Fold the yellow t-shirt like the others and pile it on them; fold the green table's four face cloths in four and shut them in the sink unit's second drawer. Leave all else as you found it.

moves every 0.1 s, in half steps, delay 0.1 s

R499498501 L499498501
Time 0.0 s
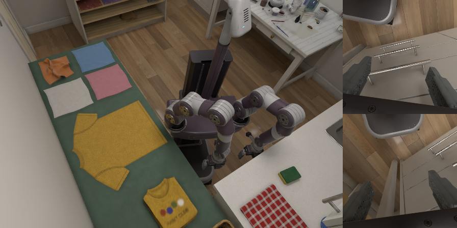C558 R580815358499600501599500512094e564691373 L641823378500600500599500512094e643697375

E492498
E473494
E444488
E412482
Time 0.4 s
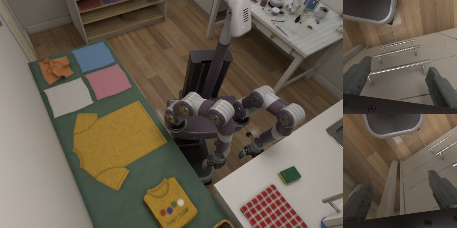C558 R580815358499600501599501512094e564691373 L642823378500600500599500512094e643697375

E384476
E362471
E348468
E343467
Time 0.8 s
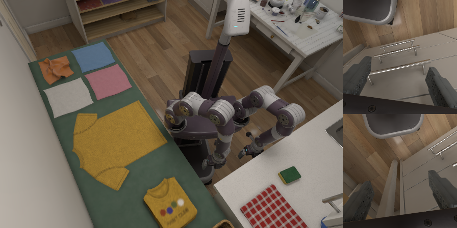C558 R580815358499600501599501512094e564691373 L642823378500600500599500512094e643697375

E348468
E362471
E384476
E413482
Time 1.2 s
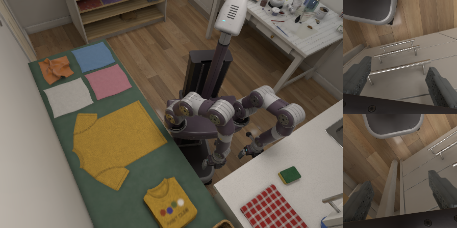C558 R580815358499600501599501512094e564691373 L642823378500600500599500512094e643697375

E446489
hold
hold
hold
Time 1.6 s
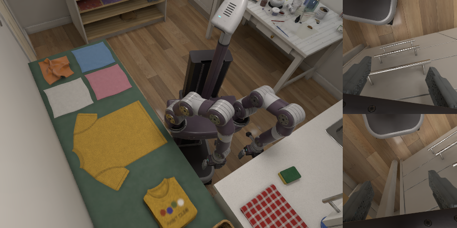C558 R580815358499600501599501512094e564691373 L642823378500600500599500512094e643697375

hold
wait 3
E486500
E459500
E426500
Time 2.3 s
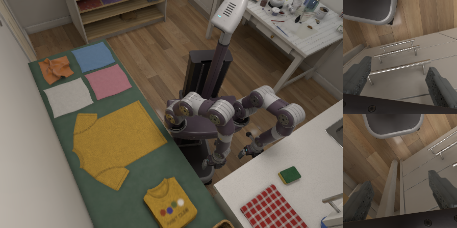C558 R580815358499600501599501512094e564691373 L642823378500600500599500512094e643697375

E400500
E391500
E402500
E431500
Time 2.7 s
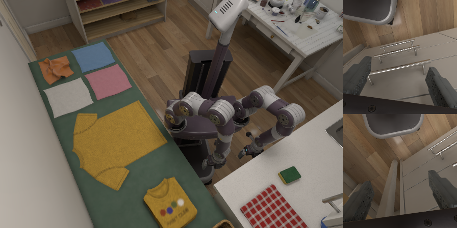C558 R580815358499600501599501512094e564691373 L642823378500600500599500512094e643697375

hold
hold
hold
hold
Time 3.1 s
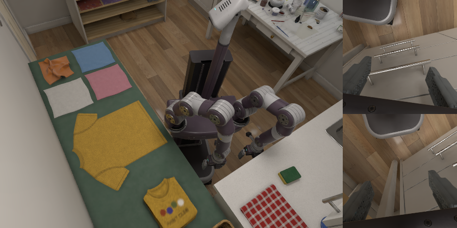C558 R580815358499600501599501512094e564691373 L642823378500600500599500512094e643697375

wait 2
R498498502
R496490501 L499494506
R491476502 L502486513
R483454505 L505476524
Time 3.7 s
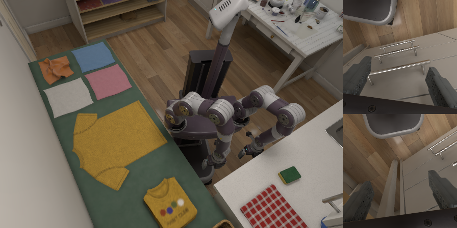C558 R580813358499600501599501512094e563691373 L642822378500600500599500512094e643696376

R476434507 L507466534
R467420510 L512450543
R460418508498500500500 L514452544
R456424504 L515454536
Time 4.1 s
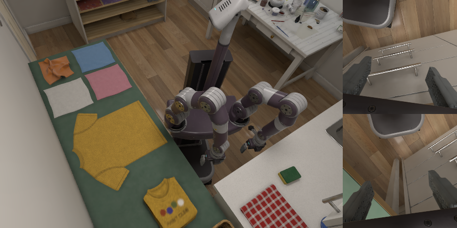C558 R575798359500600500599500512094e553681381 L644815386500600500599500512094e644690385

R453434503 L517454528
R448448504 L518454522
R444458503 L519454516
R440464504 L520454512e463470554
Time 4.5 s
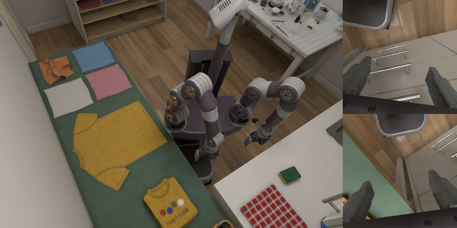C558 R564785360501600500599499512094e539672391 L648805392500600500599500512094e641680398

R436468504500498502500 L520454512e457476553
R430470502 L520454512e458478547
R427470500 L520454510
R423472499 L523454509
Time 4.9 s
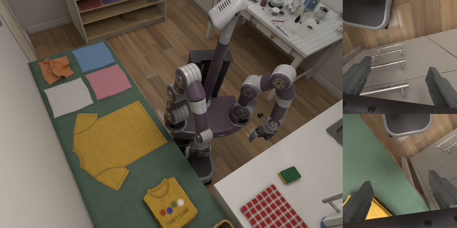C558 R550778361502600499599499512094e529669401 L652795395500600499599500512094e632674409

R419476498 L523456509
R413478497 L521456506
R409480496 L522454504
R405482495 L522456502
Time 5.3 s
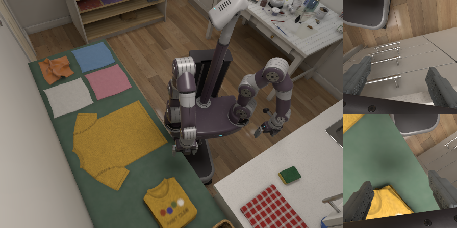C558 R532773361502600500599498513094e524668411 L657785396500600500599500512094e625671416

R401484494 L520456500500500500500
R395486493 L521456498
R393490495 L519458496
R399492494501500506500 L518462491
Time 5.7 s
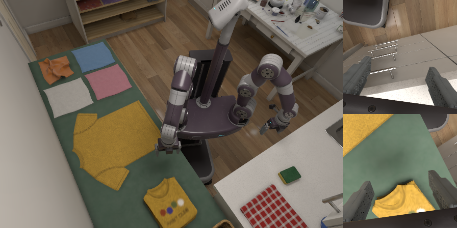C558 R510770360503600499599497513094e526668412 L661775397501600499599500512094e619669419

R413496495 L516468491
R435498497 L511478494
R460498498 L507486497
R480500498
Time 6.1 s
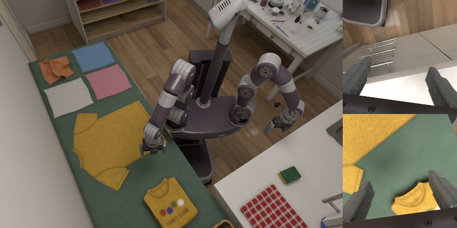C558 R494769359502600499599499513094e523668405 L664769395501600500599499512094e617669420

L502498500
hold
R500498502
hold
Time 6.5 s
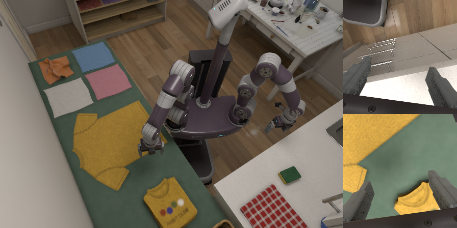C558 R493769359500600499599500513094e522668404 L664769395501600500599499512094e617669420

B500499496
B499497488
B497495479
R498500500 B496493471
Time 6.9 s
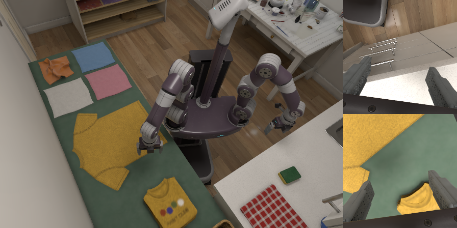C558 R490769361500600500599500510094e522668405 L663769393500600500600500510094e616669420

B496491464
B495489456
B494488449
B493486442
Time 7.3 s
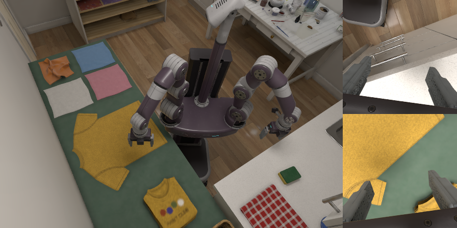C558 R478769373500600500600500498094e515668412 L653769384500600500600500498094e611669416

B492485436
B491484432
B491483428
B490482424
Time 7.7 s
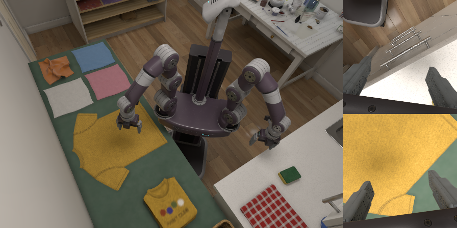C558 R462769395500600499598500478094e506668426 L636769371501600500597499478094e601669411

B490481422
B490481420
B490481419
B490481419
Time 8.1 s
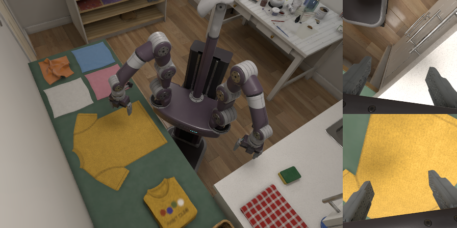C558 R448769426500600499589500455094e499668445 L611769361501600500589499455094e588669408

B490481420
B490481423
B490482426
B491483429
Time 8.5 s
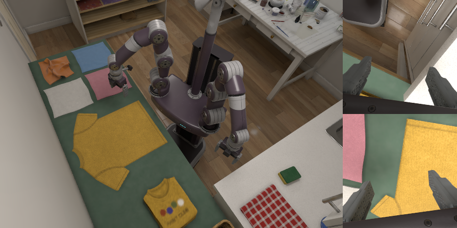C558 R442769460500600499576500435094e496668466 L585769357500600500576499435094e573669408

B492484434
B492485439
B493487445
B494489452
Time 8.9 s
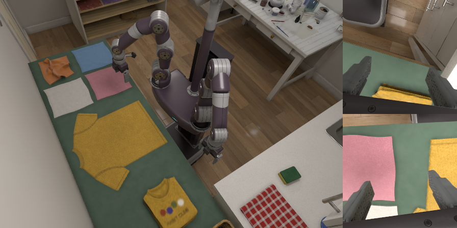C558 R445769490500600499560500420094e499668487 L561768359500600499559499420094e560669412

B495490459
B496492467
B497494475
B498496483
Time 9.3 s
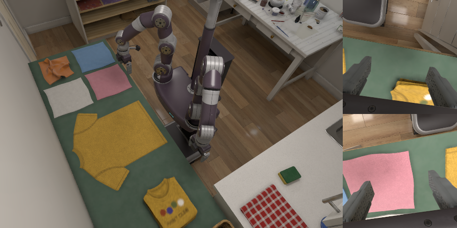C558 R448769504500600499552500414094e501668494 L551768361500600499551499414094e555669414

B499498491
hold
hold
hold
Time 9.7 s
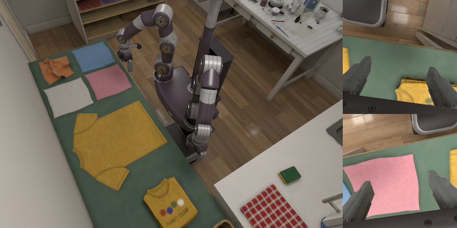C558 R449769507500600500549500413094e502668496 L548769362500600499549499413094e553669415

hold
hold
E508501
E527504
E556508
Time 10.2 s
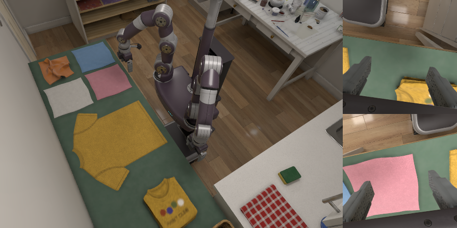C558 R449769507500600500550500413094e502668496 L548769362500600499549499413094e553669415

E587513
E615518
E637521
E651523
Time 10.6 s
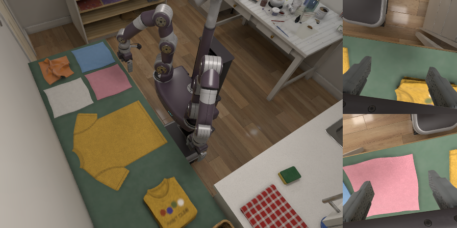C558 R449769507500600500550500413094e502668496 L548769362500600499549499413094e553669415

E657524
E653523
E641521
E620518
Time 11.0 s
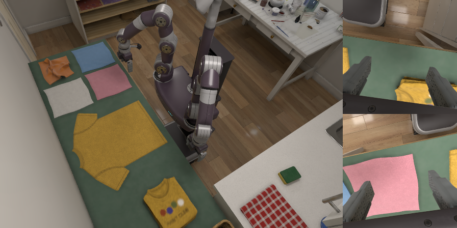C558 R449769507500600500550500413094e502668496 L548769362500600499549499413094e553669415

E592514
E559509
hold
hold
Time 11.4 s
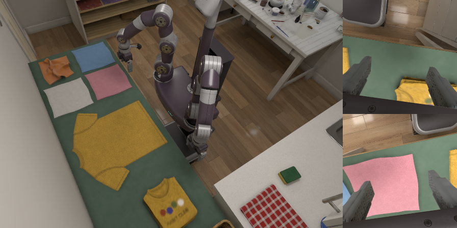C558 R449769507500600500550500413094e502668496 L548769362500600499549499413094e553669415

hold
hold
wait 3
R500494500 L500494500
R500482500e500482500 L500482500e500482500
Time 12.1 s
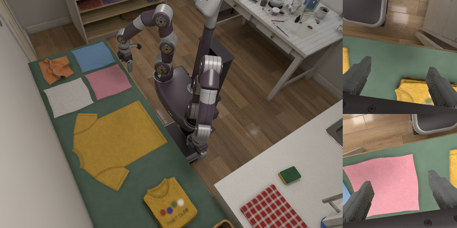C558 R449769507500600500550500413094e502668496 L548768362500600499549500413094e553669415

R500466500e497464501 L500466500e499464497
R500454500e500456500 L500454500e500456500
R500448500e507458500 L500448500e500458507
R500452500e504460500 L500452500e500460504
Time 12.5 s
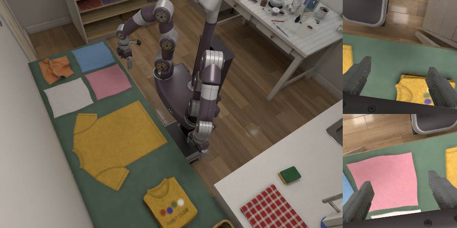C558 R449760507500600500550500413094e503662496 L548760362500600499549499413094e553662416

R500460500e500460500 L500458500e500460500
R500460500e500460500 L500460500e500460500
R500460500e500460500 L500460500e500460500
R500464500e497460501 L500464500e499460497
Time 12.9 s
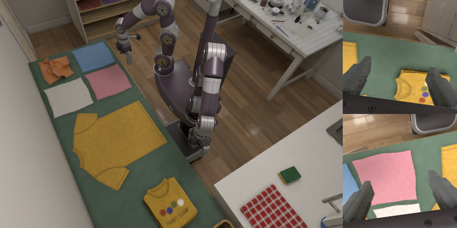C558 R449751507500600500550500413094e504653496 L548751362500600499549499413094e554654417

R500474500e490460501 L500474500e499460490
R500488500 L500488500
hold
hold
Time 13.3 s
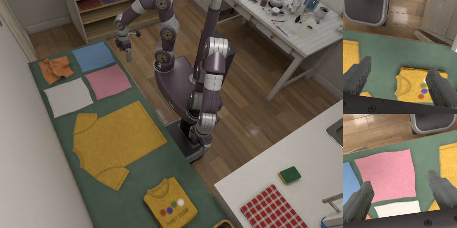C558 R449747507500600500550500413094e502646496 L548746362500600499549500413094e553646415

hold
hold
R499504490500498500500 L495500497
R496510479499494502500 L488502493500498500500
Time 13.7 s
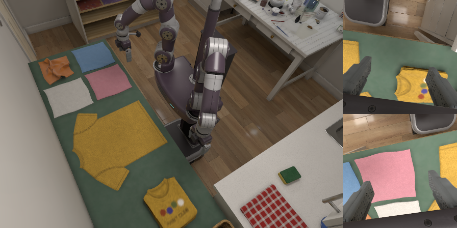C558 R449747506499600500550500413094e502646496 L548746362500600499549499413094e553646415

R492520461497488501500 L475508488500496500500
R490530446496482502500 L464512482500494500500
R489540431496478502500 L455514479500492500500
R489544422495476504500 L449516476500492500500
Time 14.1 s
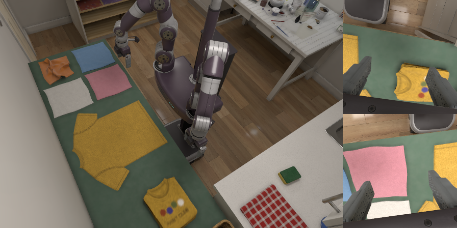C558 R447752497499600498559499419094e499647496 L542748359501600500552499415094e553647411

R493542420495474504500 L447520476499492502500
R497540420494474503500 L446522478499492502500
R502540420494474503500 L446522478501490503500
R503540421493474505500 L446522478501490503500
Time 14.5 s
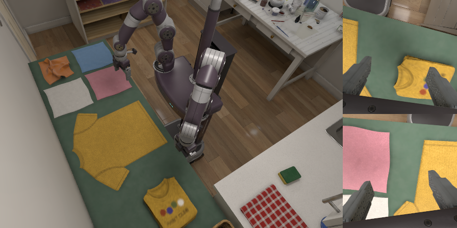C558 R446762479497600496573499432094e489649492 L530753354501600500558499418094e549648401

R507538423493474505500 L445522480499492502500
R513538425494474503500 L444522482499492502500
R517536427494474503500 L444524482499492502500
R520534429494474503500 L444524482499492502500
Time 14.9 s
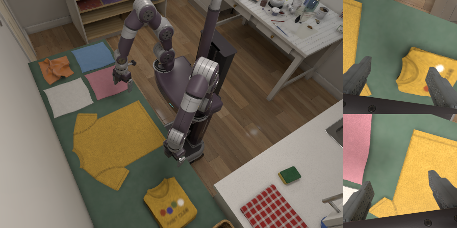C558 R448771463496600492585499448094e481653484 L518758349501600500563499423094e542651392

R526532430494474503500 L444524482501492503500
R531530430494474503495 L444526482501492503495
R536528433492472502500 L444526482498490503500
R539526435493470500494 L443526483496490502494
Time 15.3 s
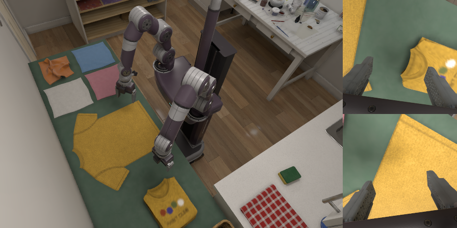C558 R454780445496599488595500468089e478659471 L503765344500600500569500428089e531657382

R544524435493470500500 L439526486495490504500
R548522433491470500493 L438528488495490504494
R550520432491470500500 L438530488495490504500
R552520433491468500494 L436532487497490505493
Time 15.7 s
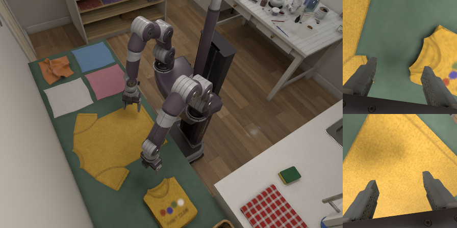C558 R463785433498599484599500488076e480664465 L491770341499600498574499432077e524662378

R552520433491468500500 L435532488497490505500
R552520433491470500493 L436532491495490504494
R556518435492470498500 L438534492495490504500
R556518438492470498494 L439536490495490504493
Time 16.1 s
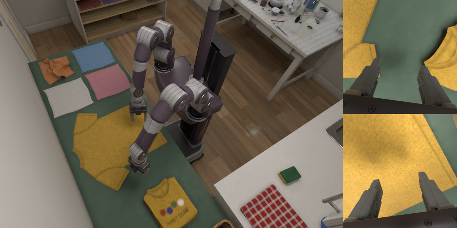C558 R474791418502598479599500511063e486671457 L477778339497600495579499438064e514670374

R555520439492472498500 L441538490495490504500
R556522442494474499494 L445540492497488505495
R560522447496476500500 L449544492498488503500
R565522450497478498495 L451546493499490502494
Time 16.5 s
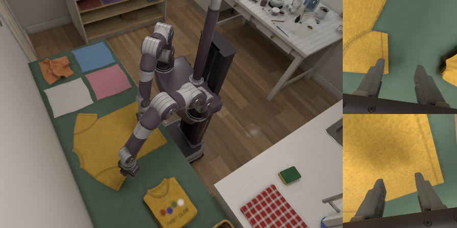C558 R486796405508597477595500531051e491678450 L464787336496600493584500445052e505680372

R570522455498480499500 L451548493499490502500
R573522461498480499495 L453550494499490502496
R567518467498482499500 L459548495499492502500
R560516472498484499500 L467540497497492501500
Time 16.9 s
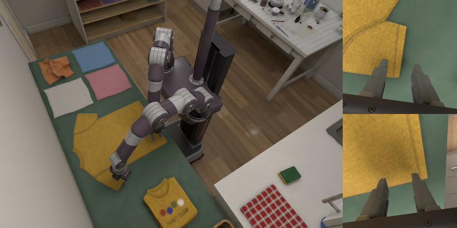C558 R501802395511597478589500545041e498684442 L454798334497600493588500452042e497693369

R544510479497488498500 L476528498
R527506490498494499500 L485516498499496502500
R514500496 L493506500
L499500502499500502500
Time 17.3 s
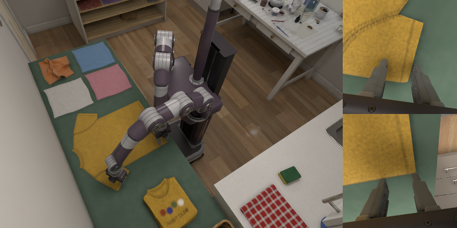C558 R509805391513597478586500551041e504687437 L449805334497600493590500455042e493702369

hold
hold
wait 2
L501496503
R500496504 L500494504
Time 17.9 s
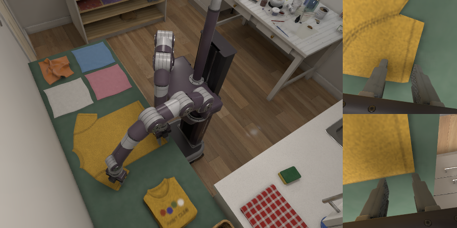C558 R509804391513597478586500551041e504687438 L449804334496600492589500455042e493702369

hold
hold
hold
R501502503 L502500501
R501504503 L502504501
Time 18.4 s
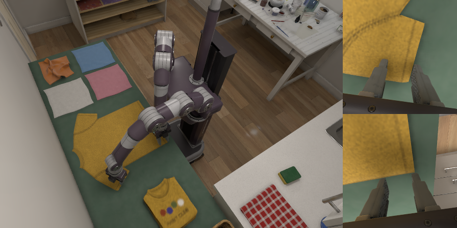C558 R509804391513597478586500551041e504687438 L449804334496600492589500455042e493702369

R500506504 L502508501
R499510506498498499500 L500510500
R499514506 L498514499
R498516508 L498518499
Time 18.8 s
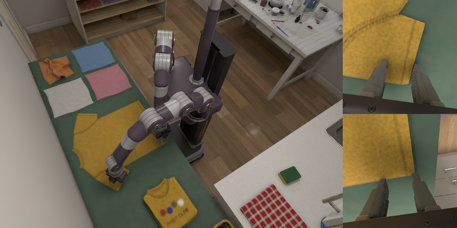C558 R509806392513597478585500552041e503689438 L449806333496600492589500455042e492703368

R499514506 L500516500
R500510504 L500512500500500500497
R500508504 L500514500
R497504501 L499514497
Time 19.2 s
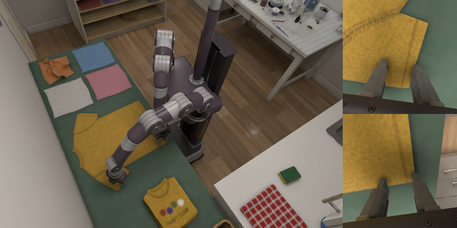C558 R509809393514597478585500552041e503692438 L448809333497600493589500455042e492706368

R497502501500500500497
L500514500
hold
hold
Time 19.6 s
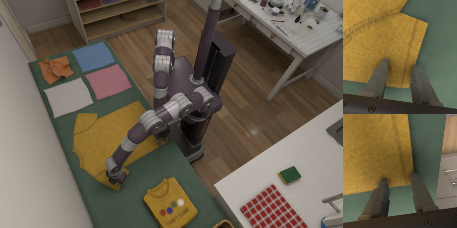C558 R509810393514596478585500552038e503693438 L448809333497600493589500455040e492707368

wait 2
R498504499500500500503 L500512500
R498506499 L500510500
R499506502
R499506502500500500497
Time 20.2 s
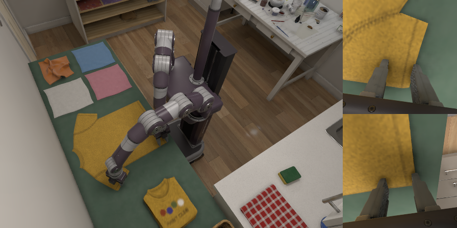C558 R509810393514596478585500552041e503693438 L448809333497600493589500455040e492707368

hold
hold
hold
hold
R498506499500500500495 L497510501499500502494
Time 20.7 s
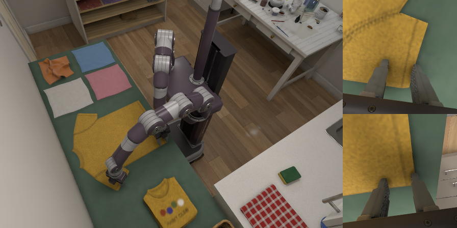C558 R509810393514596478585500552039e503693438 L448809333497600493589500455040e492707368

R495506497500500500490 L495510501499500502490
R493506496 L494510503
R493506496499500502495 L494510503500500500493
R491506495 L493510505
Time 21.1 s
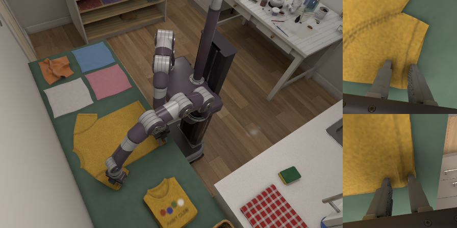C558 R508810393514596478585500552024e502693438 L448809333496600492589500455024e492707368

R493506496500500500494e497502489 L493510505499500502495e499506502
R491506495 L493510505
R492506498499500502495 L493510505500500500494
R490506497499500502500 L493510505
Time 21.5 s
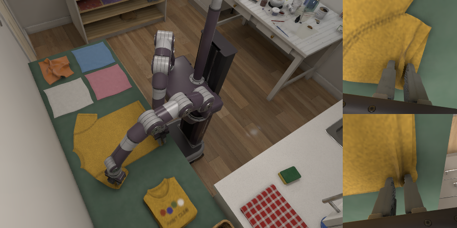C558 R507810392514597478585500552014e501693437 L446809334496600492589500455013e491708368

R493506496500500500495 L493510505500500500496
R493506496 L492510507
R493506496500500500495 L492510507499500502495
R491506495 L492510507
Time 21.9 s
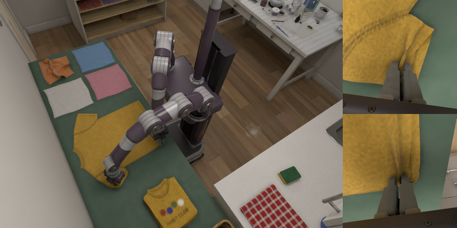C558 R506810391514597478585499552002e501693436 L445809334496600492589500455003e491708369

R490506497 L494510506
L494510506
hold
hold
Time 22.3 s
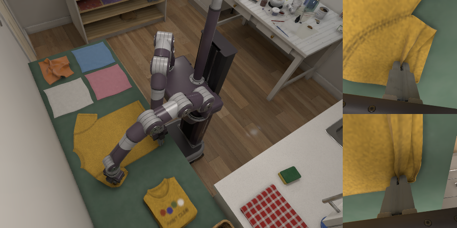C558 R505810391514597478585499552002e500693436 L445809334496600492589500455003e490708369

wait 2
R497502498 L497504505
R496498500497500501500 L496496507500502500500
R496490502 L497480510500504500500
R497482505 L497464514500504500500
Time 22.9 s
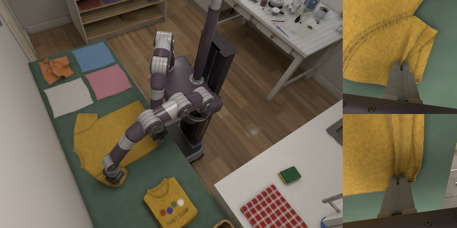C558 R504809391514596478585499552002e500692437 L444807335496600492588500453003e490706370

R500476509498500499500 L496452516499506502500
R499474511497500498500 L495450520499508502500
R495476513497498498500 L491452525500512500500
R494478515495500497500 L485456526500514500500
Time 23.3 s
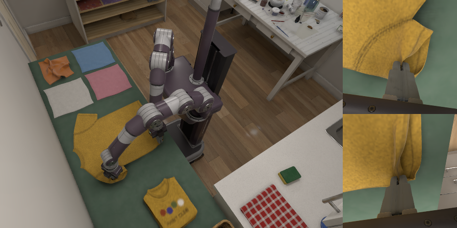C558 R504805392515596476585500552002e500689440 L443798338495600492586500449003e491700372

R492478518495500497500 L482460531500518500500
R490478522495500497500 L479462536499520502500
R488482525495500497500 L477466540499522502500
R485484526493500496500 L478472543499522502500
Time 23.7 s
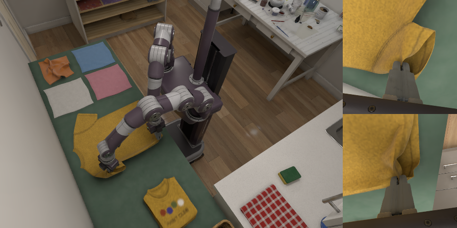C558 R502800396517594472585500552002e498686447 L439790345493599492578501437003e491693377

R487486527493500496500 L475476543499524502500
R487488527493500496500 L475478543499526502500
R487490527493500496500 L474482545501526503500
R487492527493500496500 L475486548501526503500
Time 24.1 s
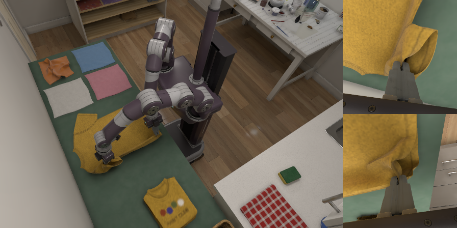C558 R499797402520592466585500552002e497685456 L433785355490599493565501424003e490689382

R486494529494500494500e490502529 L473490547499526502500
R486496529494500494500e490502522 L473496547499528502500
R485500526493500496500e487500518 L473502547499528502500
R487500527493500496500e488502516 L474504545499526502500
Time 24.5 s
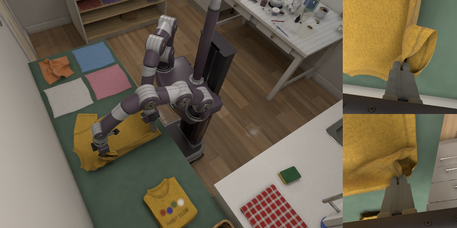C558 R495796408524589461585500552002e495685464 L427784365488599494547501412003e488689388

R488500525493500496500e488502516 L476506542499524502500
R491502520493500496500e490504513 L481506537501522503500
R495502513e492504507 L488504525501514503500
R497502510e493502500 L494504515499508502500
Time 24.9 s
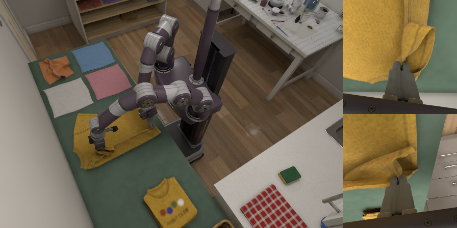C558 R492796412527586456585500552002e493686468 L422785374486599496531501405003e486691392

R499500506500500500500e496500500
R501500503 L501500503
hold
hold
hold
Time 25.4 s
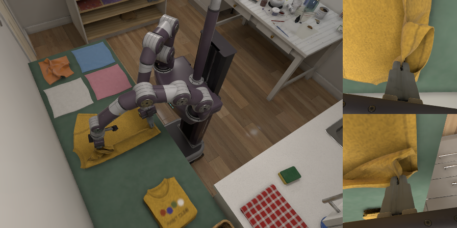C558 R492797413527586456585500552002e492686468 L421786375485599496529501404003e485692393

hold
L503498499
R503500499
hold
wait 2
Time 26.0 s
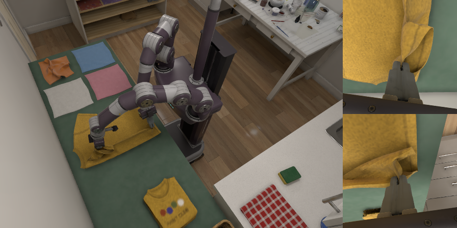C558 R492797413527586456585500552002e492686468 L421786375485599496529501404003e485692393

hold
R500500504 L500500504500502500500
R497500510498500499500 L497502510500504500500
R494502515497500498500e492502502 L490506517499508502500
R490504517497500498500e487504502 L485508526499512502500
R486508520497500498500e484506500 L485514531499514502500
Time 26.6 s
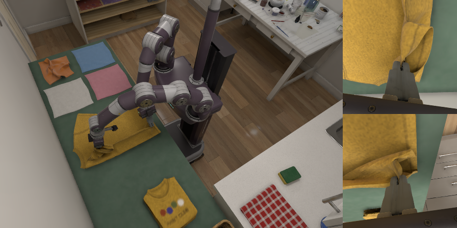C558 R491797415528585455585500552002e491686468 L420787377485599496526500403003e484693394

R487510523497500498500e481508501 L484518532499516502500
R488510521497500498500e481508501 L484520528501516503500
R492512518497500498500e482510499 L488522525501514503500
R494514515497500498500e483512497 L490526522499512502500
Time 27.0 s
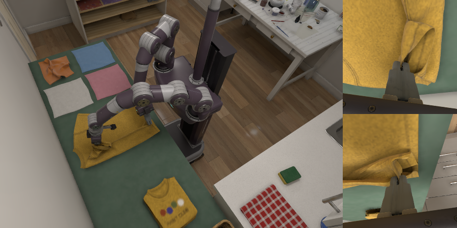C558 R488799419529583453585500552002e487688469 L416791383484599498515500401003e482697397

R496514511497500498500e481510496 L492528518499510502500
R497516510e482512495 L494532515500508500500
R497516510e487514495 L495532513500508500500e495522501
R496516507498500499500e487514495 L497532510499506502500e490524501
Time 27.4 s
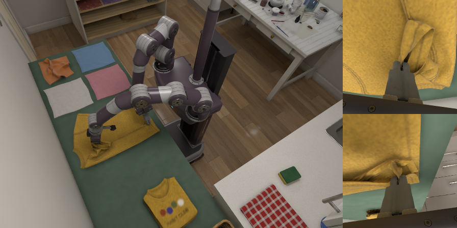C558 R487803422531581451585499552002e484690468 L414797387483599499507500400003e479703399

R500514504e488514493 L498530508499504502500e491524500
R501510503e492510493 L500522504500504500500e495520501
R500504500e494504494 L501510503e497512498
R502502501e496502495 L502504501e500506500
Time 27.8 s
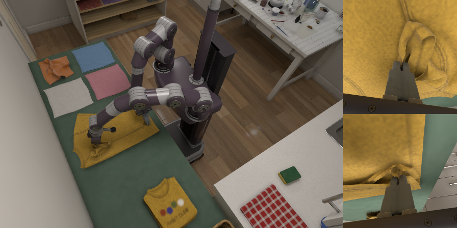C558 R486806423531581450585499552002e481693467 L413804389483599499503500400003e477707399

Re495502497 Le501504498
hold
hold
hold
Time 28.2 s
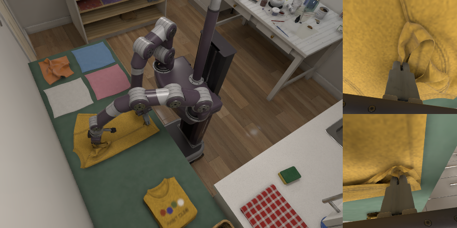C558 R486807423531581450585499552002e481693466 L413805389483599499503500400003e477708399

R502500501500500500504 L502498501500500500504
hold
R502498501499500502511 L502498501500500500508
L502500504
R502498501500500500511 L501500505500500500509
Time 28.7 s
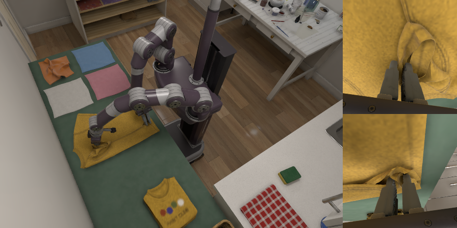C558 R486807423531581450585500552014e481693467 L413805389483599499503500400012e477708399

L501500510
R501498503500500500503 L499500513500500500503
R499498506 L499500522
R496496511500500500503 L499500530499502502503
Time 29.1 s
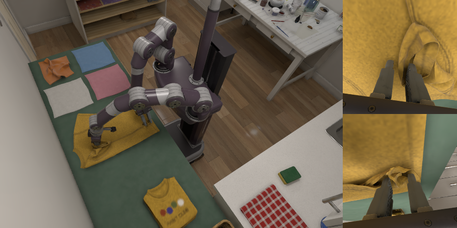C558 R486807423531581450585500552028e481693467 L412805391483599499503500400024e477708400

R491492516e488494505 L497500537
R487490518500500500503 L494500543502500501500
R486490520 L497500542
R487490523502502501500 L500500539500500500505
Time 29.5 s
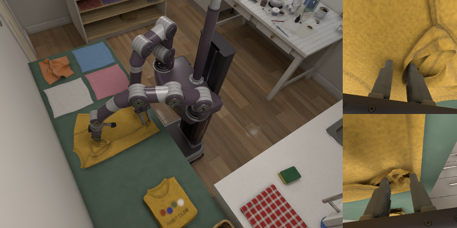C558 R484805426531581450585500552034e479692468 L411806399482598499502500400027e476708405

R484486523503508502500 L503492532
R480482523507514504503 L506486526500500500504
R471474523511522504500 L506474522
R464468523515528506500 L507460520500500500503
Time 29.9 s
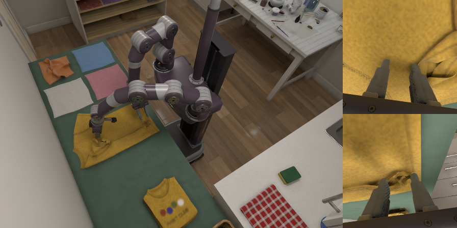C558 R479802432527582450588500547037e478688472 L411805406483598499502500400036e476707409

R458464525517528507500 L509452517
R457462526516528504503 L510450515
R457466524514528503500 L514454512
R457470524514530503500 L516460509501502498500
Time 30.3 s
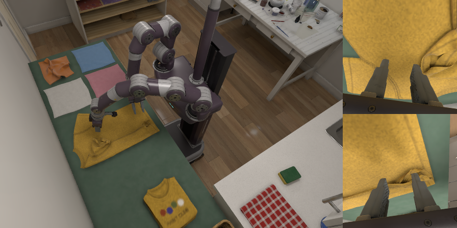C558 R470795437514588455596499527040e481678477 L413795410482598499502499400039e479699412

R457472524514530499500 L521466503
R458474522514530499500 L524468498501502498500
R458476522514530499500 L528468491501504498500
R455476523514530496500 L535470483
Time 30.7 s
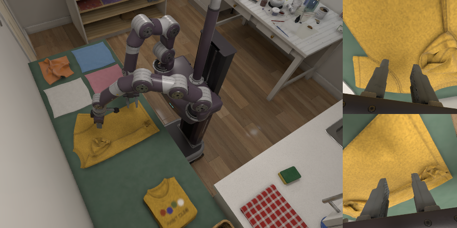C558 R460788443504593463600498505040e479670478 L417788411483599500501500400039e482690412

R454476524514530496500 L539470476499502497500
R455476523513530498500 L542470471499504497500
R453478522513532498500 L548472465
R451478521513532498500 L552474461499502497500
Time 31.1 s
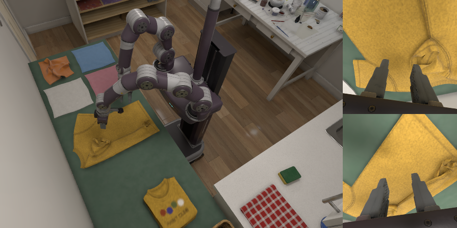C558 R450783448499596471598496482040e474663477 L425781406484599500498500400039e488682409

R450478520513530498500 L556474454499502497500
R450480520513530498500 L558476448501502498500
R449482521513530498500 L562478443501504498500
R450484520513530498500 L566480441499504497500
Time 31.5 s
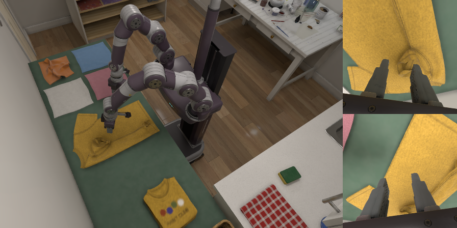C558 R439778453496598481591496459040e468658477 L437776396484599501496500400039e496673404

R452486519513528498500 L563482442
R458488517510524499500 L556486447499502497500
R470490513507516500500 L541492461
R483494506506510501500 L526494475
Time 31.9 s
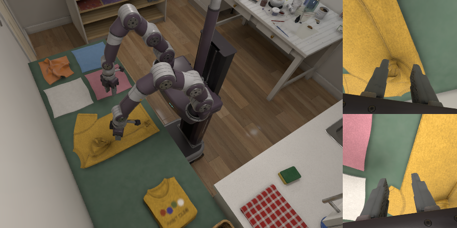C558 R428775457495599490581498442040e465659477 L450772384485599501494500400039e504667398

R492496502 L513496489
R499498502502502501500
hold
hold
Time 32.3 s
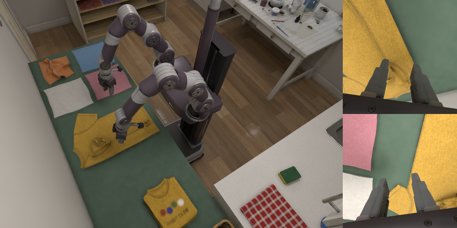C558 R426775458495600493578500438040e464659477 L453772381486599501494500400039e506666396

R500500491498502499500 L506498497500502500500
R499504478497504501495 L512498495500504500500
R496508459497506501500 L523498492499506502500
R494510441495510501491 L533498491501508503500
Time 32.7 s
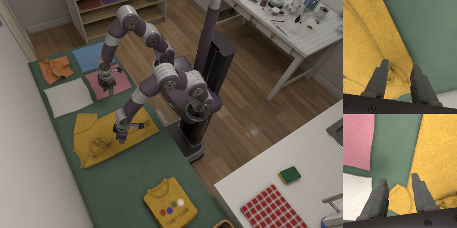C558 R425776456495600493577499436038e464660476 L454772380486599501492500400039e507665396

R495512428495512501500 L540500491501510503500
R493516420493514500496 L543500490501512503500
R493518415492516502500 L544500491501512503500
R495520416492516502495 L543502493501512503500
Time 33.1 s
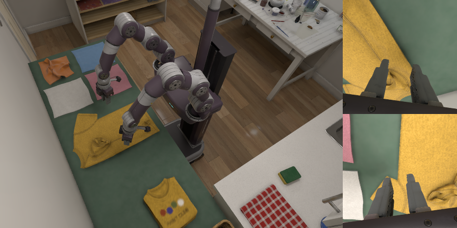C558 R423779441494599490571498430025e461664468 L462772378484599503484500401039e512663394

R498520416492514502500 L541502496499514502500
R498520416492514502495 L538502499499512502500
R498522418492516502500 L536504502501512503500
R500522419492516502495 L535504504501512503500
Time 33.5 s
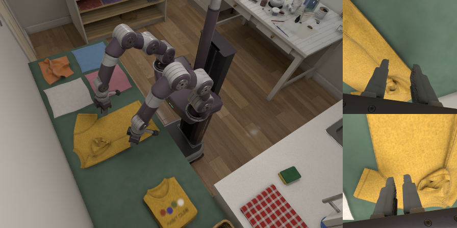C558 R422784422491599486563495422015e460671457 L470773377482598504475500403039e517661393

R501522418492516502500 L531504506501512503500
R504524417490516501500 L529504510502514501500
R506526413491520500500 L529506514502514501500
R507526407491524500500 L527510518501516503500
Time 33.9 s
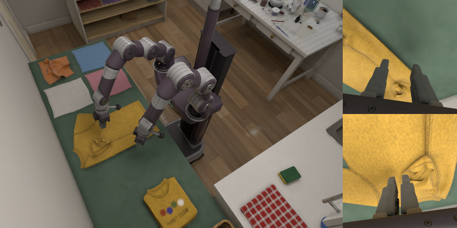C558 R422789404488598483553492415010e461680447 L477774378480598507465500406039e521661393

R510526402491526500500 L527512518501516503500
R512526403492528498497 L528512516502516501500
R511528416492528498500 L525512517502516501500
R507530435489526499500 L522512515501516503500
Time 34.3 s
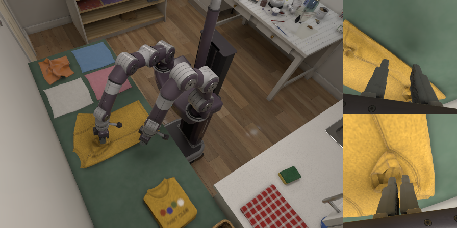C558 R423796383486597482534488407005e463694436 L483777381480597511454500411039e524661394

R505534464491520500500 L520510514501514503500
R501534489496512500500 L517508514502512501500
R499530502 L514506512502512501500
R499526506 L511506509501512503500
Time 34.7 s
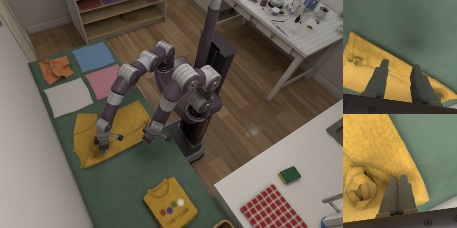C558 R424803373483597480520483403005e464704431 L487780384479597514444500417039e526663394

R498514508 L509506508501510503500
R498504512 L507504508500508500500
R497498514 L506504510500508500500
R495498518 L504506514500508500500
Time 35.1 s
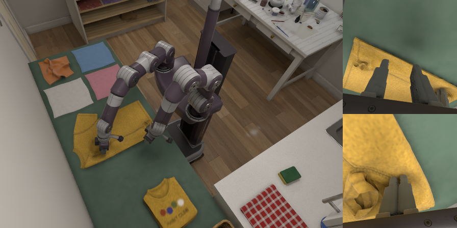C558 R424807375483596480520483403005e463706431 L489781385479596516438500422039e527665394

R494498522 L503506515502508501500
R492498526 L503506515502508501500
R494500531 L500504516500506500500
R494498531 L499504518500508500497
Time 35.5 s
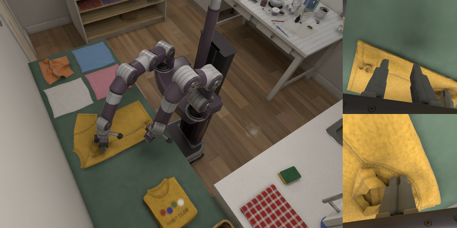C558 R422807379483596479520483403005e462704432 L490783388480596518433500426039e526666394

R492498534 L498506520502508501500
R490498538 L495506520501508503500
R491500543500500500497 L494504522501508503500
R490498545 L493504524500508500500
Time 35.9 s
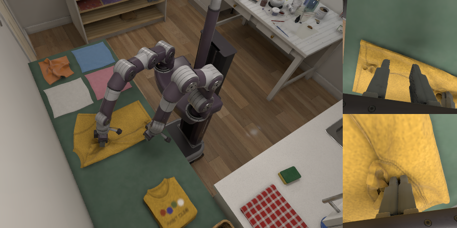C558 R420808386483596479520483404005e459700435 L489785392480596520429500430036e525667396

R489498547500500500507 L491504525500508500500
R488500549 L491504525502506501500
R489500547 L492504523502506501500
R492498542 L493504521501506503500
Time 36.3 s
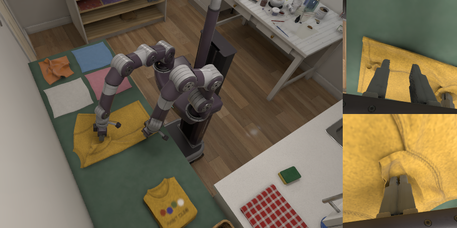C558 R418808396483596479520482404004e456696440 L487786397481596522425500434036e523668398

R494498531 L494502515501504503500
R496498519 L495500509500502500500
R500498509
hold
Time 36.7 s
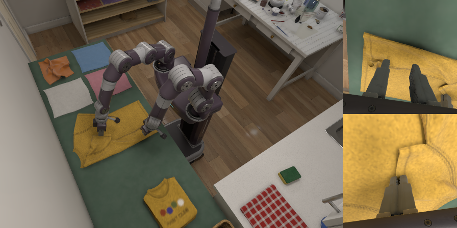C558 R416808403483596479520482404004e454694443 L485787400482596522423500436036e522669399

hold
R498494508501502498504 L499500511499502502500
R494488515503502499507 L497502521
R488480525504504498500 L491506536499504502500
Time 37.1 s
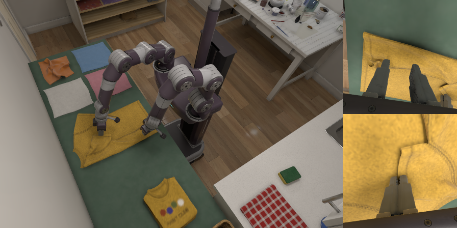C558 R416807404484596479519482403006e454694444 L485787401481596522422500437036e522670399

R481472533505506496508 L485510551499508502500
R475468539505506496500 L481514565499510502500
R471468543507508495507 L478516570498510503500
R471474546507508495500 L478518575498510503500
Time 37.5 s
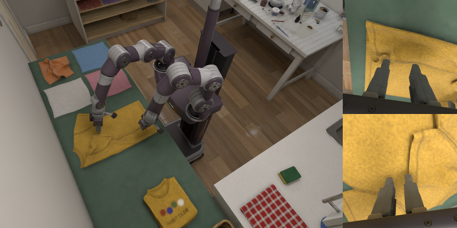C558 R412802410485597483515485402019e452690448 L481790411482596522419498441036e519672405

R471480546507508495504 L480518576500510504500
R471488543507508495500 L480516576500508504500
R470494540506506497500 L481516574500506504500
R471498539505504496500 L481518574
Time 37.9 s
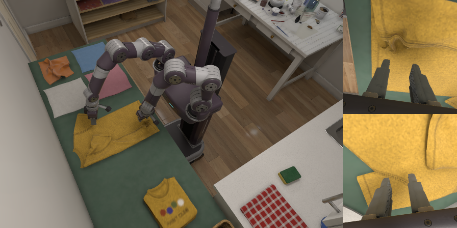C558 R405798420489599489509490401030e449688454 L476794428481596522415495447036e516676414

R470500536504504498500 L480518576502502501500
R468504535504502498500 L480518576
R468506535504502498503 L482520575
R469510533503504499500 L482518575
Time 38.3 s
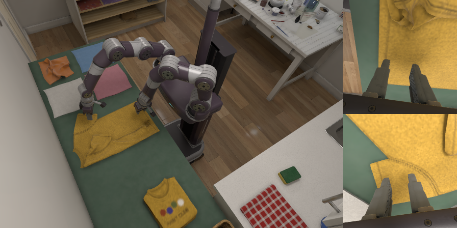C558 R398798428491599492506492400030e445690458 L472799444481596522415495448036e511681424

R469514531503504499500 L483518573
R472516525501502498500 L485518567
R476516521501502498500 L488516558
R485512514 L492508542
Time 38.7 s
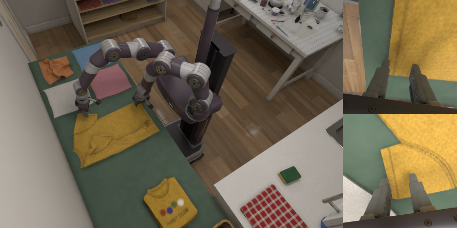C558 R391801435493600493503494400033e440696462 L468803460481596522415495448036e506686435

R491506508 L495504525
R498502503502500501500 L499500511
L501498503
hold
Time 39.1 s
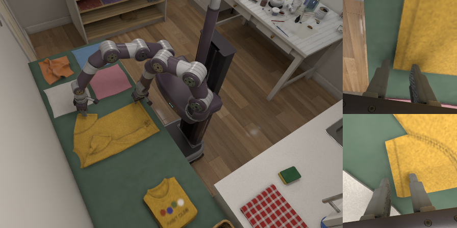C558 R388804438494600494503494400033e438699463 L467805467481596522415495448036e504688439

hold
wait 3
R504496498
hold
hold
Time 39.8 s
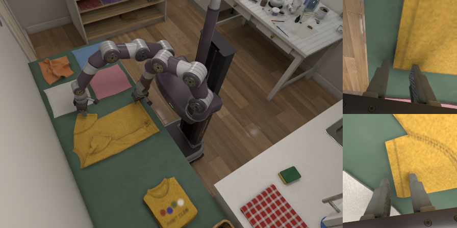C558 R388804438494600494503495400033e438699463 L467805467481595523415495448036e504688439

hold
R503500499
R503502499 L502502501
R503506499 L500504500
R502508501 L500506500
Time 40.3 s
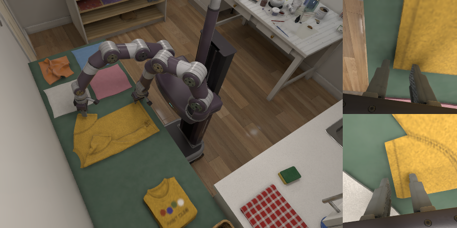C558 R388804437494600495503495400033e438699462 L466805467481595523415495448036e504689439

R502512501 L500508500
R501514498 L499508502
R501514498 L499508502
R503514499 L499508502
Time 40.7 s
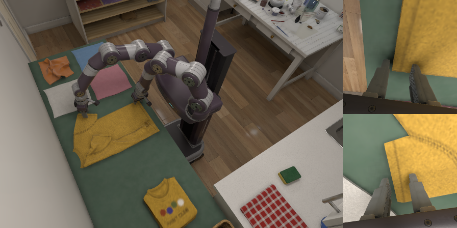C558 R388808437494600495503495400033e438701462 L466808467481596523415495448036e503690440

R503514499 L499508502
R503510499 L500506500
R503506499 L500506500
L500508500
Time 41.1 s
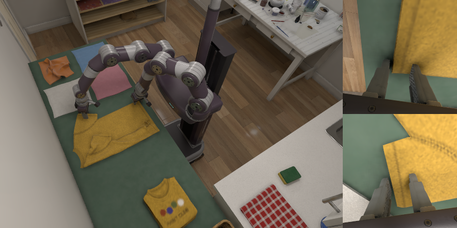C558 R388811437494600495503495400033e437704462 L465809467481595523415495448036e503692440

hold
R502500501
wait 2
R500504500
R500508500 L500506500
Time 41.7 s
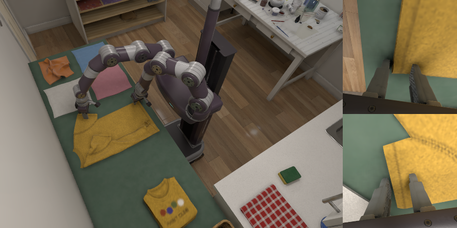C558 R389811437493600494503495400033e437705462 L465809467481596523415495448036e503692440

hold
hold
R502508497500500500496 L498506499500500500494
R501508494500500500491 L495506497499500502488
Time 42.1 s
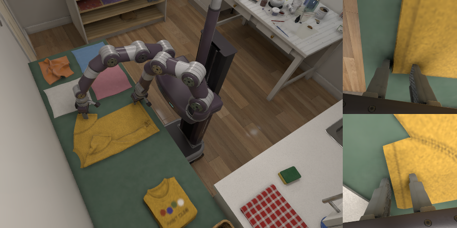C558 R388811437494600495503495400033e437705462 L465809467481595523415495448036e503692440

R502508492 L495506497
R501508494497500501494 L497506498500500500494
R500508491 L495506497
R501508494500500500495 L495506497501500498495
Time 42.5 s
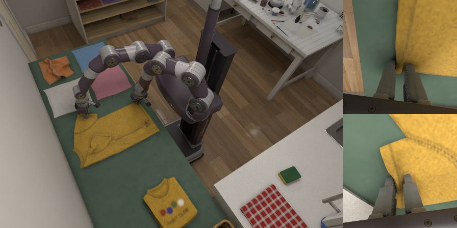C558 R388811436494600494503494400018e437706461 L464808467480595522415494448018e502692440

R502508492 L493506496
R501508494502500501497 L495506497500500500496
R502508492 L493506496
R502508492500500500495 L496506495
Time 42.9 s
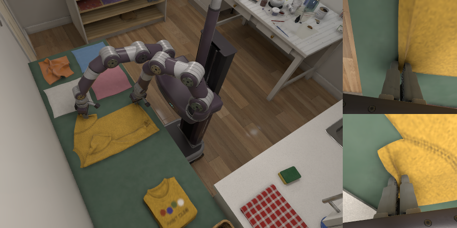C558 R388811435494600495503495400008e437706461 L463808466480596522415494448009e501692440

R500508491 L494506494500500500495
R502508492 L493506496
L495506497
hold
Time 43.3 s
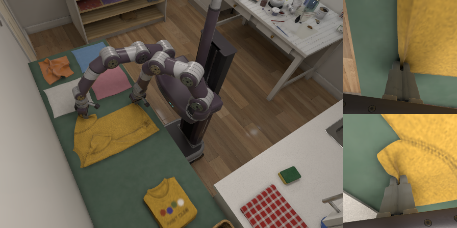C558 R389811434494600495503495400004e437706460 L463808466481596522415495448003e500692439

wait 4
R502502497 L498504496
R503492495 L498498496502500501500
R504476493501496503500 L500490496
R505460491501494503500 L505482496502500501500
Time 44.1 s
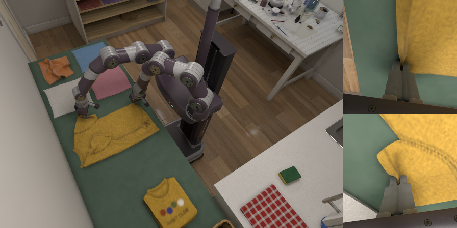C558 R389811434494600494503495400004e437706460 L462808466481596522415495448003e500692439

R510450490502494501500 L509476496502500501490
R514446487502494501500 L512474495502500501500
R514450483502490501500 L512474491502500501500
R516454477503486502500 L510476487503500502500e513480485
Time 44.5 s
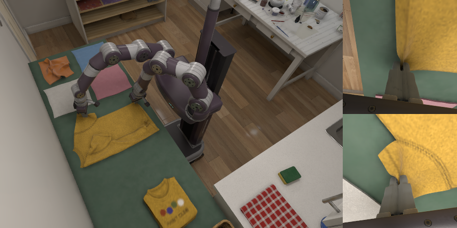C558 R390800431492600495509496400004e442696459 L463803464480595524415495448003e504687436

R520458470503484502500 L512480484504498500500e513484482
R523460465502482504500 L514480480506498501500e515486478
R526464462504482505500e512486491 L516482479505500503500e524490474
R529470461505482503500e524484479 L517484478505500503500e527494474
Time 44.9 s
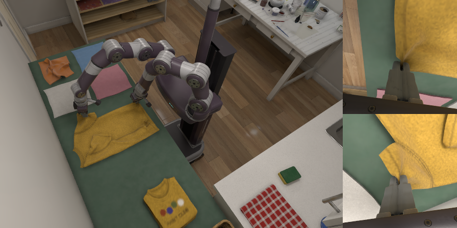C558 R394791424490599496521498402004e447690455 L466798461478594527415496447003e509683432

R529474457505480503500e511492485 L517486478506500501500e526496475
R528478456504476505500 L516488477506500501500
R529482457504476505500 L518492476506500501500
R530482455504478505500 L518492476505498503500
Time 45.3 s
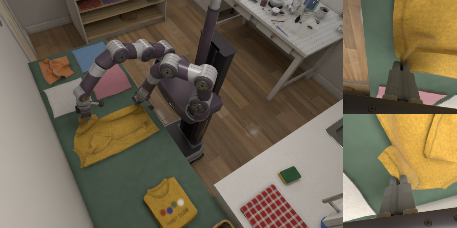C558 R399786416488599498535502406004e451688452 L468796456477592531415496447003e514683427

R530486455504476505500 L518492476505498503500
R530492455504476505500 L518494476506500501500
R531498453504476505500 L517498475506500501500e512500479
R531504453504476505500 L517502475505500503500e508500482
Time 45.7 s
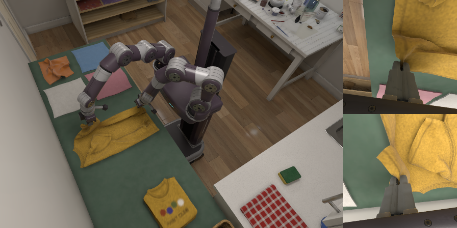C558 R406783406485599499551507414004e456687446 L472794450475590535416497447003e520683422

R530506455504476505500 L518504476505498503500e505502482
R530508455504476505500 L520502477506498501500e505502482
R530510455501476505500 L517504478506500501500e503504483
R528512459501478505500 L517506478505500503500e498506483
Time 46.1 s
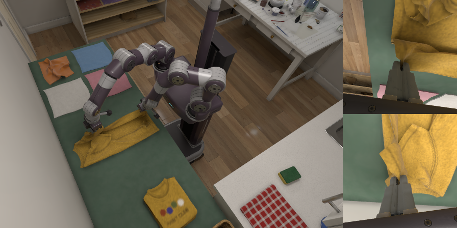C558 R412785395482598500566512426004e460690440 L476795445473588540416498446003e522683417

R528520459504480505500 L517510478505498503500e496508484
R526526459504480505500 L516512479505498503500e493510484
R523534465502480504500 L514516483506500501500
R521536471502482504500 L511518485504500500500
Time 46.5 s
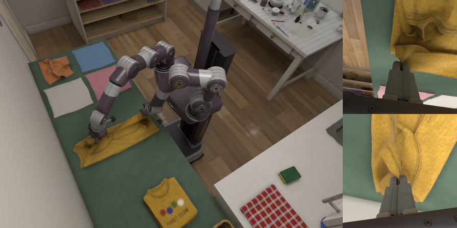C558 R418790386478598500576517438004e464696434 L479797439470585543416499445003e522684414

R518540476501486503500 L510520487502500501500e486516488
R514544480501490503500 L510520490502500501500
R511544485501492503500 L507520495502498501500e484518491
R508540491499492502500 L505520496
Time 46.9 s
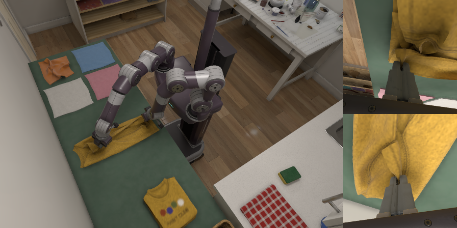C558 R422799380476597499582520447004e466704429 L481802436470584546416500446003e519688411

R505528496500494500500 L504514498500500500500
R503516499 L503508499
R502506501 Le492504498
hold
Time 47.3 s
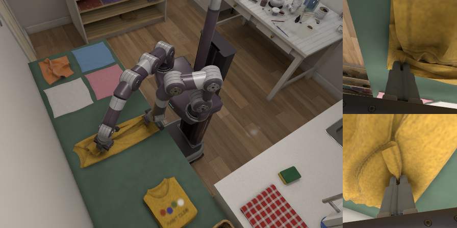C558 R423806378476597499584520450004e466710428 L481805435470583547416500445003e517691410

hold
hold
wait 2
R501498503
R500498504
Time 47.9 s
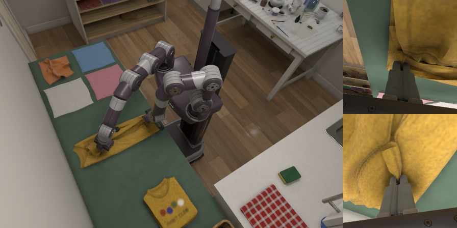C558 R423806378476597499584520450004e466710428 L481805435470583546416500445003e517691410

hold
hold
hold
R499490506 L501496503501498498500
R496482511498502499500 L501490503502494497500
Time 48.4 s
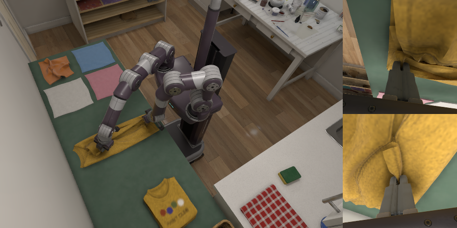C558 R422806378476597498584520450004e466710428 L481805435470583546416500445003e517691410

R491468520498506499500 L500480504503490495500
R485454526497510498500 L496472507503488490500
R482444531497512498500 L497470510503486486500
R479442536498514496500 L497468510504482484500
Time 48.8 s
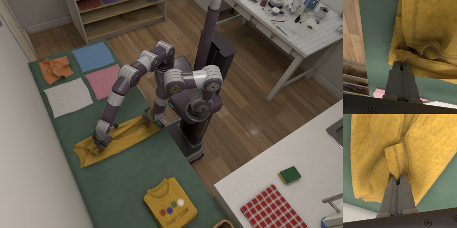C558 R420800382477597497582518446004e465703431 L481801436470584546420505440003e517687410

R481446537496514495500 L494468510507480483500
R479450536496514495500 L493472512507480483500
R480454535498514496500 L493478512504482484500
R481460533497514498500 L492480514504482484500
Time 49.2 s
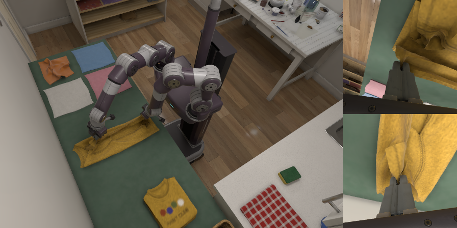C558 R415788390479598496576514437004e462692437 L480795438474585545432517429003e515680412

R483470534495514497500e495482513 L493482517507480483500e473482507
R483478534496514495500e488482525 L494486515506480485500
R481484533496514495500e488486521 L491492516506480485500
R482490531497514498500e487490518 L490498517507480483500
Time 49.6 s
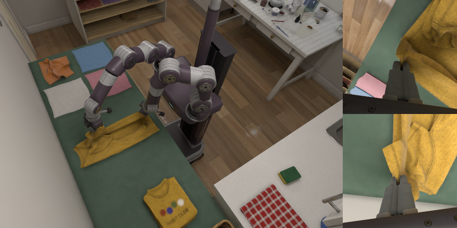C558 R411781397481598495569510429004e461686443 L478791441478587545446528421003e511675414

R481500533497514498500e485496519 L488502521507478483500
R481506533497514498500e486498517 L486506524507474483500
R480508535497512498500e484500516 L484510528505474482500
R480510535497512498500e483502518 L483512530504474484500
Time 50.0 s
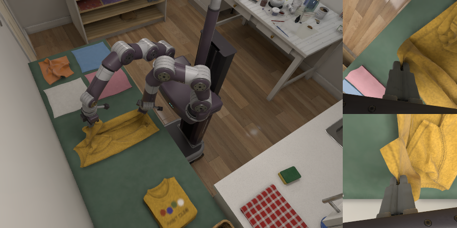C558 R406782405483598494561506421004e457684448 L475792446483587546468539414003e503676418

R482512536497512498500e484504516 L482512531506474485500
R483514534497514498500e484506516 L484514532507474483500
R484514528497514498500e484508512 L484514528507474483500
R487512523497512498500e485506510 L486512524507474483500
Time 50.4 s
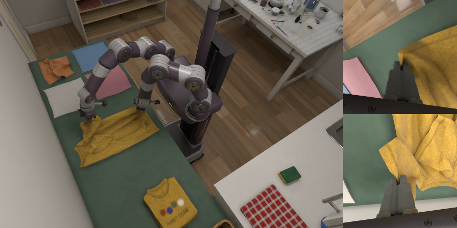C558 R402784412484598493554503416004e454685451 L471795452485587546488545412003e499679422

R492510518497512498500e488506509 L492508518507474483500
R497508510498510499500e492506502 L496506511506474485500e494506503
R506504494502498501500e497506498 L502504501505476487500e492506498
R516502479504484505500e508506486 L509500489505480487500
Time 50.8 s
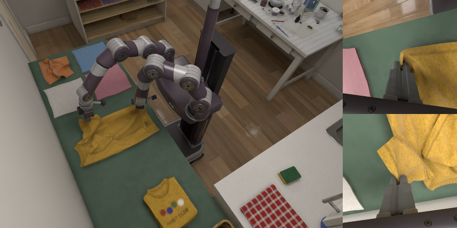C558 R400787415485599492546500411004e451686453 L468797456487587548512549414003e496682424

R527502460506478506500 L515500478505480487500
R535500446508476507500 L520500472505480487500
R538500441508474507500 L522500469504482489500
R537502443507474504500 L521500471504482489500
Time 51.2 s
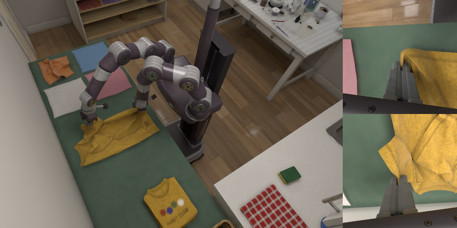C558 R405788408482598494559506419004e455687447 L470798452488586549530550419003e494682421

R532506452505476503500 L518502476504488493500
R528514459504480505500 L516506479502494497500
R525524464506482506500 L515510481
R525530464506482506500 L514512483501498498500
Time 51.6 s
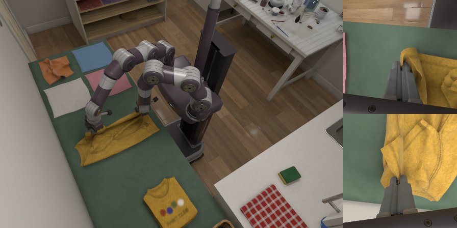C558 R411790396480598496572512432004e459691440 L474798446488585550540551424003e494682416

R522538466504482505500 L514516483
R521544468505482503500 L513520485501498498500
R519546474505484503500 L511518488
R516542479502486504500 L510516490500498500500
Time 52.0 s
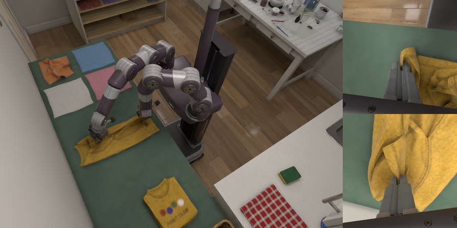C558 R417800388477597499581518444003e462702433 L477803442488585551542551425003e493686412

R511528485501490503500 L508512493
R507516492501494503500 L505508499
hold
L502500501
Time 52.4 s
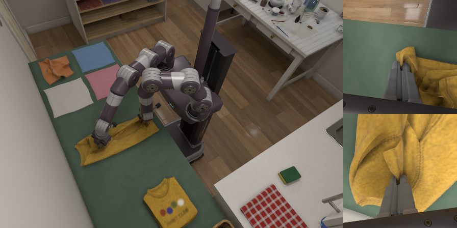C558 R418806385476597498584520450003e463706431 L478805441488585551542551425003e493688411

hold
hold
R500492504500502500500 L501498503500502500500
R495484509498504499500 L500494504501504503500
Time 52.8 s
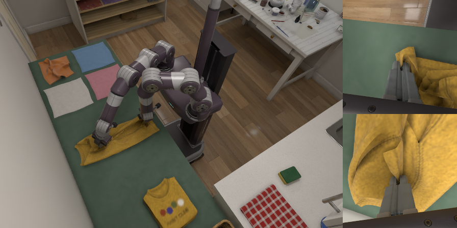C558 R419806385475597498584520450003e463706431 L478805440488585551542551425003e493688411

R490470517497508498500 L498488508498508508500
R487458527497512498500 L496482511497514510500
R484450532496516495500 L494480515494518510500
R480448535496520495500 L491480516495518513500
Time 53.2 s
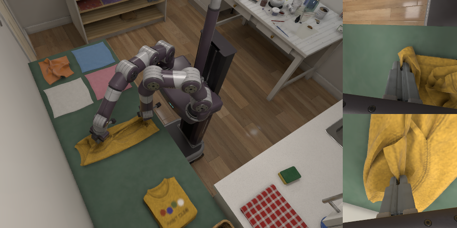C558 R416799389477597497580518443003e462700434 L477802442487585551533552421003e494686412

R479452536496520495500 L491480516495520513500
R479456536496520495500 L493482517495520513500
R479462536493520496500 L490484517494520515500
R479470536493520496500 L490488517494520515500
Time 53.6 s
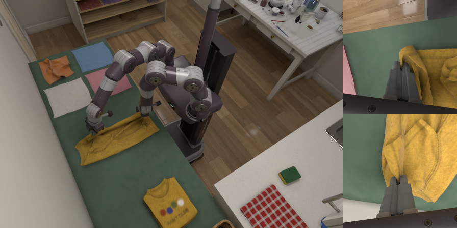C558 R411789397480598497571512431003e460691440 L475799446486586549515551415003e497682416

R480478535496520495500 L490490517494520515500
R480484535496520495500 L492494518495522513500
R480492535496520495500 L493496517493522512500
R482500536498520496500 L490498517492524514500
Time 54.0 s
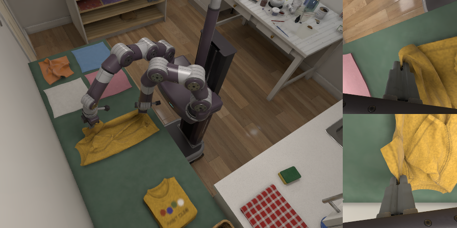C558 R406785405482598495560507420003e457687446 L473797449484587547495547412003e499681419

R482506536499520497500 L490502517489526515500
R482508536499520497500 L492504518489526515500
R481512537498520496500 L492504518490526513500
R479516536498520496500 L490504517490526513500
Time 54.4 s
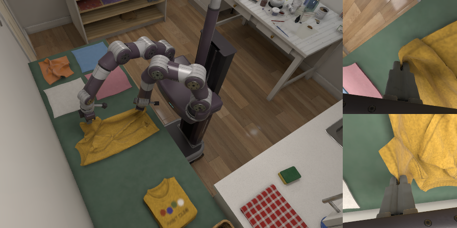C558 R402787412485599496547504412003e454687449 L470798453484589544473539412003e500681423

R480518535500520496500 L489506519489526515500
R483520534500520496500 L491508520488526514500
R483522534498520496500 L491506520489526512500
R483522534498520496500 L489506519490526513500
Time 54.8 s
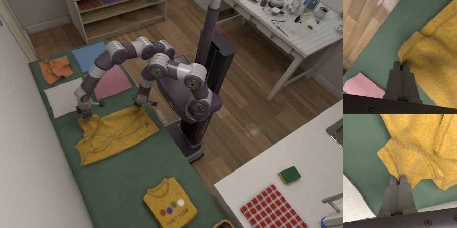C558 R397791420488599498533502406003e449690453 L468800458483590539453527416003e501683428

R481522533499520497500 L490508517490526513500
R482522531498520499500 L492510518490526513500
R484526532497518498500 L492510518489526512500
R485530531497514498500 L491510520488526509500
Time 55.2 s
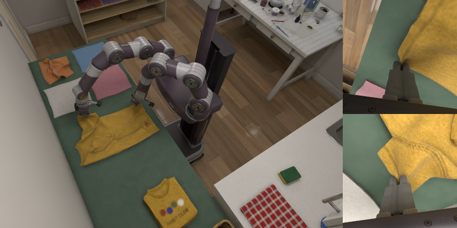C558 R393797428490599498518499402003e444694456 L465802462482592536435516426003e501686431

R485534531497514498500 L491514520488526509500
R486538529495514497500 L492514518489526507500
R490536526497512498500 L493512517489524507500
R492530523498510499500 L494512515490522506500
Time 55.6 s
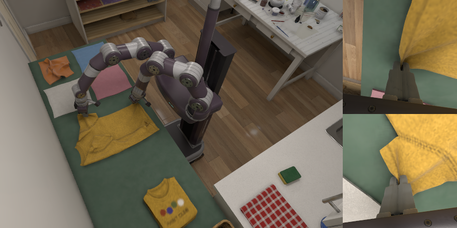C558 R389805434493600495508496400003e440700460 L463805466483594530420505440003e499688437

R496520516498508499500 L496508511493516505500
R498510508498506499500 L499504506498508503500
R501504503 L501502503499504502500
hold
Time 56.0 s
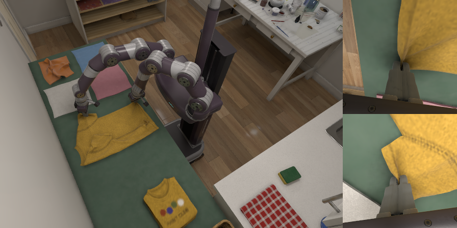C558 R388810437494600495502495400003e438704462 L462807469483595528415500448003e497690440

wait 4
R503498499
hold
hold
R501498498
hold
R503498499 L503498502502500501510
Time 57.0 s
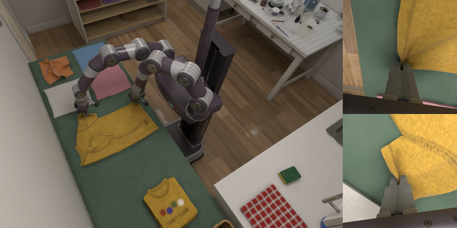C558 R388810437494600495503495400003e437704462 L462807469484595527414500448003e497690440

L503498502502500501507
L503498502500500500507
hold
hold
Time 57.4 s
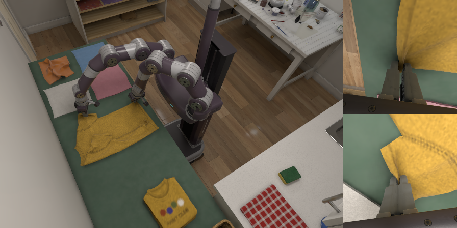C558 R388810437494600495503495400003e437704462 L462807469484595528414500448018e497690440

L503498499
L503498499499500502510
hold
hold
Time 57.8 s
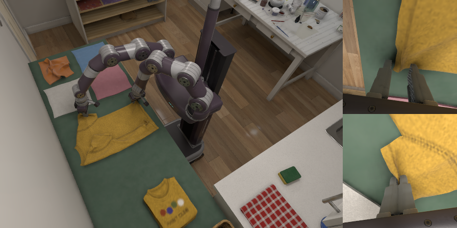C558 R388810437494600495503495400003e437704462 L462807469483595527414500448030e498690440

hold
L504482493500498500504
L506450481500496500500
L510436467501490498500
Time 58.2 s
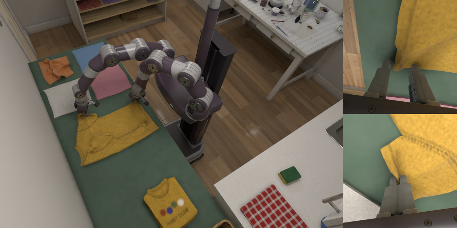C558 R388810437494600495503495400003e437704462 L462806468483595527415500448034e498689440

L512444454499482497500
L514458443496478495500
L515466433494476494500
L518472425495474493500
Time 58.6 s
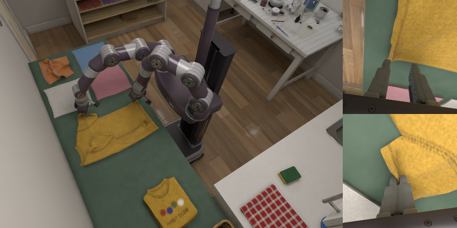C558 R388810437494600495503495400003e437704462 L465793457481595524423501436034e502674432

L522478418495474493500
L523480412494474494500
L524482405494474494500
L525482404493474492500
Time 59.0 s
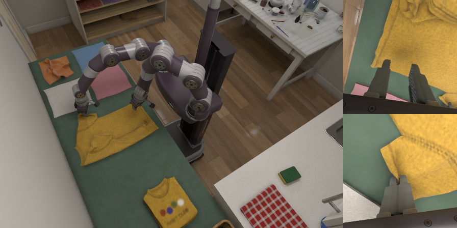C558 R388810437494600495503495400003e437704462 L468788441482597518435502424034e504669425

L526484402493472492500
L529488401494472494500
L531488402494474494500
L531488405495474493500
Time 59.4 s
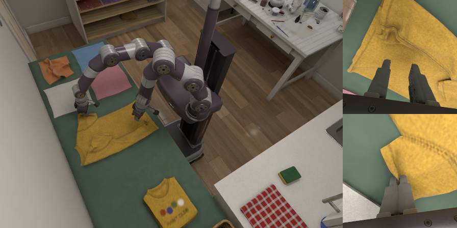C558 R388810437494600495503495400003e437704462 L472784420484598511452502412034e505663413

L531488409495474493500
L532488415495472493500
L536488417495472493500
L538488418498474492500
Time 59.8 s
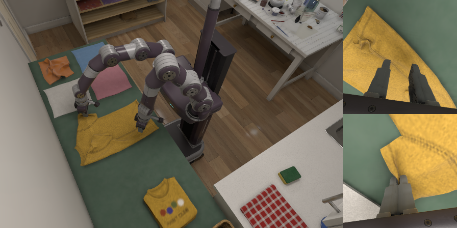C558 R388810437494600495503495400003e437704462 L478781400487599506470501405034e508659402

L538488418498474492500
L536488417498472492500
L538490418498472492500
L539490419498472492500
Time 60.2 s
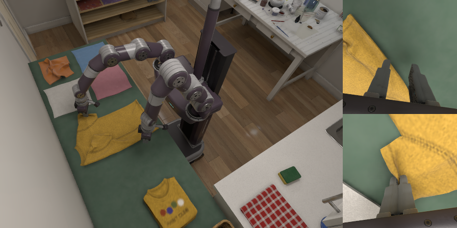C558 R388810437493600495503495400003e437704462 L485778382492600503490502401034e514657392

L539488419498474492500
L537488422498476492500
L535490430498478492500
L528492447497482494500
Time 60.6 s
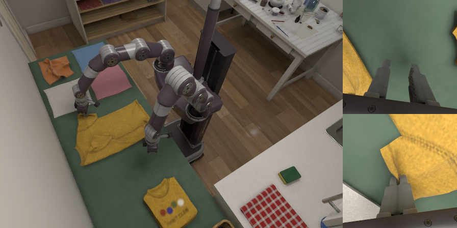C558 R388810437493600495503495400003e437704462 L493775364497600502509502400034e520657384

L520494465498488496500
L511496481498492496500
hold
hold
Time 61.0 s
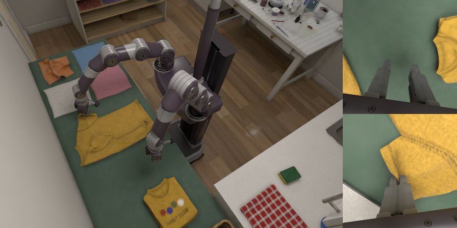C558 R388810437493600495503495400003e438704462 L497774355500600500519500402034e522658380

hold
R502492501
R503484499500498500500
R505472496502494501500
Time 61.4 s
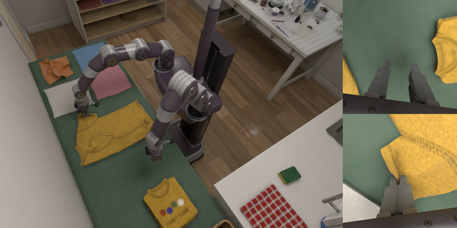C558 R388809437493600495503495400003e438704462 L497774355500600500520500402034e522658380

R508460491502494501500
R512454486502492501500
R514454483503488502500
R518456476502484504500
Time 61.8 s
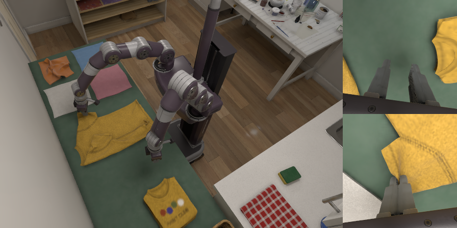C558 R389802435493600495508496400003e440698461 L497774355501600500520500402034e522658380

R522458469504482505500
R525464464505480503500
R526470459505478503500
R527476460504476505500
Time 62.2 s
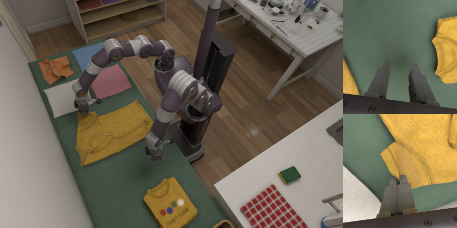C558 R394793428490599497521500402003e445691458 L497774355501600500520500402034e522658380

R528478459506476506500
R531482458506474506500
R529486457506474506500
R529490457504474505490
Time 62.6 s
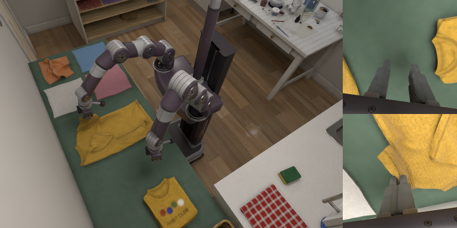C558 R401788417486599500542506409003e452688451 L497774355501600500520500402034e522658380

R530494455504474505500
R530500455506474506500
R532506456506474506500
R532508456505472507500
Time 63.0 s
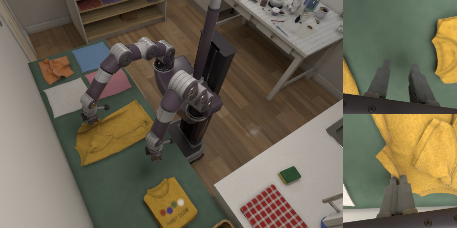C558 R407788407482598501559512420003e457689444 L497774355501600500520500402034e522658380

R529510457503472506500
R528514459504476505500
R528520459504478505500
R526526462504476505500
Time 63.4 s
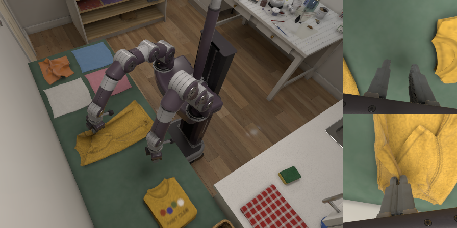C558 R413790398478597501571517432003e461691440 L498774355500600500520500402034e522658380

R524532466504478505500
R520536472502482504500
R516540479502486504500
R511540485501490503500
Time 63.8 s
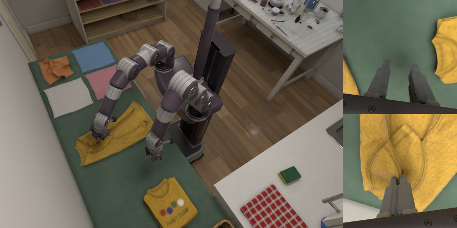C558 R418798390475597501580522445003e464698434 L498774355500600500520500402034e522658380

R508538491501492503500
R507528495499494502500
R504518498499496502500
hold
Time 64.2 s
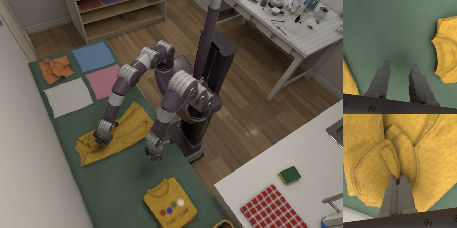C558 R420806387473596500583524450003e465705431 L497774355500600500520500402034e522658380

R501500503
hold
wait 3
R500498504
hold
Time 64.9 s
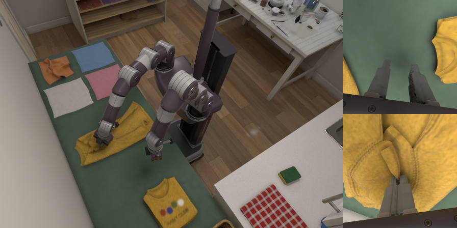C558 R420807387472596500584524451003e465706431 L498774355500600500520500402034e522658380

R500498504
hold
hold
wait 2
R499498502500500500510
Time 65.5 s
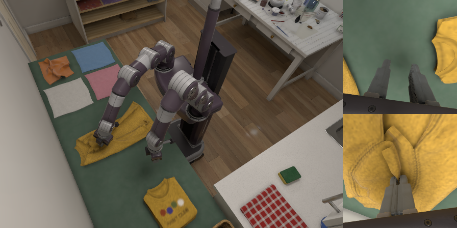C558 R419807387472596500584524450003e464706431 L498774355500600500520500402034e522658380

R499498502500500500505
R500500500
hold
R501498498500500500511
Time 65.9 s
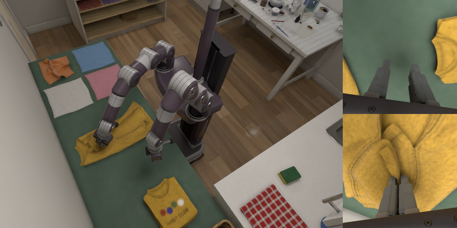C558 R419807387473596500584524451007e464706431 L497774355500600500520500402034e522658380

hold
R504498498
R508498493
R515498490
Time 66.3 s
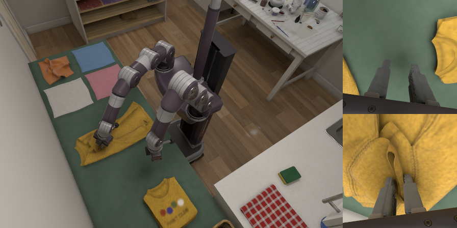C558 R420807386473596500584524451018e465707430 L497774355500600500520500402034e522658380

R523500483
R528500479
R530498480
R532498484500500500503
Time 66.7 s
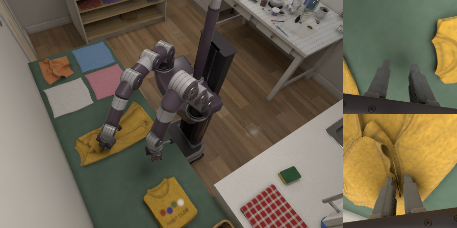C558 R425808381472596500583524450018e467708428 L498774355500600500520500402034e522658380

R530498492499500497500
R528490500499502495507
R529458510495508488500
R531428518495514481500
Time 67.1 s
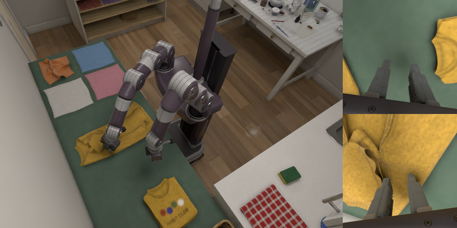C558 R431806380475597500583521449028e471707427 L497774355500600500520500402034e522658380

R530438529498514483500 L502498504
R525460537500512488500
R512474551500510491500
R503478566500510491503
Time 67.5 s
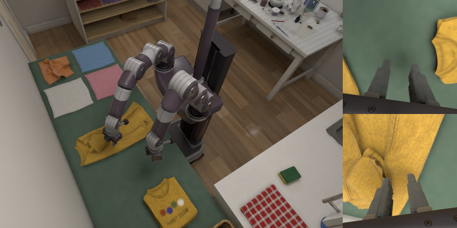C558 R437794386485599500580512441028e472693432 L498774355500600500520500402034e522658380

R496480580500510491500
R491482592502510492500
R486484600501512494500
R483484606501512494500
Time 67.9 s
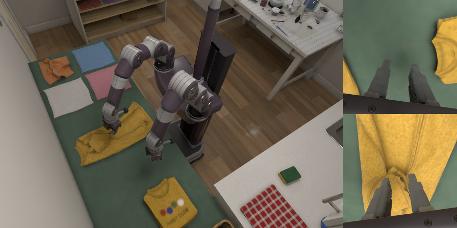C558 R436791404491600501576507435031e469683440 L498774355500600500520500402034e522658380

R483486610502510492500
R482490612502510492503
R486492609502510492500
R491492608502510492500
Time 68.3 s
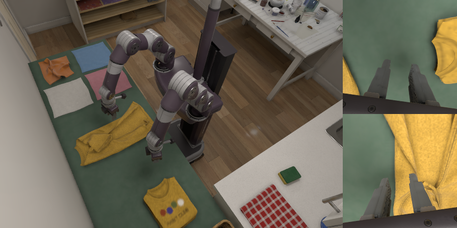C558 R432788427496600501570503429034e464674453 L498774355500600500520500402034e522658380

R499494603502512492500
R505496595502510492500
R516498585501508494500
R527500578501508494500
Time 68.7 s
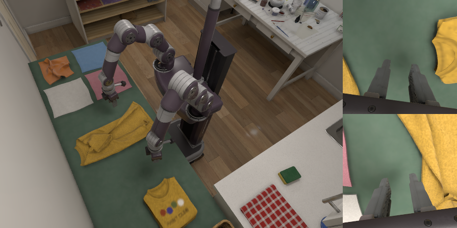C558 R432787448502600501565499424034e461670465 L498774355500600500520500402034e522658380

R537506576502508492500
R545510574502506492500
R545512567501504494500e491492527 Le501500498
R543512557500504496500
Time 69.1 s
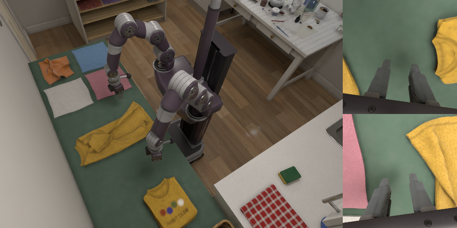C558 R441789464508600501561496421034e461667473 L498774355500600500520500402034e522658380

R533508539500502496500
R521504524502502497500
R511502513
hold
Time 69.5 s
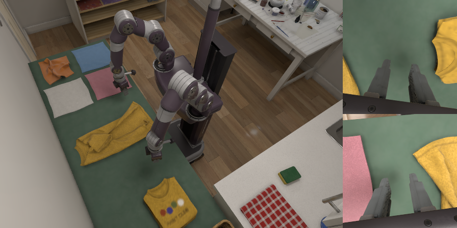C558 R447791471510599501559495420034e459666477 L498774355500600500520500402034e522658380

hold
hold
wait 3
R503500499
hold
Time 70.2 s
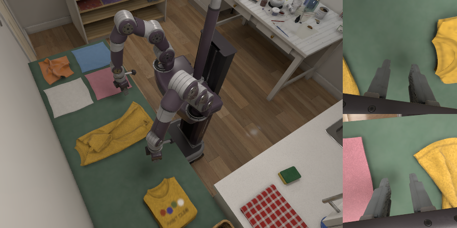C558 R447791471510599501559495420034e459667477 L498774355500600500520500402034e522658380

hold
hold
R505502499500496500500
R510508494499492502500
R520516486497486501500
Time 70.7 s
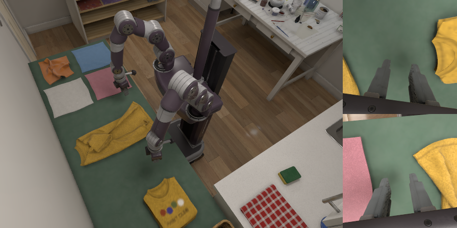C558 R448791471510599501560495420034e459667477 L498774355500600500520500402034e522658380

R528522479497478501500
R530526476499472502500
R533528475499470502497
R530528476497470501500
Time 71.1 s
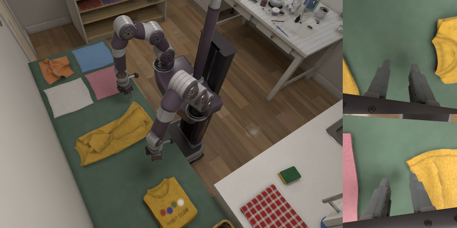C558 R453796466509600502572495431034e459670471 L498774355501600500520500402034e522658380

R525528480497468501500
R517526487497468501500
R511522493496472502500
R506522497497484501500
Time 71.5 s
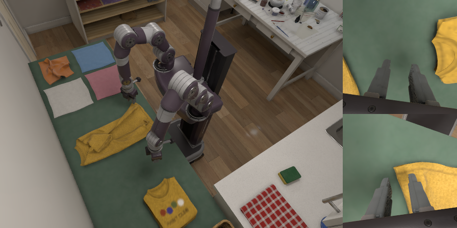C558 R458803462508600503587494450031e460676465 L498774355500600500520500402034e522658380

R504522500
R503520499
R501518498499500502500
R502516501
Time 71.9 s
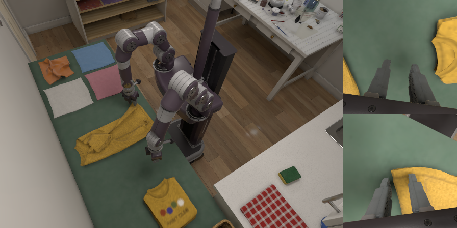C558 R459809461508600503590494457031e461683464 L498774355501600500520500402034e522658380

R502514501
R502508501
R502508501
hold
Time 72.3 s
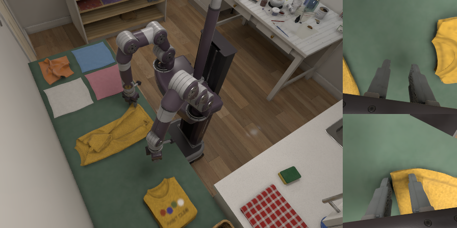C558 R459811461507600502590495457031e462684464 L498774355500600500520500402034e521658380

hold
R503508499501500498495
R505508499501498498489
R508508498
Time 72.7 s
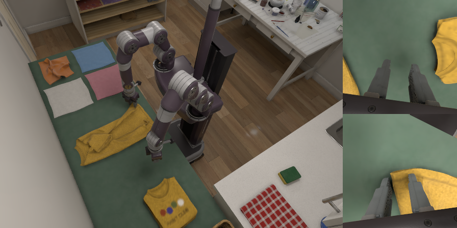C558 R459811461507600502590495456026e461684464 L498774355500600500520500402034e521658380

R507508500500500500494
R508508498
R505508499500500500496
R508508498
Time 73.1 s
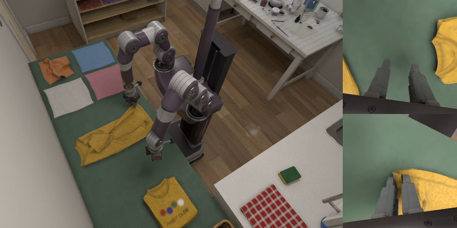C558 R461811460507600502590494457010e463684464 L498774355500600500520500402034e522658380

R508508498500500500495
R508508498
R507508500
R507508500
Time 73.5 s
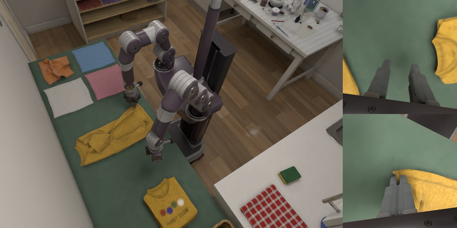C558 R461811460507600502590495457003e464684464 L498774355500600500520500402034e522658380

hold
R507508500
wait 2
R507504500503502499500
R509496500503506499500
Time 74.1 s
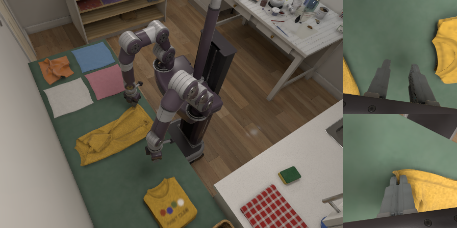C558 R462811460506600502590495457003e465684464 L498774355501600500520500402034e521658380

R509486500504512500500
R508476498503516502500
R510472494505520503500
R512472491506524506500
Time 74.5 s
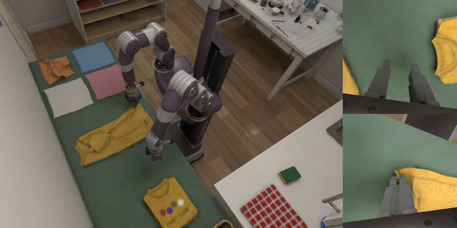C558 R463808459506600504586497450003e464681460 L498774355500600500520500402034e522658380

R516478484509526505500
R519482479510526506500
R518488480509524505500
R515492486507518504500
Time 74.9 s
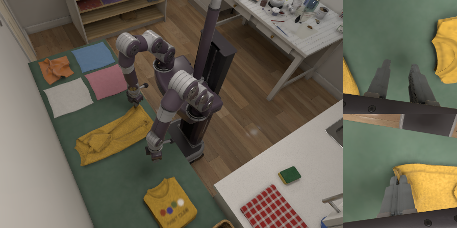C558 R466803456502599510575505434003e464676449 L498774355500600500520500402034e522658380

R514494487507516504500
R517500482509518505500
R520506477510520506500e532510468 Le499498497
R519512474512520507500
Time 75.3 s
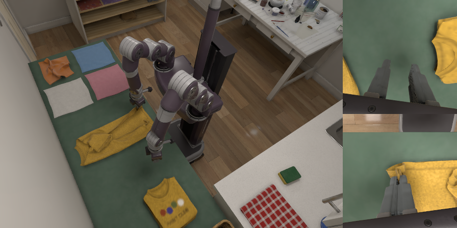C558 R469802452500599515565512425003e469675442 L498774355501600500520500402034e521657379

R525514477512520507500
R522516482508516507500
R514522487504510505500
R509518492503506502500
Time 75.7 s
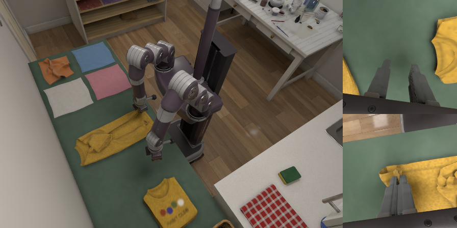C558 R473805447497597524554522418003e477680435 L498774355500600500520500402034e522658380

R505510496502504501500
R503506499
R502502501
hold
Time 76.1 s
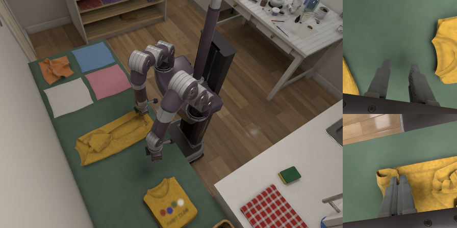C558 R475809445497597526551524417003e478683432 L498774355500600500520500402034e522658380

hold
L500498504499502502500
R501500503500500500505 L499500506499504502500
L500502512501508503500
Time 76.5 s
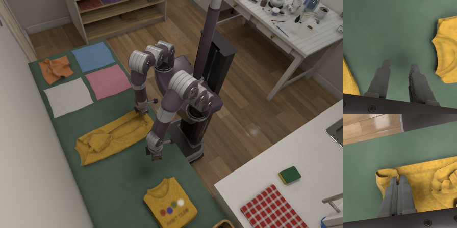C558 R475809445497597526551524417003e478683432 L498775355500600500519500402034e522658380

R502500501500500500507 L501504514501512503500
L500506516499514502500
R503500499500500500505 L500506521498516503500
R504500498 L499506522500518504500
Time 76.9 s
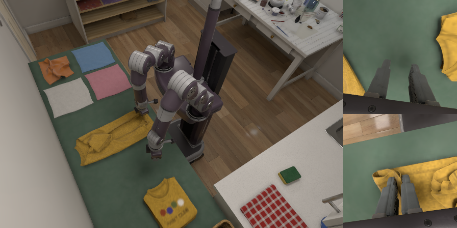C558 R475809445497596526551524417017e478683432 L497776358498600500509500400034e521658381

R505498496 L499504522500518504500
R511498485 L500504523500518504500
R516500477 L499502522500520504500
R517500478 L498502524501520503500
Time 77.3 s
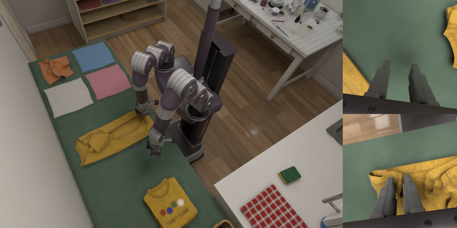C558 R477809442497596526551524417017e480683431 L497778363495600500495500400034e521657382

R512494484497496498507 L499504527501520503500
R500476491489488496500 L496506532500522504500
R492456498483480493505 L493508537501524505500e494504510
R488450505483474493500 L492510542501524505500
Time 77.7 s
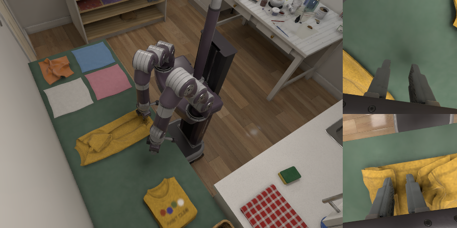C558 R478805438497598521557519420029e483681432 L496779369492600501478500402034e519657383

R484454507484472496500 L493510540501522505500
R479462509486472497500e495476525 L496510535501520503500e495508513
R473472515489470499503e481472537 L499510534501520503500e498510515
R468476523489470499500e492488526 L502512536502520504500e500512516
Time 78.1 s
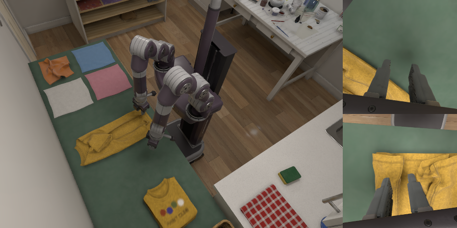C558 R474796439497600509573508432032e480670442 L494782376490599504463499407034e517659386

R466480531491470500500 L503512534503520502500
R464480530490470501500 L502510533502520501500
R464484530489470503503 L504510532501520503500
R471488530490470501500 L506510533502518504500
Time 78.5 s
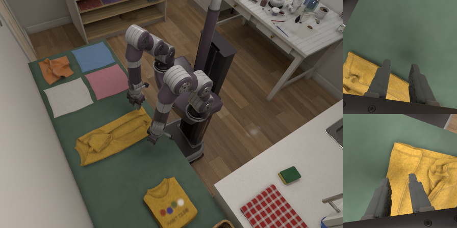C558 R466792445497600500587503451035e475665452 L495785384489599507449500414034e517662390

R474488525490470501500 L504510532503518502500
R481494517490470501500 L503512532502520501500
R488496509492470502500 L501510531501518503500
R499498506495468501500e494498515 L503512532501516503500
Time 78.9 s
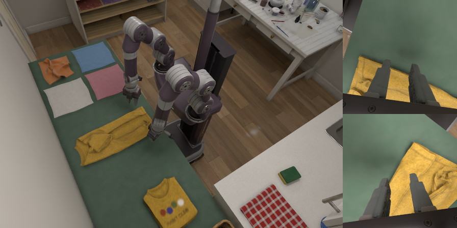C558 R460790449498600491596500473035e472664463 L495788391489599509437500423034e519665394

R502498504496468502500 L505510531499512502500
R505502503496468502500 L504510530499512502500
R510504503496468502500 L503512532501512503500
R511504504496468502500 L502510533500512504500
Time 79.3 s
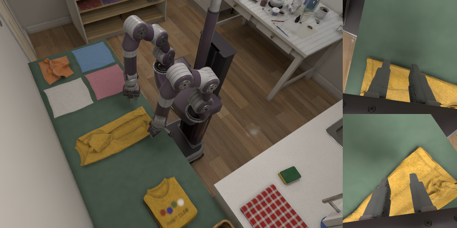C558 R461790450499599487600500497035e472664466 L496791397488599510429499430034e520667398

R513506505496470502500 L503510532498512503503
R517508507496470502500 L503510532499512502500
R517510507497468501500 L501510531501512503500
R519514506497468501500 L501510531501512503500
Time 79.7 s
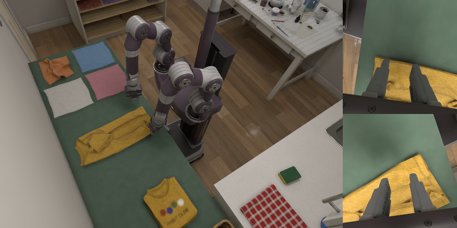C558 R464792451501599484598502521035e474667469 L496793405487599510423497436037e522670403

R521516507498468503500 L503512532501512503500
R523514508498472503500 L502510529499510502500
R521514507497476501500 L502508524499508502500
R516510504497482501500 L502504517501506503500
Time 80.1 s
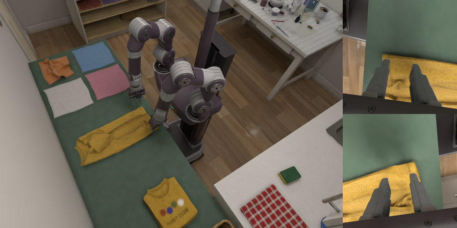C558 R469796453504598483589504545035e477671471 L496796412487598511418495444037e524674408

R511506501499490502500 L500502509502504501500
R506502501500496500500 L501500503500502500500
L502500501
hold
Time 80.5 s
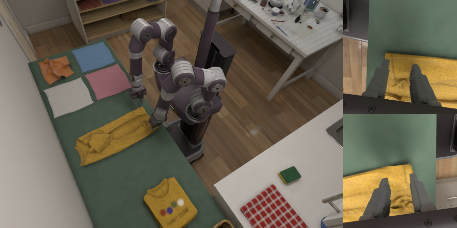C558 R470797453504598482587505549035e478672472 L496797413486598511416495445037e524675409

hold
hold
R505504499 L501502505
R509510496499500502500 L502506513499500502500
R516516496498500503500 L501514522498500503500
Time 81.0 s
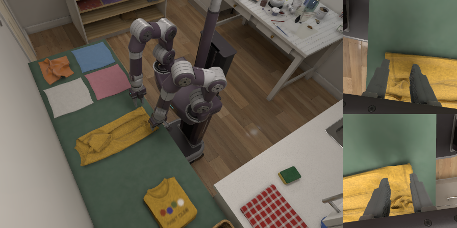C558 R471798453505598482587505549035e478673472 L496797413486598511417495445037e524675409

R522522494498500503500 L502518529498500503500
R520526493498500503500 L503522527498500503500
R513526494 L502522517e492520509
R506526497497500501500 L500522507
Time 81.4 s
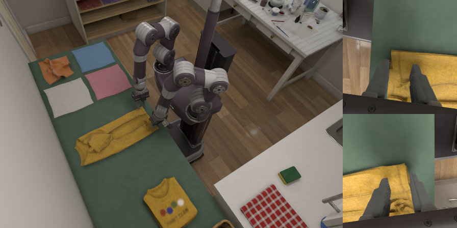C558 R474803451502598481587508549035e484678473 L496801419484598510417492445037e526679413

R504524498 L502522501
R503520499 L502518501
R503518499 L501516503
R501514498 L501514503e495512501
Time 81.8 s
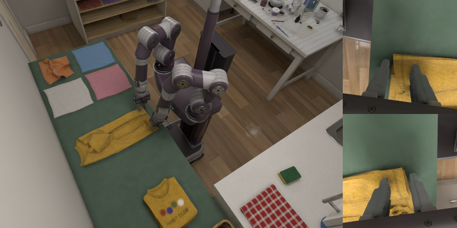C558 R475808451502598480587508549035e486684474 L496806420484598510417492445037e525684414

R500510500 L502510501
R500506500 L500506500
L500504500
hold
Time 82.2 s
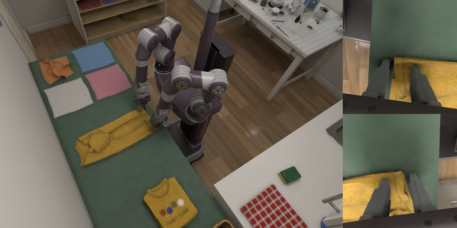C558 R475810450502598480587508549034e485686473 L496809420483598510417491445037e524686414

hold
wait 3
L500502500
R500506500499500502496 L500506500500500500494
R498506499 L498506499
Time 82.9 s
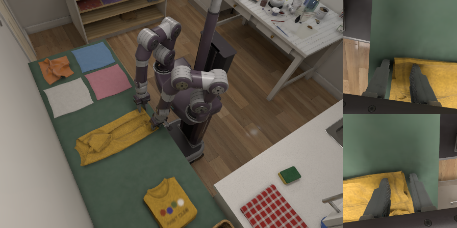C558 R475810450502598481587508549034e485686473 L496809420483598510417491445037e524686414

R495506497500500500492 L495506497500500500489
R491506495 L490506494
R490506494500500500493 L486506492499500502494
R488506493 L486506492
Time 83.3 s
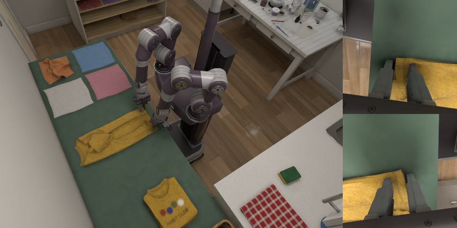C558 R476810451502598481587508549026e485686473 L497809420484598510417493445027e523686414

R490506494500500500496 L488504493499500502493
R491506492 L487506490
R491506492500500500495 L489504491499502502496
R491506492 L488506493
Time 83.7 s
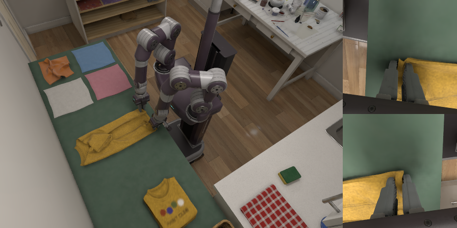C558 R474810450502598481587508549014e484686472 L495809419484598510417492445013e522687413

R492508493500500500495 L490506494499500502495
R491508492500500500495 L490506494
R491508492 L490506494
hold
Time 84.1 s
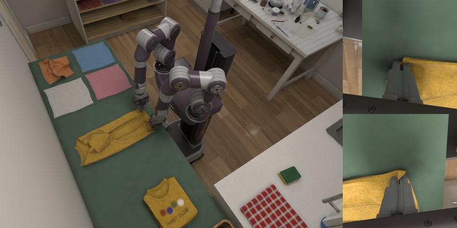C558 R473810449501598481587508549004e483686471 L494809419483598509417491445003e522687413

hold
R492508493497500501490
hold
hold
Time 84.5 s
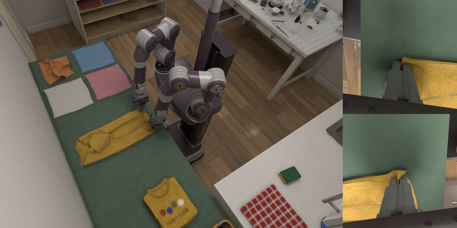C558 R473810449501598481587508549003e483686471 L494809418483598509417491445003e521687413

hold
hold
hold
hold
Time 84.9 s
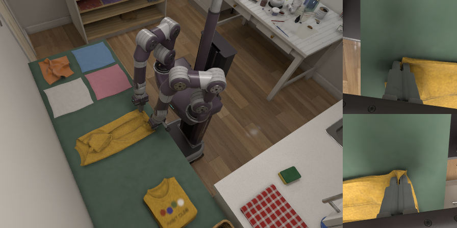C558 R473810449501598481587508549003e483686471 L494809418483598509417491445003e521687413

hold
hold
hold
hold
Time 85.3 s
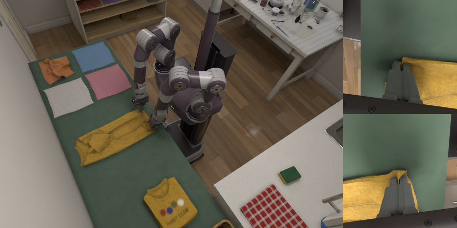C558 R473810449501598481587509549003e483686471 L494809418483598509417491445003e521687413

hold
hold
hold
hold
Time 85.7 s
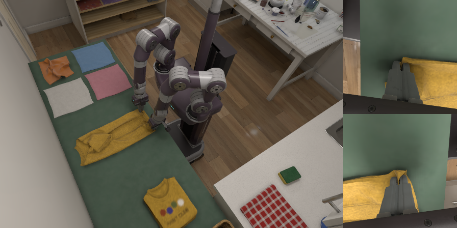C558 R473810449501598481587509549003e483686471 L494809418483598509417491445003e521687413

hold
hold
hold
hold
hold
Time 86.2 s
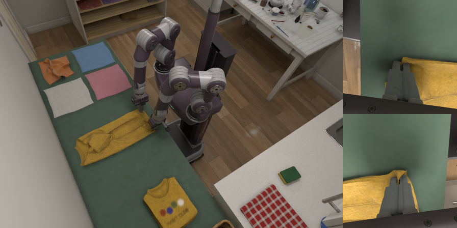C558 R473810449501598481587509549003e483686471 L494809418483598509417491445003e521687413

hold
hold
hold
hold
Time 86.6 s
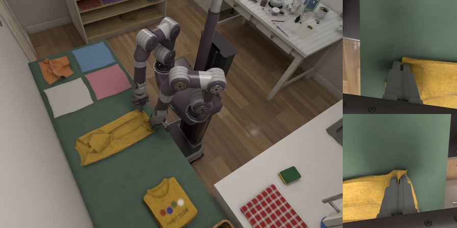C558 R473810449501598481587509549003e483686471 L494809418483598509417491445003e521687413

hold
hold
hold
hold
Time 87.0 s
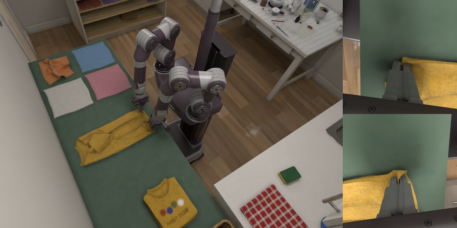C558 R473810449501598481587509549003e483686471 L494809418483598509417491445003e521687413

hold
hold
hold
hold
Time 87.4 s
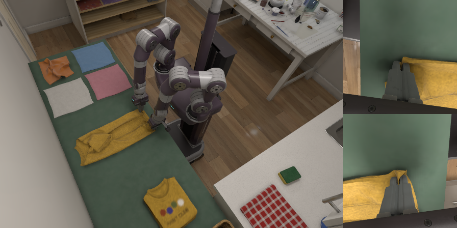C558 R473810449501598481587509549003e483686471 L494809418483598509417491445003e521687413

hold
hold
hold
hold
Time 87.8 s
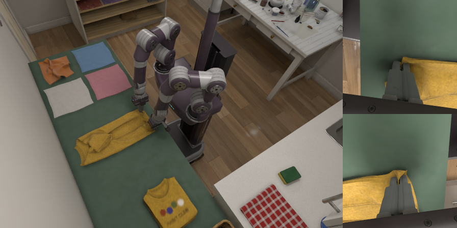C558 R473810449501598481587509549003e483686471 L494809418483598509417491445003e521687413

hold
hold
hold
hold
hold
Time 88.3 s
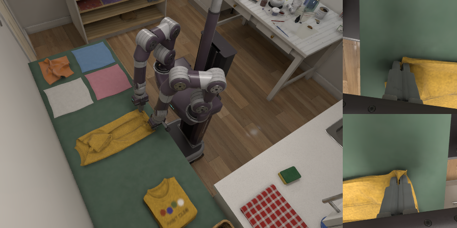C558 R473810449501598481587509549003e483686471 L494809418483598509417491445003e521687413

R495502497 L495498497
R493494496 L495488497
R492478493e506480506 L493474496
R494460494 L493458496
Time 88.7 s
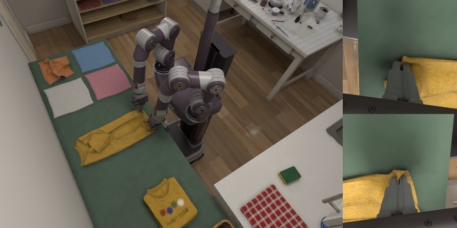C558 R472809448501598480587509549003e483686472 L493808418483598510417491445003e522686412

R490450494 L490448494
R486448492499500502500 L487444490499500502500
R482448487 L482446487
R478450485499500502500 L477448484
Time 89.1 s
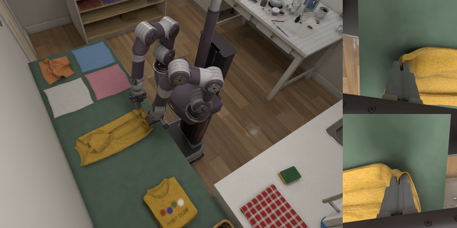C558 R469798447500598480587510549003e483676472 L490796416482598509417490445003e520675412

R471452481 L470452480497500501500
R466454478499500502500 L464454479496500502500
R463458476498500503500 L459456474498500503500
R459460474 L458460473
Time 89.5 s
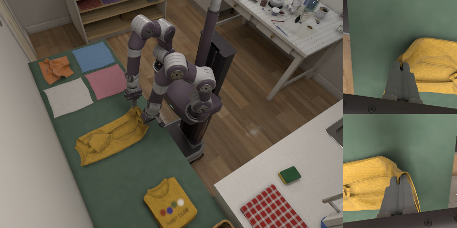C558 R462787442499598479587512549003e480666470 L483785411480598508417488446003e516665410

R457462471498500503500 L456464472498500503500
R455468470497500505500 L452468470497498505500
R454470471497500505500 L452470470497498505500
R452470470497500505500 L452472470497500505500
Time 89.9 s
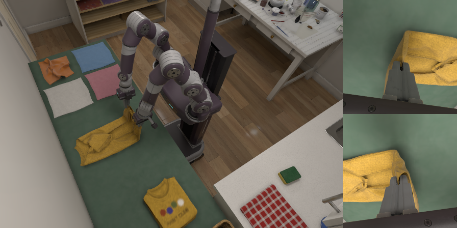C558 R452780436496597477586515549003e476660468 L473778405478597507417485446003e512658406

R453474469497500505500 L451476469497500505500
R452478468497500505500 L450480467498500503500
R452484468497500505500 L450486467495500504500
R450488467497500505500 L450490467495500504500
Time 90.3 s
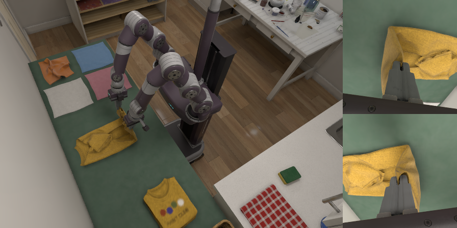C558 R441775429493597476586518549003e474660467 L461773398476597505418482446003e512659404

R450492467497500505500 L449490469497500505500
R452492468497500505500 L449492468497500505500
R457492471497500505500 L454496471497500505500
R462494474497500505500 L461496475
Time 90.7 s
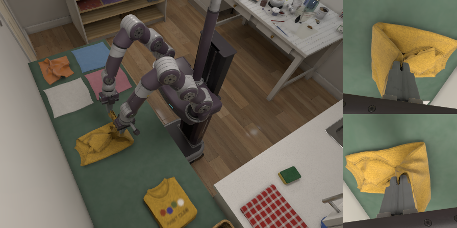C558 R430774422491596474585521548003e469663465 L450771390473596503418478447003e508662401

R473496482 L473496482498500503500
R484498491 L485498489
R495498497 L495498497
L500498500
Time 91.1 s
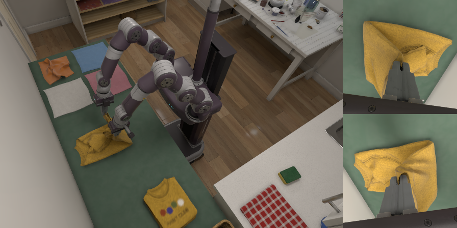C558 R424773418489596474585523548003e467665463 L444771387471596502419477447003e505664399

R502498501499500502500
hold
hold
hold
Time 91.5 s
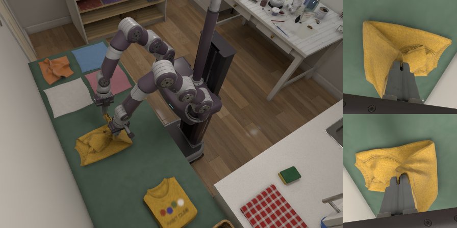C558 R424773418489596473584524548003e467665463 L444771387471596502419476447003e505664399

hold
hold
hold
hold
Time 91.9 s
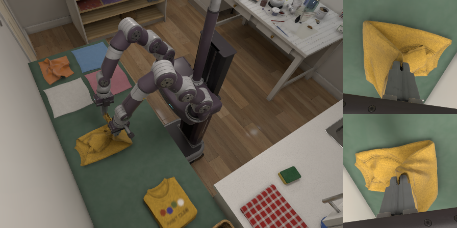C558 R424773418489596473584524548003e467665463 L444771387471596502419476447003e505664399

hold
hold
R498500496e491496492 L495500497e487496495
R491500492499500502500 L488500493499500502500
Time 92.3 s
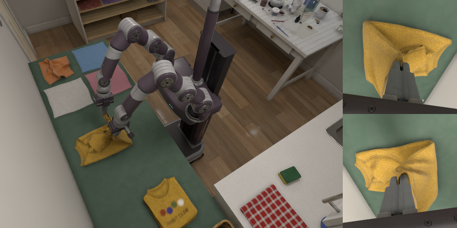C558 R424773418489596473584524548003e467665463 L444771387471596502419476447003e505664399

R480504486 L478504485
R471508481498502503500 L468508479498500503500
R463508476 L461510475
R459512474497500505500 L459512472497500505500
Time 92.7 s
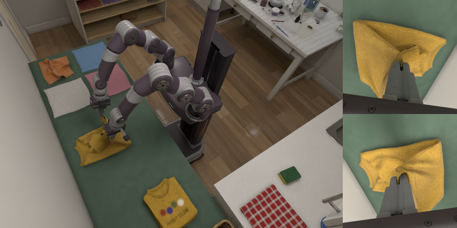C558 R419775415487595473584525547003e463667460 L438772383470595501419475447003e500666397

R458514473 L455514470
R459516472497500505500 L456516472497498505500
R460518473497500505500 L458518473497500505500
R462518474497500505500 L459520472497500505500
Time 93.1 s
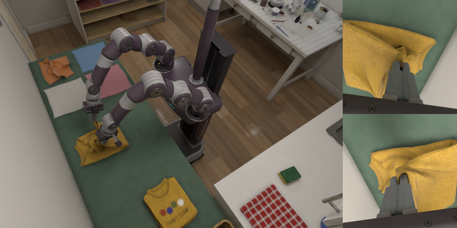C558 R409779408485595472584527547003e458674457 L428776377468595499420472447003e495674393

R459522474497500505500 L459524472497500505500
R459528474497500505500 L458528473497500505500
R462532474 L461532475
R467534477497500505500 L465534477498498503500
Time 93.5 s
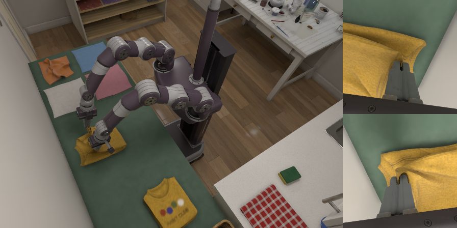C558 R400785403483594470583530547003e453683453 L418782370466594498420470448003e489683390

R471536481 L471536481497500505500
R477538484 L477540484
R480544486498500503500 L480546486498500503500
R484548488 L484548488
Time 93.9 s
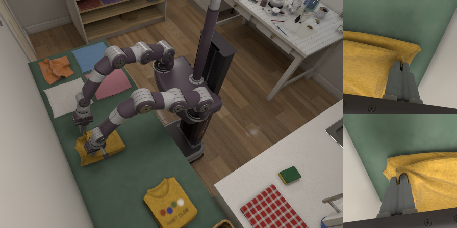C558 R394794398481593470582532547003e448694450 L411791366464593497421468448003e484694387

R487548490496500502500 L487546490
R491542495 L491542495498500503500
R497530498 L497530498
R498516499 L500516500
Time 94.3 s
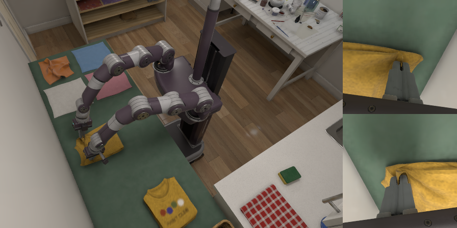C558 R391804397480593468582533546003e445705448 L408802364463593496421466449003e481705385

R502506501 L502506501
R502500501
L502498501
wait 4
R502498501499500502510 L502498501500500500510
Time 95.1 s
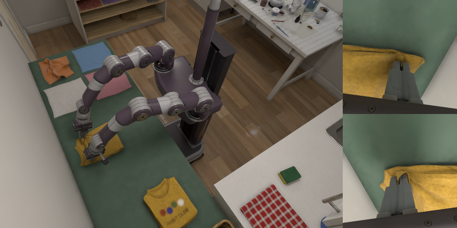C558 R390806396480593468582534546003e445707448 L408803364462593496421466449003e480707385

R502498501499500502505 L500498500500500500505
R500498500 L500498500500500500509
R500498500500500500497 L500500500
R498498499500500500509 L500500500500500500504
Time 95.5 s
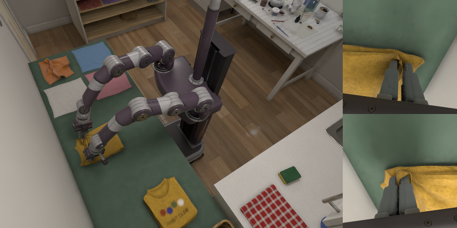C558 R390806396480592468582534546010e445708448 L407803364463593496421466449012e480707385

R497500498 L497498498499500502500
R493500496498500503500 L494500494498500503500
R484500491496500507500 L485502489496500507500
R478500485495500509504 L477502484495500509504
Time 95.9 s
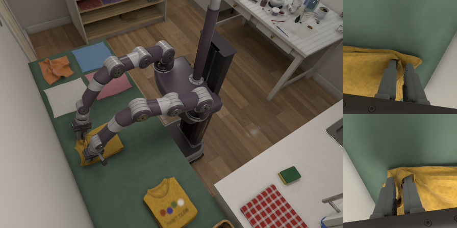C558 R388806395478592467581536546016e444709447 L406804363461592495422464449016e480708385

R481496489495500509500 L480496486495500509500
R491486495496500507508 L490484494494500506508
R509448505 L505446503
R524416514501500498506 L524416511501500498506
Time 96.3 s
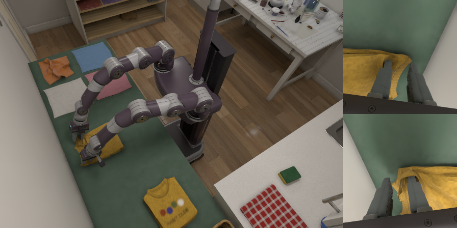C558 R385802393473590464579541545028e445706448 L402799361456590492424458450028e480706385

R537426524504500493500 L541428521506500494500
R549458531506498490505 L553458528508502491505
R563480536510498487500 L564478537508502486500
R573486542511498485505 L577484546509502484505
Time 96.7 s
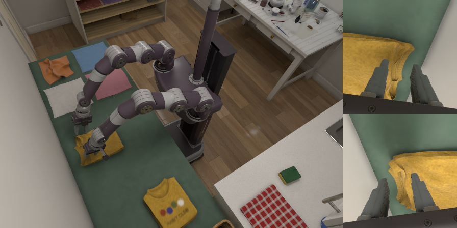C558 R394791398478592467581536547039e448694450 L412789365460592495422464450039e484694386

R582490547510496483500 L589488553509504484500
R588494548510496483500 L593490555509504484500
R586500547509498484500 L588498552509502484500
R578508545508498486500 L581508548511502485500
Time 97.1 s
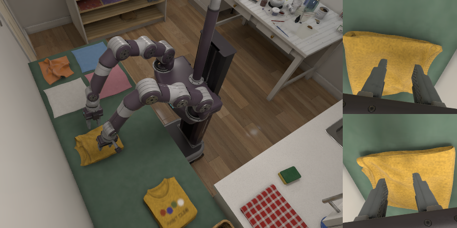C558 R411789408489596473583524550044e453683453 L430787376470595502418475449044e490681390

R568520539507498488500 L568520541509502489500
R557528533506500490503 L556528534506500490503
R542524524504500493500 L541522526
R526514515 L528514516503500495500
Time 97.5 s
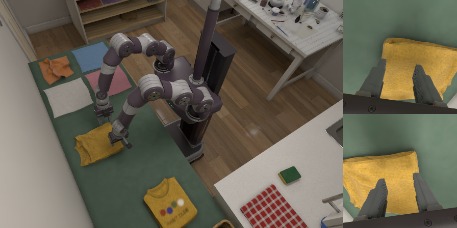C558 R425794416496597477585515551047e456679454 L444792384478597507416484449047e492678392

R516506509502500497500 L514506508
L505502503
hold
hold
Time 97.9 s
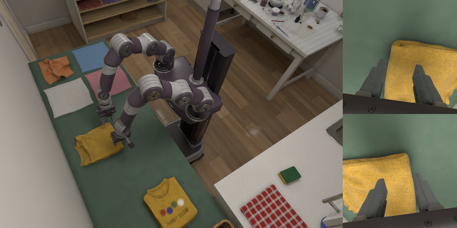C558 R427795417498597478585513551047e457680454 L446793386479598508415486448047e492678392

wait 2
R502504501 L502504501
R502512501500500500497 L500510500500500500497
R502522501 L500520500
R500528500 L499528497499500502497
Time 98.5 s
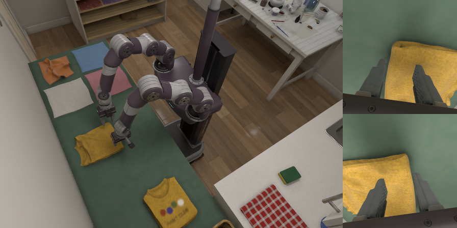C558 R427797417498598478585513551044e456681453 L446794386480598508415487448046e491679392

R500532500 L499532497
R502530501 L502532501
R502526501 L502528501
R503526502 L503526502
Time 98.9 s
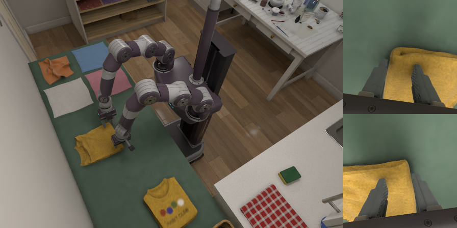C558 R427804417498598478585513551044e454686451 L445802385479597508415486448043e488685391

R502522501 L503522499500500500500
R502518501 L503520499
R502514501 L502516501
R502508501 L502510501
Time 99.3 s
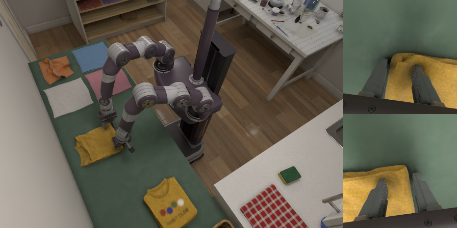C558 R427809417498598478585513551044e452691450 L445807385479598508415486449043e486689390

R502506501 L502506501
hold
R502506501500500500500
hold
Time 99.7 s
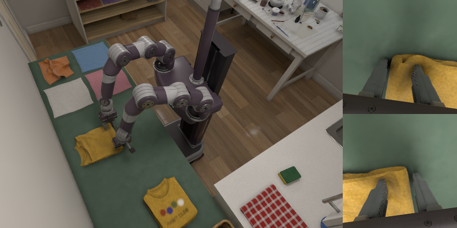C558 R427810417498597478585514551044e452691450 L445808385479597508416486448043e485690390

hold
R500506500500500500493 L500506500500500500495
R497506498500500500488 L498506499500500500489
R493506496 L491504495
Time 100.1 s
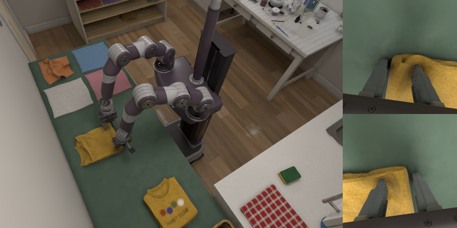C558 R427810417498597478585514551039e452691450 L446808386479597508415486448039e485690390

R495504497501500498493 L493504496500500500493
R493504496 L493504496
R495506497500500500493 L495504497500500500494
R495506497 L493504496
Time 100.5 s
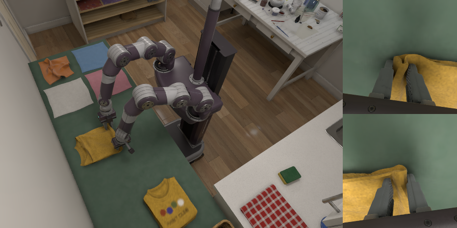C558 R426810416498598478585514552026e452692450 L444808385479597508416486448025e485691390

R497506498501500498493 L495504497501500498494
R495506497 L493506496
R497506498501500498494 L495506497500500500494
R495508497500500500500 L495506497
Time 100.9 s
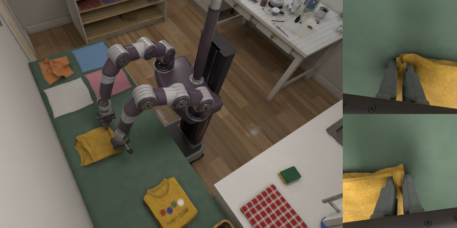C558 R424810415497598478585514552015e451692449 L443808384479597508415486448015e485691389

R495508497500500500494 L497506498498500499495
R493508496500500500494 L496506495498500499495
R493508496 L494506494
R493508496 L493508496
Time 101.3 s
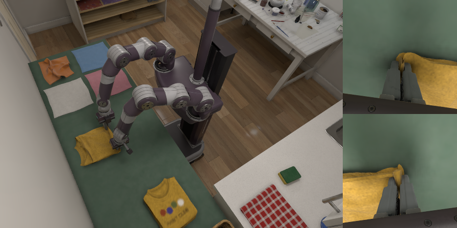C558 R424810415497598478584514552009e451693449 L442808383479598507415486449008e485692389

L495506497500500500500
hold
hold
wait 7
R495504497 L495502497
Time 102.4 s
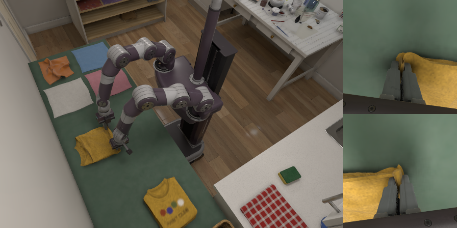C558 R423810415498598478585514552008e451693449 L442808383479598508415486449008e485692389

R495492497e497492498 L495492497e497490498
R495478497e497476498 L497476498e497476498
R498462499e498464499 L498460499e498462499
R503448502e502452501 L503446502e502452501
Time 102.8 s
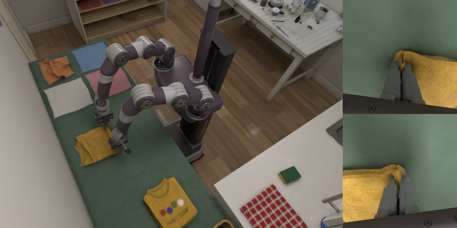C558 R422806414498598478585513552008e451690449 L441804383480598508415486449008e484689389

R503442502e502448501 L505444503e503450499
R503448502e500454500 L503450502e501456498
R502454501e498458499 L501454498e499458497
R502456501e498460499 L501456498e499458497
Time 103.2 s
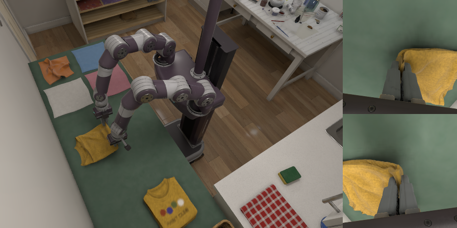C558 R423795414497598478585514552008e451679449 L441793383479598507415486449008e485678389

R502456501e497460501 L502456501e498460499
R502458501e498462499 L503458502e498462499
R501460503e497464498 L503458502e498464499
R502460501e498464499 L502460501e498464499
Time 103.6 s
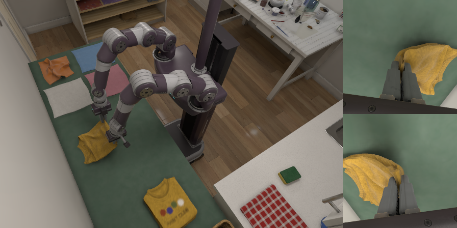C558 R423785414497598478584514552008e451669449 L441783383479598508415486449008e485668389

R502466501e497470498 L502468501e497470498
R502478501e495480497 L502480501e495480497
hold
hold
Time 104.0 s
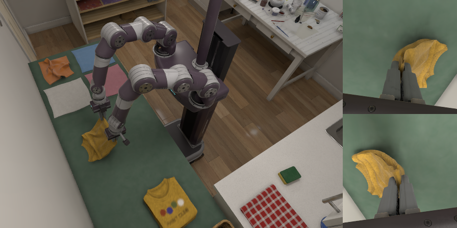C558 R423779414498598478584514552008e451662449 L441778383479598508415486449008e484661389

hold
hold
hold
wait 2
R502492501 L502490501
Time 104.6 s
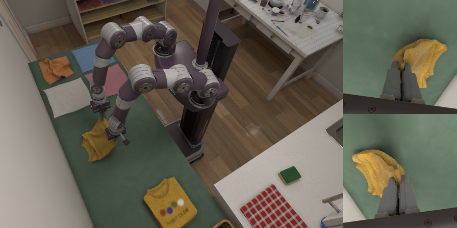C558 R423780414498598478585514552008e451662449 L441778383479598508415486449008e484661389

R503482502 L502480501
R502466504 L503466502
R504454505 L505454503
R506446506 L506446506
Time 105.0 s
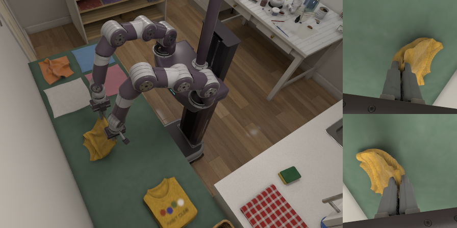C558 R423776414497598478585514552008e452659450 L441774383479598507415486449008e486658389

R504442505 L506442506
R506444506 L508444507
R505450507 L508448509
R506454510503496499500 L508452514503496499500
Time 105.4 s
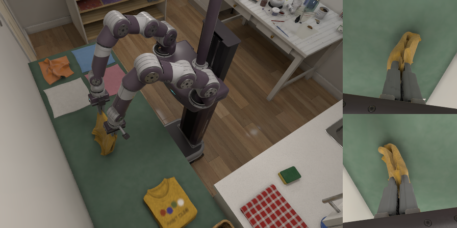C558 R423764415497597478584514552008e456650453 L442762384479598507415486449008e491648392

R504456516503490499500 L510456519503492499500
R506458526503488499500 L511458529503490499500
R503460534504488500500 L514460540504488500500
R502462540504488500500 L515462550504488500500
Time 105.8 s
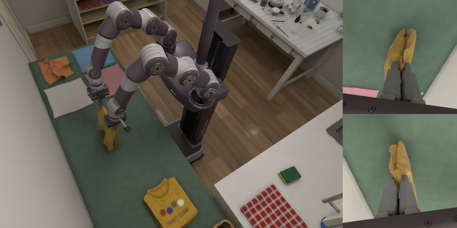C558 R424754419499598479581513556008e459642458 L444752388479597508418487444008e496641395

R502466545504488500500 L515464555504488500500
R501472547504488500500 L515470559504488500500
R501476547504488500500 L516476560504488500500
R502482545504488500500 L516482557504488500500
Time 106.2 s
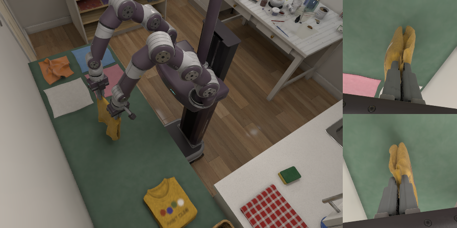C558 R424747428500598482576512564007e461636464 L448745400478597508424488436008e501634403

R503488543505486499500 L515486555504488500500
R504492541507486500500 L516490553505488499500
R505494540506486501500 L516492553507486500500
R505494540506486501500 L516494553506486501500
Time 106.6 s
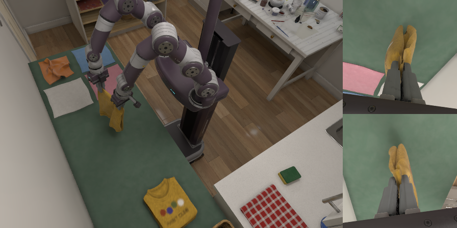C558 R424744438502599485569509572007e462633469 L451742412477597509431490429008e504630409

R505492540507486500500 L518494554506486501500
R507494541505484499500 L517492556506486501500
R504494541504484500500 L517494556507486500500
R504494541506486501500 L516494557507486500500
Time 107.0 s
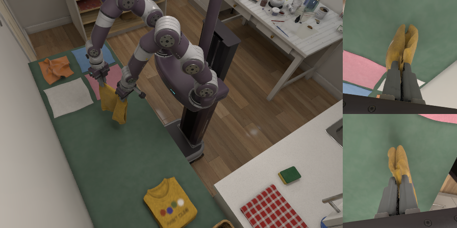C558 R425743447504599489561506579007e462631473 L454741424475596511439493421007e507628416

R507496541507486500500 L516494557506486501500
R507496541507486500500 L516496557506486501500
R507496541506486501500 L516496557507486500500
R507498536504486500500 L516496553505486499500
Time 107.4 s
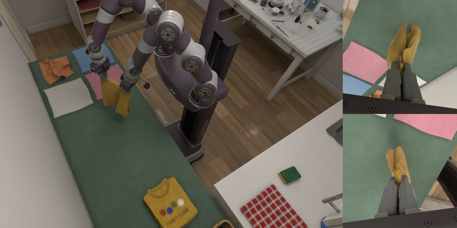C558 R426742456505600494552503586007e463630477 L457740437473596512448496414007e509627422

R505498531504488500500 L513496546504488500500
R503498523504492500500 L509496533
R504498514503496499500 L507496520503496499500
R504498505502498501500 L506496510
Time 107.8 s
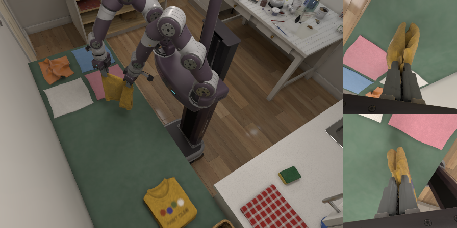C558 R427742463505600497544501590007e463629479 L460740446472595513455499411007e510627427

R503498499502498501500
hold
L503498499
hold
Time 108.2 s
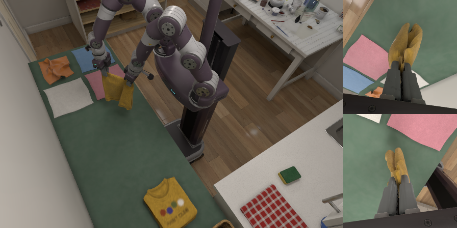C558 R427742464505600498543500590007e463629479 L460740448473595513456500410007e510627428

hold
L504498498
R505496499
hold
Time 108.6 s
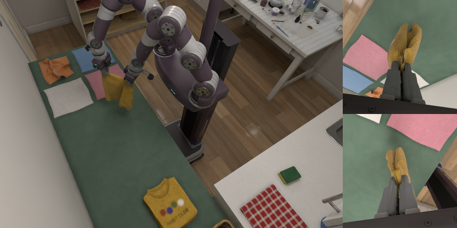C558 R427742464505600498543500590007e463629479 L460740448473595513456500410007e510627428

hold
hold
hold
hold
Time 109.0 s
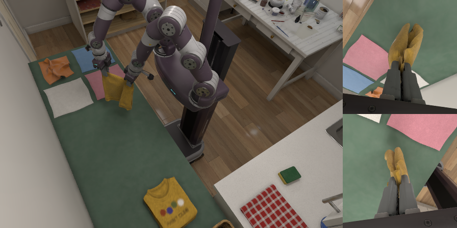C558 R427742464505600498543500590007e463629479 L460740448473595513456500410007e510627428

hold
hold
hold
hold
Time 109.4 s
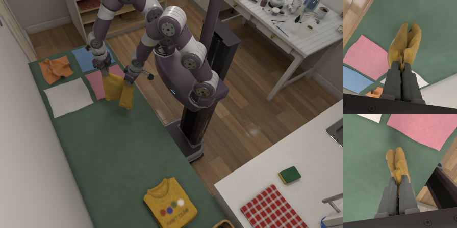C558 R427742464505600498543500590007e463629479 L460740448473595513456500410007e510627428

hold
hold
hold
B501501502
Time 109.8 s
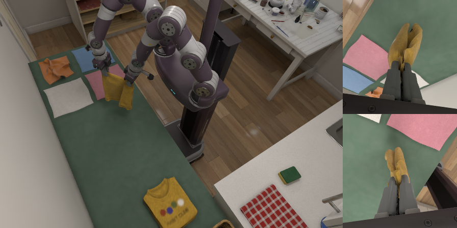C558 R427742464505600498543500590007e463629479 L460740448473595513456500410007e510627428

B503502509
B505504518
B508507528
B510510538
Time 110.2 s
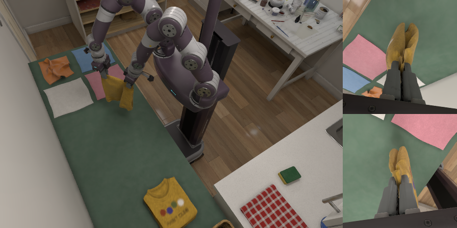C558 R426742457505600498539500592007e462629476 L460740443472595512460500408007e511627426

B513513547
B515515554
B516516561
B518518567
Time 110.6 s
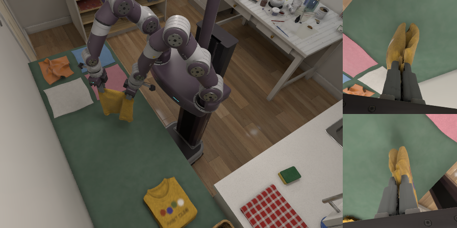C558 R426742431506600499525500597007e459629457 L462740422471595508474500403007e514627414

B520520571
B520521575
B520521578
B521521579
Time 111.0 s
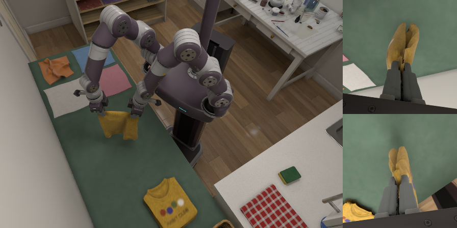C558 R435742389506600500500500600007e461629419 L472740389470595500499500400007e526627393

R504498502 B521522579
B521521577
B520520575
B519519570
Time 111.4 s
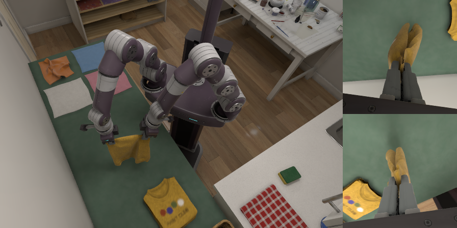C558 R450742357505600502479499598007e468629395 L486740364470595494520500402007e536627381

B518518565
B516516560
B514514553
B512512544
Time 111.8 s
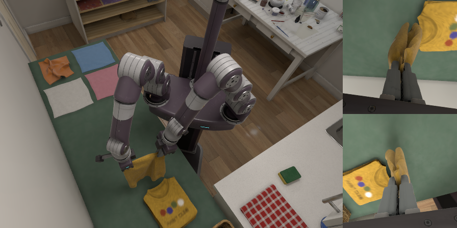C558 R470742330505600503460499592007e481629370 L504740345472595488539500408007e550627371

L501498504498498500500 B510510536
B507507526
B505504517
L500498504500500500500
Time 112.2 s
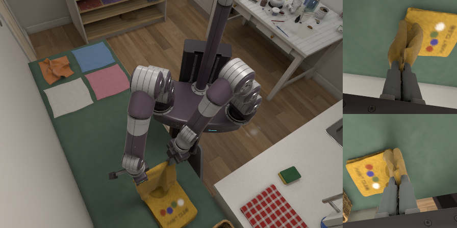C558 R483742318505600503451499587007e490629358 L515740336473595485549500413007e559627367

hold
hold
hold
hold
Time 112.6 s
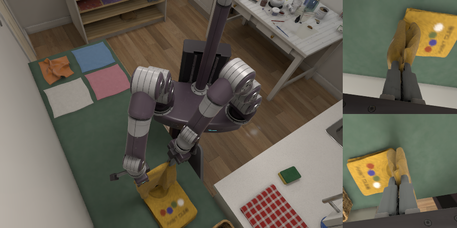C558 R483742318505600503451500587007e491629357 L515740336474595485549500413007e560627366

hold
hold
hold
hold
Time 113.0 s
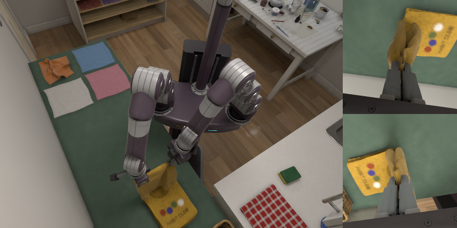C558 R483742318505600503451500587007e491629356 L515740336474595485549500413007e560627366

hold
hold
hold
hold
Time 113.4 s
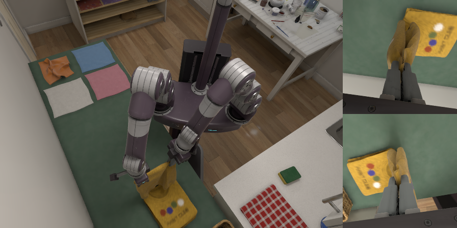C558 R483742318505600503451500587007e491629357 L515740336474595485549500413007e560627366

hold
hold
hold
hold
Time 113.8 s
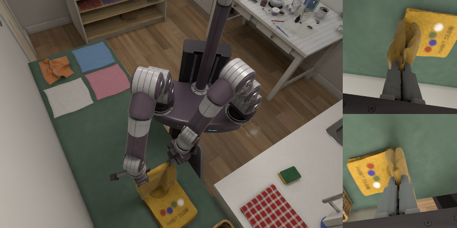C558 R483742318505600503451500587007e491629357 L515740336474595485549500413007e560627366

hold
hold
hold
hold
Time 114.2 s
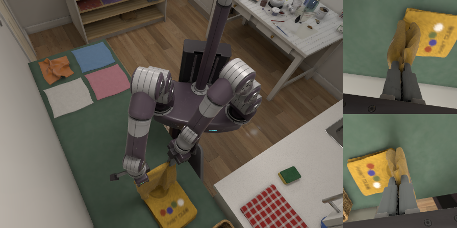C558 R483742318505600503451500587007e491629357 L515740336474595485549500413007e560627366

hold
hold
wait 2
R504502504 L504502504
R509508505500498500500 L509508505500498500500
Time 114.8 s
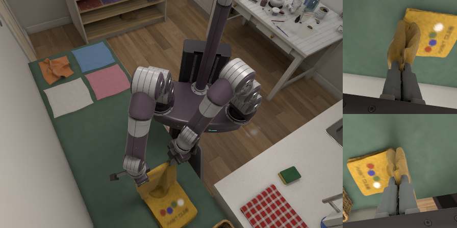C558 R483742318505600503451500587007e491629357 L515740336474595485549500413007e560627366

R517516507 L515518509
R521522506498496500500 L519524508500496502500
R520528502498496502500 L518528504500494502500
R520530496500496502500 L516532501
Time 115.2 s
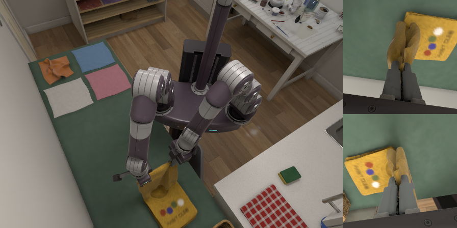C558 R485746319505600503449500586007e492630355 L517744337474595485551500414007e558629365

R517530486 L515532493
R518528480e502514482 L521532486502500502500e515536489
R520528474e507526467 L524530478504498502500
R519528470e509526465 L524528474504498502500
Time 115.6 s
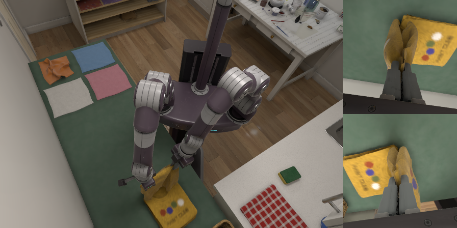C558 R489753316504600503448499585007e493635349 L520751335473595485552501414007e561636363

R521528470e511530469 L524528472502500502500
R522526472500500500500 L523528470502500502500
R520526474 L522526472502500502500
R518526474500500502500 L522526476502500502500
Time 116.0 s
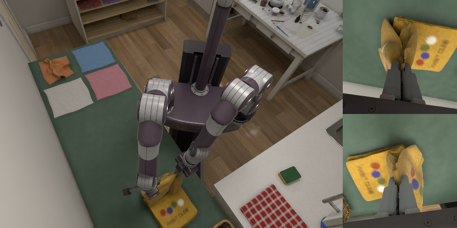C558 R493760309504600504448498585007e495642341 L524758328471595488552505415007e564644359

R520528474 L520528476504500502500
R520528474 L520528476504498502500
R518528474500498500500 L520528476502498502500
R518528476 L518528476502500502500
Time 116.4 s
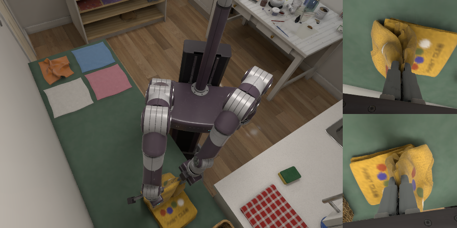C558 R497767303503600505448497585007e498649336 L528765322470595491552508415007e567650354

R518528476500500500500 L518528476502500502500
R518528476 L518528476502500502500
R518526476 L518528476502500502500
R518528474 L518528476504498500500
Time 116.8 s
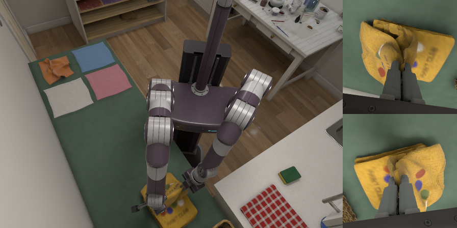C558 R501773297503600506448496585007e501657331 L532772316469595493551511415007e569657348

R518528474500500502500 L520528476504498502500
R518528474 L518528476504500502500
R518528476 L518528476504500502500
R518528476500500502500 L518528476504500502500
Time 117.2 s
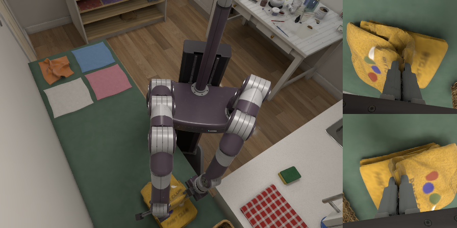C558 R505780291502600507448495585007e503665327 L536778310468595497551514415007e570664342

R518528476 L518528476504500502500
R518528476500498502500 L518528476504498502500
R516528476 L518528476504498504500
R516528476500500502500 L516530478
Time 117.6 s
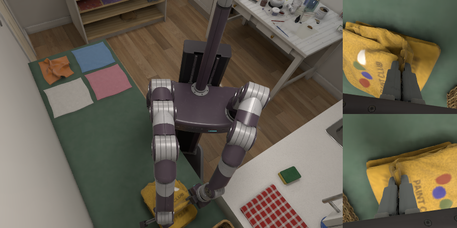C558 R509787285501600508448494585007e506675324 L540785304467594500551518416007e573671336

R516530476 L516530478504500502500
R516530478500500502500 L516528478506500501500
R514528481500500502500 L514526481
R510524483 L512524483502500500500
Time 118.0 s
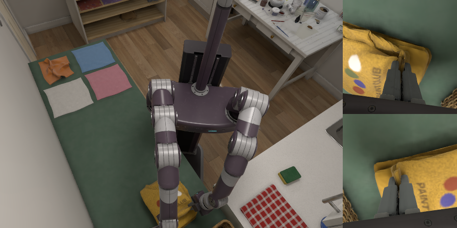C558 R512794279499600509448492585007e509686322 L543792298466594505551523417007e575680330

R507516489 L507516489502500500500
R506508495500500500500 L504508496
R502504498 L502502498500500500500
R500502500
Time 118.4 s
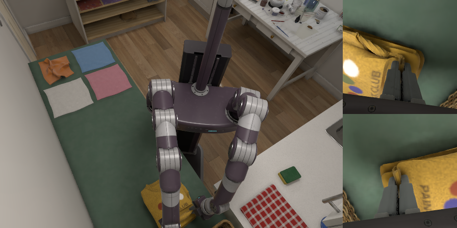C558 R514798276499600510448491585007e510693321 L545796295466594506551524417007e576684327

hold
hold
R502500500 L502502500
R504502496 L504502498
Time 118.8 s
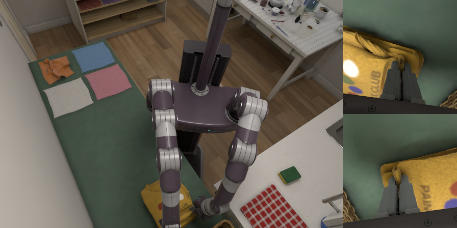C558 R514798276499600510448491585007e510693321 L545796295466594506550524417007e576685327

R505502491498498500500 L505502493498500498500
R507504489 L507504489496500498500
R507504491496500498500 L507504491496500498500
R505502493496500498506 L507502493496500498506
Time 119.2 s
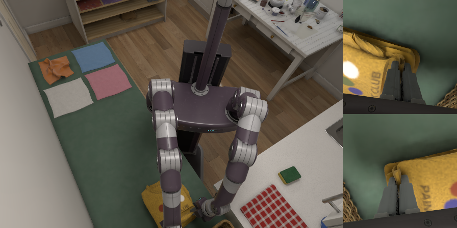C558 R515798274498600509448491585008e511696322 L546797293466594505550523417008e577685327

R503502494498500498500 L506502495
L504502498
R500500502500500500497 L500500500500500498500
L500498502500500498497
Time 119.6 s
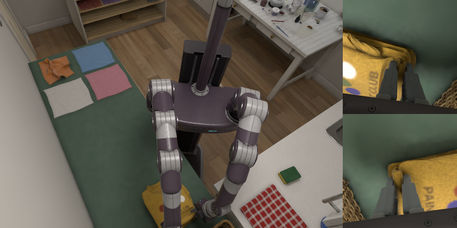C558 R516799273499600508448493585013e511697322 L547797292467594504550521416014e577686327

L500498502500500500496
L500498502
hold
R500500502498500500511 L500500502498500498512
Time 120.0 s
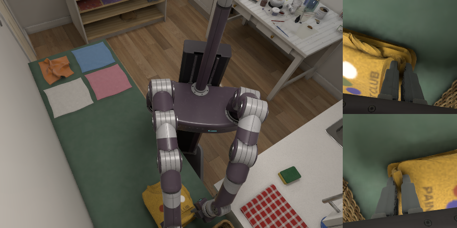C558 R516799273499600508448492585012e511697322 L547797292467594504551521416011e577686326

hold
R500498502 L502498502500500500500
R500498500 L502498502
hold
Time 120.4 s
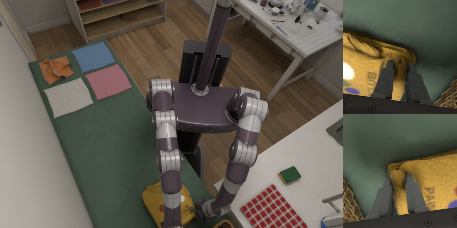C558 R516799273499600508448493585023e511696322 L547797292467594504551521416023e577685327

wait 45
R502498502 L500498500
R506498495498500496500 L503498494496500498500
R509498487493500495503 L509498487494500497503
R512498481491500495500 L514498481491500495500
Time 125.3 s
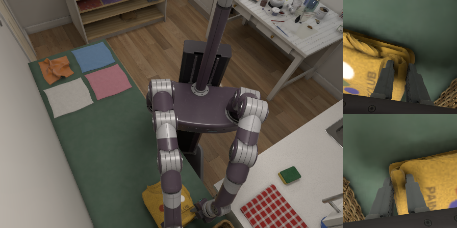C558 R516799272500600507448494585023e511697322 L547797291468595503551520416023e577685327

R516496476489500495500 L516498476489500493500
R514494481489500495500 L512496481489500493500
R507488489489500493500 L507488489491500495500
R502470498489500493500 L502470500491500495500
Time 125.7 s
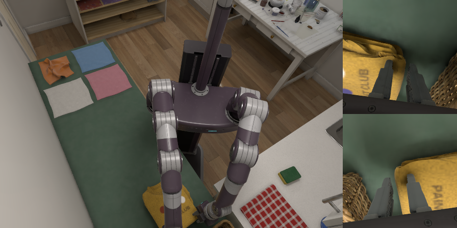C558 R519798267504600500448502585026e511697322 L550797286472596496551512415026e578685326

R499450506489500495504 L498450504489500493504
R497438510491500495500 L497440508489500493500
R493436513493502495500 L497438510491498495500
R488444519498510496500 L495444514497492494500
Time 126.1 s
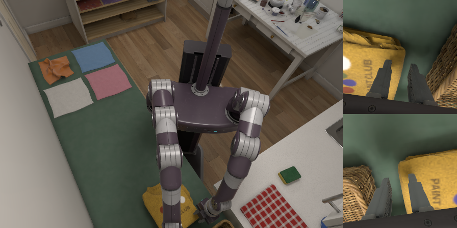C558 R519789267508599492448511585030e510683322 L550787286476596489552503414030e576675330

R478452528504520500500 L494452519502486496504
R466454541506526501500 L490456525504484496500
R455454554508526501503 L491458533504484496500
R444456567508526503500 L491458537504482496500
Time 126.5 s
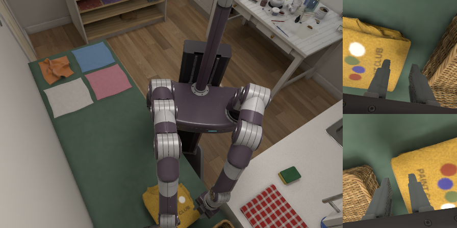C558 R514778273508599491460511591030e507669326 L549776290480597486559500419034e574663334

R437458576508526503500 L492460539504482498504
R435462582510526503500 L496462541504484498500
R435466584510526503500 L499464536504482496500
R437474584508528503500 L503468530504482496500
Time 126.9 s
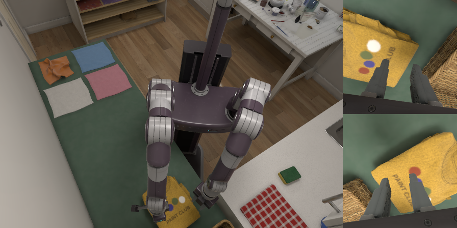C558 R501769289505600495479506598033e500654332 L547768299485598485570500428038e572653340

R441480584508528503500 L508472525506482497503
R447486581508528501500 L516474521506482497500
R453490577506530501503 L524478520504480498500
R457494578504530502500 L530478521504478498500
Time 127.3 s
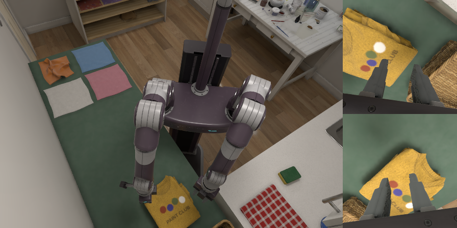C558 R488764307504600499500501600033e492645340 L549761304489598487579500439041e572646344

R459494580502530502500 L536478523504476498504
R461494582502532504500 L545480528504476498500
R461494582502532504500 L549480532504478498500
R463494584502532502500 L553482535504478498500
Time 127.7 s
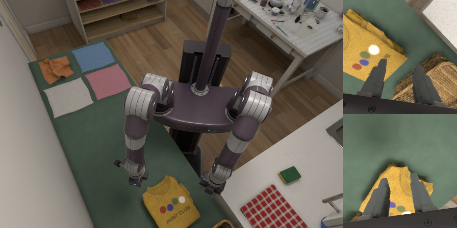C558 R479763324503600499523500597036e485640347 L557757309493599487589501454045e576640348

R464496586502530502503 L560484537504476498503
R466498587502530502500 L564484538506476497500
R468498587502532502500 L566486540506478497500
R471500583502528502500 L564490540504480498500
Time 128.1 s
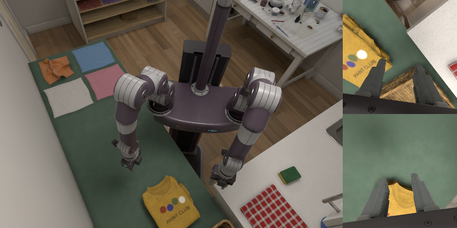C558 R471762342501600499545500589039e478636356 L570753317496599489596501470048e583635353

R476502572502524502500 L558494537502482498500
R487504553500518502500 L541496526502488498500
R495506535500510500500 L525498514502492498503
R500504518 L513500507
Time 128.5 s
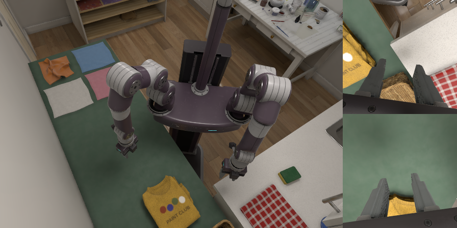C558 R466761357500600500561501579039e472634364 L581752324498600491599501483048e589632357

R501502506
R500500502500500500500
hold
R502500502 L502498502
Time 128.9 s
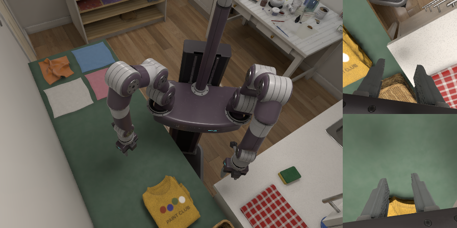C558 R465762359500600500562500578039e471635365 L583752325499600491599500485051e589632357

hold
hold
hold
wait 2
B496498500
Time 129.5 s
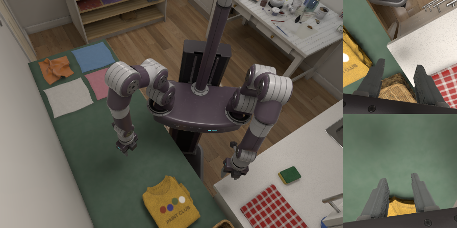C558 R466762359500600500562500578039e471635365 L583752325499600491599500485051e589632357

B488495500
B480491500
B473488500
B465485500
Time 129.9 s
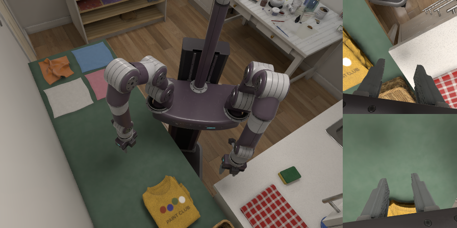C558 R464762365500600500562500578039e470635370 L581752331499600491599500485051e588632363

B458482500
B452479500
B447477500
B444475500
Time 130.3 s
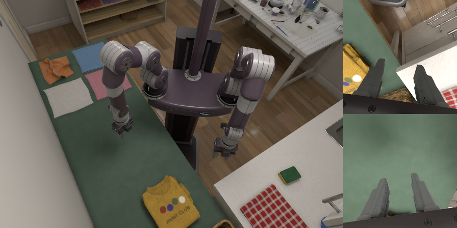C558 R457762385500600500562500578039e463635389 L574752352499600491599500485051e582632381

B441474500
B438473500
R500498502 B437473500
B438473500
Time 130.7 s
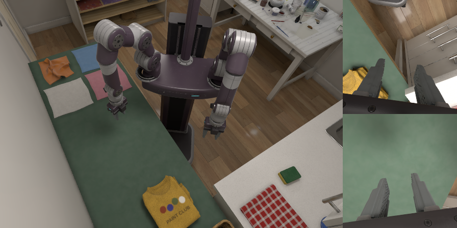C558 R448762413500600500562500578039e454635416 L565752379499600491599500485051e573632408

B440474500
B442475500
B445476500
B450478500
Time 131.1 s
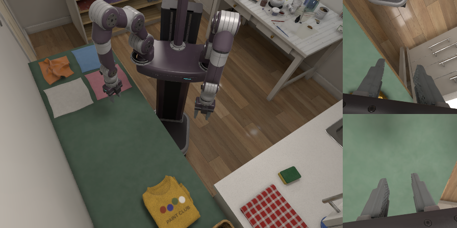C558 R439762441500600500562500578039e445635444 L556752407499600491599500485051e563632436

B456480500
B462483500
B469487500
B476490500
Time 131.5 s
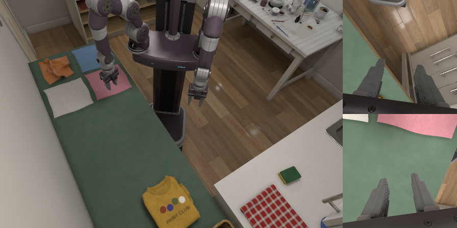C558 R431762462500600500562500578039e437635468 L549752429499600491599500485051e556632460

B484493500
B493497500
hold
hold
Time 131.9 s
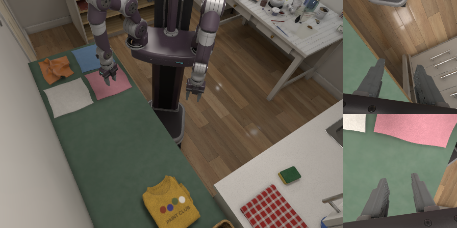C558 R430762467500600500562500578039e436635473 L548752433499600491599500485051e554632464

hold
hold
hold
E505500
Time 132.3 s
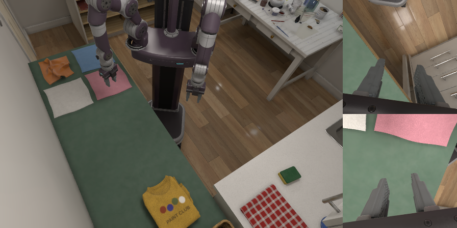C558 R430762466500600500562500578039e436635472 L548752432499600491599500485051e554632464

E524500
E554500
E583500
E598500
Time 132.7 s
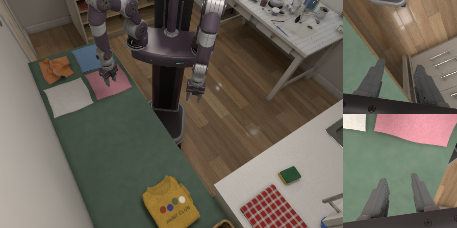C558 R430762466500600500562500578039e436635472 L548752432499600491599500485051e554632464

E591500
E564500
hold
hold
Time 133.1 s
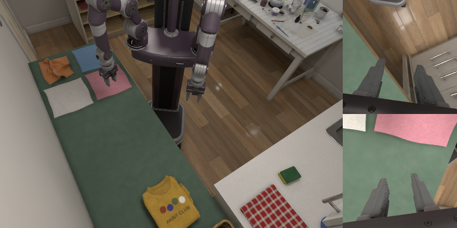C558 R430762466500600500562500578039e436635472 L548752432499600491599500485051e554632464

hold
hold
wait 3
R502502501 L501504503
R502514501e500514500 L501514503e500514500
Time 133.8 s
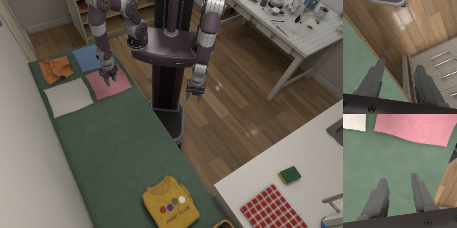C558 R430762466500600500562500578039e436635472 L548752432499600491599500485051e554632464

R501526503e501528503 L502526501e501528503
R499536502e499538502 L502536501e500538500
R500546500e496546494 L502546501e499544493
R502550501e494550493 L501550503e499548493
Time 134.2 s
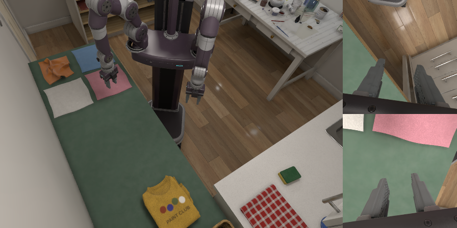C558 R430768466500600500562500578039e436641472 L548758432499600491599500485051e554637464

R502544501e498544499 L501544503e500544500
R501540503e500542500 L501542503e500542500
R501540503e500542500 L501540503e500542500
R501538503e502540501 L502538501e499540502
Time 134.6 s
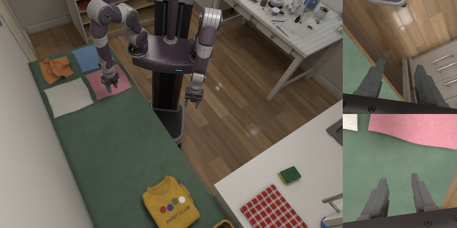C558 R430778466500600500562500578039e435651471 L548769432499600491599500485051e554648463

R502538501e502540501 L502538501e501540503
R502540501e500542500 L501540503e500542500
R501542503e500542500 L501542503e500542500
R501540503e500542500 L502542501e500544500
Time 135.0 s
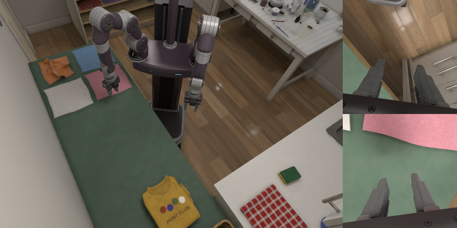C558 R430788466500600500562500578039e435661471 L548778432499600491599500485051e554657463

R502538501e502540501 L500540500e499542502
R502536501e503538503 L499536502e501538503
R501530503e506534507 L501530503e501534507
R499520502e506522507 L501518503e502524510
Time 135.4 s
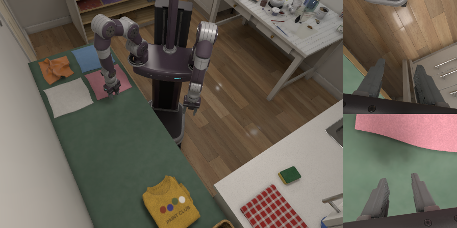C558 R430797466500600500562500578039e435670471 L548787432499600491599500485051e554666463

L502506501
hold
hold
hold
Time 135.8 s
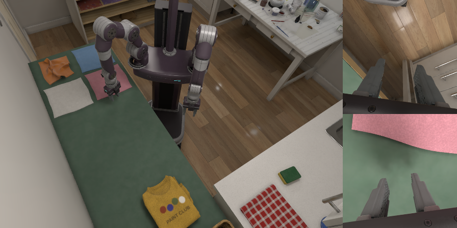C558 R430799466500600500562500578039e436672473 L548789432499600491599500485051e554669464

hold
R501496503 L503504493498502499500
R501494503500502500500e507498508 L507508481496504500500
R500492504500504500500 L511514461491508500500
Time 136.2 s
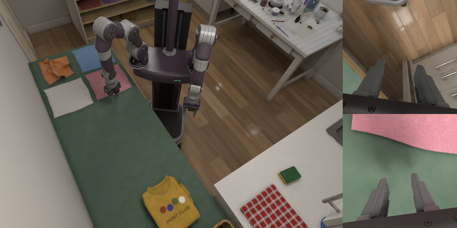C558 R430799466500600500562500578039e436672473 L548790431499600491599499484051e554670464

R499490506500506500500 L515520443486512498500
R497486505500508500500 L523528431483514499500
R497484507500508500500 L530532426481514498500
R497484507500508500500e501492507 L539532426478516494500e520546472
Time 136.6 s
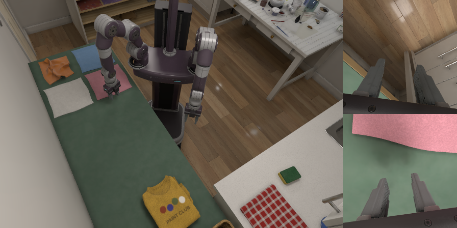C558 R430797467500600500566500575039e437671475 L551794419498598482597497476051e556675457

R497484507500508500500e496494500 L544534428479516493503e523556493
R498484508500508500500e494492499 L551532429478516490500e526564506
R497484507500508500500e497492497 L552532431478516490500e525568512
R496484509500508500500e497494501 L555532435479514488500e522576519
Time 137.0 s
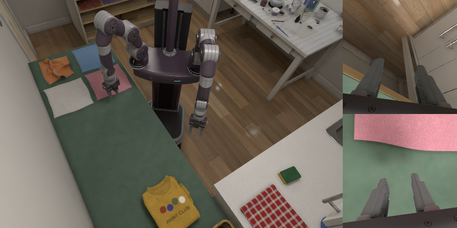C558 R429793468500600500570500571039e437667477 L559803403500595468593489466054e560687452

R496482509500510500500 L557534438478514485500
R496482509500510500500 L564534444479514484500
R498484508500508500500 L566530453482514483500
R498490504 L543518474485508489500
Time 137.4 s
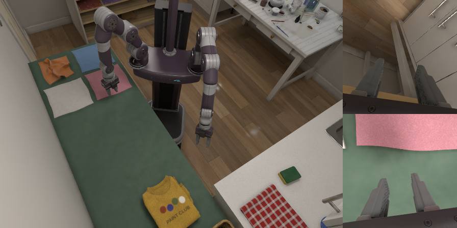C558 R428790470500600500575500566039e438664479 L571811388505589454587474458054e565704455

L517504492
hold
R500498504 L503498497
R500496504500502500500e503498503 L512504492497502497500e507498481
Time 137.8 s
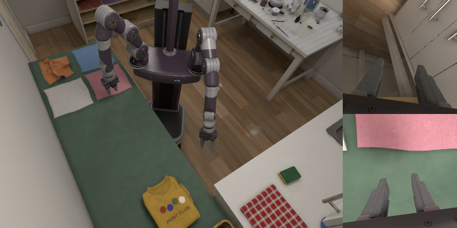C558 R428789470500600500576500565039e439663481 L577814385507586449584467457054e567711457

R501494503500504500500 L524510491495504491500e510500474
R499492502 L528512491493502490500
R498494504500502500500 L527510490493502490500
R497494505500504500500e503500503 L524510491494504493500e512512484
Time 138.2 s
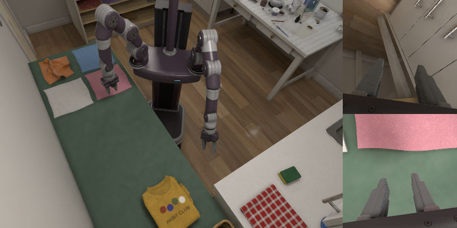C558 R428788470500600500577500563039e439662481 L580816382509584446582463456054e569711453

R497492505 L527512488493504492503e516514481
R497488505500506500500 L548524483490508484500
R498484508500508500500 L569534479487510476500
R498482508500508500500 L578538483486510474500
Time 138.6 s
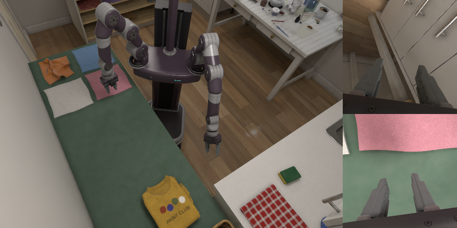C558 R427786471500600500579500561039e440661483 L588820379514580441576454455057e572716449

R496482509500510500500 L577536492487508472500
R496482509500510500500 L576534498488508470500
R496482509500508500500 L573534503488506470500
R496484509500508500500 L570532511490506469500
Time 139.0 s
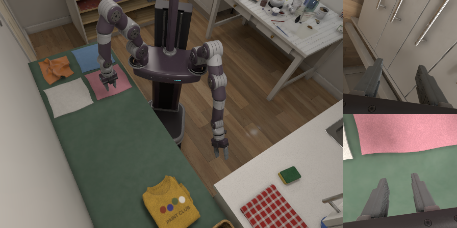C558 R426782472500600500584500555039e443659487 L605828375524570432561435455057e579728447

R497484507500508500500 L567530518491504467503
R496484509500508500500 L564528523491504467500
R496484509500508500500 L559528530495502469500
R497486507500508500500 L553522529496500471500
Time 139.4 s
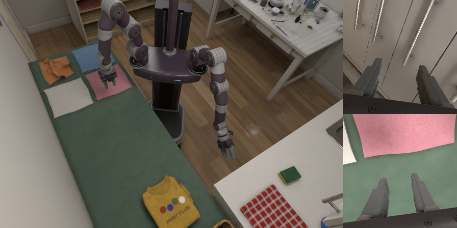C558 R425779474500600500587500550039e445657491 L620836378536558427542420458060e585741449

R495488506500506500500 L545518526497500474500
R497492505500504500500 L533512520498500481500
R498494504500504500500 L518506513499500488500
L508500506498500495500
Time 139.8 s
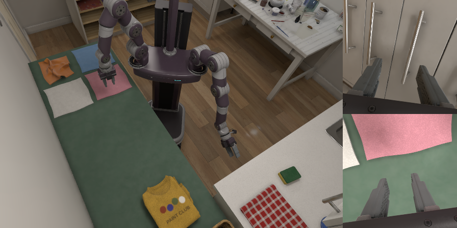C558 R425776475500600499589500545039e448655493 L630840383545548425527413460060e589750452

hold
L499498502
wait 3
R499500502 L498498499
R497500501
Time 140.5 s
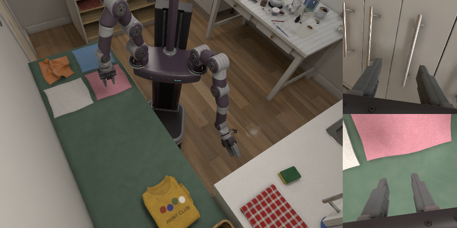C558 R425776475500600500590500544039e448655493 L631841384546547425525412460060e589751452

hold
hold
hold
L502496496
L507496490500500500493
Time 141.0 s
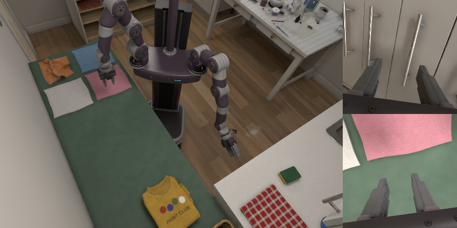C558 R424776475500600500590500545039e448655493 L631841384546547425525412460060e589752452

L513500477
L519502469500500500488
L520500465
L523500464500500500494
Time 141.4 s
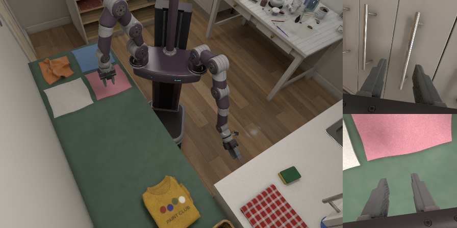C558 R424776475500600500590500545039e448655493 L633841378546547425525412460046e590754451

L520500465
L518500471
L516502474
L515504476
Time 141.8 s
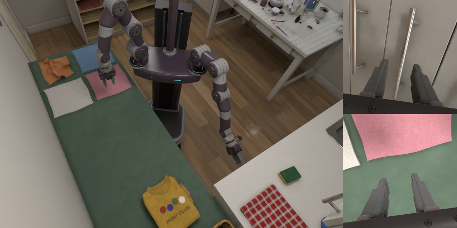C558 R424776475500600500590500545039e448655493 L638841371546547425525412460040e592758448

L514506480
L513506482500500500497
Re500498500 L511508485e507516490
Re500498500 L509508486e507516490
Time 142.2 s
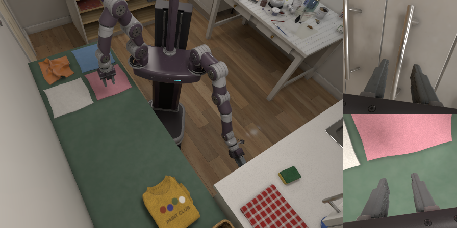C558 R424776475500600500590500545039e448655493 L642843365546547425525412460037e593763447

L507508490e504516495
Re505504504 L503508493e503512495
L501504498
L500500500
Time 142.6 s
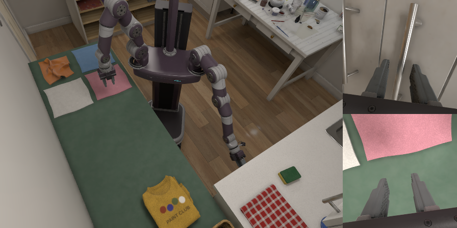C558 R424776475500600500590500545039e448656494 L643846362546547425525412460037e594766445

L499502502
hold
hold
L500496500500500500463
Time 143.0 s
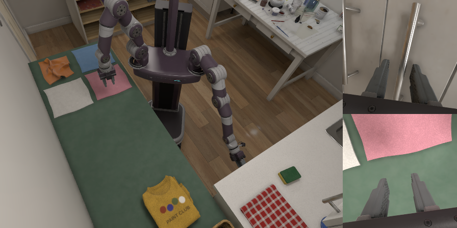C558 R424776475500600500590500545039e448656494 L643846362546547425525412460037e594767445

hold
hold
hold
hold
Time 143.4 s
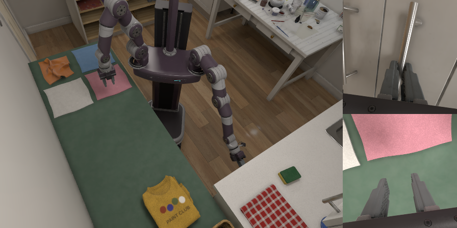C558 R424776475500600500590500545039e448656494 L643846362546547425524412460012e594767445

hold
L496500509
L493500515
L486500525
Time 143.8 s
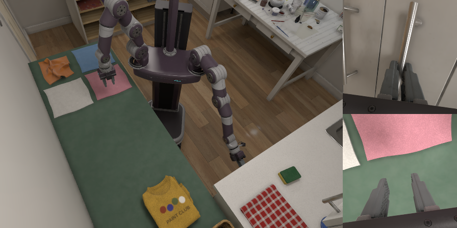C558 R424776474500600500590500544039e448656494 L643846362546546425524411460012e594767445

L479500536
L471500548
L471500548
L477500540
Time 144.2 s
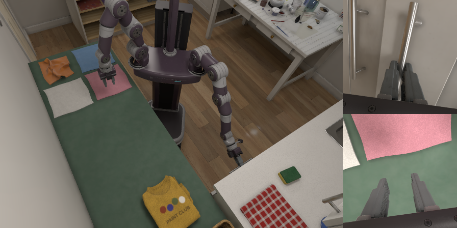C558 R424776475500600500590500544039e448656494 L639846370546547425524411460012e593762446

L481500535
L480500539
L479498541
L478498543
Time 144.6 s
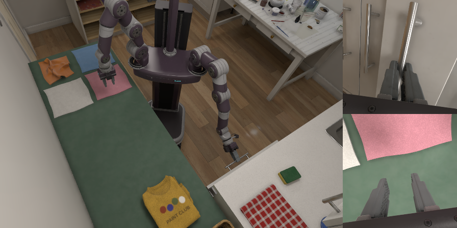C558 R424776474500600500590500544039e448656494 L634846378546547425525412460012e592757448

L479498541
L479498541
L479498541
L479498541
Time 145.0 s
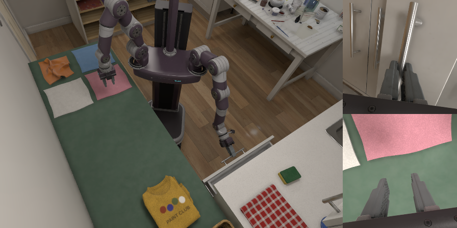C558 R424776475500600500590500544039e448656494 L628846387546547425525412460012e590754450

L478496543
L478496543
L478496543
L481496542
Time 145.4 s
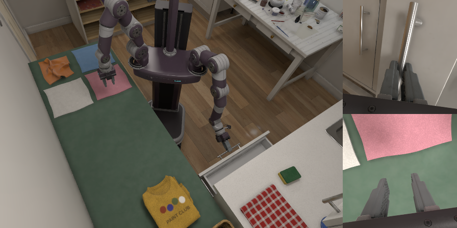C558 R424776475500600500590500545039e448656494 L623846396546547425525412460012e589752453

L481496542
L480496544
L480496544
L480494544
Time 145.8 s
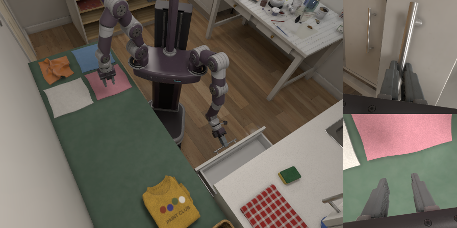C558 R424776475500600500590500544039e448656494 L618846404546547425525412460012e588751455

L480494544
L480494544
L479494545e499502502
L479494545e501504498
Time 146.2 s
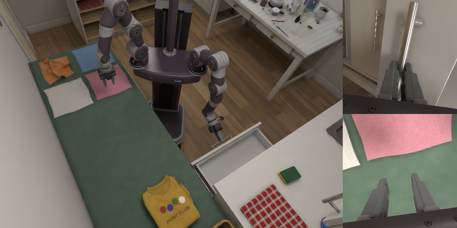C558 R424776475500600500590500544039e448656494 L612846413545548425525412460012e586751457

L480494544e500504500
L482494538e500506500
L486494535e499504502
L490492526499498497500
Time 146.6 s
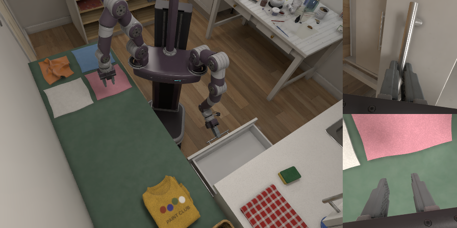C558 R424776475500600500590500545039e448655493 L607846421545547425525412460012e586752457

L496492518
L501492512
hold
hold
hold
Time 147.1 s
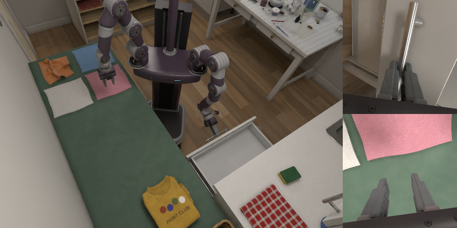C558 R424776475500600500590500545039e448655493 L606846424545548425525412460012e586752457

L504494506
L502494505499498497508
hold
L502494505499500497510
L500496504498500499508
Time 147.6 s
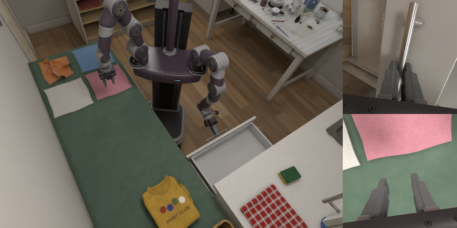C558 R424776475500600500590500545039e448655493 L606846424546547425525412460022e586752458

hold
hold
L500498500501500498510
hold
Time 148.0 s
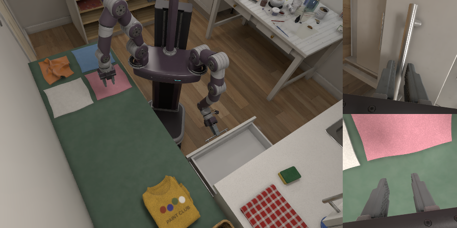C558 R424776475500600500590500545039e448655493 L606846424546547425524412460025e585752458

L499498502
hold
L499500502500500500508
L498498504
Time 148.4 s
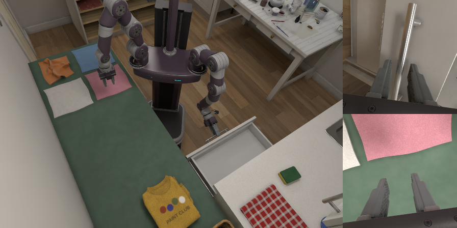C558 R424776475500600500590500545039e448655493 L606846424546547425524412460038e585752457

L492494512
L483486527e500496496
L477480536e503496488
Re498498499 L479476530502500501500e504488486
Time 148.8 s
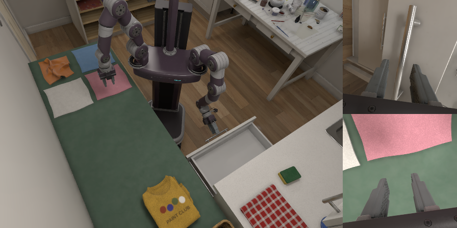C558 R424776475500600500590500545039e447655493 L603844428546547425525412460038e585752457

Re502500501 L486472520508500506503e507464485
Re504500502 L495468511518500513500e513434482
L498462504524500515500
L500454500526500516500
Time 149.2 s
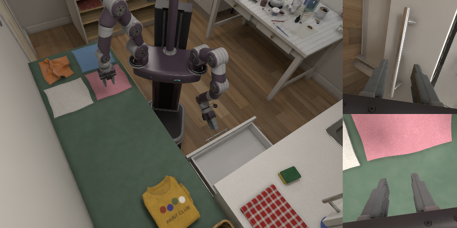C558 R424776475500600500590500544039e447655493 L601838433543557430530418451041e587744454

L500450500526500516500
L499446502527500517500
L499444502527500517500
L498446504527500517500
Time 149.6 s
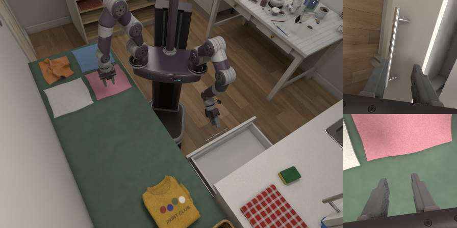C558 R424776475500600500590500545039e447655493 L600827433535575444539434436041e589721451

L499448502526500519500
L500448500526500519500
L501446498527500517500
L499444497527500517500
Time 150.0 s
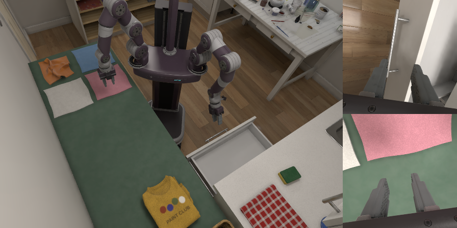C558 R424776475500600500590500545039e447655493 L600815434524588460546453425041e588698453

L499440497526500519500
L500438500526500519500
L497432501527500517500
L494422504527500517500
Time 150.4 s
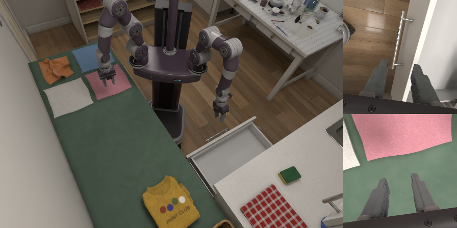C558 R424776475500600500590500545039e447655493 L600802434513597479551476418041e585681459

Re502500501 L486416507526500516500e479436526
Re504500502 L476416509524500515500e476444524
L464426507518504513500
L450442503510512507500
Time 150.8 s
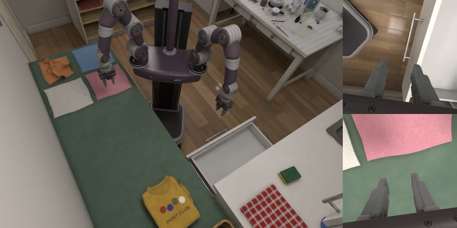C558 R424776475500600500590500545039e448655493 L594783436501600498552498414041e578665467

L438460504504514502500
L430474503502512501500
L436484501501510503500
L455492501501508503500
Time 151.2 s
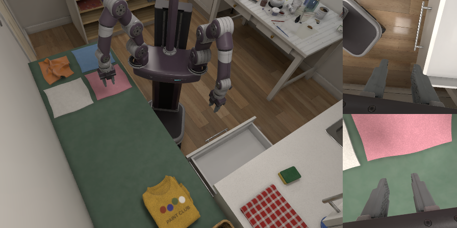C558 R424776475500600500590500545039e448655493 L580776436501600499544499410041e570661472

L475496502
hold
L497498501
hold
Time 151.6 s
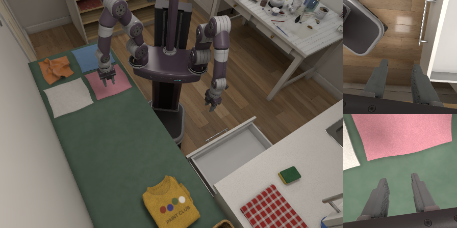C558 R424776475500600500590500545039e448655493 L577776437500600500542500409041e568661472

hold
B500499498
B499497491
B497493481
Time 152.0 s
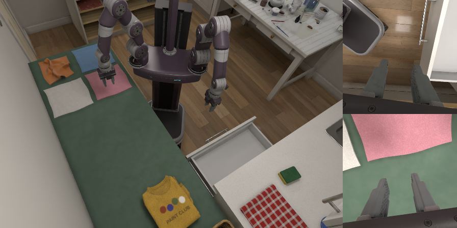C558 R424776475500600500590500544039e447655493 L576776436500600500542500409041e568661472

B496490471
B494487461
B493483453
B492480445
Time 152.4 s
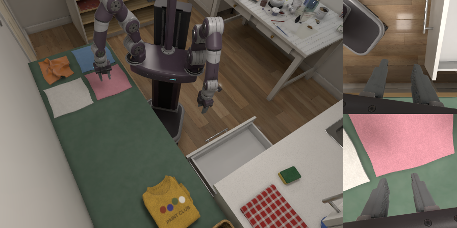C558 R415776487500600500594500535039e442655502 L563776433500600500532500405041e560661470

B491479438
B489477432
B488475428
B488474424
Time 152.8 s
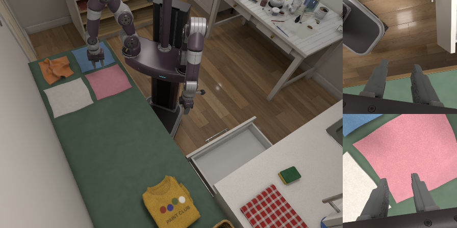C558 R402776513500600500599500516039e431655521 L536776431500600500513500401041e541661468

B488473422
B488473421
B488474423
B488474424
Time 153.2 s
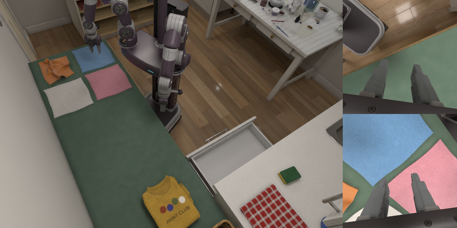C558 R392776552500600500599500489039e422655555 L499776437500600500486500401041e512661472

B488475427
B489476432
B490478438
B492481444
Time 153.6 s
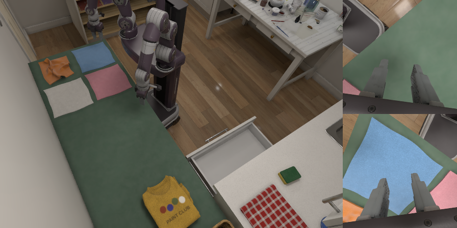C558 R392776584500600500595500468039e422655580 L473776449500600500466500406041e492661480

B493484452
B494486461
B496489470
B497493479
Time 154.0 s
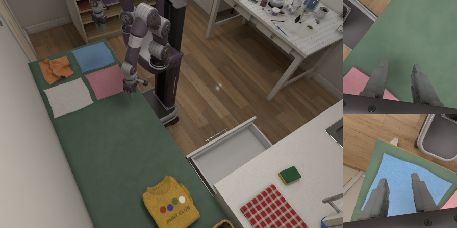C558 R395776601500600500590500457039e424655592 L460776457500600500455500411041e483661485

B498497490
hold
hold
hold
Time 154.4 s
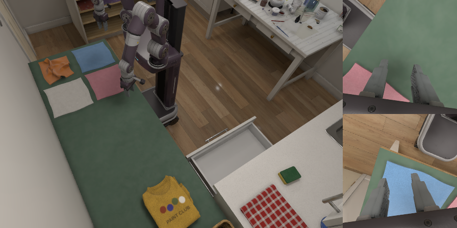C558 R396776605500600500589500455039e425655597 L457776459500600500452500412041e480661488

hold
hold
E497500
E478500
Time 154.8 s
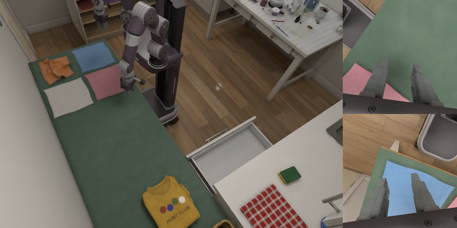C558 R396776604500600500589500455039e425655597 L457776459500600500453500412041e480661487

E449500
E419500
E403500
E408500
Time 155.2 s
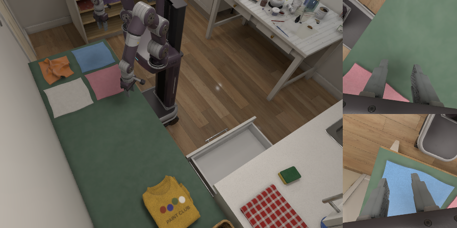C558 R396776604500600500589500455039e425655597 L457776459500600500453500412041e480661487

E433500
hold
hold
hold
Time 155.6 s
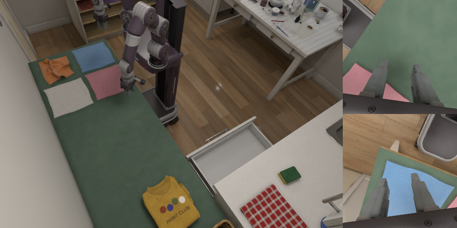C558 R396776604500600500589500455039e425655597 L457776459500600500453500412041e480661487

hold
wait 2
R501500498
R499500490500496500500 L498500503500502500500
R498502477500492500500 L495504509500504500500
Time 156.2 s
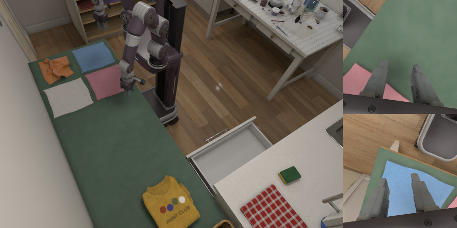C558 R396776604500600500589500455039e425655597 L457776459500600500452500412041e480661487

R493506458499486502500e497506482 L491508518499508502500
R491510438498482503500 L488510528499512502500
R494514426498476503500 L483514534498514503500
R496516418498472503500 L481518538500516504500
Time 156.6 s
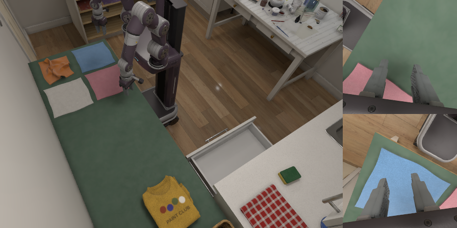C558 R394778593498600500594502466039e424657593 L454778464499600499446498416041e479662489

R502518417496470502500 L483520539501518503500
R507520420495470504500 L485518540500518504500
R513520426495470504500 L487520541500518504500
R520520430496470502500 L488520542498518503500
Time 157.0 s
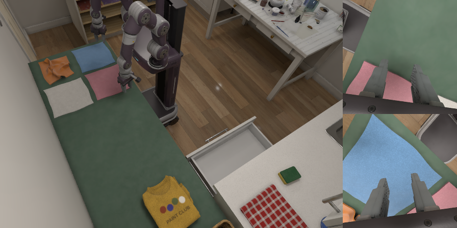C558 R395783576496600499599504488039e419659584 L450783472496600498435496424041e476663491

R527520432496470502500 L488522542498516503500
R533522436496470502500 L488522542500516504497
R537522440496470502500 L492524544500514504497
R542520444495470504500 L493524545500512504500
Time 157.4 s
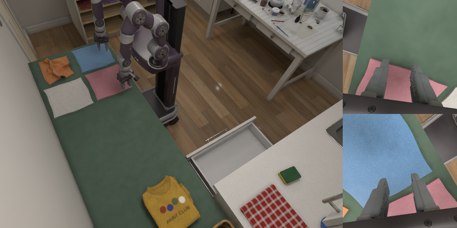C558 R401789562495600496599505511039e417663573 L448788481494600497426494433038e471665493

R547522447495470504500 L497524547501512503500
R551524452494470501497 L501524548501514503500
R556528455496470500500 L503524549500514504500
R560528460494470501500 L505524550500512504500
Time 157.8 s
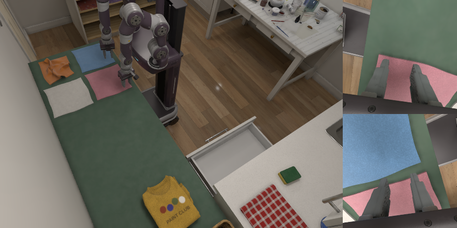C558 R411795551494600493594508533036e425669567 L447795492492600498420492440038e467669497

R559526466494474501500 L505524545500512504500
R555522472497478501500 L506520539501510503500
R540516480497484501500 L504514528501506503500
R524510487497490498500 L501508517502504501500
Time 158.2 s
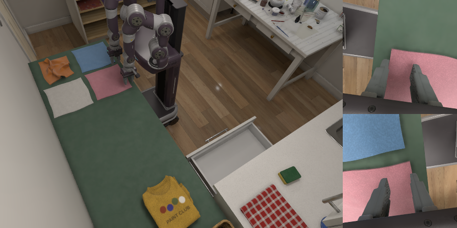C558 R423802544493599491586511549036e433676563 L449800501489599498416490447038e469675504

R513502494
R506498499498498499500 L500498504
hold
hold
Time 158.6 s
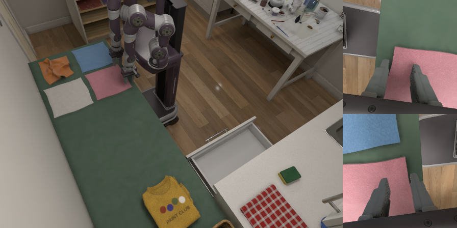C558 R425803543494599489585511552036e436678565 L449801502489599498415490448038e470676505

hold
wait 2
R498498499
hold
R500500500
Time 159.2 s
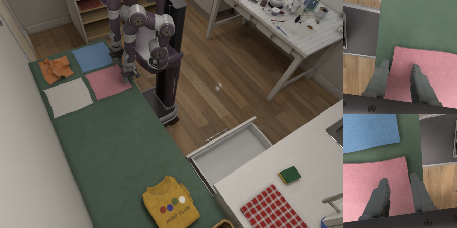C558 R425802543494599489585511552036e436678565 L449801502489599499415490448038e470676505

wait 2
R500500500 L500500500
R500504500 L500504500
R499510502 L500510500
R501512503 L502514501
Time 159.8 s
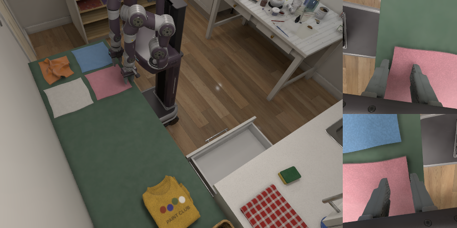C558 R425803543494599489585511552036e436678565 L448801502489599499415490448038e470677505

R501514503 L500516500
R500518504 L500518500
R498518503 L500518500
R496518502 L500518500
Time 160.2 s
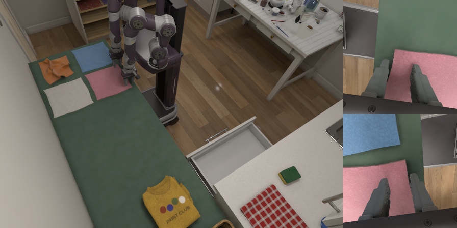C558 R425807544495599489585510552036e436682565 L448805502489599499415490448038e470681505

R499516502 L500516500
R499512502 L500514500
R499508502 L500510500
R500506500 L500506500
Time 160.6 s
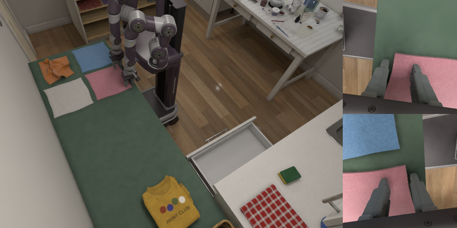C558 R424810544495599489585510552036e436686566 L448809502489599499415490448038e470685505

hold
hold
L500504500
R500506500499500502494 L500504500499500502493
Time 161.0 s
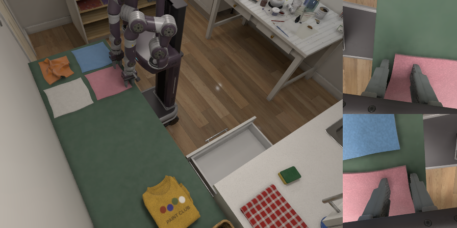C558 R424810544495599489585510552036e436686566 L448810502489599498415490448038e470685505

R498506499 L498504499
R493506496499500502492 L495506497500500500489
R490506494 L490504494
R488504493499500502495 L488504493499500502493
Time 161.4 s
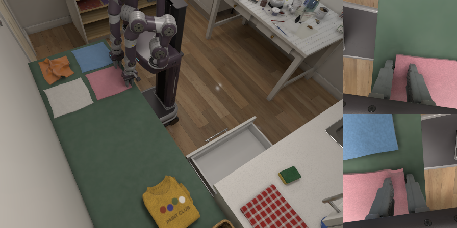C558 R425811544495599490585510552024e435686565 L449810502489599498415490448026e470686505

R486504492 L488504493
R490504494499498502494 L490504494500500500494
R490504494 L488504493
R491504495500500500495 L490504494499500502493
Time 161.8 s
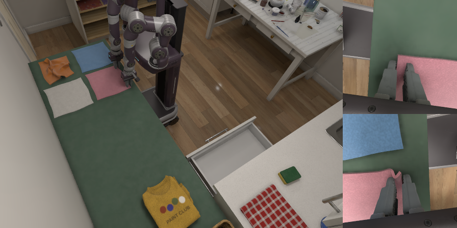C558 R423811543494599489585510552014e435686564 L447810502489599498415490448016e469686505

R490504494 L488504493
R491504495500500500495 L490506494500500500494
R490504494 L488506493500500500494
R490504496 L489508495
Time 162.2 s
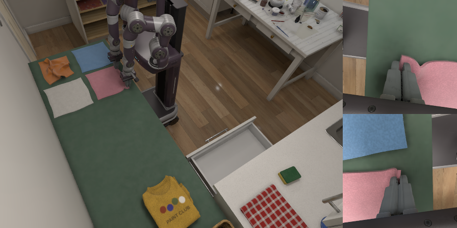C558 R422811542495599489585510552004e434686564 L446809501489599498415490448006e468685504

hold
hold
R493504496 L490508496499500502490
hold
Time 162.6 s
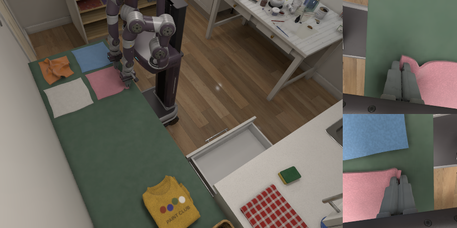C558 R422811542495599489585510552004e433686564 L446809501490599499415490447006e467685504

hold
hold
hold
hold
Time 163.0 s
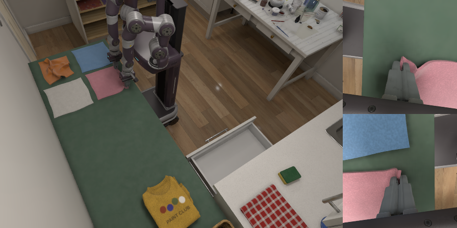C558 R422811542495599489585510552004e433686563 L445809500488599498416489448003e467685504

R494500499 L498502499
R494492499 L497494498
R492480498 L495480497501500498500
R492468498501500498500 L493466496
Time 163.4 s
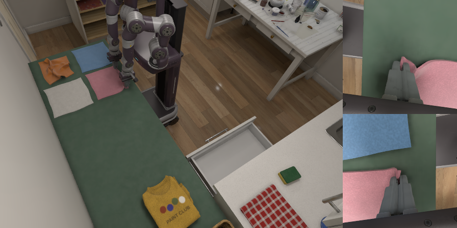C558 R421810542494599489585510552004e433686564 L445809500489599498416489447003e468685504

R489462495504500498500 L488458493500502496500
R485460493504500498500 L485458491
R479462489505500496500 L480462487503500495500
R475464487506500494500e480472490 L475464487504498493500
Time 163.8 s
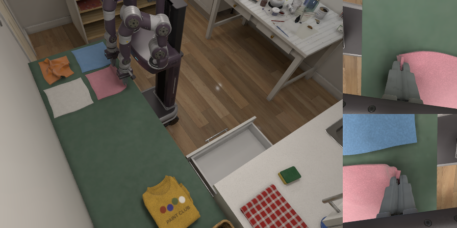C558 R418802540496599490585509552004e431677562 L442800499491600499415491448003e464676502

R469468486506500494500 L470468484502500492500
R464472482506500494500 L465472481502500492500
R462476481507500493500 L464476478505500491500
R462478481507500493500 L464478478505500491500
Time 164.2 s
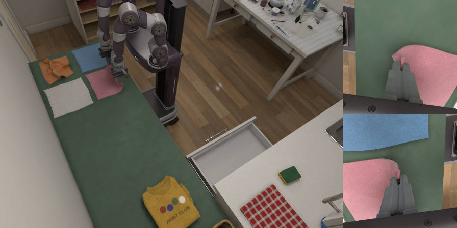C558 R412794536501600494585502552004e427672561 L435793495496600502415498448003e460671500

R460482480509500494500 L463484477504500490500
R459486479508500495500 L461486479504500490500
R459492479506500494500 L460490478504500490500
R460494478507500493500 L460496478502500492500
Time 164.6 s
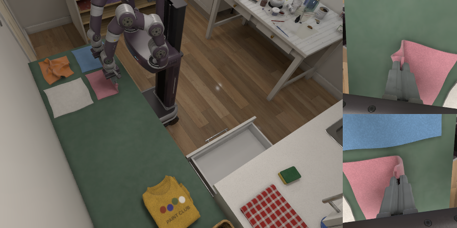C558 R403790532507600500585495552004e422673559 L427789490504600505415506448003e457672497

R460498478507498493500 L460500478504500493500
R459504479507500493500 L463504477505500491500
R459508479507500493500 L463508477504500490500
R460508478506500494500 L461510479504502490500
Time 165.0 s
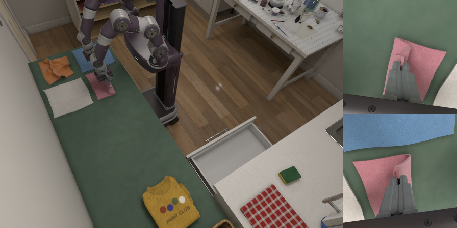C558 R393790527513599505584486552004e415678554 L417789485510599509416514448003e450676493

R461512479506500494500 L461514479504502493500
R463518480506500494500 L464518478504500493500
R467526482506500494500 L468524480502500492500
R468532483506500494500 L471532482502500492500
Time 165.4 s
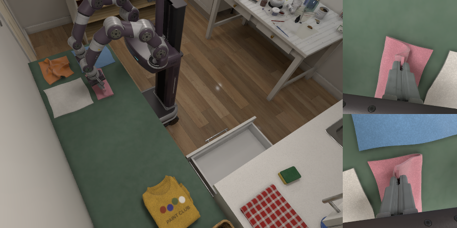C558 R384793522519598510583479551004e407686549 L408792480517598512417521449003e442685488

R473536486505500496500 L476536485
R480538490 L481538488501500498500
R487538494503500499500 L488538493502500497500
R490536496 L493536496
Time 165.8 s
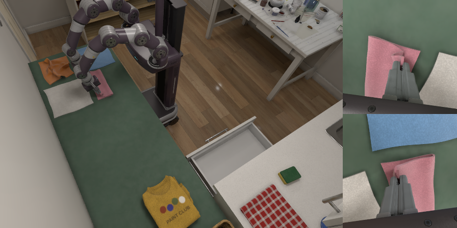C558 R378801518523597513582474550004e401696544 L402799476522597514418526449003e435695485

R495526497 L497528498
R500516500500500500500 L500518500
hold
L503502502498500499500
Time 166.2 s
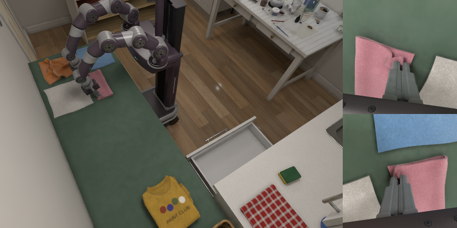C558 R376807517524596514582472550004e398702542 L401805475523596515418527449003e432701484

hold
hold
L506502501
L510502504
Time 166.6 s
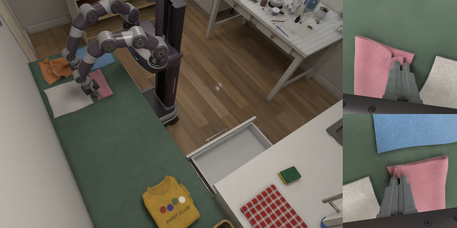C558 R376808517524596514582472550004e398702542 L401805475523596515418527449003e432701484

R505498503499500502500 L514500508499502502500
R506498506498500503500 L517498510498502503500
R504498505497498505500 L516498508496500502500
R505498503500498504510 L513496506496500502510
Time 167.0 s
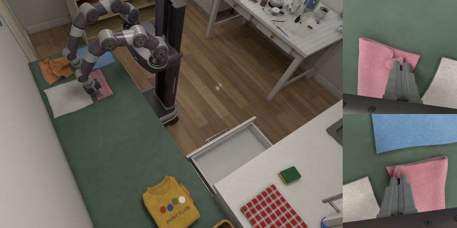C558 R377808518522597513582474551004e399701543 L403805477521597514417525449003e433699485

R503498502501500503504 L510498506497500501505
R502498501499500502505
L502500501500500500505
R502500501500500500500
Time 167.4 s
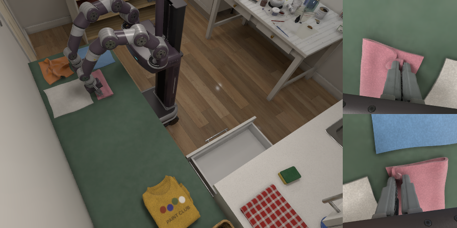C558 R377808518520597512582476551011e399700543 L404805477521597512417524449007e434697486

hold
R503498499500500500505 L502498501500500500505
R500498500
R498500499499500502500 L498500499499500502500
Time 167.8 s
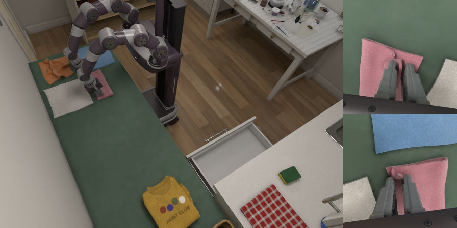C558 R377808518521597513582476551016e399700543 L404805477520597513417524449016e434697485

R493500496497500505500 L488500493497500505500
R488498493496500507500 L480500487496500507500
R483498490495500509500 L473500483496500507500
R481498488495500509503 L469500481495500509503
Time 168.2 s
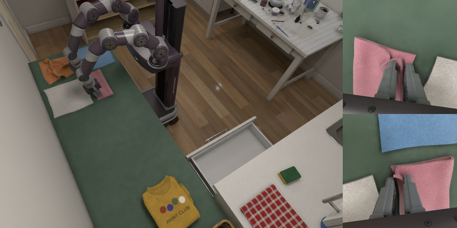C558 R375808516517598510583480552016e399700543 L401806475517598511417520448016e434698485

R485498491495500509500 L474498484495500509500
R490490494495500509507 L485490491495500509508
R496458502494500510500 L497458498494500510500
R500430512494500510500 L505428503493500512500
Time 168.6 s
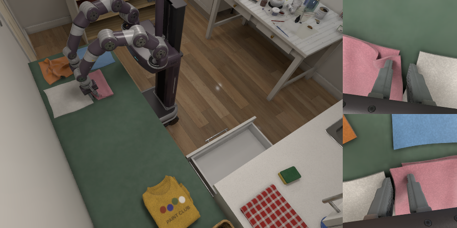C558 R371806514511599507584487552026e400699543 L396804472511599507416513448027e433699485

R502438520495500509500 L512434507495500509500
R501462524496500507504 L515458509497500505503
R500478531498500503500 L516472505
R500482538498500503500 L517476503499500502500
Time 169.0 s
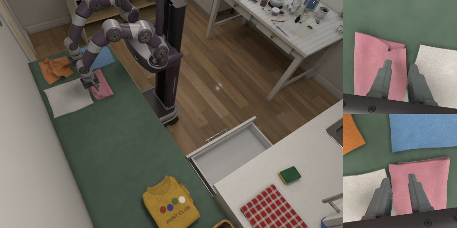C558 R371795519504600502585495553030e404688549 L398792473505600503415506448030e440687488

R504482547498500503500 L524478503501500503500
R507484558500500504500 L528480503501500503503
R507486568500500504500 L531482503499500502500
R508488575498500503503 L533484499499500502500
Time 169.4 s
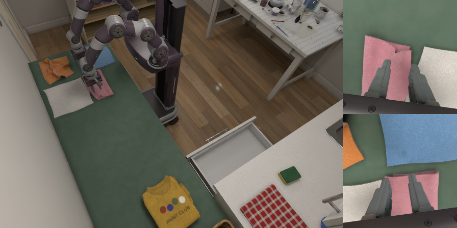C558 R372792530501600500585499553030e407681556 L403788474502600503415504447033e445681489

R508490582498500503500 L534488498501500503500
R507492591500500504500 L537490497501500503500
R509494600500500504500 L542490497499500502500
R509496604 L543490496499500502503
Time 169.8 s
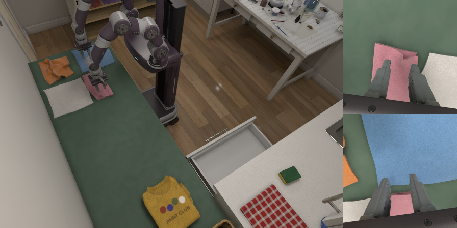C558 R373790549498600498585503553033e409675567 L411785473500600503415502448033e451676489

R509496600501500503500 L541494495499500502500
R510498591501500503503 L536496494499500502500
R507498568501500503500 L528498496
R504498543 L517498499500500500500
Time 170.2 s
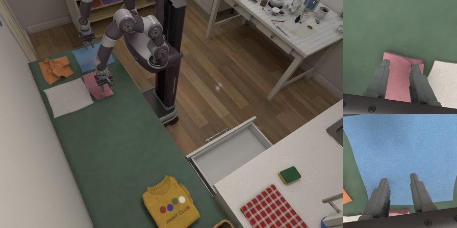C558 R376789569496600496585505553036e411672579 L419784472498600503415500448036e457673489

R502500520 L508498498
hold
hold
hold
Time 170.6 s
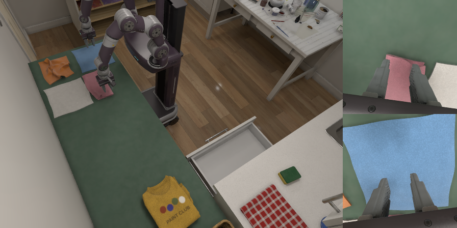C558 R375789573496600497585505553036e412671582 L421784472498600503415500448036e458672489

hold
hold
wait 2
R505500489e512508496 L500502504e504510505
R511502471500500500495 L496506507500500500496
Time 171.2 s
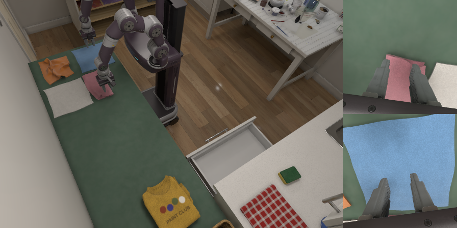C558 R376789573496600497585505553036e413672582 L420784472498600503415500448036e458673489

R516502447 L493510512
R521504424501500498490 L487514518500500500495
R524510407 L482520522
R530512398499500497486 L482522522498500499496
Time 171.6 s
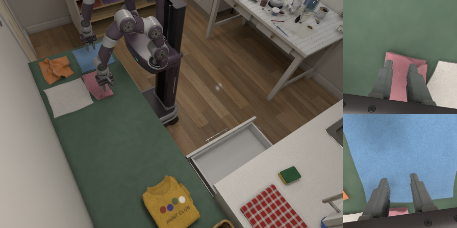C558 R378790562496600498585504553036e414673576 L418787474499600502415500448027e456675490

R529512400 L484524523
R527514406497500498493 L485522521499500502495
R525514417498500496500 L486522519499500502500
R523514425499500497495 L488520519498500499496
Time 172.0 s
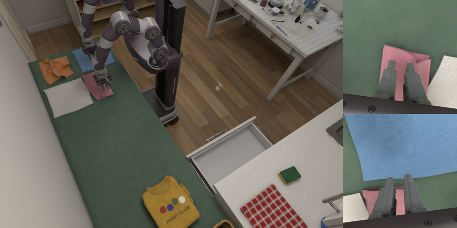C558 R385794538498600499585502553018e414678560 L414793480499600501415500448018e450679492

R521516435499500497500 L491520515
R516516447499500497497 L490520513500500500496
R513516459 L494520510
R512518470 L495518509497500501500
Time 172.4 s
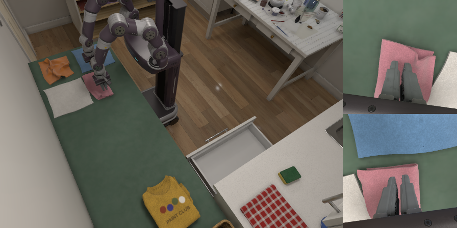C558 R388798525499600501585500553010e415682552 L411798483500600501415501447009e446683493

R510518480498500499500 L496518507
R508518484 L497518505
R507518485498500499500 L498518503
R506520487498500499503 L498516503502500501503
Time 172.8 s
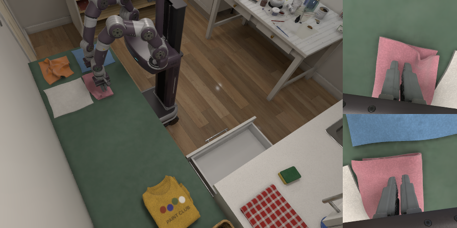C558 R390802520500600500585500553010e414686548 L410802484500600499415500447009e443686494

R505520491 L500516504500500500503
R506522494 L501516503500500500496
R503518495 L501514503
R502516497499500502503 L501512503
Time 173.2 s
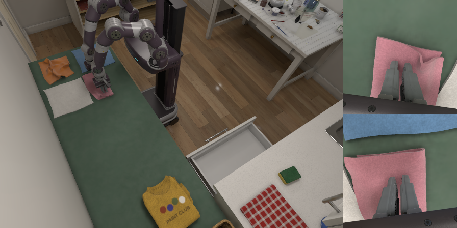C558 R391807518500600500585500553010e413689546 L409806484500600500415500448007e442689493

R501512498500500500495 L501506503
R502506501 L502502501499500502497
R502502501
L502500501500500500508
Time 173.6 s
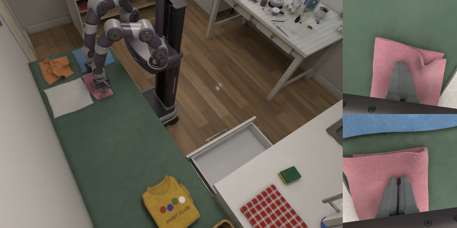C558 R391810518500600500585500553006e412691545 L409808484500600500415500448000e441690493

hold
L500500500
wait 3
L502502501
R505500503 L505502503
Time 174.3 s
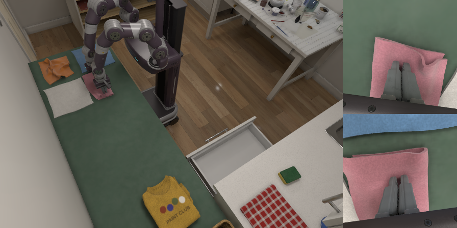C558 R391810518500600500585500553006e412691545 L409808484500600500415500448006e441690493

R509500505 L509500505
R512500507 L512500507
R514500508 L514502508
R513500510 L515502509
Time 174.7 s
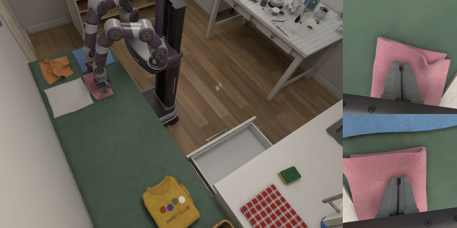C558 R392810518500600500585500553006e413691545 L410808485499600500415499448006e441690494

R511500509 L515500509
R510502506 L514500508
R512502507 L514502508
R512500507 L514502508
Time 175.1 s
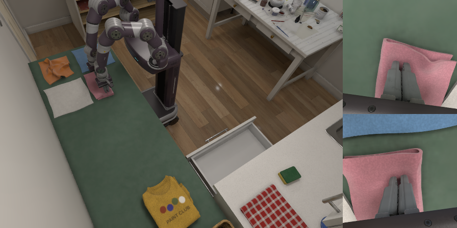C558 R394810519500600500585500553006e414690545 L412808486499600500415499447006e442689494

R512500507500500500500 L514500508
L512500507
hold
hold
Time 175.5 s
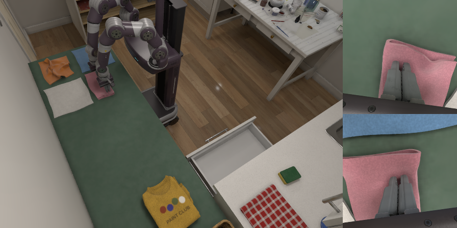C558 R395810520500600499585500553006e415690546 L414808488499600500415499448006e443688495

hold
R502490504 L503490502
R501478506500500500503 L503478502501500498503
R499466506 L500464504
R495458511500500500504 L496456510500500500506
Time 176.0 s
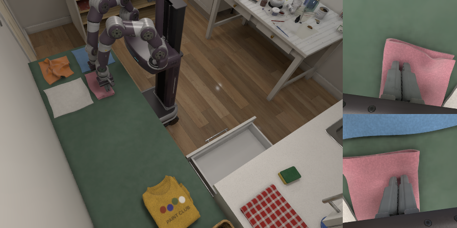C558 R395808521500600500585500553008e415688547 L415806488500600500415500447007e444687495

R489462529501500503500 L495462520501500503500
R483472546501500503504 L495474532500500504503
R481478566501500503500 L495480546501500503500
R479482581501500503504 L497482559502500504504
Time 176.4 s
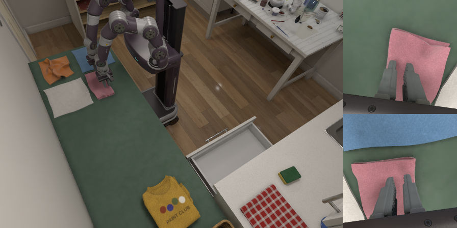C558 R393800527499600499585501553016e417681553 L413798492498600500415498447016e448681499

R479484591500500504500 L495486570
R480488598500500504504 L496488575502500504504
R481492599 L497492578501500506500
R484494596502500504503 L497494578501502506503
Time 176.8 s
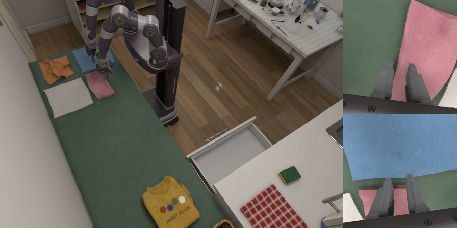C558 R388796546496600498585504553024e415676565 L412795506495600501415496447024e449678507

R487496590 L498496576
R491498584502500504500 L499500574502500504500
R496502582502500504500 L501504575
R501506583502500504504 L501504575503500502504
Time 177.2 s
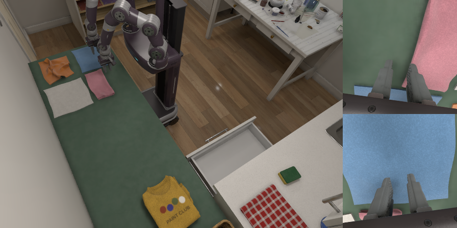C558 R385796566495600498585506553027e414674576 L412794523492600501415494448027e450678517

R504508582502502504500 L501506578502500504500
R505510583504502505503 L502510581502500504503
R509514585 L504514585
R512516583503500502500 L504516585503500502500
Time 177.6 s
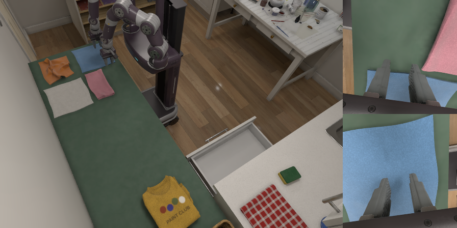C558 R386798583492600498585508552034e412674586 L412796541490599501415492448034e450680527

R512518576502500504500 L504516578
R515518568 L505516569502502504500
R513512548503500502500 L505512550
R509508527503500502503 L503506530502500501503
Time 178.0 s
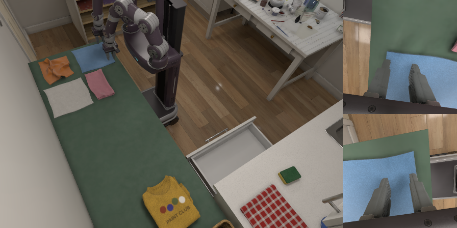C558 R388802599490600498585509552034e417679596 L412800558488599502415491448034e450685538

R504504512
L501500503
hold
R503500499
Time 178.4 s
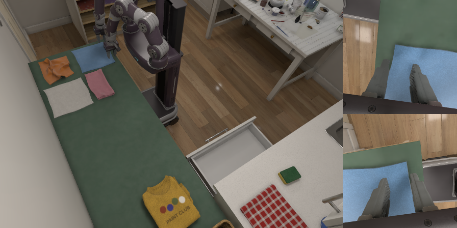C558 R389803603489599499585509552037e418680598 L412801562488599502415491448037e450686540

hold
hold
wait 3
L502500497
hold
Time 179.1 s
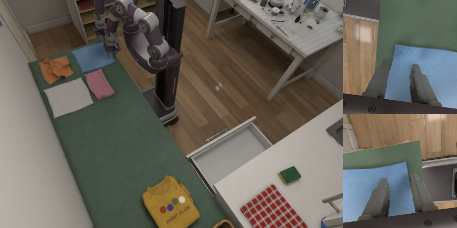C558 R389803603489599500585509552037e417680598 L412801562488599503415491448037e450686540

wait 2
R503500499 L501500498
R503504499 L501504498
R500508500 L501508498
R500512500 L501512498
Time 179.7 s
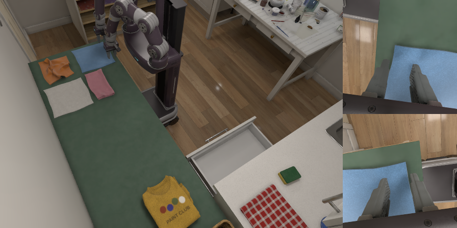C558 R389803603489599500585509552037e417680598 L412801562488599503415491448037e450686540

R501514498 L501518498
R503516499 L501520498
R501516498 L501518498
R501516498 L501518498
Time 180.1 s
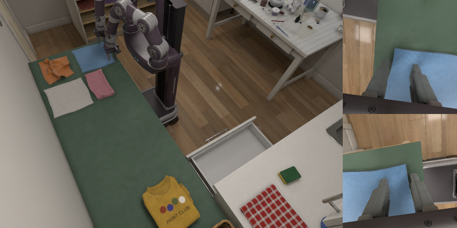C558 R389807603490599500585509552037e416683598 L412805562488599502415491448037e448689541

R503516499 L501516498
R503514499 L501514498
R501508498 L501510498
R501506498 L501506498
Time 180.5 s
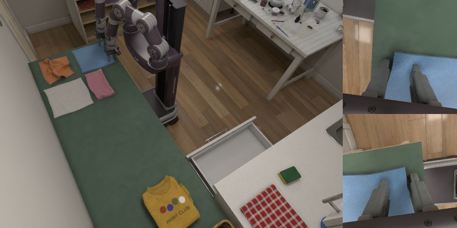C558 R389811603490599500585509552037e416687598 L412809562488599503415491448037e447692542

L501508498
hold
hold
R498506496500500500494 L499508497500500500494
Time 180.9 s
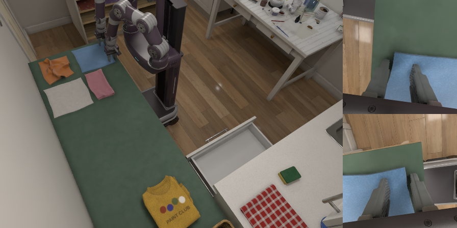C558 R389811603490599500585509552037e415687598 L412809562488599503415491448037e447692542

R496506495500500500489 L496508495500500500489
R493506493 L493506493
R490504494499500502492 L493506493501500503492
R488504493 L491506492
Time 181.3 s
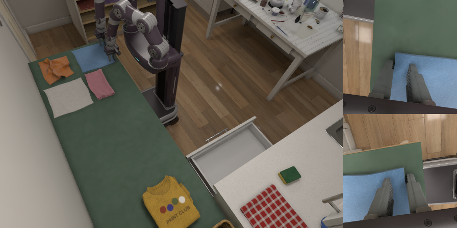C558 R389811603491600500585508552026e413687598 L412809561489599502415492448026e446692542

R486504492501500503495 L493506493500500500493
R487504490 L491508492
R488504493502500501492 L496508491499500497494
R488504493 L496506491
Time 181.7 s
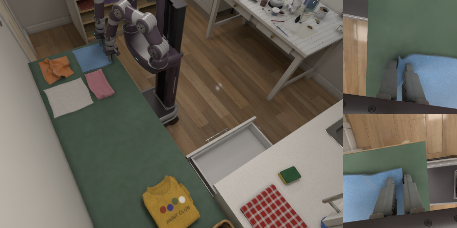C558 R388811602490600499585509553016e413687598 L410809561487599503415490448014e446693541

R490506494 L498508492501500498495
R491504495499502502495 L496508491
R490504494 L496508491
R493506493500500500500
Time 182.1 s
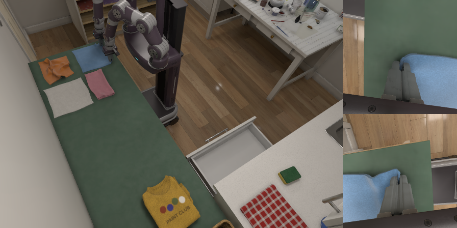C558 R387811601490599499585509552003e412687597 L409809560488599503415491448005e445693540

hold
hold
hold
hold
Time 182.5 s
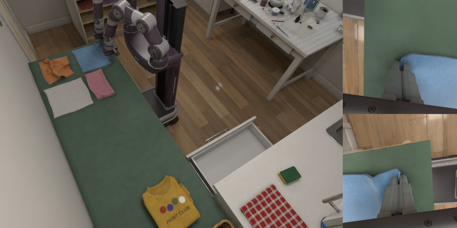C558 R386811601490600499585509552003e411687597 L409809560488599503415491448005e445693540

R493500496 L495502492
R491492495 L494494491
R488478493 L494480491
R491466492501500498500 L494468491
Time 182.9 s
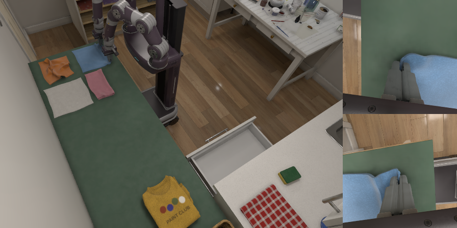C558 R385810601490600499585509552003e412686597 L408808559488599503415491448005e445692540

R489460491502500497500 L491460492501500498500
R483458490502500497500 L485458491
R478462486501500494500 L478460486504500498500
R474466482502500492500 L474464484504500498500
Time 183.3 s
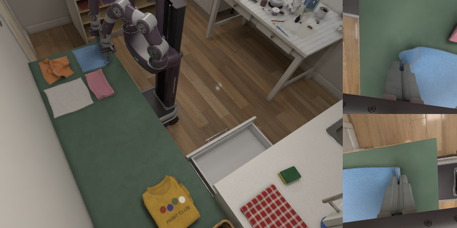C558 R381800598493600501585505552003e409677595 L404798557489599505415493448005e446686535

R468468480504500493500 L469470481504500498500
R464472478504500493500 L466474479504500498500
R463478477502500492500 L466478479505500496500
R463482477502500492500 L466484479505500496500
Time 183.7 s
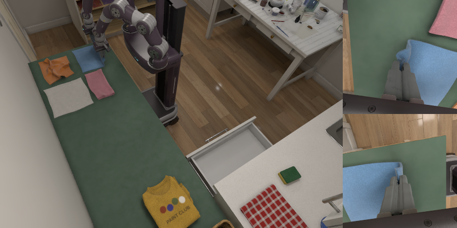C558 R374795594498600504585500552003e408675592 L398793553491599507415496448005e445684532

R463486477502500492500 L464486478504500498500
R463490477504500490500 L463490477504500498500
R461494476504500490500 L463494477505498496500
R461500476504500493500 L463500477505498496500
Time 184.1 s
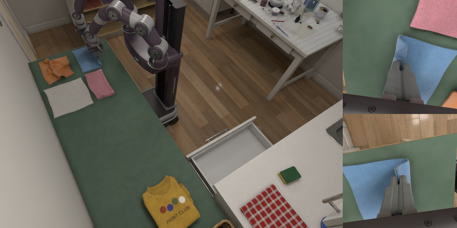C558 R365792589506600506585492552003e403677588 L389790549494599511415501448005e441686528

R463504477504500493500 L463504477504500498500
R463504477502500492500 L464506478504500498500
R463508477502500492500 L464508478504500498500
R463512477504500493500 L466512479504500498500
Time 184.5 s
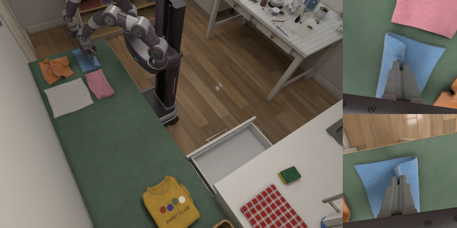C558 R356793584512599509584485552003e395683584 L380791544498599514415505448005e435691524

R466520479504500493500 L468520480506500499500
R468526480503500495500 L469526481506500499500
R473532483502500497500 L475532483
R480534487500500496500 L482536487503500499500
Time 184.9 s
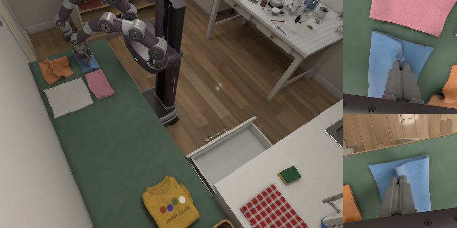C558 R348799580518598512583479551003e387691581 L373797539500599517415509448005e429700521

R486534492502500497500 L489536491
R493534493 L493534493
R496524495500500500500 L498524496
R499514497 L501514498
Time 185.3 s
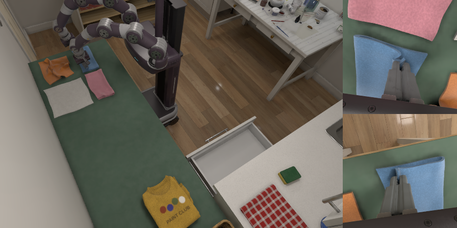C558 R345807578520597513583476551003e382700579 L369805538500598518415510448005e425708519

L503506499
L503502499501500498500
hold
hold
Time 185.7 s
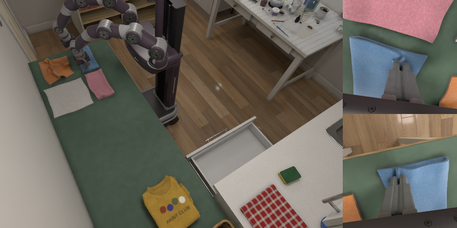C558 R344808578520597512583476551003e381702579 L369806538501598518415510448005e424710519

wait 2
L504498500
R504498500
L504498500
hold
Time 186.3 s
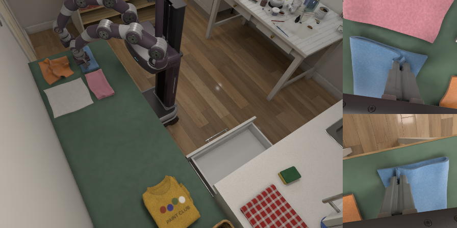C558 R344808578520597512583476551003e381702579 L369806538501598518415510448005e425710519

hold
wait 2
R503498499500500500510 L503498499500500500510
R503500499500500500506 L503500499500500500504
hold
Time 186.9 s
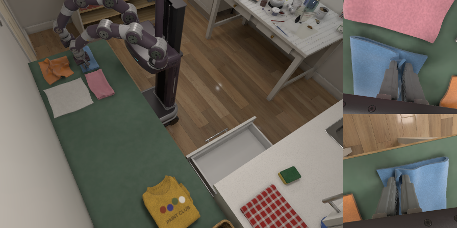C558 R345808578521597512583476551009e381702579 L369806538501598518415510448010e425710519

R500498500502500501504 L503498499500500500505
L501498498500500500506
R503498499500500500500
hold
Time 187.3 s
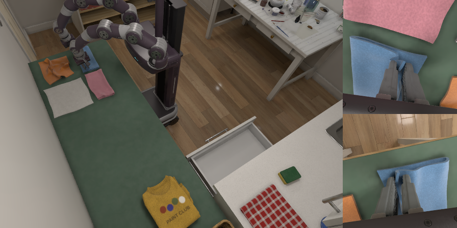C558 R344808578520597513583476551013e381702579 L369806538501598518415511448014e424710519

L502498501502500501497
hold
hold
R501498498500500500504 L501498498499500502506
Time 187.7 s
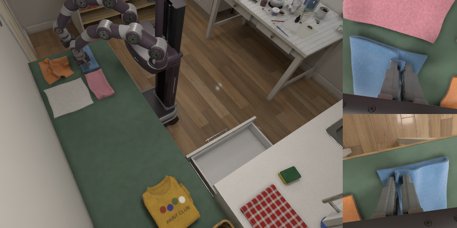C558 R345808578521597512583476551013e381702579 L369806538501598519415511448011e424710519

R498498496499500502500 L498498496498500503500
R493498493497500505500 L493498493497500505500
R484498488495500509500 L481498486496500507500
R477496484494500510500 L471500478495498509500
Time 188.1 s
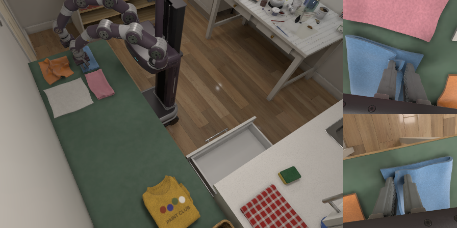C558 R343808577518598511583479551017e381702579 L367806537498598517415508448017e424710519

R477494484494502510500 L473498479494496510500
R486488489494506510509 L481488486494494510509
R495458497495516511500 L495458490493484507500
R501430503495526511504 L507432493492474505504
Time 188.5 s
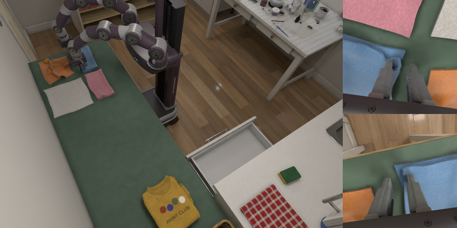C558 R338806574511599506586487549026e381701579 L362804533491599513417500444026e424711518

R504440505496530507500 L514438492494472501500
R506464506498530503500 L517462492496470500500
R505482508500530500500 L517482492495470497500
R509490508498530499504 L519488493495470497504
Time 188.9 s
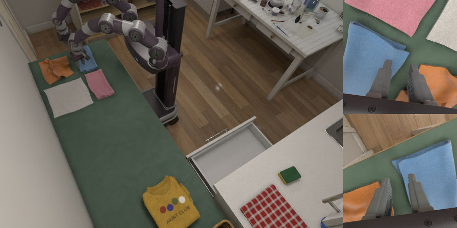C558 R339795575507600502596493528030e386692581 L365794531488599506432496427030e428700519

R511490509498532499500 L523490493497468498500
R515490509501532498503 L526488492497468498503
R515492509501530498500 L527490491495470497500
R515494509500530500500 L527494491497470498500
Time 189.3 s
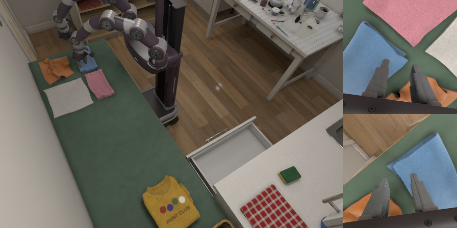C558 R341794577508600500600492504037e388690583 L369791529488599500451495413037e431696520

R515496509500530500500 L526496492497470498500
R514494508500530500505 L526494492495470497505
R514496508499530497500 L524494491497468498500
R514498508499530497500 L523498493497470498500
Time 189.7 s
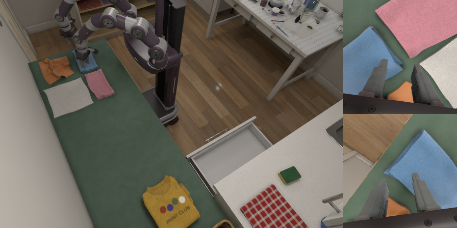C558 R343793579508600498598492481042e389688585 L374791528490599495473492404042e433692521

R513498506500530500500 L520498494497470498500
R513498506500530500500 L518500494498470496500
R514500504499530497500 L518502494498470496500
R511502505498532499500 L518502494498468496500
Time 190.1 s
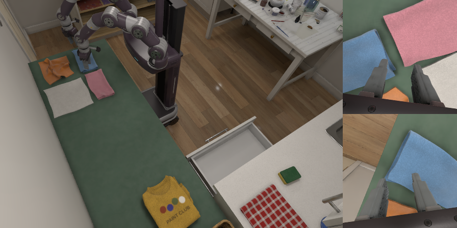C558 R346793581508600496591491459042e390687586 L378791526494599491496491400042e434691521

R511504505498532499500 L517504496499468497500
R513506506498530499500 L517506496499470497500
R513508506498530499500 L517508496499470497500
R511508505498530499500 L515510495500470496500
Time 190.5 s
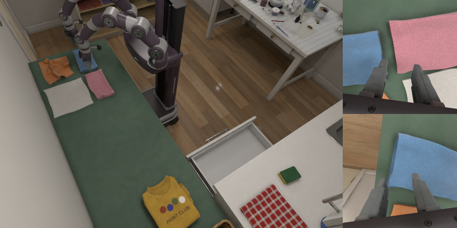C558 R348795582508599493578489438042e391686588 L381792525498599489520490403042e434692521

R512510503498530499500 L514512497500470496500
R512510503499530497500 L514512497498470496500
R510510504501528498500 L514510497498472496500
R508510502500522500500 L510510499499476497500
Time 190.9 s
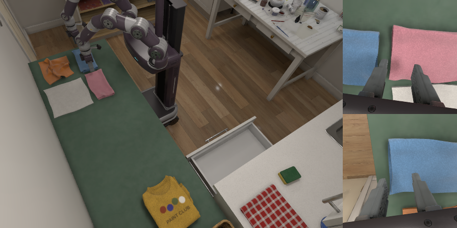C558 R350798583507599490559488420042e391687589 L384796525505599489544488411042e433694521

R506506501500516500500 L506506499500484500500
R504502500500510500500 L506504499500490500500
R504500500
hold
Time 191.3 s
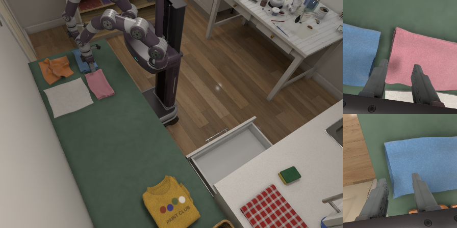C558 R351799584506599490552488415042e391687590 L385797525506599489552487416042e432695521

R503498499
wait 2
R503500499 L503500499
R503502499 L503504499
R503508499 L503508499
R503512499 L501512498
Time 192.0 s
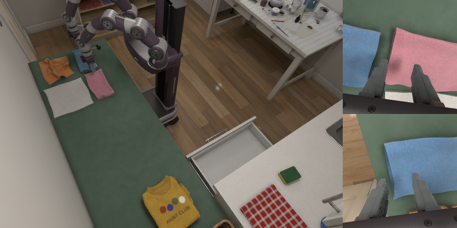C558 R351800584506599490552488416042e390688590 L385798525506599489552488415042e432696521

R503514499 L501518498
R500516500 L503520499
R503518499 L503520499
R503520499 L503520499
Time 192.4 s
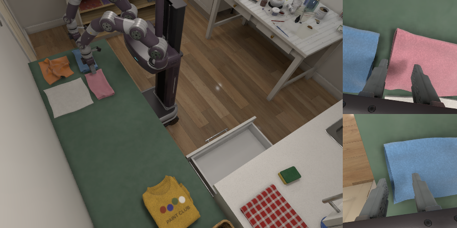C558 R351804584507599490552488416042e389690590 L385802524506599489552487415042e431698521

R503518499 L503518499
R503518499 L503518499
R503516499 L501518498
R503512499 L501514498
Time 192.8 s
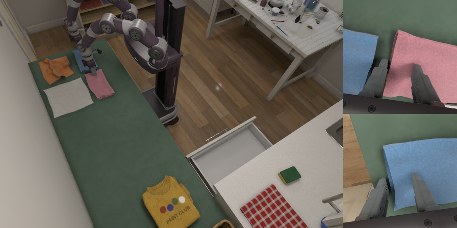C558 R351809584507599490552488416042e387694590 L385807524507599489552487415042e429702522

R503508499 L503510499
R503504499 L503506499
R503502499
hold
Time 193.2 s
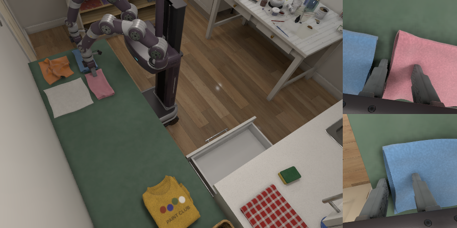C558 R351811584506599490552488416042e386695590 L384809524506599489552488415042e429703522

hold
R503502499 L503504499
R503504499500500500494 L503506499500500500494
R504504498498500499500 L504506498498500499500
R504504498497500498495 L505504496497500498494
R505504496497500498500 L506506494497500498500
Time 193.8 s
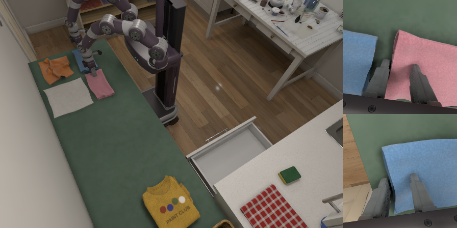C558 R351811583507599489552487416036e386696590 L384809524506599489552487415037e429704522

R506504494497500498494 L506504494498500496495
R507504493497500498500 L507504493498500496500
R506504494497500498495 L507504493497498498494
R507504493495500497500 L508504491495498497500
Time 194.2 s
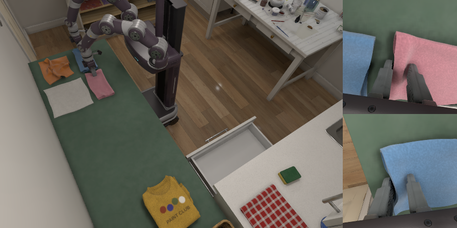C558 R351811583508599486552484416026e386696590 L385809524508599486551484416028e428704522

R506504494497500498495 L507504493495500497495
R507504493497500498500 L507504493495500497500
R506504494497500498495 L507504493497500498495
R506502494497500498500 L508504491498500496500
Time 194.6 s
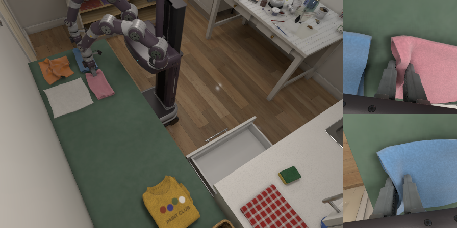C558 R352811581510598483551480417016e385696591 L385808523510598483552480417017e428705523

R506502494497500498494 L508504491496500495493
R507502493497500498494 L508504491495500497493
R506502494497500498500 L508504491497500498494
R506502494 L509504494497500498494
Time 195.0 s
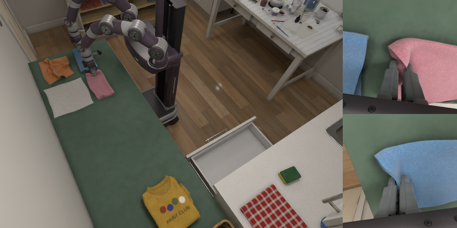C558 R353810581512597480551477417008e385697591 L386808522512597480551477417012e428705523

L509504494498500499494
hold
hold
hold
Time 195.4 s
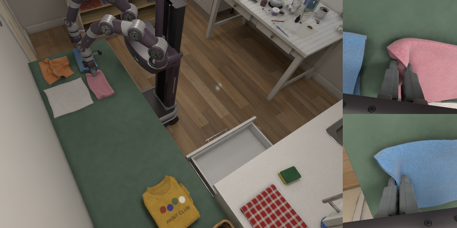C558 R353810580512597480551476417008e385697591 L386808521512597480551476417012e428705523

R505496496 L506498494
R505490496 L506490494
R506478494502500501500 L507478493502500501500
R507466493503500502500 L508466491503500502500
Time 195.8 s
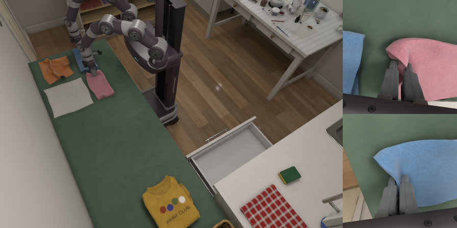C558 R353809580512597480551476417008e386696591 L387807520512597480551476417012e428704523

R510458487503500502500 L509460489503500502500
R512458484505500503500 L511458486505500503500
R514460478507500504500 L513458480509500505500
R516462474509502505500 L516462474510502506500
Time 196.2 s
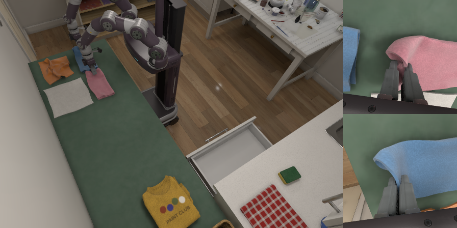C558 R355801577510598484551481416008e390689588 L389799518510598483551481416012e432697520

R519466469510502506500 L519468469511502505500
R519472465510500506500 L520472468511500505500
R520476463512500507500 L521474466512500507500
R520478463514502508500 L522478464512502507500
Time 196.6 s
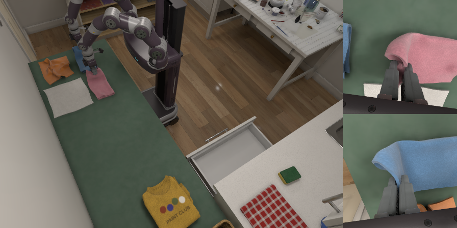C558 R358794570505600492551490415007e397682582 L392792511505600492551491414012e437688513

R523482463512502507500 L523482463512500507500
R522486460512502507500 L521486461514500508500
R522492460515502507500 L521492461514502508500
R522498460514502508500 L524498461514502508500
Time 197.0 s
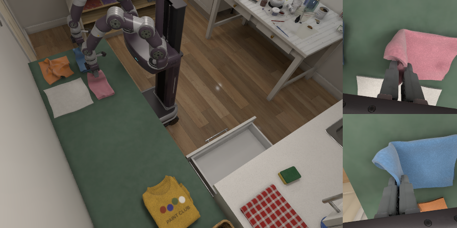C558 R363791561498600502550502414007e403678575 L397789503499600502550503414012e443681506

R522502460514502508500 L524502461514500508500
R522504460514502508500 L524504461514500508500
R524508461514502508500 L523506463512500507500
R523512463512500507500 L522512464512502507500
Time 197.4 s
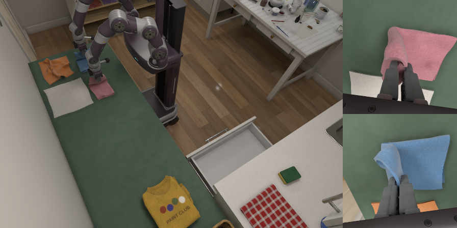C558 R367792553492599513548515414007e407678567 L402790494492599513549515414012e448680498

R520518463512500507500 L522520464512502507500
R518524467510502506500 L520526468512500507500
R516530474509502505500 L517530473509500505500
R513534480507500504500 L514534481507502504500
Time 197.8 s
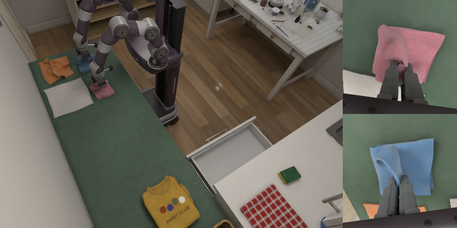C558 R371796545488597522547526415007e409682558 L406795486488597523547526416012e449683489

R511536486505500503500 L510536487505500503500
R508534491503500502500 L508532491503500502500
R503524495502500504500 L506524494
R503514499 L506516499501500503500
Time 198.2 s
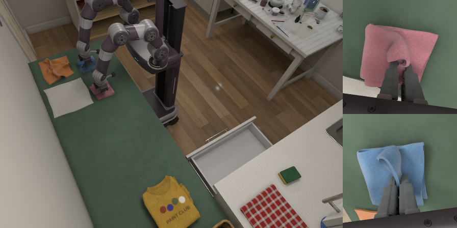C558 R373804542486595526546530416007e408689552 L407802483486595526546530416012e448689484

R502506501500500500500
R502502501
hold
hold
hold
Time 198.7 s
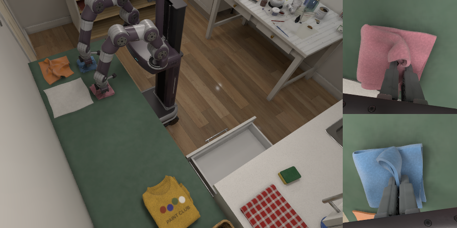C558 R373806541485595527546530416007e408691550 L408804483485595527545531416012e448690484

hold
L499500502
L498500503
hold
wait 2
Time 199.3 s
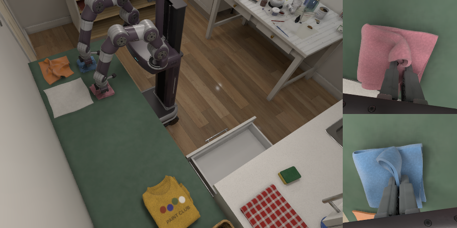C558 R373806541485595527546530416007e408691551 L407804483485595527545531416012e448690484

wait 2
L503498499
R503500499500500500497 L504500498
R504500498 L505500496
R504500498502500501503 L506500494
L505500496
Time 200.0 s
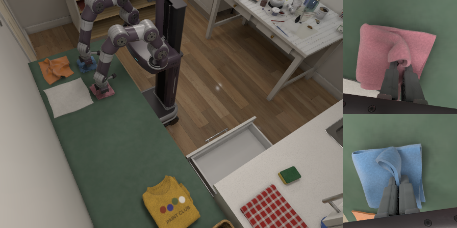C558 R373806541485595526546530416007e408691550 L408804483485595527545531416012e448691483

R503500499500500500507 L503500499500500500510
L502500501500500500509
R500500500499500502505 L503500499500500500504
R502500497497500501500 L504498498498500499500
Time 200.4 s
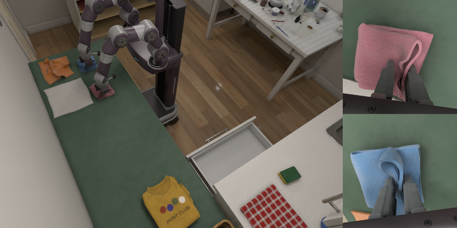C558 R374806541485595527546531417018e408691550 L408804482485595527545531416021e448691483

R507498493497500498500 L507498493497500498500
R514498481495500497500 L513500480495500497500
R519500469491500495500 L519500469493500496500
R521500466491500495500 L521498466491500495500
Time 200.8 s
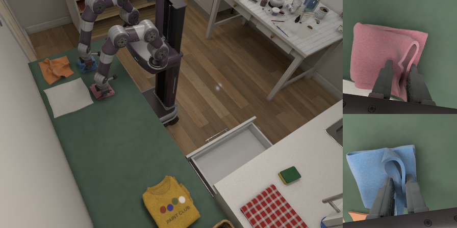C558 R375806538486596525546528416023e409691549 L410805479486596525546528416026e449690482

R521496470491500495507 L521496470490500494505
R514474481487500494500 L514476481485500493500
R508450491482500491509 L505450491484500492507
R504432500481500488500 L503430502483500490500
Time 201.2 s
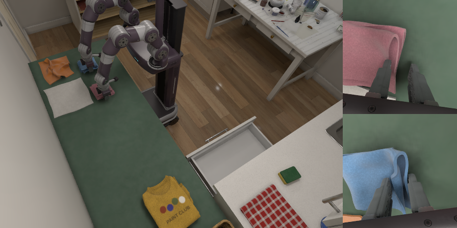C558 R379804531490598517547520414030e410689549 L413803473490598517547520414031e450687481

R498426511481500488506 L498426511480500487507
R480442537480498487500 L481442535480500487500
R462464566480498487506 L464464562480498487505
R454482579480498487500 L453480577480498487500
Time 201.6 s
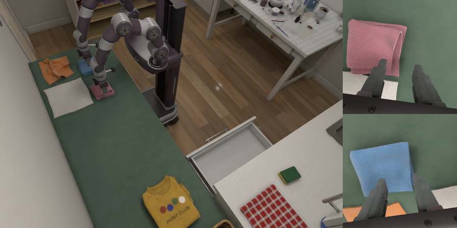C558 R378790534498600502549503413044e411678560 L412789476498600503548503412045e452677490

R455492578481498488500 L452492581480500487500
R464508562483500490500 L461508570483500490500
R476520546486500492500 L472522553486500492500
R487520529491500495500 L483522534491500495500
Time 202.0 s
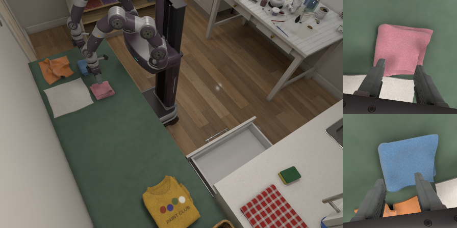C558 R368789550507599486549484414050e404677573 L402787492507599487549485414050e445680504

R492514516497500498500 L492516521495500497500
R500506507 L498508508
hold
R502498501
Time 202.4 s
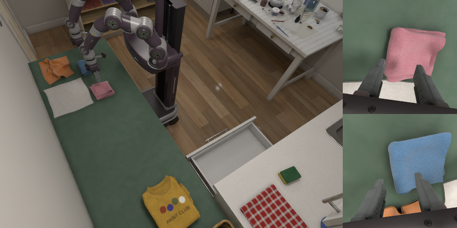C558 R365793555510598482548479415050e400680576 L399791497510598481548478415050e440685509

R500498500500500500500
hold
R503498499
hold
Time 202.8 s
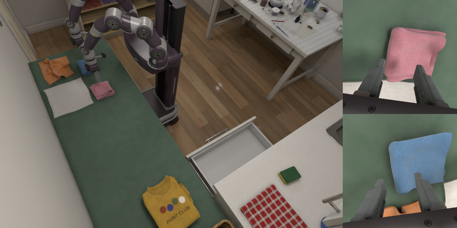C558 R365793555510598482548479415050e400681576 L399791497510598482548479415050e440685508

hold
L503498499
L504498498
hold
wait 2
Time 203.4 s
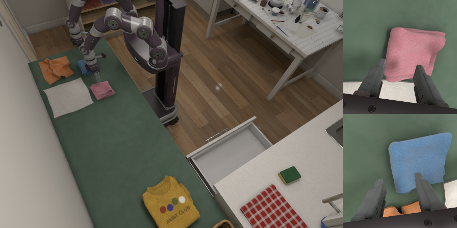C558 R365793555510598482548479415050e400681576 L399791497510598482548479415050e440685508

R503504499 L502502501
R505510496500500500504 L502508501498500499496
R505518491 L503520502497500498500
R506526490500502500507 L502528504497502498496
R505530491 L503532502497502498500
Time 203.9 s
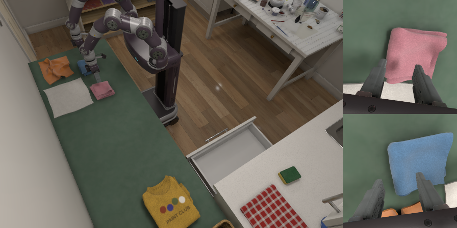C558 R366795554510598482548479415054e399682576 L399793497511597480548477415046e439686509

R504530493501502503500 L503532502494502499500
R505530496 L503528502
R504526498 L504526500
R503522499 L503524499
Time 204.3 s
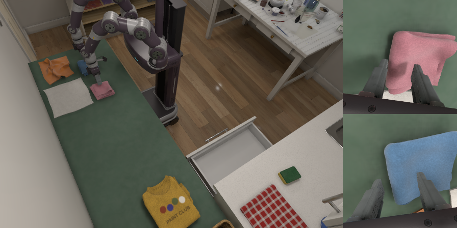C558 R366802552510598482547480414057e396687574 L399800498512597477546474415042e435692510

R503520499 L503522499
R502518501 L503520499
R502516501 L503516499
R503512499 L503512499
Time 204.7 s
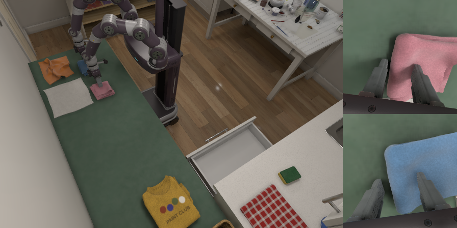C558 R366808552510598482547480414057e394690573 L399806498512597477546474415042e433696510

R503508499 L502510501
R503504499
L503504499
R503502499
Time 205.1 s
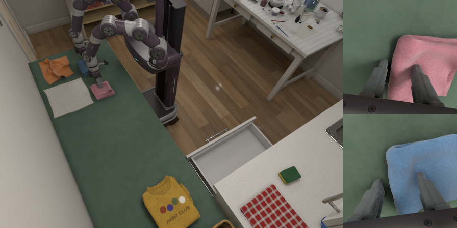C558 R366810552509598482547480414057e393692573 L399808498512597477546474415042e433697510

hold
hold
R502502501498500499497
R501502503497500498493
R500502504
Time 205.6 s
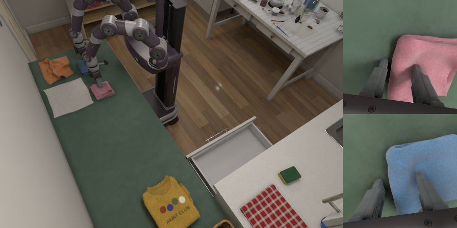C558 R366810552510598481547478414051e393692573 L399808498512597477546474415042e433697510

R500502504498500499495
R499502506497500498500
R499502506497500498496
R498504508
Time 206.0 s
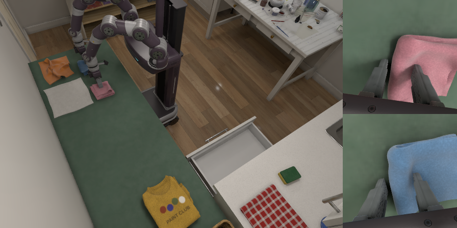C558 R366810553512597478547475415042e392693575 L399808498512597477546474415042e433697510

R499504506498500499496 L503504499498500499496
R500504504496500500500 L504504498497500498500
R500502500494500499496 L505504496493500496495
R501504498493500496500 L504504493491500495500
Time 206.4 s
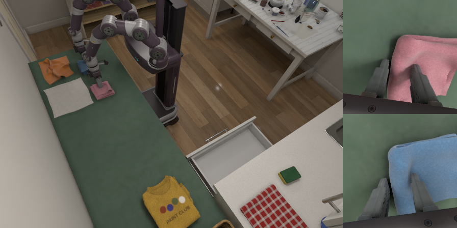C558 R366810554513596475546472416034e392694576 L399808498513596475546472416035e433697511

R503504495493500496494 L504504493493500496495
R504504493493500496500 L504504493493498496500
R504504493491500495496 L504504493491498495495
R507504493490500496500 L507504493491500495500
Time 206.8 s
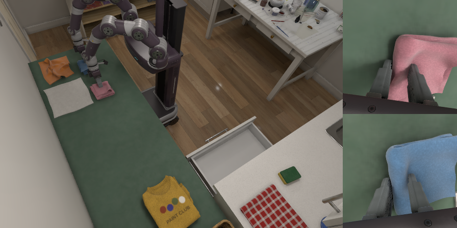C558 R366809553517594470545465418026e391695578 L400808497516594469545466418026e432699512

R507504493492500498495 L507504493491500495495
R508504491491500495500 L508504491491500495500
R506502490491500495490 L507504493493500496490
R505502491491500495490 L508502491493500496490
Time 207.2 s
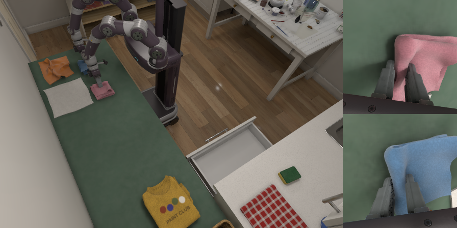C558 R366809553519591464544459420017e390696579 L400807496519591464544459420017e431701514

R507504493491500495491 L507502493491500495491
R507504493495500497492 L506502494495500497491
R508504495498500499493 L505502496499500497492
R508504495500498500494 L506502494501500498492
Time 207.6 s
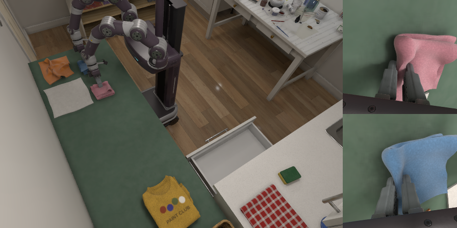C558 R366809552521589460542455422013e389697580 L400807496521589460543455422015e430702515

R508506495500498500493 L506504494500500500493
hold
R507504497
hold
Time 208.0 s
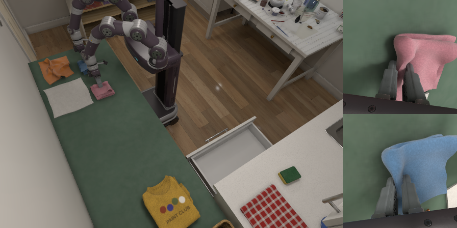C558 R366809552521589460543455422012e389697580 L400807495521589460543455422015e430702515

R507506497501500498494
R507506497501500498494
R507504497500500500494
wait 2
R508498495501498498500 L507496497
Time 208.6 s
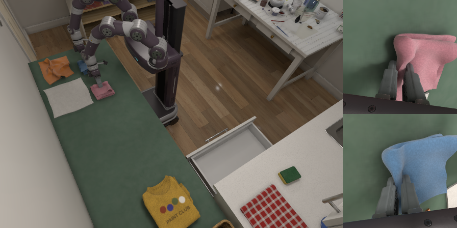C558 R366809552520589460543455422012e389697581 L400807495521589460543455422015e430702515

R508490495 L507486497
R509476494 L509472494
R510460492 L510458492
R511448490 L508448491
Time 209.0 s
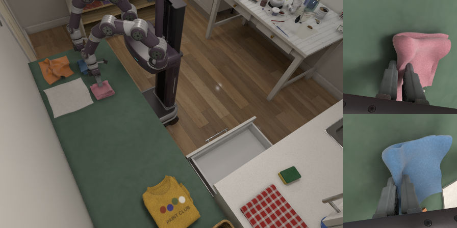C558 R367805551521589460543455422011e390695580 L401803494521589460543455422014e431699514

R513444487 L512446488
R512448484 L513450487
R512454481 L513454482
R515458479499500502500 L515458479499498502500
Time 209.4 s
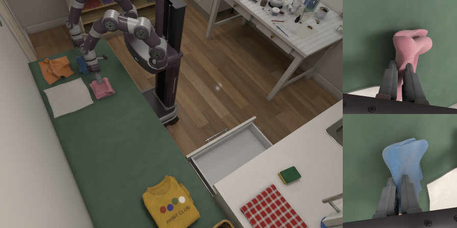C558 R369794548521589460543455422011e396687579 L403792492521589460543455422014e436691513

R517460475500500504500 L518460478500498504500
R522460471500498504500 L523462474500500504500
R523462470498498503500 L525464471498500503500
R525464464498500503500 L527466467498500503500
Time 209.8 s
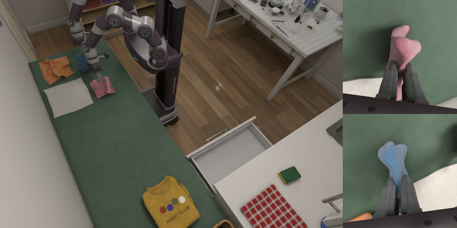C558 R373785542518590461545457422011e403680577 L407784487518590460545456422014e442683510

R527466460500500504500 L531466465500500504500
R531468458500500504500 L533468462
R534470455498498503500 L535472458500498504500
R534472453498498503500 L539474456
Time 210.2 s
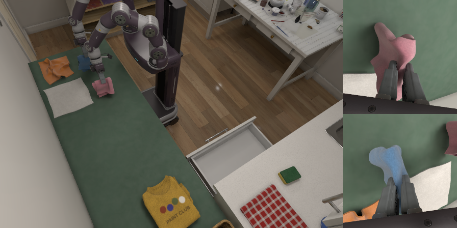C558 R379778533515591460546458422011e411674575 L414777478515591460546458422014e450675506

R535476451498500503500 L540476454498500503500
R535480454498500503500 L538482458498500503500
R532484459498498503500 L535488463
R523490470499498502500 L524492472499500502500
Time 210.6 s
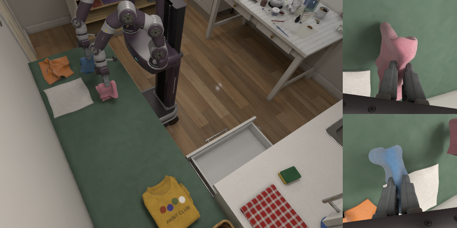C558 R386774523513591460547459422011e418670571 L422773469513591460547459422014e459670502

R514494481499500502500 L515494483
L507496493
R503498499
hold
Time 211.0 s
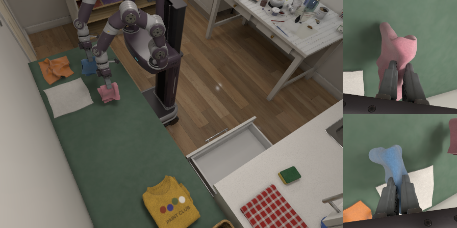C558 R389773519512591460548459422011e420670570 L425772465512591460547459422014e462669500

hold
hold
hold
hold
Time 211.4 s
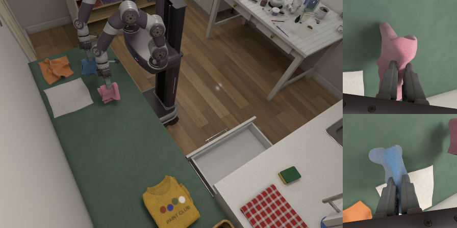C558 R389773519512591460548459422011e420670570 L425772465512591460548459422014e462669500

R501498503 L501498503
hold
hold
hold
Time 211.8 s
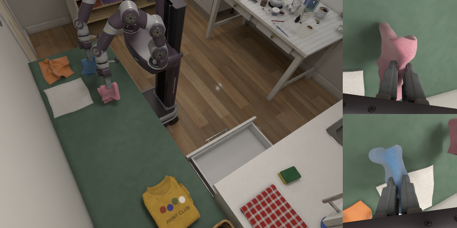C558 R388773519512591460548459422011e420670570 L425772465512591460548459422014e462669500

hold
hold
hold
hold
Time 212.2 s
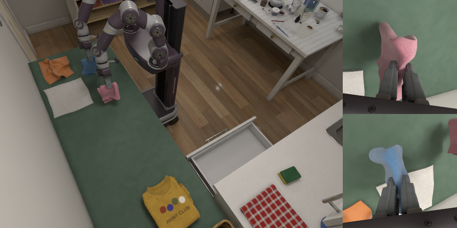C558 R388773519512591460548459422011e420670570 L425772465512591460548459422014e462669500

hold
hold
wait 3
B500501502
B501503507
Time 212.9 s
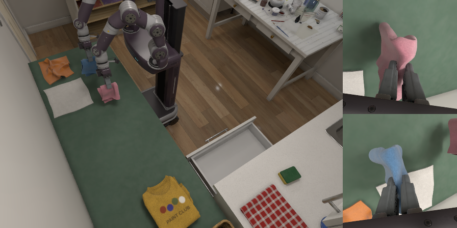C558 R388773519512591460548459422011e420670570 L425772465512591460548459422014e462669500

B502507514
B504511522
B505515529
B505518536
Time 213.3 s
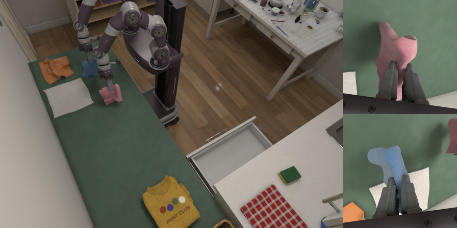C558 R391773513514591460551459424011e420670564 L429772460514591460551459424014e465669496

B506521543
R503498500 B507523549
B508526554
B508530559
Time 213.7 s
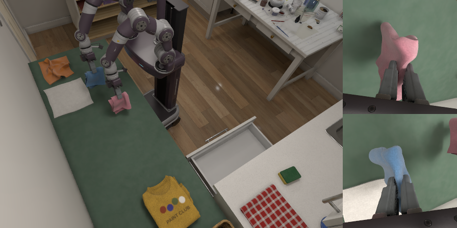C558 R400773491519591462560459431011e423670547 L445772445519591463560459431014e475669485

B509532564
B509534569
L503498500500500500494 B509536573
L504498502500500500494 B510538576
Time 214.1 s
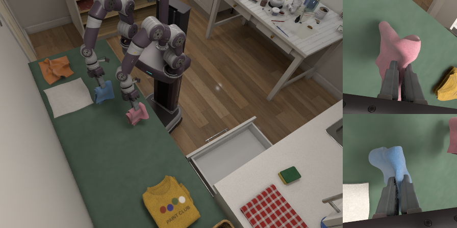C558 R419773462526591467572459444011e430670521 L472772425526591467572459444012e494669470

L504498502498500501495 B510539578
L503500501498500501495 B510539580
L503498501500500500495 B511540582
B511541582
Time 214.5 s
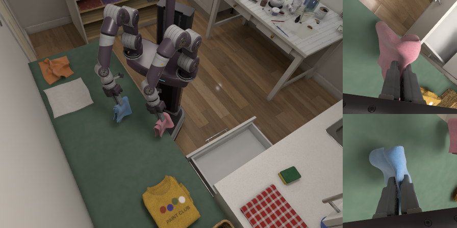C558 R450773432533591474584459463010e447670492 L511772409533591474584459463009e521669459

L501498502 B510541582
L503500503498498501500 B510540581
L501498504 B510540580
B510539578
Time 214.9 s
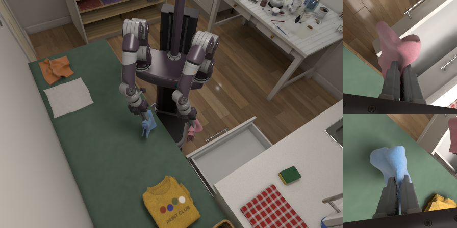C558 R489773409538591483590459486010e471670466 L554772402538591483590459486009e551669453

B510537575
B510535572
B509534569
B508532564
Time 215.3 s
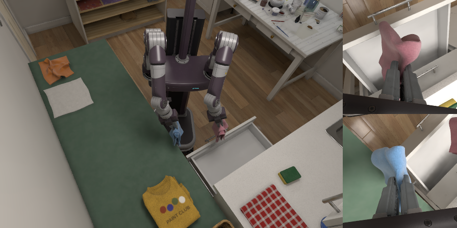C558 R529773398541591493591459507010e498670449 L594772406541591492591459507009e579669455

B508529559
B508526554
L498498502500498500500 B507523548
R498498501 B506521542
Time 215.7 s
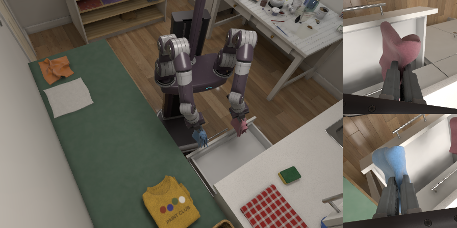C558 R566773396542591501588459525010e527670439 L627772417542591501588459526009e605669462

B505518535
B504514528
B503510521
B502506514
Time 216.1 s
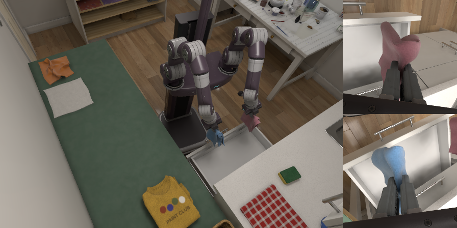C558 R583773398541591505585459533010e538670438 L642772424541591505585460534009e614669466

B501503507
hold
hold
hold
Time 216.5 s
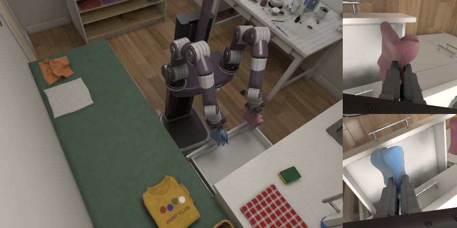C558 R587773398542591506584459536010e541670437 L645772426541591506584459536009e616669468

hold
hold
hold
hold
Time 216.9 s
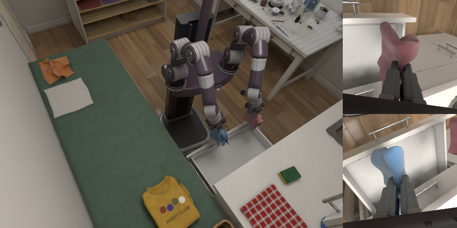C558 R587773398542591506584459536010e541670437 L645772426541591506584459536009e616669468

hold
R506504501 L502504501
R516510498498498499500 L507510499498498499500
R529520493 L516520494
R541530489496496500500 L522530490496496500500
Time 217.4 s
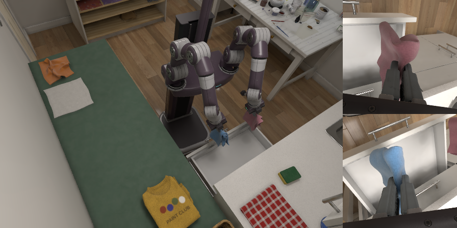C558 R588774398542591506584459536010e542671436 L646773426542591506584459536009e617670467

R551540487494496499500 L527540488494496499500
R556546485494496498500 L530546485494496499500
R557550483494496498500 L531550483494496499500
R554552480494496498500 L532550481494496499500
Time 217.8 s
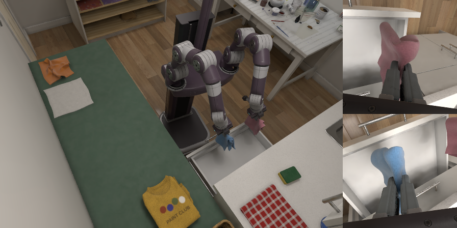C558 R599783395541591505583460539010e551678430 L652782423541591505583460539009e620675460

R551552478494496499500 L532550481494496499500
R547552477492496499500 L531552478492496499500
R546552474493496497500 L532552477493496497500
R542554472494496498500 L530554476494496498500
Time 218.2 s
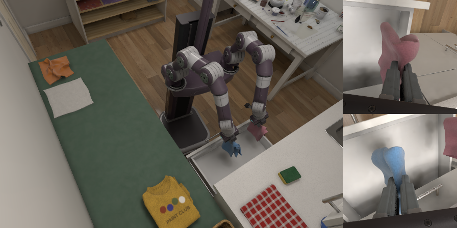C558 R612797389541591502582462543010e562692422 L660796417541591503582462543009e627688451

R539556469492498499500 L532556472492496499500
R540558467490498498500 L534560471490498498500
R538560466490498498500 L536562467489500500500
R536562466490500498500 L535562465489500500500
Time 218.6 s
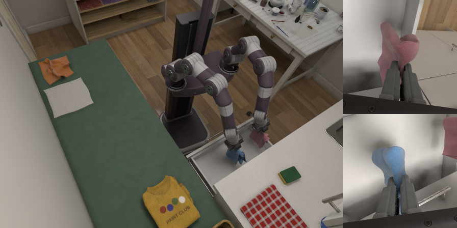C558 R620809383541591500581464546010e567703418 L667807411542591500580463546009e631697447

R530560465490500498500 L532558466490498498500
R525552467491500496500 L527552468491498496500
R519544471 L519544471
R513538475497500497500 L513538475497500497500
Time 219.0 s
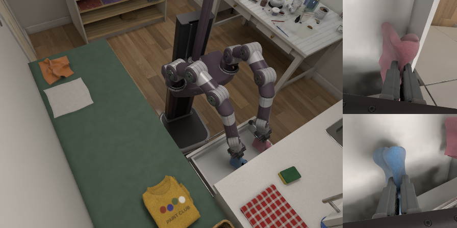C558 R627822375542591495580465548010e572718414 L674821404543590495580465549009e636711442

R510534476500498496500 L510534476
R509532478 L508532477499500497500
R503530482500500496500 L503530484500500496500
R497530488501500494500 L498528488501500494500
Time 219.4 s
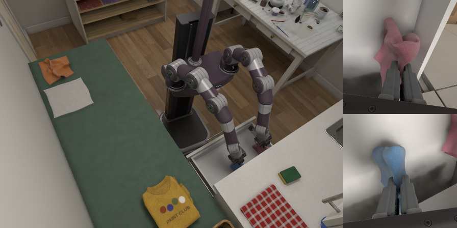C558 R630831370544590495579464549010e573729411 L677829398544590495579464549009e637722438

R489528489502500494500 L491528490502500494500
R486528487502500494500 L484526487502500494500
R481528483502500494500 L478526484502500494500
R475526483502500494500 L477526483502500494500
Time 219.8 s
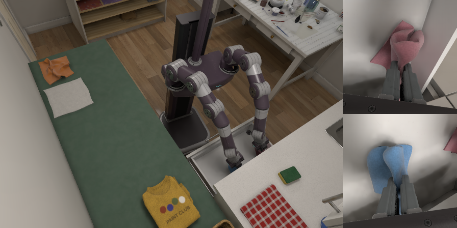C558 R628839366547588497578460548010e570740408 L675837395548588497578459547009e634732435

R475524483502500494500 L476526485502500494500
R476524485501500494500 L476524485501500494500
R475522487501500494500 L477522488502498494500
R478522491502500494500 L479520489502500496500
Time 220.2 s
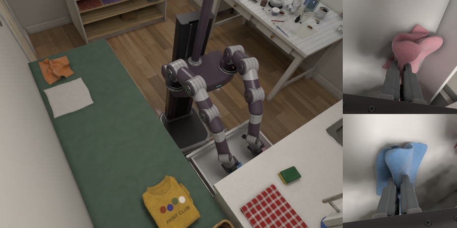C558 R624844363550586498577456547010e566746406 L670842391551586499577456547009e630739434

R481520490502500496500 L481520490502500496500
R481520490502500496500 L481520490502500496500
R481520490502500496500 L482520492500500496500
R482518490502500496500 L482518492500500496500
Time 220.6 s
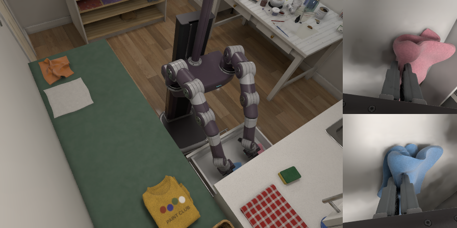C558 R619849360553585500575453546010e562753405 L666847388553585501575453546009e627746432

R483514493502500496500 L483514493502500496500
R485514496 L487514494
R488512497 L491512496500500500500
R492510499498500499500 L493510497
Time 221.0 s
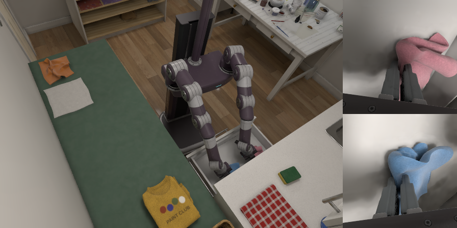C558 R616852358555583501574450545010e559759404 L663850387556583502574450546010e623753432

hold
R497510501499500502500
hold
R497508503
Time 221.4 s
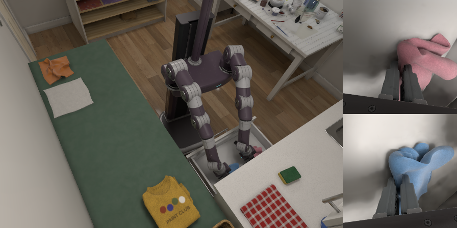C558 R615852357556583502573449545010e558761404 L662851386556583502573449545010e623754432

hold
hold
R497502503 L499500502499500502500
R498492506 L499490502
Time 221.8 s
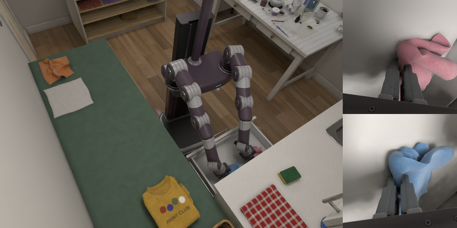C558 R615852357556583501573449545010e558761404 L662851386556583502573449545010e623754432

R501476509502498501500 L497474503
R503456514 L497458507502498501500
R506442518504498500500 L496444509504498500500
R510438522504498500500 L495438511505498498500
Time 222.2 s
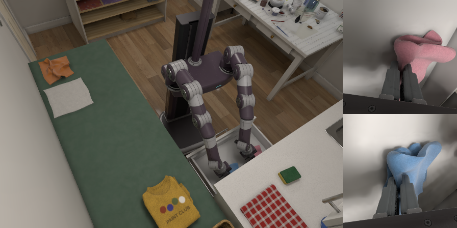C558 R615846359556583502573449545010e559749403 L661844386556583503574449545009e622744431

R514440523504498500500 L495440511505496498500
R518444525505498498500 L499444513505496498500
R524446530506496496500 L506448518506498496500
R531448535507496494500 L515448526506498496500
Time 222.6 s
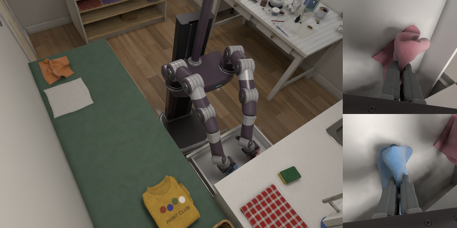C558 R618835363556582505573448544010e561739404 L660833388556582505572448545009e622735431

R537448542507498494500 L528448536507498494500
R543450547507498494500 L540450543507498494500
R546456546507498494500 L548456546507498494500
R544462540507498494500 L546464544508498492500
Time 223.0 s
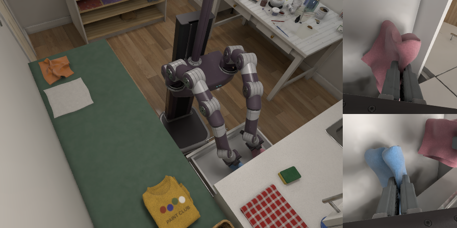C558 R626824371559580509570443543010e565729407 L666823395559580509571444543009e625723433

R536474533505498493500 L538474534506498492500
R527484524505498493500 L528482525505498493500
R517494516505500493500 L519492517505498493500
R511502509504500495500 L512502512
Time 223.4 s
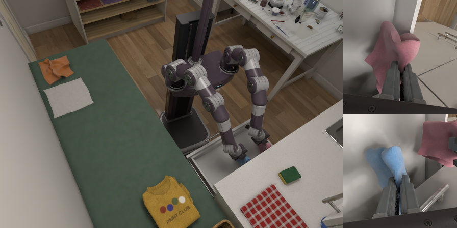C558 R634818378562578513568439542010e568725411 L675817402562578512568439542009e629718436

R508506508502500494500 L508508508502500494500
R503508503502500494500 L503510503502500494500
R493514495 L493512495502502496500
R485518485499502497500 L486518487
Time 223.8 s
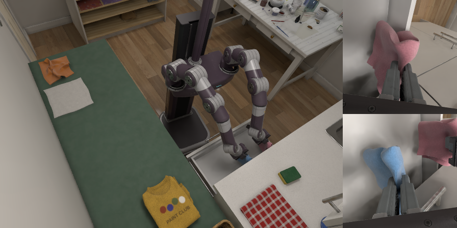C558 R637820379564575515566436540010e569728411 L677819404564575515565436541009e630721436

R476524479 L478522480
R474526474 L474526474499502497500
R474526474 L474526474498502499500
R475524476498502499500 L477526477497502501500
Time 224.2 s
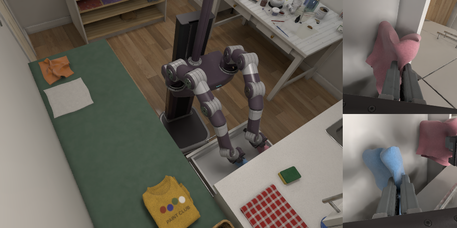C558 R632825375565575514565436540010e566734408 L673824399565575514565436540009e627728433

R478526480496502500500 L479526478495502502500
R479526478497502503500 L481526479
R479526478497502503500 L482526481497502503500
R479526478497502503500 L483526480496502505500
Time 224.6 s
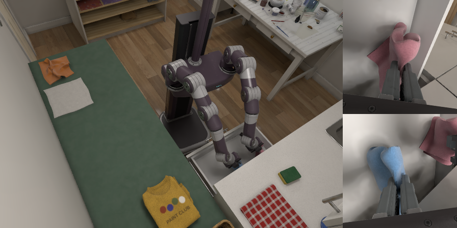C558 R627832369564576512567437541010e564740406 L668830394564576512566437541009e624735432

R478526480496502505500 L482526481
R480524481496502505500 L481526483497500503500
R479524482496500505500 L481524483494500504500
R478524484496500505500 L481524483495502507500
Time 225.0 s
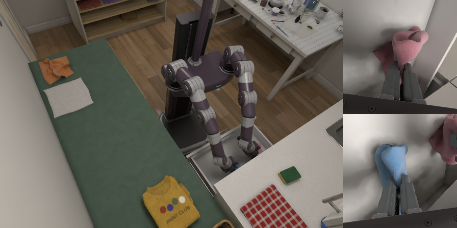C558 R623838364562578510569441542010e562746404 L664837389562578510568440542009e622742431

R478526484496500505500 L480526485495502507500
R480526485495500507500 L480524485495500507500
R480524485495502507500 L480524485495500507500
R480522485495502507500 L482524486495500507500
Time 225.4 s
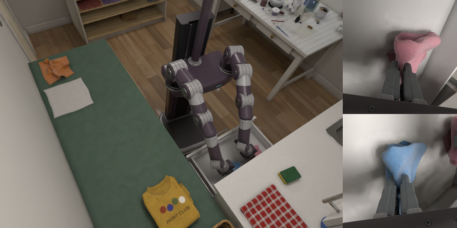C558 R618844361558581508571444544010e560752403 L660843386559581508571444543009e620748431

R481522488495500507500 L483522488495500507500
R484518491496500505500 L484518491496502505500
R489512495 L490512493497502503500
R494506499497500503500 L494506498497500503500
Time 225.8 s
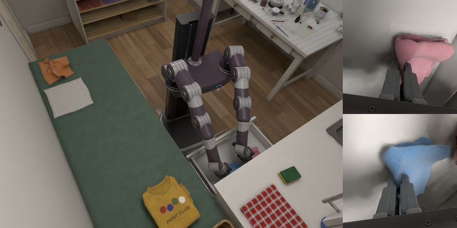C558 R615849357555583505573448545010e558757403 L656848383556583506573448544009e619755431

R498500499 L497504501
R499498502
R499498502 L499500502
hold
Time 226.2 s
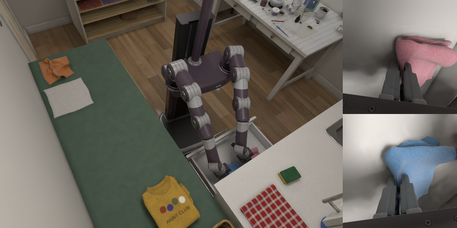C558 R614850357554584504574450545010e558758403 L655849382555583505573449545009e619756431

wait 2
R499498502500500500510 L499500502498500504510
R499498502500500500503 L499500502498500504504
R499498502499500502507 L499498502499500502510
R497496503
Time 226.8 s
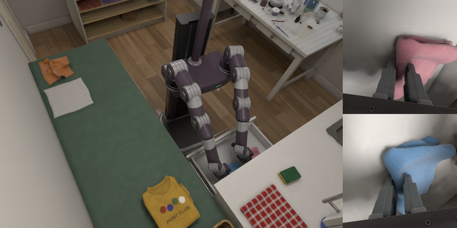C558 R614850357555584505574450545014e558759403 L655849382554584504574450545015e619756431

R497496503500500500515 L497496501500500500508
R496496500 L496496500
R493494497 L492496499
R485490496 L485492494
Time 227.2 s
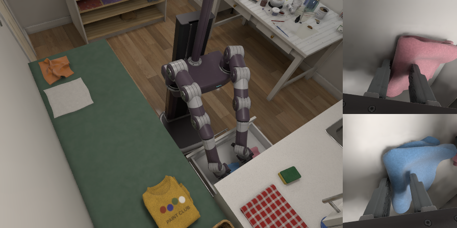C558 R613850356554584505574450545034e558758403 L655849382554584505574450545034e619755431

R475486492 L478486491
R471480492 L473480491
R471476496 L472474494500500500503
R478464506498500506500 L477464503498500506500
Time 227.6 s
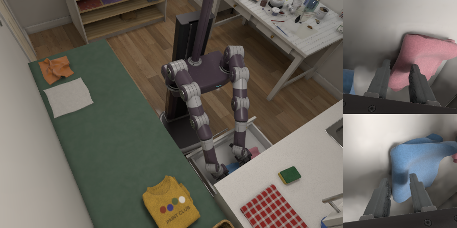C558 R609848354554584504574450545034e555755401 L650846380554584505574450545034e616754431

R484452517494500513500 L483452514495498511500
R484432532495498517500 L482432532493498517500
R478418545494496519500 L479418543494498519500
R475418548494494519500 L480416548497500518500
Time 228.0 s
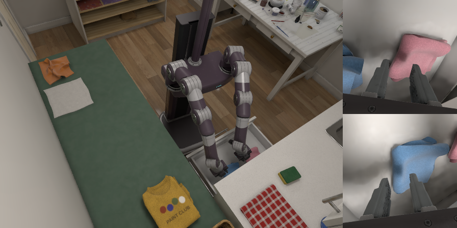C558 R604835358546589501578459547034e556730402 L645834383546589501578459547037e616729431

R474426545497492518500 L485426550499506517500
R471436538497488516500 L496436555502512516500
R468442534497486516500 L507444560502516516500
R465446531498484514500 L517448566503518514500
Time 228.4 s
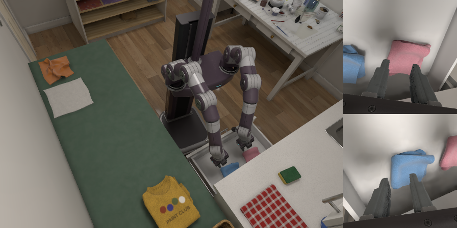C558 R598821366537593500579469553034e557714407 L642820393536593497585468543037e618712436

R461448529498484514500 L526448572503518512500
R456450527498484514500 L532452577504518515500
R455452524498484514500 L538454579504518515500
R453454523498484514500 L540456578503518512500
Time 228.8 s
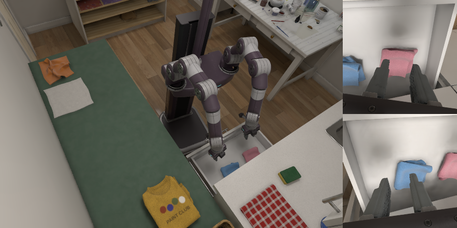C558 R590810372527596501575478563034e554701412 L647809408525597494593477530037e625695446

R450456524498482514500 L540458578503518512500
R448458525497482516500 L537458577503520512500
R447460527497484516500 L532460572503520512500
R445460531499486513500 L526462566504520511500
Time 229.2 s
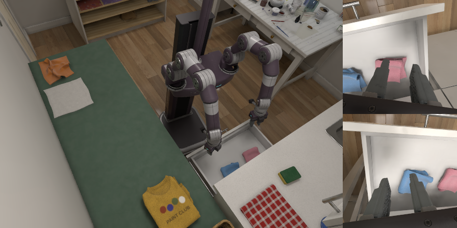C558 R579800378517599502568487572034e550690417 L656800425515599493598486515037e635682457

R443460532498486510500 L522462561505520509500
R438462532499484508500 L521462559505520504500
R435464535499484506500 L519462556506520502500
R432464536499486506500 L517462557505520504500
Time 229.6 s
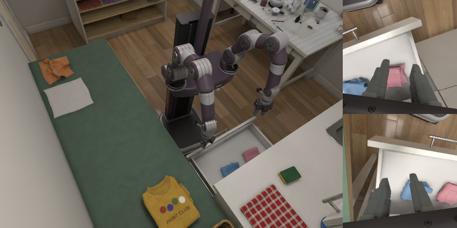C558 R567792384510600501560493580034e544680424 L661792439507600494600493500037e640672466

R428466537499486506500 L516464555505522504500
R425466538499484506500 L517466553506522502500
R420468540499484508500 L515468552506520502500
R417470541499486508500 L513468551505520504500
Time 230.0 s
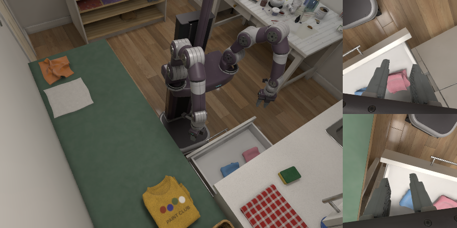C558 R551784392506600501551496586034e535672433 L665785451504600496598495483037e640666476

R417472541499486506500 L512470549503522503500
R423474539499486506500 L511474541504520502500
R431478534499488506500 L507478534506516502500
R450486524499492506500 L505486524504510502500
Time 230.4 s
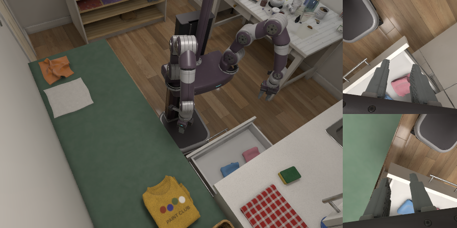C558 R534778401503600500541499591034e528666444 L667778461501600498595498468037e639662484

R470492515500496504500 L504492515502506501500
R484496506 L501496507
R495498502 L501498503
hold
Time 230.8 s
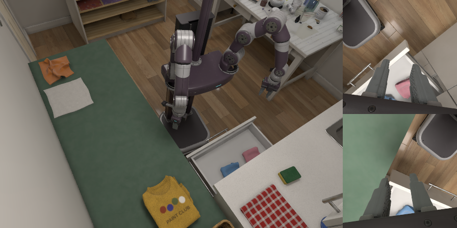C558 R526776405501600500538500593034e526665449 L668776464500600499593500463037e638661487

hold
hold
B499498497
B498495490
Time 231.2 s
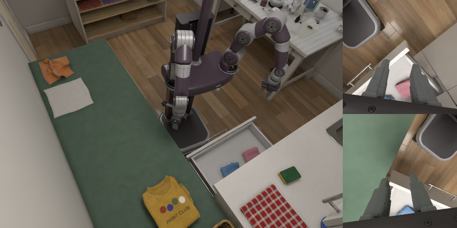C558 R526776405500600500538500593034e526665449 L668776465500600500593500463037e638661487

B497491482
L496496500 B496488475
B495484469
B494481462
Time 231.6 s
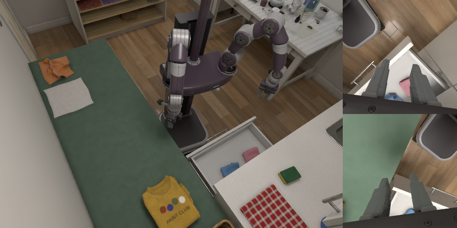C558 R518776407500600500542500591034e519665450 L663776459500600500591500458037e634661483

B492478456
B491475450
B490472444
B489469439
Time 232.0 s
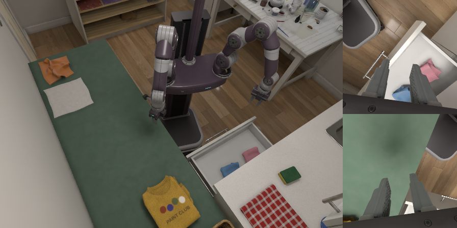C558 R492776414500600500556500583034e497665459 L643776444500600500583500445037e616661470

B487467434
B487465430
B486464426
B485462423
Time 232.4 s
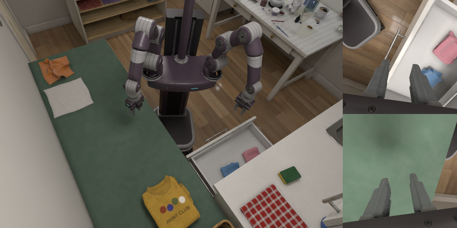C558 R464776428500600500570500572034e480665469 L618776430500600500572500431037e598661462

B485461421
B485460420
B484460418
B484460418
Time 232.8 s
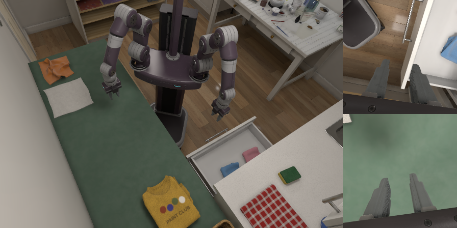C558 R427776459500600500587500550034e451665497 L576776418500600500550500414037e562661454

B484460418
B484459419
B485460421
B485462422
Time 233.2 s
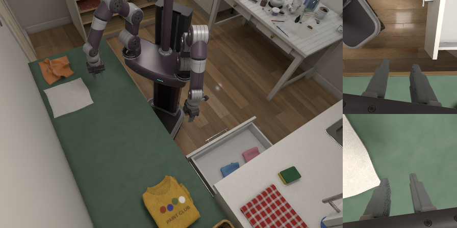C558 R404776490500600500596500530034e438665519 L540776418500600500530500405037e538661455

B485464425
B486465429
B488466433
B489468437
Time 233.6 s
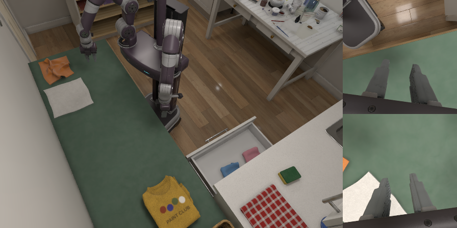C558 R389776527500600500600500507034e428665547 L504776426500600500507500400037e511661463

B489471442
B490474447
B492477453
B493480460
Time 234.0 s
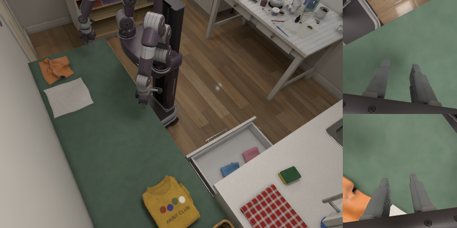C558 R382776559500600500599500488034e425665571 L477776438500600500489500401037e491661473

B494483466
B495487473
B497490480
B498493487
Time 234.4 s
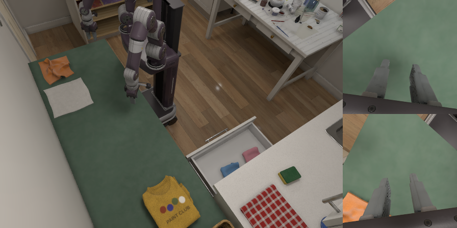C558 R382776578500600500597500478034e425665585 L463776447500600500478500402037e480661480

B499497494
hold
hold
R501500491500498500500 L493500503500502500500
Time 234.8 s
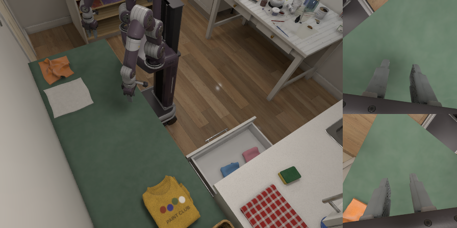C558 R382776582500600500597500475034e425665588 L460776449500600500476500403037e478661482

R497502482500494500500 L481502508500506500500
R491504464499488502500e477494484 L463506511499512502500e494502499
R488506446499482502500e471494475 L449508516499518502500e474510501
R487512432499478502500e472504469 L436512517499522502500e465512500
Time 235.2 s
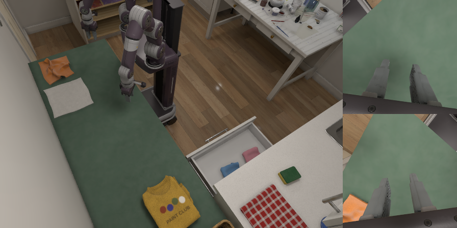C558 R381777577500600500598500480034e423664586 L456777450499600500471499404037e476662482

R485516424498476503500e474512466 L428516520498524503500e459514499
R484516422498476503500e476516462 L425516520498526503500e456516499
R484516422496476502500e475518460 L427516521498526503500e454518498
R485518424496474502500e475522460 L427518521500526504500e454520498
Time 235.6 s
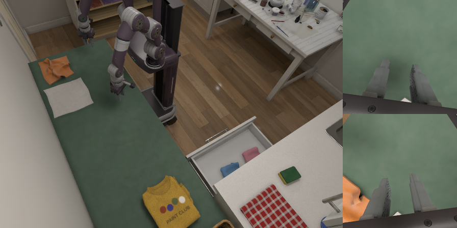C558 R377780561498600500600502498034e416667578 L440780454499600498454498411037e467665482

R485520424496474502500e476522455 L428520520500526504500e454524498
R485520424497474505500 L429522518498526503500e455524501
R484522425497474505500 L429522518497526505500e452528502
R484524425496478502500 L429522518499522506500e453528500
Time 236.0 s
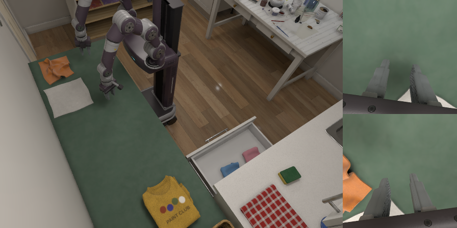C558 R374785544496600499598504517034e411672568 L424785458497600497438496422037e456670482

R486526426496480502500 L430524516500520504500
R485528428496480502500 L431528514500520504500
R485532428496480502500 L431528514498520503500
R485534428498482503500 L432530515498520503500
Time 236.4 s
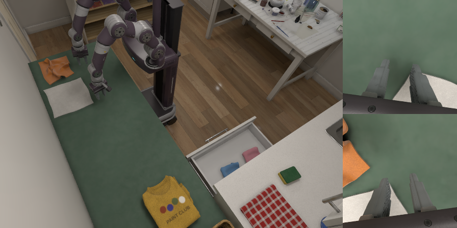C558 R370791528495600497594506533034e406679558 L408791462494600497426494433037e445677483

R486536431498482503500 L433530514500520504500
R486534438496484502500 L440530511500518504500
R488528446496486502500 L450526510498516503500
R494520464496490502500 L465516507498512503500
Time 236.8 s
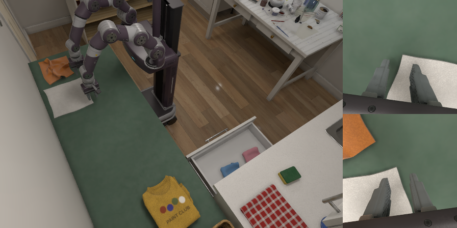C558 R367799513494600496589507545034e402689548 L394798465493600497417493445037e436686483

R496512479496494502500 L479508504
R498504492499496502500 L491502504499502502500
hold
L502500501
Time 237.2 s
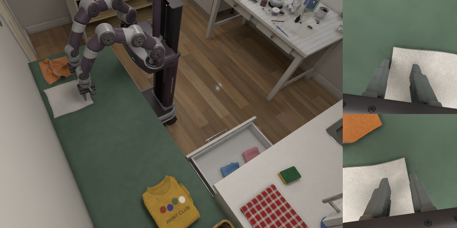C558 R365803507494600495586508550034e401694545 L388801466492600497414491450037e433690484

R502498501
hold
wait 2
R501498503
hold
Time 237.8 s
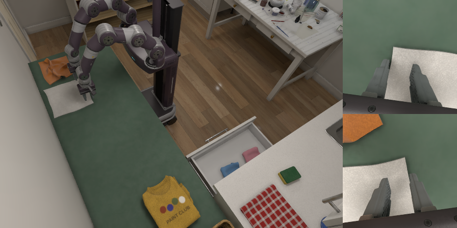C558 R365803507493600495586508550034e401694545 L388801466491600497414491450037e433690484

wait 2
R502500501 L502500501
R501504503 L502504501
R501512503 L502510501
R501516503 L501516503
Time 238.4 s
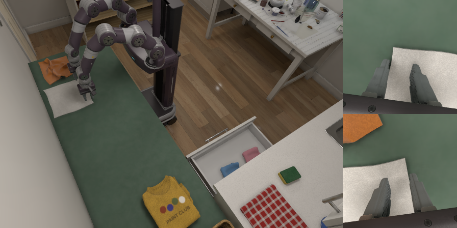C558 R365803507493600495586508550034e401694545 L388801466491600497414491450037e432690484

R501520503 L502522504
R502524504 L503524502
R502522504 L502522501
R502518504 L502518501
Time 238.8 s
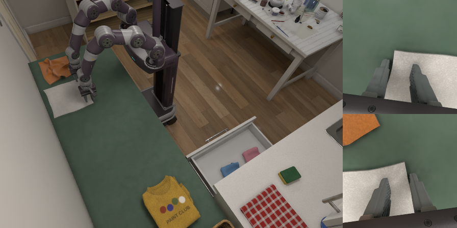C558 R365808508494600495586508550034e400697544 L388806466492600497414491450037e431694483

R501512503 L502512504
R501506503 L502506504
R502502501
hold
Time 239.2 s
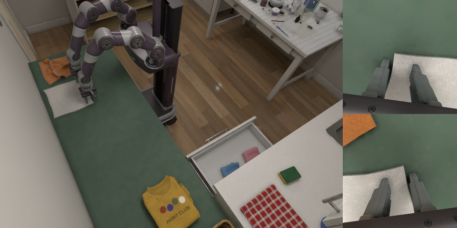C558 R365811508493600495586509550034e399699543 L388809466491600497414491450037e430696483

L502504501
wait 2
R502504501
R502506501500500500496 L502506501502500501494
R500506500499500502500 L500506500501500503500
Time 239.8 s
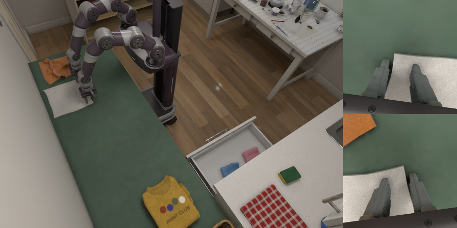C558 R365811508493600495586508550034e399699543 L388809466491600497414491450037e430696483

R495506497495500504494 L498506499498500503488
R493506496 L495506497498500503500
R492506498498500503493 L492506498498502503494
R490506497497500505500 L491506495497502505500
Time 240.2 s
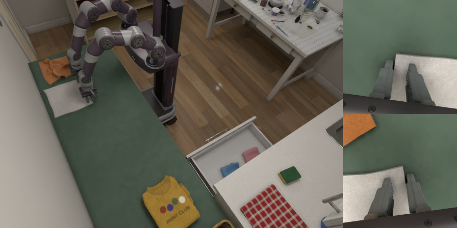C558 R365811508492599493586510550026e399699543 L388809466490599496414489450025e430696483

R491504495497500505494 L491504495497500505493
R490504494497500505500 L490504494497500505500
R490504494496500507494 L491504495497500505494
R491504495 L490504494499500506500
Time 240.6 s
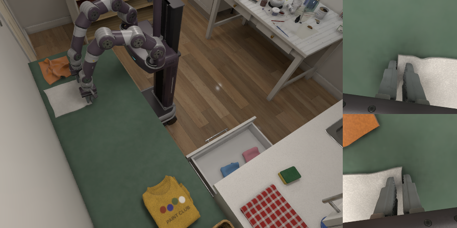C558 R364811507489599492586513549015e399699543 L387809465487599494414486450015e430696483

R491504495497498505495 L491504495499500506495
R490504494497498505495 L491504495497500505495
R490504494497500505500 L493506496498500503500
hold
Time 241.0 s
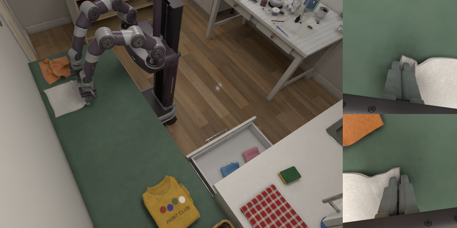C558 R363811507486599490585517550007e400699543 L386809464483598493415482451005e430695483

L494508499499500502500
R496506500 L496508500
hold
hold
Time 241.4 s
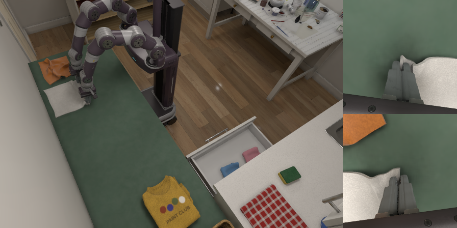C558 R362811506484598490585519549006e400699543 L385809464482598492415481451004e430695483

R501502503 L503502502
R507498504 L510500506
R517492510500500500490 L522492511
R532486517 L534484518
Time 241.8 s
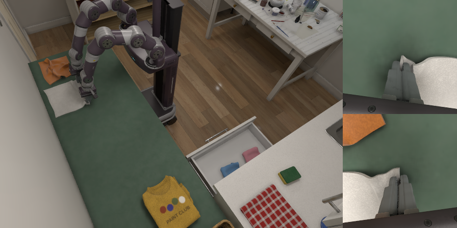C558 R363810507484598489585519549005e401698543 L386809465482598492415480451004e431695483

R547488523 L543482521
R550492525502500497500 L548488522501500498500
R547494523 L548494522502500497500
R545498522502500497500 L545498522503500495500
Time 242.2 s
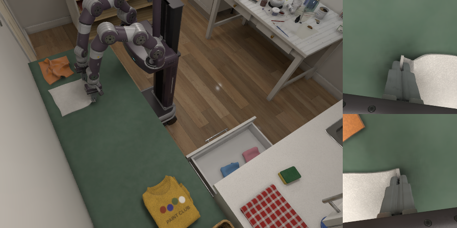C558 R373808511485598490585518549003e406692546 L396806469483598493415481451004e435688486

R547500523503500495500 L548500522501500494500
R549500523503500495500 L549498523500500496500
R549500523503500495500 L549498523502500497500
R549500523 L549500523503500495500
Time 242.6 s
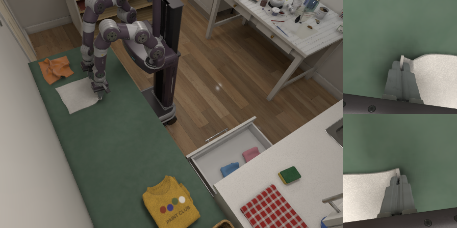C558 R382808516488599491586515549003e409690547 L406806474485599494414484451004e437686487

R551500524502500497500 L552500522503500495500
R549500523503500495500 L550500521502500497500
R552500522503500495500 L552500522502500497500
R552502522503500495500 L552500522503500495500
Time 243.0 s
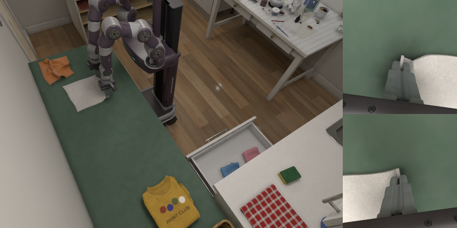C558 R393808520490599493586512550003e414687548 L416806478488599495414487450004e440683488

R554502523e507498497 L552500522503500495500e531500511
R552502522502500497500 L552502522503500495500
R549502520502500497500 L549502520
R543502519503500495500 L542500516502500497500
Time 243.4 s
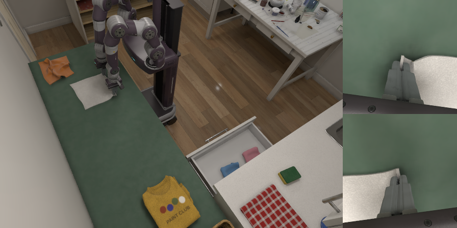C558 R405808525493600494586509550003e421685548 L429807483492600497414491450004e448682491

R531502514 L531500511
R520502510 L517500506
L510500503e507502500
L505500503501500498500e499500497
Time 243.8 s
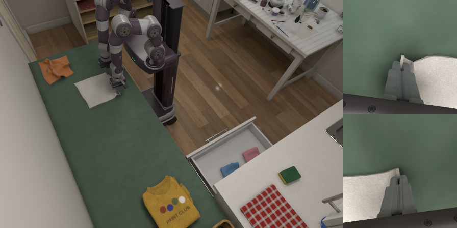C558 R410809527494600495586508550003e422684548 L433807485493600498414492450004e452683492

Le497500498
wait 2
L502498501
R503500502
R503498502 L502496501e498496499
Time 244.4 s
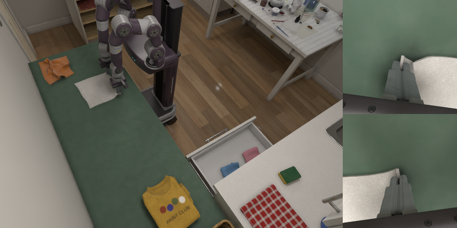C558 R410809527494600495586507550003e422684548 L433807485493600498414493450004e452683492

R502490501e500494504 L500488500e499490497
R497480498501500498500e500486512 L497478498e499480497
R491466495 L493466496501500498500
R486458492500500496500 L488460493504500498500
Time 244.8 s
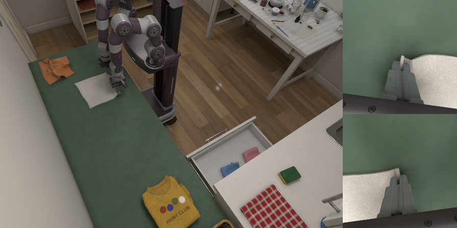C558 R409806526495600495586507550003e423683549 L433804485493600498414493450004e452680492

R478456487 L481458489504498498500
R469460481503498495500 L474460485504498498500
R461464476503498495500 L469464481503500495500
R457470474503500495500 L464470478503500495500
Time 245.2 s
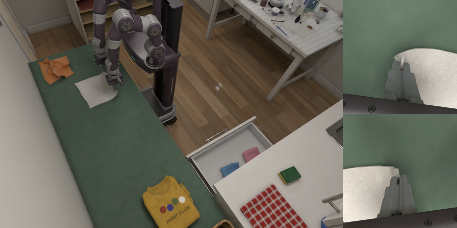C558 R405797523498600496586504551003e421677552 L429796482495600501414496449004e455674492

R455478473503500495500 L463478476505498496500
R454482472501500494500 L463484476506498494500
R452486471501500494500 L462486477506500494500
R454490472503498495500 L462490477505500496500
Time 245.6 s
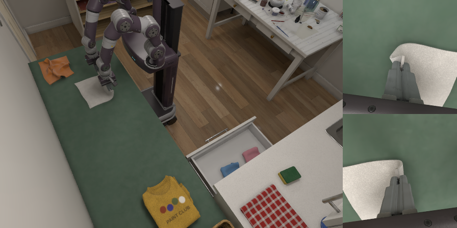C558 R394792517503600498586498551003e416678551 L420790477499600504414502449004e452674490

R455494470503498495500 L463496476505498496500
R453500469501500494500 L462500475505498496500
R453504469501500494500 L461504476505500496500
R454508472501500494500 L461508476505500496500
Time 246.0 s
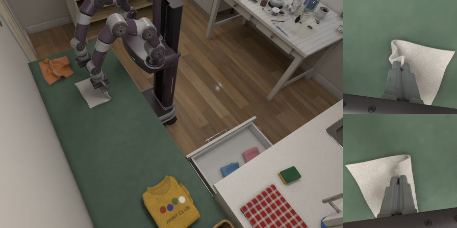C558 R384791510508600500585493551003e409683547 L412789471503600508415507448004e447678486

R454512472501498494500 L463512476503498495500
R455516473503498495500 L465518477503498495500
R457522474503500495500 L467524478505500496500
R461530476500500496500 L468530479504500498500
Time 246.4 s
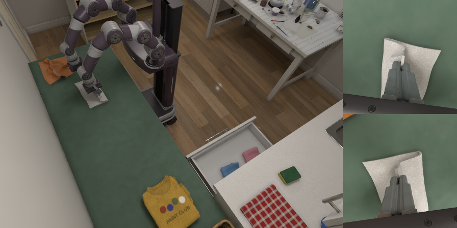C558 R373794503514599502584487552003e401693542 L403792465508599512416513448004e440686481

R466536479500500496500 L473536484504498498500
R474540485 L481538489
R483542490501500498500 L488540493501500498500
R492536498 L493534496
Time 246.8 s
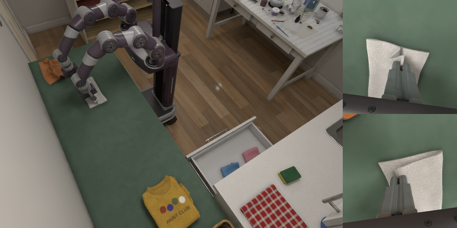C558 R365802498518598503584483552003e394705538 L396800461510598515416517448004e434696477

R497526501 L497524498
R501514503 L500512500
hold
hold
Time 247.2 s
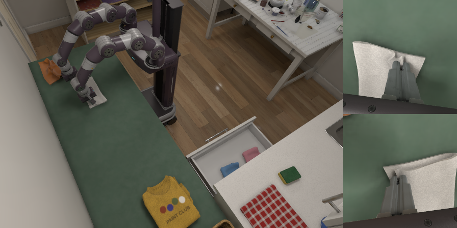C558 R364808498518598503584483552003e392709536 L395806460511598516416517448004e432701475

hold
hold
R502500501500500500509
R500498500
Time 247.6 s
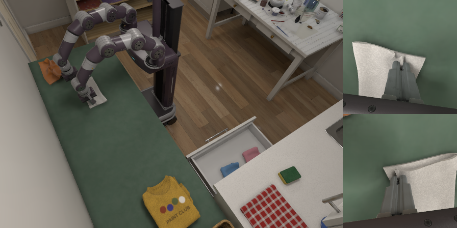C558 R364808498518598503584483552003e392709536 L395806460511598515416517448004e432701475

R499498502500500500510 L502500501500500500505
R501500503500500500505 L500500500
L498500499500500500509
R500498500500500500506 L497498498
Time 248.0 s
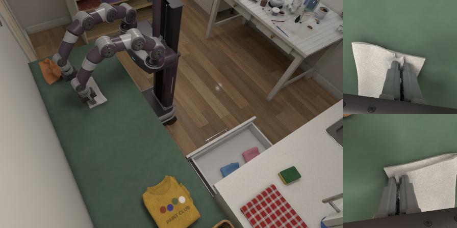C558 R364808498518598503584483552007e392710536 L395806460511598516416517448016e432702475

R500498500500500500510 L491498495
L485498491
Re497494498 L486498492
Re497494498
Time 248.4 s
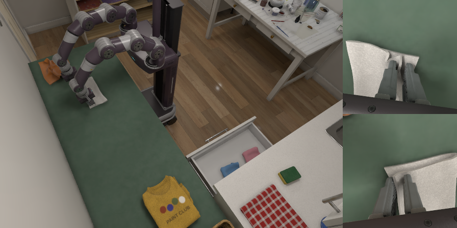C558 R364808497518598503584482552017e392710536 L392806459511598516416517448015e431704475

Re497494498
Re497494498
Re498494496
hold
Re498494496
Re498494496 L500498504
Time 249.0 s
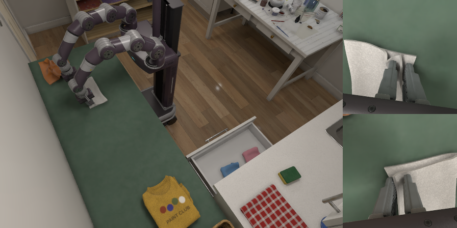C558 R364808497518598503584482552017e392710536 L392806458511598516416517448015e431704474

Re497494498
R501498503
Re498494496
Re498494496
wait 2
R498498499499500502500 L497500498
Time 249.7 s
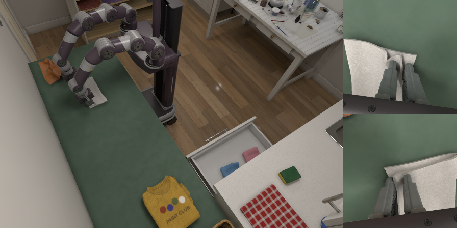C558 R364808498518598503584482552017e392710536 L391806459511598516416517448015e430704475

R495498497498500503500 L493500496497500501500
R491498495497500505500 L486500492495500504500
R485498493493500508500 L481500489496500507503
R482496491492498509500 L479500488495500509500
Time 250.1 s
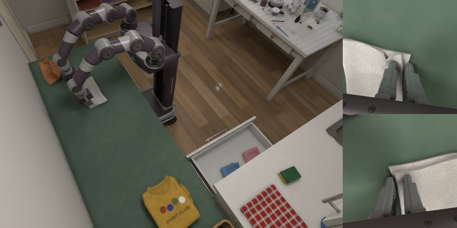C558 R362808496515599502584486552017e392710536 L389806457509599514416515448015e430705475

R483494494494498510503 L478500489492500509500
R486488496494500510500 L482494491492500509500
R489478498494500510506 L487484495494500510505
R491460504495500509500 L489464498495500509500
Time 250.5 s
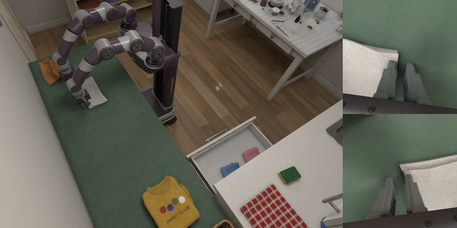C558 R358807495508600497584495553023e392708537 L384806454502600509415507447024e430705475

R491444507496500507504 L491448504495500509504
R491440515497500505500 L492444509494500506500
R492442528497500505504e503446523 L496446514495500504504e504484509
R491446546497500505500e502466513 L502448524495500504500e514458523
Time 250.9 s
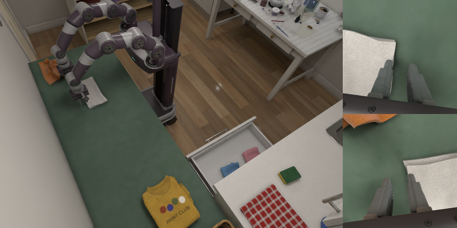C558 R356795497503600493584501553031e394698540 L382795455497600505415500447031e432697477

R492450563498500503504 L506448536493500503504
R492454575498500503500 L510452541495500501500
R492460575498500503500 L509458540
R496474558 L508472530497500501500
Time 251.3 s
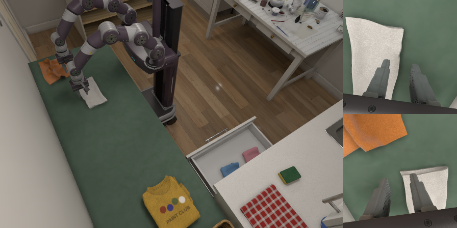C558 R354785511499600491584505553035e396686550 L384785463494600501415495447035e436687484

R497484536 L505482519
R500492516 L504492509
hold
hold
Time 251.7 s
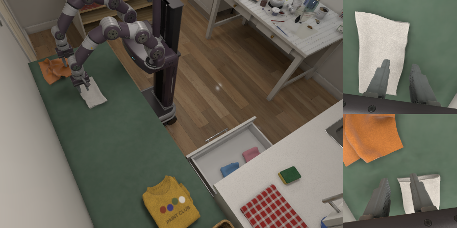C558 R353782517499600491584506553035e397681555 L384782467494600500415495447035e439683487

R496500511 L497498510
R488500523 L488498523502500501500
R478500540501500503500 L474498543
R469500556 L464500560502500504500
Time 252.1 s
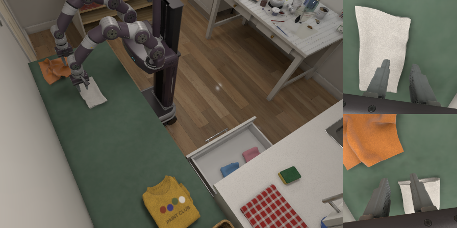C558 R351782521499600491584506553035e396681556 L382782470494600501415495447035e438683488

R463500566501502503500 L458502573504500505500
R461502572 L452504581504500505500
R463504569502500504500 L452504581504500505500
R464506564 L453506579504500505500
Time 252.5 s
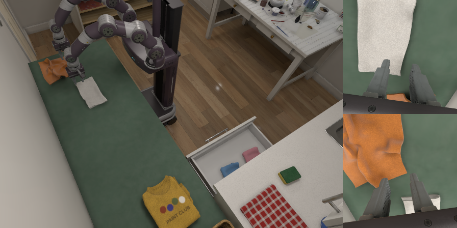C558 R342783535497600491585507553035e392680564 L372783486491600503416494447035e433686495

R467508559502500504500 L455508575506502506500
R470510554502500504500 L457510572506502506500
R474510547502500504500 L459510569506500506500
R477510542502500504500 L460512567506500506500
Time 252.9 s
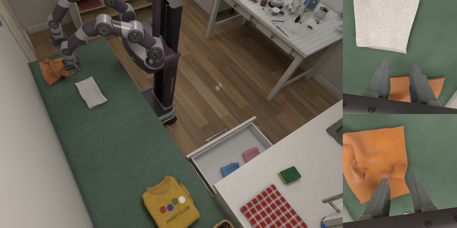C558 R335785548495600492584508553035e388682570 L362785503488599506415493447035e428691503

R480514537 L461516565504500505500
R483522532502500504500 L461522561504500505500
R485540526 L462538556506500506500
R487556522 L462554552506500506500
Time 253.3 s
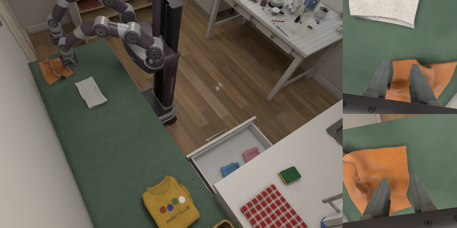C558 R329792557493600493584509553035e383687574 L351791519485598509416492447035e421702511

R491564518502502501500 L467558543504500505500
R495562513 L474556536504500505500
R500544507 L481540524
R501524503501500503500 L490524513
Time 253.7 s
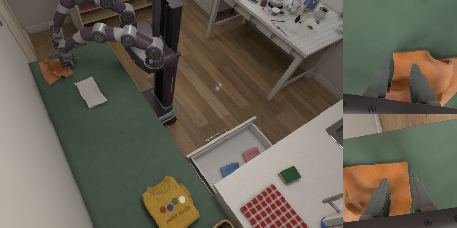C558 R328804560494600494584509553035e378694575 L345802526483598512416492447035e417713515

R502510501 L498510503
R504502500502500501500 L503502499502500501500
L503498499
hold
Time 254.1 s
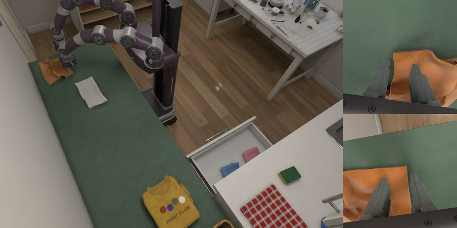C558 R328806560493600495584509553035e377697574 L344804527482598513416492447035e416717515

hold
hold
R504496498 L504498498
L505498496
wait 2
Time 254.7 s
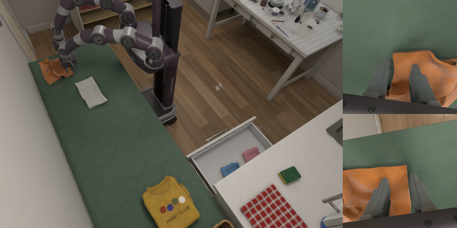C558 R328806560492600495584509553035e378696574 L344804527482598513416492447035e416717515

hold
R503502499 L503500499
R503504499 L503502499
R502510501 L503508499
R499514502 L503512499
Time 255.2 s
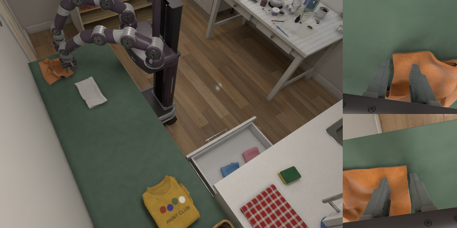C558 R328807560493600495584509553035e377697574 L344805527482598513416492447035e416717515

R499516502 L503516499
R501516503 L503516499
R501512503 L503510499
R502506501 L503506499
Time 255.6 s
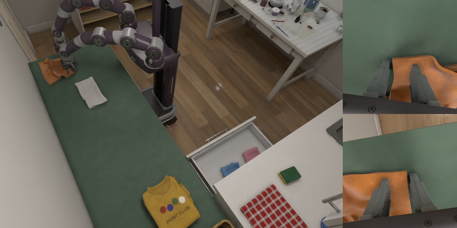C558 R327811561493600495584509553035e376700574 L344808527482598513416492447035e415720515

hold
hold
R500506500500500500495 L501506498500500500494
R497506498500500500490 L498506496500500500490
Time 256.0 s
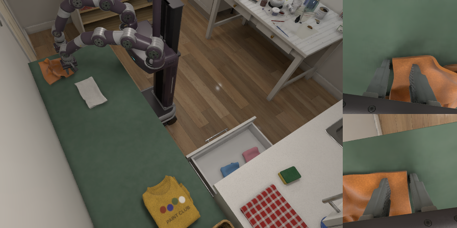C558 R327811561493600495584509553034e375701574 L344808527482598513416491447035e415720515

R493504496 L496506495
R494504494499500502493 L496506495500500500493
R492504493 L494506494
R492504493500500500493 L496506495500500500494
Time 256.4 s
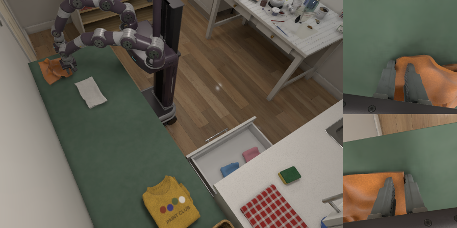C558 R327811560493600495584509553020e375701574 L343808526482598513416491447019e415722515

R492504493 L494506494
R496504495500500500497 L498506496500500500496
R494504494 L496506495
R494504494499500502495 L496506495502502501495
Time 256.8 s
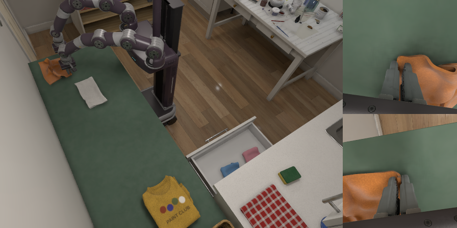C558 R325811560493600495584509553009e375702574 L342808526482598512416491447010e414723514

R492504493 L493508496502502501495
R495504497 L498510499
R495506497 L497508501
hold
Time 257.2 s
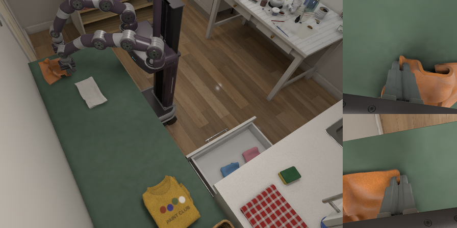C558 R325811559493600495584509553003e374703573 L341808525482597513415491447005e414724514

R495506497500500500490 L497510501500500500490
hold
hold
R497502498 L500506500
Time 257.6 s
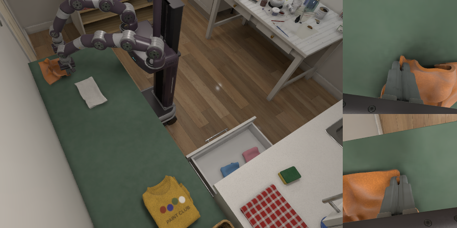C558 R325811559493600495584508553003e374703573 L341808525482598513415491447004e414725514

R496498500 L500502500
R497490501 L502496501
R501480503 L506484501
R505468503 L512472500
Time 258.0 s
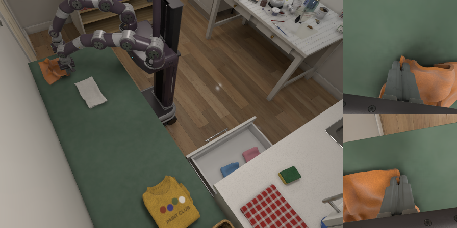C558 R324810559493600495584509553003e375702573 L341807525482598513415491447004e414724514

R509458505 L515460498
R509450508 L519450495
R511444509 L522442495
R513436513 L525438497
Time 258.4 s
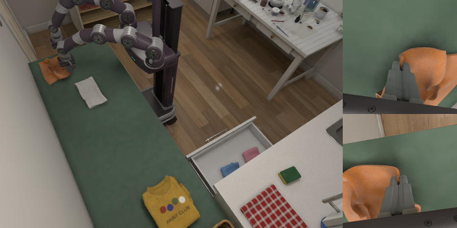C558 R325801560492600494584509553003e377695575 L344798524481597513415491447004e416714513

R516432516 L528434496
R519436519 L532436498
R522442518 L532440501
R527448521 L540448508498498496500
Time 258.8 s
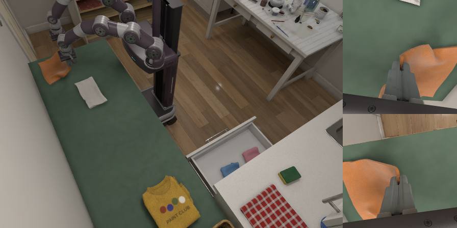C558 R328787564492600494584510553003e384685578 L350785524481597513415491447004e422700513

R534454525503500499500 L547454514
R541464529504500498500 L553462520499500495500
R546474532502500497500 L557472525497500493500
R546490532 L555488526
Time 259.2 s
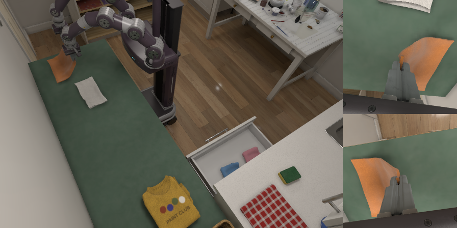C558 R336778570493600495584508553003e391676581 L360776527483598511416492447004e429688515

R547504531 L551504528
R548518529 L549518527
R548528529 L551528528
R548534529 L551534528
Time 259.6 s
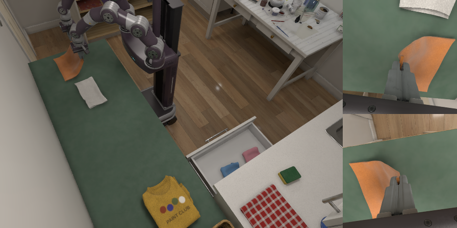C558 R346780576494600495584508553003e397672585 L371778533484598511416492447004e435682518

R550538530 L550536530
R549540532 L551540528
R547538531 L549540527
R548536529 L549536527
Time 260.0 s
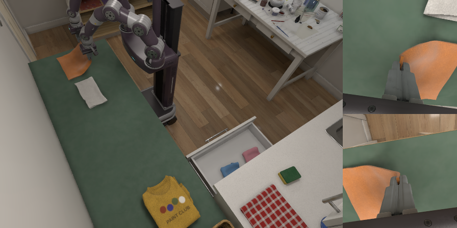C558 R356789583494600495584508553003e397672588 L382787540485598511416492447004e438682522

R550534530 L551532528
R550532530 L551532528
R550530530 L551532528
R549530532 L551530528
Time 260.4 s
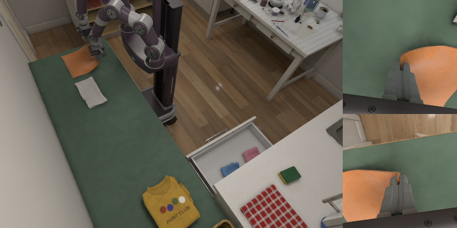C558 R367797589494600495584508553003e397674591 L392795547485598511416493447004e440683527

R547530531 L549530527
R543528526 L544528524
R538524523 L539524521
R527516516 L528516515
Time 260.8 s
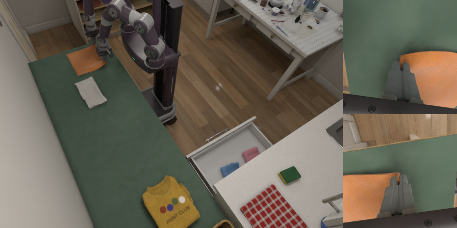C558 R376804595494600495584508553003e400679595 L401801553485598511415493447004e441685532

R517508510 L519508507
R510502503 L511504502
L504502500498500499500
hold
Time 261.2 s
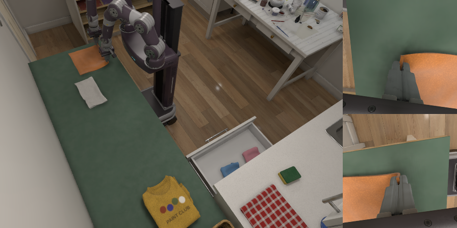C558 R379805597494600495584508553003e402681597 L405803555485598511415493447004e442686534

L502498497
hold
R498492499 L500492496
R497484498 L498484496501500498500
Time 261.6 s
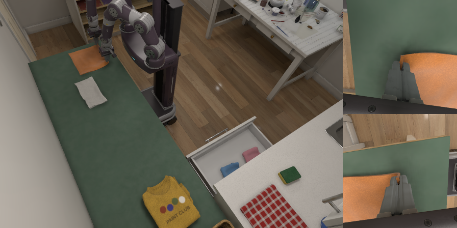C558 R379805597494600495584508553003e402681597 L405803554485598511415493447004e442686534

R492470493501500498500 L492472493
R486460489502500497500e492466490 L487462490502500497500
R479458485503500495500 L480458486502500497500
R471460482 L475460480502500497500
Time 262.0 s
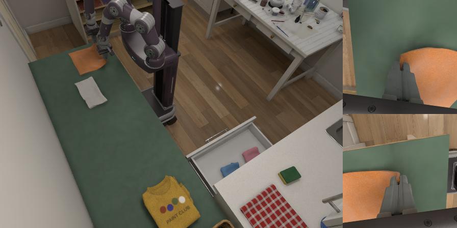C558 R376797595496600497585505553003e401674595 L401795553487598512415495447004e443681531

R467466478503500495500 L469466477503500495500
R462470475504500493500 L463472476503500495500
R458480473504500493500 L461482472501498494500
R453486469502500492500 L459488471504498493500
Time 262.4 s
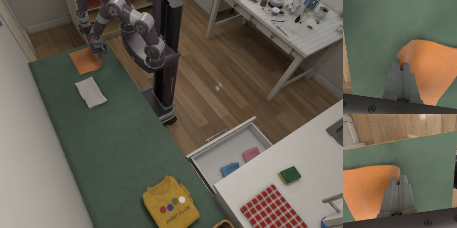C558 R369792591500600499585501553003e400672592 L394790548490598514415499447004e442680527

R451492468502500492500 L457494470504500493500
R453498469504500493500 L457498470503500495500
R455500470504500493500 L459502471503500495500
R455502470503500495500 L461504472503500495500
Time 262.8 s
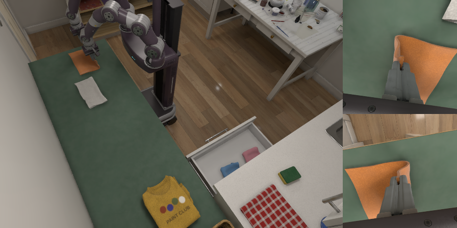C558 R358791584506600501585494553003e394675587 L384789542495598517415505447004e436683522

R457510470503500495500 L461510472505500496500
R456516472504500493500 L461518472506500494500
R458522473504500493500 L463524473503500495500
R460528474503500495500 L464528474502500497500
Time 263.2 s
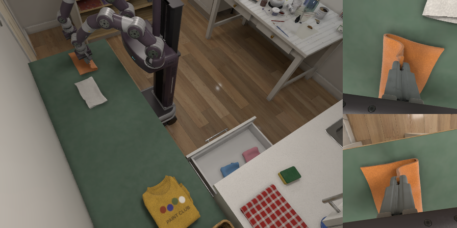C558 R347795577513599504584487553003e384685582 L374793535501598521416512447004e427693517

R467534478502500497500 L469534477502500497500
R474538482502500497500 L476540481502498497500
R479538485 L485542486
R486538489503500499500 L490538489501500498500
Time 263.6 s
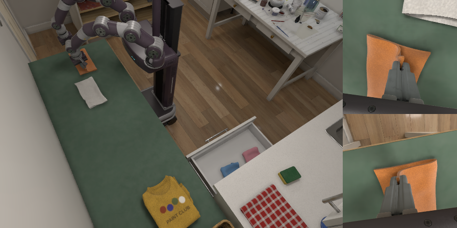C558 R341802573516599505583484553003e379693579 L368800531503597522416515447004e422702515

R494528494 L497528493
R498516496 L501518498
R500506500500500500500 L503508499
hold
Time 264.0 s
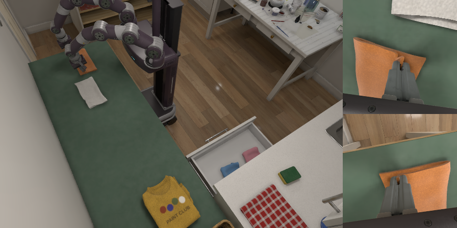C558 R339808572516599506583483553003e376699578 L366805530504597523416516447004e419708514

hold
hold
R503500499502500501509 L504500500500500500508
hold
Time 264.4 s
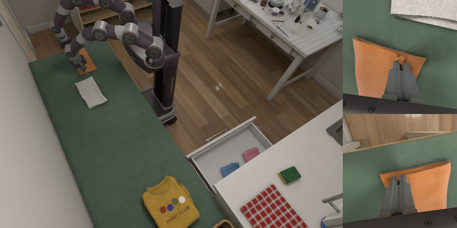C558 R339808572516598505583483553003e375699578 L366805530504597523416515447004e419709514

R503500499500500500510 L504500500500500500510
R503500499500500500505 L503500499500500500504
R499498497 L501500498
R498496496500500500507 L499498497500500500507
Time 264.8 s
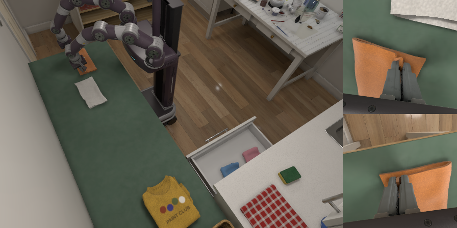C558 R339808572516598506583483553008e375700578 L366806530504597523416516447008e419709514

R494496494499500502509 L494498494499500502509
R491498492498500503500 L487500490498500503500
R486498489497500505500 L480500486497500505500
R479498485496500507500 L473500479496500507500
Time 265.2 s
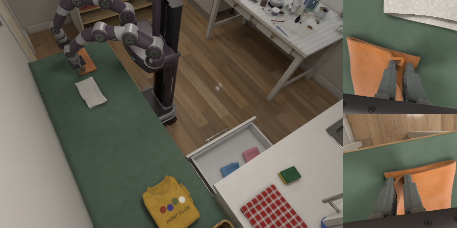C558 R336808571515599505584485553017e375700577 L364806528503598522416514447017e418710513

R479498485495500509500 L473500479495500509500
R482496487495500509500 L475500483495500509500
R487482490495502509505 L483488485493498508505
R491460492494504510500 L490464489491496507500
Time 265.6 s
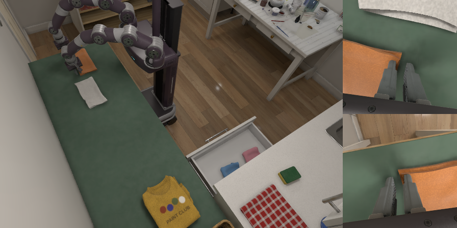C558 R332808568509600501584492553017e375701577 L357806524497598518416508447017e417713512

R496450495494508510508 L498452492490494505504
R499454497495512509500 L503454490491488504500
R501464498497520505504 L504464489492480502503
R504474500502528501500 L507474488495472501500
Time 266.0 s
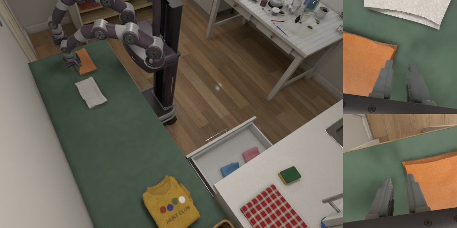C558 R330798567502600497589500546029e378693578 L357797522493599511420501440029e419705513

R508480502503532499503 L511482486496466500503
R511482504501534498500 L515484483497464498500
R515486507501536498503 L518486483495466497504
R515486509501536498500 L519486484495466497500
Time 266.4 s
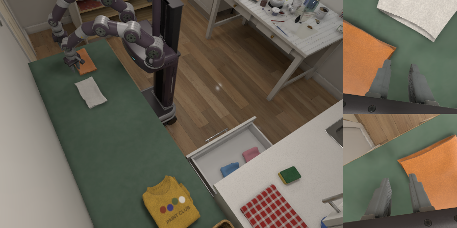C558 R332795568502600497597499522035e381689579 L359793519491599506438499422036e422700513

R515488509502534497503 L519488484497466498503
R516492508502534497500 L519490481496466500500
R516494508503534499504 L519494481494466499503
R518494509503534499500 L518494483495466497500
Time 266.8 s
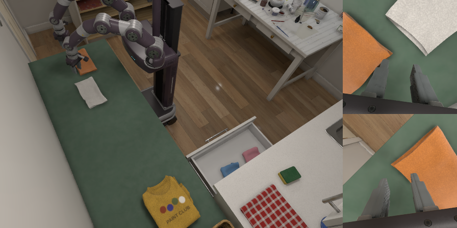C558 R334793570503600498600497495042e382687580 L362791515491600500461496408042e424696513

R516494508501534498500 L516496484497464498500
R515498507499534497500 L515498486497464498500
R515502507498534496500 L515502486498466496500
R515506507498534496500 L515504486498466496500
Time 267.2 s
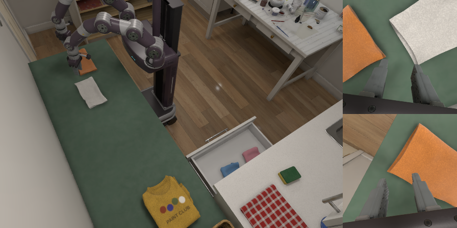C558 R338793572504600497594495466042e384685581 L366791511494600495490494401042e425694512

R516508508498534496500 L515508486496466495500
R516510508498534496500 L514512488496466495500
R515514509498534496500 L514514488498466496500
R515518509498534496500 L514516488498466496500
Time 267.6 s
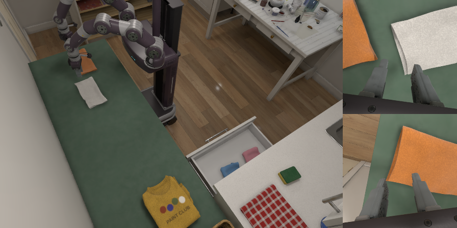C558 R341795573506600495583492445042e384685582 L368793509498600491514492401042e425696512

R516520508498534496500 L513520489498466496500
R516524508498534496500 L513522489498466496500
R515524509497532498500 L513522489497468498500
R514522508498530499500 L511520490497470498500
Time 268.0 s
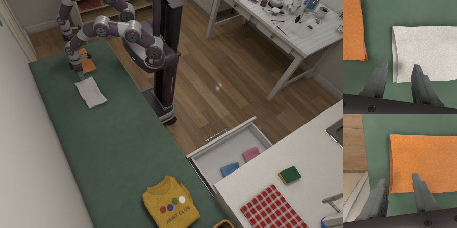C558 R344800575507599491566489425042e382687584 L370798506504599490539489408042e423699511

R512516507499522497500 L510516492498476499500
R510510503498514499500 L508510495498486499500
R506504501500508500500 L507506497500494500500
L504500498500498500500
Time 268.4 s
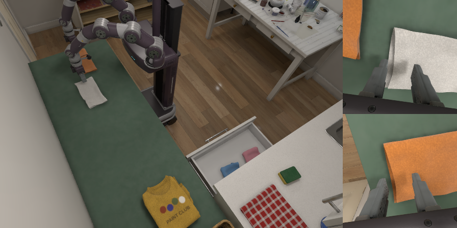C558 R345804576506599489553487416042e381689586 L372802505506599489552487416042e422702511

R503498499
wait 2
R503500499 L502500501
R503504499 L502504501
R501508498 L502510501
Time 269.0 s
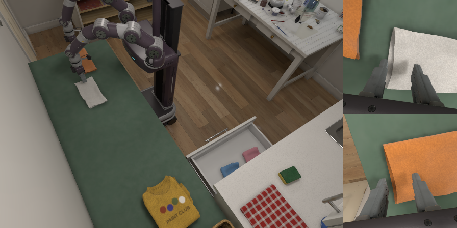C558 R346804576506599489553488416042e381689586 L372802505507599489553487416042e422702510

R501512498 L500514500
R503514499 L499516502
R503516499 L501518503
R503516499 L502516501
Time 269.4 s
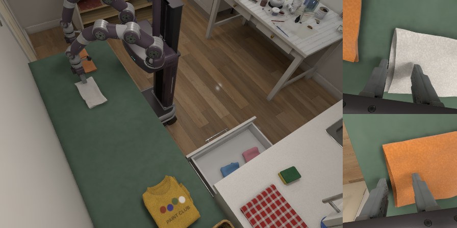C558 R346807576507599490553488416042e380692586 L371805505507599489553487416042e421705511

R503514499 L502514501
R503510499 L502510501
L502506501
R502502501
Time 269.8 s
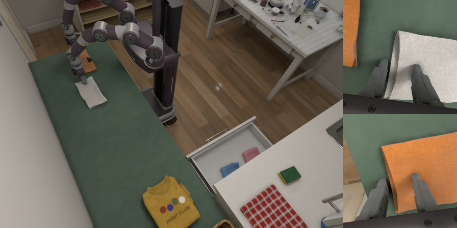C558 R346811576506599489553488416042e379694586 L371808506507599489553487416042e420707511

hold
hold
R503504499
R503504499500500500495 L502506501501500498495
R504504498498500499500 L503506499
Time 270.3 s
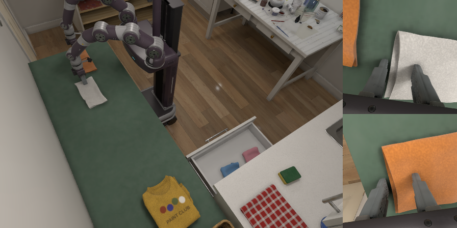C558 R346811576506599489553488416040e379694586 L371808506507599489553487416042e420708511

R504504498497500498494 L505506496498500499495
R505504496497500498500 L506506494497500498500
R506504494497500498494 L506504494495500497494
R507504492497500498500 L507506492
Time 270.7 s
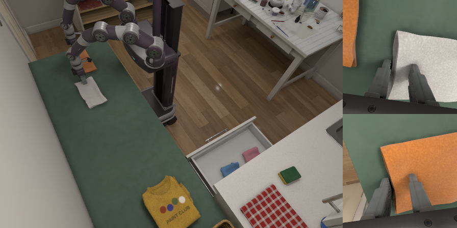C558 R346811576508599487552485416027e378695586 L371809505508599487552485416028e419708511

R507504492497500498495 L507504492498500496494
R507504492495500497500 L508504491496500495500
R507504492495500497493 L510504492495500497493
R508504491497500498500 L509504493497500498500
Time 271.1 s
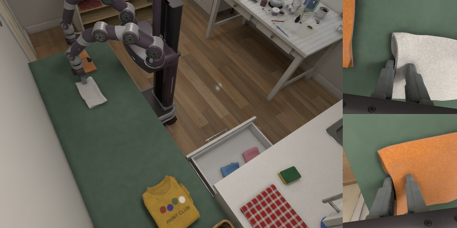C558 R346811575509598484552482417023e378695587 L372808504510598484552482417022e419709512

R507504492497500498494 L509506493498500496495
R507504492495500497500 L510504492496500495500
R507504492495500497493 L509504493495500497493
R508502491497500498493 L509506493497500498494
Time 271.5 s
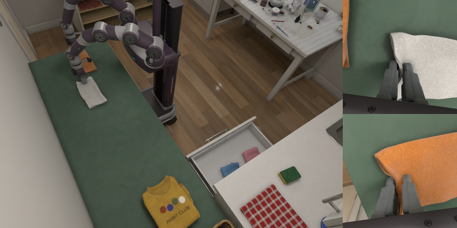C558 R347810574511598481552478417014e378695587 L372808503511598482552479417013e419709512

R508504491497500498494 L507506492497500498500
R507504492498500496494
R506504494499500497495
R506504494500500500495
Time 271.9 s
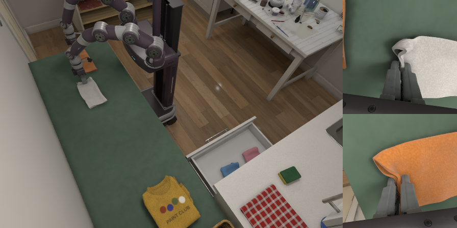C558 R347810573512597479552476418010e378696587 L373808503512597479552476418007e419709512

R505504496500500500495
hold
hold
hold
R508498495 L504500493
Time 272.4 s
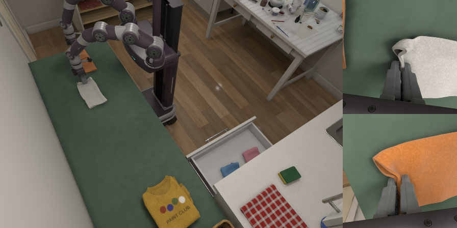C558 R347810573512597479552476418010e378696587 L373808503513597480552476418007e419709512

R509488493500500500500 L505490491500500500500
R509474489502500501500 L506476490502500501500
R510462487503500502500 L510462487505500503500
R514454485507502504500 L515454483507500504500
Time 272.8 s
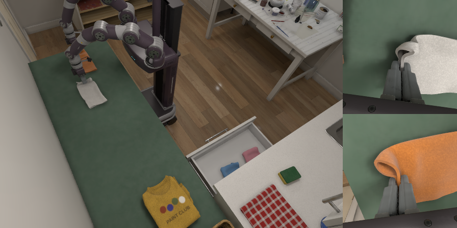C558 R348807572512597481552477418006e379693586 L374805501512597481552477418006e420707511

R518452478509502505500 L516452477509500505500
R522456471510500506500 L520456470510502506500
R524460463512500507500 L524460463512502507500
R526468460514502508500 L526466460514500508500
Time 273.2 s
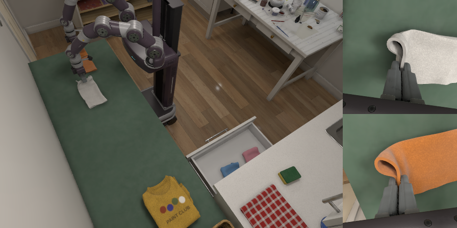C558 R352797567507599488552486416006e386684582 L377795496507599488552486416006e425696506

R526474460514502508500 L527472458515500509500
R527478458514502508500 L528478456515502509500
R530482455515502509500 L532484454515502509500
R530490455517502510500 L531490453515502509500
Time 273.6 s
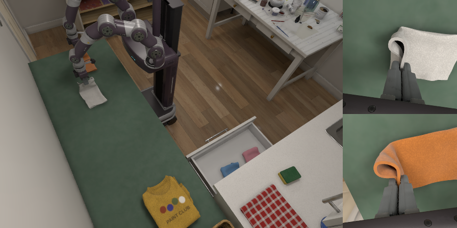C558 R357792557500600499551499414006e394677574 L383790486500600499551499414006e432687498

R530498455517502510500 L531496453515502509500
R530504455515502509500 L531502453515500509500
R528508456515502509500 L530506455515500509500
R530514457515502509500 L531514456515502509500
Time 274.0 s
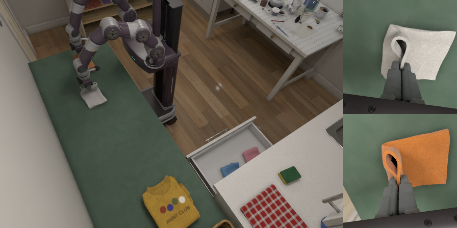C558 R364792547493599512550514414006e400677563 L390789476493599512550514414006e438684488

R529520459514502508500 L530522457515502509500
R525530466512502507500 L526530464514502508500
R519538472510502506500 L522536471510502506500
R514542480507502504500 L514540480507500504500
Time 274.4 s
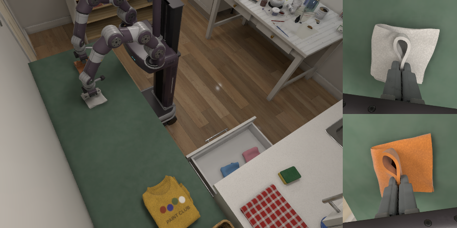C558 R369797539487597523547526416006e403682553 L395795467487596523547527416006e441688478

R510540487505500503500 L510540487505500503500
R506528494 L509530493
R504518498501500503500 L505518499501500503500
R502508501
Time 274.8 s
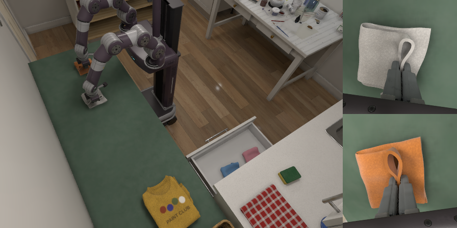C558 R371805536485595526547530417006e403689546 L397803464486595527546530417006e441694473

hold
hold
hold
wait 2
L498498503
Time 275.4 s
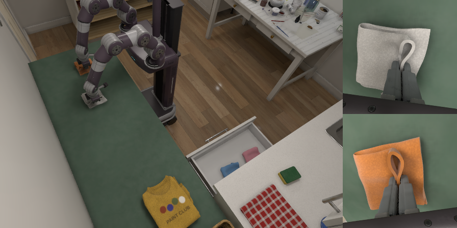C558 R371806536485595526546530417006e403690546 L397804464485595527546531417006e441695473

hold
hold
hold
L502500501500500500497
hold
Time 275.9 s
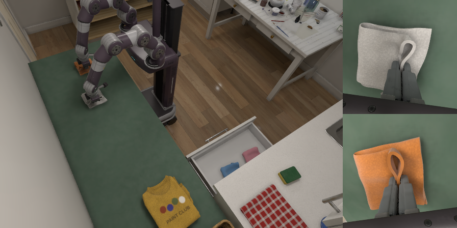C558 R371806536485595526546530417006e403690546 L397804464485595527546531417006e441695473

R503500502500500500504 L502498501500500500504
L503496502
R504498500500500500509 L504498500500500500510
R505498499 L505498499
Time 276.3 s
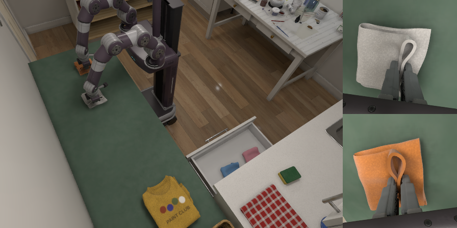C558 R371806536485595526546530417020e403690546 L397804464485595527546531417020e441695473

R508498495500500500506 L507496497500500500506
R509496493 L509496496
R512496488 L513498489
R517498480 L517498480
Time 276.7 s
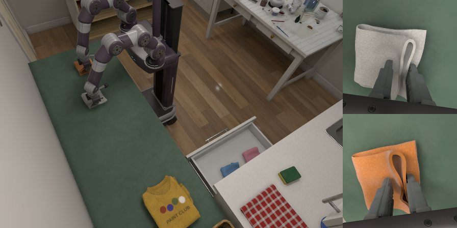C558 R373805535485595526546530417026e404690545 L399803463485595527546531417026e441695472

R520498475 L520496475
R521496473 L521496473
R519496476500500500503 L519494476500500500503
R515494483498500499500 L512494484498500499500
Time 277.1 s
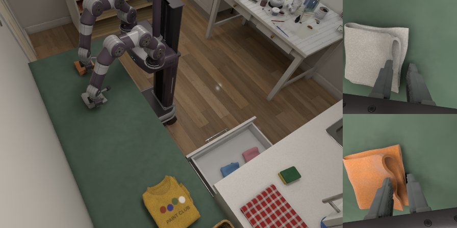C558 R377805529485595527546531417026e407690542 L403803457485595527546531417026e444695469

R508486491497498498506 L506484490497498498506
R503472495493498496500 L503470495495498497500
R500468500493498496504 L498468499493498496504
R495478504 L492478505495498497500
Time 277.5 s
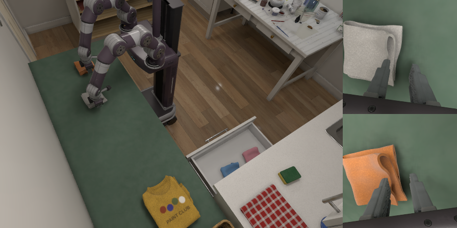C558 R378801526486596523548527416039e409688542 L404799454486596524548528417039e446692469

R490490513498500499500 L489490510
R484494519498500499500 L485496517
R486496520500500500503 L485496521498500499503
R490498517500500500500 L490496517
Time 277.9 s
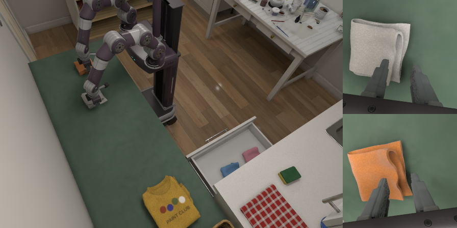C558 R375799529487597522549525416042e408685545 L401797457487597522549526417042e445690471

R496500511 L494498510
hold
R501498503
hold
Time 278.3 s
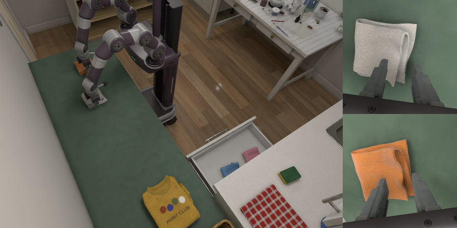C558 R374799530487597522549525416042e407685547 L400797458487597522549525416042e444690473

hold
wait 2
R499500502
hold
hold
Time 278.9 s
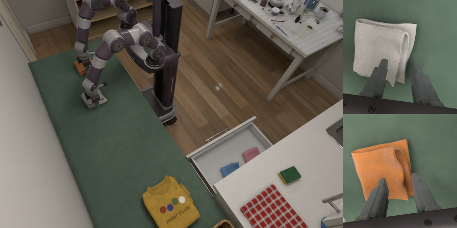C558 R374799531487597522549525416042e407685547 L400797458487597522549525416042e444690473

hold
R501502503 L500502504
R500506504498500499506 L499506506500500500506
R497514505497498498500 L495514509497500498500
R496522507497498498504 L490520513495498497504
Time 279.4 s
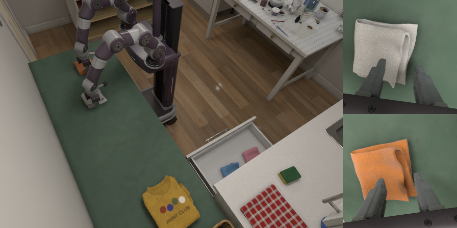C558 R374800531487597521549524416048e406685547 L399798459488597522549525416048e443690473

R496524507495498497500 L490522513495498497500
R497524505494498499500 L495524509494498499500
R498524503 L499524506
R501522503498500499500 L501520503
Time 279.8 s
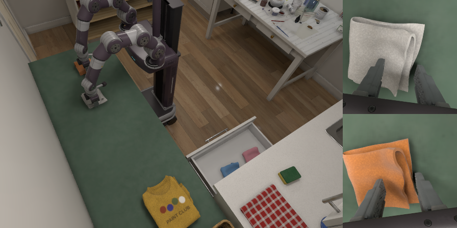C558 R373806532489598518550521416052e403688547 L398804461489598518550521416052e440694474

R502518501 L502518501500500500500
R501514503 L502514501
R501510503 L501508503
R502506501 L501504503
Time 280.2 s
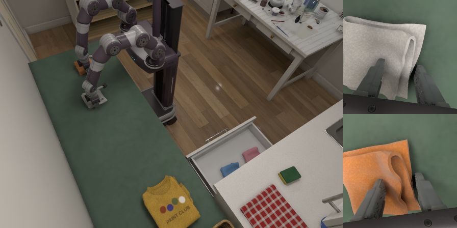C558 R372810532489598517551520416051e401692546 L397808461489598518550521416052e439697474

hold
hold
L502502501
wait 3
R501508503500500500496 L502502501500500500496
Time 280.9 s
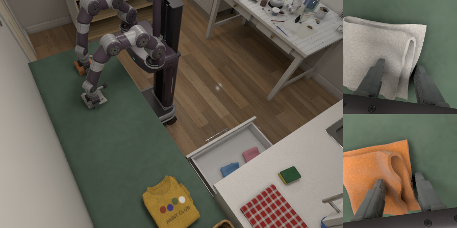C558 R372810532489598517551520416051e401692546 L397808461489598518550521416052e438697473

R500508504503500502500 L501502503502500501500
R499508506505500503491 L497504505505500503494
R498508508507500504500 L497502505505500503500
R497508510509500505486 L499502506505500503494
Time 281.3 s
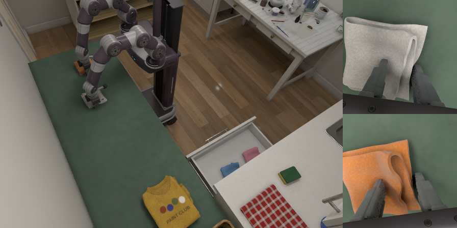C558 R372810532488597519550522417051e402692545 L397808461487597520550524417043e439698473

R495508509506500506500 L498504508505500503500
R494508510506500506493 L498502508505500503495
R493508512509500505500 L497504510507500504500
R493508512509500505494 L495502509507500504495
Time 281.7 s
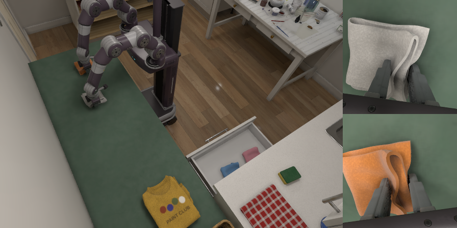C558 R372810533485596524550528418032e402693544 L397808462485596525549529418032e439698472

R493508512509500505500 L495502509507500504500
R494508510506500506494 L495502509505500503494
R494506510506500506500 L497502510505500503500
R496506511507500504494 L498502508505498503495
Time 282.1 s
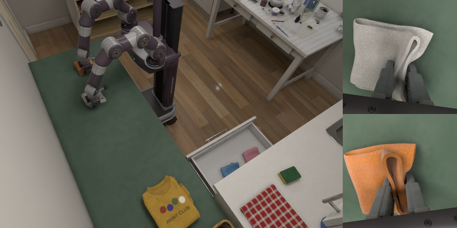C558 R371810534482594529548534419023e403694543 L396808463482594529548534419023e440699471

R496506511507500504500 L495502509507500504500
R497506510507500504490 L495502509507500504490
R497506510507500504490 L497502510505500503491
R497506510505500503492 L498502508505500503493
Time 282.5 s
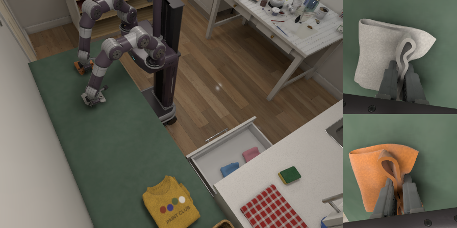C558 R371809535479592534547540421016e404695542 L395807464479592534547540421014e440700470

R497506510503500502492 L499502506503500502493
R498506508502500501492 L499502506502500501493
hold
L500504504500500500500
hold
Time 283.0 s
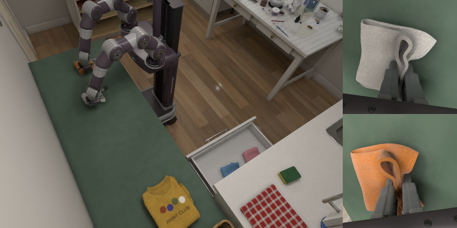C558 R370809535478591536547542422015e404696541 L395807465478591536547542422013e441701469

hold
R498504508 L499502506
R498502508 L499500506
R499498509 L499496506
R499492509 L499490506
R499486509 L499484506
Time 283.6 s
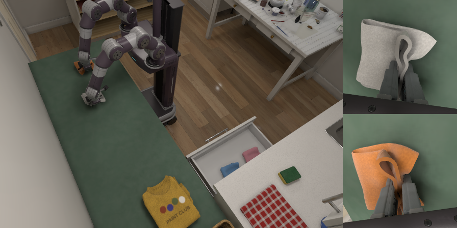C558 R370809536478591536547542422014e404695541 L395806465478591536547542422013e441699469

R500482507 L500480507
R501478505 L500476507
R502474504 L503472507
R502468504 L505470508
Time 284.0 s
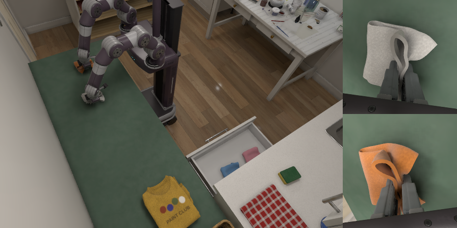C558 R370805537478591536547542422014e405693543 L395803466478591536547542422012e442697471

R504466505 L507468509
R504468505 L507468509
R504472505500500500500 L507470509
R504478505 L505478508
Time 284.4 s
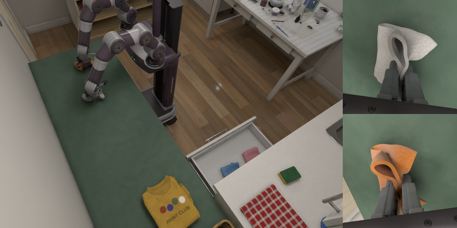C558 R370798537478591536547542422014e407687545 L396796467478591536547542422012e444691473

R502486504 L504486505
hold
L502496501
R502498501
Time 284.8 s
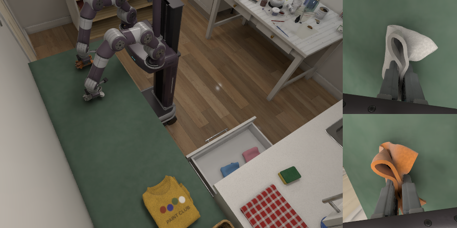C558 R371795538478591536547542422014e408685547 L397793468478591536547542422012e445689474

hold
L501498503
R502492501 L501492505
R500484500 L503484507502498501500
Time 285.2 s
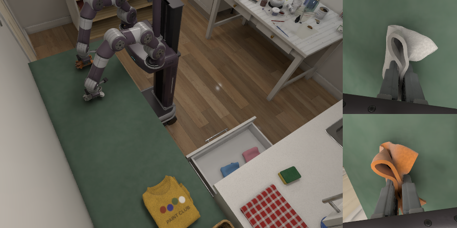C558 R371795538478591536547542422014e409684547 L397792468478591536547542422012e446688474

R501472498500498500500 L504472512
R502462497 L508462519500498500500
R505456496500496500500 L511456525500496500500
R503454495500496500500 L512454531502496501500
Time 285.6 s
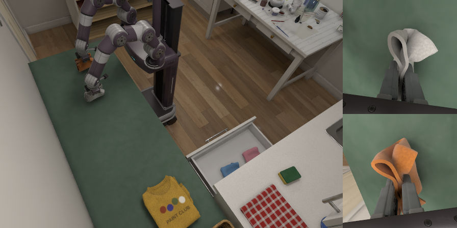C558 R371788537477591535548542423014e410681548 L398786471477591535548542423012e448684477

R501458491500494500500 L512456535503494499500
R501462487502494501500 L514460539501494498500
R500466484502492501500 L516464543501494498500
R500468484500492500500 L520468545503492499500
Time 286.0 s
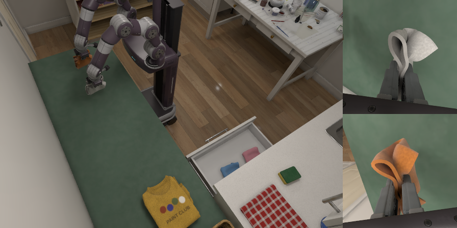C558 R371780534475591534552542425014e414676551 L401777479476591534552542425012e453676483

R500474484500494500500 L520472545502492501500
R500480484500494500500 L517478541502494501500
R500486488 L512486531501496498500
R500492493500498500500 L508492519
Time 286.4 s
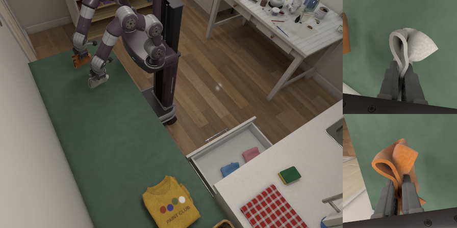C558 R371774530474591533555542428014e416674551 L405772488474591533555542428012e459670490

R499498497500498500500
L502498504502498501500
hold
hold
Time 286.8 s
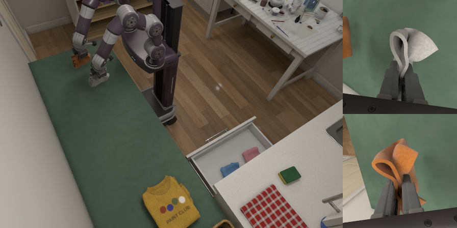C558 R371774529474591533556542428014e416674551 L405772489474591533556542428012e460669492

hold
hold
B500501501
L502498501500498500500 B501503507
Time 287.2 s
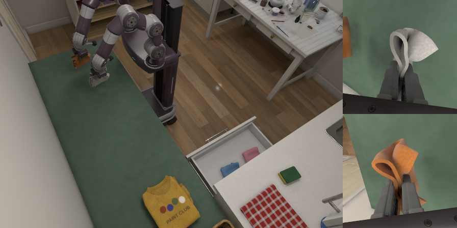C558 R371774529474591533556542428014e416674551 L405772489474591533556542428012e461668492

B502507514
B503511522
B504515529
B505518536
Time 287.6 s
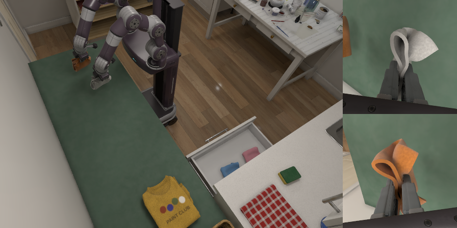C558 R373774520472591531560542431014e417674545 L410772482472591531560542432012e464668488

B506522542
B506525548
B506528554
R504496501 B507530560
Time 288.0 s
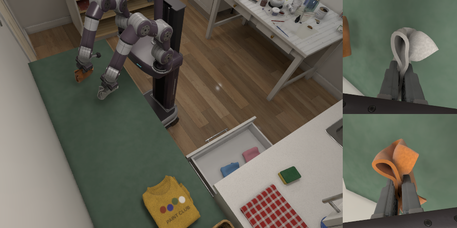C558 R383774496468591527568542440013e422674528 L424772463468591528568542440012e476668477

B508533564
B508535568
B508537572
B509539576
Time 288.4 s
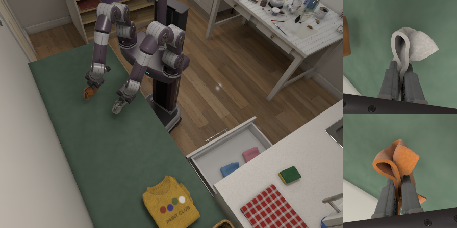C558 R403774463463591520579542455012e434674503 L450772439463591521579542455012e497668464

B509541579
B509542580
B509542581
R501498502500498500500 B509542582
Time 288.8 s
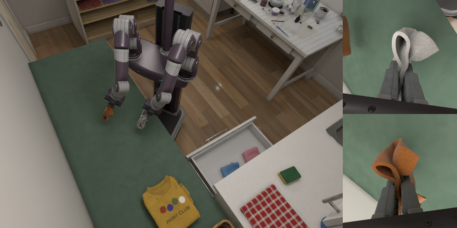C558 R435774429460591511587542476012e455674477 L487772417459591511587542476012e526668453

B509542582
L499498502 B509542582
B509541581
B509540578
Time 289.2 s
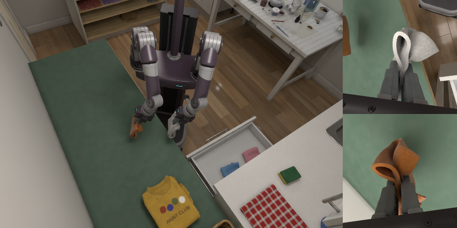C558 R476774404458591500591542499012e484674455 L529772405458591500591542499012e558668450

B509539575
R498498504 B508538573
B508536569
B508533565
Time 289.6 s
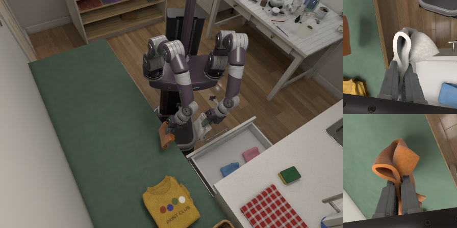C558 R518774390459591491589542520012e514674442 L570772404459591491588542519012e588668454

B507530560
B506528554
B506525549
B506522543
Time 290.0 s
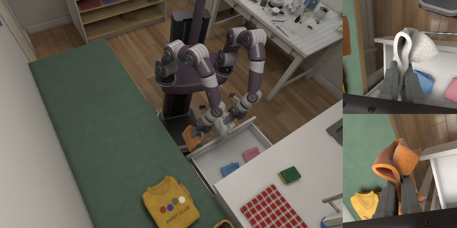C558 R552774387461591483584542535012e540674436 L600772410461591483584542535012e610668463

B505518536
B504515529
B503512522
B502508515
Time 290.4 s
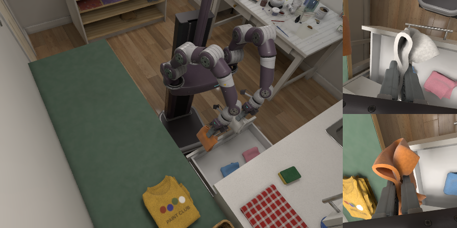C558 R572774388463591479580542544012e557674436 L618772415463591479579542543012e623668470

B501504508
hold
hold
hold
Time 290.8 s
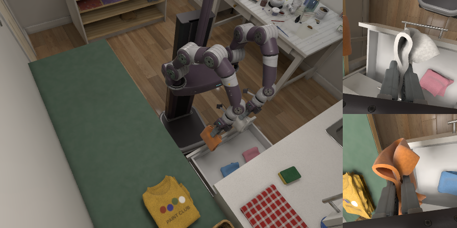C558 R576774388464591479579542545012e561674436 L621772417463591479579542545012e626668472

hold
hold
hold
hold
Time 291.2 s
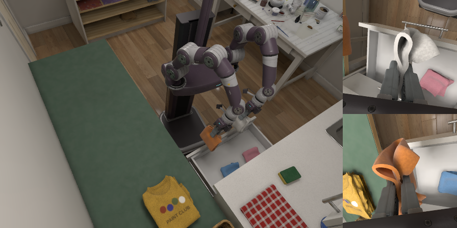C558 R576774388464591479579542545012e561674436 L621772417463591479579542545012e626668472

hold
R501504498 L502506496
R504514491 L505514489
R510528481 L511528479
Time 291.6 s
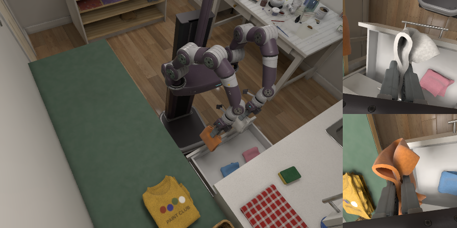C558 R576775388464591479579542545012e561674435 L621773416463591479579542545012e626669471

R515540474500498500500 L515542469500498500500
R517550470 L519554465500496500500
R515556469500496500500 L520560463
R514560473 L515564469
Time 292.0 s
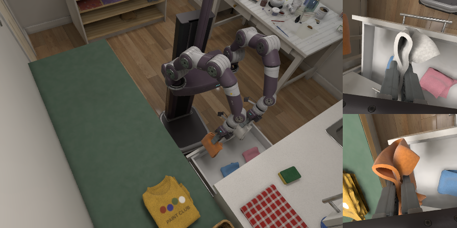C558 R580785381463591479578542546012e566682429 L625783408463591479578542546012e630676462

R510562481 L511564479498496499500
R505564489497498501500 L505566487
R500566494 L503568493497496501500
R500570496497496501500 L499572497
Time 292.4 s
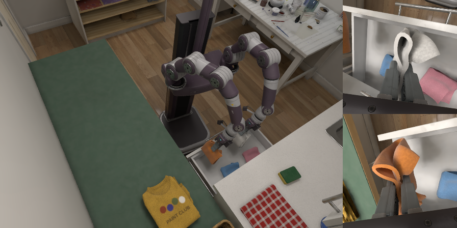C558 R582800377463590479578543546012e571693423 L627798404463590479578543546012e634688453

R500572496497496501500 L499572497497496501500
R499574497497498501500 L499572497497496503500
R496574498498498504500 L498572499
R499568497 L498568499499498502500
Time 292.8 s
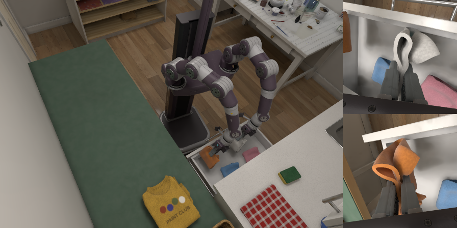C558 R581816376461589477576545546012e575706419 L627815402462589477576545547012e636702448

R498562499497496501500 L498562499498496504500
R497552501 L499552502
R501544503497498501500 L501542503497498501500
R508536506 L508536508
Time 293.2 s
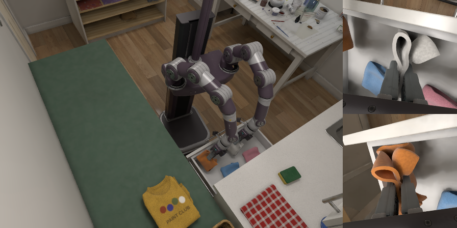C558 R581829376460589476575546547012e577719417 L627828402460589476575546547012e638715445

R514532513 L514532513
R521528517 L522526516
R525524519 L525522519
R527522518 L525522519
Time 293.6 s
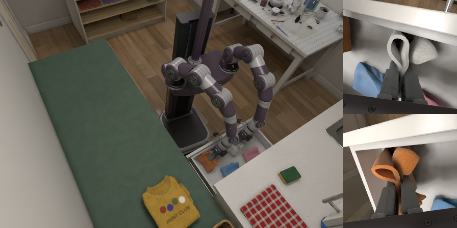C558 R585837378460588475575547547012e580727419 L631835404460588476575547547012e641722445

R527522518503500499500 L526522520
R528520521508500497500 L528520521503500499500
R530518521509500495500 L531518520503500497500
R527518518508502497500 L526518520503500497500
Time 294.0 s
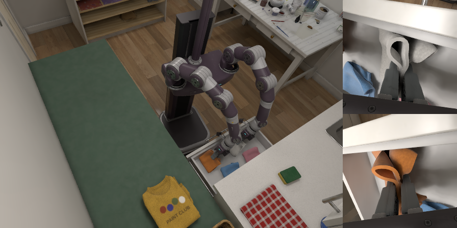C558 R593842383461590479576544548012e584734421 L638841409461589477576546547012e647727448

R522518516508502497500 L521518517505500498500
R517520511509500495500 L517520511506498496500
R511522509509500493500 L512522507505500493500
R506520507508502492500 L506520507505500493500
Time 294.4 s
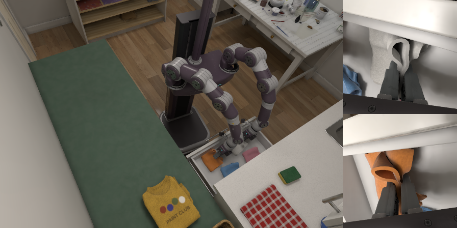C558 R597846385463592485578540549012e585738422 L642845411462590480577543548012e649730448

R503518503507502494500 L502516505505500493500
R501512503506500496500 L500512504504500495500
R499508502 L499506502503500497500
hold
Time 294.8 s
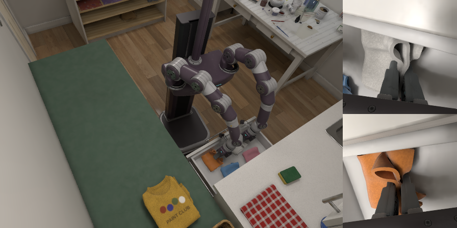C558 R598850386466593489579535550012e584742421 L643849412465592483578539549012e649733447

R497500501501500498500
L497500501501498498500
hold
L499498502
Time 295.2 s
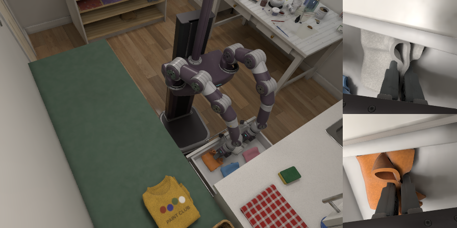C558 R598851386466593489579535550012e584743421 L643849412466592483578538549012e649733446

L499498502
hold
R497498501501500498505 L497498501501500498505
L499498502
R500498500500500500510 L499500502500500500510
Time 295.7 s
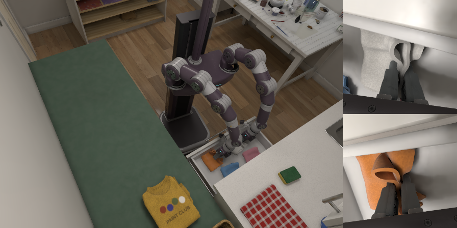C558 R598850386466594489580534550012e584742421 L643849412466593483579537549013e649733446

R502498501500500500503 L499500502500500500503
R501498503 L501498503
R500498504500500500505 L501496503500500500507
R502498505500500500515 L503498503500500500514
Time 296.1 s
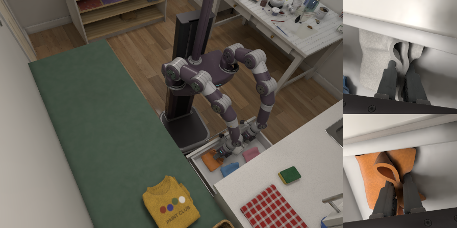C558 R598850386466594489580534550021e584743421 L644849412466593483579538549017e649733446

R503498503 L503498503
R505496504 L502498505
R508496506501500498500 L508498508501500498500
R513496510500500496500 L513498510502500496500
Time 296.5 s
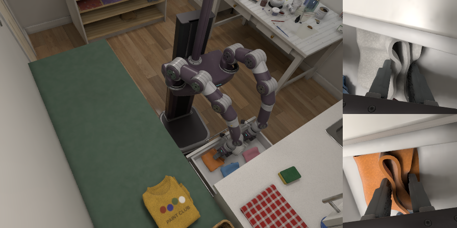C558 R599850387466594490580534550032e585743421 L645849413466593483579537549031e650733447

R520498515500500496500 L519496512502500494500
R523496516502500496503 L523494516502500494503
R524494515502500494500 L525492517504500495500
R524492515500500494500 L524490515504500495500
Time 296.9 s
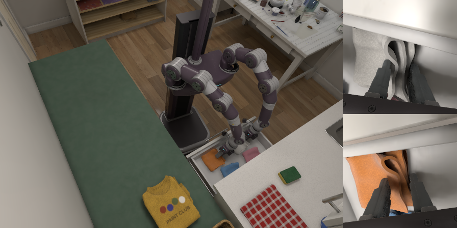C558 R604850390469595490580532550035e586743423 L650849416470594485580534550034e652732448

R521486511501500492500 L519484512503500493500
R517476507501498487496 L514476508503500488497
R513460505501498483500 L510460507504500486500
R512444503501498483495 L512444503504500486495
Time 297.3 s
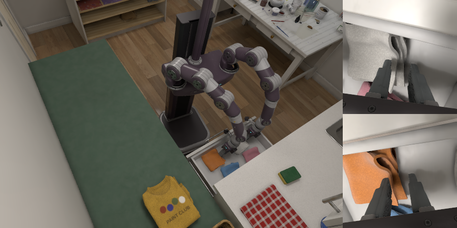C558 R609846392477597490582525551031e587738424 L654845418476596487582527551031e653727449

R510440498499498482500 L513442499502498486500
R510442491498498480493 L513444495497498481493
R510442482495498476500 L515446489493498480500
R510442472493498475494 L519448482491498479495
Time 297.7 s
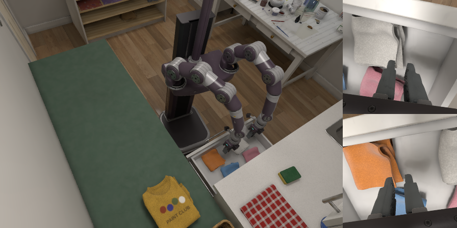C558 R612833390492599488584513552019e585722424 L658832418489598485584518552019e650714449

R511448468494498478500 L520452478493498480500
R509456469495498481500 L517458479494498482500
R506468476495500485500 L511472483495498487500
R502478486497500492500 L507482490497498492500
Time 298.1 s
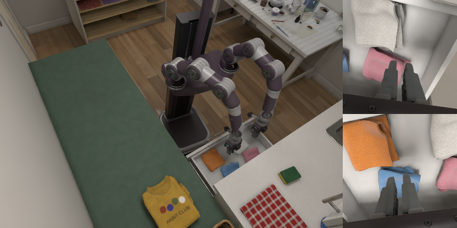C558 R615823383508598483585502553013e579711422 L662823413503598480585509552014e646705450

R500490496499500497500 L503490497
hold
R497498501
hold
hold
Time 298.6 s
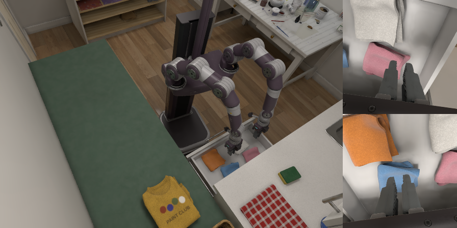C558 R615821382511598482585500553013e578709421 L663821412505598479585507553014e646702449

hold
R499498502
R501498503 L498500504
hold
L499498502
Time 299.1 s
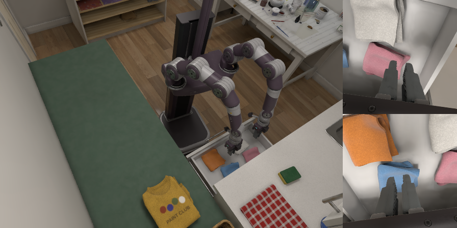C558 R615821382510598482585500553013e578709421 L663821412505598479585507553014e646703449

hold
hold
R502506496497500497500 L498504495497500497500
R504512491493500495500 L498510488494500493500
R506522481488500493500 L500520478491500490500
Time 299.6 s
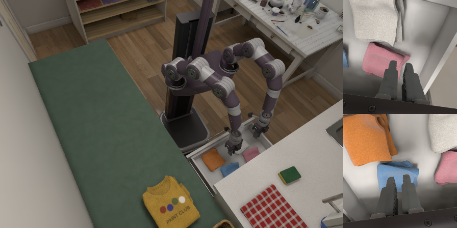C558 R615822382511598482585500553013e578710421 L663822411506597478585507553014e645703450

R512534472482500490500 L501530466487500486500
R517542466479500487500 L503536458481500483500
R520542463477500484500 L502538453478498480500
R520538463475500483500 L503534456479498478500
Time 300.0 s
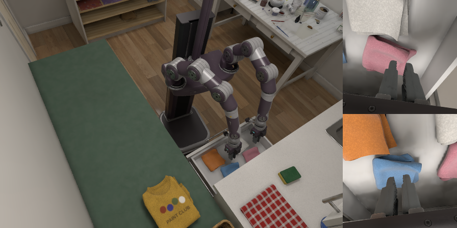C558 R618829376518594470585501553013e578718421 L664829404515594469585504552014e640714452

R518532462477500484500 L503528456478500480500
R515528465481500488500 L503526458482500486500
R514526467486500492500 L504526460489500491500
R516524468490500493500 L504524460490500493500
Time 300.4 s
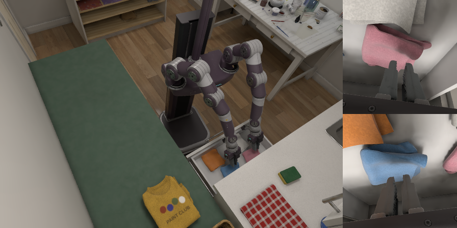C558 R623838367528585455585500553013e572740426 L665837393528585455585500553014e634731453

R516524468492500494500 L503522462490500493500
R513520469490500493500 L504518465492500494500
R512516471490500493500 L506516466492500494500
R511512474492500494500 L504512469491500496500
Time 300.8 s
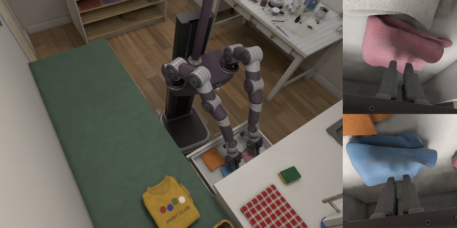C558 R626843361530582451585500553013e572749425 L666842385531582451585500553014e634738451

R509508478493500497500 L504508476493500497500
R506504485494500498500e504516491 L503504484
R502500490 L502500490496500498500
Le496516509
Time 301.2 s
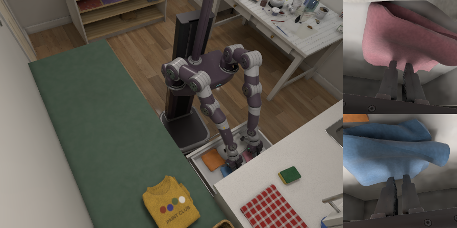C558 R628846356532578447585500552013e572755424 L667844380533578447585500553014e633744449

R500496500498500499500
R499498502
hold
hold
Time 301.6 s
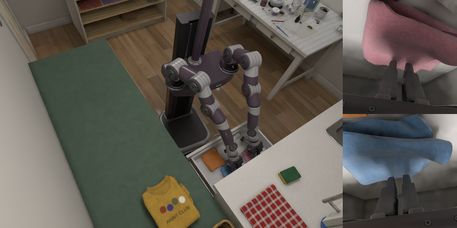C558 R629846355533578446585500553013e572756423 L667844379533578447585500553014e633745451

R497500501 L499500502
R497502501 L499504502
R499508502 L499508502
R499512502 L499510502
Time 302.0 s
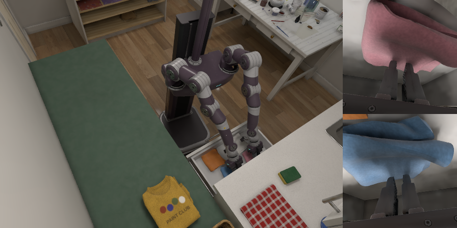C558 R628846355533578446585500553013e572756423 L667845379533578447585500553014e633746451

R499514502 L499512502
R499512502 L499512502
R498510504 L498510504
R498506504 L498506504
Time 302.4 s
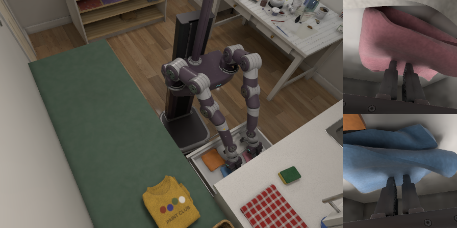C558 R629850355533578446585500553013e572759423 L667848379533578446585500553014e633749451

R501502503 L500504504
R502500505 L504502506
R503500508 L505502509
R504500510 L509502510
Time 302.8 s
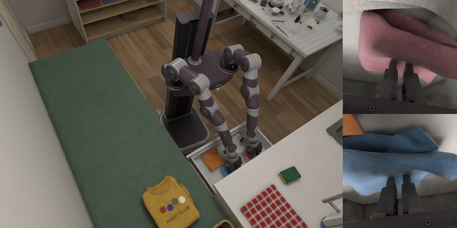C558 R629851355533578446585500552013e572761424 L668848379533578446585501553014e633750451

R505500513e506494500 L511502511
R507500514 L512502514e509502504
R507500514 L515502515e511500505
R508500516 L517502516e510502507
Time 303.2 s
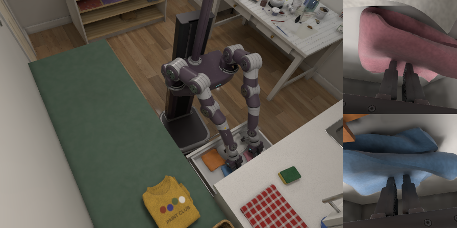C558 R630851358533578446585500553013e573760425 L670848381533578446585501553014e634750453

R508500516 L515502517e510504508
R507500514e507494503 L513502516e508502506
R504500510e507492499 L509502510e507502503
R503498508 L506504507e504502500
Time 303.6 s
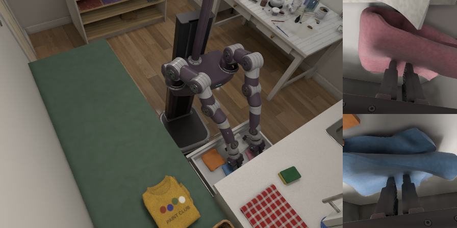C558 R632851360533578446585501552013e575760426 L674848384533578446585501553014e636750455

Le503502497
hold
hold
R499498502 L498500504
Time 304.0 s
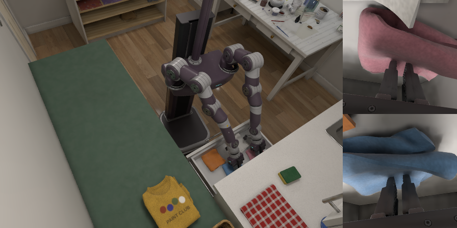C558 R633851361533578446585501552013e575759426 L675848384533578446585500553014e637750455

R499496502 L498496506
R498490504 L498492506
R498484504 L498486504
R496478505 L498480506
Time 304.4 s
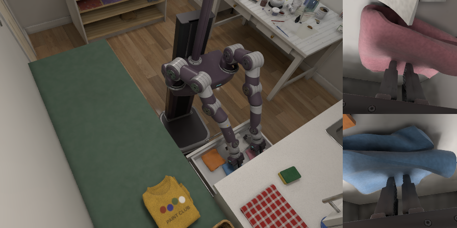C558 R633849361533578446585501553013e575758427 L675847384533578446585500553014e637749455

R493474506 L494474508
R489470511506500502500 L490472513503502503500
R482468516510500507500 L485470515507502509500
R470464524514500508500 L474468526510500513500
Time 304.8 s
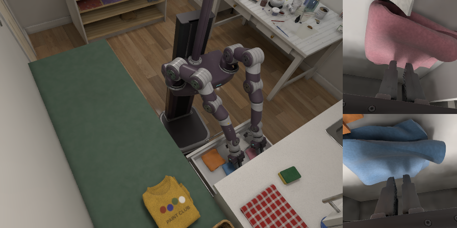C558 R631844363532579448585500553013e575752427 L673842387531579448585501552014e636743457

R456462531516500509500 L462466538513500516500
R447464534517500511500 L458464543515500517500
R447466532519500512500 L458466543515502517500
R451470529522500514500 L460470538516502518500
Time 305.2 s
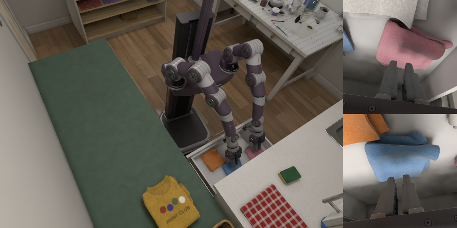C558 R622836370526587458585500553013e575734425 L665834395522587455585506553014e635731458

R453472528523500516500 L464474533518502519500
R455476524523500516500 L469476528518502519500
R456478523522502516500e514460471 L473478528516502518500e506468496
R456480523520502515500 L474480526515502515500
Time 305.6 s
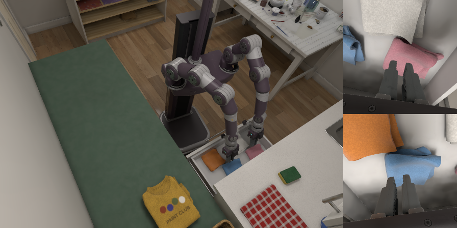C558 R613830374516595473585500553013e579716416 L658829402509594467584511553014e636719457

R459480524521500513500 L474478526515502515500
R468484519518500510500 L477480519513502514500
R479490513513500505500 L486488512509502510500
R489494506509500504500 L492494508507502505500
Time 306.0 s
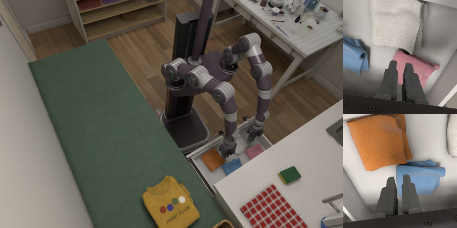C558 R606827379509599486585500552013e577710414 L653825407499597476584514553014e636714457

R494496504
hold
hold
hold
R505502498496500498500 L501502498496500498500
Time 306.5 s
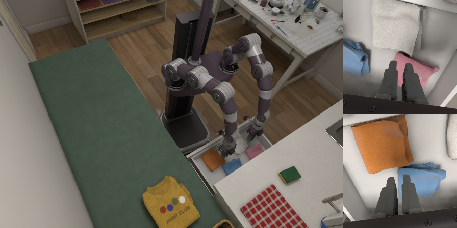C558 R605826379507599489585500552013e576709413 L653825407498598478584514552014e637713457

R510506496493500497500 L506506492495500496500
R519514491488500493500 L515512485491498490500
R529518484482500490500 L520518478487498486500
R536522481478500486500 L524524473484498482500
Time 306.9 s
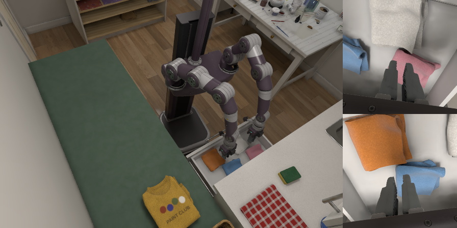C558 R608828378510598483585500553013e578711414 L655827405501597474584513552014e637715456

R543524481477500484500 L530526471483498480500
R543524481477500484500 L530524469481498479500
R539522480475500483500 L528522470481498479500
R535520480478500486500 L525520472484498482500
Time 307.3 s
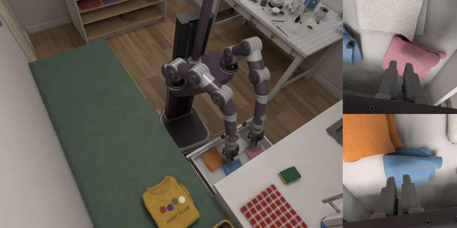C558 R617834373520592467585500553013e578722419 L661833398515592462585508552014e636723456

R533520479483500489500 L523518471487498486500
R533522477487500490500 L524518469488498488500
R532520476486500492500 L524516469489500489500
R529518478488500493500 L523514471491500490500
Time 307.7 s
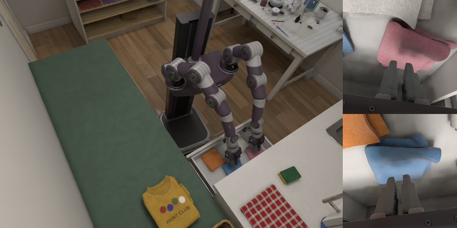C558 R625839368527586456585500553013e575737425 L667838391525585454585504553014e636732454

R528516479488500493500 L520514474491500490500
R524516480488500493500 L518514477489500489500
R518516484491500492500 L514514482491500490500
R512516488493500495500 L510514487494500493500
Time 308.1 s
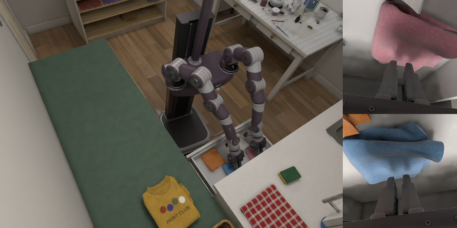C558 R631844363531580449585501552013e575749426 L672841385531580448585502552014e637740452

R508516490 L508514492
R507514494 L506512496
R503510497 L503510497
R500506500 L501506498
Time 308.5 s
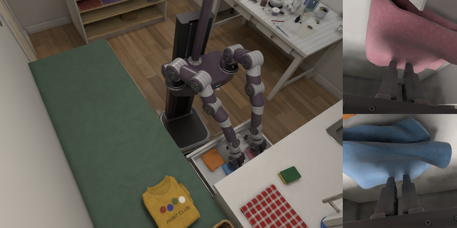C558 R633848361532578447585500552013e576756426 L674845383533578446585500552014e638745452

R498502499 L497504501
hold
hold
L499498502
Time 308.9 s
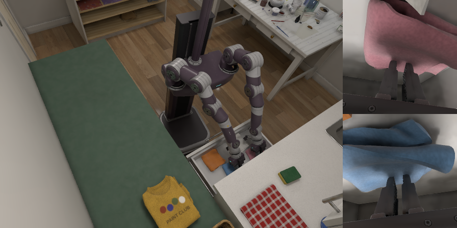C558 R634849361533578447585500552013e576758426 L674846382533578446585500552014e638746451

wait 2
R498498504 L499498502
R500498504 L501498503
R501498507 L502498505
R502498510 L503498508
R504498510 L504498510
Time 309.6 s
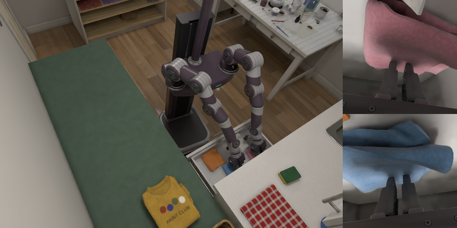C558 R634849361532578447585500552013e576758427 L675847383533578446585500553014e638746452

R503498512 L506498511
R501498513 L508498512
R503498512e506496502 L506498511
R503500512e508494501 L506498511
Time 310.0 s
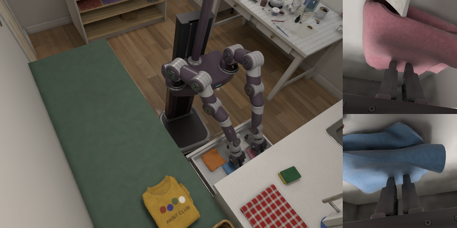C558 R635849364532578446585500552013e576758428 L676847385533578446585500552014e639747454

R503498512e506496502 L505498513
R503498512e503498503 L504498510
R502498510e503500503 L505498509
R501498507e501500503 L503498508
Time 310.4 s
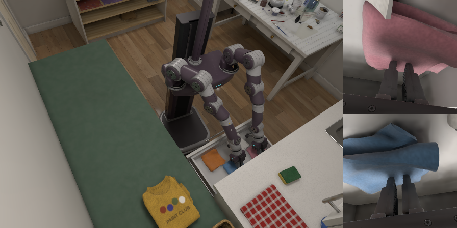C558 R636849366532578446585500552013e577757429 L678846387533578446585500552014e639747456

R500498504
hold
hold
L496498498
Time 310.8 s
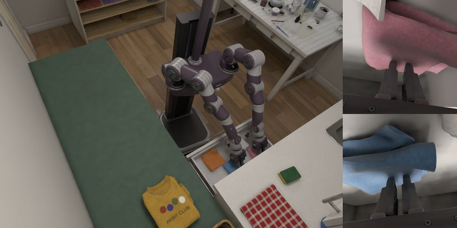C558 R637849367532578446585500552013e578757430 L678847388533578446585500553014e639747456

R497496501 L494498493
R497494501 L490498487
R499492502 L485498483
R498490504 L480498481
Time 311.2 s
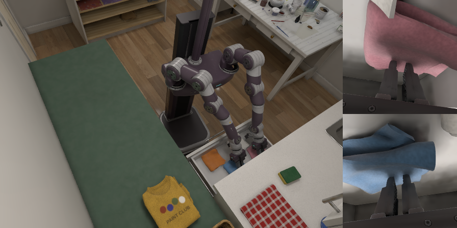C558 R637849367532578446585500552013e577757430 L677847386533578446585500553014e639747455

R497490503 L478498480
R497488501 L482498481
R497488501 L485498485
R497488503 L488496488
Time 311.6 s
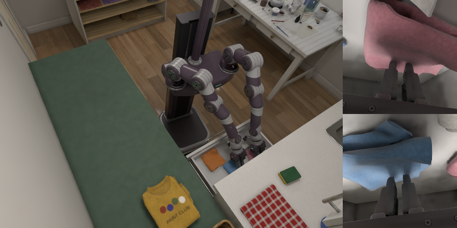C558 R637847367533578446585500552013e577755430 L672847381533578446585500553014e637746450

R497486503 L488496493
R496486505 L491496496
R493486506502500501500 L496494500
R490486509504500502500 L497484503
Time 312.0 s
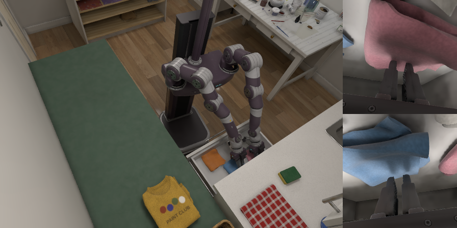C558 R636844368533578447585500552013e577753430 L671846379533578446585500553014e636746448

R485486511506500502500 L495472507
R478482510508500506500 L493468512503500503500
R473480512510500507500 L490468519506500507500
R464478513512500507500 L486470538509500510500
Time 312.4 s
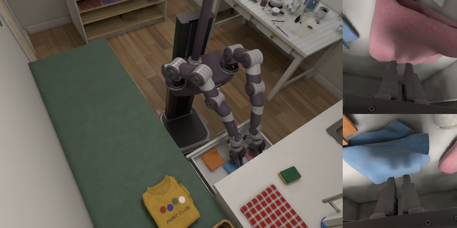C558 R633841370530582451585500553013e577746429 L670841381531579447585501552014e636740449

R455474514514500508500 L483470556512500514500
R450470516515500511500 L484468565513500516500
R447468517517500511500 L486468570515500517500
R448470515521500513500 L489466567516502518500
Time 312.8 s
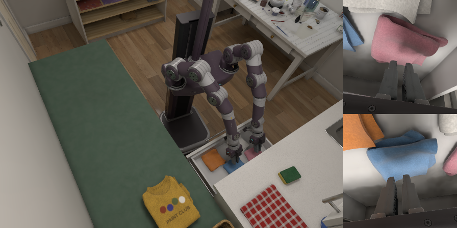C558 R622835373524589461585500553013e577728424 L666833396522587455585506553014e635728459

R451472514522500514500 L494466560516502520500
R454472515522500514500 L498468551516502518500
R454474515520502515500 L500468546515502515500
R455478518518502514500e498480490 L501468544515502515500e535434480
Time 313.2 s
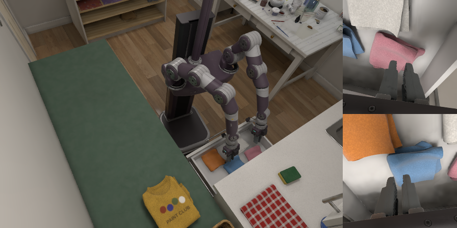C558 R614829375516595474585500553013e580715416 L666827406511593464585510552014e636723466

R460476518519500512500 L501468544515502515500
R467476516518498510500 L501470539513502514500
R477482512513500505500 L502478527509500510500
R486490507507500503500 L503488514505500504500
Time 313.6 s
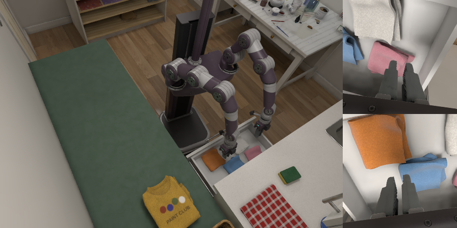C558 R606824379508599487585500553013e576708414 L666821415500596474584514552014e641711466

L500494506
L499496502502500501500
L499498502
hold
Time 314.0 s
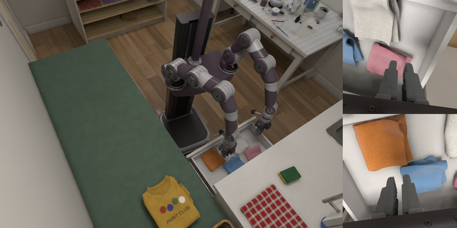C558 R605824379508599488585500553013e576707414 L667820416499597475584514552014e642711466

hold
R496492505501500503500 L492492503502500501500
R493486510503500503500 L487484505504502502500
R490474519507500503500 L478472510509502504500
R488464529510500507500 L469464517514502504500
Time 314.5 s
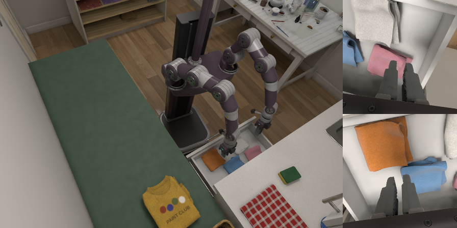C558 R605822380506599489585500553013e576706414 L665819416499597476584514552014e641709466

R486456538514500508500 L462456523517502505500
R485452546516500509500 L458452528518502508500
R485452550517502511500 L459450530522502509500
R488454554519500512500 L459452535526502511500
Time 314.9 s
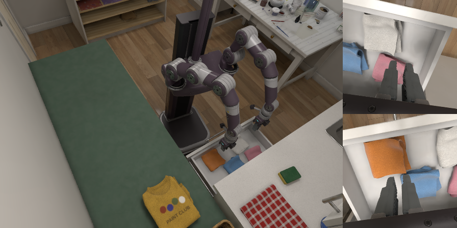C558 R602812389500600500585500553013e575696419 L657808422494599490584510553014e636698467

R492458551519500512500 L464458533524504510500
R493464543517500511500 L470464529521502511500
R495476533512500507500 L478474521516502509500
R497484523509500504500 L487484514509502504500
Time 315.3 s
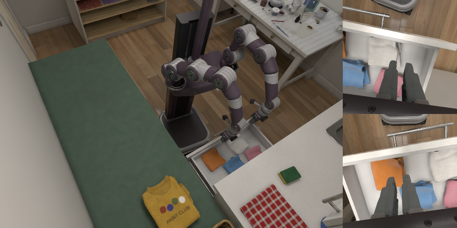C558 R601804398492599511585501553013e575692422 L651801428488599505585508553014e635694467

L492492508
L497496503502500501500
hold
hold
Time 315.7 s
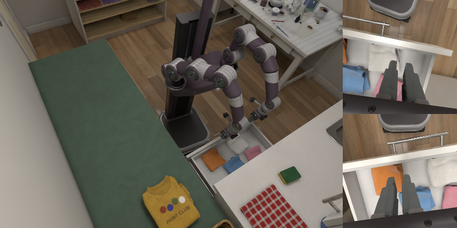C558 R600803401491598515585500553013e575691422 L649799430486599509585507552014e634693467

R495500511496500498500 L498498504
R493504523493500497500 L499496508498500499506
R493512538490500493500 L501490518497500497500
R491522553485500489500 L502486527498500495511
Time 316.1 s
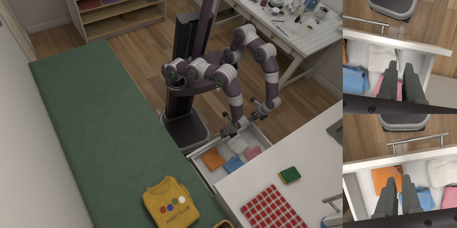C558 R600803403492599512585501553013e575689424 L649799431486599509585507552016e634692467

R492530560479500487500 L503484534498500495500
R496534557478500486500 L504482536496498494507e493472527
R501532544481500488500 L502484536496500494500e494472526
R505528530485500489500e509508515 L502486531498500495500e495476517
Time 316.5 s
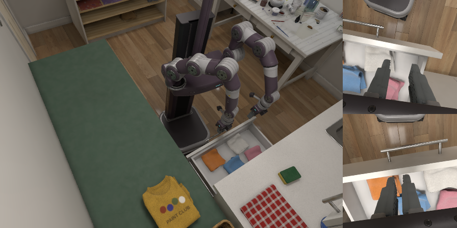C558 R599811416501600496585501553013e579688433 L650795438491599506585505553034e632686475

R506526526487500490500e507508509 L501486529500500496500e495478517
R508530527487500490500e511510509 L500484530498500495510e494476519
R512542529484500487500e519520517 L500484535496500494500e493474523
R520550535479500483500 L501482539496500494500
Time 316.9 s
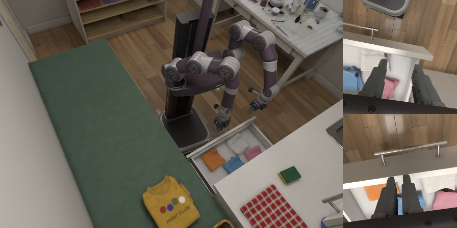C558 R599815419505599489585502553013e581690435 L651793444494600504585503553044e631682478

R532556537477500477500 L501482539498500495509
R534556534479498474500e505546544 L502484536498500495500e497474516
R517542516481500483500 L501486533498500495506
R513532499484500487500 L502490525e500480511
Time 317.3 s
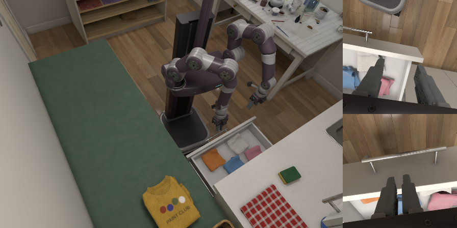C558 R603826425514596475585502553013e584702444 L652789453498600500585501552053e629676484

R515526491488498488500 L502492520501500498500
R512518488491500492500 L501494513e503490503
R508510491493500495500 L500496506e506492496
R505504493 L500498504e504494495
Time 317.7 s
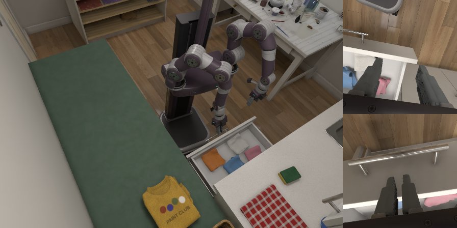C558 R606832423521591465585500553013e581711448 L652788457500600500585500553059e629673486

hold
hold
hold
R498498499e492504503 Le501500498
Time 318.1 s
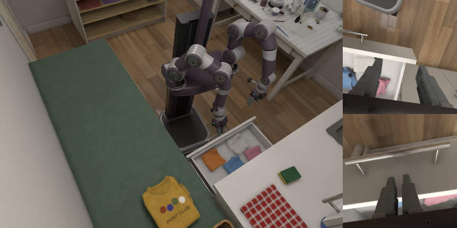C558 R606833422522591464585500553013e581713448 L653788457500600500585500552059e629672486

R500500496498500499500e490504502
R503498493e493506501 Le500502500
R505498489496500498500
R510498482495500496500
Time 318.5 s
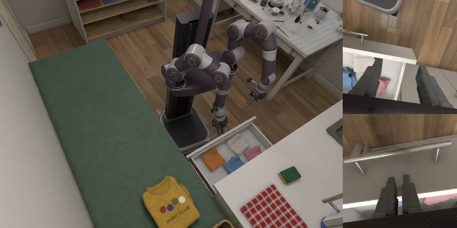C558 R607833421522590463585500553013e579713449 L653788458500600500585500552059e629672486

R515498476495500496500
R518498468493500495500
R521498465490500493500
R523498460488500493500
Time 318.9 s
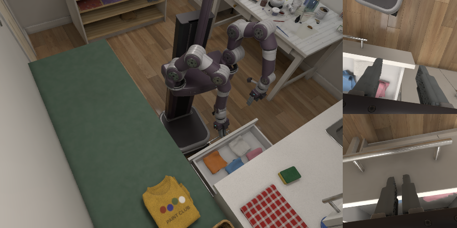C558 R610833416525588459585500553013e579715447 L653788458500600500585500552059e629672486

R527498457488500493500
R528498453488500493500
R528498453489500491500
R529500452489500491500
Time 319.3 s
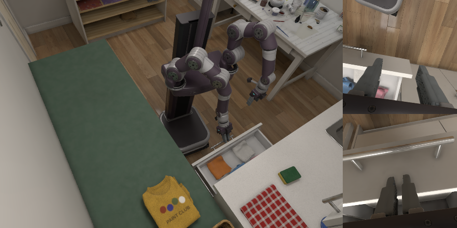C558 R616834406530582452585500553013e580719444 L653788458500600500585500552059e629672486

R529500452488500493500
R529500452490500493500
R529500452490500493500
R528500453488500493500
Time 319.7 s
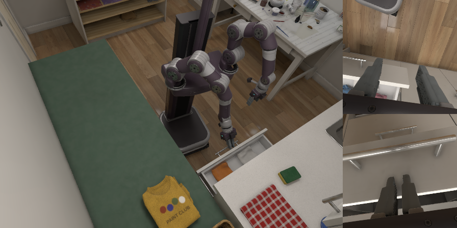C558 R623834395534576445585500553013e580725440 L653788458500600500585500552059e629672486

R528500455488500493500
R528500455490500493500
R528500455490500493500
R528500455489500491500
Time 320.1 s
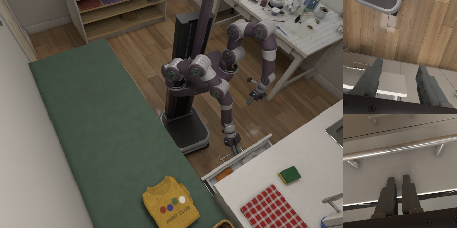C558 R629835385538570439585501553013e581732437 L653788458500600500585500552059e629672486

R526500454489500491500
R526498454488500493500
R527498457488500493500
R523498462490500493500
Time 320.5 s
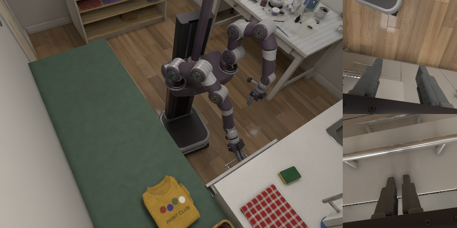C558 R636835375541561433585500553013e581739434 L653788458500600500585500552059e629672486

R520498467490500493500
R519498471492500494500
R516498472493498495500e478548506 Le501500498
R515498474495498496500
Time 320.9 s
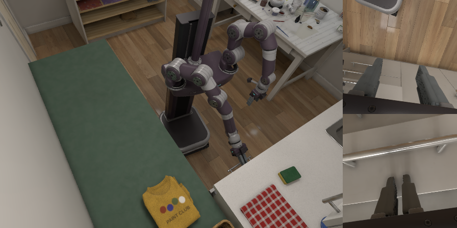C558 R641835367544555429585500552013e581747432 L653788457500600500585500552059e629672486

R514500478495500496500
R510500482
R505498487496500498500
R504498491496500498500
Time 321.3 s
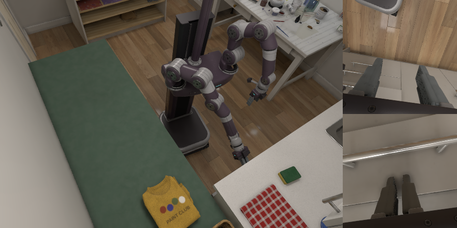C558 R643835362545552427585500553013e579754432 L653788457500600500585500552059e629672486

R502498494
R500498500
L497498501
hold
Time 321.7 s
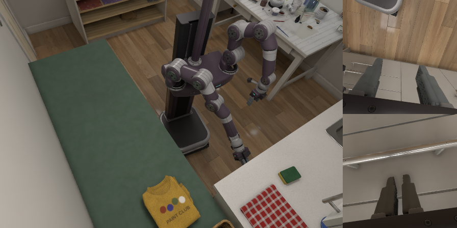C558 R644835361545551427585500553013e579756432 L653788457500600500585500552059e629672486

hold
R493496506500500500503
R487492514500500500508
R478488526504500502500
R471484533506500502508
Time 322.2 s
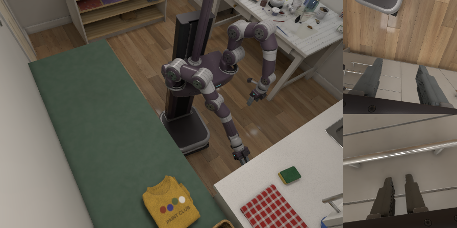C558 R643835363545551427585500553021e579754432 L653788457500600500585500552059e629672486

R461480540507500503500
R455476544507500505508e475450522 Le501500498
R452474543508500506500e467452527 Le500500500
R452474543512502507508
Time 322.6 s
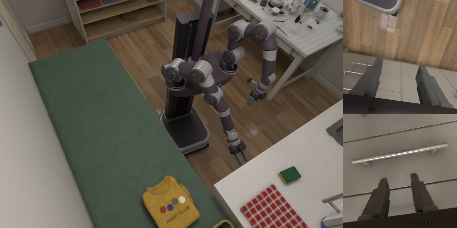C558 R636830371544555429585500553037e575744436 L653788457500600500585500552059e629672486

R451474540512502507500
R450472537511500509507
R448468537511500509500
R448468535512500507506
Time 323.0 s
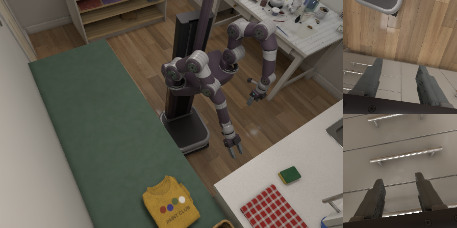C558 R625824380541563434585500553052e568731441 L653788457500600500585500552059e629672486

R451470529510500507500
R458474523510502507500
R470482515507502505500
R481488509505500504500
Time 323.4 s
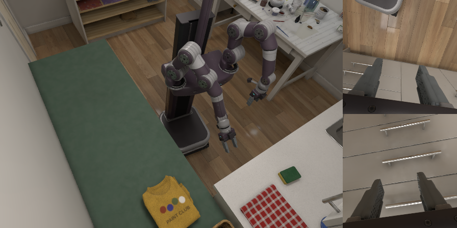C558 R615818387538570440585500553058e562719444 L653788457500600500585500552059e629672486

hold
R496496500
hold
hold
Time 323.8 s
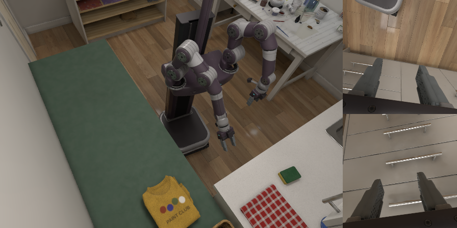C558 R613816388537572441585500553058e561716444 L653788457500600500585500552059e629672486

hold
hold
hold
hold
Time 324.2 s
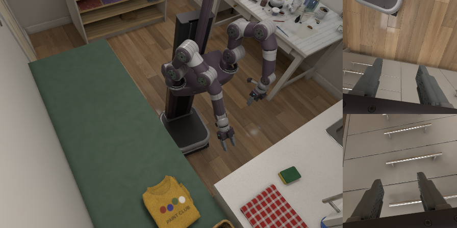C558 R613816388537572441585500553058e561716444 L653788457500600500585500552059e629672486

hold
R499498502
hold
hold
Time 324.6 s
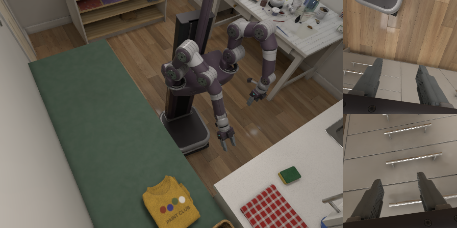C558 R613816388537572441585500553058e561716444 L653788457500600500585500552059e629672486

done
